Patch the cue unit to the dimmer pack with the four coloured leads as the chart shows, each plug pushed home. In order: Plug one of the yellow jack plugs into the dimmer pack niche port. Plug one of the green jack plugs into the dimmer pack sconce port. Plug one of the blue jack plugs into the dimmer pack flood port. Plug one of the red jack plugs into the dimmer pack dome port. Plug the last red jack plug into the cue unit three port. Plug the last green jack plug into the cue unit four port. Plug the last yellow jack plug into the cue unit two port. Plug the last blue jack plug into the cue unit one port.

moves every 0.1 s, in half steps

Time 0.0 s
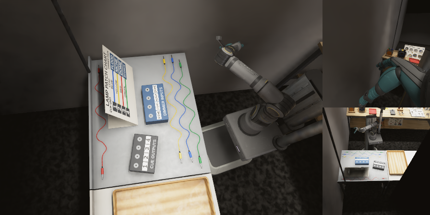C568 R598721427496574567597487520080t513490603i518589604m503589605e630698334

R498500501
Rm500499500
Ri498500500m500484499
Ri496500500m500463488
Ri496500500m501452468
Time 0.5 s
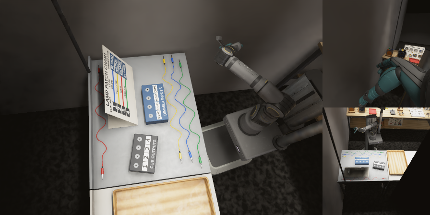C568 R598721427496574567597487520074t513490603i515589604m503564600e630698334

Ri497500500m502463463
Rm502482471
Rm501495487
Rm500498494
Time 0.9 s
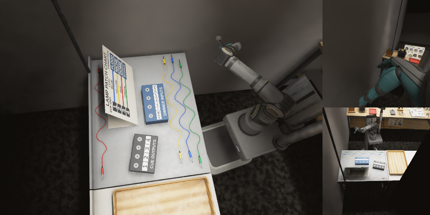C568 R598721427496574567597487520060t513490603i513589604m505537566e630698334

Rm500500496
hold
R495502504496494499500
R490504508491486497500
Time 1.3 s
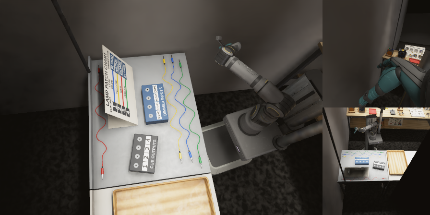C568 R598721428495575566597487521061t513489603i513589604m505537563e630698334

R483510514484474495500
R475514521477464493500
R466520526472452490500
R457526531468440487500
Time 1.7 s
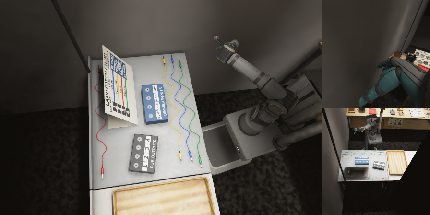C568 R594724431486583554590487543061t513489603i513589604m505537563e633696337

R448530534467426483500
R440536534467416481500
R434540536470406478500
R428548536473398475500
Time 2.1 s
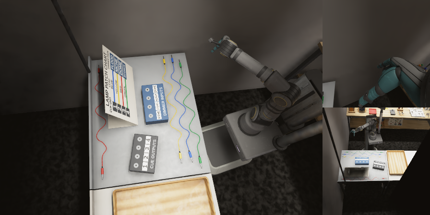C568 R585729435477592532564490576061t513489603i513589604m505537563e638695344

R422554538481390473500
R417560537488386470500
R414566538498384469500e505510574
R413574537508384468500e495514575
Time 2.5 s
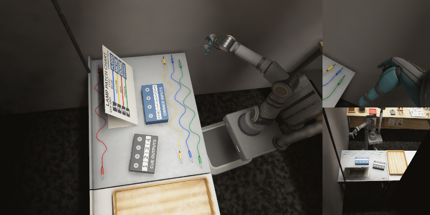C568 R571740441482598508498492600061t513489603i513589604m505537563e640696356

R411582537519384469500e484520573
R413590537527388468500e477524573
R414596534536392467500e470528571
R418600531542400467500e465532566
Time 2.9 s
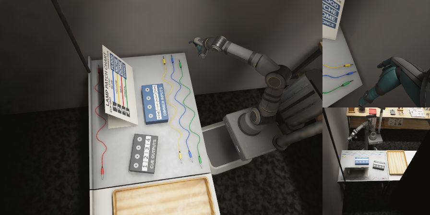C568 R558754447495599515438485577061t513489603i513589604m505537563e637699368

R421602528546406468500e458536560
R426600524551414469500e454538553
R431598520553422470500e452538545
R438592516554430472500e453538536
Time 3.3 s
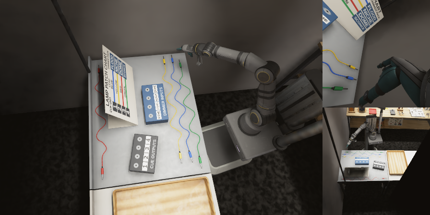C568 R546770452499591541407484534061t513489603i513589604m505537563e630705377

R447586513553438475500e453536530
R454576508551446475500
R460564507545454477500
R467552502540462481500
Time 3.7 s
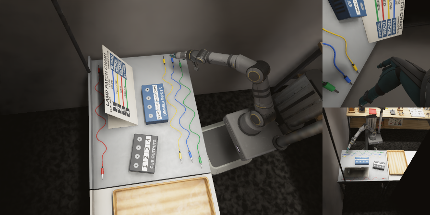C568 R538782454495577563400493501061t513489603i513589604m505537563e622711382

R473542502533470485500
R481530500524478490500
R489518499515486493500
R496508499507494496500
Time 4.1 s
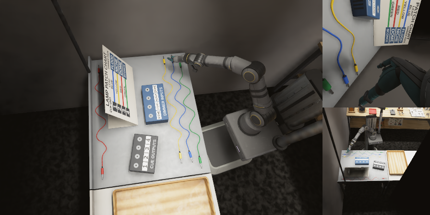C568 R535787455491569572401499488061t513489603i513589604m505537563e619714383

hold
hold
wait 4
R497498499
hold
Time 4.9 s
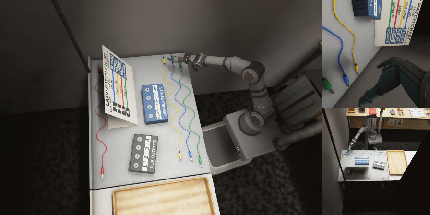C568 R535787455491568572401500488061t513489603i513589604m505537563e618714383

hold
hold
R490494495502500499500t500503501i500497501
R479494492t500509501i500492501
R460506500504500501500t500511501i500489501
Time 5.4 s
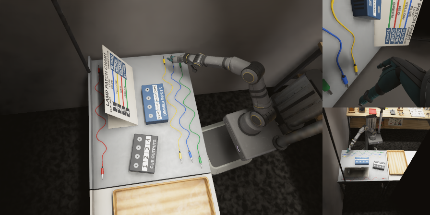C568 R534786454491568573401500488056t513492604i513586605m505537563e617714382

R444526514506500500500t500512500i500487500
R432550530509500501500t500511500i500488500
R429566540t500512500i500487500
R440570542507500502500t500514500i500487500
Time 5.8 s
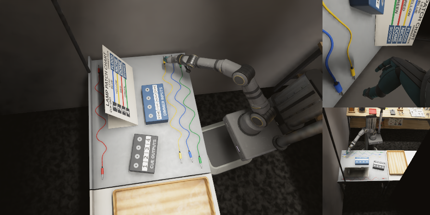C568 R524793458491566575401500488034t513507605i513570605m505537563e608723384

R455566538t500512500i500489500
R471554528t500509500i500495500
R485540519t500497500i499500500
R493524511t501507498i501490498m500500499
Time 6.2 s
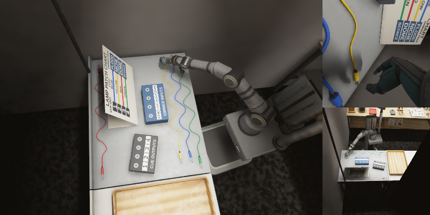C568 R518802463491564576401500488018t513517605i513561605m505537563e603735388

R497510505t500501500i500498500
Rt500508499i500493499
Rt501519495i502484495m500500498
Rt500502500i500499500m500500501
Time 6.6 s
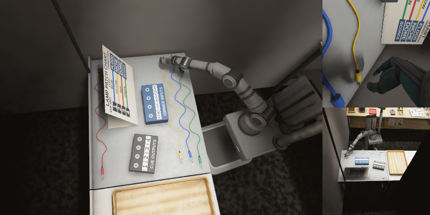C568 R518804464491564576401500488007t513524603i514552604m505537561e602737388

Rt499495501i499507501m500500501
R502514499i498512503
R504542499500504500500
R504560501500506500500
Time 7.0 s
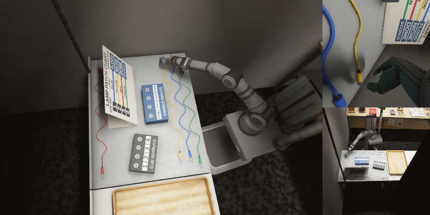C568 R518806464491564576401500488014t512520604i513558605m505537562e602738388

R502556506
R500536506
hold
hold
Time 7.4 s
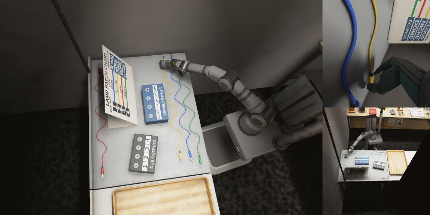C568 R519813465493564576400500491015t512519604i513558605m505537562e599743388

Rt501500500
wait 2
R500500500
R500502500
R500504500
R500504500
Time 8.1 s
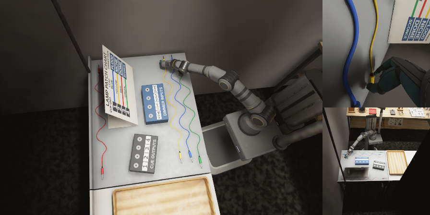C568 R519814465493564576400500491015t513519604i513558605m505537562e599743388

R500504500
R500504500
R500504500
R500506500
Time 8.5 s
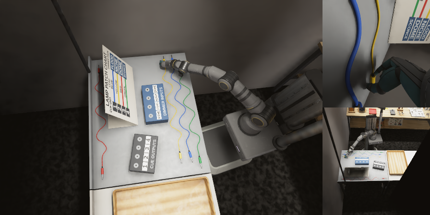C568 R519814465493564576400500491015t512520604i513558605m505537562e599744388

R500506500
R500500500
hold
Rt501501500
Ri500501500
Rt501501500
hold
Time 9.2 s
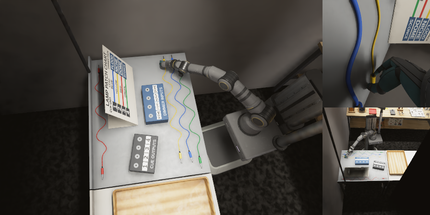C568 R519815465493564576400500491015t512520604i513559605m505537562e599744388

Rt501502500i500498500
R499500498t501505500i500496500
R499500498499500498500i500495500
R501500497i500495500
R502500499t501504500i501495500
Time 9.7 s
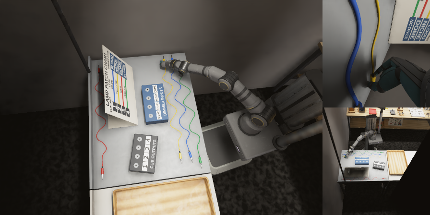C568 R519814465493564576400500491009t512524604i512555605m505537562e599744388

Ri501495500
Rt501504500i501494500
R502500499t500504500i501494500
Rt500504500i501493499
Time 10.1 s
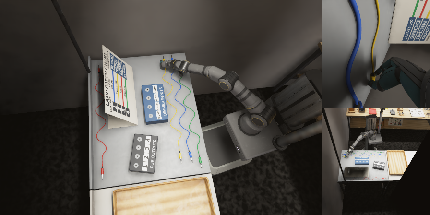C568 R519814465493564576400500491004t513527605i513552606m505537562e599744388

Rt500502499i501495498
Rt501507498i502490497m500500498
R500496500t501512496i502486495m500500497
R500486500t501513496i502486495
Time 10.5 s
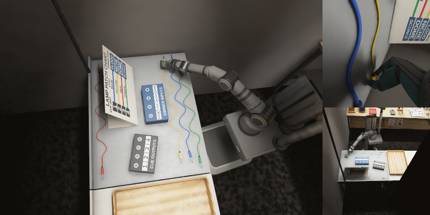C568 R519814465493564576400501491002t513528604i513549606m505537560e599743388

R500472500t501512496i502487495m500500497
R497456499t501508498i501492498m500500497
R497460499t501507498i501494498
Rm500500497
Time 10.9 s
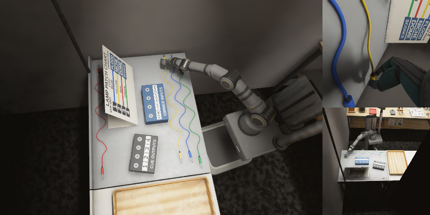C568 R519809465493564576400501491003t513528604i513550606m505537557e600740388

R500490500
Rm500500498
hold
hold
R499482496t501508498i502491498
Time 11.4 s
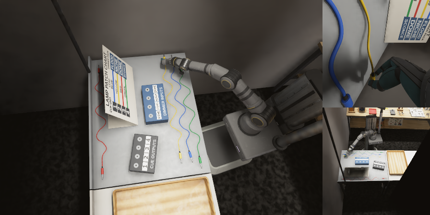C568 R519808465493564576400501491003t513528604i513550606m506537555e601739388

R499464492t501510497i502489497m500501499
R495440478493504504500t501511497i502489496m500501498
R490424463485508507500i501488496
R487422447475514512500
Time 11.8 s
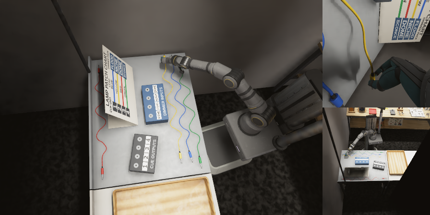C568 R518799462493568573400498493003t513528604i513549606m506538553e602734386

R484426438467520515500t501512496m500500499
R485438433462522519500
R482446432460524519500
R484456432458524520500
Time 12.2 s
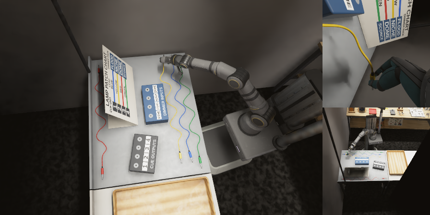C568 R516789451494581559401487507003t513528604i513549606m506538553e604725381

R482460432458522520500
R485466433458522520500
R485468433458522520500
R484472432460522519500
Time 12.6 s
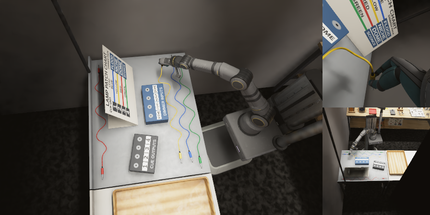C568 R513784439490591539405480523003t513528604i513549606m506538553e605720377

R484474432460524519500t502511497
R484478432460524519500
R484480432458524520500
R484482430459522522500
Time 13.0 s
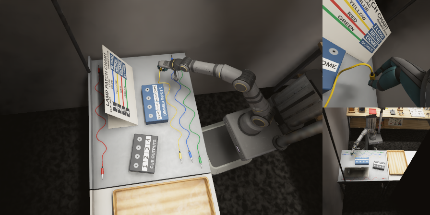C568 R511781427483597519412477541003t513528605i513549606m506538553e606716372

R485484429458522520500
R485484427458522520500
R484486425458522520500
R484488423458522520500
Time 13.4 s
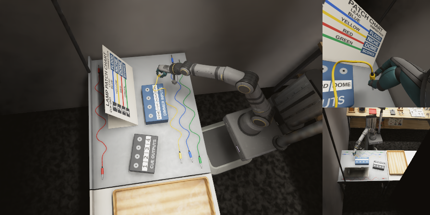C568 R508778415473596499421478557003t513528605i513549606m506538553e607712368

R483490421460522519500
R484492419460522519500
R483494415460522519500
R481496409458524520500
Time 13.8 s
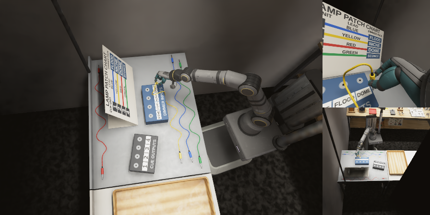C568 R505777401461590482431485571003t513528605i513549606m506538553e608710364

R479498404458524520500
R478502394458524520500
R477506383460522519500
R474512374468518517500
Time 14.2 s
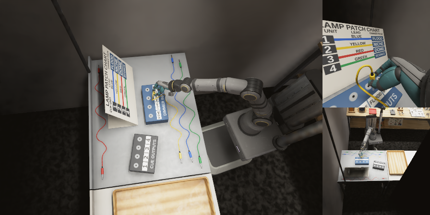C568 R501777383448579468442495581003t513528605i513549606m506538553e608708357

R471518373475514512500
R473520385484508509500
R479522402
R485520427
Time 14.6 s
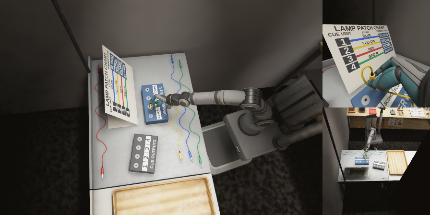C568 R496780364443574463446500584003t513528605i513549606m506538553e605709345

R488516449t500511496i502487495
R493510471
hold
hold
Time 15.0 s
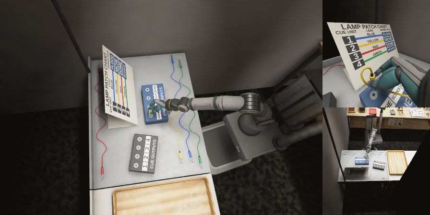C568 R495782359443573463446500584003t511527604i513548606m506538553e604710340

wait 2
R500500500
hold
R501502502
hold
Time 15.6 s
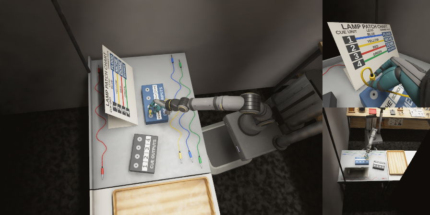C568 R495782359443573463446500584003t511527604i513548606m506538553e604710340

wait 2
R500500500
R500506500498502501500
R502512499496502501500
R504514501494500502500
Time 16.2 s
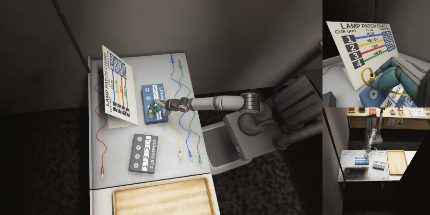C568 R495783359442573463447501585003t511527604i513548606m506538553e604710340

R504514501494500502500
R504514501494500502500
R504514499494500502500
R504516501492500502500
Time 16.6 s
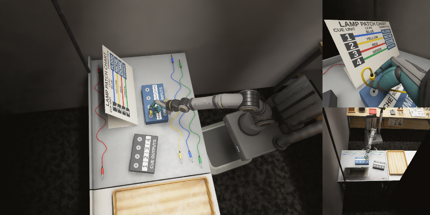C568 R496785359442571461447503585003t511527604i513548606m506538553e603710344

R504514501492500502500
R503512501492500502500
R498512501
R497512503
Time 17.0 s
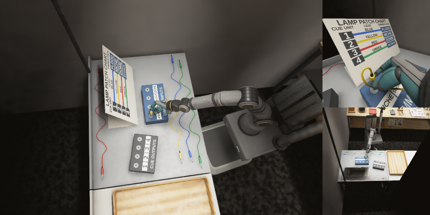C568 R497788359441569458447505584003t511527604i513548606m506538553e603711348

R493512504
R493512504
R495512504
R498514501
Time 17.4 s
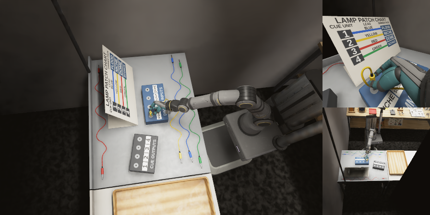C568 R496789360441569458447506584003t511527604i513548606m506538553e602712349

R500514500
R502516499
R502514499
hold
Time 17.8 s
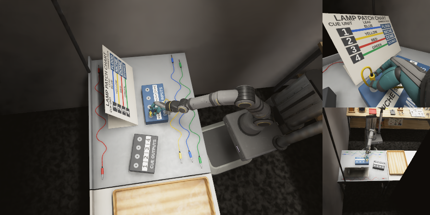C568 R496792360441569458447506584003t512527604i513548606m506538553e601713350

R500508500t502514496i502486495
R498498501t502517495i503484494
hold
hold
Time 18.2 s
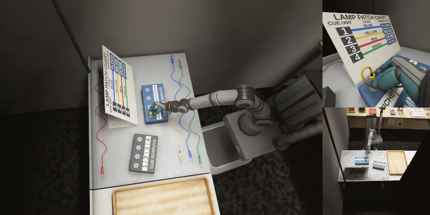C568 R496792360441569458447506584003t512528605i514548606m506538553e601713350

hold
hold
hold
R498498501t504524490i504475488
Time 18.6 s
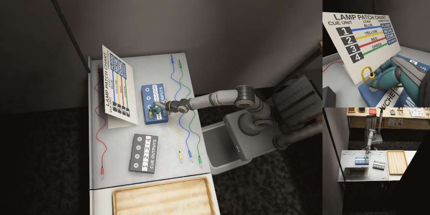C568 R496792360441569458447506584002t512528605i515549606m506538553e601713350

R498502501t505531485i505469482
R500504500t506534482i507466479
R500508500t506531484i507469482
R500512500t504524490i505475488m500500499
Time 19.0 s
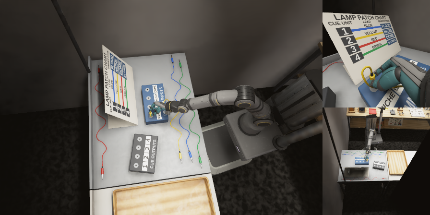C568 R496792360440568458447505584001t511529604i513548606m506538553e601713350

R499516498t503519493i503481492
R499520498t503522491i504477489
R499522498t504526489i505474487
R497524499t504529487i503471484m500500501
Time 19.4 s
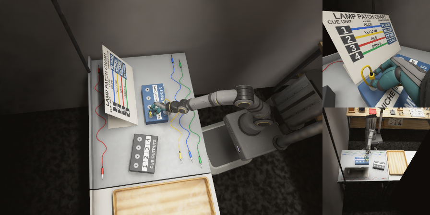C568 R496794360440568458447505584002t512529604i515548606m506538552e600714351

R497526499t504531484i505468481
R497528499t505534482i507466479
R497532497
R497532497
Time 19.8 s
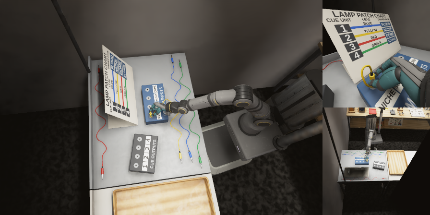C568 R496796360440568458447505585002t513528605i514548606m506538553e599715351

R497530497
R497526497
hold
hold
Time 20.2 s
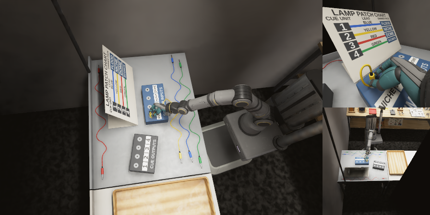C568 R496797360440568458447505584002t513528605i514547606m506538553e598715352

R497502499
R498486501t502525489i504476487m500500502
R498482501t500507497i500496497m500499503
R501482502t500493500i499510500m500499508
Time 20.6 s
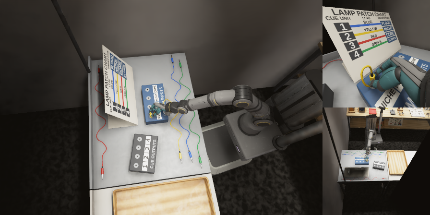C568 R496796360441569458447506584003t511527604i513549605m506537555e599715351

R506480504t502490500i499512500m500499504
R514478512t502490500i499513500
R528476520t501494500i500507500m500500502
R535472524t500498500i500502500
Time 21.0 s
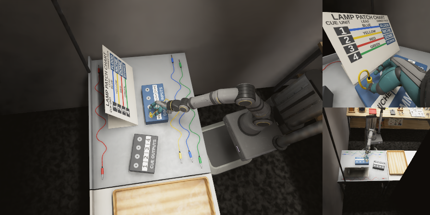C568 R498792362441569458447506584018t513518604i513561605m506537559e602712352

R532476521t500501500i500499500m500500504
Rt500501500
hold
hold
hold
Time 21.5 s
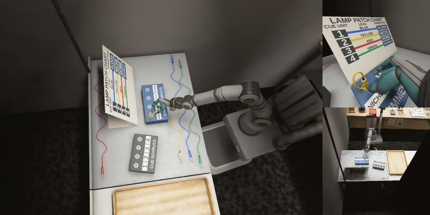C568 R502790364441569458447506584017t513519604i513560605m506537563e606709354

R507490508t500502500i500497500
R519478521t500507499i501492499m500500498
R534468541506496498500t500503500i500497500m499500500
R546464559511494494500t500499500i500501500
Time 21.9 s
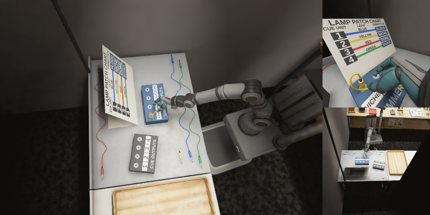C568 R504787367441569458446505584010t513523604i513555605m505537562e609707356

R551468572522488491500m500500501
R551474578529484486500
R546482578537480484500
R542486572539478483500
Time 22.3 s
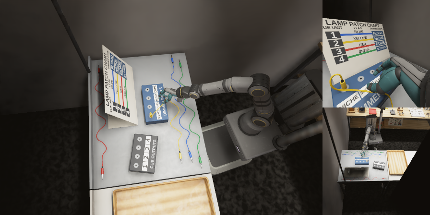C568 R513783379448578464440497580015t513520604i513558605m505537563e616704360

R537490568541476483500
R535494564541476483500
R533496563541476483500
R532498559541478483500
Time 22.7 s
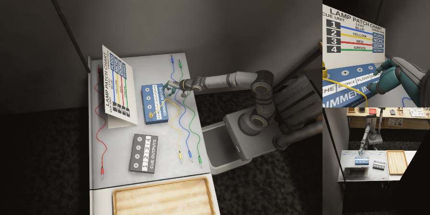C568 R519782390460589478429486569015t513520604i513558605m506537563e620703363

R530500560541478483500
R529500558541478483500
R527502557539478483500
R529504556539478483500
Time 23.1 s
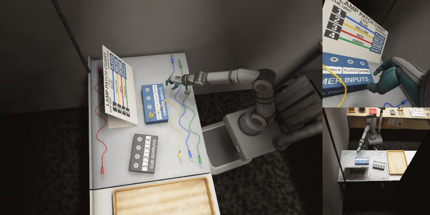C568 R524782400471596495420479555015t513520604i513558605m506537563e622702365

R528506554541478483500
R529508556541478483500
R526508555541478483500
R527510557541478483500
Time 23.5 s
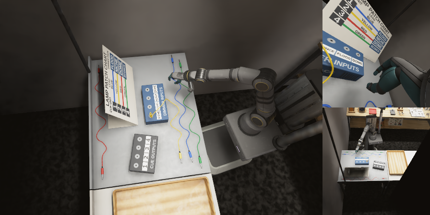C568 R529783410480597514411476540015t513520604i513558605m506537563e622703366

R526510555541478483500
R526512555541478483500
R527512557541478483500
R527514557541476483500
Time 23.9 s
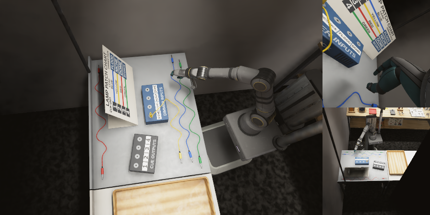C568 R534785420486593533405478522015t513520604i513558605m506537563e621703366

R527516558541478483500
R530518560541478483500
R528520560539478483500
R529522564539478485500
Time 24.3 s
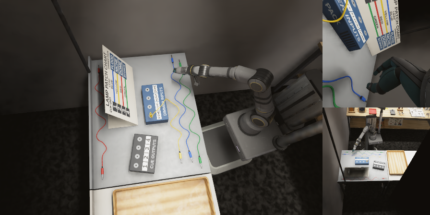C568 R539788430489585552401484505015t513520604i513558605m506537563e619705366

R530528568541478485500
R532532572541478485500
R532542580539478483500
R532550586535480484500
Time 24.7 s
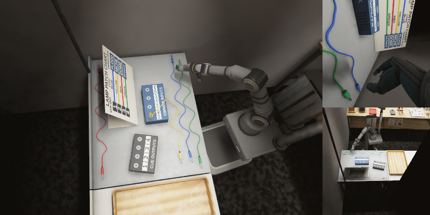C568 R544793442488572568401493490015t513520604i513558605m506537563e614708369

R528556581526486489500
R522556568
R514548548
R508540531
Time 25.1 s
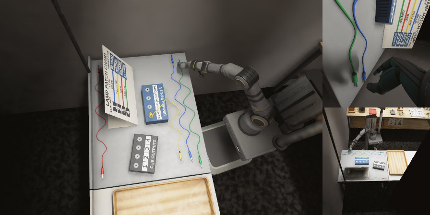C568 R548801455487564575401500484015t513520604i513558605m506537563e609716376

R503524516502500499500
hold
hold
hold
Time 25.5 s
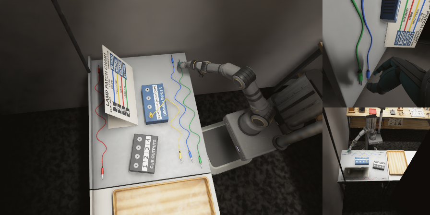C568 R548804457487564576401500484015t513520604i513558605m506537563e608718378

hold
hold
hold
R497498499
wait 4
R500524500
R500546500
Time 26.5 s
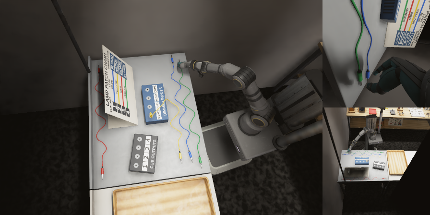C568 R548805457487564576401500484015t513520604i513558605m506537563e607718378

R499556503500502500500
R497546505
R497532505
R499522504
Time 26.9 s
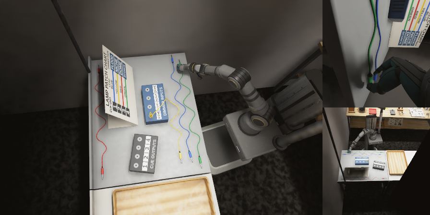C568 R548813457488564576401500484015t513520604i513558605m506537563e604724380

hold
hold
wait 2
R499502498t500504500i500495500
hold
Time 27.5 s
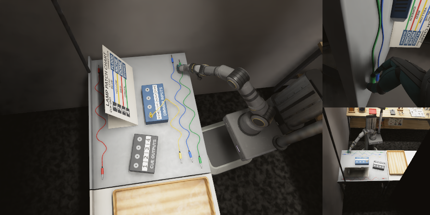C568 R548814458488564576401500484015t513520604i513558605m506537563e603725380

Rt500504500i500495500
R500502500t500504500i500494500
Ri501494500
Rt501504500i501493500
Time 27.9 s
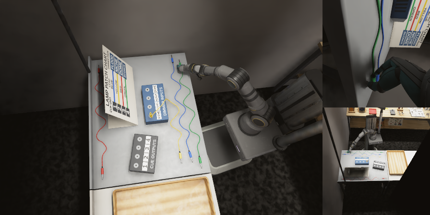C568 R548814458488564576401500484008t512525604i513554606m506537563e603725380

Rt500504500i501492499
Rt500504500i501491499
Rt500500501
R500502500t501504499i502492498m500500499
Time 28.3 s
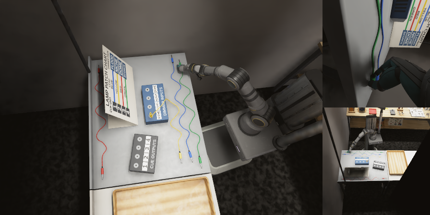C568 R548814458488564576401500484004t512526605i513550607m506537563e603725380

R500496500t501510497i502487495m500500497
R500488500t502515494i503484493
R500470500m500500497
R500458500t501510497i502491497m500500497
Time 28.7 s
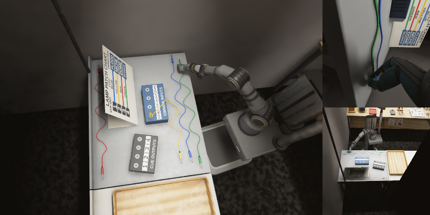C568 R548813458488564576401500484003t513527604i513548606m506537560e604724380

R500464500t501506498i501495498
R500478500m500500497
hold
Rm500500498
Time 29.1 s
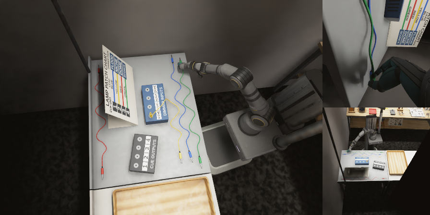C568 R548808458488564576401500484003t513527604i514549606m506537556e606721379

hold
hold
R497484497t501510498i501490497m500501499
R496466493498500501500t501511497m500501498
R489440485492504502500i502489496
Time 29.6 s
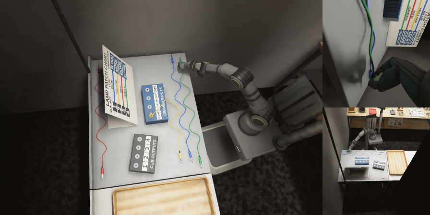C568 R548806457488564576401500484003t513527604i513549606m506538555e606720378

R484426476485508507500m500500498
R476422466476514510500i502489496
R469428457469516514500
R466438452463520516500
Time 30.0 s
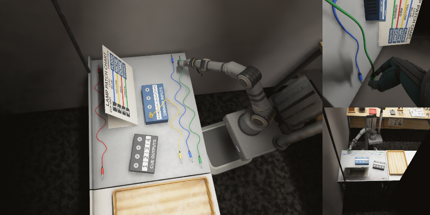C568 R544795452489572569401494491003t513527604i514548606m506538553e613713375

R465448450461522517500
R468456452461522517500
R468464452461522517500t501512496i501488496
R468468454461522517500
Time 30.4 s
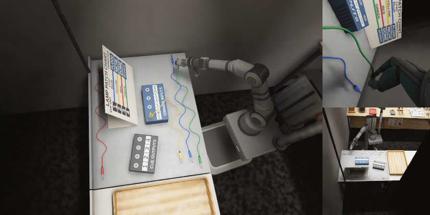C568 R539788444489584553401484506003t513527604i513548606m506538553e620709376

R466470454462522519500t502514495i503486495
R466470454460522519500t502516494i503483493
R468472452460520519500t502518493i503481492
R467476450460520519500t502519492i503479490
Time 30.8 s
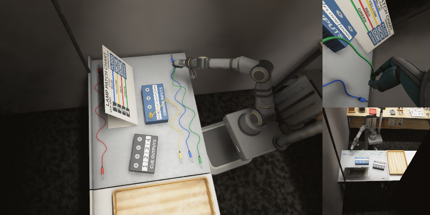C568 R534784436486593535405477523002t513528604i514549606m506538553e627710382

R467478450460520519500t503521491i504477489
R464482448459522517500
R465484450459522517500
R466486448461522517500
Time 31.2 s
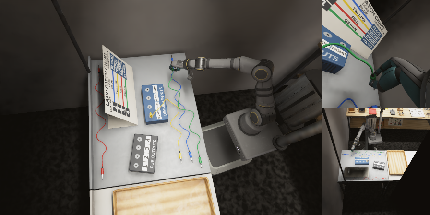C568 R528780427479597516412474539002t511528604i513548606m506538553e628710383

R466488448462522519500t505519493i504480491
R466488446462522519500t505517494i504482493
R464490447460522519500t504511497i502488496
R463492445459522517500t503509497i502490496
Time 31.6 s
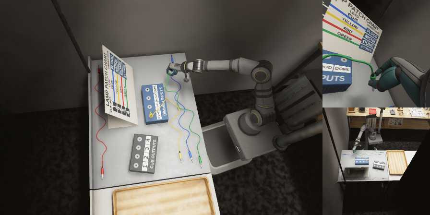C568 R522779418470595498420476555002t514528604i513548606m506538553e626709381

R463492443459522517500
R461494439461522517500t501510497
R461496437461522517500
R457498432462522519500
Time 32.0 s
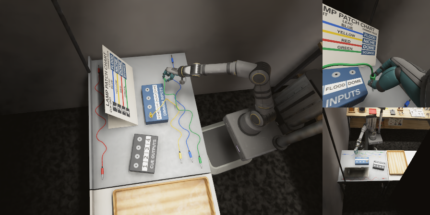C568 R516777408459589481430483569003t514527604i514548605m506538553e622708377

R454502429462522519500
R449504420462522519500
R444508413461520517500
R439514402467518515500
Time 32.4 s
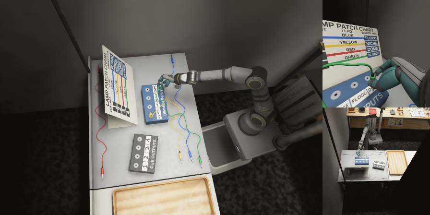C568 R508778395448579468441493580003t514527604i514548605m506538553e616708370

R436518399474514511500
R439520404485510507500
R449520420
R461518439499502503500
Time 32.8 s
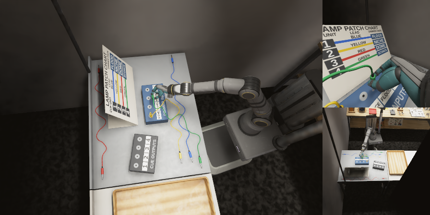C568 R498781380442572463446500584003t514527604i514548605m506538553e606710358

R474516458
R486510475
hold
R497500497
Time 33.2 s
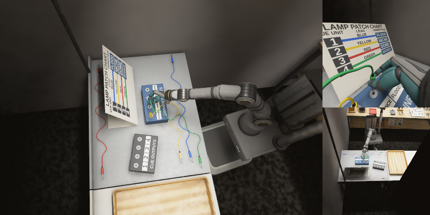C568 R494783374441572463446500584003t514527604i514548605m506538553e603711352

hold
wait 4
R501500502
R501502502t500511496i501491497
hold
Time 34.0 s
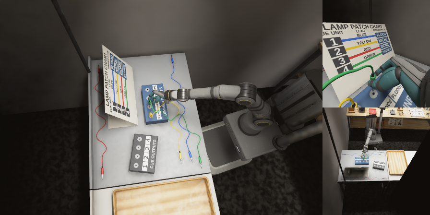C568 R494783374441572463446500584003t514527604i513548605m506538553e603711352

hold
hold
hold
hold
R502504499
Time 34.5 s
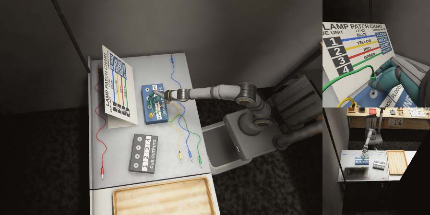C568 R494783374441572463446500584003t513528604i513549606m506538553e602712353

R502508499
R501512497
R501514497
R501514497501500502500
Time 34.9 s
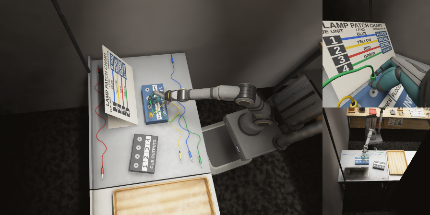C568 R494785374441572463446500584003t513528604i513549606m506538553e602712352

R502516499
R499514503
R496514501
R493512504
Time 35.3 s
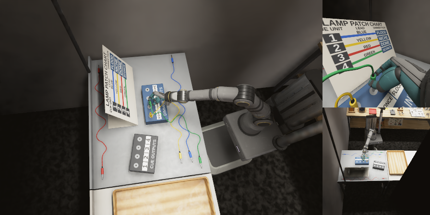C568 R494787374441571463446499584003t513528604i513549606m506538553e601713351

R493512504
R495512504
R499512503
R500514500
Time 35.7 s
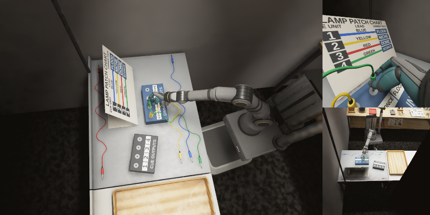C568 R494789375441572463446499584003t513528604i513549606m506538553e599714352

R502514499
R502514499
R502510499
hold
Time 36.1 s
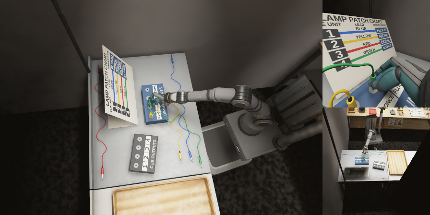C568 R494791374440571463446499584002t513528603i513549606m506538553e599715351

R500500500t501512497i502487496
Rt502514496i503485495
hold
hold
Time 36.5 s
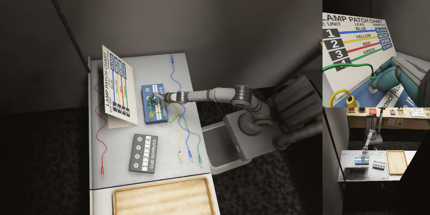C568 R494791374440571463446499584002t514528604i515549606m506538553e599715351

Rt501514495i501485494
hold
Ri501486494
hold
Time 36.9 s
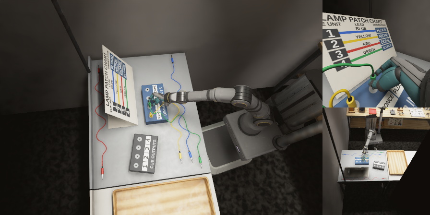C568 R494791374440571463446499584002t513528604i513549606m506538553e599715351

R498504501t502515495i503485494
R497506499i503484494
R497508499
R497512499t502517494i502482493
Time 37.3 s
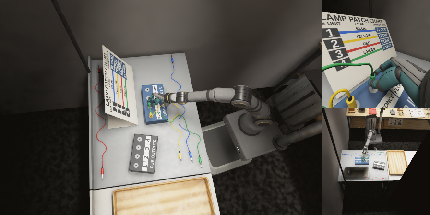C568 R494792374440571463446499584002t514528604i515548606m506538553e598715351

R498516501t502520492i502479491
R498520501t501523490i502476489
R497522499t502526488i503474486
R499520498t503529485i505471483
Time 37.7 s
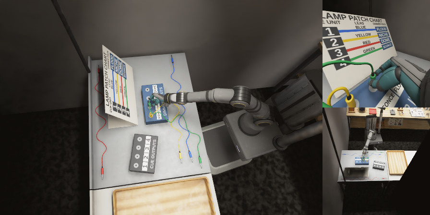C568 R494793374440571463446498584001t514528604i514548606m506538553e598716351

R499526498t503532483i506469481
R497528499
R497530499t502531483
R497530499
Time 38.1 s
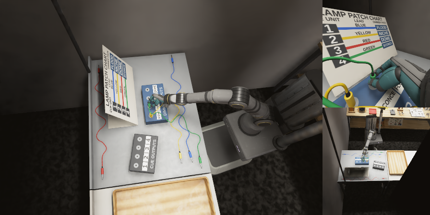C568 R494796374440571463446498584001t515529604i514547606m506538553e596718351

R499528498
R497528499
hold
Rt502530485i507468480
hold
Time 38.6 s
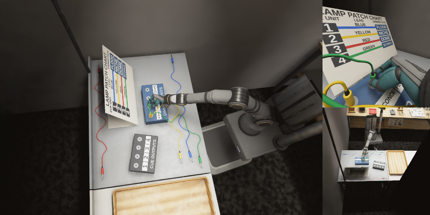C568 R494797375439570463446498584001t516528604i514547605m506538553e596718351

hold
R497504499t500523491i504476488
R498488501t500507498i501493498
R498484501t500499500i500501500
R500486500i500501500
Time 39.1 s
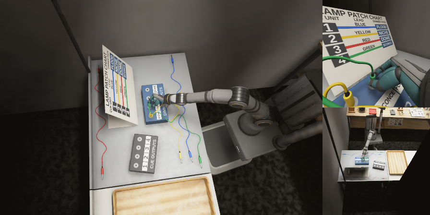C568 R494796375441572463446499584004t515527604i514548606m506538553e597717351

R505482503t501499499i500502499
R515480508t501499499i500502499
R529474518t500495500i499507500m500500502
R537470524t498490501i499512500m500499504
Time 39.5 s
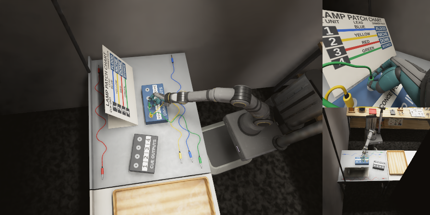C568 R496793376440571463446499584007t515524603i514552605m506538553e599715352

R531476519t498493501i499509500
R518486511t498497501i500504500m500499506
Rm500500505
Rt499501500m500500505
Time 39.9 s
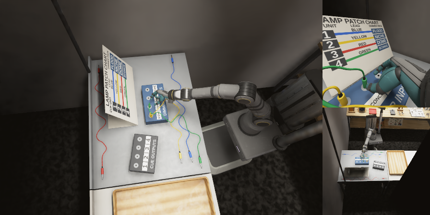C568 R500790378440571463446499584017t513518605i513560605m506536559e603712354

hold
hold
R509488510t500501500i500499500
R519478521
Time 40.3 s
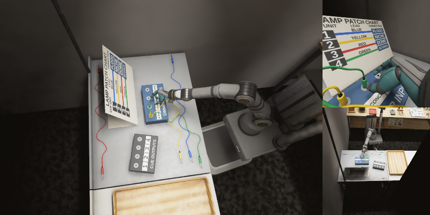C568 R500789379441571463446499584016t513519605i513559606m506536562e603712354

R533468542505498496500
R542464558513492494500
R544468572524486488500
R542474577531482486500
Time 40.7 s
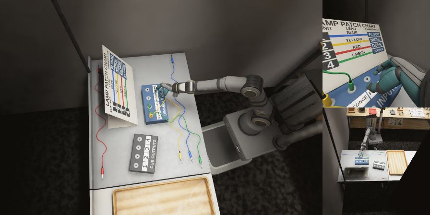C568 R507784388445577467443494582015t513520605i513559606m506536562e610708361

R537482576536480482500
R532486572540478481500
R530492568540478481500
R527496563540478481500
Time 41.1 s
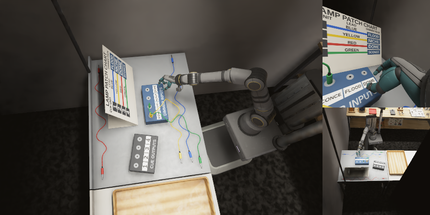C568 R513782400457588479432484572015t513520605i513559606m506536562e616707369

R524498562540478481500
R524500560540478481500
R521502558542478480500
R521502558542478480500
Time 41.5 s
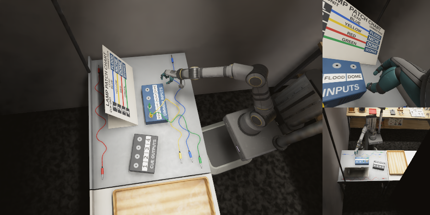C568 R517783411469595496422477558015t513520605i513559606m506536562e618708375

R520506556541478478500
R520506556540478481500
R520508555540478481500
R520508555540478481500
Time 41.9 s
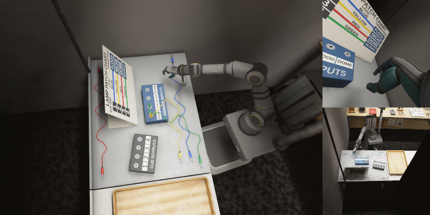C568 R521784421479597515413475542015t513520605i513559606m506536562e619710378

R520510555540478481500
R520512556540478481500
R518514557540478481500
R518514557540478481500e488508502
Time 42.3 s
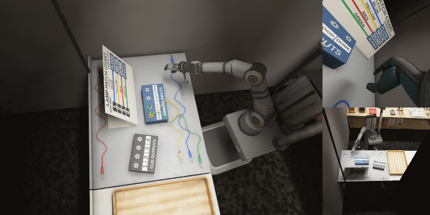C568 R524785429485594532407476527015t513520605i513559606m506536562e619711379

R518514555538480481500e484508497
R519516551536482482500e485508499
R519518551536482482500e494514513
R518520555536480482500e507522534
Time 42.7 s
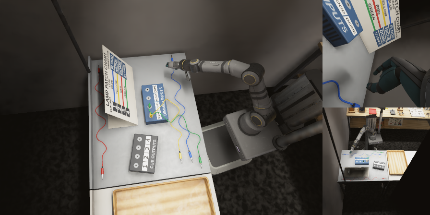C568 R527788439491586549402483512015t513520605i513559606m506536562e616713379

R518524563538478481500e519530553
R520528569540478481500e524538562
R522536575541478483500e525548565
R523544585541480483500e524560568
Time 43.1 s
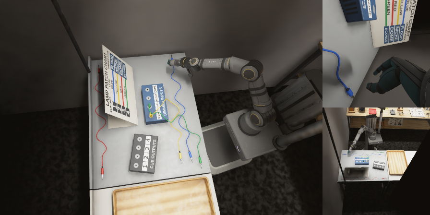C568 R531793452492573568400494495015t513520605i513559606m506536562e619718388

R521554586533482485500e521568565
R519558578522488491500e515570558
R513554561e510562545
R507546540e507552534
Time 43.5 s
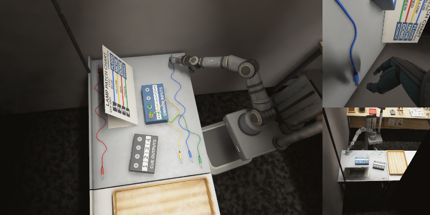C568 R534802464491565576401500488015t513520605i513559606m506536562e622729398

R503532522e505538523
hold
hold
hold
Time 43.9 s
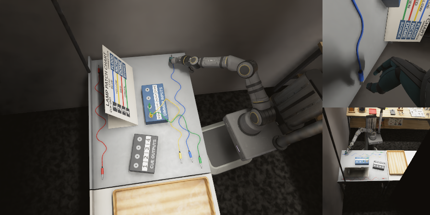C568 R534805466491564576401500488015t513520605i513559606m506536562e623734400

hold
hold
hold
R497498499
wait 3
R497522499
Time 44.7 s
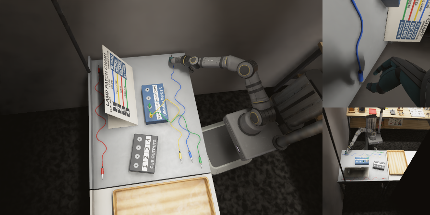C568 R534805466491565576401500488015t513520605i513559606m506536562e622734400

R496542501500502500500
R497552503
R496544508
R498532507
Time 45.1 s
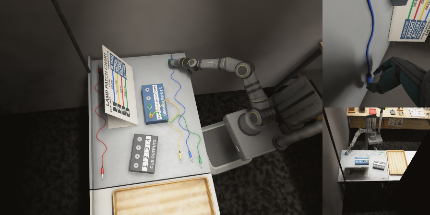C568 R534812467492565576401500489015t513520605i513559606m506536562e622739403

R497522505
hold
hold
hold
Rt500503500i499497500
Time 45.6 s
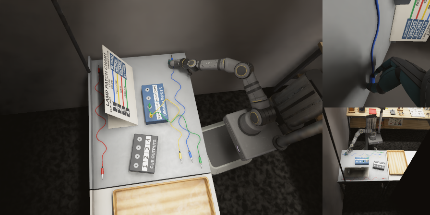C568 R534814468492564576401500489015t512520605i513559605m506536562e622742403

Rt500505500i500495500
R500502500i500494500
Rt501505500i501494500
Rt501505500i501493500
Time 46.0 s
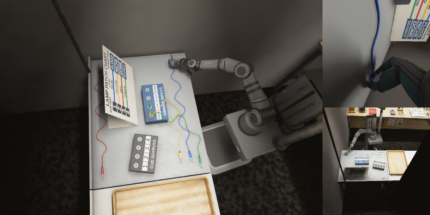C568 R534814468492564576401500489008t512524605i513554606m506536562e622742404

Rt501505500i501493500
Rt500505500i501492500
Rt500505500i501491499
Rt500503499i501493498
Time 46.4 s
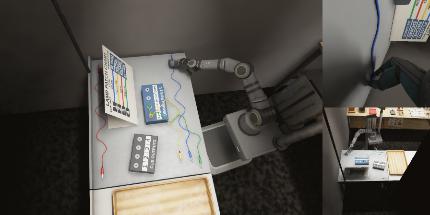C568 R534814468491564576401500489003t512528605i513551607m506536562e622742404

Rt501508497i502489496m500500499
Rt502513495i503484494m500500497
R502496499t502515495i503483493
R502486499m500500497
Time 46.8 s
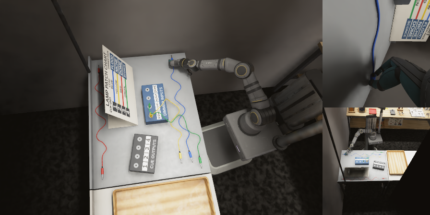C568 R534814468492565576401500489002t513529604i513549606m506536559e622742404

R500470500m500500497
R497458499t501510497i502488496
R497464499t501507498i501492498m500500497
R499478498
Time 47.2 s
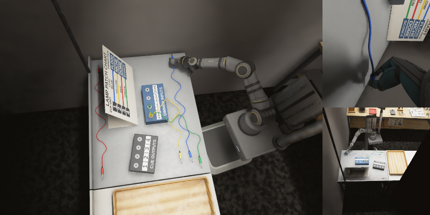C568 R534809468492565576401500489002t513528605i513550606m506537556e622738402

Rm500500498
Rm500501499
hold
hold
R499482498t501511497i502487496m500500499
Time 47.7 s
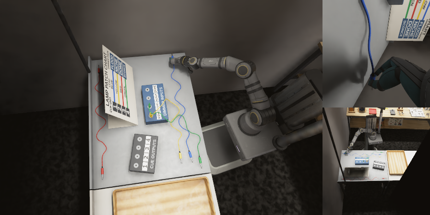C568 R534808468492565576401500489003t513528605i513550606m506538555e622737401

R496464495i502487495
R491442486492504502500t501512496m500500498
R486430475485508507500
R480426464474514511500i502488496
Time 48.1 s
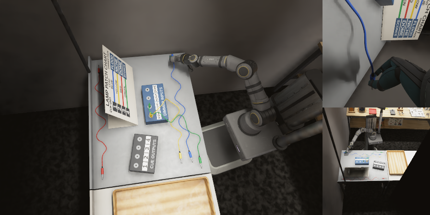C568 R532800465492568573400497491003t513528605i513549606m506538553e620730397

R478430459467516515500
R476436457462520519500
R476444459461522521500t502514495i503485494
R476452459461522521500t501512496i502487495
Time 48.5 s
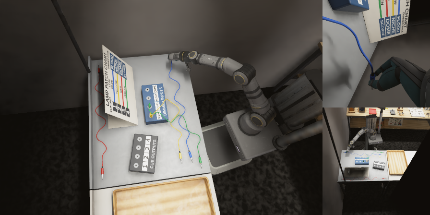C568 R529790458491581558401487504002t513528604i514549606m506538553e610721384

R476460459460522519500t502511497
R478466459460520519500
R478470457459520517500t502512496
R478474459458520520500
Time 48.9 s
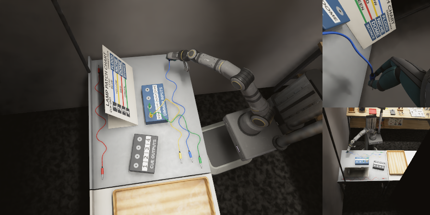C568 R525785451487591540404478519003t513527605i513549606m506538553e605719376

R476476457458520520500
R476480457458520520500
R476482457460520519500
R477484455460520519500
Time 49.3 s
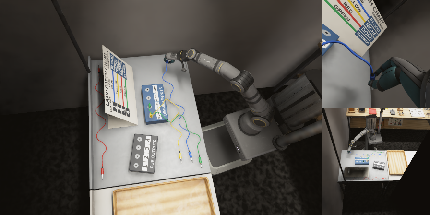C568 R521782443480596519410474535003t513528604i513549606m506538553e604718372

R477484455460520519500
R477486455460520519500
R475486456460520519500
R474488454460520519500
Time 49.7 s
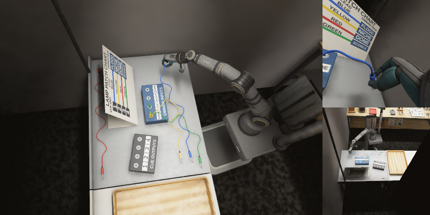C568 R516780435470596500418474551003t513528604i513549606m506538553e604717370

R474490452458520520500
R475492449458520520500
R472494446458520520500
R471494444460520519500e506490494
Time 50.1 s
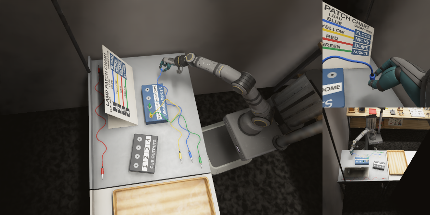C568 R512778426459589482427479565003t513528604i513549606m506538553e604715368

R471496442460520519500
R470498440460520519500
R468502435460520519500
R463504426460520519500
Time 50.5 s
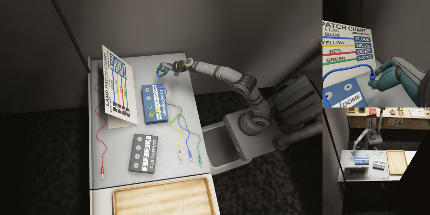C568 R506778416447579469437488577003t513528604i513549606m506538553e605714367

R458506417460518519500
R451512407464516518500
R446518400469514514500
R450524403480510509500
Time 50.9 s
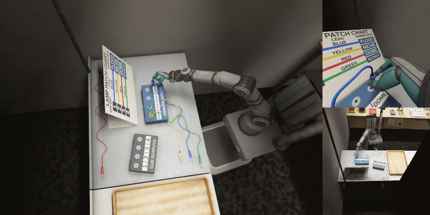C568 R498780400436566459445499584003t513528604i513549606m506538553e604714365

R457524413
R468522435
R477518455
R486512475
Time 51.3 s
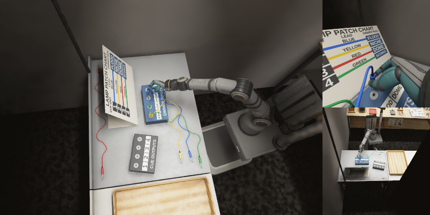C568 R493783390435564459447501585003t513528604i513549606m506538553e600715360

hold
Ri502489496
hold
hold
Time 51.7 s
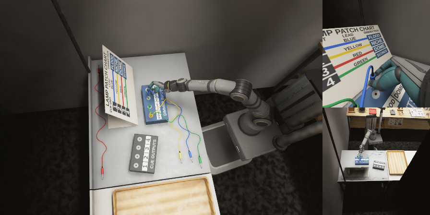C568 R492784389435564459447500585003t513528604i513549606m506538553e600716359

R501502497501500497500
R501506497504500494500
R504508499507500489500
R504514499508500487500
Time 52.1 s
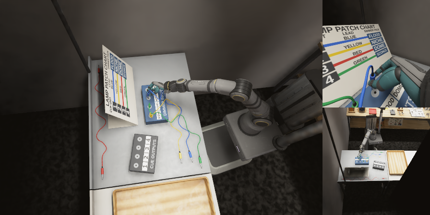C568 R493785389437567460447500585003t513528604i513549606m506538553e600716359

R506516498508500485500
R506514498510500486500
R503508501509500489500
R499508503
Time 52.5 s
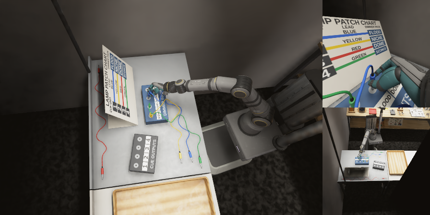C568 R494787389443574464447500585003t513528604i513549606m506538553e601716364

R495510504
R492512502
R492512502
R496514499
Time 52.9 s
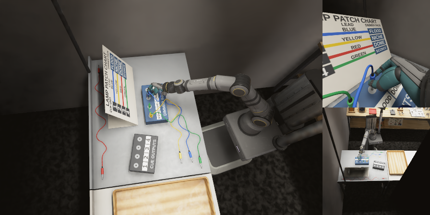C568 R493789389443574464447500585003t513528604i513549606m506538553e601718367

R498514501
R500514500
R502514499
R502512499
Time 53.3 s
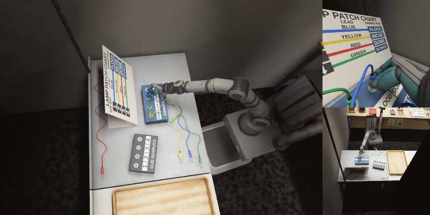C568 R493791389443574464447500585003t513528604i513549606m506538553e599718363

hold
Rt502514496i502487496
R500500500t502516494i503484494
Rt502518493i503482493
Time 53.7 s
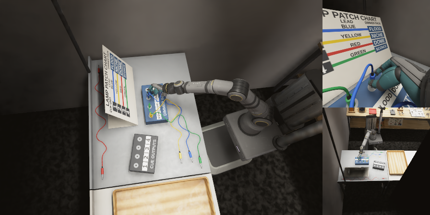C568 R493792389443574464447500585002t514529604i515549606m506538553e598718361

Rt501517494
hold
Rt502516494i500481492
hold
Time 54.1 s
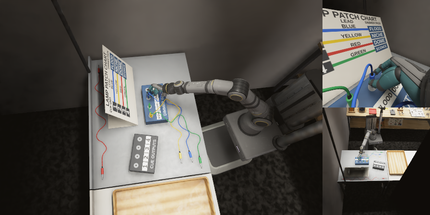C568 R493792389443574464447500585001t513529604i517549606m506538553e598718361

Rt502515495i499483493
R498500501t503515495i499482493
R498502501t503516494
R498506501
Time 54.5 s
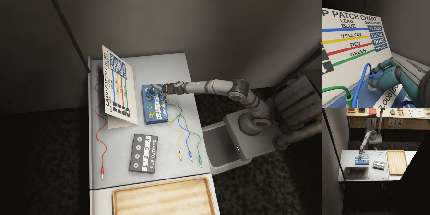C568 R493792389443574464447500585001t514529604i524547606m506538553e598719361

R498506501t503519493i495479490
R496510499t504523490i494476487
R496514499t505526488i496473484
R497516499t507529486i503471484
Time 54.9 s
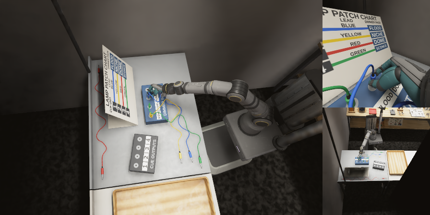C568 R492793389443574464447500585002t513528604i514548606m506538553e597719360

R499518498t508533483i506470483
R499520498500500500500t507535481i507469482
R499522498
R499526498
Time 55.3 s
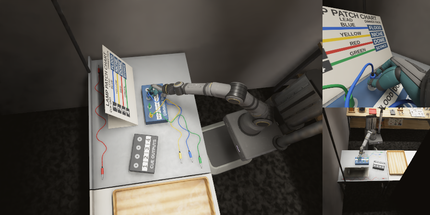C568 R492794390442573464447499585001t516528605i513547606m506538553e595720358

R501528497
R499528496
R501526496
R499526496
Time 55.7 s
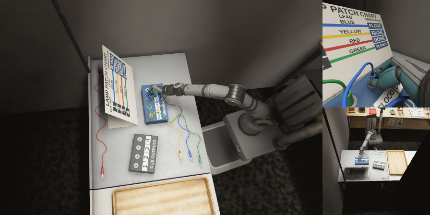C568 R492797390442573465447499585001t517528605i513547606m506538553e594722356

R501526496
R499526496t502534481
hold
Rt500533482i507467479
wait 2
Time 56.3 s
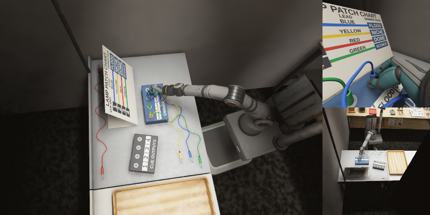C568 R492797390442573464447499585001t518529604i514548606m506538553e593722355

R499504498t499522491i504477489
R498490501t500506498i501494498
R498486501t500499500i500501500
R498484501t500499500
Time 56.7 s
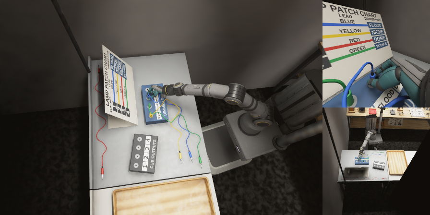C568 R492797390443574464447500585003t517527605i514549606m506538553e594721358

R506482504t501499500i500502500
R514482510t501499499i499502499
R529476518t499494499i499507499m500500502
R536470522t497491499i499510499m500498503
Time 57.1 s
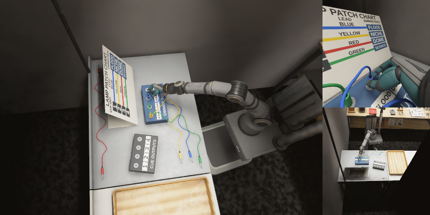C568 R494794391443574464447500585007t518524604i513552605m506537553e597719359

R531476519t496492500m500499506
Rt497497500i500505500
R508496504t498500500m499500505
Rm499500504
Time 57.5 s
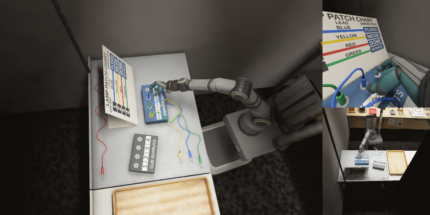C568 R498791393443574464447500585018t514518604i513560605m506536559e600716361

Rt499501500
hold
Ri500499500
hold
R501500502
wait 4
R500492500e497492497
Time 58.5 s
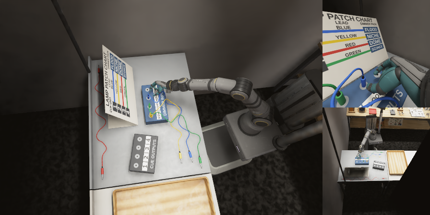C568 R498791394443574464447500585016t513519604i513560605m505536562e600716361

R500476500e497476497
R500456500e499458498
R498440501e506446504
R498434501e507442508
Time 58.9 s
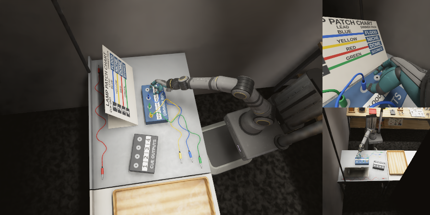C568 R498785394443574464447500585016t513519604i513560605m505536562e600710361

R498436501e506442506
R500440500e503444503
R499446498e500446500
R500448500e497448499
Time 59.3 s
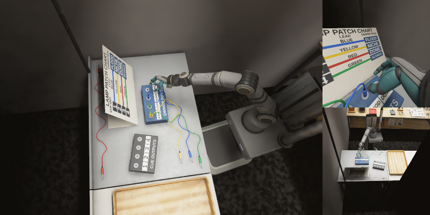C568 R498775394443574464447500585016t513519604i513560605m505536562e601701362

R500458500e492452494
R500474500e491466492
Re492482494
hold
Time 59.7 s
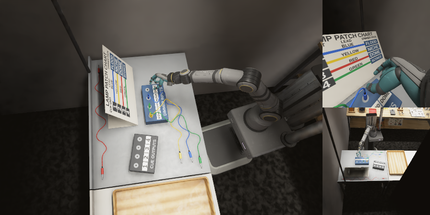C568 R498770394443574464447500585016t513519604i513560605m505536562e600695361

hold
R500498500
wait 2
E507501
E530503
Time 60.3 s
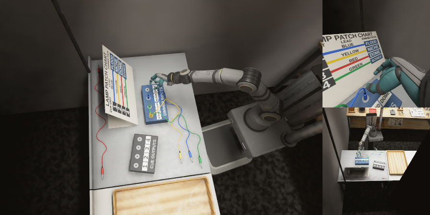C568 R498769394443574464447500585016t513519604i513560605m505536562e600694361

E562507
E592510
E604512
E594511
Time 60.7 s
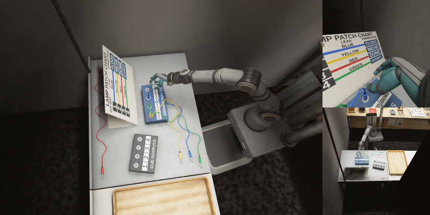C568 R498769394443574464447500585016t513519604i513560605m505536562e600694361

E564508
hold
hold
hold
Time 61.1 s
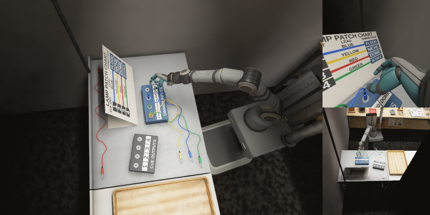C568 R498769394443574464447500585016t513519604i513560605m505536562e600694361

hold
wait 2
R513494495t500501500
R531486490t500503500i500497500
R551480474500498500500t500510498i501489498m500501499
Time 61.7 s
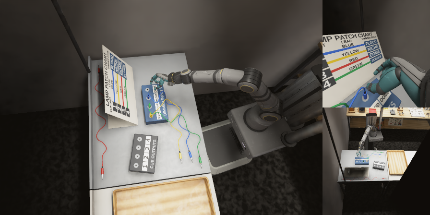C568 R500769393443574464447500585015t513520604i513559605m505536562e601693359

R565476457500494500500t500502500i500497500m500501501
R576476433500484500500t499498501i499502501
R580476415498474500500i499506501m500500501
R579480401498462500500t500497501
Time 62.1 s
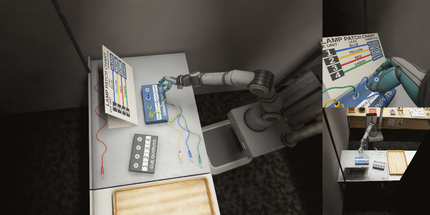C568 R511765384445574461441499581013t513521604i513558606m505537562e609685353

R573484393498456500500
R567488390498452498500
R560490388498450498500
R555492389498450498500
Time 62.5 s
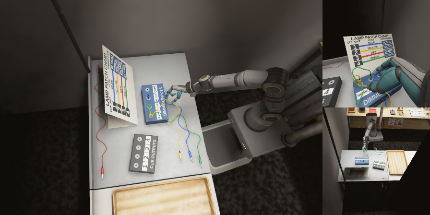C568 R523762366456573448423500564015t513520605i513559605m505537562e619679352

R551494390498450500500
R547494388498450500500
R545496387498450500500
R544496385498450500500
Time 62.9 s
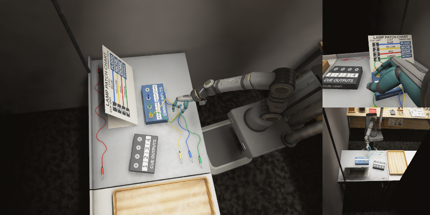C568 R530761351470573439410500544015t513520605i513559605m505537562e625677350

R542498382498450500500
R541498378498450500500
R540500374498450500500
R540500374498452500500
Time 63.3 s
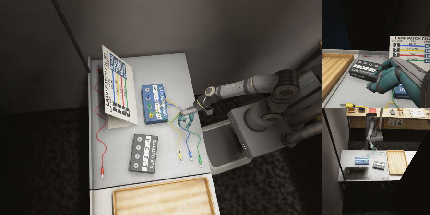C568 R539761328490573432401500515015t513520605i513559605m505537562e627676348

R539500371498454500500
R537502371498458500500
R535502368498460500500
R535504368498464500500
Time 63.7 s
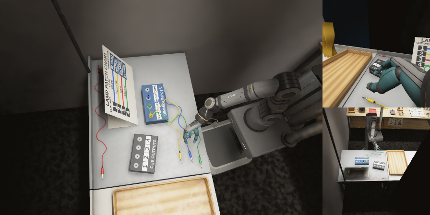C568 R546761307507572431401500490015t513520605i513559605m505537562e626676345

R533504368498468500500
R531504368498474500500
R529506367500480500500
R529506369500486500500
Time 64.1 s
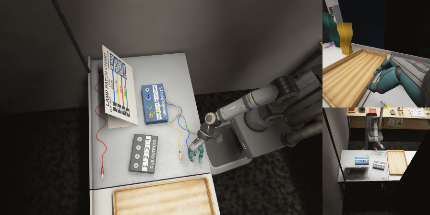C568 R551762285518572433403500474015t513520605i513559605m505537562e623677341

R526508373
R521508386
R517508403
R512506429
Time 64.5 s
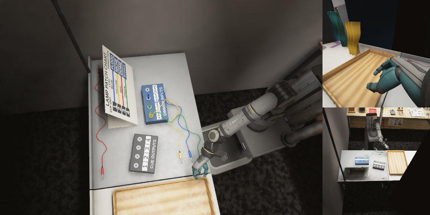C568 R555763266521572434404501470015t513520605i513559605m505537562e620679336

R509504451
R504500472
hold
hold
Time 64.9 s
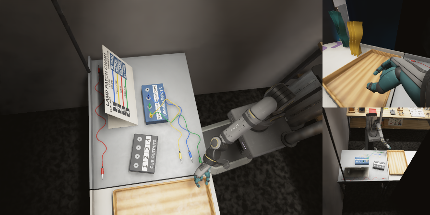C568 R557764259521572434404501471015t513520605i513559605m505537562e619680334

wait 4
R497500503
hold
hold
R498498502
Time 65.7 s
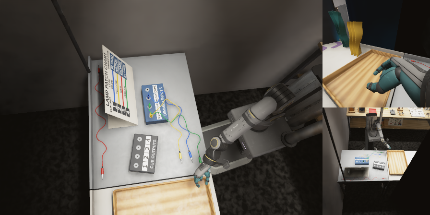C568 R557764259521572434404500471015t513520605i513559605m505537562e619680334

hold
hold
hold
B503497497
B510489490
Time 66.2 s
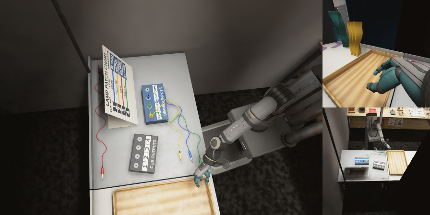C568 R556764259520572434404500471015t513520605i513559605m505537562e618680335

B520477480
B529465471
B535458465
B537455462
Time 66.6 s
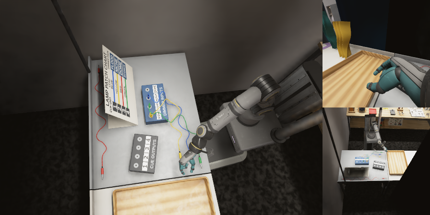C568 R536764277515572432402500478015t513520605i513559605m505537562e604680347

B536457463
B531464468
B523474477
B512486488
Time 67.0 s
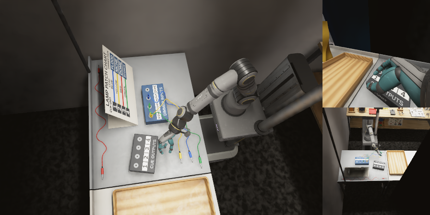C568 R513764299510572431401501487015t513520605i513559605m505537562e587680363

B509495496
B517500500
B532501501
B546501501
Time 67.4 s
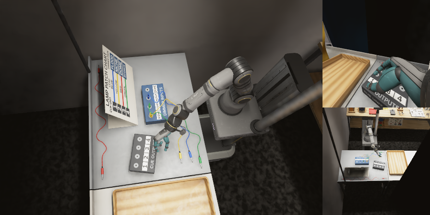C568 R506763300509572431401500488015t513520605i513559605m505537562e580680363

B556500501
B561500501
B560500501
B554500500
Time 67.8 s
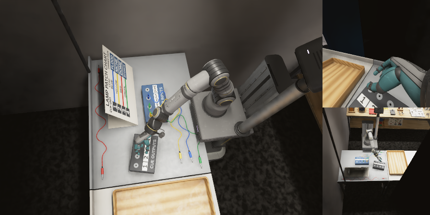C568 R482764297509572431401500487015t513520605i513559605m505537562e556680360

B543500500
B529500500
hold
hold
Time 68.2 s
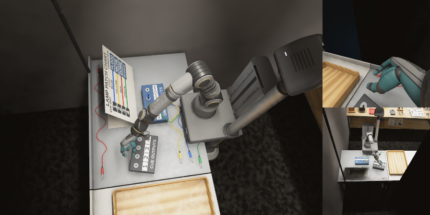C568 R468764295509572431401501487015t513520605i513559605m505537562e544680358

hold
hold
hold
hold
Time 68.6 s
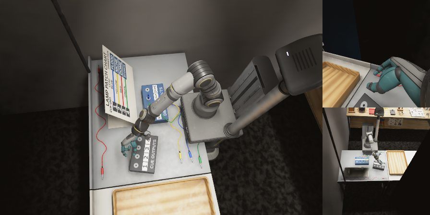C568 R469764295509572431401500487015t513520605i513559605m505537562e544680358

hold
R486504495
R472510491
R451522484
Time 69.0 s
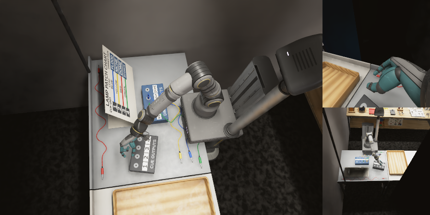C568 R467765294509572431401500487015t513520605i513559605m505537562e542681358

R437532479
R421548476
R413562476
R411574478
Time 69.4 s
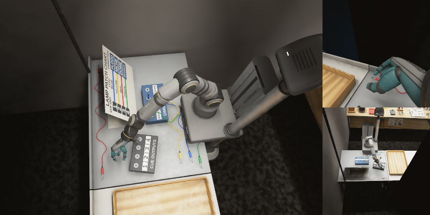C568 R455773290510572431401501487015t513520605i513559605m505537562e531689356

R413582480500498502500
R419590484
R422594488
R428598495
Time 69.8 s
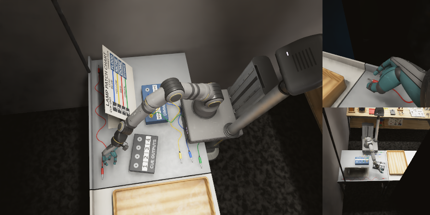C568 R442787287510572432401500486015t513520605i513559605m505537562e518704353

R434598499
R446590501
R458578504
R472558503
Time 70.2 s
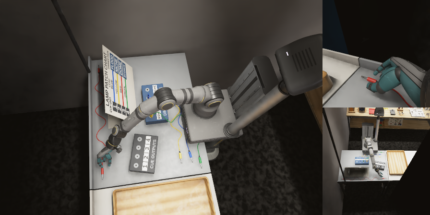C568 R434801287510572432401500486015t513520605i513559605m505537562e511720350

R480542505
R488524503
hold
hold
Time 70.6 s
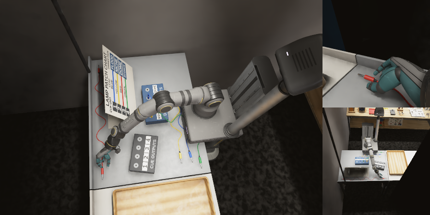C568 R431806288510572431401500486015t513520605i513559605m505537562e510726349

hold
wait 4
R502498500
hold
hold
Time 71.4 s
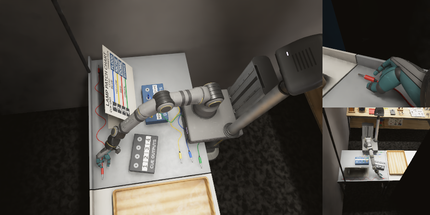C568 R431806287509572431401500486015t513520605i513559605m505537562e510726349

hold
R480508499
R462516496500502500500
R464524490
R481526485
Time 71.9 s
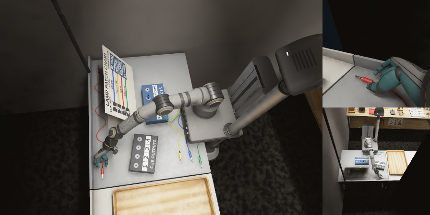C568 R427808287509572431401500487015t513520605i513559605m505537562e509732347

R495526480
R501528478
R503526480
R503520484
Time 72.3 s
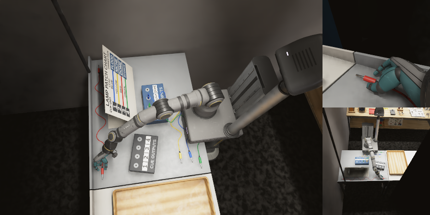C568 R427813283509572431401500487015t513520605i513559605m505537562e510739345

R500512492
hold
hold
Rt499500500
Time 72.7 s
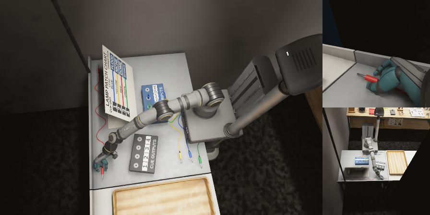C568 R427814282509572431401500487015t514520605i513559605m505537562e510741344

hold
hold
Rt499506500i500495500
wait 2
R502502500t499506500i500495500
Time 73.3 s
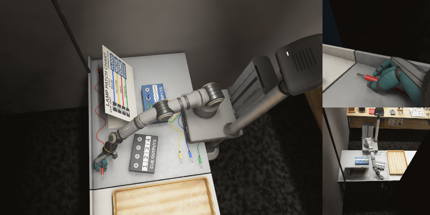C568 R427814282509572431401500487008t514524605i513555605m505537562e510741344

Rt499506500i500495500
Ri500495500
Rt498506499i500494500
Rt499504499i500496499
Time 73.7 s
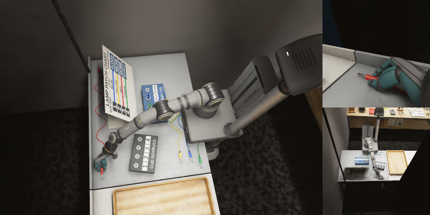C568 R427814282509572431401500487003t514528605i513551606m505537562e510740344

Rt499509497i501492497m500500499
Rt500514495i502487495m500500497
R502498500t501515494i503486494
R500492500t501515495m500500497
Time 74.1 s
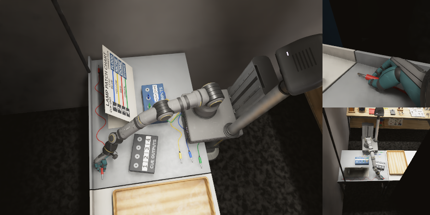C568 R427814282509572431401500487001t514529605i514550605m505537560e510740344

R500478500i502486495m500500497
R500462502t500510497i501490497
R500458502t500507498i500494498m500500497
R502470502i501493498
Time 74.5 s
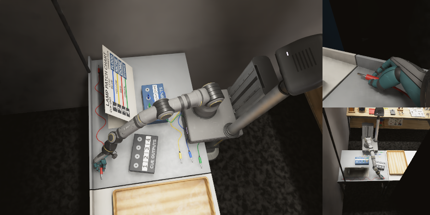C568 R427809282509572431401500487002t513529605i513551605m505537557e510736344

Rm500500498
hold
R500498502
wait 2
R504492490496498500500t501509497i502491497
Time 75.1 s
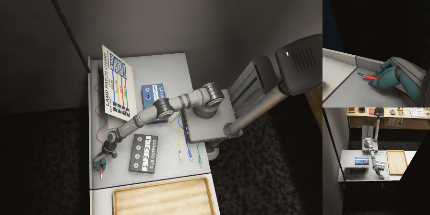C568 R427808282509572431401500487002t513529605i513551605m505537555e510734344

R511486478494498498500t501511497i502489497m500501499
R518476461488496497500i502488496m500501498
R523470447486494497500
R529462433482492497500t501511496
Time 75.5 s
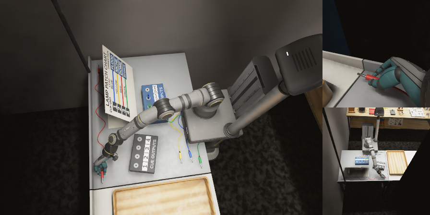C568 R430804275512568427401500485002t513529605i513551605m505538554e510733343

R534454421480492497500
R538446414476490495500
R542440408474490495500
R546438406472490495500
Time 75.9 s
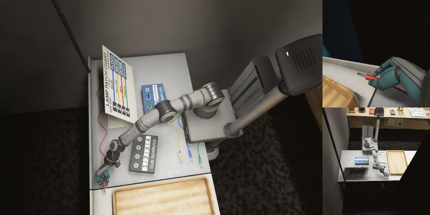C568 R436796261517558420402500479002t513529605i513551605m505538553e512732340

R548436406472490495500
R550432408472490495500
R550428412472490495500
R552426416472488493500
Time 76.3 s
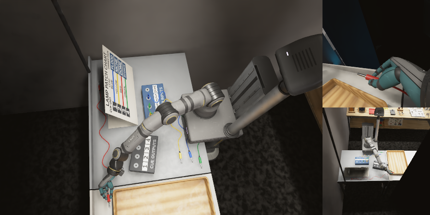C568 R444784245523544413403500474002t513529605i513551605m505538553e514730336

R554424420472488493500
R556420425472490491500
R557416429470490491500e506486490
R557412433470490491500
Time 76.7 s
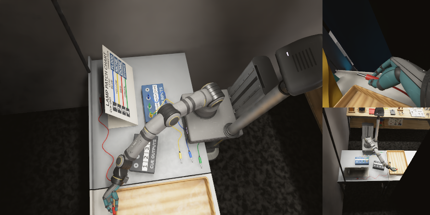C568 R453773234530531410405500469002t513529605i513551605m505538553e516728333

R555410438470490491500
R555406442470490491500t502512496m500500499
R554402448472492489500
R554398454472492489500
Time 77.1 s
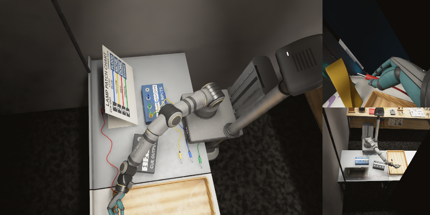C568 R463755222536512408407500463002t514529605i513551605m505538553e517725332

R552394462472492489500
R547388470472494491500
R543386476474494491500
R541384484476496491500
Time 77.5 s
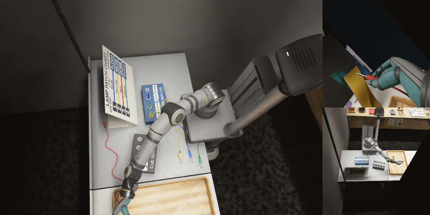C568 R471737217540496408408499460002t514529605i513551605m505538552e519719331

R537382490476496489500
R532378497478496489500
R530378501478496491500
R528376507478498491500
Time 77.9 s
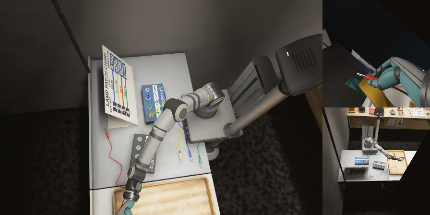C568 R476717216541483410409500458002t514529605i513551605m505538552e522711333

R526378511480498491500
R521382513482498491500
R519392515482498493500
R515406513484498493500
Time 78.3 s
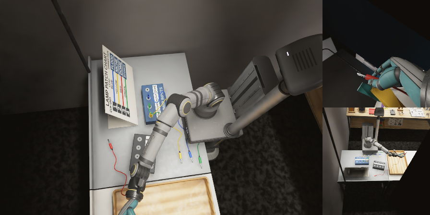C568 R480698218541472413409500458002t514529605i513551605m505538552e524704336

R513420513486500495500
R510438510490500496500
R506454510492500496500
R504472506
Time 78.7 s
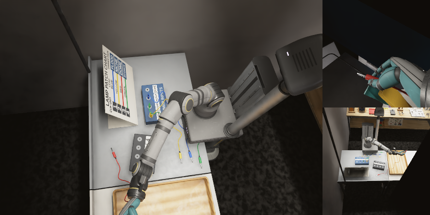C568 R482688219540466415410500457002t514529605i513551605m505538552e526701337

hold
R500494504
hold
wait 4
R498498504t502511496
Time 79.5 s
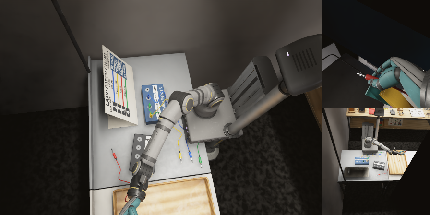C568 R482687219540466415410500457002t514529605i513551605m505538552e526701337

hold
hold
hold
R497488512498502500500
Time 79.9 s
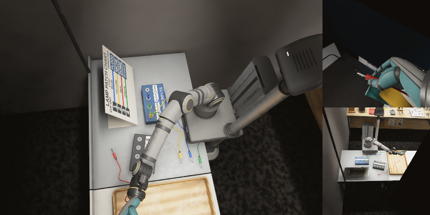C568 R482687219540466415410500457002t515529604i513550605m505538552e526701337

R495478524496502500500t501509497i501491497
R490462538494504498500t501509498
R488452549490506498500t501508498i501492498
R483440559488508495500m500500501
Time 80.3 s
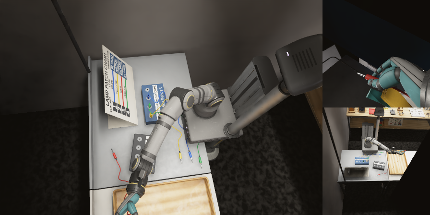C568 R480683224538463415409499459003t515529605i513550605m505538552e527697341

R481432569486508493500i501493498
R476422579484510493500t501508498
R474418587482510493500
R472416591482512493500t501507498m500500501
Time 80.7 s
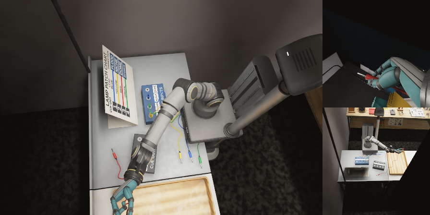C568 R476671236532455417407499464003t515529605i513551606m505538553e530691348

R470416591482512493500
R466418592482516495500
R464420592482518495500
R462424594482522497500
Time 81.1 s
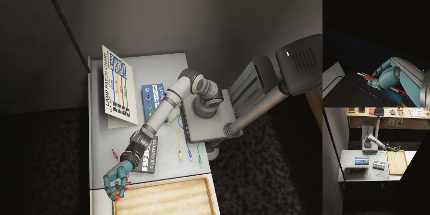C568 R471657251524446419404499472003t515529605i513551606m505538554e535685355

R459426596482524497500
R459426596482526497500
R459426596482528497500t500507498
R462424594484528497500
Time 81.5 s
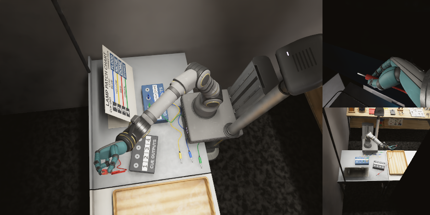C568 R464645266512438422401499486003t515529605i513551606m505538554e541681359

R464422592484528497500t500508497i501491497
R468416591486526499500t500508498i501492498
R476410587488524499500t501507498i501493498
R486402581490522500500
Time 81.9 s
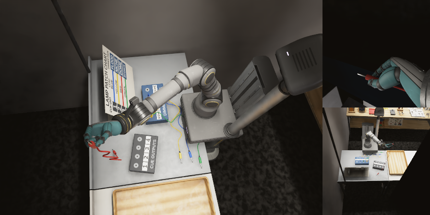C568 R458632281500432427400499501003t514529605i513551606m505538554e545679360

R494398576492518500500
R503400566492514500500
R507408556494512500500
R510420547t500508498i501492497
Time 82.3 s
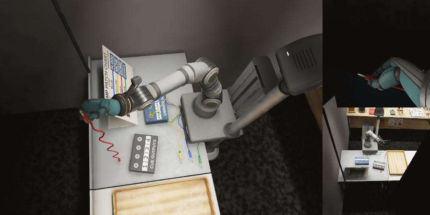C568 R458616292493429430400500510003t515529605i513551606m505538554e548678361

R510432537498508500500t500507498
R507448528t500508497i501491497
R505462520498504500500t500507498i501493498
hold
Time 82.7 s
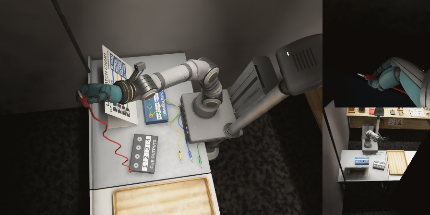C568 R459606297491429430401500513003t514529605i513550605m505538554e548678361

hold
R500496504
hold
hold
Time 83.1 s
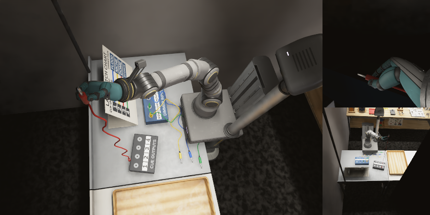C568 R460605297491428431401500514003t514529605i513550605m505538554e548678361

hold
hold
hold
hold
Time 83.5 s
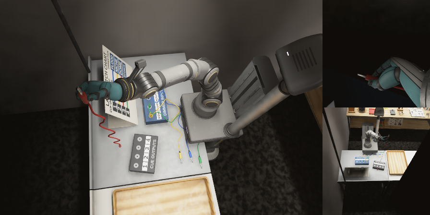C568 R460605297491428431401500514003t514529605i513550605m505538554e548678361

hold
hold
hold
hold
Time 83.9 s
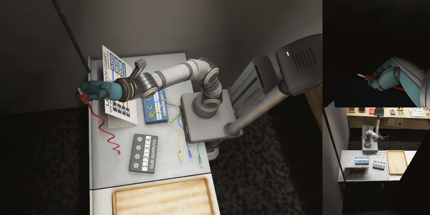C568 R460605297491428431401500514003t514529605i513550605m505538554e548678361

hold
hold
hold
hold
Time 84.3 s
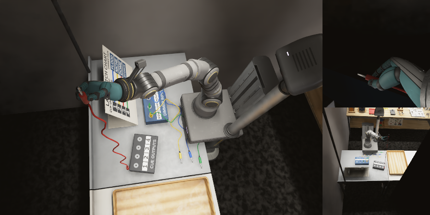C568 R460605297491428431401500514003t514529605i513550605m505538554e548678361

hold
hold
hold
hold
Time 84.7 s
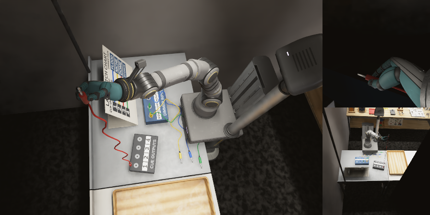C568 R460605297491428431401500514003t514529605i513550605m505538554e548678361

hold
hold
hold
hold
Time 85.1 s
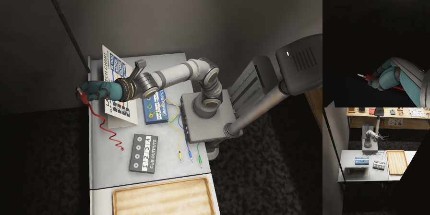C568 R460605297491428431401500514003t514529605i513550605m505538554e548678361

hold
hold
hold
hold
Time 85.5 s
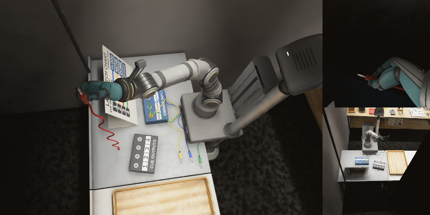C568 R460605297491428431401500514003t514529605i513550605m505538554e548678361

hold
hold
hold
hold
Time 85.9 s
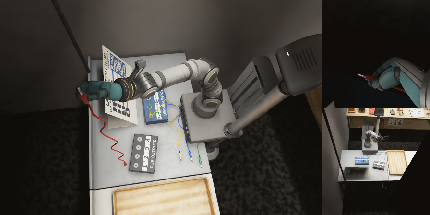C568 R460605297491428431401500514003t514529605i513550605m505538554e548678361

hold
hold
hold
hold
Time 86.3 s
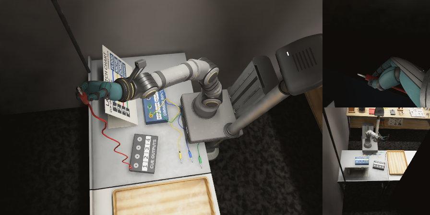C568 R460605297491428431401500514003t514529605i513550605m505538554e548678361

hold
hold
hold
hold
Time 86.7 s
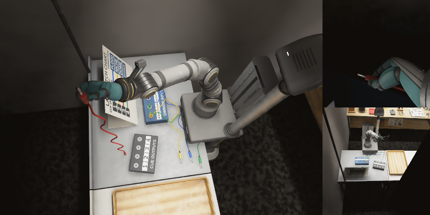C568 R460605297491428431401500514003t514529605i513550605m505538554e548678361

hold
hold
hold
hold
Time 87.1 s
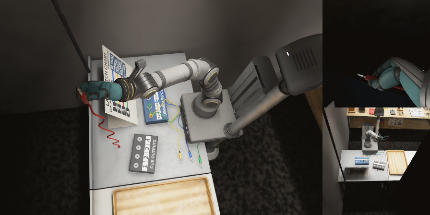C568 R460605297491428431401500514003t514529605i513550605m505538554e548678361

hold
hold
hold
hold
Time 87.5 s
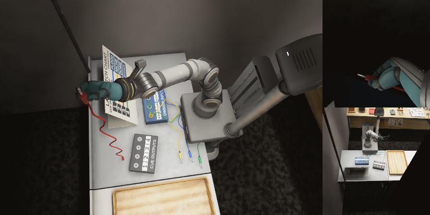C568 R460605297491428431401500514003t514529605i513550605m505538554e548678361

hold
hold
hold
hold
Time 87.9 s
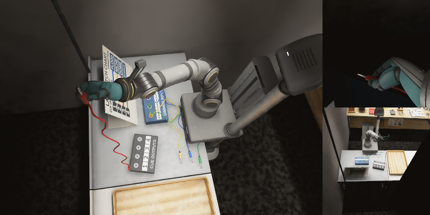C568 R460605297491428431401500514003t514529605i513550605m505538554e548678361

hold
hold
hold
hold
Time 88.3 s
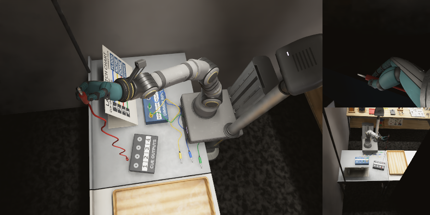C568 R460605297491428431401500514003t514529605i513550605m505538554e548678361

hold
hold
hold
hold
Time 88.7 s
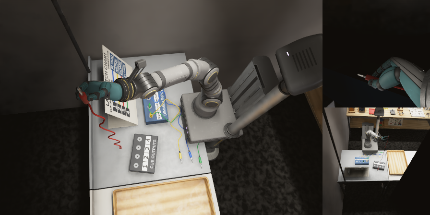C568 R460605297491428431401500514003t514529605i513550605m505538554e548678361

hold
hold
hold
hold
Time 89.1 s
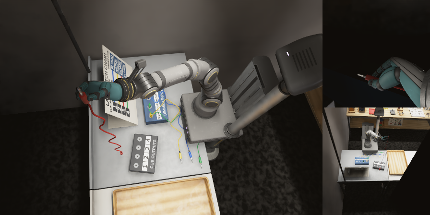C568 R460605297491428431401500514003t514529605i513550605m505538554e548678361

hold
hold
hold
hold
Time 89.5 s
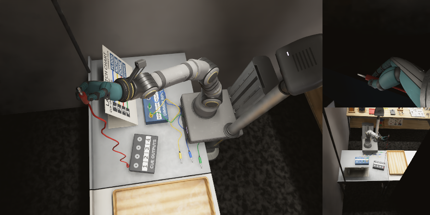C568 R460605297491428431401500514003t514529605i513550605m505538554e548678361

hold
hold
hold
hold
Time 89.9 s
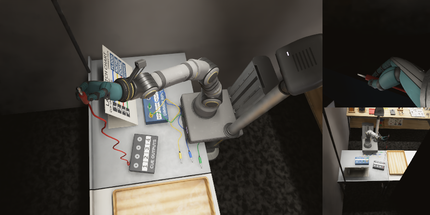C568 R460605297491428431401500514003t514529605i513550605m505538554e548678361

R498488502
R498474502t502511497i502490497
R500464502t502512497i502489497
R498464502i502489496m500500499
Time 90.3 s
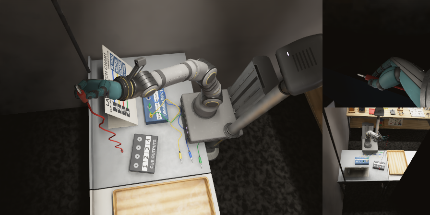C568 R460602297491428431401500514002t514529605i513551606m505538554e546679360

R500474502
hold
hold
hold
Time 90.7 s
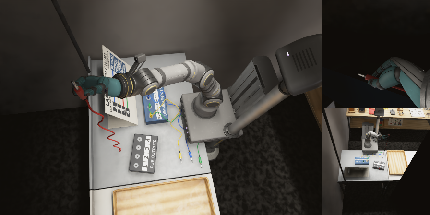C568 R460599297491428431401500514002t515529605i514550605m505538553e543680358

hold
hold
B498500500
B490501500
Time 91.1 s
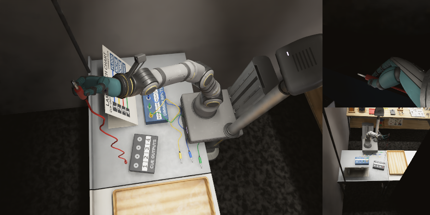C568 R460599297491428431401500514002t515529605i514550605m505538553e543680358

B477503500
B463504500
B452505499
B443506499
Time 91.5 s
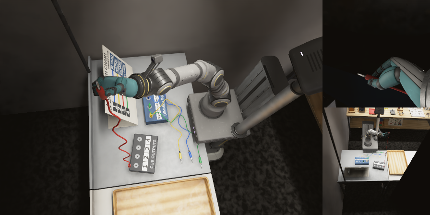C568 R473599298491428431401500514002t515529605i514550605m505538553e557680359

B437507499
B434507500
B433507500
B436507499
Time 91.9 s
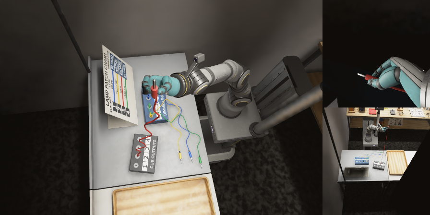C568 R500599298491428431401500514002t515529605i514550605m505538553e583680359

B442507499
B451506500
B461504500
B473502500
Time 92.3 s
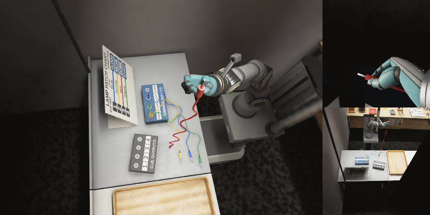C568 R522598299491428431401500514002t515529605i514550605m505538553e604680359

B487501500
hold
hold
hold
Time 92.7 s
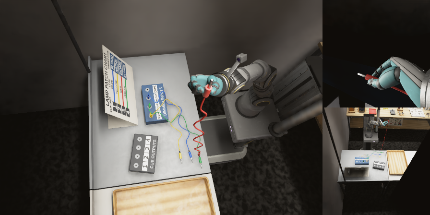C568 R523599299490428431401500514002t515529605i514550605m505538553e607680360

hold
hold
hold
hold
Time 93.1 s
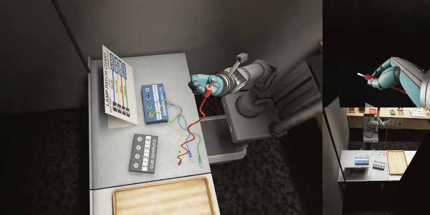C568 R524599299490428431401500514002t515529605i514550605m505538553e608680360

hold
hold
R498510500
R494526496
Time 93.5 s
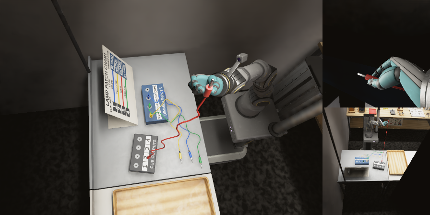C568 R524599299491428431401500514002t515529605i514550605m505538553e608680360

R492546490
R489560487
R489570485
R489574483
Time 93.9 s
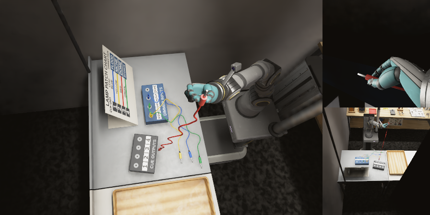C568 R523606297491428431401500514002t515529605i514550605m505538553e611678361

R489572485
R491562486
R492550490
R494538494
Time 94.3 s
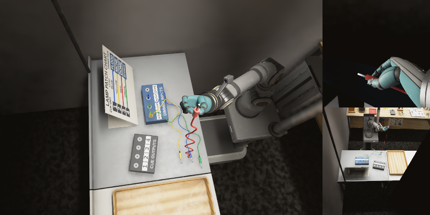C568 R521618294491428431401500514002t515529605i514550605m505538553e614677362

R496528500
R498520502t500512496i501490497
R500518502
R500516502
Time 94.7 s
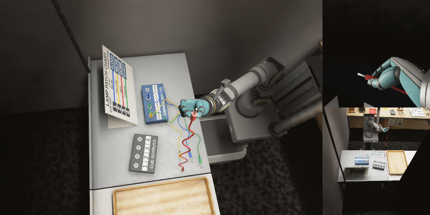C568 R521623294491428431401500514002t514529605i513550605m505538553e614677362

R498518502
R498518502
R498518504
R498520508
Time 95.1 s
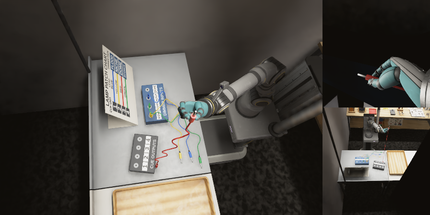C568 R521626294490428431401500514002t514530605i513551606m505538553e615677362

R497522514
R497526520
R497530528
R497534530
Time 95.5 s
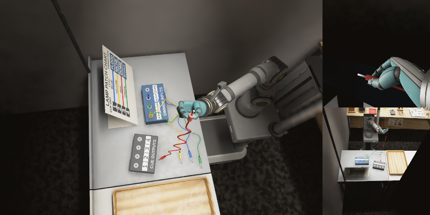C568 R520630296490428431401500514002t514530605i513551606m505538553e617676363

R495526524
R497514514
hold
hold
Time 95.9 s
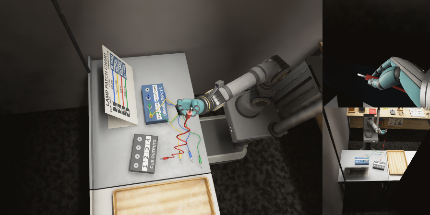C568 R520633299490428431401500514002t514530605i513551606m505538553e618676363

hold
hold
hold
hold
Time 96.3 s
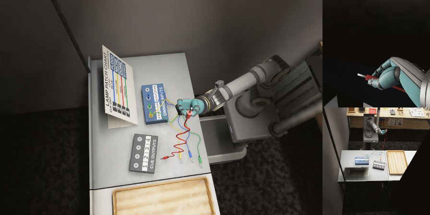C568 R520633299490428431401500514002t514530605i513551606m505538553e618676363

hold
hold
hold
hold
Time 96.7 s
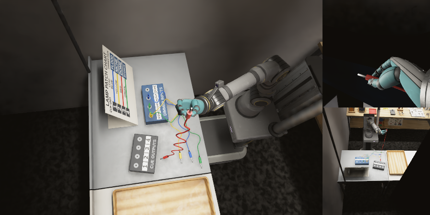C568 R520633299491428431401500514002t514530605i513551606m505538553e618676363

R505498518504502500500
R512496537510506502500
R523492565516510503500
R534490586524514505500
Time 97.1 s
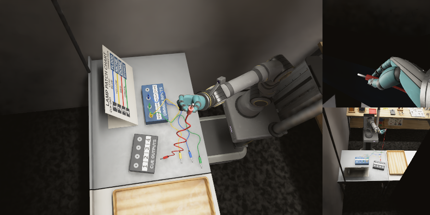C568 R522633303489431428401498516002t514530605i513551606m505538553e623675364

R541488606532518507500t501512496i502487496
R547486618538520510500t501514495i502485495
R547488622542520510500t501516493i503483493
R545490622544520510500t502519492i504481492
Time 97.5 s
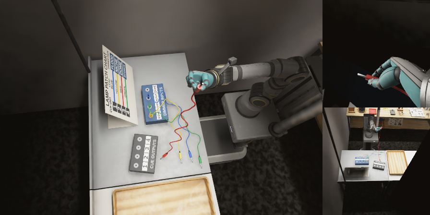C568 R529631321484446418404489525001t514530605i513550606m505538553e638673361

R543492618546518510500t502521491i504479490
R541494614546516512500t502523490i503478489
R537496612546516512500t503522491i499478489
R533498608545514514500t506522491
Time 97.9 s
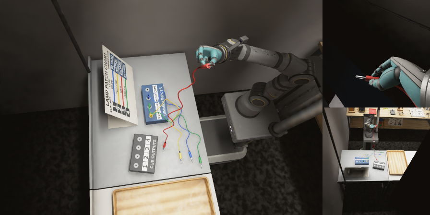C568 R536631339478467408408476531001t512530604i514549605m505538553e644674359

R530502603547512514500t506523490i503479490
R528506601547510514500
R522510599547510516500
R518514597547510516500
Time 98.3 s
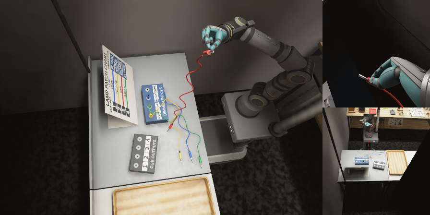C568 R541632356473490404413461528000t515536603i514543603m505538553e642674361

R512518593547508516500t500517492i503485493
R508524588547508516500
R495496484490498498500t497499502i499502502m500499509
Rt498499502i500501502
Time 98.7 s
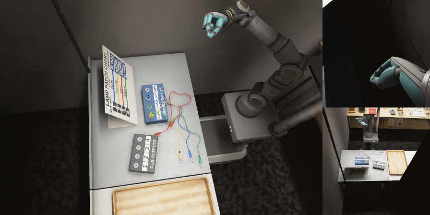C568 R542636368469509405417449522000t514536603i514544604m505537554e638673365

Rt499501501i500499501
Rt500502500i501496500m500500503
R498500500498500498500t501510496i502490496m500500499
Rt502519492i504482492m500500497
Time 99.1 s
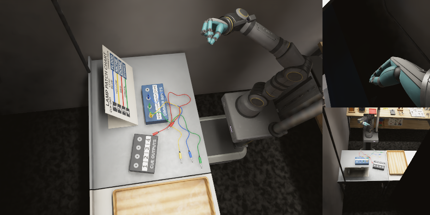C568 R542634361472498404415455526000t513535605i514544606m505537562e640673362

R498500500t502524489i504477488
Rm500500497
Rm500500497
R498504502t504521490i504479489
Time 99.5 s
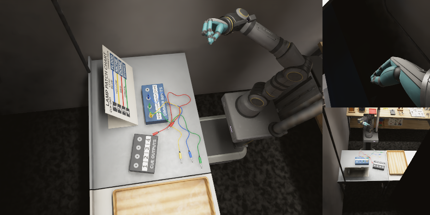C568 R542634361472498404414455526000t510539604i514543605m505537558e641673362

R496518498t505510495i502488494m500500501
R496538492t504492500i499505499m500500504
R497562486t504482501i498515500m500500505
R495586482500502498500t502483501i498515500m500500504
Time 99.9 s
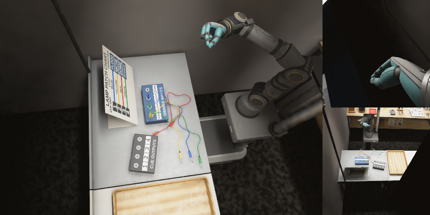C568 R542639360471498404415455526000t512533603i514547604m505537560e642673362

R493608478502504496500t501487501i499512501
R493624476504508492500
R491634476505512488500
R491638476507516484500
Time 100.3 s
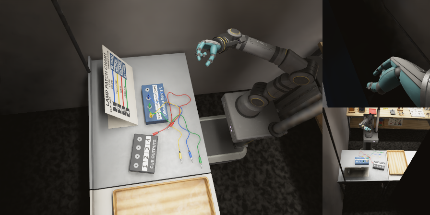C568 R540657356468500405414458529014t513520604i513558605m505537562e647674359

R491638478509520478500e531510471
R491638478511524474500e529512469
R489638480511528472500e531512467
R489638480511532470500
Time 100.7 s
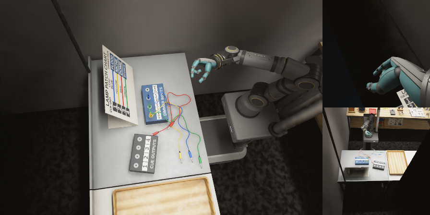C568 R539680353456509410414467539015t513520604i513558605m505537562e652676354

R487634479511534468500
R483630481511534466500
R471626483514534465500
R459624486514536465500e480496489
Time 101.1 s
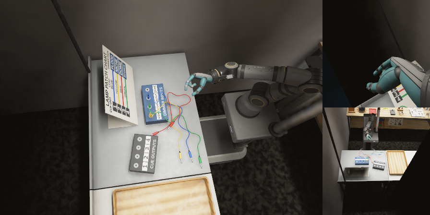C568 R536702350443523421418479553015t513520604i513558605m505537562e655678351

R455620484514536465500e467494485
R459618482513536467500e461496476
R471618481511536466500e462504462
R483618481511536466500e464512442
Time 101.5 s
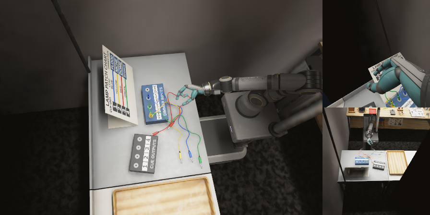C568 R529722347434540436427489568015t513520604i513558605m505537562e649677348

R495620484511536466500e469524421
R501624486511536466500e470538403
R499630488511534466500e461550394
R493634488511532466500
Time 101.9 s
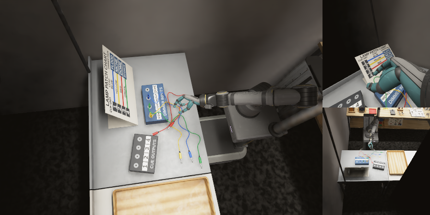C568 R528742345432555452441497581015t513520604i513558605m505537562e644682334

R482638489511530470500
R474638489509526474500
R468640489507518480500
R465640486503512486500
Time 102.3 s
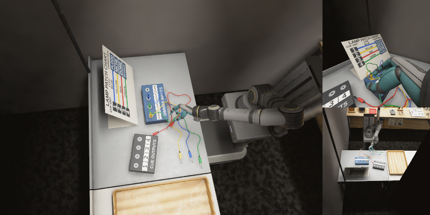C568 R525762344434566465453499588015t513520604i513558605m505537562e633694318

R463638486
R461636486
R461634486500500498500
R459628486
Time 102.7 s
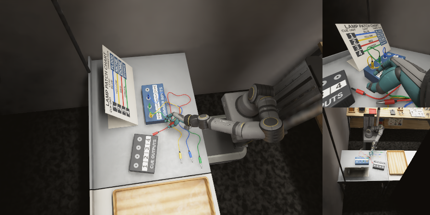C568 R518787341435569468456500590015t513520604i513558605m505537562e620710309

R463612486
R467592487
R474568489
R482546493
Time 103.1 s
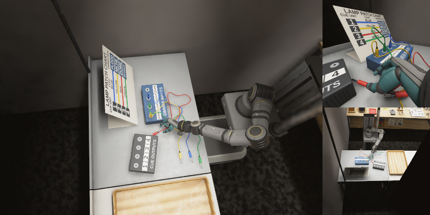C568 R513804339436570468456501590015t513520604i513558605m505537562e613725306

R488524497
hold
R498502500
hold
hold
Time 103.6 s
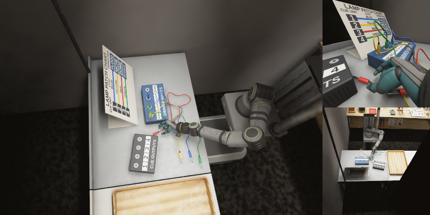C568 R511807338436570468456501590015t513520604i513558605m505537562e611729306

hold
hold
hold
R500500500
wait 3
R480512501
R462522498500502500500
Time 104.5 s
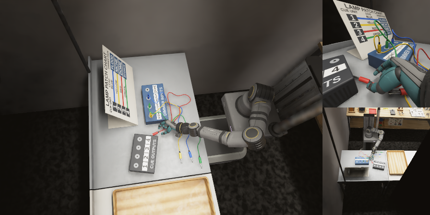C568 R510808338436570468456501590015t513520604i513558605m505537562e611729306

R452530494
R456528490
R470518497
R482510503
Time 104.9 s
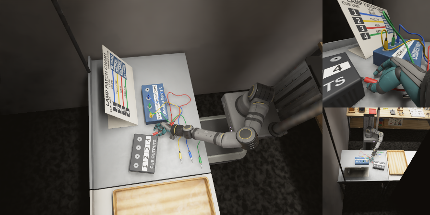C568 R503812336435570469457501590015t513520604i513558605m505537562e607735307

R490504508
R496502506
R500500498
R504500494
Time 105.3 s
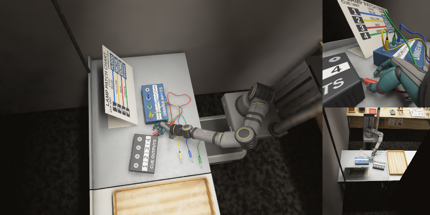C568 R503813337435570469457501590015t513520604i513558605m505537562e606736308

R504506494
R502512496
hold
R500506500e494498504
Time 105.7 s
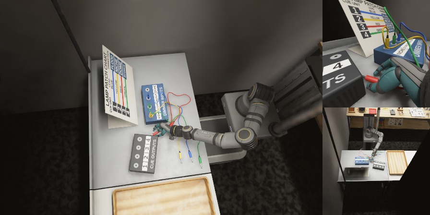C568 R503814336435570469457500590015t513520604i513558605m505537562e607738307

Re494492504
hold
hold
hold
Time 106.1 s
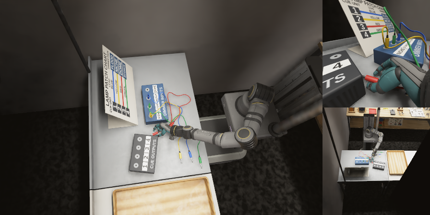C568 R503814336435570469457501590015t513520604i513558605m505537562e606736308

Rt499500500
Rt499505500i499495500
hold
Ri500495500
R500502500t500504500i501494500
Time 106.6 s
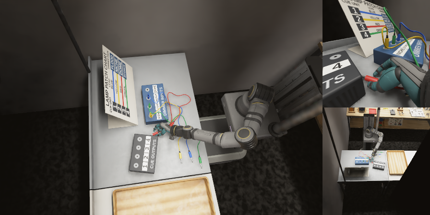C568 R503814336435569469457500590009t513524605i513556606m505537562e606736308

Rt500504500i501494500
Rt499504500i500494500
R500502500t499505500i500494500
Rt499501499i500497499
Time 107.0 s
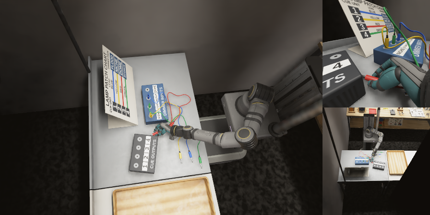C568 R504814336435569469457501590004t513527605i513551606m505537562e606736308

Rt500506498i501492497m500500499
Rt501511496i502488495m500500497
R498498500t500514495i502486494
R498490500t500514495i502487495m500500497
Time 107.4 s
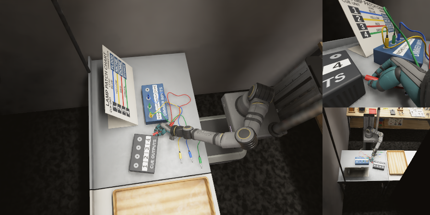C568 R504814336435570469457501590003t514527604i513549605m505537560e606736308

R498478500m500500497
R500462502t501509497i502491497
R500460502t500506499i501494499m500500497
R500470502
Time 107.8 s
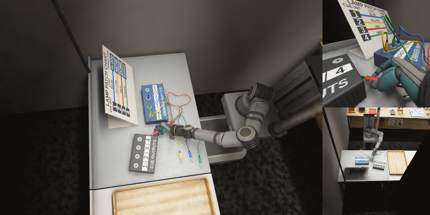C568 R504810336435570469457501590003t513527604i514549606m505537557e606732308

Rm500500497
Ri501493497
hold
hold
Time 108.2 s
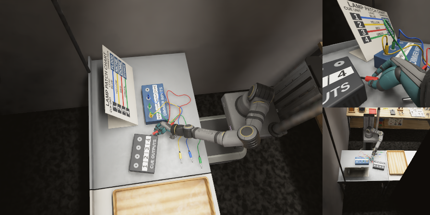C568 R503808336435570469457500590003t513527605i513549605m505537555e607731308

hold
R512490509
R525476515t501510497i501491497
R541454522502496498500t502511497i502490497m500501499
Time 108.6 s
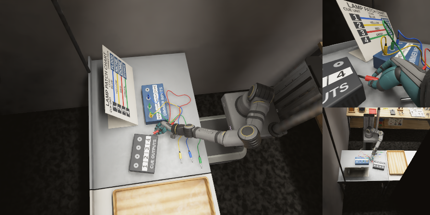C568 R505807336435570469457501590003t513527605i513549605m505537554e607729308

R551436526504492496500
R551418528512482493500e527398521
R547408526519474489500t502513495i502487495m500500499e531386533
R541404522525466487500t502515495i502485494e532386545
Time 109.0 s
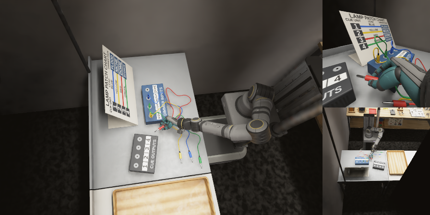C568 R513795340440573468450497586003t513528605i514549606m505538553e611713311

R537404518527462487500t502517494i502482493e534386558
R535410516529460487500t502519493i502480492
R533412513528460489500t503521491i503479490
R533418513528460489500t504522490i504478489
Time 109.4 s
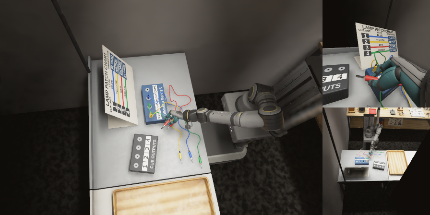C568 R520780343453582468432489572002t513528604i515548606m506538553e617695320

R533422513528460489500
R533426513528458491500t504522491
R533428515528458491500
R531430517528458493500
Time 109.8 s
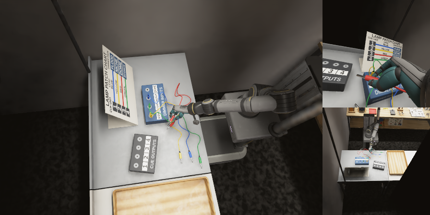C568 R526767345464589473416482552002t513528604i513548605m506538553e625683334

R531434519528460495500
R525446521524466495500
R519458519520472497500
R513466519516476497500
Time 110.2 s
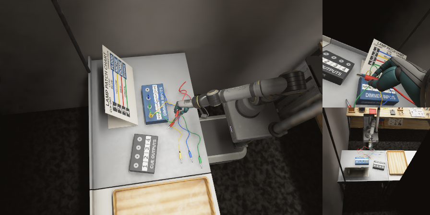C568 R530758348471594479407478531002t514528604i513548605m506538553e633675349

R511470519514480499500t502516494i503485494
R509474516512482499500t501511497i501491497
R507480516510484498500i501491497
R505482516510486500500
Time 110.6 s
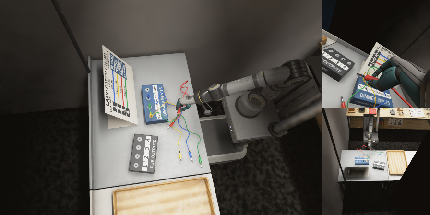C568 R532753351474595484404477519003t514528604i513549606m506538553e636673359

R505484518510488500500
R505484518510488500500
R505482516508488498500
R505478522510482498500
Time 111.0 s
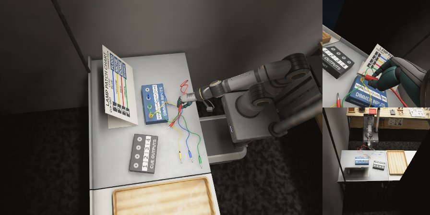C568 R534751353475596487404476510003t514528605i513549606m506538553e638673366

R505470534514476499500
R504466546518472499500
R503462562522468501500
R501462572522466501500
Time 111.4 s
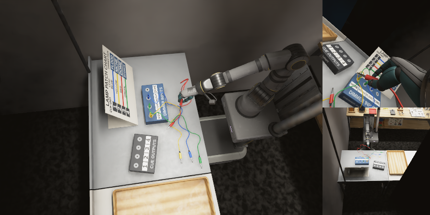C568 R534745360476597493403475494003t514528605i513549606m506538553e642675379

R499464574520468501500
R497470570516474501500
R496480548512482501500t501513495i502487495
R497490526t501512496i502488496
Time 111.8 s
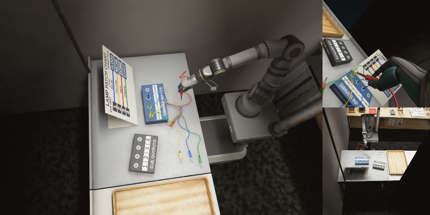C568 R534740371476597498406476477003t514528604i513549606m506538553e644680394

Rt501511496i502490496
Rt501511497
hold
hold
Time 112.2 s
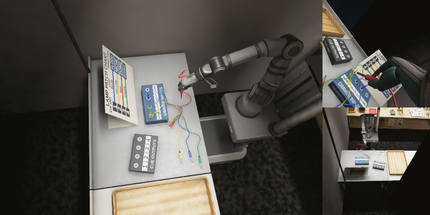C568 R534739372476597499406476475003t514528604i514549605m506538553e644680395

hold
hold
hold
R498502500
hold
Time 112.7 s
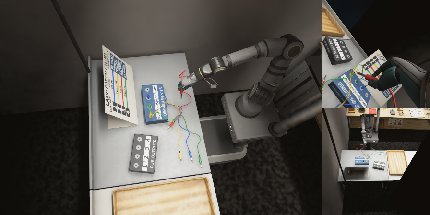C568 R534739372476597499406476475003t514528605i514549605m506538553e644680395

hold
hold
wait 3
R496496498506500502500
R492496496512500503500t500510497i501491497
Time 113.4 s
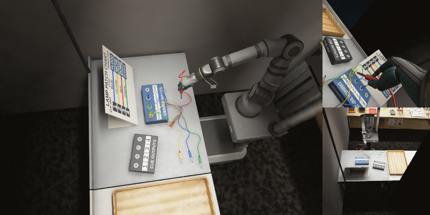C568 R534739372475597501406476474003t514528605i514549605m506538553e644680394

R488498493522500505500t501509497
R482502491528500505500t501508498i501492498
R478508489532500505500t500508498i501493498
R472512491534498505500t500507498
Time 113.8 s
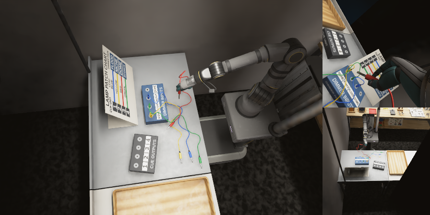C568 R531740371473595515407478471003t514528605i513549606m506538553e642677386

R464518496536496508500m500500501
R458524502536494508500
R450528510534492509500
R443528518532488511500i501493498m500500501
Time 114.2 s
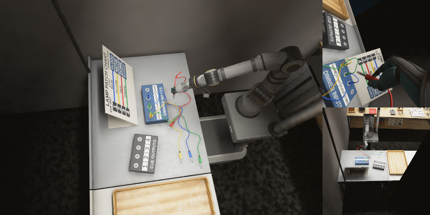C568 R524743372468589533409480464003t514527605i513549606m506538554e635674373

R439528525529484513500
R437526533527480513500t500508497i501492497
R436526541524476511500t500509497i502490497m500500499
R438524545522474511500t500511496i502489496
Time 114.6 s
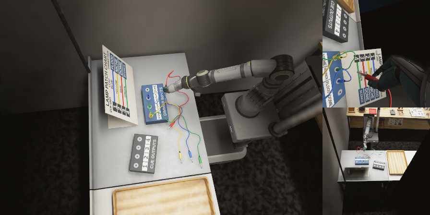C568 R514747378457580541415481451003t514528604i513549606m506538554e624674364

R444524548518470507500t500512496i502488496
R450524550518470507500t500514496i502487495
R456524552516468505500t500512497i502488496
R460526552516468505500t500513496i502487495
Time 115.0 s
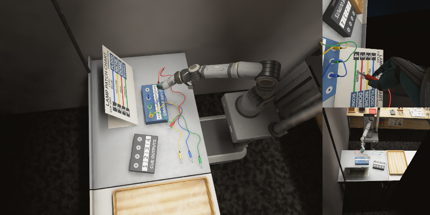C568 R505751386448575541426484435002t514528605i514549606m506538553e612678360

R464528550514466505500t500509497i501491497
R468530549514466503500t500507498i501492498
R472532547514466503500t500506498i501494498
R474536545514468505500m500500501
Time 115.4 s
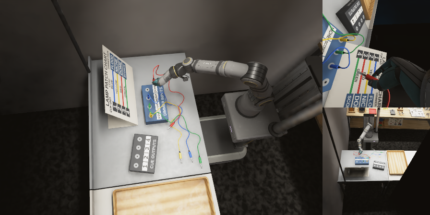C568 R500756393439571536440488421003t514527605i513549606m506538553e601684361

R474540541514468505500
R474546537514468507500
R475552533514468507500
R477560529514466509500
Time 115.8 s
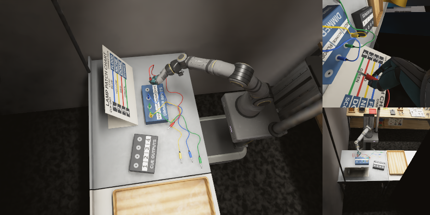C568 R495763399431566529456493411003t514527604i513549606m506538554e591692366

R479566523514466509500
R483574521512468509500
R487574515510470508500
R491574514508472508500
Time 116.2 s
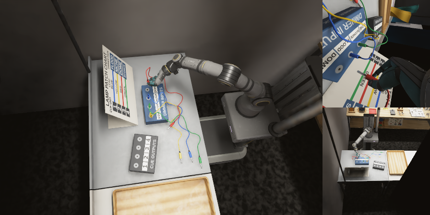C568 R492775402423561520473498404003t514527604i513549606m506538554e582702372

R496560510506478508500
R498546506504484506500
R500526504504490504500
hold
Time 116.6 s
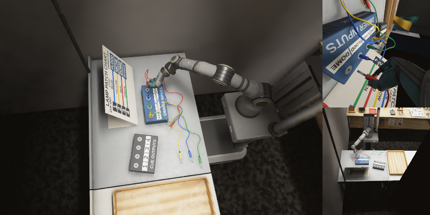C568 R492782403420558514482500402003t514527604i513549606m506538554e579710376

hold
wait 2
R498504500500500502500
R498510500502500506500
R496514500502500508500
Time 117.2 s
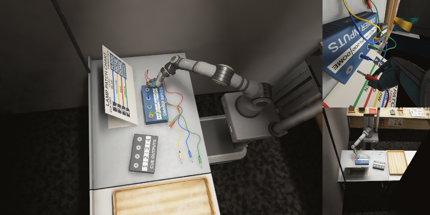C568 R491783403419557514483500402003t514527604i513549606m506538554e578711376

R498516500504500510500
R498516500504500510500
R498516500504500508500
R498514500504500508500
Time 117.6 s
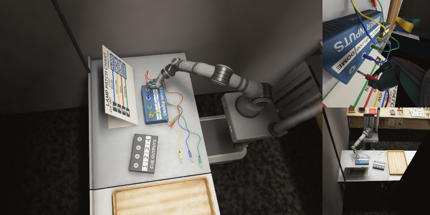C568 R491786403416552515483501402003t514527604i513549606m506538554e578712377

R498514500504500508500
R498514500
R500514500502500504500
R500514500
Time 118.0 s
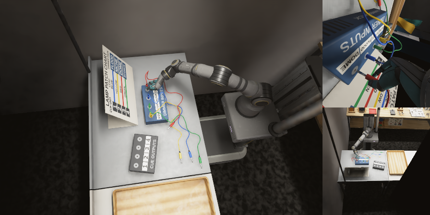C568 R491788403414549516483502402003t514527604i513549606m506538554e577714377

R500514500
R500514500
R500514500
R500516500t500507498i501493498m500500501
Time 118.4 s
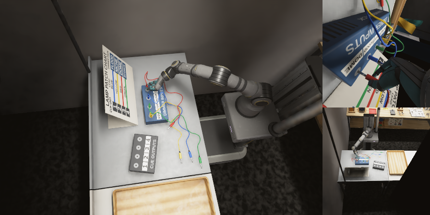C568 R491790403414549516483502402003t513527604i513549606m506538554e577715378

R500516500
R500514500
R500510500
R500498500t501508498i501492497
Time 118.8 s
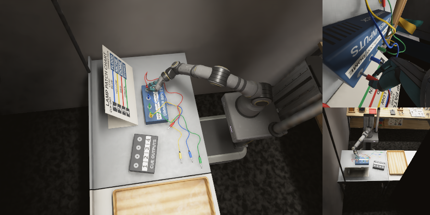C568 R491792403414548516483502402003t512528604i513549606m506538555e576717378

Rt502508498i501491497m500500499
Rm500500498
hold
R498500500
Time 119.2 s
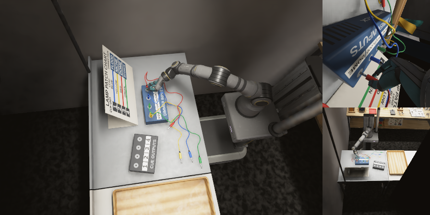C568 R491792403414549516483502402003t512527604i513549605m506538553e576716378

hold
Rt501507498i501494498
R498504500m500500501
R498508500
R500512500t502507498
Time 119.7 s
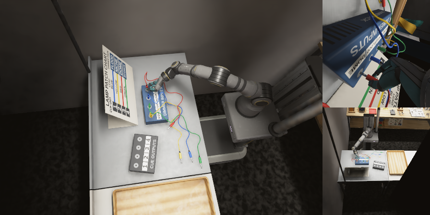C568 R491792403414548516483502402003t512527604i513549605m506538553e576716378

R500516500t502508498i501493498
Rt503510497i501491497
R498510500t503511497i502490497m500500499
Rt503512496i502489496
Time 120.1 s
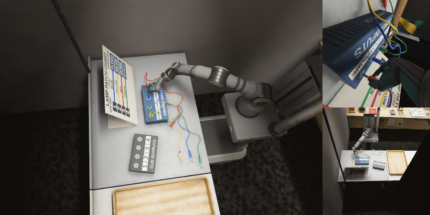C568 R491794403414548516483502402001t512529604i513548605m506538554e576718378

Rt503512496i502488496
Rt503513496i502487495
hold
hold
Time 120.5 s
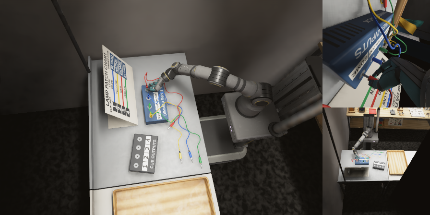C568 R491794403414548516483502402002t512528604i513548605m506538553e576718378

R496498502t502508498i501493498
R492494504t500501500i500499500
R490492506t500499500i500501500
R490492508i500501500
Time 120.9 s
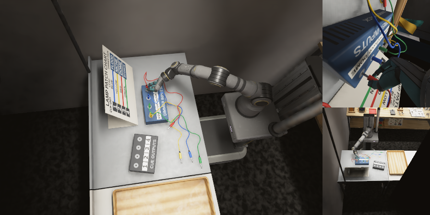C568 R490793403414549516483502402005t513526605i513550606m506538553e576718378

Rt499499499i500502499
Rt500498500i500503500
R500498502t500494500i500507500m500499502
Rt500496500m500500504
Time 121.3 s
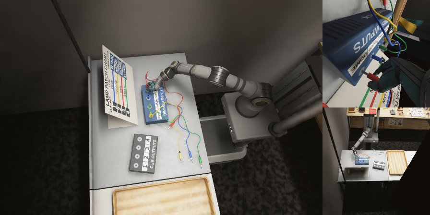C568 R489793404414549516483502402010t513523604i513554605m506537554e576718379

Rt500497500m500498505
Rm500500505
Rm499500505
Rm499501504
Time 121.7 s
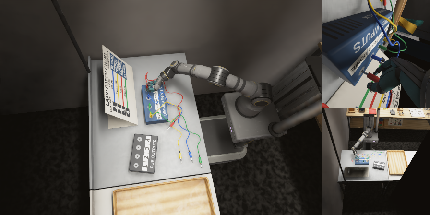C568 R489792404414549516483502402012t512521604i513557606m505536560e576718379

R500498500m500500502
Rm500500502
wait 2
R502496500t500503500i499497500
R504492500t500505500i499495500
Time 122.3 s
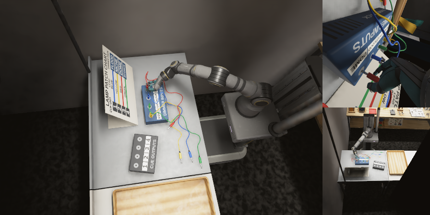C568 R489792404414549516483502402012t512522604i513557606m505536562e576718379

R504492500i500494500
Rt500504500i501494500
R502498500t500504500i501494500
Rt500504500i501494500
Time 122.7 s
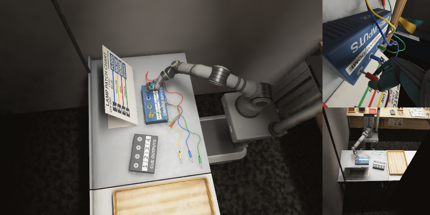C568 R490791404414549516483502402004t513527604i513551606m505536563e576717379

Rt500502500i500499499
Rt501503499i501494498m500500499
Rt501507497i501491496m500500498
Rt501510497i502488496m500500497
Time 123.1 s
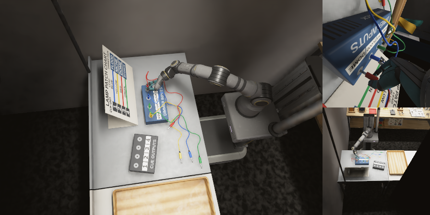C568 R490791404414549516483502402002t513528604i513549605m505537562e576717379

Rt501510497
Rm500500497
hold
Rm500500497
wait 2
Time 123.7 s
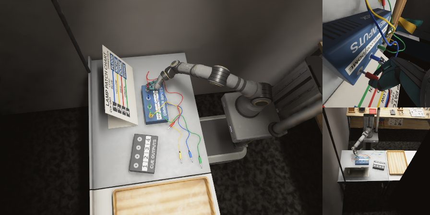C568 R490791404414549516483502402001t513529604i514548605m505537557e576717379

R502500500t500506498i501493498m500500499
R506500500t500501500i500498500m500500501
Rt500499500i500501500
Rt500498500i500501500
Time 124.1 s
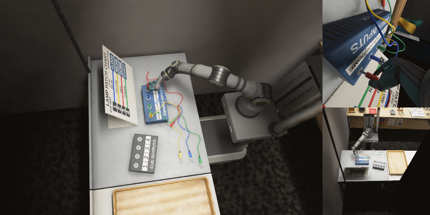C568 R491791404414548516483502402002t513528604i514550606m505537557e576716378

Rt500498500i500501499
Rt500497500i500502499
Rt501494500i500507499m500500501
Rt500495500i499508499m500500502
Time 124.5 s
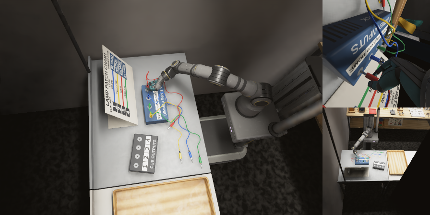C568 R491791404414549516483502402007t513525604i514553605m505537558e576716378

Ri499506500m500499503
Ri499502500
Rt500506500i500497500m500500503
Rt500505500i500496500
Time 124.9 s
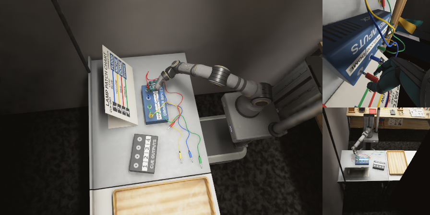C568 R491791404414549516483502402012t513522604i513558605m505536561e576716378

hold
Rt500504500i500497500
Ri500497500
Rt500503500i500497500
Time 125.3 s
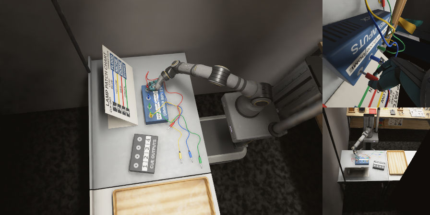C568 R491791404414549516483502402005t513528604i513554605m505536562e576716378

Rt500504500i500497500
Rt500499500i500496500
Rt501506498i501494498
Rt502518493i503482493m500500498
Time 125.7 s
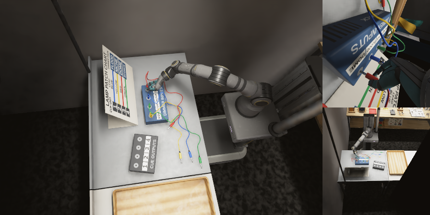C568 R491791404414549516483502402003t513528605i513552605m505536562e576716378

Rt504530485i506473486m500500497
Rt504532483i506472484
R500500498i506471484m500500497
R500502498m500500497
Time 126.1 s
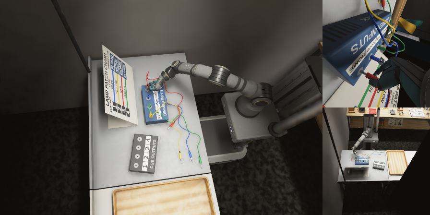C568 R491791404414549516483502402000t513531604i513551605m505537559e576716378

R500504498
R500506500m500500497
R500510500
R500514500
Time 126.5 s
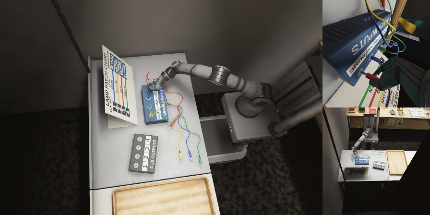C568 R491792403414548516483502402000t513531604i513551605m505537556e576717378

R500516500m500500498
R498518500
R498518500
R498518500m500501498
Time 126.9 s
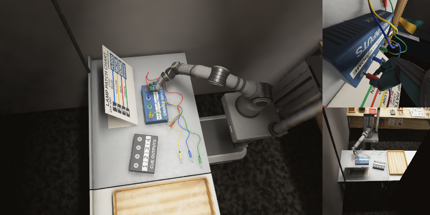C568 R491794403414548516483502402000t512531604i513551605m506537554e576718379

R498522500
R498524500
R498526500
R498530500
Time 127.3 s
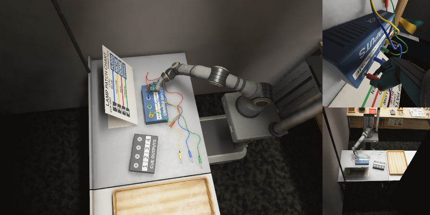C568 R491795403414548516483501402001t511531603i513551605m506538553e575719379

R498530500
R498526500
R498522500
R498520500t508530484
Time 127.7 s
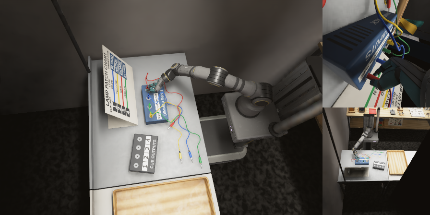C568 R491797403414548516483501402000t510531603i513551605m506538553e575721380

Rt507530484
hold
hold
R498502500t504516494i503484494
R498490500t501500500i500499500
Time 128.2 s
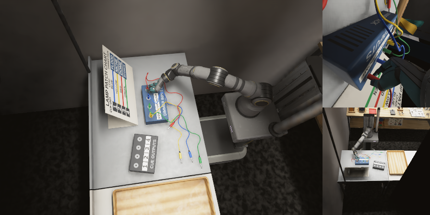C568 R491797404414548516482501402001t509531603i513551605m506538553e575721380

R498486500t501499500i500501500
R500488500t500499500i500501500
R506486498t499499500i500502500
R516482497t499498500i500502500
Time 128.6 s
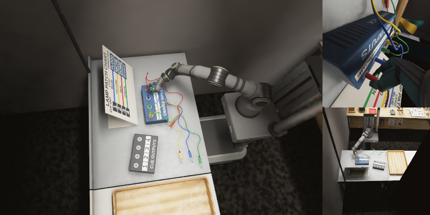C568 R491795403414549516483502402005t510528604i513554605m506538553e576719379

R532474493t501490500i500508500m500499504
R544470492t502489500i500507500m500500505
R538476494t503492500i500504500m500500505
Rt502497500m500500505
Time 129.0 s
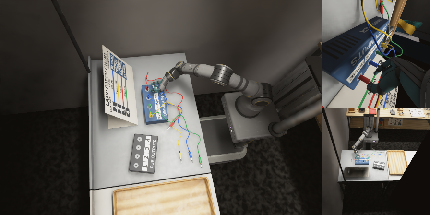C568 R497791402414548516482502402017t512518604i513560605m506537557e578712377

Rm500500504
Rm500499504
hold
hold
R510488498t500502500i500498500
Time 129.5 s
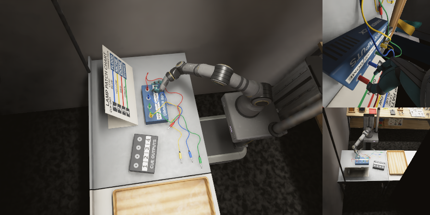C568 R498791402414549516483502402017t512519604i513560605m506536562e578712377

R522474497498502500500t501508499i501492499m500500499
R536458494494506496500t500502500i500498500m499500500
R542452490488510491500t501509498i501491498m500500499
R543452486481516485500t500497501i499504501m500500501
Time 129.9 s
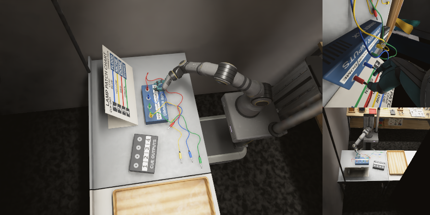C568 R503786401415550517480500402009t513523604i514555605m505536561e581705375

R539454484473522481500
R535458479467528479500i499506501
R533462477465530478500
R531468475465530478500
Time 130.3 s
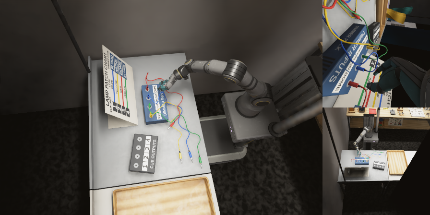C568 R509779398424562519466487407014t513521605i513558605m505536562e588696372

R529472473465530478500
R527476471465530478500
R525478469463530480500
R523482467463530480500
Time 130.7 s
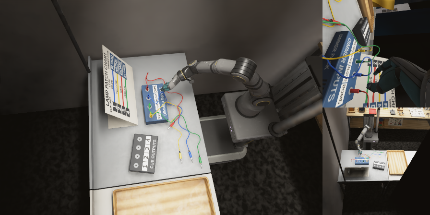C568 R514775394435574518448474418014t513520605i513559605m505536562e594689370

R521484467463530480500
R521486467465530482500
R519488467465530482500
R519492467465532484500
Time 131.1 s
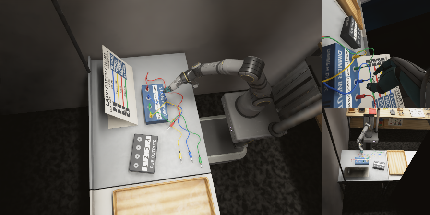C568 R518773388446583512432465435015t513520605i513559605m505536562e600684368

R517494467463532484500
R518498465463532484500
R517500467463532486500
R515502467463532486500
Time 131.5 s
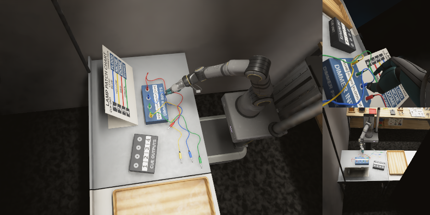C568 R521773383454589504421461454015t513520605i513559605m505536562e605681367

R515504467463532486500
R513506467463532486500
R513510467464532488500
R513512467464534490500
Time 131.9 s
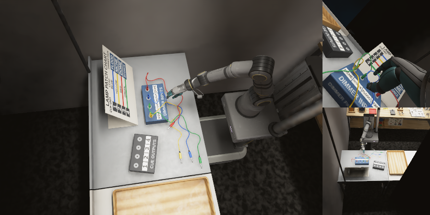C568 R524774376461592491410460481015t513520605i513559605m505536562e608680366

R513514467464534490500
R513516469462534490500
R513518469462534490500
R513522471462534492500
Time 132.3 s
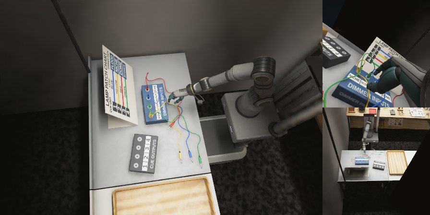C568 R526776370463591479407464507015t513520605i513559605m505536562e609679365

R513524469464534494500
R513526471464534494500
R511528470464534494500
R513530473462534494500e481512477
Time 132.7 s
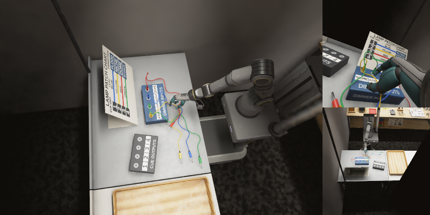C568 R529780365461586468410471532015t513520605i513559605m505536562e607680363

R513532473462534496500
R513536473462534496500
R515540473464534498500
R515544475464536498500
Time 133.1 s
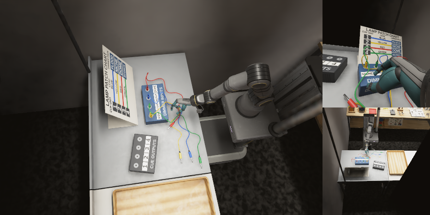C568 R531786360455579458418482554015t513520605i513559605m505536562e603683359

R517546477464536498500
R517550479464536498500
R519556481466532501500
R521562481474524501500
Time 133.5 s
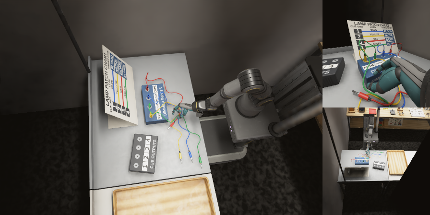C568 R533793356447570453430495571015t513520605i513559605m505536562e596688355

R523566483
R521560487494506500500
R516548491
R510528494
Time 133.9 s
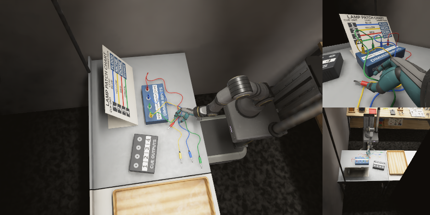C568 R537803353444567452435500576015t513520605i513559605m505536562e588696352

hold
hold
hold
hold
R480510501496490504500t500503500i500498500
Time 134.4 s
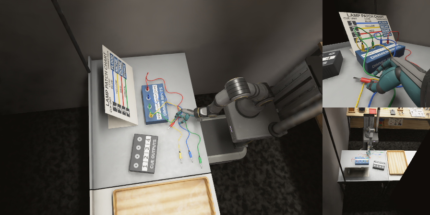C568 R537805353444567452435500576015t513520605i513559605m505536562e587698351

R466520503494480506500t500509498i501493498m500500499
R462528498t500504499i500497499m500501500
R470530493498488502500t500499500i500499500
R481528487i499502501m500500501
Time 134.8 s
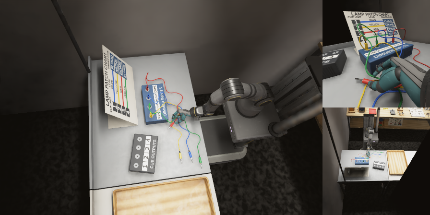C568 R532809352446564445429500570008t513525604i513555604m505537562e583703353

R485528485500498500500t500497501
R488526489
R492522494
R494514496
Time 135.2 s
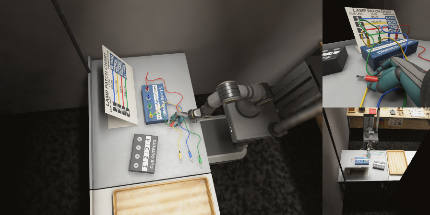C568 R530813350447564445428500569011t513522605i513556605m506536563e581707352

hold
hold
hold
Ri500501501
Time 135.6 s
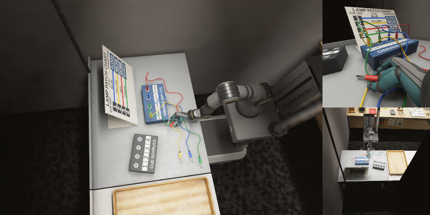C568 R530813350447564445428500570011t513522605i513555605m506536563e580708352

R498502500500496500500t500506500i500497501
R496504502498490500500
R494504502498484500500t500506500i500494500
R492504502500482498500t500505500i501493500
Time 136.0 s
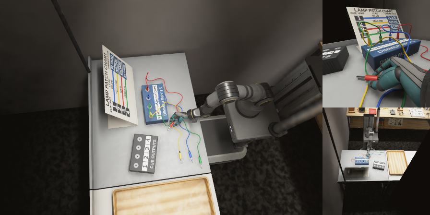C568 R529814350449564443425500567005t513527605i513553606m506536563e580709353

R494504502500484498500t500505500i501493500
Rt500503499i501495499
Rt500511497i501488496m500500498
Rt501516495i502483494m500500497
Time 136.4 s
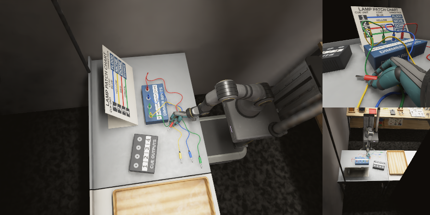C568 R529814350453564440421500561003t513528605i514551606m505536563e579709355

Rt501518494i502482493
Rm500500497
R502498500m500500497
R502492500
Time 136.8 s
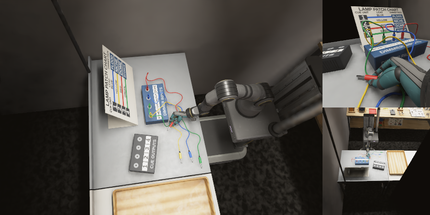C568 R529814350453564439421500561001t513529605i513550606m506537559e579709355

R502480500m500500497
R500464500t501514495i503485494
R500460502t501510497i502489497m500500497
R500470502t501509497i502490497
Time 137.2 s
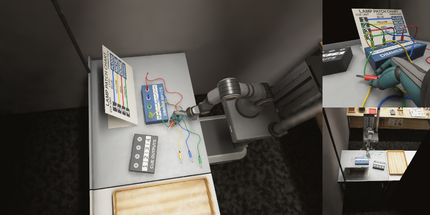C568 R529809350453564439421500561002t513529605i513550606m506537556e582704355

Rm500501498
hold
hold
hold
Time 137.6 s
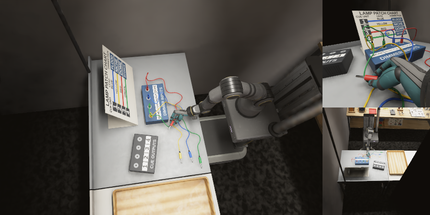C568 R529808350453564439421500561003t513528605i514550606m506538554e583703355

R496484494t501511497i501489496m500500501
R491466488500498500500t501514496i502486495m500499500
R485438479500496500500m500500499e540450494
R481422475502490500500
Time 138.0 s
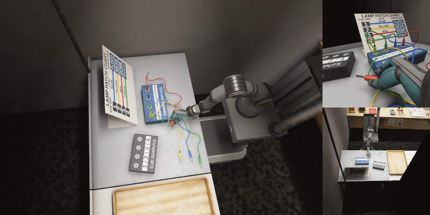C568 R527802348454564439420500560002t512529605i514549606m506537554e586699355

R479414473510482502500
R477418475520472503500
R479424479526464505500
R479430481530460505500
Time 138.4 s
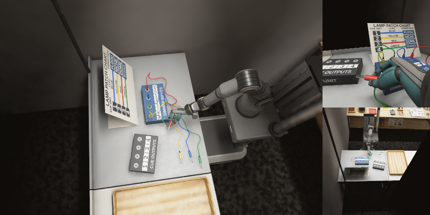C568 R524789344462570439412493547002t512529605i514549606m506538553e595689356

R479434483530460507500
R479438485532460507500
R481442485532460509500
R481444487530460509500
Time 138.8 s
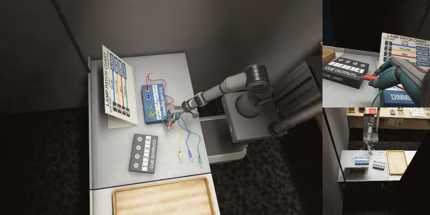C568 R521779341472579445404482524002t512529605i514549606m506538553e602683359

R479446487530462511500
R479448487530462511500
R479450485529462513500t503514495
R477452485529462513500
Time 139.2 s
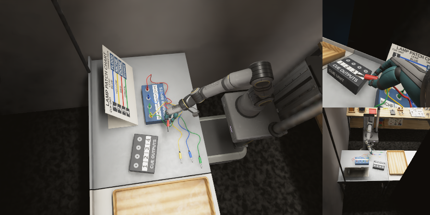C568 R518771339477586454403474499002t512529605i514549606m506538553e606681360

R477452485529462515500
R475454483531462515500
R475456481531462515500
R473458479531464517500
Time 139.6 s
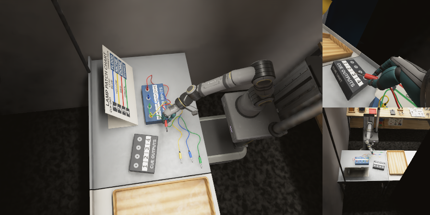C568 R514764337479591465409468473002t513529605i514549606m506538553e607680361

R471460477531464517500
R469462477529466519500
R467466475531466519500
R465468472531466521500
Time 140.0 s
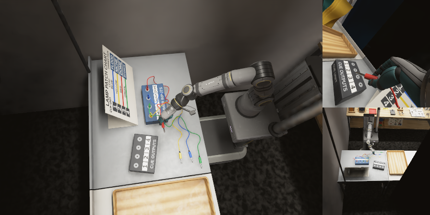C568 R509758333475594477420466451002t514529605i514549606m506538553e607681360

R463472468531466521500
R462474464531466523500
R458478462531468523500
R456484460531470523500t500514496
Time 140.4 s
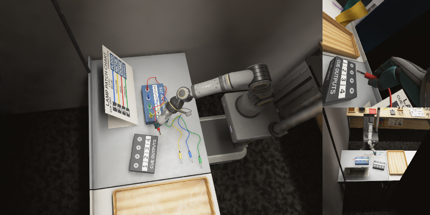C568 R503754327466593488436467431002t514529605i514549606m506538553e604683358

R454490458531470525500
R454496456533470525500t499515495i502485495
R454506458533472525500t500517494i503483494
R454514458533472527500t500519493i503481493
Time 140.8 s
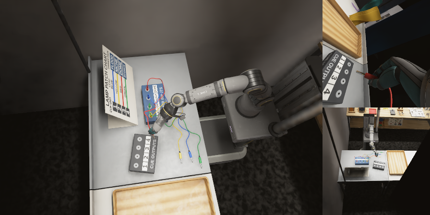C568 R495753321454589498452474416001t514529605i515549606m506538553e598686355

R454526460533474527500t501521492i503478491
R456538462535474528500t501524490i501477489
R456552464535474528500t503526489i501475488
R459564466535474528500t504526489
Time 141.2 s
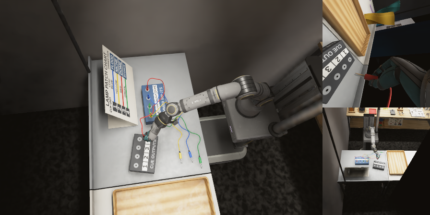C568 R487760314441580507469486406001t511530605i514548606m506538553e592693351

R461576472533474527500t505526489
R465584478531476525500i504476488
R469586485523484519500
R472582489
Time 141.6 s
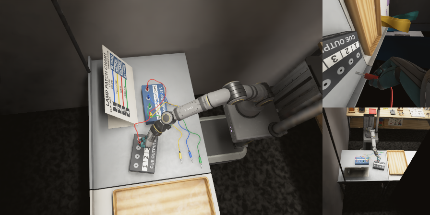C568 R481773311430571512482498402000t512530605i514548606m506538553e585702349

R480568493
R486550497502500502500
R492528498t503518493i503483493m500500499
R496512502t503512496i502489496
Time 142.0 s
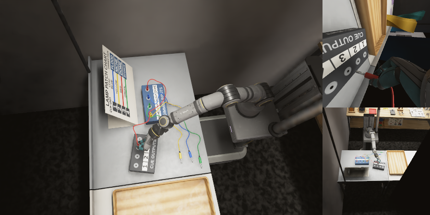C568 R478781310429569513482500402000t513531605i513547606m506538553e581709349

hold
Rt502512496
hold
hold
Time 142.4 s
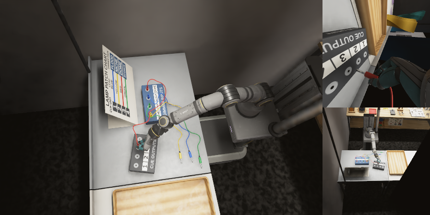C568 R478781310429569513482500402000t514531605i514548606m506538552e580709349

R492488504
R486478507
R486478507
hold
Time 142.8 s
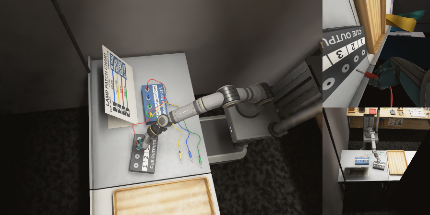C568 R476779311429569513482500402000t514531605i514548606m506538552e580710348

hold
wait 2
R500500500t499512496
R500506500502500502500
R500510500502500504500
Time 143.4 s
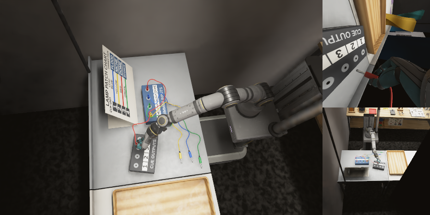C568 R476779311429569513482500402000t513531605i514548606m506538552e580710348

R500514502502500506500
R500514502502500506500
R500514502502500506500
R500514502504500504500
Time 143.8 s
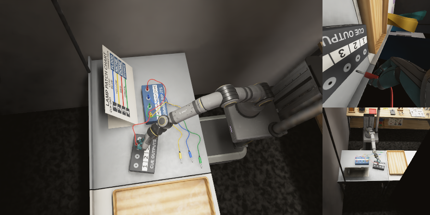C568 R476781311427567514482500402000t513531605i514548606m506538552e580711350

R500514500504500504500
R500514500502500506500
R502514500502500506500
R502516502502500506500
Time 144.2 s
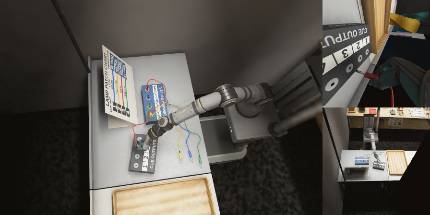C568 R476784311425564515482501402000t513531605i514548606m506538552e579712350

R502516502
R500516500502500504500
R500514502502500504500
R500514502
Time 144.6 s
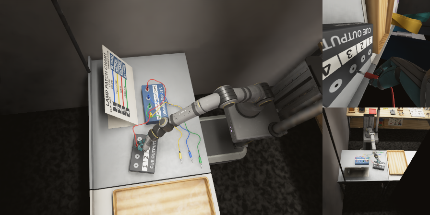C568 R476786311423562515482502402000t513531605i514548606m506538552e579713349

R500512500
R500514500
R500514500
R500514502
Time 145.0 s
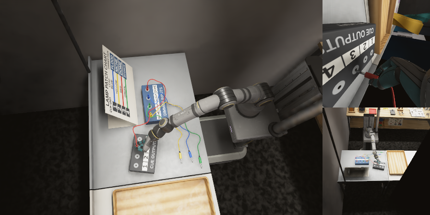C568 R476788311423562515482502402000t513531605i514548606m506538552e578714348

R500514502t502512496
R500498502t504515494i502485494
Rt502511496
Rm500500501
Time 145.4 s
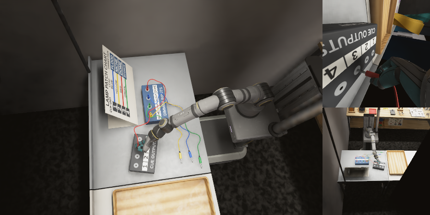C568 R476789311423562515482502402000t512535603i514543604m506538552e578715348

R502494502
hold
hold
R500496502t501507497i501493497
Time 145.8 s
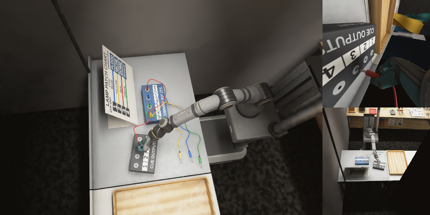C568 R476789311423562515482502402000t512535603i514543604m506538553e578714348

R500494502
R500492504
R498492508
R496496508
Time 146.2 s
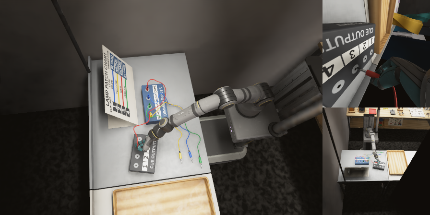C568 R476788311423562516482502402000t512535603i514543604m506538553e578714349

R496502506
R498506502
R500510502
R500510502
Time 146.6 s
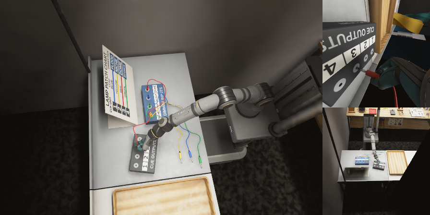C568 R475788312423562516482502402000t512535603i514543604m506538553e578715349

R500512502
R500512500
R500516500
R500516500t502509497i501491497
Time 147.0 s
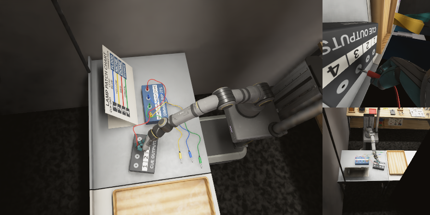C568 R475790312423562515482502402000t511535603i514543604m506538553e578716349

R500514502t503512495i502488495
R500498502t503515494i503485493
Rt504516493i503485492
hold
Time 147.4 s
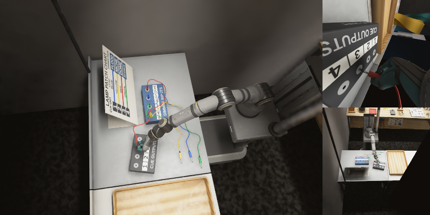C568 R475791311423562515482502402000t511535603i514542604m506538552e577716349

Ri503486493
hold
hold
R502496502500500504500t503513495i502489495
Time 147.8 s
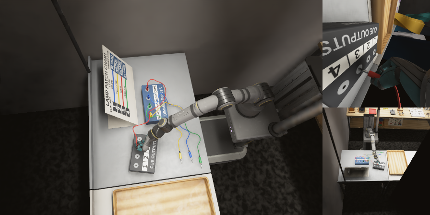C568 R475791312423562516482502402000t511535603i514542604m506538552e577716349

R504492502498500506500
R502492500498500510500
R496492500495500514500
R496496500497500512500
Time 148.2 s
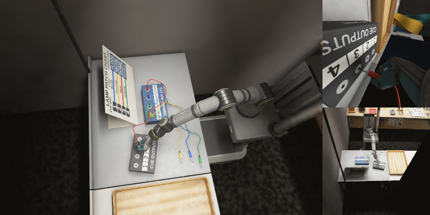C568 R476790312421559515482501402000t511535603i514542604m506538553e578715347

R496498502
hold
hold
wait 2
R500500500
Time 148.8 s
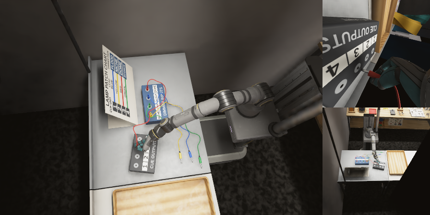C568 R475790311418556514482499402000t511535603i514542604m506538553e578716346

R498502498
R498506498
R498508500
R500512502
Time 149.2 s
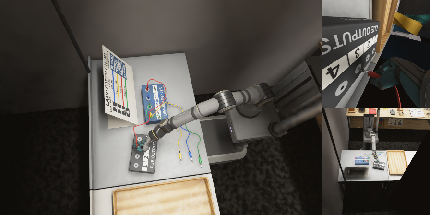C568 R475791311418556514482499402000t511535603i514542604m506538553e578717346

R500512502
R500514502
R500514500
R500514500
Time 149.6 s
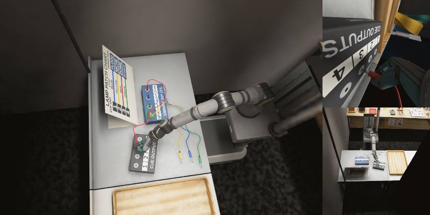C568 R475793311418556514482499402000t511535603i514542604m506538552e578718345

R502512500
R500498502t504516493i503486493
hold
hold
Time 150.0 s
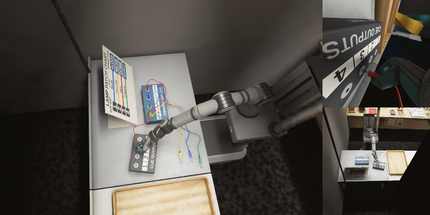C568 R475793311418556514482499402000t511535603i514542604m506538552e578719345

Rt504516493
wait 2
R500500500t504518492i503484492
R500504500t504519491i503483491
R502510500
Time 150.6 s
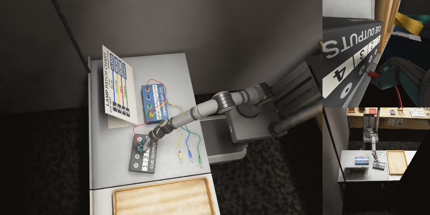C568 R474793311418555514482499402000t511535603i515542604m506538552e578719345

R502512502t504513495i502489495
R502512502t504514495
Rt505516493i502486493
Rt505518492i502484492
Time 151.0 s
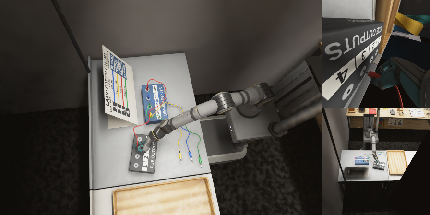C568 R475794311418555514482499402000t511536603i515542604m506538552e577719345

Rt505519491i503483491
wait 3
R502500500t503510496i502491496
R504494500t501500500i500499500
R510490498t500499500i500501500
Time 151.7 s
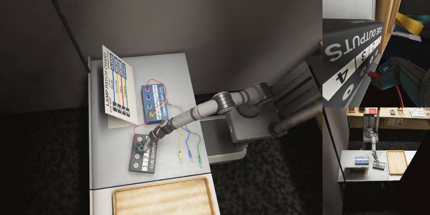C568 R475794311418556514482499402000t510535603i515542604m506538552e577719345

R518486499t500499500i499502500
R522484499t500499499
R522486499t500498500i499502500
R516490499t501491500i499510500m500500502
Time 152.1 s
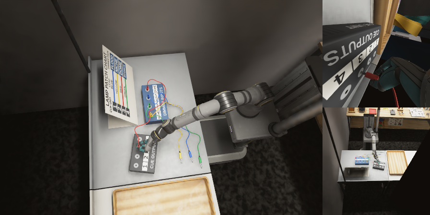C568 R478792311418556514482499402000t510530604i513548605m506538553e579716344

Rt503489500i499512499m500499506
Rt503489500i499512499m500499504
Rt503493500i500506500m500498504
Rt501499501i500501501m500499503
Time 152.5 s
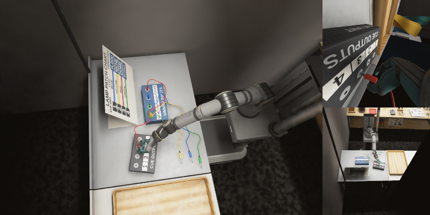C568 R479792310418556514482499402016t513519604i513559604m506536558e580714344

Rm499500505
R502498502t500505501i500497501
R508500504t500506500i500496500
R508500506t500506500i500495500
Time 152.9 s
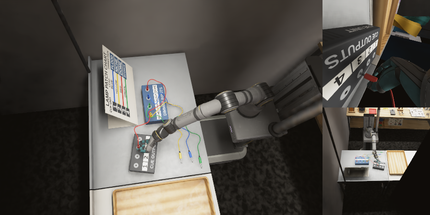C568 R479792311418556514482499402010t513523605i513556605m505536562e580714344

Rt500505500i500494500
R504500504t499505500i500495500
Rt499505500i500494500
Rt499505500i500497500
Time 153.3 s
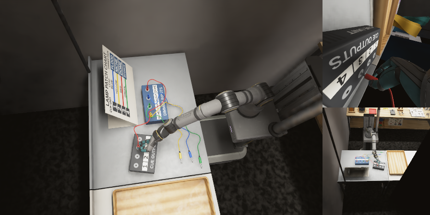C568 R480792311418556514482499402003t512528605i513552606m505537562e580713344

Rt500502500
Rt501504498i501494498m500500499
Rt501508497i502489496m500500497
Rt501511496i502487495
Ri502488496
Rm500500497
hold
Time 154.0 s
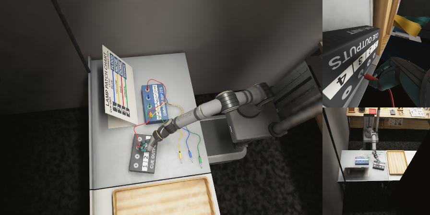C568 R480792311418556514482499402001t513529604i513550605m505537559e580713344

hold
Rt501508497i502491497m500500498
Rt500503499i500497499m501500500
R498498502t500499500i500501500m500500501
Rt500499500
Rt500498500i500501500
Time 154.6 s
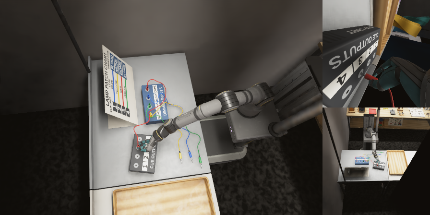C568 R480792311418556514482499402003t513528604i513552606m505537558e580714344

Rt500497500i500502500
Rt500495500i500505500m500500501
Rt500494500i500506499m500500502
Ri499504499m500499503
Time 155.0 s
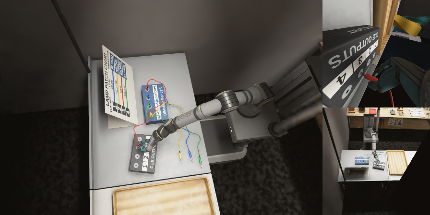C568 R480792311418556514482499402010t513524604i513556606m505537559e580714344

hold
Rm500500502
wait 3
Rt500505500i500497500
hold
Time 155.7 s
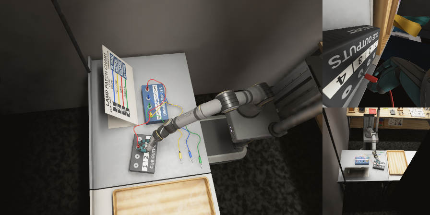C568 R480792311418556514482499402012t513522604i512558605m505537562e580714344

Ri500497500
Rt500504500i500496500
Rt500504500
Rt500504500i500496500
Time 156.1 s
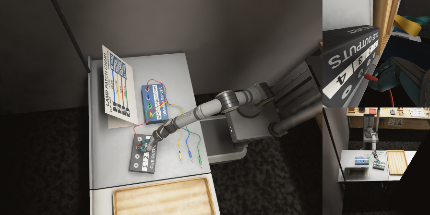C568 R480792311418556514482499402005t513528604i513554605m505537562e580714344

Rt500504500i500496500
Rt500501500
Rt501510497i502491497
Rt503522490i504479491m500500497
Rt504532482i506470483
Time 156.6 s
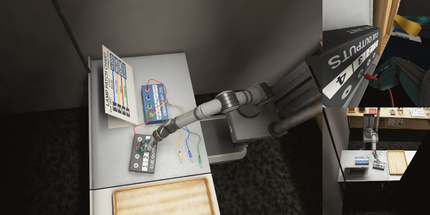C568 R480792311418556514482499402001t513530604i513550605m505537561e580714344

hold
R498500500t504528485i506472485m500500497
R496500500t502520491i504479490
R494500500t501512495i502486494m500500497
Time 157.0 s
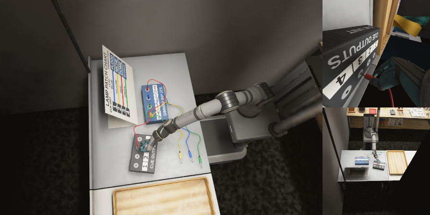C568 R480792311418556514482499402000t513532603i513550605m505537558e580714344

R494502500t501514494i503485494
R494504500t502518492i504482492m500500498
R494508502t502522490i504479490m500500498
R496512502t502525488i501476488m500500498
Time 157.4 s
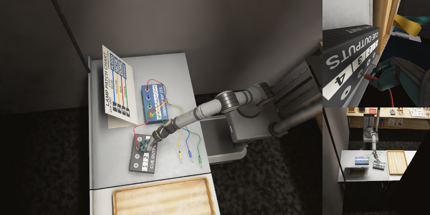C568 R479792311418556514482499402000t513532603i522546604m505537555e580714344

R494516502t503521491i495484492
R492516504t506521491m500501499
R490518504t508521491
R490524504t507518493i499486494m500500501
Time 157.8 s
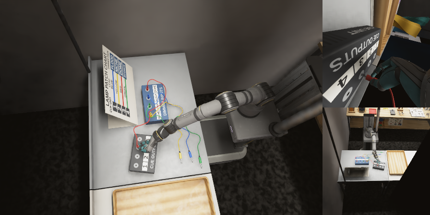C568 R480793311418555514482499402000t510532603i518547604m505538554e580715343

R490530504t504512496i498491496
R490532504t503507498i497496498m500499502
R488532503t503504499i499498500m500500503
R488530503
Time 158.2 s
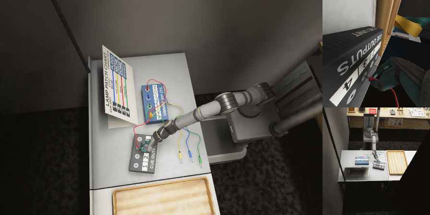C568 R480796311418555514482499402000t509531603i514548604m505537556e579717343

R488528503
R490522504m500500502
Rt503509498i501494498
Rt501509498i501494498
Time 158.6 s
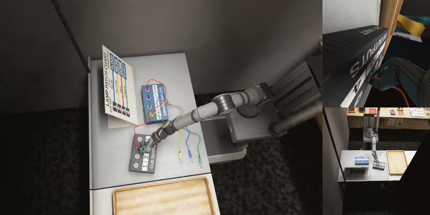C568 R478799311418556514482499402000t512532603i514548604m505537558e578720343

R502500502t500508498i501493498m500500499
Rt500508497i501492497m500500498
Rt500510496i502490496m500500497
Rt500508497i501491497m500500498
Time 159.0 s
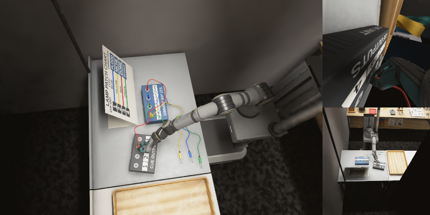C568 R478799311418556514482499402000t512533604i514547604m505537557e578720343

R502498500t500503499i500497499m500500501
R504494500t500499500i500501500
R504484498t500498500i500502500
R502474498t500498500i500502500
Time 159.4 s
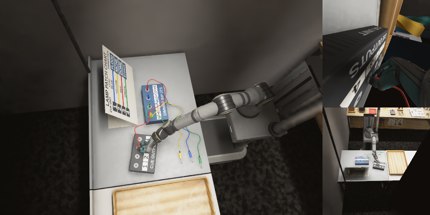C568 R479799311418556514482499402000t512531604i514549605m505537558e578719343

R502464498t500498500i500503500
R500458500t499495500i499505500m500500501
R500468500t499492500i499508500m500500502
Rt500492500i499506500
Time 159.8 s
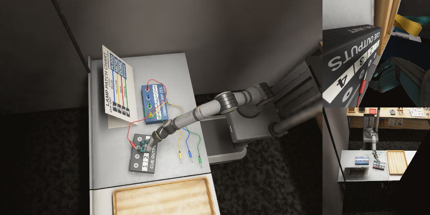C568 R479793310418556514482499402008t512525604i513555605m505537559e579715343

Rm500500502
Rm500500502
Ri500501501
hold
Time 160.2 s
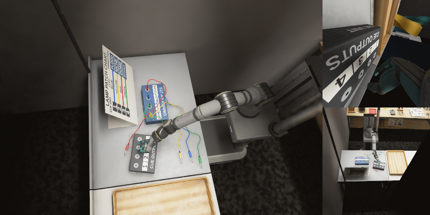C568 R479793310418556514482499402013t512521604i513558605m505537561e580715344

R502492502t500499500i500501500m500500501
R506478504i500501500
R508466504494504496500m500500501
R508464506488510491500
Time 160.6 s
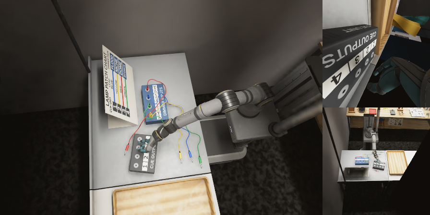C568 R480789311419557514481498402014t512521604i513559605m506537562e580713344

R506470506481516485500
R504478506473522479500
R504482504469524477500
R504484506467526475500
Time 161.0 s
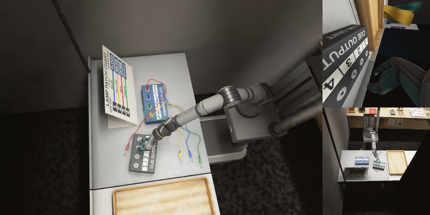C568 R481786311428567515469487406015t512521604i513559605m506537562e581709347

R502484504467526475500
R502486506467528475500
R502488506467528475500
R502488506467528475500
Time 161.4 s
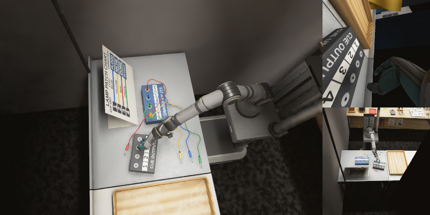C568 R481785312440579511452476416015t512520604i513559605m506537562e581707351

R502488506467528475500
R500490508465526474500
R500490508465526474500
R500492508465526474500
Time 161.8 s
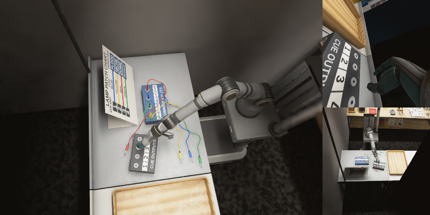C568 R482783313454589503436469430015t512520604i513559605m506537562e580707357

R502490508467528473500
R502492508467528473500
R502492508467526475500
R502494508467526475500
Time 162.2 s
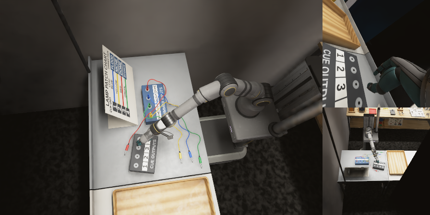C568 R483782313467594492422468447015t512520604i513559605m506537562e579707362

R502494508467526475500
R502494508467528475500
R502494508467528475500
R504494508465526474500
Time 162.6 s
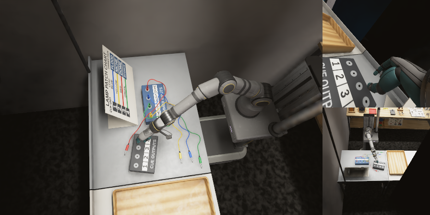C568 R483782314479595479410472466015t512520604i513559605m506537562e579708365

R504494510465526474500
R504494510465526474500
R504494510467528475500
R505496512467528475500
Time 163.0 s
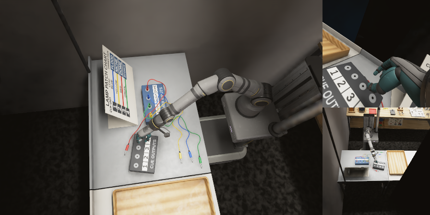C568 R484781315487593465404479482015t512520604i513559605m506537562e578709369

R505496512467526475500
R507496514467526475500
R507496514469524475500
R509494514473522479500
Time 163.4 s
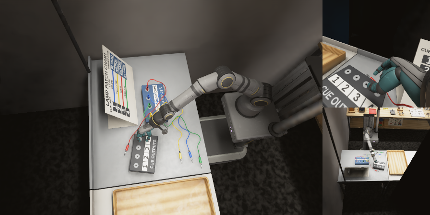C568 R485780317494585448400494501015t512520604i513559605m506537562e579709372

R511494515481516483500
R515494519488510489500
R517494519
hold
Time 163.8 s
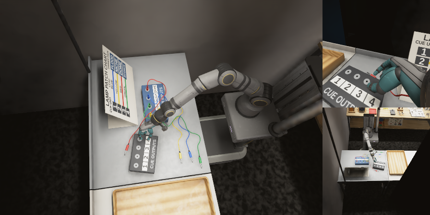C568 R488779319496582442400500508015t512520604i513559605m506537562e580707375

R506496506498500500500
R502500502
hold
hold
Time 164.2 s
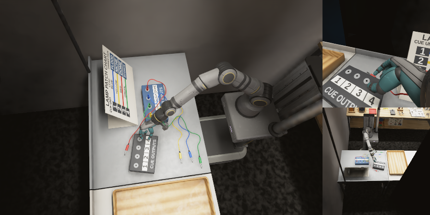C568 R488779320495581442400500508015t512520604i513559605m506537562e580707377

hold
B508499500
B522498500
B539497501
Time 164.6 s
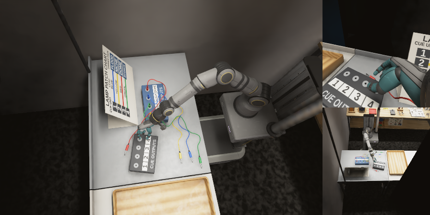C568 R484778319495581442400500508015t512520604i513559605m506537562e577707377

B550496501
B555496501
B553496501
B544496501
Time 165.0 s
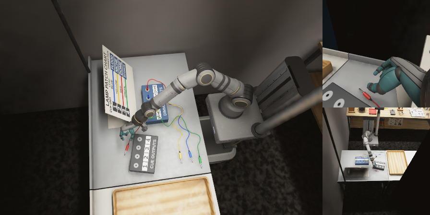C568 R461779318496581442400500507015t512520604i513559605m506537562e555707375

B530497501
hold
hold
hold
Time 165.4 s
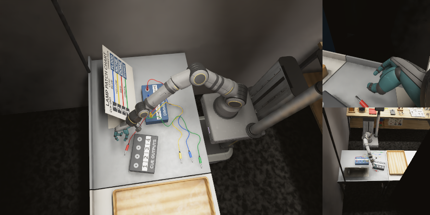C568 R457779317496581442400500507015t512520604i513559605m506537562e548707375

R500498502
hold
hold
hold
R498512500t501496501i500503500
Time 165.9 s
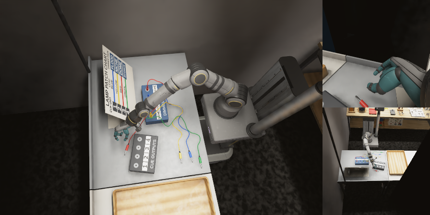C568 R456779318496581442400500507015t512520604i513559605m506537562e548707375

R494528498t501490501i500509500
R490550498498498500500t500485501i500514500
R486566497494496500500t500482500i500517500
R486582497490494502500t500481500i500518500
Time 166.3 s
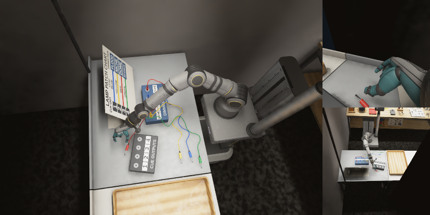C568 R455785317497581441400500506034t512507605i513572606m506537562e545712375

R486592495488494501500t500482498i500517498
R488590495488496501500
R492580496
R496560496
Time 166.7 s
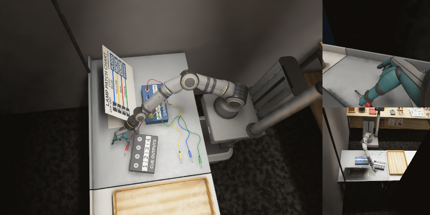C568 R453800316498577436400500503059t512490603i513587605m506537562e541728379

R498542498
R500524498
R500510500500498500500
R500502500
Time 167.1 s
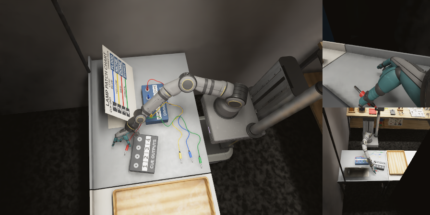C568 R453805315498577436400500503060t512489603i513587604m506537562e541733379

hold
hold
hold
R500502500
R500506500
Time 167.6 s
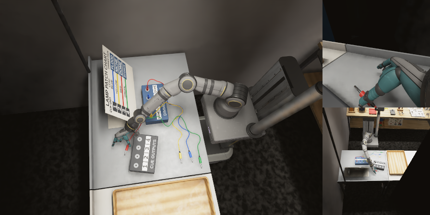C568 R453806315499577436400500502060t512489603i513587604m506537562e541733379

R500510500
R500514500
R500514500
R498514500
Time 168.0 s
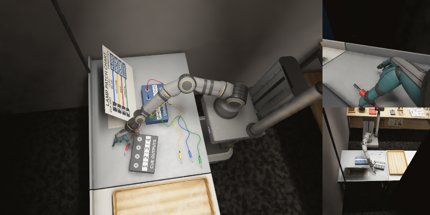C568 R453808315499577436400500502060t512489603i513587604m506537562e540735379

R498514500
R500514500
R500514500
R500514502
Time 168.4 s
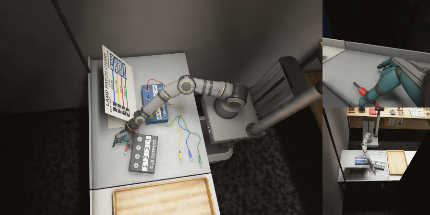C568 R453810315499577436400500502060t512489603i513587604m506537562e540737378

R500514502
R500514502
R500514500
R500516500
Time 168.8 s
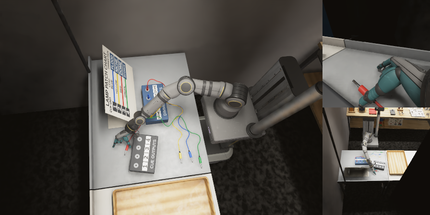C568 R453813315499577436400500502060t512489603i513587604m506537562e540740378

hold
hold
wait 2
R498500500t500505501i500495501
Rt500510501i500489501
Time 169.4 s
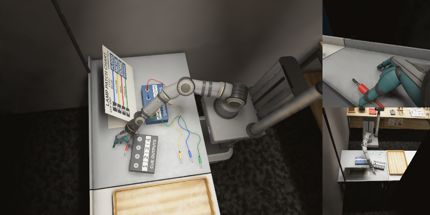C568 R452814315499577436400500502058t512490603i513586605m506537562e540741378

R496498500t500513501i500488500
R496498502t500513500i500492499
R494498502t500512500i500493499
R494500502t500513500i500489500
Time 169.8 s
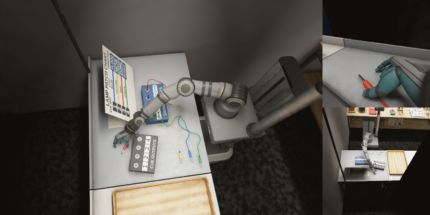C568 R452814315499577436400500502037t513505604i513573605m506537562e540742377

Rt500513500i500487500
Rt500511500i500489500
Rt500508499i501492499
Rt502521495i503480494m500500497
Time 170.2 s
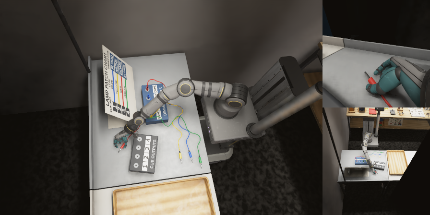C568 R451814315499577436400500502018t513518604i513560605m506537562e540742377

Rt503532488i505469487
Rt503531487i504471486
Rt501519492i502483493m500500497
Rt500510497i501490497
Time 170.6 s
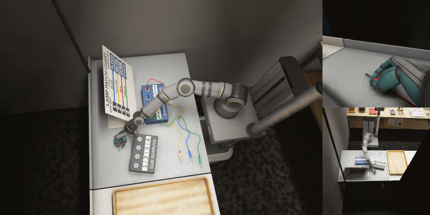C568 R451814315499577436400500502000t514533601i515546602m506537559e540742377

Rt499501501i499497500m500500497
Rt498493503i498505502m500500497
R500504500500500500500t499489503i499510503
hold
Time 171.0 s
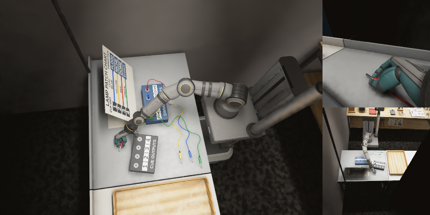C568 R451814315499577436400500502003t513527604i514550604m506537555e540742377

Rm500500503
Ri499504500m500500506
Rt499496500i499504500
Rt499498500m500500504
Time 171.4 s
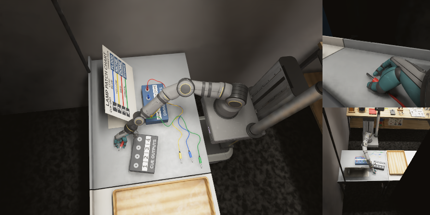C568 R451814315498577436400500502013t513522605i513557605m506537560e540742377

Rt500498500
R502498504498504500500m500500502
R504498508498510500500t500499500
R505498512496514500500
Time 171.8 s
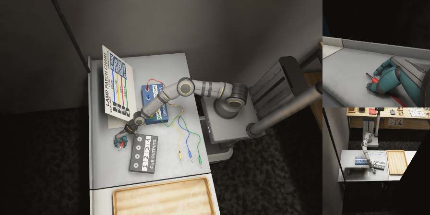C568 R451814316497576435400500505015t513520605i513559606m506537562e540741377

R507500514496516500500
R507500516496518502500
R507502516496518502500
R507500516496518500500
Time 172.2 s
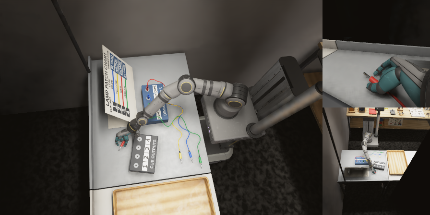C568 R452814318490574434401500515015t513520604i513559606m506537562e540737378

R507500514496518500500
R505500514498516500500
R503502512498514500500
R504502508
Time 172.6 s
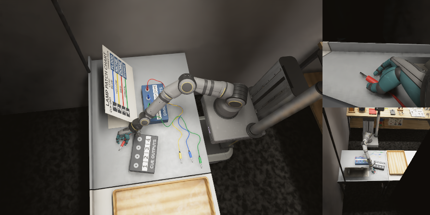C568 R453814320484573434403500524015t513520604i513559606m506537562e540733377

hold
R502502504500502500500
Ri500499500
hold
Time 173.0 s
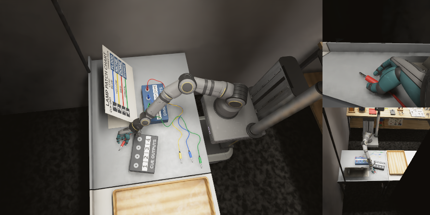C568 R453814321483573434403500525015t513520605i513559606m506537562e540733377

Rt499500500
R500500500
Rt499505500i500494500
R502500502
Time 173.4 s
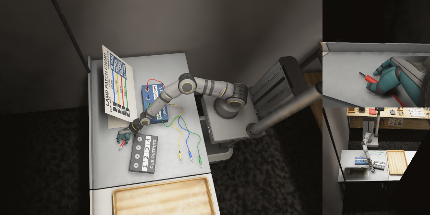C568 R453814321483573434403500525013t513521605i513557606m506537562e540733377

R504500504i500494500
Rt499505500i500493500
Rt499504500i500493500
R502502502t500505500i501493500
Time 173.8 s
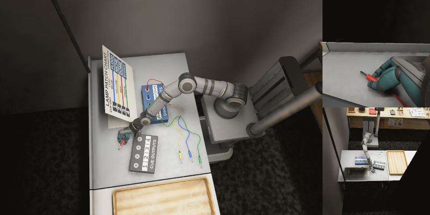C568 R453814321483573434403500525005t513525605i513550606m506537563e540732378

Rt500501499i501495499
Rt500506498i501492497m500500499
Rt500511496i502488495m500500497
Rt500515495i502486494
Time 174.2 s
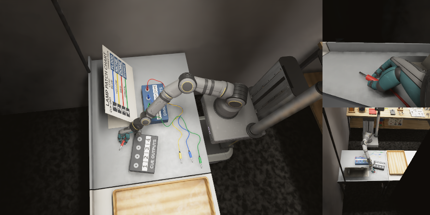C568 R454814321483573434403500525004t514526604i513548606m506537562e540732378

R500498500m500500497
R500490500m500500497
R500478500t500512497i502489496
R500462500t501508498i501493498m500500497
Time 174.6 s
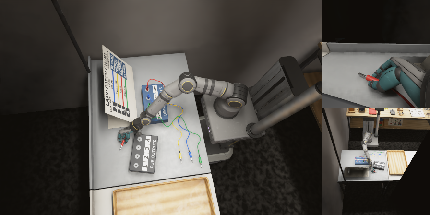C568 R454813321483573434403500525003t512526604i513548605m506537558e541731378

R500458500t502506498i501494498
R500470500m500500497
hold
Rt501507499
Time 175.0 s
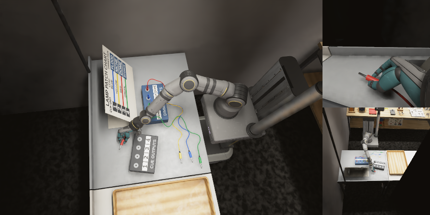C568 R454808321483573434403500525004t513526604i513548606m506537555e541727377

hold
hold
hold
R502482500t501508498i501492498
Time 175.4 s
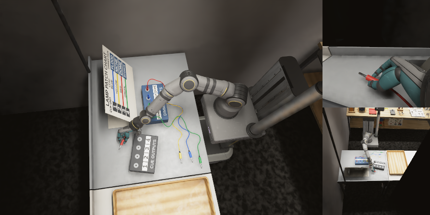C568 R454808321483573434403500525004t513526605i513548606m506537554e541727378

R502462500t501509497i501492497
R508436496i502491497m500501499
R514420493502498502500t502509497
R521420489512490507500m500501499
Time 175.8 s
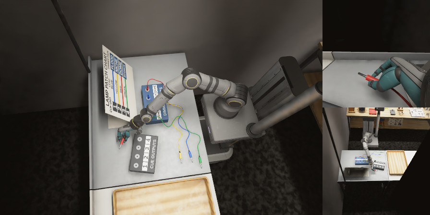C568 R455798320483573434403499525004t513527604i514548606m506538554e543720377

R523428487523482513500
R521444487531476516500
R519458487535474518500
R517468487535472518500
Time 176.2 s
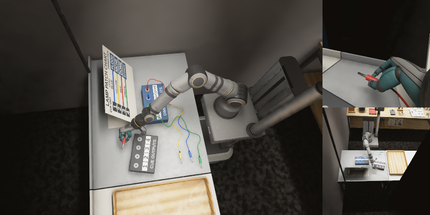C568 R458790319484582445401488511004t513527604i514548606m506538553e547709373

R517474489535472518500
R515476489535472518500
R514480491535472518500
R514482491535472518500
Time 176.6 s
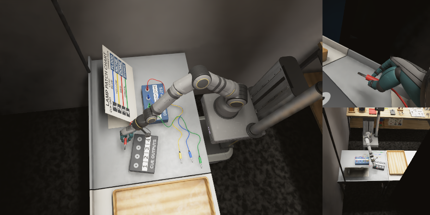C568 R461786317482590460403477492004t513527604i514548606m506538553e549703369

R517484489535472518500
R514484491535472520500
R515486489535472520500
R514488491535474518500
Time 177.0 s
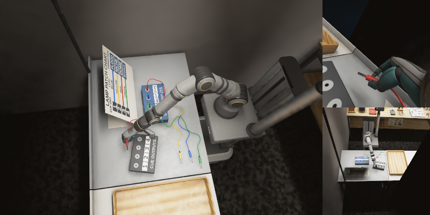C568 R463784316477594475409470472004t513527604i514548606m506538553e552700365

R514488491535474518500
R516488491535474518500
R516490491535472520500t503509498i500491497m500500499
R516490491535472520500
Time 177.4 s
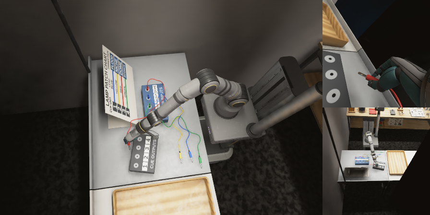C568 R466782314470595490418469452004t514526604i513548606m506538553e555696360

R516492491535472518500
R516494491535474518500
R514494491535474518500
R516496493535474518500
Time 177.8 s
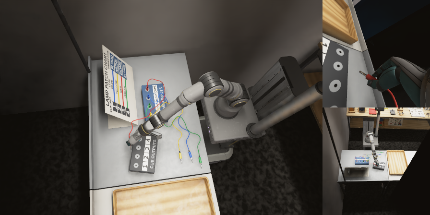C568 R468782314462592502428472437004t515527605i513548606m506538553e557694355

R516494493535472518500
R518496493535472518500
R518496493535472520500
R516496493535472520500t500509497
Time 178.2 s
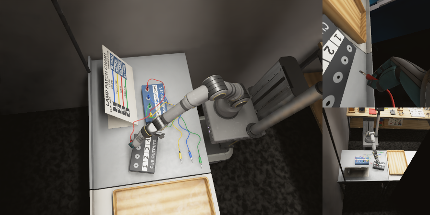C568 R470781312449585514444480420004t515527605i513548606m506538553e561692350

R518498493535474520500
R518498493535474518500
R520500493535474518500
R520500493535474518500
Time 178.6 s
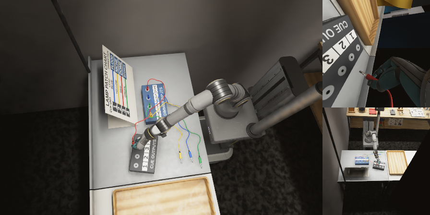C568 R473780311438576522458492409004t515527604i513549606m506538553e564691345

R522504493533474518500
R522506493531476516500
R524508495525480513500t499509498
R524510497518488509500
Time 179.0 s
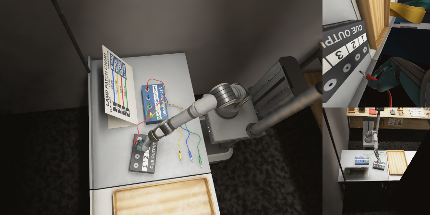C568 R477781310429566525471505404004t515526604i513548606m506538553e567690340

R524512499510494504500
R518510501
hold
hold
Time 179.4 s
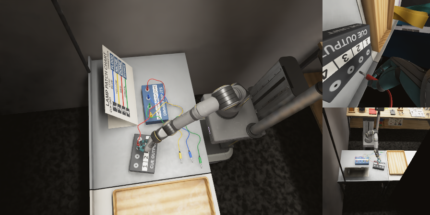C568 R479783310428564526472507404004t514527605i513548606m506538553e569690338

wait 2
R500502502
R498506502504500500500
R498510502506498500500
R498514500508498500500
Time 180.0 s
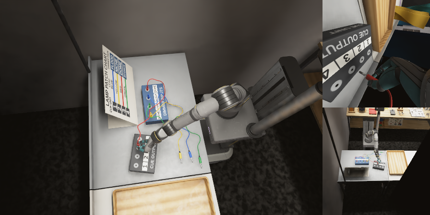C568 R479783310427564527473509404004t514527605i513548606m506538553e569691337

R498514500508500498500
R498514500508500498500
R498514502508500498500
R498514502508500498500
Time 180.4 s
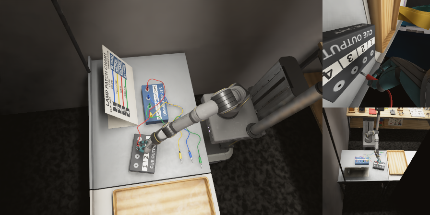C568 R479786310428563529473513405004t514527605i513548606m506538553e568692335

R498514500
R498514500504500500500
R498514502
R500514502502500500500
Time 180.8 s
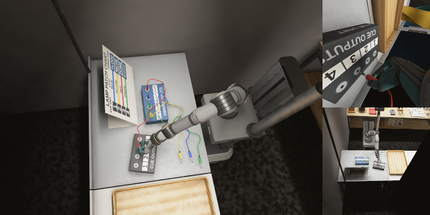C568 R479788310428562531473516405004t514527605i513548606m506538553e568694333

R500514502t499509497
R500514502
R500514502
R500514502
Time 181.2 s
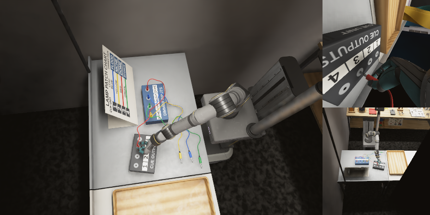C568 R479791310428562531473517405004t513527604i513548606m506538553e567695332

R500514502
R500512502
R500508502
Rt500510497i502490496
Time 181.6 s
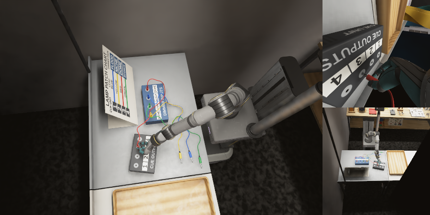C568 R479793310428562531473516405004t513527604i513548606m506538553e566697331

R498498502t501513496i502487495
hold
hold
hold
hold
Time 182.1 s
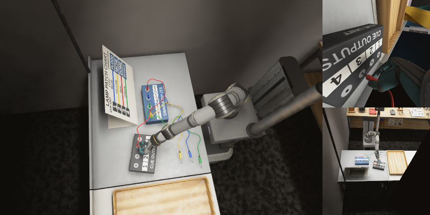C568 R479792310428562531473516405004t513527604i513548605m506538553e566696331

hold
R500502502t500509497i501492497
R500504502
R500508502
R500510502
R498512502t501511497i502490497
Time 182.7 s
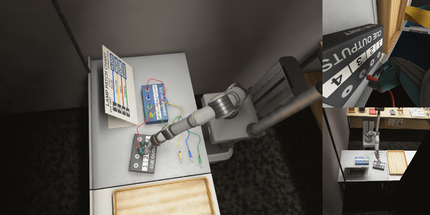C568 R479793310428562531473516405004t512526604i513548605m506538553e566697331

R498512502t502513496i502488496
Rt502515495i502486495
Rt502517495i503484494
Rt502518494i503483493
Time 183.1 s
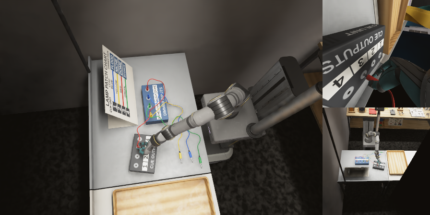C568 R479794310428562531473516405004t513527604i513548605m506538552e566698331

Rt502519493i503482492
hold
Rt502519493
hold
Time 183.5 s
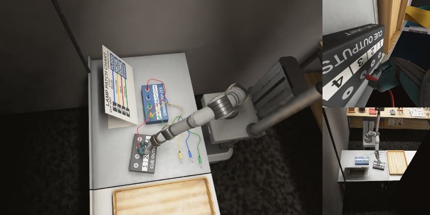C568 R479794310428562531473516405003t514527604i518547606m506538552e566698331

hold
R500508504t502524490i499479490
R500510504t504532484i501471483
R500512504t505533482i503470481
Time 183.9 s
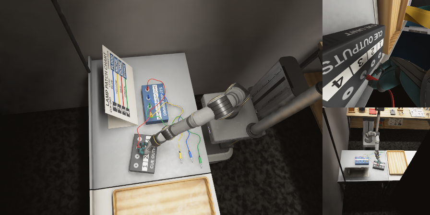C568 R479794310428562531473516405003t513527604i516547605m506538552e566698330

R498514504t506534482
R498516504t506534482i506470482
R498518504
R496522504
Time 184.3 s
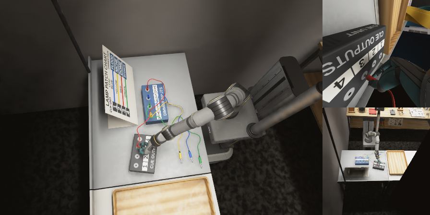C568 R479795310428562531473516405003t513527604i514547605m506538552e565698330

R496524506
R496526504
R496524506
R496524504
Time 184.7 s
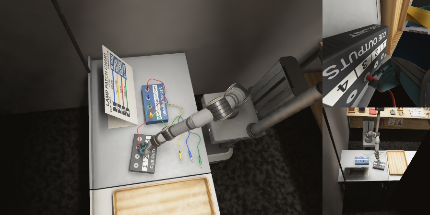C568 R479797310428562531473516405003t513527604i514547605m506538552e565700329

R496522506
R496520504
Rt505533483i507469481
hold
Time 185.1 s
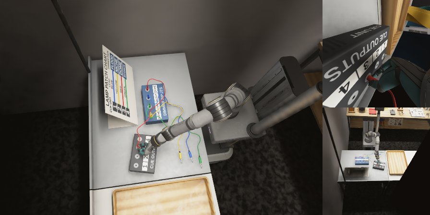C568 R479798310427561531473516405003t512527604i514546605m506538552e564701329

hold
R498502504t502518494i503483493
R500488502t500501500i500501500
R500484502t500499500i500501500
R500486502t500499500i499501500
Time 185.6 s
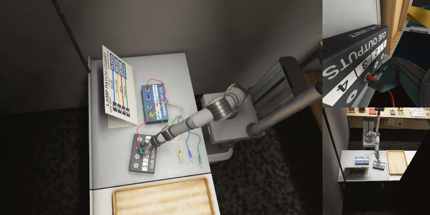C568 R479797310428562531473517405006t513525605i514549606m506538552e565699329

R506484498t499498499i499501499
R516482495t500498499i500502499
R531474487t500493499i500509499m500499504
R541470484t500494500i499510500m500500504
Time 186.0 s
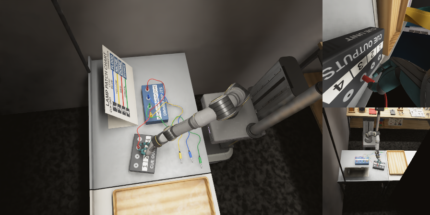C568 R482793308428562531473516405012t512521604i513554605m506538554e567697330

R535476488t500496501m500499504
Rm499499506
Rm499499506
Rm500500502
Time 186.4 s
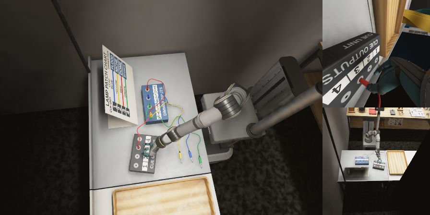C568 R486791307428562531473517405017t512518605i512560605m505536561e572694329

Rm500500502
hold
Rm500500502 B496500500
B484500500
B469500499
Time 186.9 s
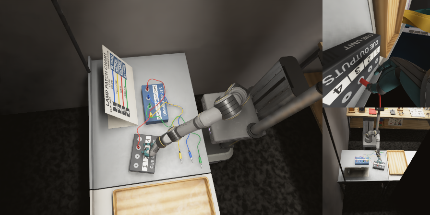C568 R487792307428562531473517405017t512518605i512560605m505536562e574694329

B462500499
B467500499
B481500500
B488505500
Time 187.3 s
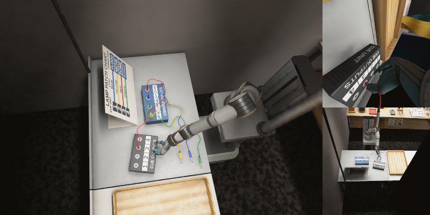C568 R501791309428562531473516405017t512518605i512560605m505536562e586694331

B484514500
B473524499
B465531499
B463532500
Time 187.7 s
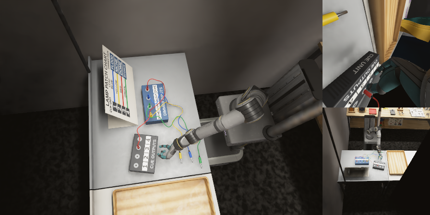C568 R511791303428562531473516405017t512518605i512560605m505536562e597694324

B469527500
B480517500
hold
hold
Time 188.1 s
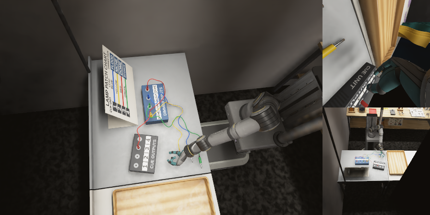C568 R521791296428562532473517405017t512518605i512560605m505536562e607694318

hold
hold
hold
hold
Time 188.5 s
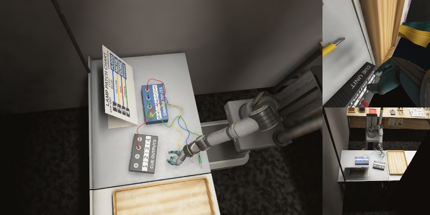C568 R521791296428562532473517405017t512518605i512560605m505536562e607694318

hold
R512488499t501503499
R526476495t501508499i501495500m500500499
R544466494492504496500t501503499i501499500m500500501
R554466496486510489500t501507499i501494499m500500499
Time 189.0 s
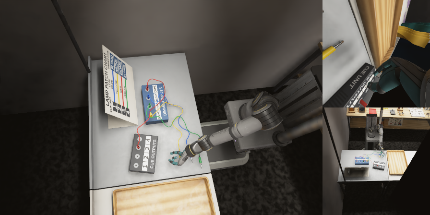C568 R524788295428562531472516405011t513523604i513557605m505536562e610691318

R556470502477516483500t500497500i500502500m500500501
R552478506471520477500t500496501
R544484510465522474500i499503501
R538490512463524474500
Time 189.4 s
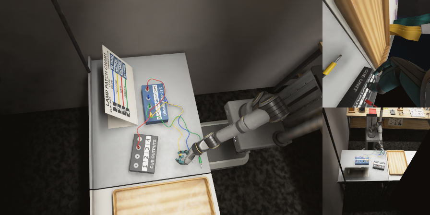C568 R533785295439574528464505407014t513521604i513559605m505536562e614685325

R534494511463524474500
R532496511463524472500
R530498511463524472500
R527500513463524472500
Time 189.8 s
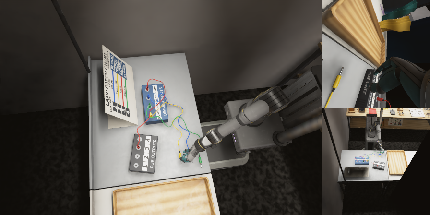C568 R539784297454587518452493413015t513520605i513559605m505536563e614682333

R527500513465524474500
R527502513465524474500
R525504513465524474500
R525506513463524472500
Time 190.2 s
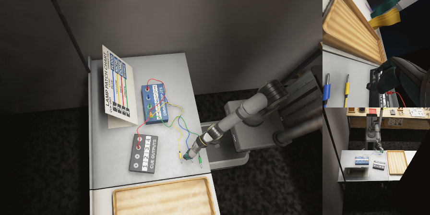C568 R544785298469595505438484423015t513520605i513559605m505536563e613680339

R523506515463524472500
R525508515463524472500
R523508515463524474500
R523510513463524472500
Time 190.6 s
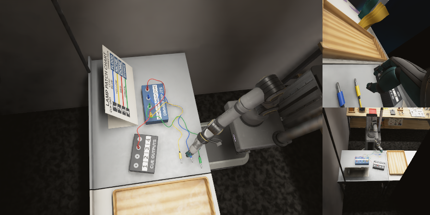C568 R549786300483598489426480436015t513520605i513559605m505536563e612680344

R523512513463524474500
R523514513463524472500
R517514513463524474500
R512516511463524474500
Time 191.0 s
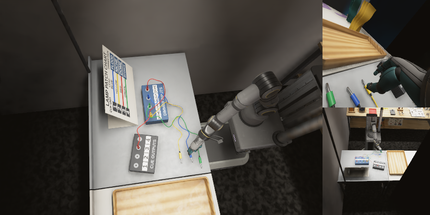C568 R553788301495595470415480451015t513520605i513559605m505536563e609681348

R506518510463524474500
R504520508463524472500
R506522510463524472500
R506522510463524474500
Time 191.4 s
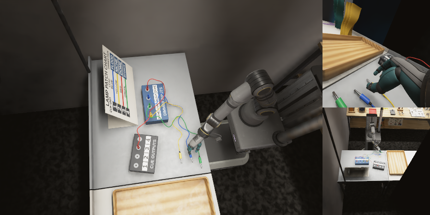C568 R554791302502588453408484465015t513520605i513559605m505536563e603684352

R510526510463524474500
R514530511465524474500
R526540511465522474500
R538550512467522477500
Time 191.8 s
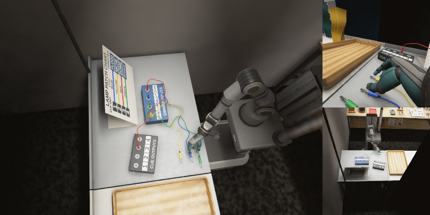C568 R556796303507575434402494482015t513520605i513559605m505536563e596690357

R552556508475516483500
R556558504484510489500
R550548500
R538538498
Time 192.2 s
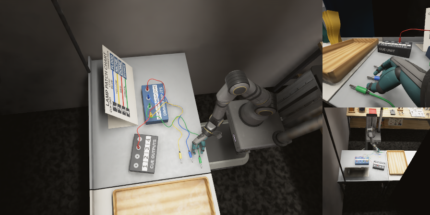C568 R565804304507566425400500490015t513520605i513559605m505536563e588699359

hold
hold
R502502500
hold
hold
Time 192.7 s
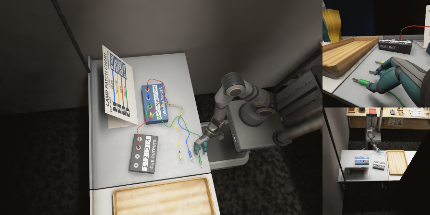C568 R568807303508566425400500490015t513520605i513559605m505536563e585702359

R501514482
R502526466
R502536458
R504534464
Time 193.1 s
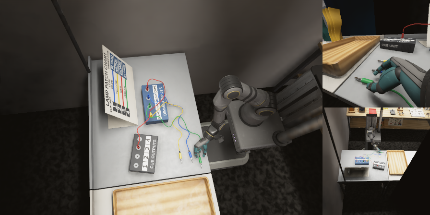C568 R568810299508566425401500490015t513520605i513559605m505536563e583706357

R503528476
R503520484
R500512492
hold
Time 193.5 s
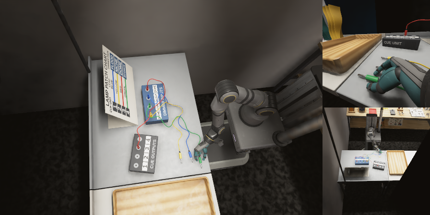C568 R568814296508566425401500490015t513520605i513559605m505536563e580711355

hold
Rt499500500
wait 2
Rt499506500i500495500
hold
R498500500i500494500
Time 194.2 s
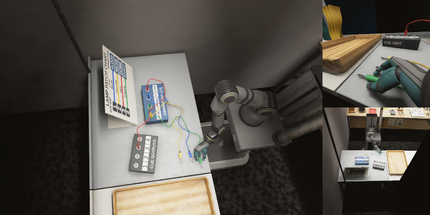C568 R568814296507566425400500490011t514523605i513557606m505536563e580711355

Rt499506500i500494500
Rt499505500i500494500
Rt499506500i500493500
Rt499506499i501493499
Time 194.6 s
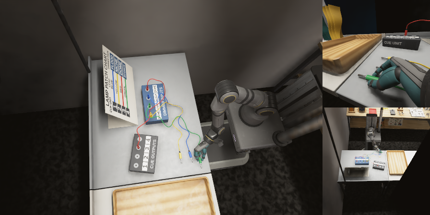C568 R568814295507566425400500490004t513527605i513552606m505536563e580711355

Rt500504499i501495499
Rt500509497i502491497m500500498
Rt500514495i502486495m500500497
R500498500t500515494i502485494
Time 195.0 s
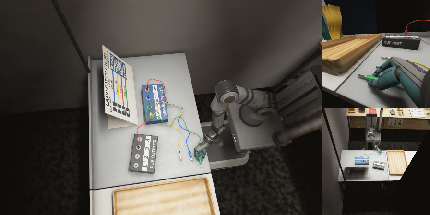C568 R568814295508566425400500490002t514529605i514550606m505536561e580711354

R500490502t500510496i501489496m500500497
R500478502t500511496i502488495m500500497
R500462502t500507498i501493498
R500460500t501507498i501494498m500500497
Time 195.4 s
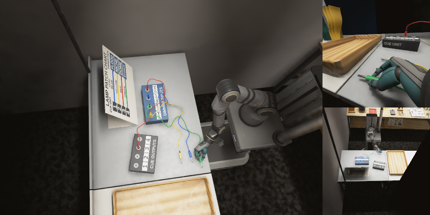C568 R568812296508566425400500490002t513528604i513550606m506537558e582708355

R500470500
Rm500500498
Rm500501498
hold
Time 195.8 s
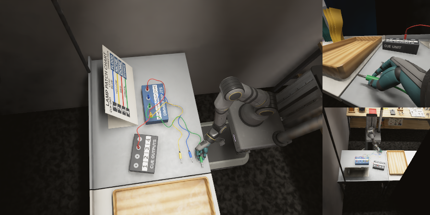C568 R568808295508566425400500490003t513528604i513550606m506537555e584704355

hold
R488486499t501509497i502491497
R476470497m500500499
R460448500504496504500t501510497
R450434504510492508500i501491497m500500499
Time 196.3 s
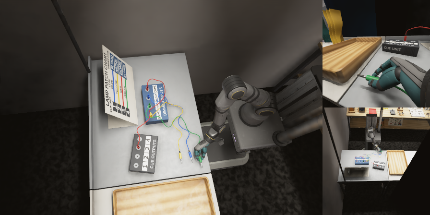C568 R565804295508566425401500490003t513528604i514550606m506538554e587700355

R445426516517486517500m500500499
R445428524523480523500
R455436530527476527500
R465446532531474529500
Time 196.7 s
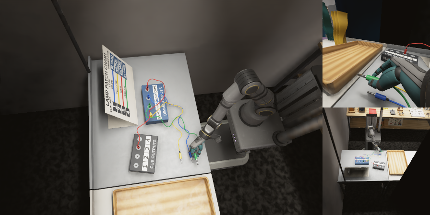C568 R557793298507575434403491479003t513528604i514550606m506538553e597689356

R474454535531474529500
R479460533531474531500
R475466531531474529500
R469470529531474529500
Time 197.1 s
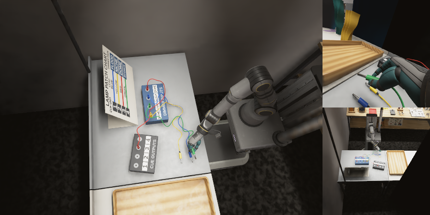C568 R553787304501586449409479463003t513528604i513550606m506538553e605683356

R461472526531474529500
R455474526531474529500
R451478524531474529500
R451480524531472529500
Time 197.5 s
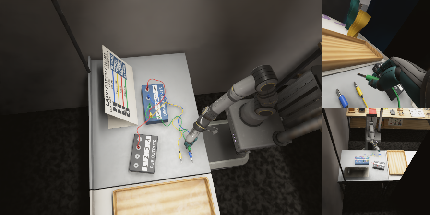C568 R546783309493593464420473446003t513528604i513550606m506538553e608681356

R449480524531474531500
R449482524531474531500t502509497
R447484524531474531500t502511497i501489496
R447486524529474529500i501490497
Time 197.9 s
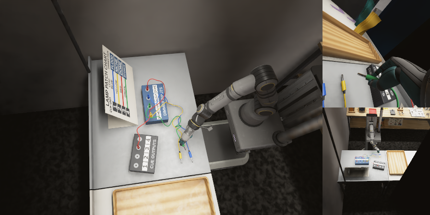C568 R537780313481596479435471430003t514528604i513550606m506538553e608681356

R447486524529474529500t501510497
R445488524531474529500t501512496i502488496
R443490523531474529500t501514496i503486495
R441492523531474531500t501516495i503484494
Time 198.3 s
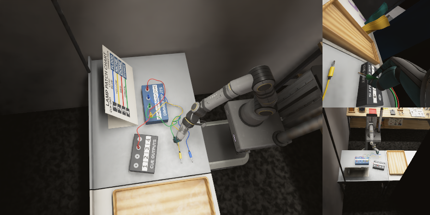C568 R527778317467594491451475417002t515529604i513550606m506538553e606683356

R439494523531474531500t501517494i503482493
R435496523531474531500t501519492i502480491
R429496523531474529500
R423498523531474529500
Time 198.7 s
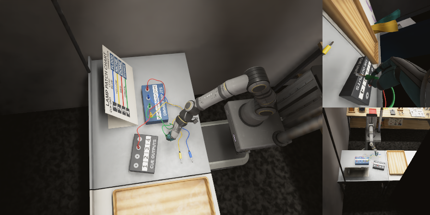C568 R517777321452588501468483407001t514530604i519549606m506538553e601685356

R415502522531474529500t503518493i498480491
R403506522529474529500
R389512517525478525500t509517494
R379518511521482521500
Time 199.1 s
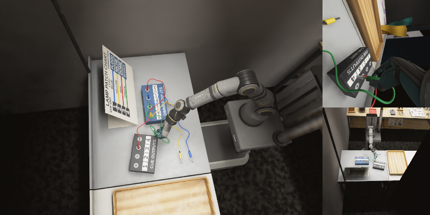C568 R501777325438578506484495401001t512529604i513549606m506538553e593692356

R386522503i503482492
R402522496
R428518491t499519492
R450514490
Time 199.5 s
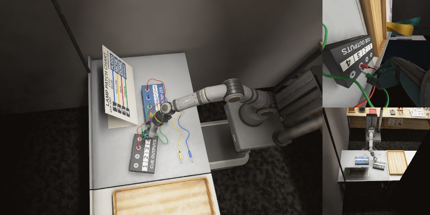C568 R484781325434574508489500401001t520530605i513549605m506538553e583705352

R472508493t496518492
R486504497t495516494i503483493
Rt495510496i502488496
R500500500500500502500t496508497i502490497
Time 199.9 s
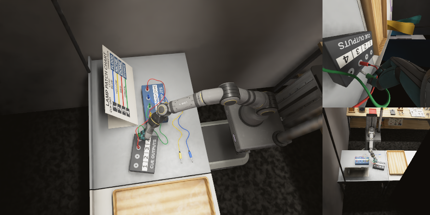C568 R480782323434574508488500401001t517529604i513549605m506538553e581709351

hold
hold
R500498500
hold
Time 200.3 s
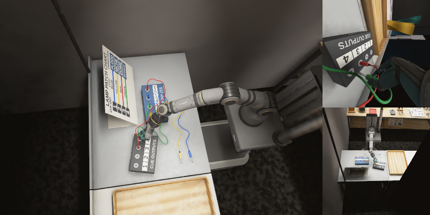C568 R480782323433574508488500401002t515529604i514550606m506538553e581708351

hold
hold
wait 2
R500496500503500512500
R502494498509500522500
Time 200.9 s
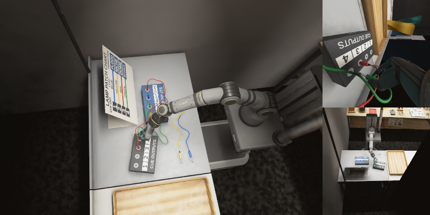C568 R480782323431572508488500401002t515529604i514550606m506538553e581708351

R502494500509500522500
hold
hold
R500500500
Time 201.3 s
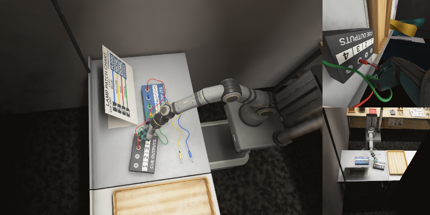C568 R480781323425566511488503401002t515529604i514550606m506538553e582706354

hold
hold
R500502500
R500506502
R500510502500500498500
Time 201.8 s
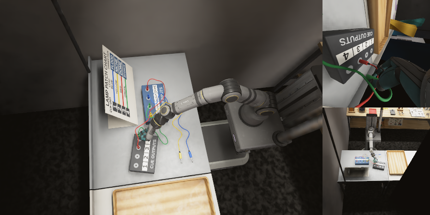C568 R480782323425566511488503401002t515529604i514550606m506538553e582707354

R500514502
R502514500502500498500
R502514500
R502514500
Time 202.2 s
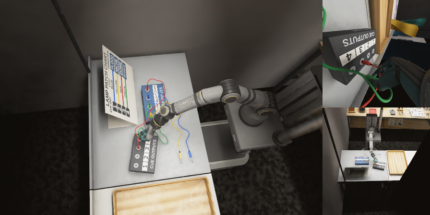C568 R480784323426566511488504401002t515529604i514550606m506538553e582708354

R500514500
R500514500502500498500
R500514500
R502514500
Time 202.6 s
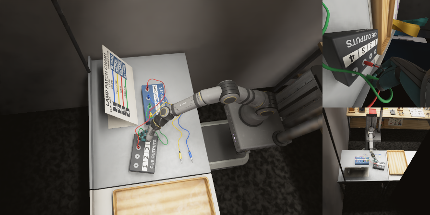C568 R480787323427567512488505401002t515529604i514550606m506538553e581709354

R502514500
R500514500
R500514500
R500514502
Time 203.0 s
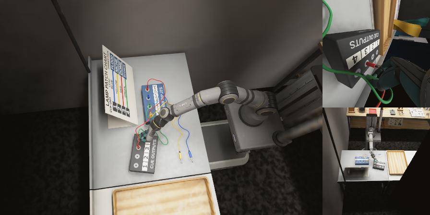C568 R481789323427567512488505401002t515529604i514550606m506538553e580711354

R500514502
R500514502
R500514502
R500514502
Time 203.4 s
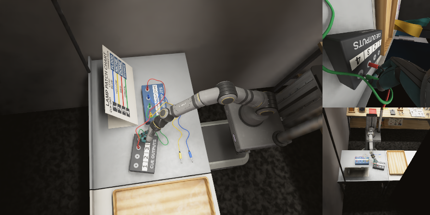C568 R481791323427567512488505401002t515529604i514550606m506538553e580712354

hold
R500500500t499511497i501489496
Rt500512496i502487495
hold
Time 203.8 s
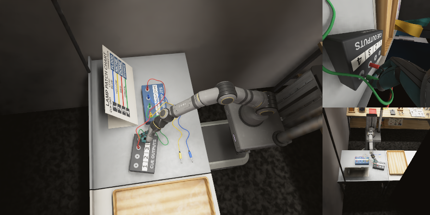C568 R481792323427567512488505401002t514529604i513550606m506538553e579713354

R500498502
hold
R500498502
Ri501488496
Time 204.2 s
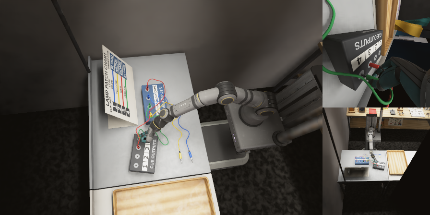C568 R481792323427567512488505401002t514529604i514550606m506538553e579712354

R500500502t500510497i501490497
R500506502
R500510502
R500514500
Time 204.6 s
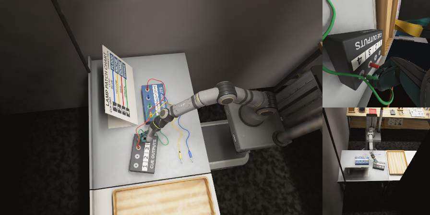C568 R481792323426567512488505401002t514529604i513550606m506538553e579713354

R500514500t501511497i502488496
Rt501513496i502486495
Rt502515495i503484494
Rt502517494i503482493
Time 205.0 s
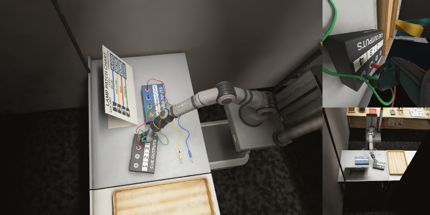C568 R481794323426567512488505401002t514529604i513550606m506538553e579714354

Rt502519493i503481492
R500504502i504480491
Rt502524490i503476488
R500508502t504532483i499470482
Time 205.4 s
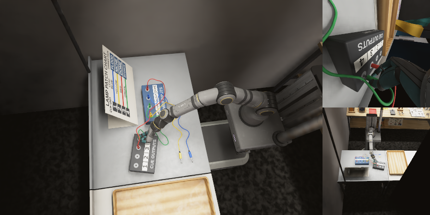C568 R481794323427567512488505401001t513529604i516548605m506538553e579714354

R498506502t506533482i504469482
R496508502t507534481i505469481
R496510502
R494514502
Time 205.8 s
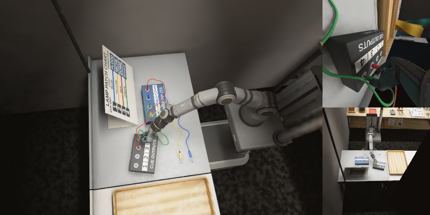C568 R481794323426567512488505401000t512530604i514548605m506538553e579714355

R494518502
R494522502
R492526502
R492528504t505532483
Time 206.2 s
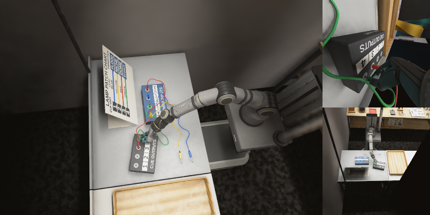C568 R481795323426566512488505401000t512531604i514546605m506538553e579715355

R490530504
R490534504
R490536504
hold
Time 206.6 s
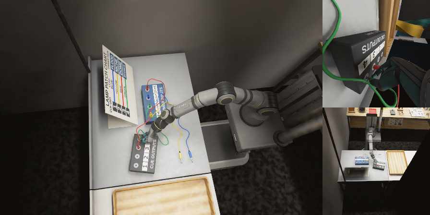C568 R482797323426566512488504401000t510532603i514546605m506538553e578716355

hold
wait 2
R494506502t504524488i505476487
R502492502t501510496i501490496
R500486502t500499500i500501500
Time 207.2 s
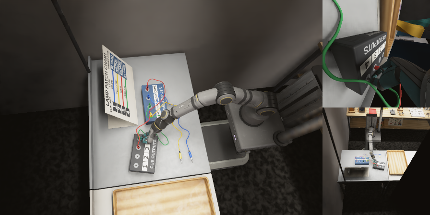C568 R482797323426567512488505401000t512534603i514546605m506538553e578715355

R494480502t500498500
R488478501t499497500i500502500
R486480501t499497500i500503500
Rt498494500i500505500m500500501
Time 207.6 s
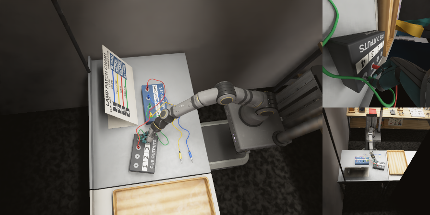C568 R481795323427567512488505401000t514531603i514548605m506538553e579714354

R490492502t497490501i499509500m500498503
Rt497490501i499510500m500499506
Rt499493501i499506500
Rt500498500i499501500m500500505
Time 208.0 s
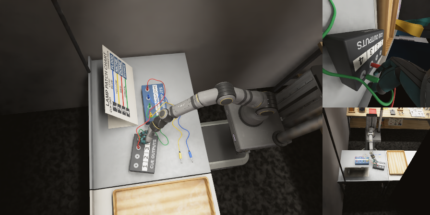C568 R480794323427567512488505401015t512520604i513559605m506536558e579714354

Rt501501500m500500504
Rt501507500i500496500m500500504
R500496502t500505500i500496500
R500494502t500505500i500496500
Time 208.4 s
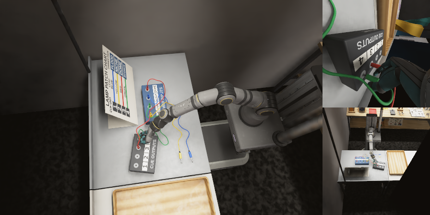C568 R480793323427567512488505401009t513524604i513556605m506536562e579714354

Rt500504500i500496500
Rt500504500i500496500
Rt500504500i500496500
Rt500502500i500495500
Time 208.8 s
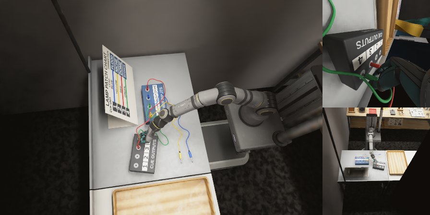C568 R480793323427567512488505401004t513528605i513552605m506536563e579713354

Ri500499500
Rt501505498i501495498m500500499
Rt501510497i501491497m500500497
Rt501514495i502487495
Rt502524490i504478490m500500497
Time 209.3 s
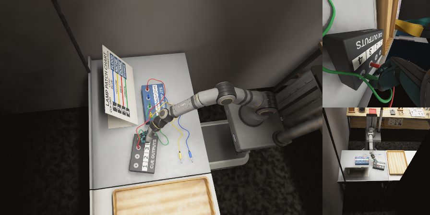C568 R480793323427567512488505401002t513529604i513550605m506537560e579713354

Rt504531483i506471483m500500497
R500502500i506471483
R500504500t504531483i506470482m500500497
R500506500
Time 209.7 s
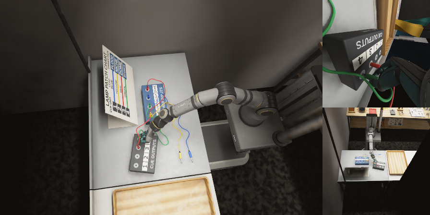C568 R480793323427567512488505401000t513530604i513550605m506537557e579714354

R500508500i506470483m500500497
R500514500
R498518502
R498522502m500500498
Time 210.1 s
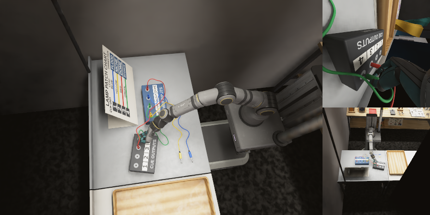C568 R480794323426566512488505401000t511530604i513550605m506537555e579714354

R498526502
R498528502
R498532502t507531484m500501499
R498532500
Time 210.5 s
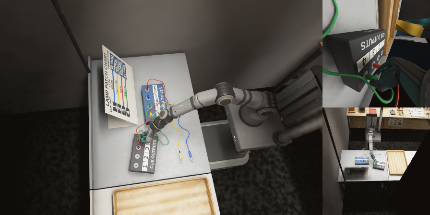C568 R480796323426566512488505401001t511530604i513550605m506537553e578716354

R498530500
hold
hold
hold
R500504502t505524489i505477489
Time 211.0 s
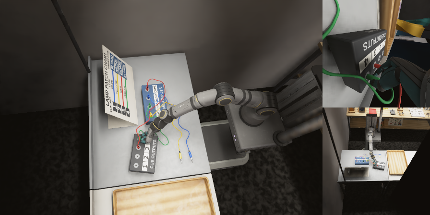C568 R480797323426566512488504401001t511530604i513550605m506538553e578717355

R500488502t501509497i501491497
R500484502t500499500i500501500
R502484502t500499500i500501500
R508482500t499498500i500501500
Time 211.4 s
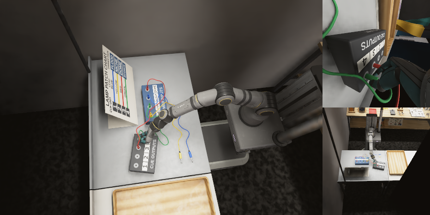C568 R480795323427567512488505401004t511528604i513552605m506538553e578715354

R518480499t499498500i500501500
R532474495t500493500i500505500m500500501
R542470494t501491500i500509500m500500502
R536474494i500506500m500499506
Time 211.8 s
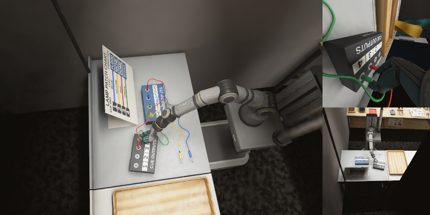C568 R484791323426567512488505401012t511523604i513556605m506538553e581709355

Rt501496500m499499507
Rm499499506
Rm499500504
Rm500500502
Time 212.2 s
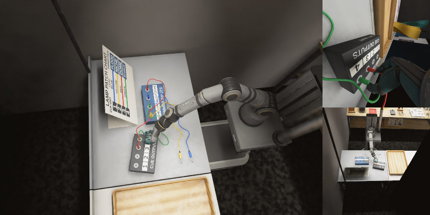C568 R487790322427567512488505401017t512519604i513560605m505536561e583706356

Rt501500500m500500502
R508494500t501503500i500498500e504494510
R520484499t501508499i500492499m500500499
R538472496496502498500t500503500i500497500m500501500
R552464492490506494500t500499500i500501500
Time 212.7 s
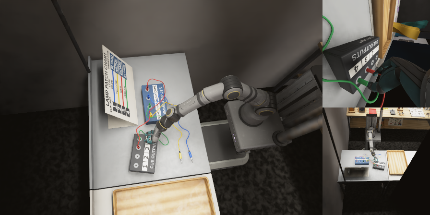C568 R489788322427567512488505401009t513523604i513555605m505536561e584704357

R560466493483512485500m500500501
R560474493477518477500
R554482496471522473500
R546488496469524471500
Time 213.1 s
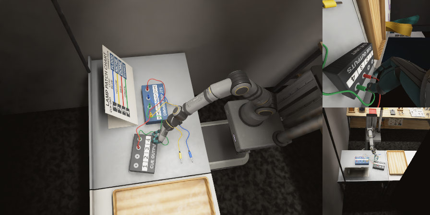C568 R499783321435575510479495402014t513520604i513558605m505536562e590696359

R542492498467526471500
R538496498467526471500
R536498498467524471500
R532500497467524471500
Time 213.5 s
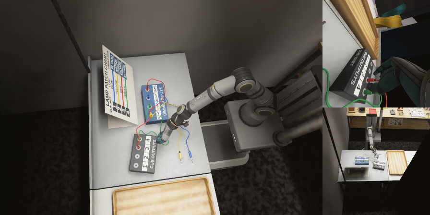C568 R506783320449586504464482409014t513520604i513558605m505536562e593693360

R532502497467524471500
R530504499467526471500
R530504499467524471500
R528504499467524471500
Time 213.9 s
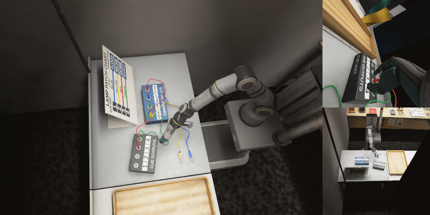C568 R512783319464593493448474419014t513520604i513558605m505536562e594692362

R528506499467524471500
R528508499467524469500
R528508499467526471500
R528510499467526471500
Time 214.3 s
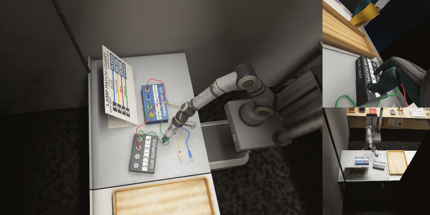C568 R517785318478595479433470433014t513520604i513558605m505536562e595692364

R528510499467526471500
R528512499467524471500
R528514499467524471500
R528516499467524471500
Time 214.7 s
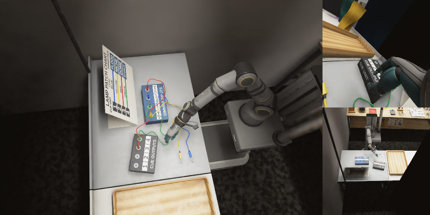C568 R522786318490593464419471449014t513520604i513558605m505536562e595692367

R528518499467526471500
R528518499467526471500
R528520497467526471500
R530522497467524471500
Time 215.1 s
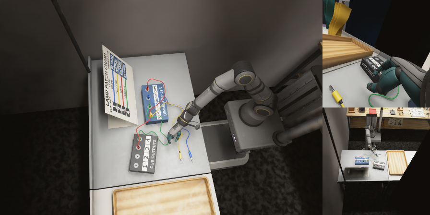C568 R527789317498586448408478466014t513520604i513558605m505536562e595694369

R530526495465524470500
R532530495467524471500
R532534493467524471500
R536542490469524471500
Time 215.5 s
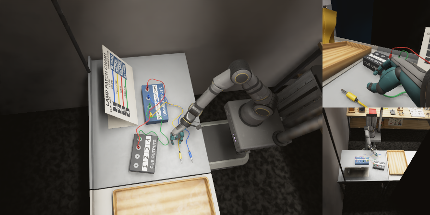C568 R532793315503574433402489483014t513520604i513558605m505536562e593697373

R537552486473522475500
R535562482481516481500
R527562481488510489500
R519554483494504496500
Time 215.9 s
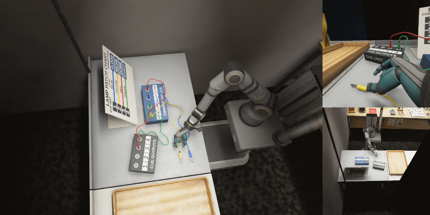C568 R538802312505564424400499494014t513520604i513558605m505536562e588705375

R511538486
hold
hold
hold
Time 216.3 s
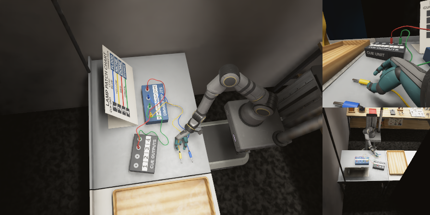C568 R539807311504564423400500494014t513520604i513558605m505536562e585709375

hold
R495512482500492500500
R492524466500486500500
R494534458500486500500
R498534464
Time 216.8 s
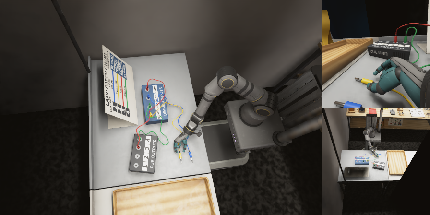C568 R539810306509564423401500489014t513520604i513558605m505536562e583713373

R501528476
R501520484
R500512492
hold
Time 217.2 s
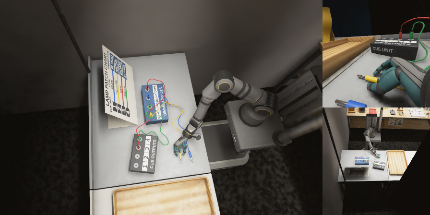C568 R539814303510564423401500487014t513520604i513558605m505536562e581716371

hold
hold
Rt500504500i500496500
hold
hold
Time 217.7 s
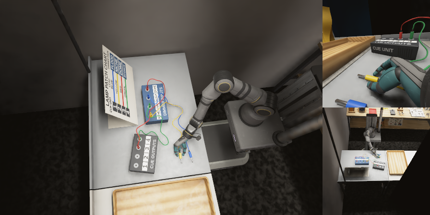C568 R539814303510564423401500487010t514523604i513556605m505536562e581717371

Rt499503500i500496500
Rt499503500i500496500
Ri500496500
Rt499503500i500495500
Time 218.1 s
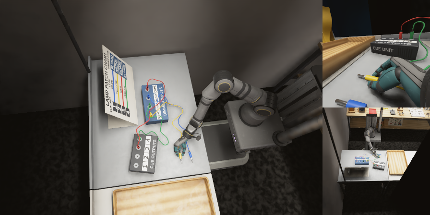C568 R539814303510564423401500487006t514526604i513552605m505536562e581717371

R500500500t499503500i500495500
Rt499504500i500495500
Rt499502500i500497499
Rt500507498i501492497m500500498
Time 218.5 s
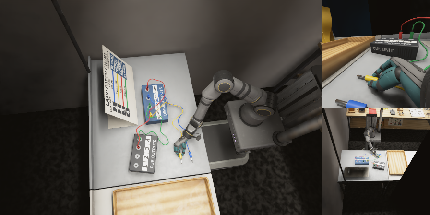C568 R539814303509564423401500487004t513526605i513550606m505536562e581717371

Rt501512496i503487495m500500497
R500498500t500513495
R500490500t500513496i502489496m500500497
R500478500t500508498i500493498m500500497
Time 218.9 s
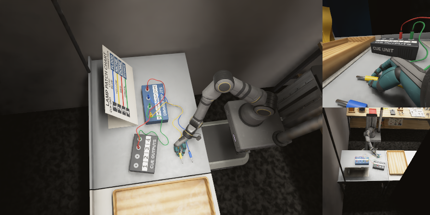C568 R539814303510564423401500487002t513528604i515549605m505536559e581716371

R500462502t501506499i499494498
R500460502m500500497
R500470502
hold
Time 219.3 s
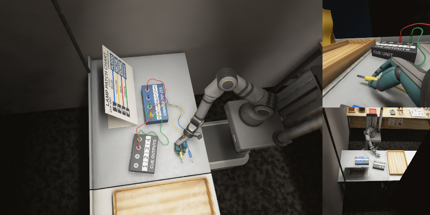C568 R539808303509564424401500488003t513527605i513549606m505537556e583711372

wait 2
R500500500
R500498500t501508497i501492497m500501499
R498484500t502510497i502490497
R496464500t502511496i502489496m500501498
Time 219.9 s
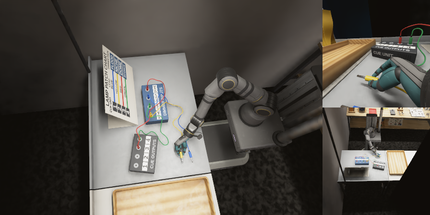C568 R539808303510564423401500487003t513527604i513549605m505537555e583711372

R490442502506496504500t502511497
R484426503512492511500
R478424503521486519500m500500499
R474428501527482523500
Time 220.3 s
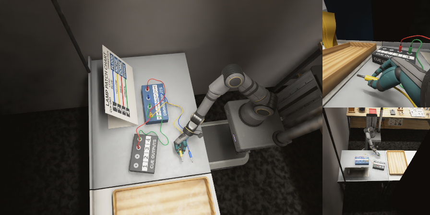C568 R537797303509568427401496484003t514527604i514548605m505538553e588702371

R472440499531480527500
R470448499531478527500
R470456499533478529500
R470462501533478529500
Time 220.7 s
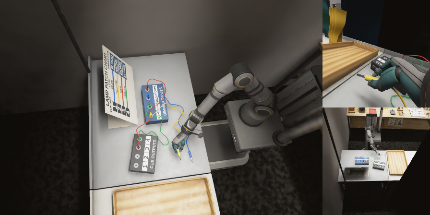C568 R532789303505581441406485471003t514527604i514548605m505538553e593694366

R470466501533478529500
R470470501533478527500
R470472499533478527500
R468474499533478527500
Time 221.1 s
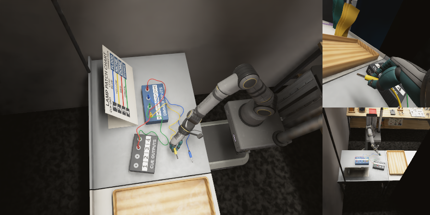C568 R527784304498591458413477456003t514527604i514548605m505538553e596691363

R470476499533480529500
R468478499531480529500
R468480499533480529500
R468482499533478527500
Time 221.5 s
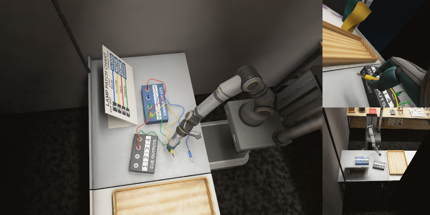C568 R522781304486596474424473441003t514527604i514548605m505538553e597689359

R468484499533478527500
R466484498533478529500
R466486498533478529500
R466486496533478529500
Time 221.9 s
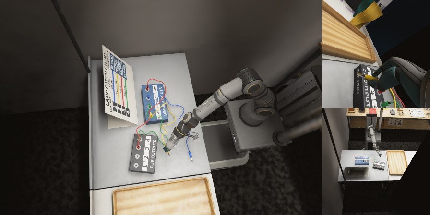C568 R516778304473596489436474427003t514527604i514548605m505538553e597689356

R464488498533480527500
R462490498533480527500
R458492496533478529500
R456494496533478529500
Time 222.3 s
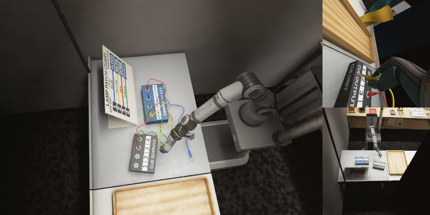C568 R509777304459591503449480416003t514527604i514548605m505538553e596690352

R454496496533478529500t500512496
R452496496531480527500t499511497i501490497
R446498496533480529500
R438502493531480527500t500512496i502489496
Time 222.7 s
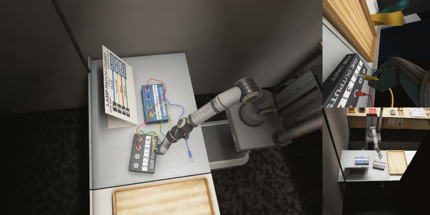C568 R501776303444582513463489408003t514528604i513549606m505538553e593692346

R422508489531480527500
R409514484527482523500t501514495i503486494
R407520484519488517500t501516494i503484493e447576486
R413522484t501518493i503482492
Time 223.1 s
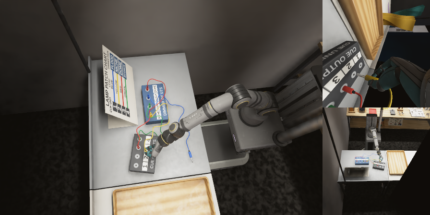C568 R488778301432571518474499404002t514528604i515548605m505538553e586702344

R431520487t501520492i502480491
R451514484t502522491i503478490
R472508491
Rt501519493i503481492
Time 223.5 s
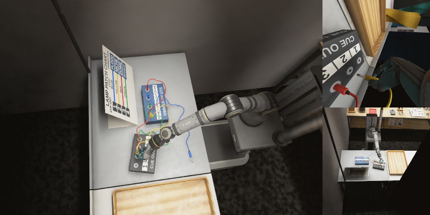C568 R478781299431570519474500403002t514528604i514548605m505538553e582711337

R496500500t501512496i502488495
Rt500510497i502490497
hold
hold
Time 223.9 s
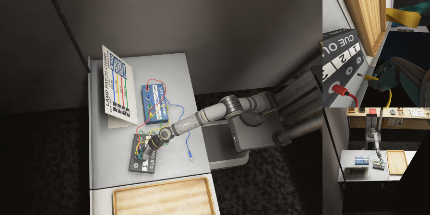C568 R478781299431570519474500403003t514528604i514549606m505538553e582712336

Ri501489496
R500498502500498500500
hold
hold
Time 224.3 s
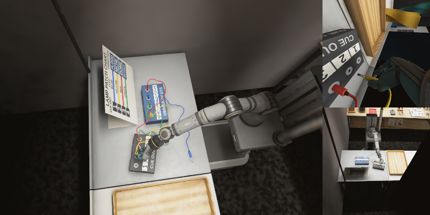C568 R478781299431570518475500403003t514527604i513548606m505538553e582712336

hold
hold
hold
hold
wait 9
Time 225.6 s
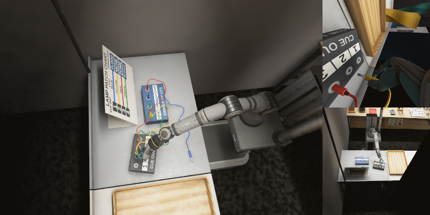C568 R478781299430570518475500403003t514527604i513548606m505538553e582712336

hold
hold
hold
hold
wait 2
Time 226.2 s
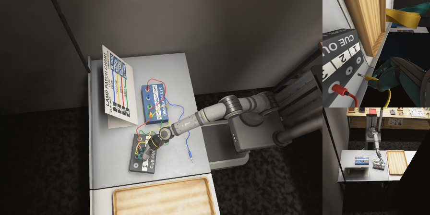C568 R478781299430570518475500403003t514527604i513548606m505538553e582712336

hold
Rt499511496
hold
hold
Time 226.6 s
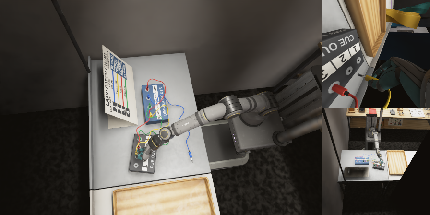C568 R477781299430570518475500403002t514528604i513548606m505538553e582712336

hold
hold
hold
hold
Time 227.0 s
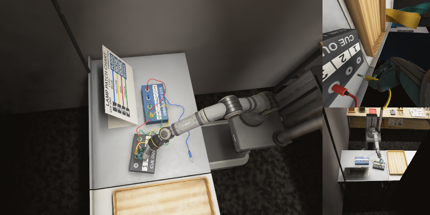C568 R477781299430570518475500403002t514528604i513548606m505538553e582712336

hold
hold
hold
hold
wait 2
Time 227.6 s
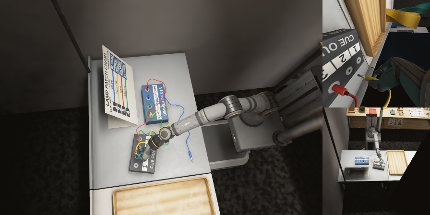C568 R477781299430570518475500403002t513528604i513548606m505538553e582712336

hold
hold
hold
hold
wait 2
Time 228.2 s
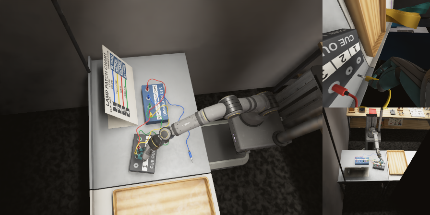C568 R477781299430570518475500403002t513528604i513548605m505538553e582712336

hold
hold
hold
hold
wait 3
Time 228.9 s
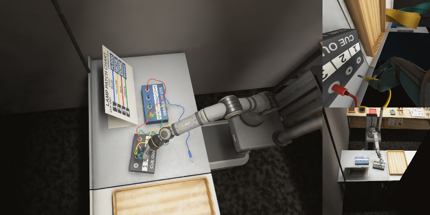C568 R478781299430570518475500403000t513532603i514544604m505538553e582712336

Ri501493497
Rt501507498i501492497
Rt500497502i500501502m500499510
Rt500499502i500501502
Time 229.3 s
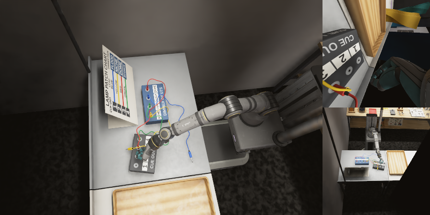C568 R478781299430570518475500403000t513533603i514542604m505537554e582712336

Rt500500502i500500501
Rt500503501
Rt500504500
Rt501504498i501494498
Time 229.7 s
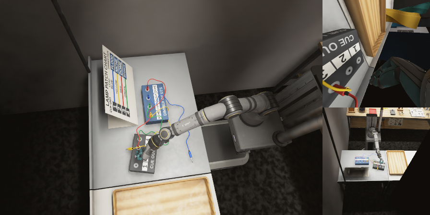C568 R478781299430570518475500403000t512533605i514543606m505537563e582712336

Rt501513495i502486494m500500498
Rt503520491i504478490m500500497
Rt503522490i503477488
R504500502t503520491i500480489
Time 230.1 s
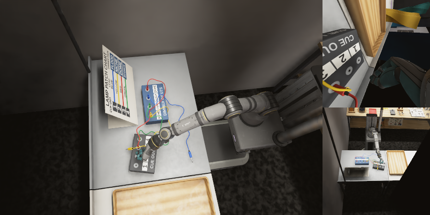C568 R478781299430570518475500403000t511536603i517540605m505537560e582712336

R518500507t505508496i501491495
R534502511500498500500t505488502i497518504m500500502
R551502520498490498500t504478504i496527505m500500503e507462564
R559506527498480496500t505478504i497525505e511462567
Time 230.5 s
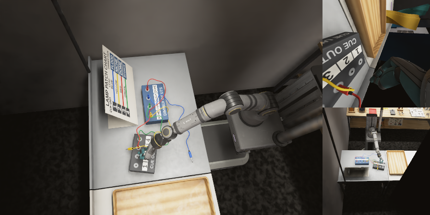C568 R482782300430570517476500403000t507541599i516534600m505537561e583708342

R561508535498470496500t505479505i497525506
R554514540500464494500
R546522548500466494500
R536526550500474494500
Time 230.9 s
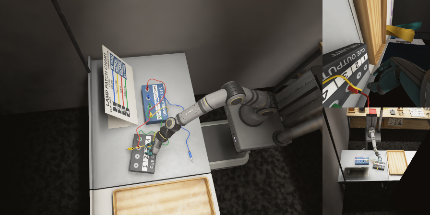C568 R490783305430571505493500400014t512521604i513558606m505537563e584704350

R524524545498484496500
R514518535
hold
R504504510
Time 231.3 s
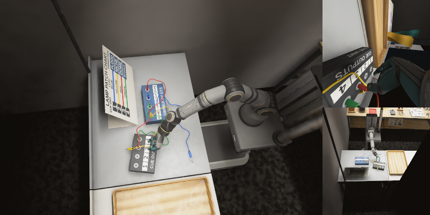C568 R494787311431572500500500400015t512520604i513559606m505537563e584704354

hold
hold
hold
R490514502
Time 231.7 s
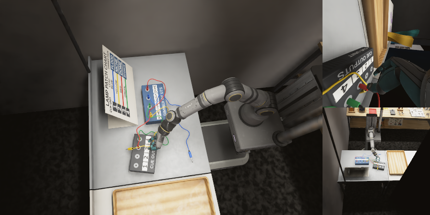C568 R494787312431572500500500400015t512520604i513559606m505537563e584704354

R478530501
R470540501
R470540501
R476532499
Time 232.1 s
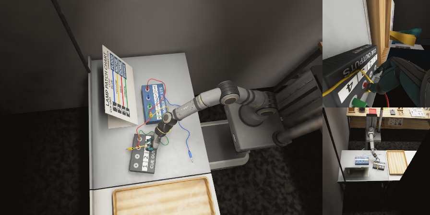C568 R489793312431573500500500400015t512520604i513559606m505537563e581709353

R480524499
hold
R494508502
hold
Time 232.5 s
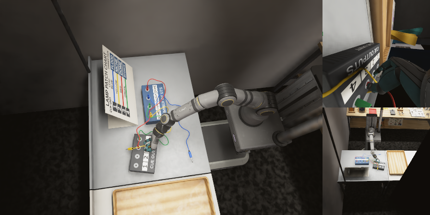C568 R487796312431573500500500400015t512520604i513559606m505537563e579713352

hold
hold
R500498500t501503500i500496500
Rt501505500i500493500
Rt500505500
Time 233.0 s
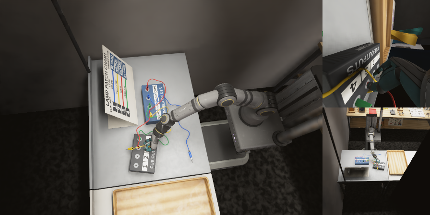C568 R487796311431572500500500400010t513523604i513554606m505537563e579713352

Rt500505500i500493499
R500498502t500504500i501493500
Rt500504500i501494500
Rt500504500i501495500
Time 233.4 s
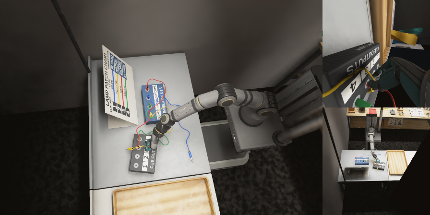C568 R487796312431572500500500400001t513528604i514547606m505537563e579713352

Rt500504500i501494499
Rt500504500
Rt500505500i501495499
hold
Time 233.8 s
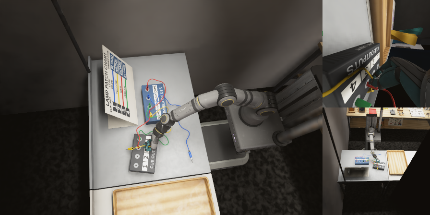C568 R487796312431572500500500400000t513531605i514544606m505537563e579713352

Rt499506500i500495499
Rt499507499i500495498
Rt500507499i500497499
Rt501509497i501492497m500500499
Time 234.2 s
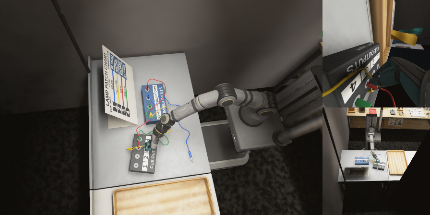C568 R487796312431572500500500400000t512532606i514543605m505537563e579713352

Rt502516494i503486494m500500497
Rt502520491i504481491
Rt502521492i504482491m500500497
R500498500m500500497
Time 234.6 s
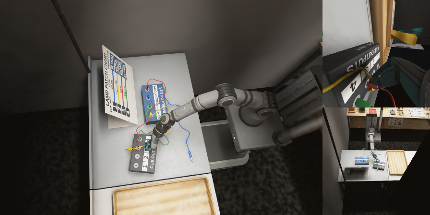C568 R487796312431572500500500400000t512532605i514541605m505537559e579713352

R502492498
R502482494m500500497
R503468488
R503458486m500500497
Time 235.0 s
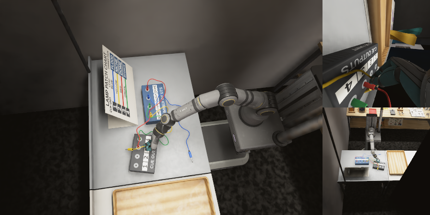C568 R488793310431572500500500400000t512533605i514542605m505537556e580712351

R503464488
Rm500500498
R500492498m500501498
hold
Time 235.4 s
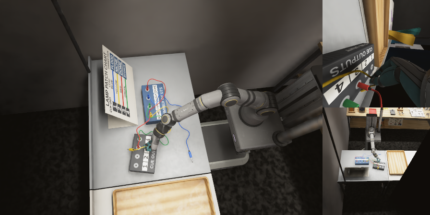C568 R488789309431572500500500400000t512533605i514542605m505538554e581709350

hold
hold
hold
R496484496
R493466488
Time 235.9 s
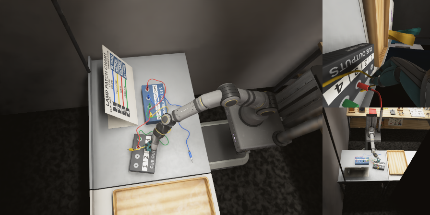C568 R488789309431573500500500400000t512533605i514542605m505538553e581709350

R487450481
R485444475
R481442477
R477440475
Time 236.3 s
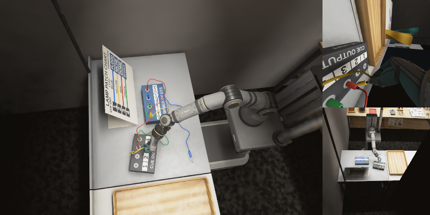C568 R485781305431573500500500400000t512533605i514542605m505538553e582707346

R475440475
R475442477
R477442479
R477440481
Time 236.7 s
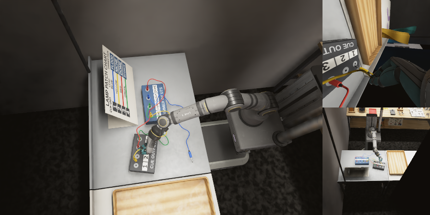C568 R481771301431573500500500400000t512533605i514542605m505538553e583707342

R479438481
R481438485
R487444487
R490454494
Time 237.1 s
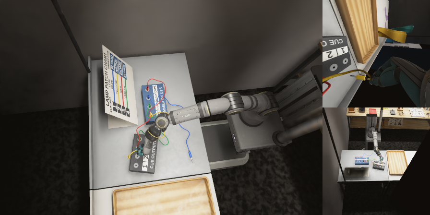C568 R478761299431573500500500400000t512533605i514542605m505538553e583708339

R496470496
hold
hold
hold
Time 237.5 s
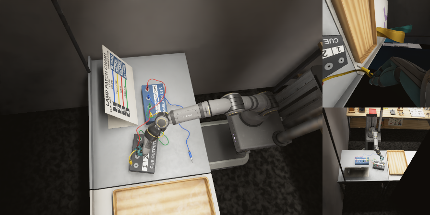C568 R478758298431572500500500400000t512533605i514542605m505538553e583708338

hold
hold
hold
hold
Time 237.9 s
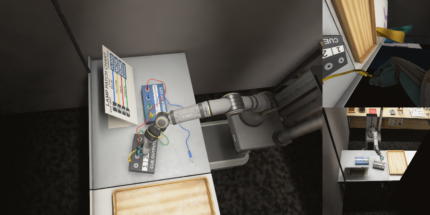C568 R478758298431572500500500400000t512533605i514542605m505538553e583708338

hold
hold
hold
hold
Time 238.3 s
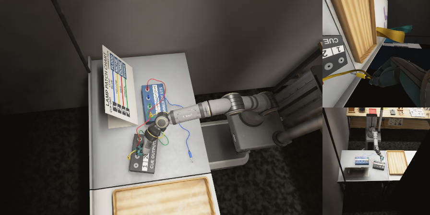C568 R478758298431572500500500400000t512533605i514542605m505538553e583708338

hold
hold
hold
hold
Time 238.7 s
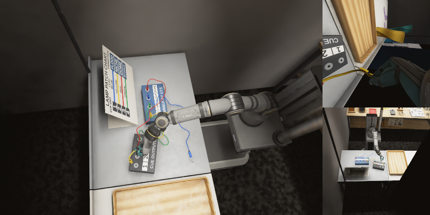C568 R478758298431572500500500400000t512533605i514542605m505538553e583708338

hold
hold
hold
hold
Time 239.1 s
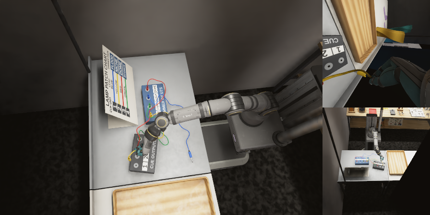C568 R478758298431572500500500400000t512533605i514542605m505538553e583708338

hold
hold
hold
hold
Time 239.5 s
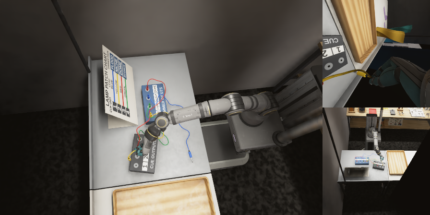C568 R478758298431572500500500400000t512533605i514542605m505538553e583708338

hold
hold
hold
hold
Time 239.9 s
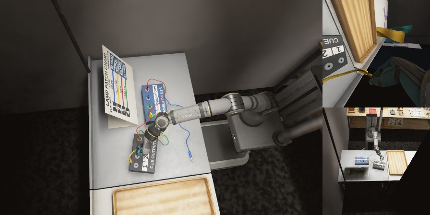C568 R478758298431572500500500400000t512533605i514542605m505538553e583708338

hold
hold
hold
hold
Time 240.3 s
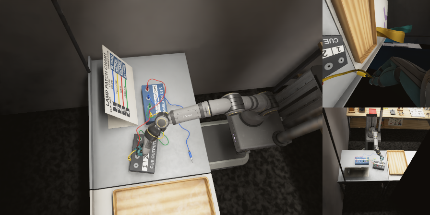C568 R478758298431572500500500400000t512533605i514542605m505538553e583708338

hold
hold
hold
hold
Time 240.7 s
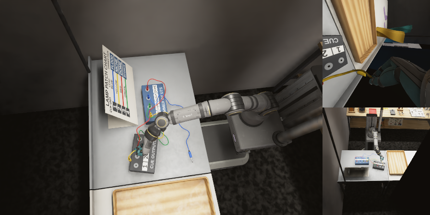C568 R478758298431572500500500400000t512533605i514542605m505538553e583708338

hold
hold
hold
hold
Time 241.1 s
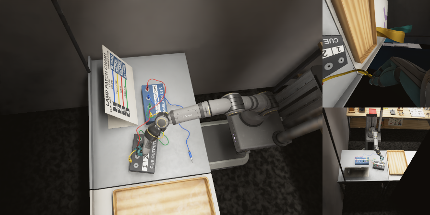C568 R478758298431572500500500400000t512533605i514542605m505538553e583708338

hold
hold
hold
hold
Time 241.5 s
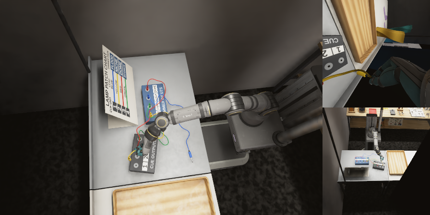C568 R478758298431572500500500400000t512533605i514542605m505538553e583708338

hold
hold
hold
hold
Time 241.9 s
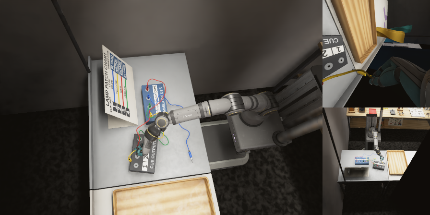C568 R478758298431572500500500400000t512533605i514542605m505538553e583708338

hold
hold
hold
hold
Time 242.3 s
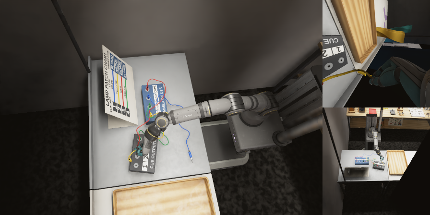C568 R478758298431572500500500400000t512533605i514542605m505538553e583708338

hold
R514500501
R534500502
R560502499500498500500
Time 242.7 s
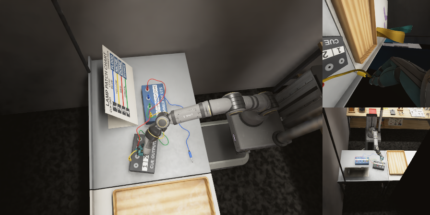C568 R478758298431572500500500400000t512533605i514542605m505538553e585706339

R580504498500494500500e547428522
R590508494502488500500e547432528
R594512492502480500500
R595518490500472500500
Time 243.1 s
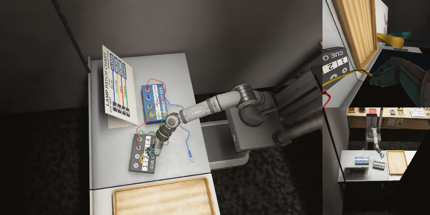C568 R493759297431572496505500400000t512533605i514542605m505538553e592695343

R593524488500466498500
R587530488500460498500
R581536486500456498500
R573542485500452498500
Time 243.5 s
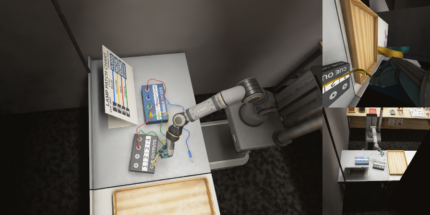C568 R507764294433572483526501403000t512533605i514542605m505538553e596690346

R565548485500452498500
R555558484500454498500
R547568486500458500500
R535568488498468500500
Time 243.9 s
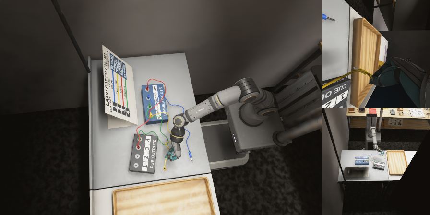C568 R517773291440572466550501413000t512533605i514542605m505538553e593693347

R522564493
R514556507
R509554518
R507552528
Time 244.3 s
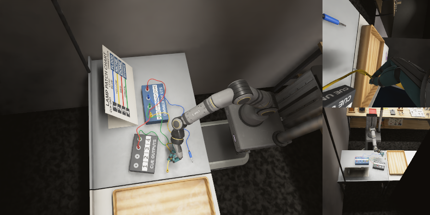C568 R521783291443572461556500417000t512533605i514542605m505538553e589698348

R507552532
R508546534
R510542538
R510536540
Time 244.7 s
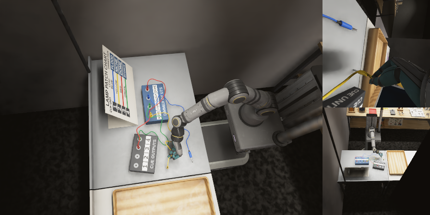C568 R522791296443572461556500417000t512533605i514542605m505538553e586701350

R512536543
R512534543
R512534543
R512534543
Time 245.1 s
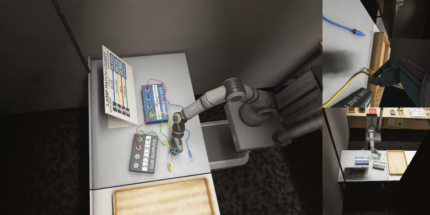C568 R524797303443572461556500417000t512533605i514542605m505538553e585702353

R512536541
R510536540
R510534540
R510534542
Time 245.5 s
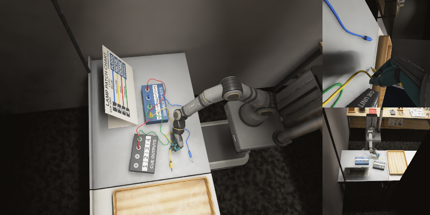C568 R526803309443572461556500417000t512533605i514542605m505538553e583705356

R512534543
R512536543
R512534539e493520526
R509524528
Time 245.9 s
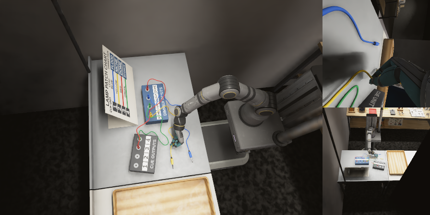C568 R527808316443572461556500417000t512533605i514542605m505538553e582708360

hold
R502504506
hold
hold
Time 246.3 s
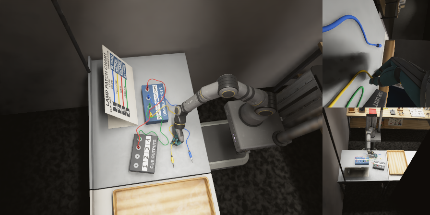C568 R528810318443572461556500417000t512533605i514542605m505538553e582709361

hold
R500508500t502518493i503484493
R500514500t502506497i501497498m500499504
R500518500t501492499i499512500m500499507
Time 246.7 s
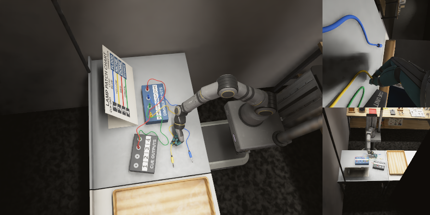C568 R528811318443572461556500417000t512532605i514542605m505538554e581710361

R500512502t501488499i499517500m500500507
R506494506t501485499i498519500m500500505
R512472511t500490500i499511500m500500502
R515442513t500496500i499504500m500500502
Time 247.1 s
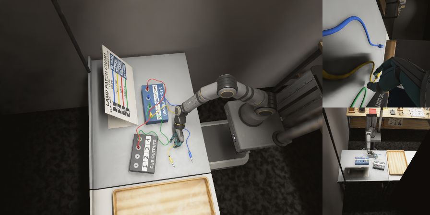C568 R529811319443572461556500417015t513520604i513559605m505537561e581710362

R516420511
R512410509t500501500i500499500m500500501
R506418504
R502444502
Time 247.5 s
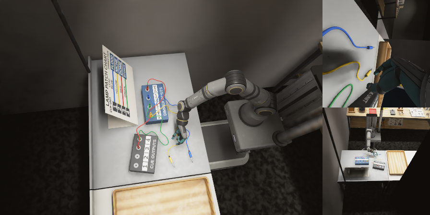C568 R531798320443572461556500417016t513520604i513560605m505537562e588699361

R500470500
hold
hold
hold
R502492502500500496500
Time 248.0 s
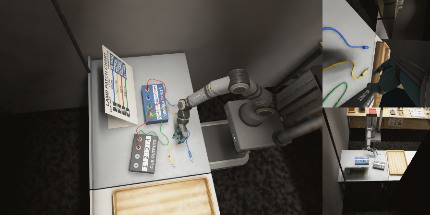C568 R531794320443572461556500417015t513520604i513559605m505537562e590697360

R506484502498504492500
R504482500497510486500
R502488496493516478500
R496494494491522470500
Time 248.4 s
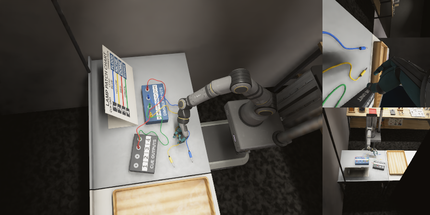C568 R532792320446575462553495415015t513520604i513559605m505537562e591696360

R494498492490526464500
R492498492490528462500
R492500492490528460500
R490500492490528460500
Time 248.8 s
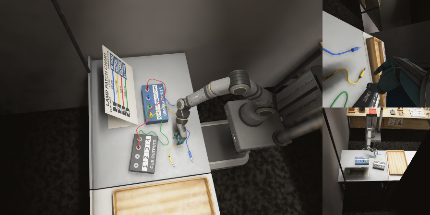C568 R531792319457583465537481409015t513520604i513559605m505537562e589697359

R488502491490528460500
R488502489490530462500
R490504490490530462500
R490504490488530461500
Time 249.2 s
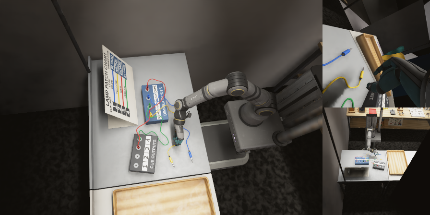C568 R530793317472590466516469406015t513520604i513559605m505537562e588699358

R488504491488528459500
R488504491488528459500
R488504491490528460500
R490506492490530460500
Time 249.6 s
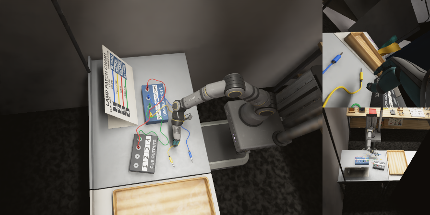C568 R529794315487592463492462408015t513520604i513559605m505537562e586702358

R488506491490530462500
R488508491490530462500
R488508491490528462500
R488508491488528459500
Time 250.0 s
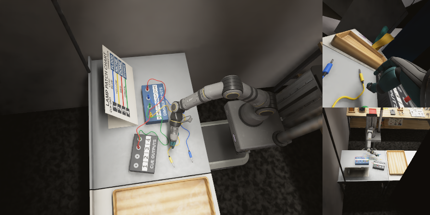C568 R527795314501591459469461413015t513520604i513559605m505537562e584704357

R490508492488528459500
R490510492488530459500
R488510489490530460500
R488512489490530460500
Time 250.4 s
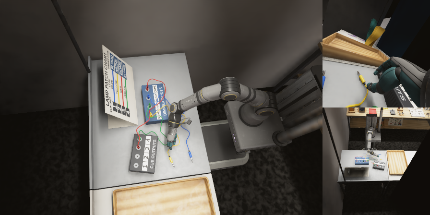C568 R526797312515586452447466423015t513520604i513559605m505537562e582707357

R488512489490530462500
R488514489490528462500
R490514490490528462500
R488514489490528460500
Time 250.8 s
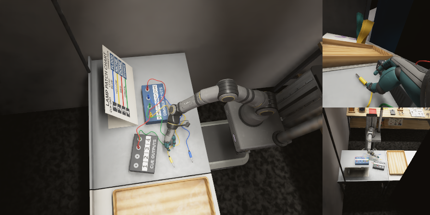C568 R524799310525579444428476435015t513520604i513559605m505537562e581710356

R491516488490530460500
R489518487490530462500
R489520485490528462500
R489524483489524467500
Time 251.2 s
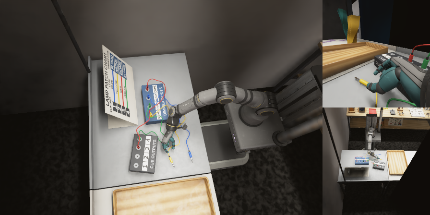C568 R523801308531570436416488447015t513520604i513559605m505537562e579713355

R491526482491520472500
R495530482495514482500
R497530484
R498522490
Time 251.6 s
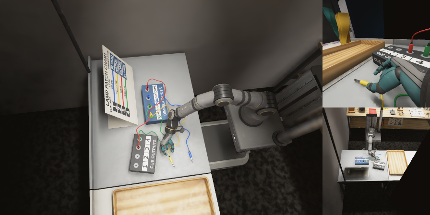C568 R522806304534562429410500457015t513520604i513559605m505537562e577718354

hold
hold
hold
R507512486500504500500e498504504
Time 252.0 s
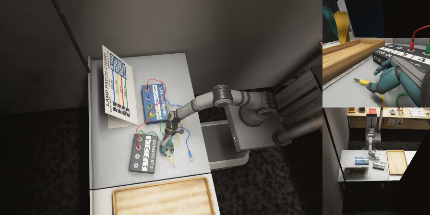C568 R522807303534562429410500457015t513520604i513559605m505537562e577719353

R511526472500506500500
R516534465500506500500
R513534469
R511528476
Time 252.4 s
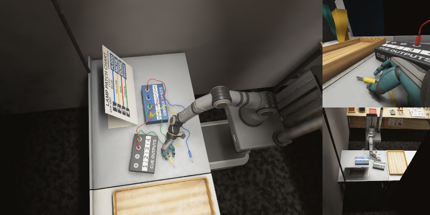C568 R524812298532562428408500460015t513520604i513559605m505537562e576721353

R507522486
R504512492
hold
hold
Rt499504500i500497500
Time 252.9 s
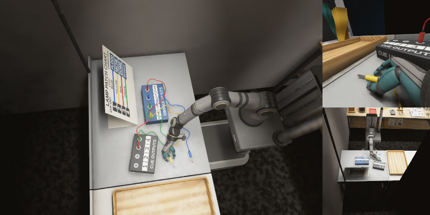C568 R524814297531562428408500460015t513520604i513559605m505537562e576723352

Rt500508499i501493499m500500498
Rt500507499i501494499m500500497
hold
Rt500505499i500496499m500500497
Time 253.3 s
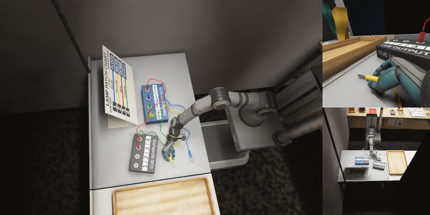C568 R525815297532562428408500460006t514526604i514553604m505537559e576723352

Rt500505499i500495499m500500497
Rt500505499
Rm500500497
Rt500505499i501496499
Ri501495499m500500498
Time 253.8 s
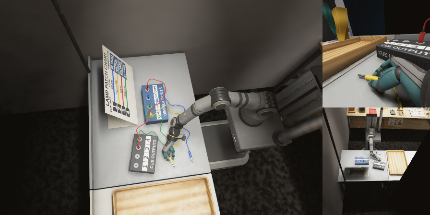C568 R524815297531562428408500460003t514529603i514552604m506537555e576723352

Rt499503499i500497499m500500498
Rt500503499
R500498500t500504499i500496499
R500492500
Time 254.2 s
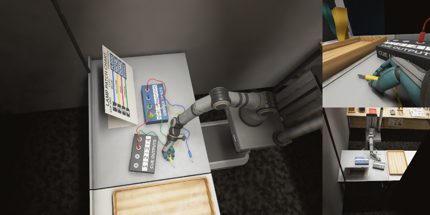C568 R524814297531562428408500460003t513529603i513552604m506537554e576723352

R500486502
R500472502t500505499i501495499
R500460502m500501499
R500462500i501494499
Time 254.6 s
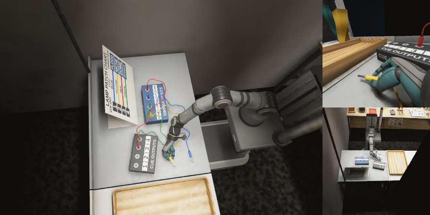C568 R524810297531562428408500460003t513529604i514551604m506538553e577720352

Rt500506498
Ri501493498
Rt501508498i501492498
hold
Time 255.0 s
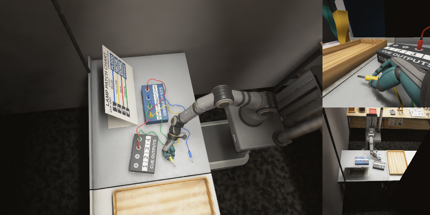C568 R524808296531562428408500460003t513529604i514551605m506538552e577718352

hold
R500482502t501509497i501491497
R498462502
R492438504506496506500i501490497
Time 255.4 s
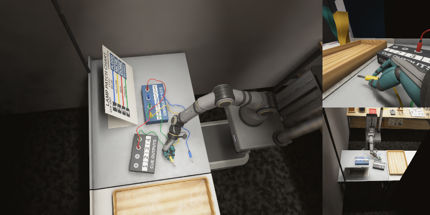C568 R524805297531562428408500460002t513529604i513551605m506538552e578716352

R488422503511492513500t501509497
R482420505519488523500t501510497
R478424505525484529500i502489496
R476436505529482533500
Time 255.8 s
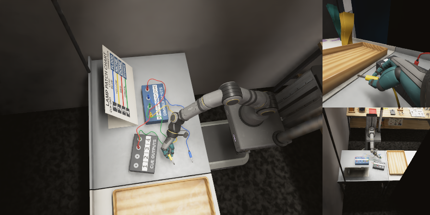C568 R521793298527573437412493453002t513529604i513551605m506538552e582706350

R474444503530480535500
R474454503530480535500t501511496
R476460503530480535500t501512496
R476464505530480535500
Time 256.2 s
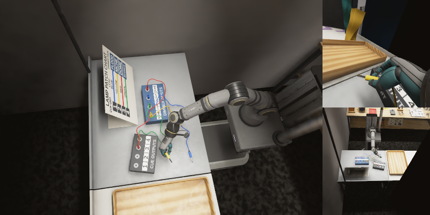C568 R517786298517587454420485442002t513529604i513550605m506538552e587700347

R476468503530480535500i502489496
R476470503528480535500
R474474503530482535500
R474476503530482535500
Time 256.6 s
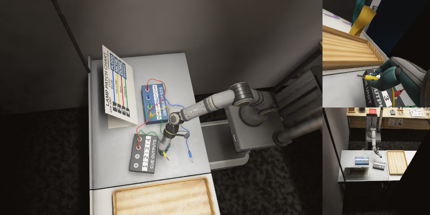C568 R512782299503596471430481431002t513529604i514550605m506538552e589697345

R474478503530482535500
R474480503530480535500
R474482503531480533500
R472484503530480535500
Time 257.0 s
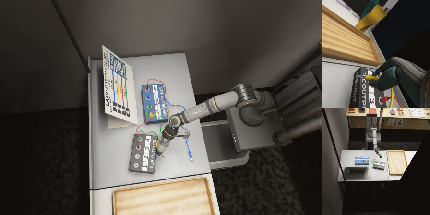C568 R507779300486598487442481421002t513529604i514550605m506538552e591695342

R470486503528482535500
R468488503528482535500
R468490501530482535500
R466492500530480535500
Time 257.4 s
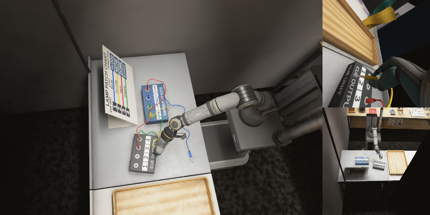C568 R502777301468595501454485412002t513529604i514550605m506538552e592695341

R464492500530480535500
R460496500530480535500
R454500500530482535500
R444506498528482535500
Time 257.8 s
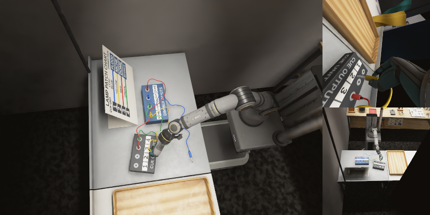C568 R494776301449585512467493406002t513529604i514550605m506538552e590697340

R434510495527482533500
R424518493521486525500
R424524489
R437524487t502512496i501488496
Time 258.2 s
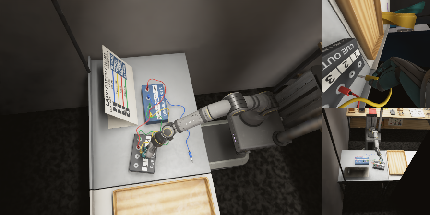C568 R482779300437576517474500403002t513529604i514550605m506538552e585706337

R454520488
R474512493500500502500
hold
hold
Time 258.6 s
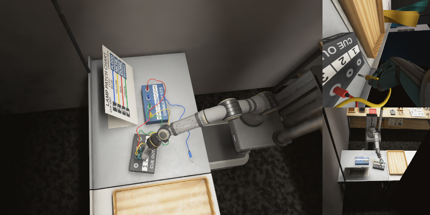C568 R478781298437576517475500403002t514529604i513550605m506538552e582713334

hold
hold
R500502502
R500506502500500498500
R498510502502500496500
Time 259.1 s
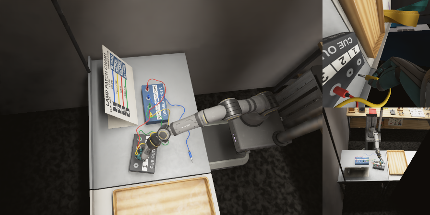C568 R478781298437576517475500403002t514529604i513550605m506538552e582714334

R498512500
R498512500504500496500
R500514500
R500514500502500496500
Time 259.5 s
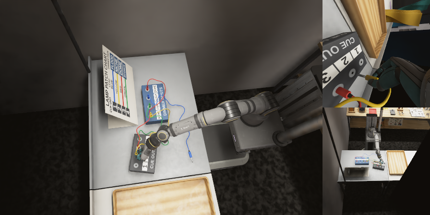C568 R477784298438577518475502403002t514529604i513550605m506538552e581716333

R498514500502500496500
R498512502t499512496
R498514502502500498500
R500514500502500498500
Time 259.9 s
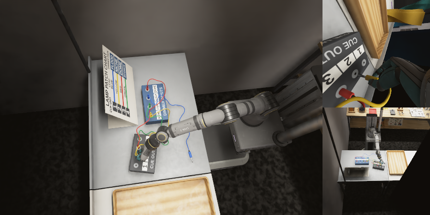C568 R477786298440578519475504403002t514529604i513550605m506538552e581718332

R500512500
R500512500
R502514502
R500514502
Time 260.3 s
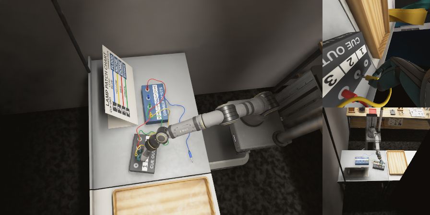C568 R477789298440578519475505403002t514529604i513550605m506538552e580720331

R500514502
R500514502
R500514502
R500514502
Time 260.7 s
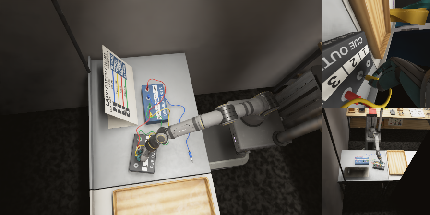C568 R477791298440578519475505403002t513529604i513550605m506538552e580721332

hold
R500498502
hold
hold
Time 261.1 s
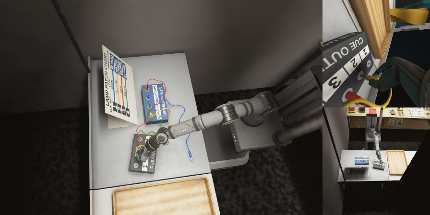C568 R477791298440578519475505403002t513529604i513550605m506538552e580721332

hold
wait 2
R498500502t500515495i503484494
R498502502t502525489i505475487m500500501
R498506502t503530484i506470482
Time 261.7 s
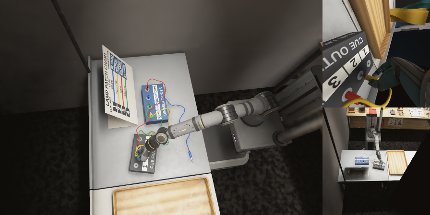C568 R477791298440578519475505403001t514530604i514550605m506538553e580722332

R500508502t503531484i506470482
R498512502
R498516502
R498520502m500500499
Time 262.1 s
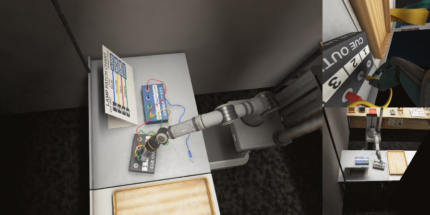C568 R477791298440578519475504403000t513530604i514549604m506538553e580722332

R498524504
R498528504
R496532504
R494534504t507531483i506473484
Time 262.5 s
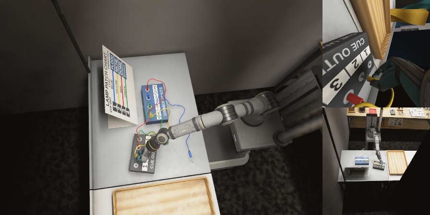C568 R478792298439577519475504403000t509530604i514547604m506538552e580723332

R494538506
R494540506
R492544506
R492542506
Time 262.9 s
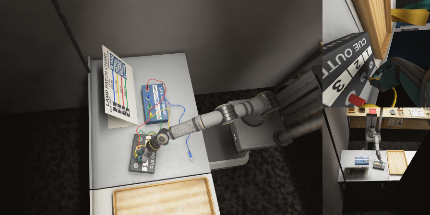C568 R478794298439577519475504403000t510531603i514547604m506538552e579724332

R492546506
hold
Rt503526486i504480488
hold
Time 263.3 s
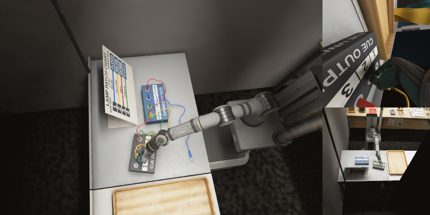C568 R478799298440578519475505403000t515536602i515542602m506538552e579727332

Rt498498501i499506502m499499510
Rt499509497i501493497m500499508
Rt498498502i499504502m500499509
R494502504t497497502i499504502m500499503
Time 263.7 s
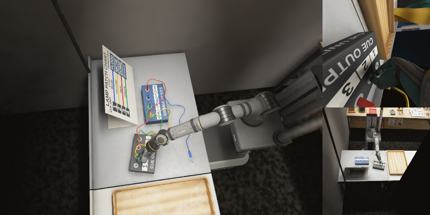C568 R478799298440578519475505403000t516537602i514544603m505537560e578726332

R500500502t497492502i499508502m500500502
R500492502t497487502i499510501
R498482502t497485502i499510501
R498470502t497488500
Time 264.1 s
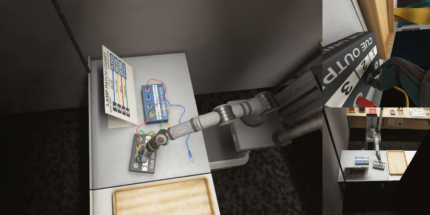C568 R477798298440578520475505403006t514526605i513554605m505536562e579725332

R496462504t499494500
R494466506i500501500
Rt500501500
Rt500501500
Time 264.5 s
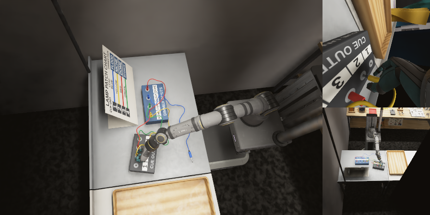C568 R477793299440578519475505403014t513520604i513557606m505537562e579723332

hold
hold
R500492502t500503500i500497500
R500486502t500505500i500494500
R500486500
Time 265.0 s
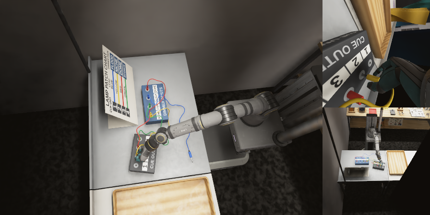C568 R477792299440578519475505403010t513523604i513555606m505537562e580722332

Rt500504500i500494500
Rt500504500i501494500
Rt500504500i501494500
Rt500501499i501497499
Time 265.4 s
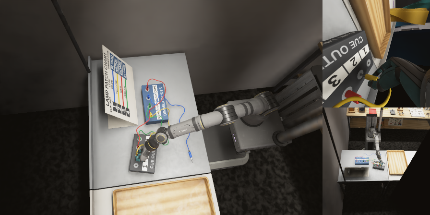C568 R477791299440578519475505403004t513527605i513550606m505537562e580722331

Rt500505498i501494497m500500499
Rt501509497i502490496m500500497
Rt501511497i502489496
Rm500500497
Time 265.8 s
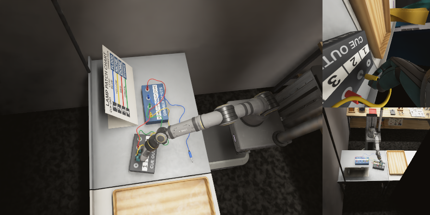C568 R477791298440578519475505403002t513528604i514548605m506537560e580722331

Rt500507498i500493497m500500497
Rt500504499i500495499
Rm500500497
hold
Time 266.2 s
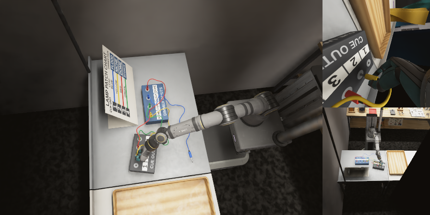C568 R477791299440578519475505403002t513527604i513549606m506537557e580722331

hold
R502498502t500503499i501496498
R504500500t500500499i500500499m500500502
Rt500496500i500506499
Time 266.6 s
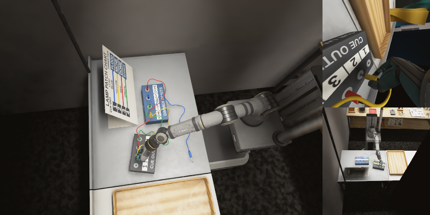C568 R477791298440578519475505403004t513526604i513550605m506537557e580722331

R504498500t500494500i499508500m500500506
Ri499508500
hold
Ri500502500
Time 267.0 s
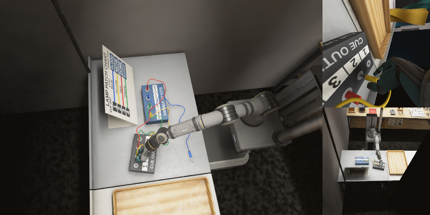C568 R477791298440578519475505403013t513521604i513558605m506537562e580721331

R500500502
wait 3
R502498502t500502500i500498500
R504498504t500504500i500496500
Ri500496500
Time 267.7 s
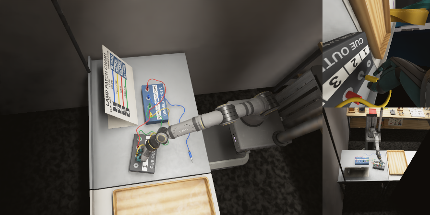C568 R478791299440578519475505403010t513523604i513556605m506537562e580721331

Rt500504500i500495500
Rt500503500i500495500
Rt500503500i500495500
Rt500503500i501495500
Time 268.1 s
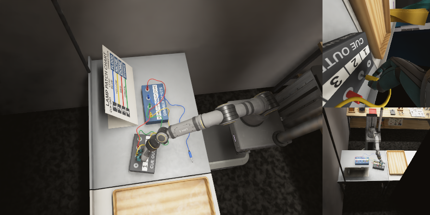C568 R478791299440578519475505403005t513526604i513551606m506537562e580720332

Rt500503500i500499500
Rt500501500i501496499
Rt500505498i501492497m500500499
Rt501509497i502488496m500500497
Rt501510497
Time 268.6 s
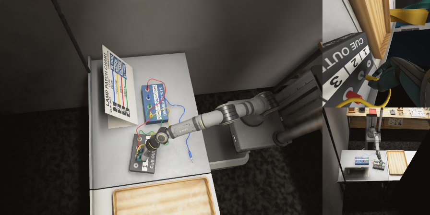C568 R478791299440578519475505403003t513527604i513549605m506537560e580720332

Rm500500497
Rm500500497
R500498504
Rm500500497
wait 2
R500498502t501513495i503485494m500500498
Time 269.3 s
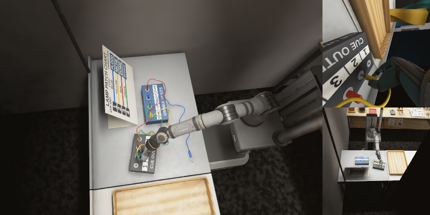C568 R478791299440578519475505403003t513528604i513549605m506537556e580720332

R500498500t501514495i503484494m500500498
R498500498t501515495m500500498
R500504500i501483493m500501498
R500508500
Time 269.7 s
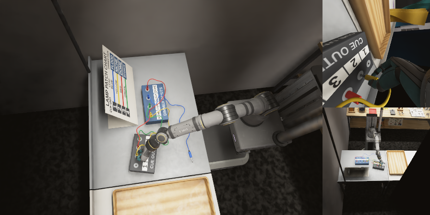C568 R477791298440578519475505403002t514528604i516549606m506537553e580721331

R500512502
R500514502
R500516502
R500516502
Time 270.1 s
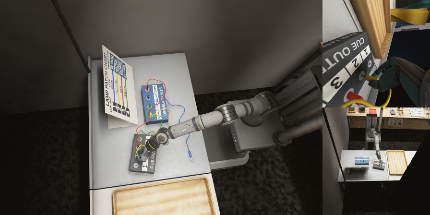C568 R477792298440578519475505403003t513528604i515549605m506538553e580722331

hold
hold
hold
R500506502t503519493i502481492
R500508502t505528486i505472484m500500501
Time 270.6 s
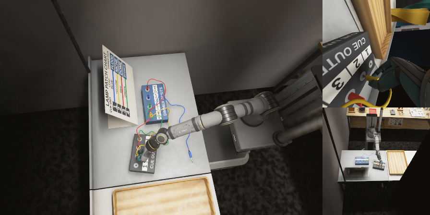C568 R477793298440578519475504403002t513528604i515549605m506538553e580722331

R500512502t505531484i505469482
R500514504t506532483i505469481
R500516504
R498520504m500500499
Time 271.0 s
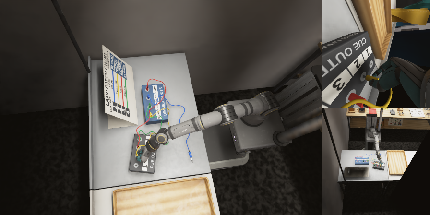C568 R477794298440577519475504403001t512529604i513548605m506538553e579723332

R498524504
R498526504
R498528504
R498526504
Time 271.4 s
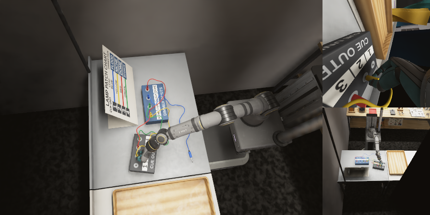C568 R477795298440577519475504403001t512529604i513548605m506538553e579724332

R498526504
R498524504
R498524504
hold
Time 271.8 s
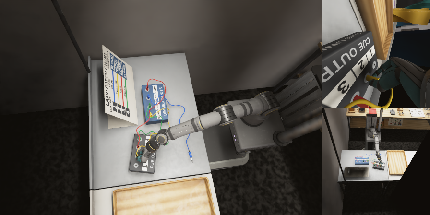C568 R478797298439577519475504403001t512529604i513548605m506538552e579725332

Rt505531484
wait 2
R498504504t503517494i503483493
R498488504t501500500i500499500
R498484504t500499500i500501500
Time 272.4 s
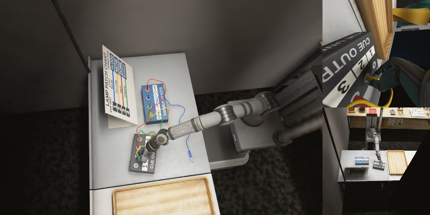C568 R478796298440577519475504403002t511529604i513549605m506538552e579724332

R500484504t500499500i500501500
R506482500t499498499i500501499
R516482497t500498499i500501499
R532474491t500492500i500508499m500499504
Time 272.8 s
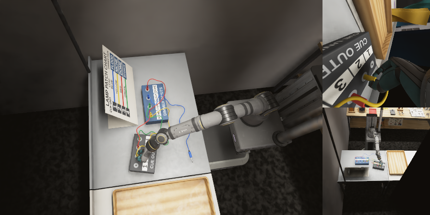C568 R478794298440578519475505403006t512526603i513552605m506538552e580722331

R543468488i500509500m500499503
R536474490t501494501i500507500m500499507e516448509
Rm500499506
Rm499500505
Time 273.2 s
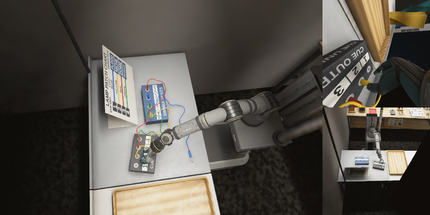C568 R484790296440578519475505403016t512519604i513560605m506536559e582713332

Rm499500503
hold
hold
R514486501t500502500m500500501
R528474499t501510499i501492499m500500499
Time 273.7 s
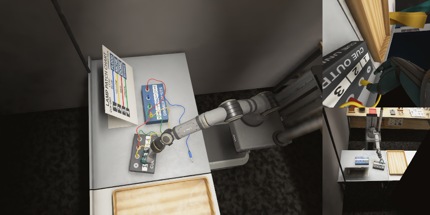C568 R484790296440578519475505403016t513519604i513560605m505536562e583713333

R550464502494504496500t500501500i499500500m500500501
R566464507488510489500t501509498i501492498m500500499
R573470515479516481500t499496501i499502501m500500501
R573478519473520475500
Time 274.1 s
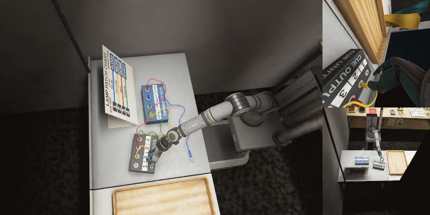C568 R493784297444581518471501404007t513525604i514555604m505536561e587702337

R567486521467524471500t499494501
R561492521467526469500t500497500
R557496523465526468500
R553498522467524469500
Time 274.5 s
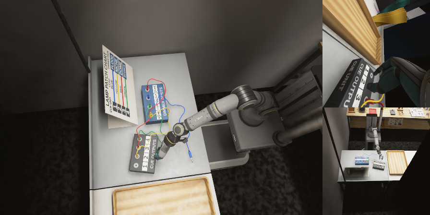C568 R505783300460591509457490410015t513520605i513559606m505536562e592695341

R551502522467524469500
R549504522467526469500
R549506520465526468500
R547506522465526470500
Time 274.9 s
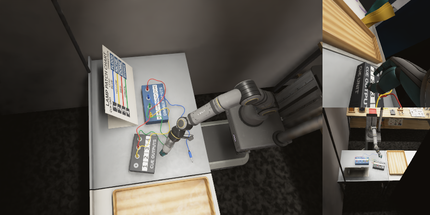C568 R513783303477597495442482420015t513520604i513559606m505536562e594691345

R547508520467524471500
R545510522467524471500
R545512522467524469500
R545514522467526469500
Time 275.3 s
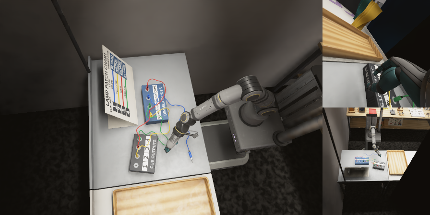C568 R521785305491597479429479433015t513520604i513559606m505536562e596690349

R547514522467526469500
R547516520467526471500
R547518520465524470500
R547520520465524470500
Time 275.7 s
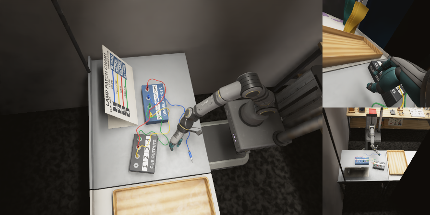C568 R529787308503592461417481448015t513520604i513559606m505536562e596689352

R547522520465524470500
R549524520467526471500
R551528520467526469500
R553534520467526469500
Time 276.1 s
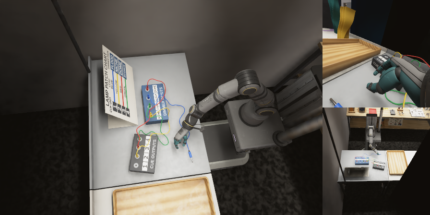C568 R538791311511582443408488464015t513520604i513559606m505536562e595690356

R557542521467524471500
R559550519469524473500e472536537
R558560511477518479500
R552566502485512485500
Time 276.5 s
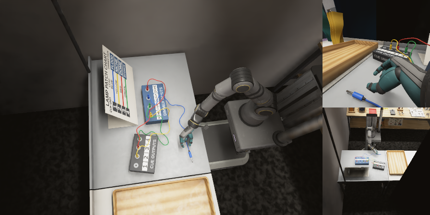C568 R547798313514569429402498478015t513520604i513559606m505536562e591695361

R536560496
R522548493
R510528494
hold
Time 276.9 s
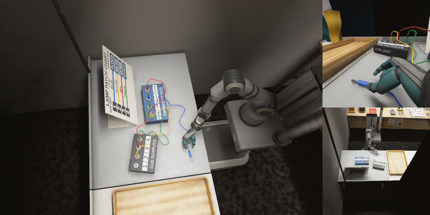C568 R552807312515566426402500481015t513520604i513559606m505536562e586702363

R500504500
hold
hold
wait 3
R498498498
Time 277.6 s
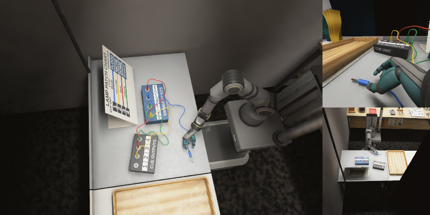C568 R552807312515566426402500480015t513520604i513559606m505536562e586702363

hold
hold
hold
hold
R503514484500494500500
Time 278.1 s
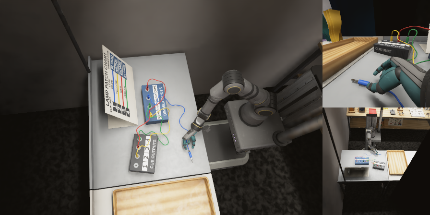C568 R552807312515566426402500480015t513520604i513559606m505536562e586702362

R506526466500490500500
R508536458
R508534464500494500500
R505528476
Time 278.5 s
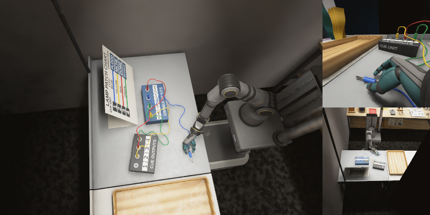C568 R553812306518566427403500476015t513520604i513559606m505536562e583707360

R505520484
R502512492
R500506496
hold
hold
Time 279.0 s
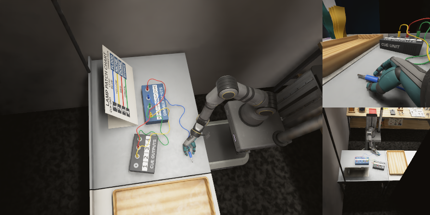C568 R554814304518566427403500476015t513520604i513558605m505536562e581710359

Rt499503500i500497500
Rt499505500i500495500
Ri500494500
Rt499505500i500494500
Rt499505500i500494500
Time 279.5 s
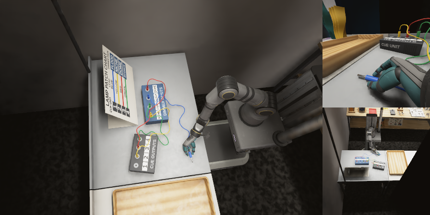C568 R554814304518566427403500476008t513524605i513553606m505536562e581710359

Rt499505500i500493500
Rt499505500i500493500
Ri501492499
Rt500504499i501493498
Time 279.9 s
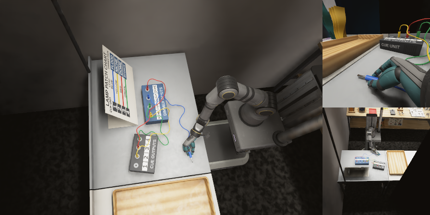C568 R553814304518566427403500476003t513527605i513550607m505536562e581710359

Rt500509497i502489496m500500498
Rt501514494i503485493m500500497
R502494500t500515495
R502486500t500515495i502484494m500500497
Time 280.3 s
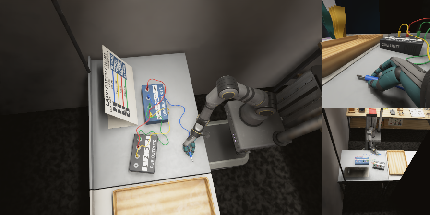C568 R554814304518566427403500476002t513527604i515548606m505536559e581710359

R500468500t500513496i500487495m500500497
R500458502t502509498i500491498
R500464502t502508498i501492498m500500497
hold
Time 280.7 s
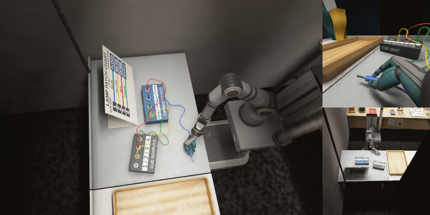C568 R554809304518566427403500476003t513527605i513549606m505536556e584705359

hold
Rm500501499
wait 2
R498482500t502510497i502489496
R494464500t502511497m500500499
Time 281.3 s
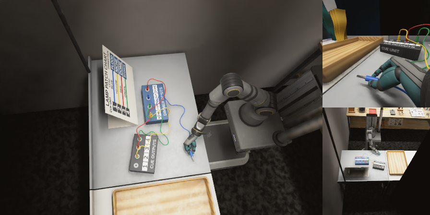C568 R554808304518566427403500476003t513527605i514549606m505537555e584703359

R486440499506496504500m500500498
R478424497512492511500
R468420493521488519500
R462426490527484525500
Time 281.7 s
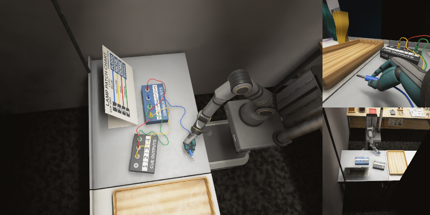C568 R551797304517570431404497472003t513527605i514548606m505537553e592694358

R458436490531482527500
R456446492533480529500
R456454490533480529500
R456460490535480530500
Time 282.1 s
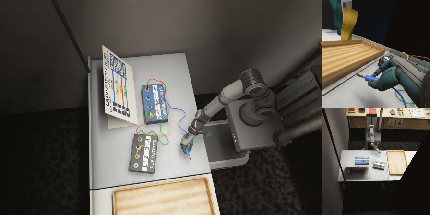C568 R545789303513582445408489463003t513527605i514548606m505537553e599687354

R458464490535480530500
R456468490535480530500
R456470490533480531500
R456474488533482529500
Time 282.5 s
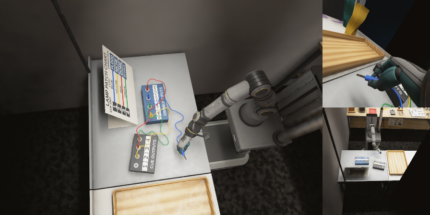C568 R537783301502594465417482448003t513527605i514548606m505537553e602684351

R456476488533482529500
R454478488535482530500
R452480488535480530500
R452482488535480530500
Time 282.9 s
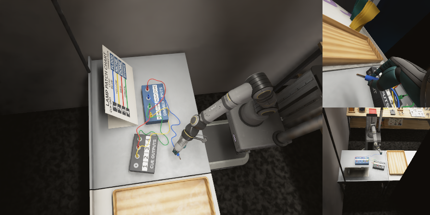C568 R529780300488598483426480436003t514527605i514548606m505537553e603684348

R452484488535480532500t503511497i501490497
R450486488533480531500
R448488488533480529500t502513496i501488496
R445488486533480529500t501515495i502485494
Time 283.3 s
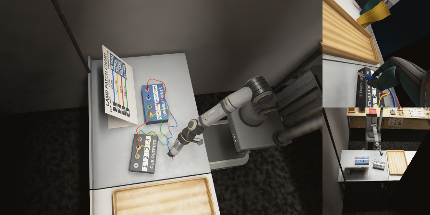C568 R521778298473596499438482424003t516527605i514549606m505537553e602686344

R443490485535480530500t500516494i502484493
R439492483535480532500t500518494i503482493
R435494483535482532500t501520493i504481492
R429496481533482531500t501521492i504480491
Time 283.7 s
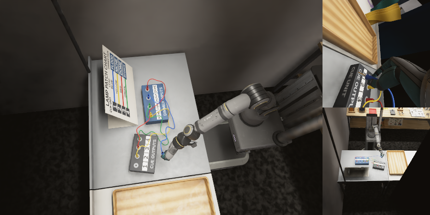C568 R510776296456589513449488415002t516528605i513548606m505537553e599689338

R419500478533482529500t500520492
R409504476533480529500i504479491
R401512472529482523500
R397516467521486519500
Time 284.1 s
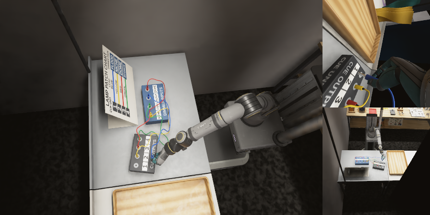C568 R496777292441577523460497408002t516528605i513548606m505537553e593697332

R397514471511492513500
R401510478504498508500
R419508486
R438510491
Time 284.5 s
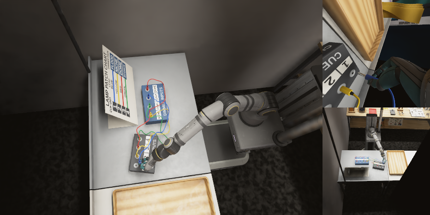C568 R481780287436573526464501407002t516529605i513549606m505537553e579716341

R462510496
R480506499
Rt499519493
Rt498514495i503484494
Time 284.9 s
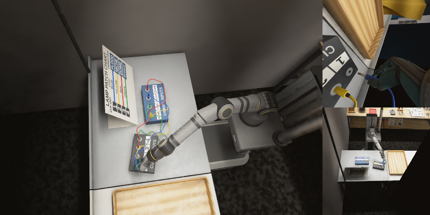C568 R476781286436573525463500407002t516529605i513548606m505537553e577723340

Rt497509497i502489496
hold
hold
Rt500511497
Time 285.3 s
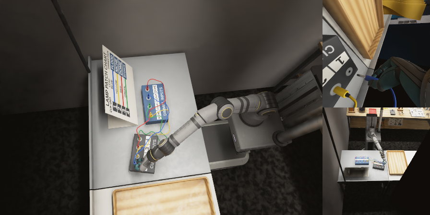C568 R476781286436573525463500407003t513527605i514548606m505537553e577724340

hold
hold
R500502502
R500508500
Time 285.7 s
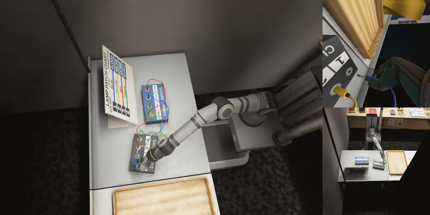C568 R476781286436573525463500407003t513527605i514548606m505537553e577724340

R500512500
R502514500500500502500
R502514500
R502514498
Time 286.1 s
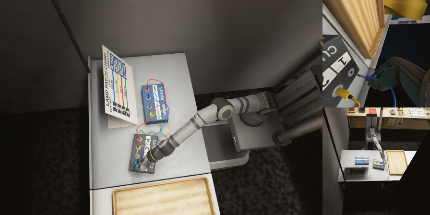C568 R476784286436572525463500407003t513527605i514548606m505537553e577724339

R500514500
R500514500
R500514500500500502500
R502514500
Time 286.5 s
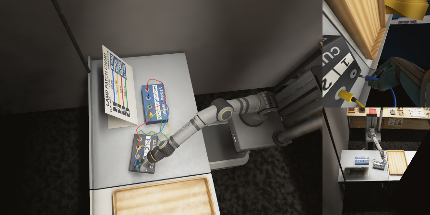C568 R476786286435572525463500407003t513527605i514548606m505537553e577725339

R502514500
R500512502
R500512502
R500514502
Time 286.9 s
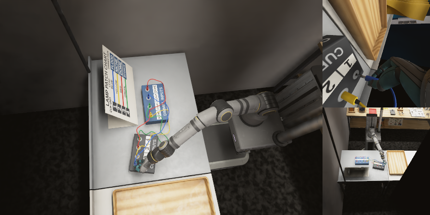C568 R476788286435572525463499407003t513527605i514548606m505537553e577726338

R502514502
R500514502t502512497i501490497
R500514502
R500514500
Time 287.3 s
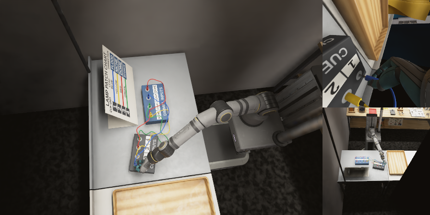C568 R476791286435572525463500407003t513528605i513549606m505537553e577727337

R500510500
Rt501512496i502488496
R500498502t502514495i502485495
R500498502t503515494i503484494
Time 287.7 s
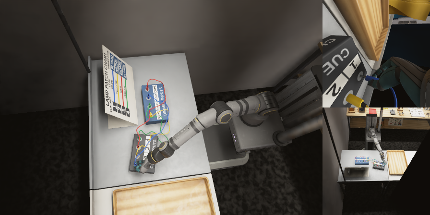C568 R476792285435571525463499407002t513528605i513549606m505537553e577728337

hold
hold
Ri502485494
hold
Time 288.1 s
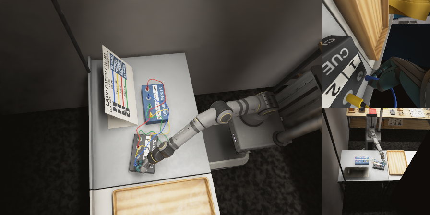C568 R476792286435572525463499407002t514528604i514548606m505537553e577728337

Rt501513496i502488495
R500502502t501510497i502491497
R500506502
R500508502
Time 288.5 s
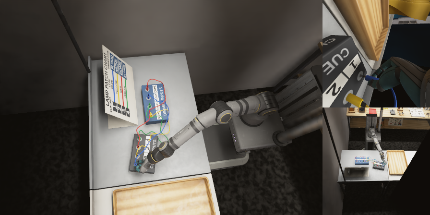C568 R476792286435571525463499407003t514528604i514549606m505537553e577728337

R500512500t501511497i501488496
R500514502t502513496i502487495
R500514502t502514496i502485495
R500510502t503516495i503484494
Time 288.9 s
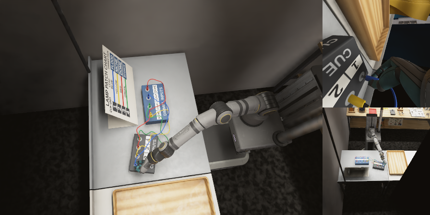C568 R476793286435571525463499407002t513528604i514548606m505537553e577729336

Rt502518494i502483493
R500506502t503519493i503482492
Rt503518494
Ri503483493
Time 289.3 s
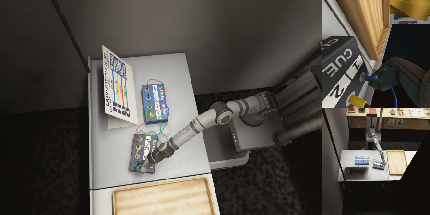C568 R476793285435571525463499407002t513528605i513548606m505537553e577729336

hold
Rt504525489i505477489
R500508502t505534482i507468481
R500510502
R498512502i507467480
R498514502t506534482
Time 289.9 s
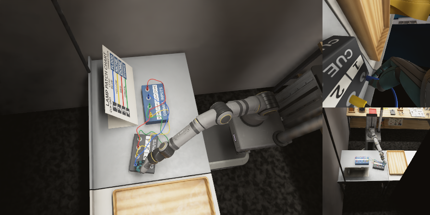C568 R476794285435571525463499407001t513529604i513548606m505537553e577729336

R498518502
R498522502
R498526502
R498528502
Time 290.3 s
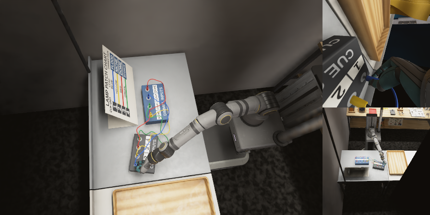C568 R476794285434571525463499407001t512528604i513547606m505537553e577730336

R498530504
R496532504t505533482i508467479
R496530502
R496528502
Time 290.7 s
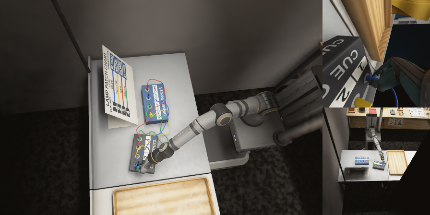C568 R476797285434571525463499407001t512528604i513547606m505537553e577732335

hold
R498522504500500498500
hold
hold
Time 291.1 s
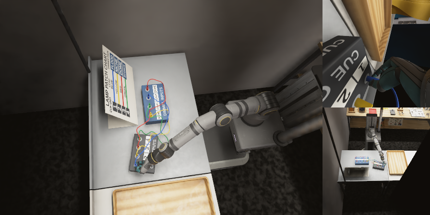C568 R476797285434571525463499407001t511528604i513547605m505537553e577732335

hold
R498504502t505530487i506471484
R500490502t502513496i502487495
R500486502t500499500i500501500
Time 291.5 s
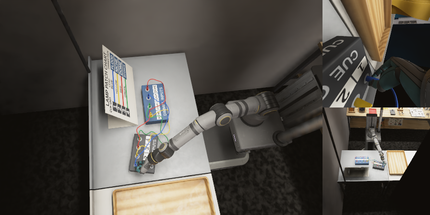C568 R476797285435571525463499407003t512527605i513547606m505537553e577732335

R502486500
R508484498t499499500i500502500
R516482493t499499499i500502499
R533476487t499497499i499505499
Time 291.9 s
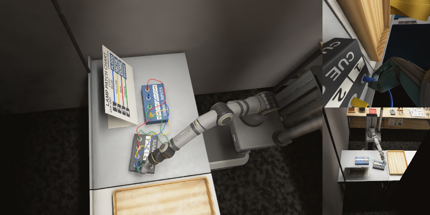C568 R478794284435572525463499407006t512525604i513549605m505537553e577728335

R543472486t500491500i499511500m500498503
R534474492t500494500m500499506
Rt501496500m500500504
R506492504i500502500m500500503
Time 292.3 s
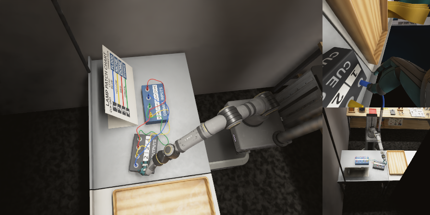C568 R482791283435571525464499407017t512519604i512560606m505536557e582719327

Rt501500500m500500502
Rm500500502
Rm500500502
R508496498t500495500i500506500m500500502
R520488497t500489500i500511500m500500502
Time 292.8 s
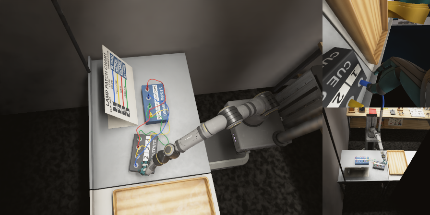C568 R483791283435572525463499407018t512518604i513561605m505536560e583718327

R540474496500496500500t500486500i500513500m500500502
R560462499500490500500m500501502
R580452506500482500500t500494500
R599448514500474500500
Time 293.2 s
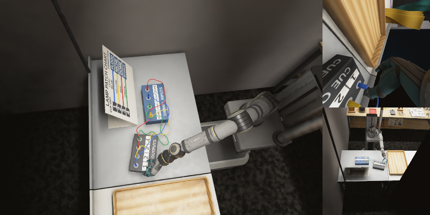C568 R491786282434572522468499405037t512505604i513573605m505537562e592709319

R613446523500472500500i500501500
R623448527500472500500e581404516
R625450530500478498500
R623454529500484498500
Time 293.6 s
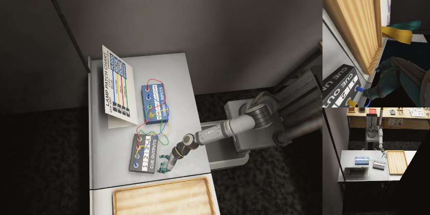C568 R510777285430571511483499402039t512504604i513574605m505537562e605694320

R613460529500490498500
R599466526
R579474524
R559482517
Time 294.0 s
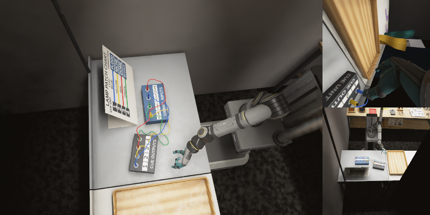C568 R526771289430571508487498401039t512504604i513574605m505537562e616683327

R538490512
hold
hold
hold
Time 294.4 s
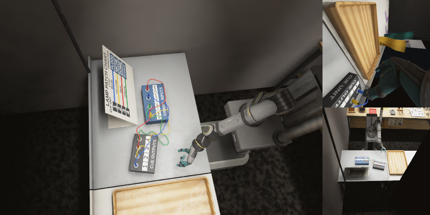C568 R531769291431571508487499401039t512504604i513574605m505537562e619680330

hold
hold
hold
hold
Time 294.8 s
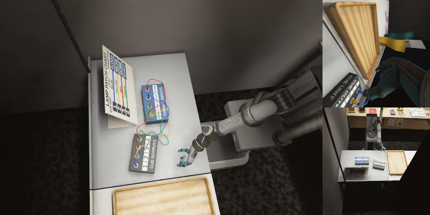C568 R531769291431572508487499401039t512504604i513574605m505537562e619680330

hold
hold
hold
hold
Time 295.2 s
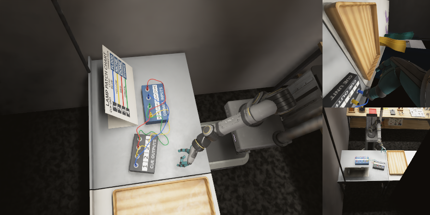C568 R531769291431572508487499401039t512504604i513574605m505537562e619680330

done
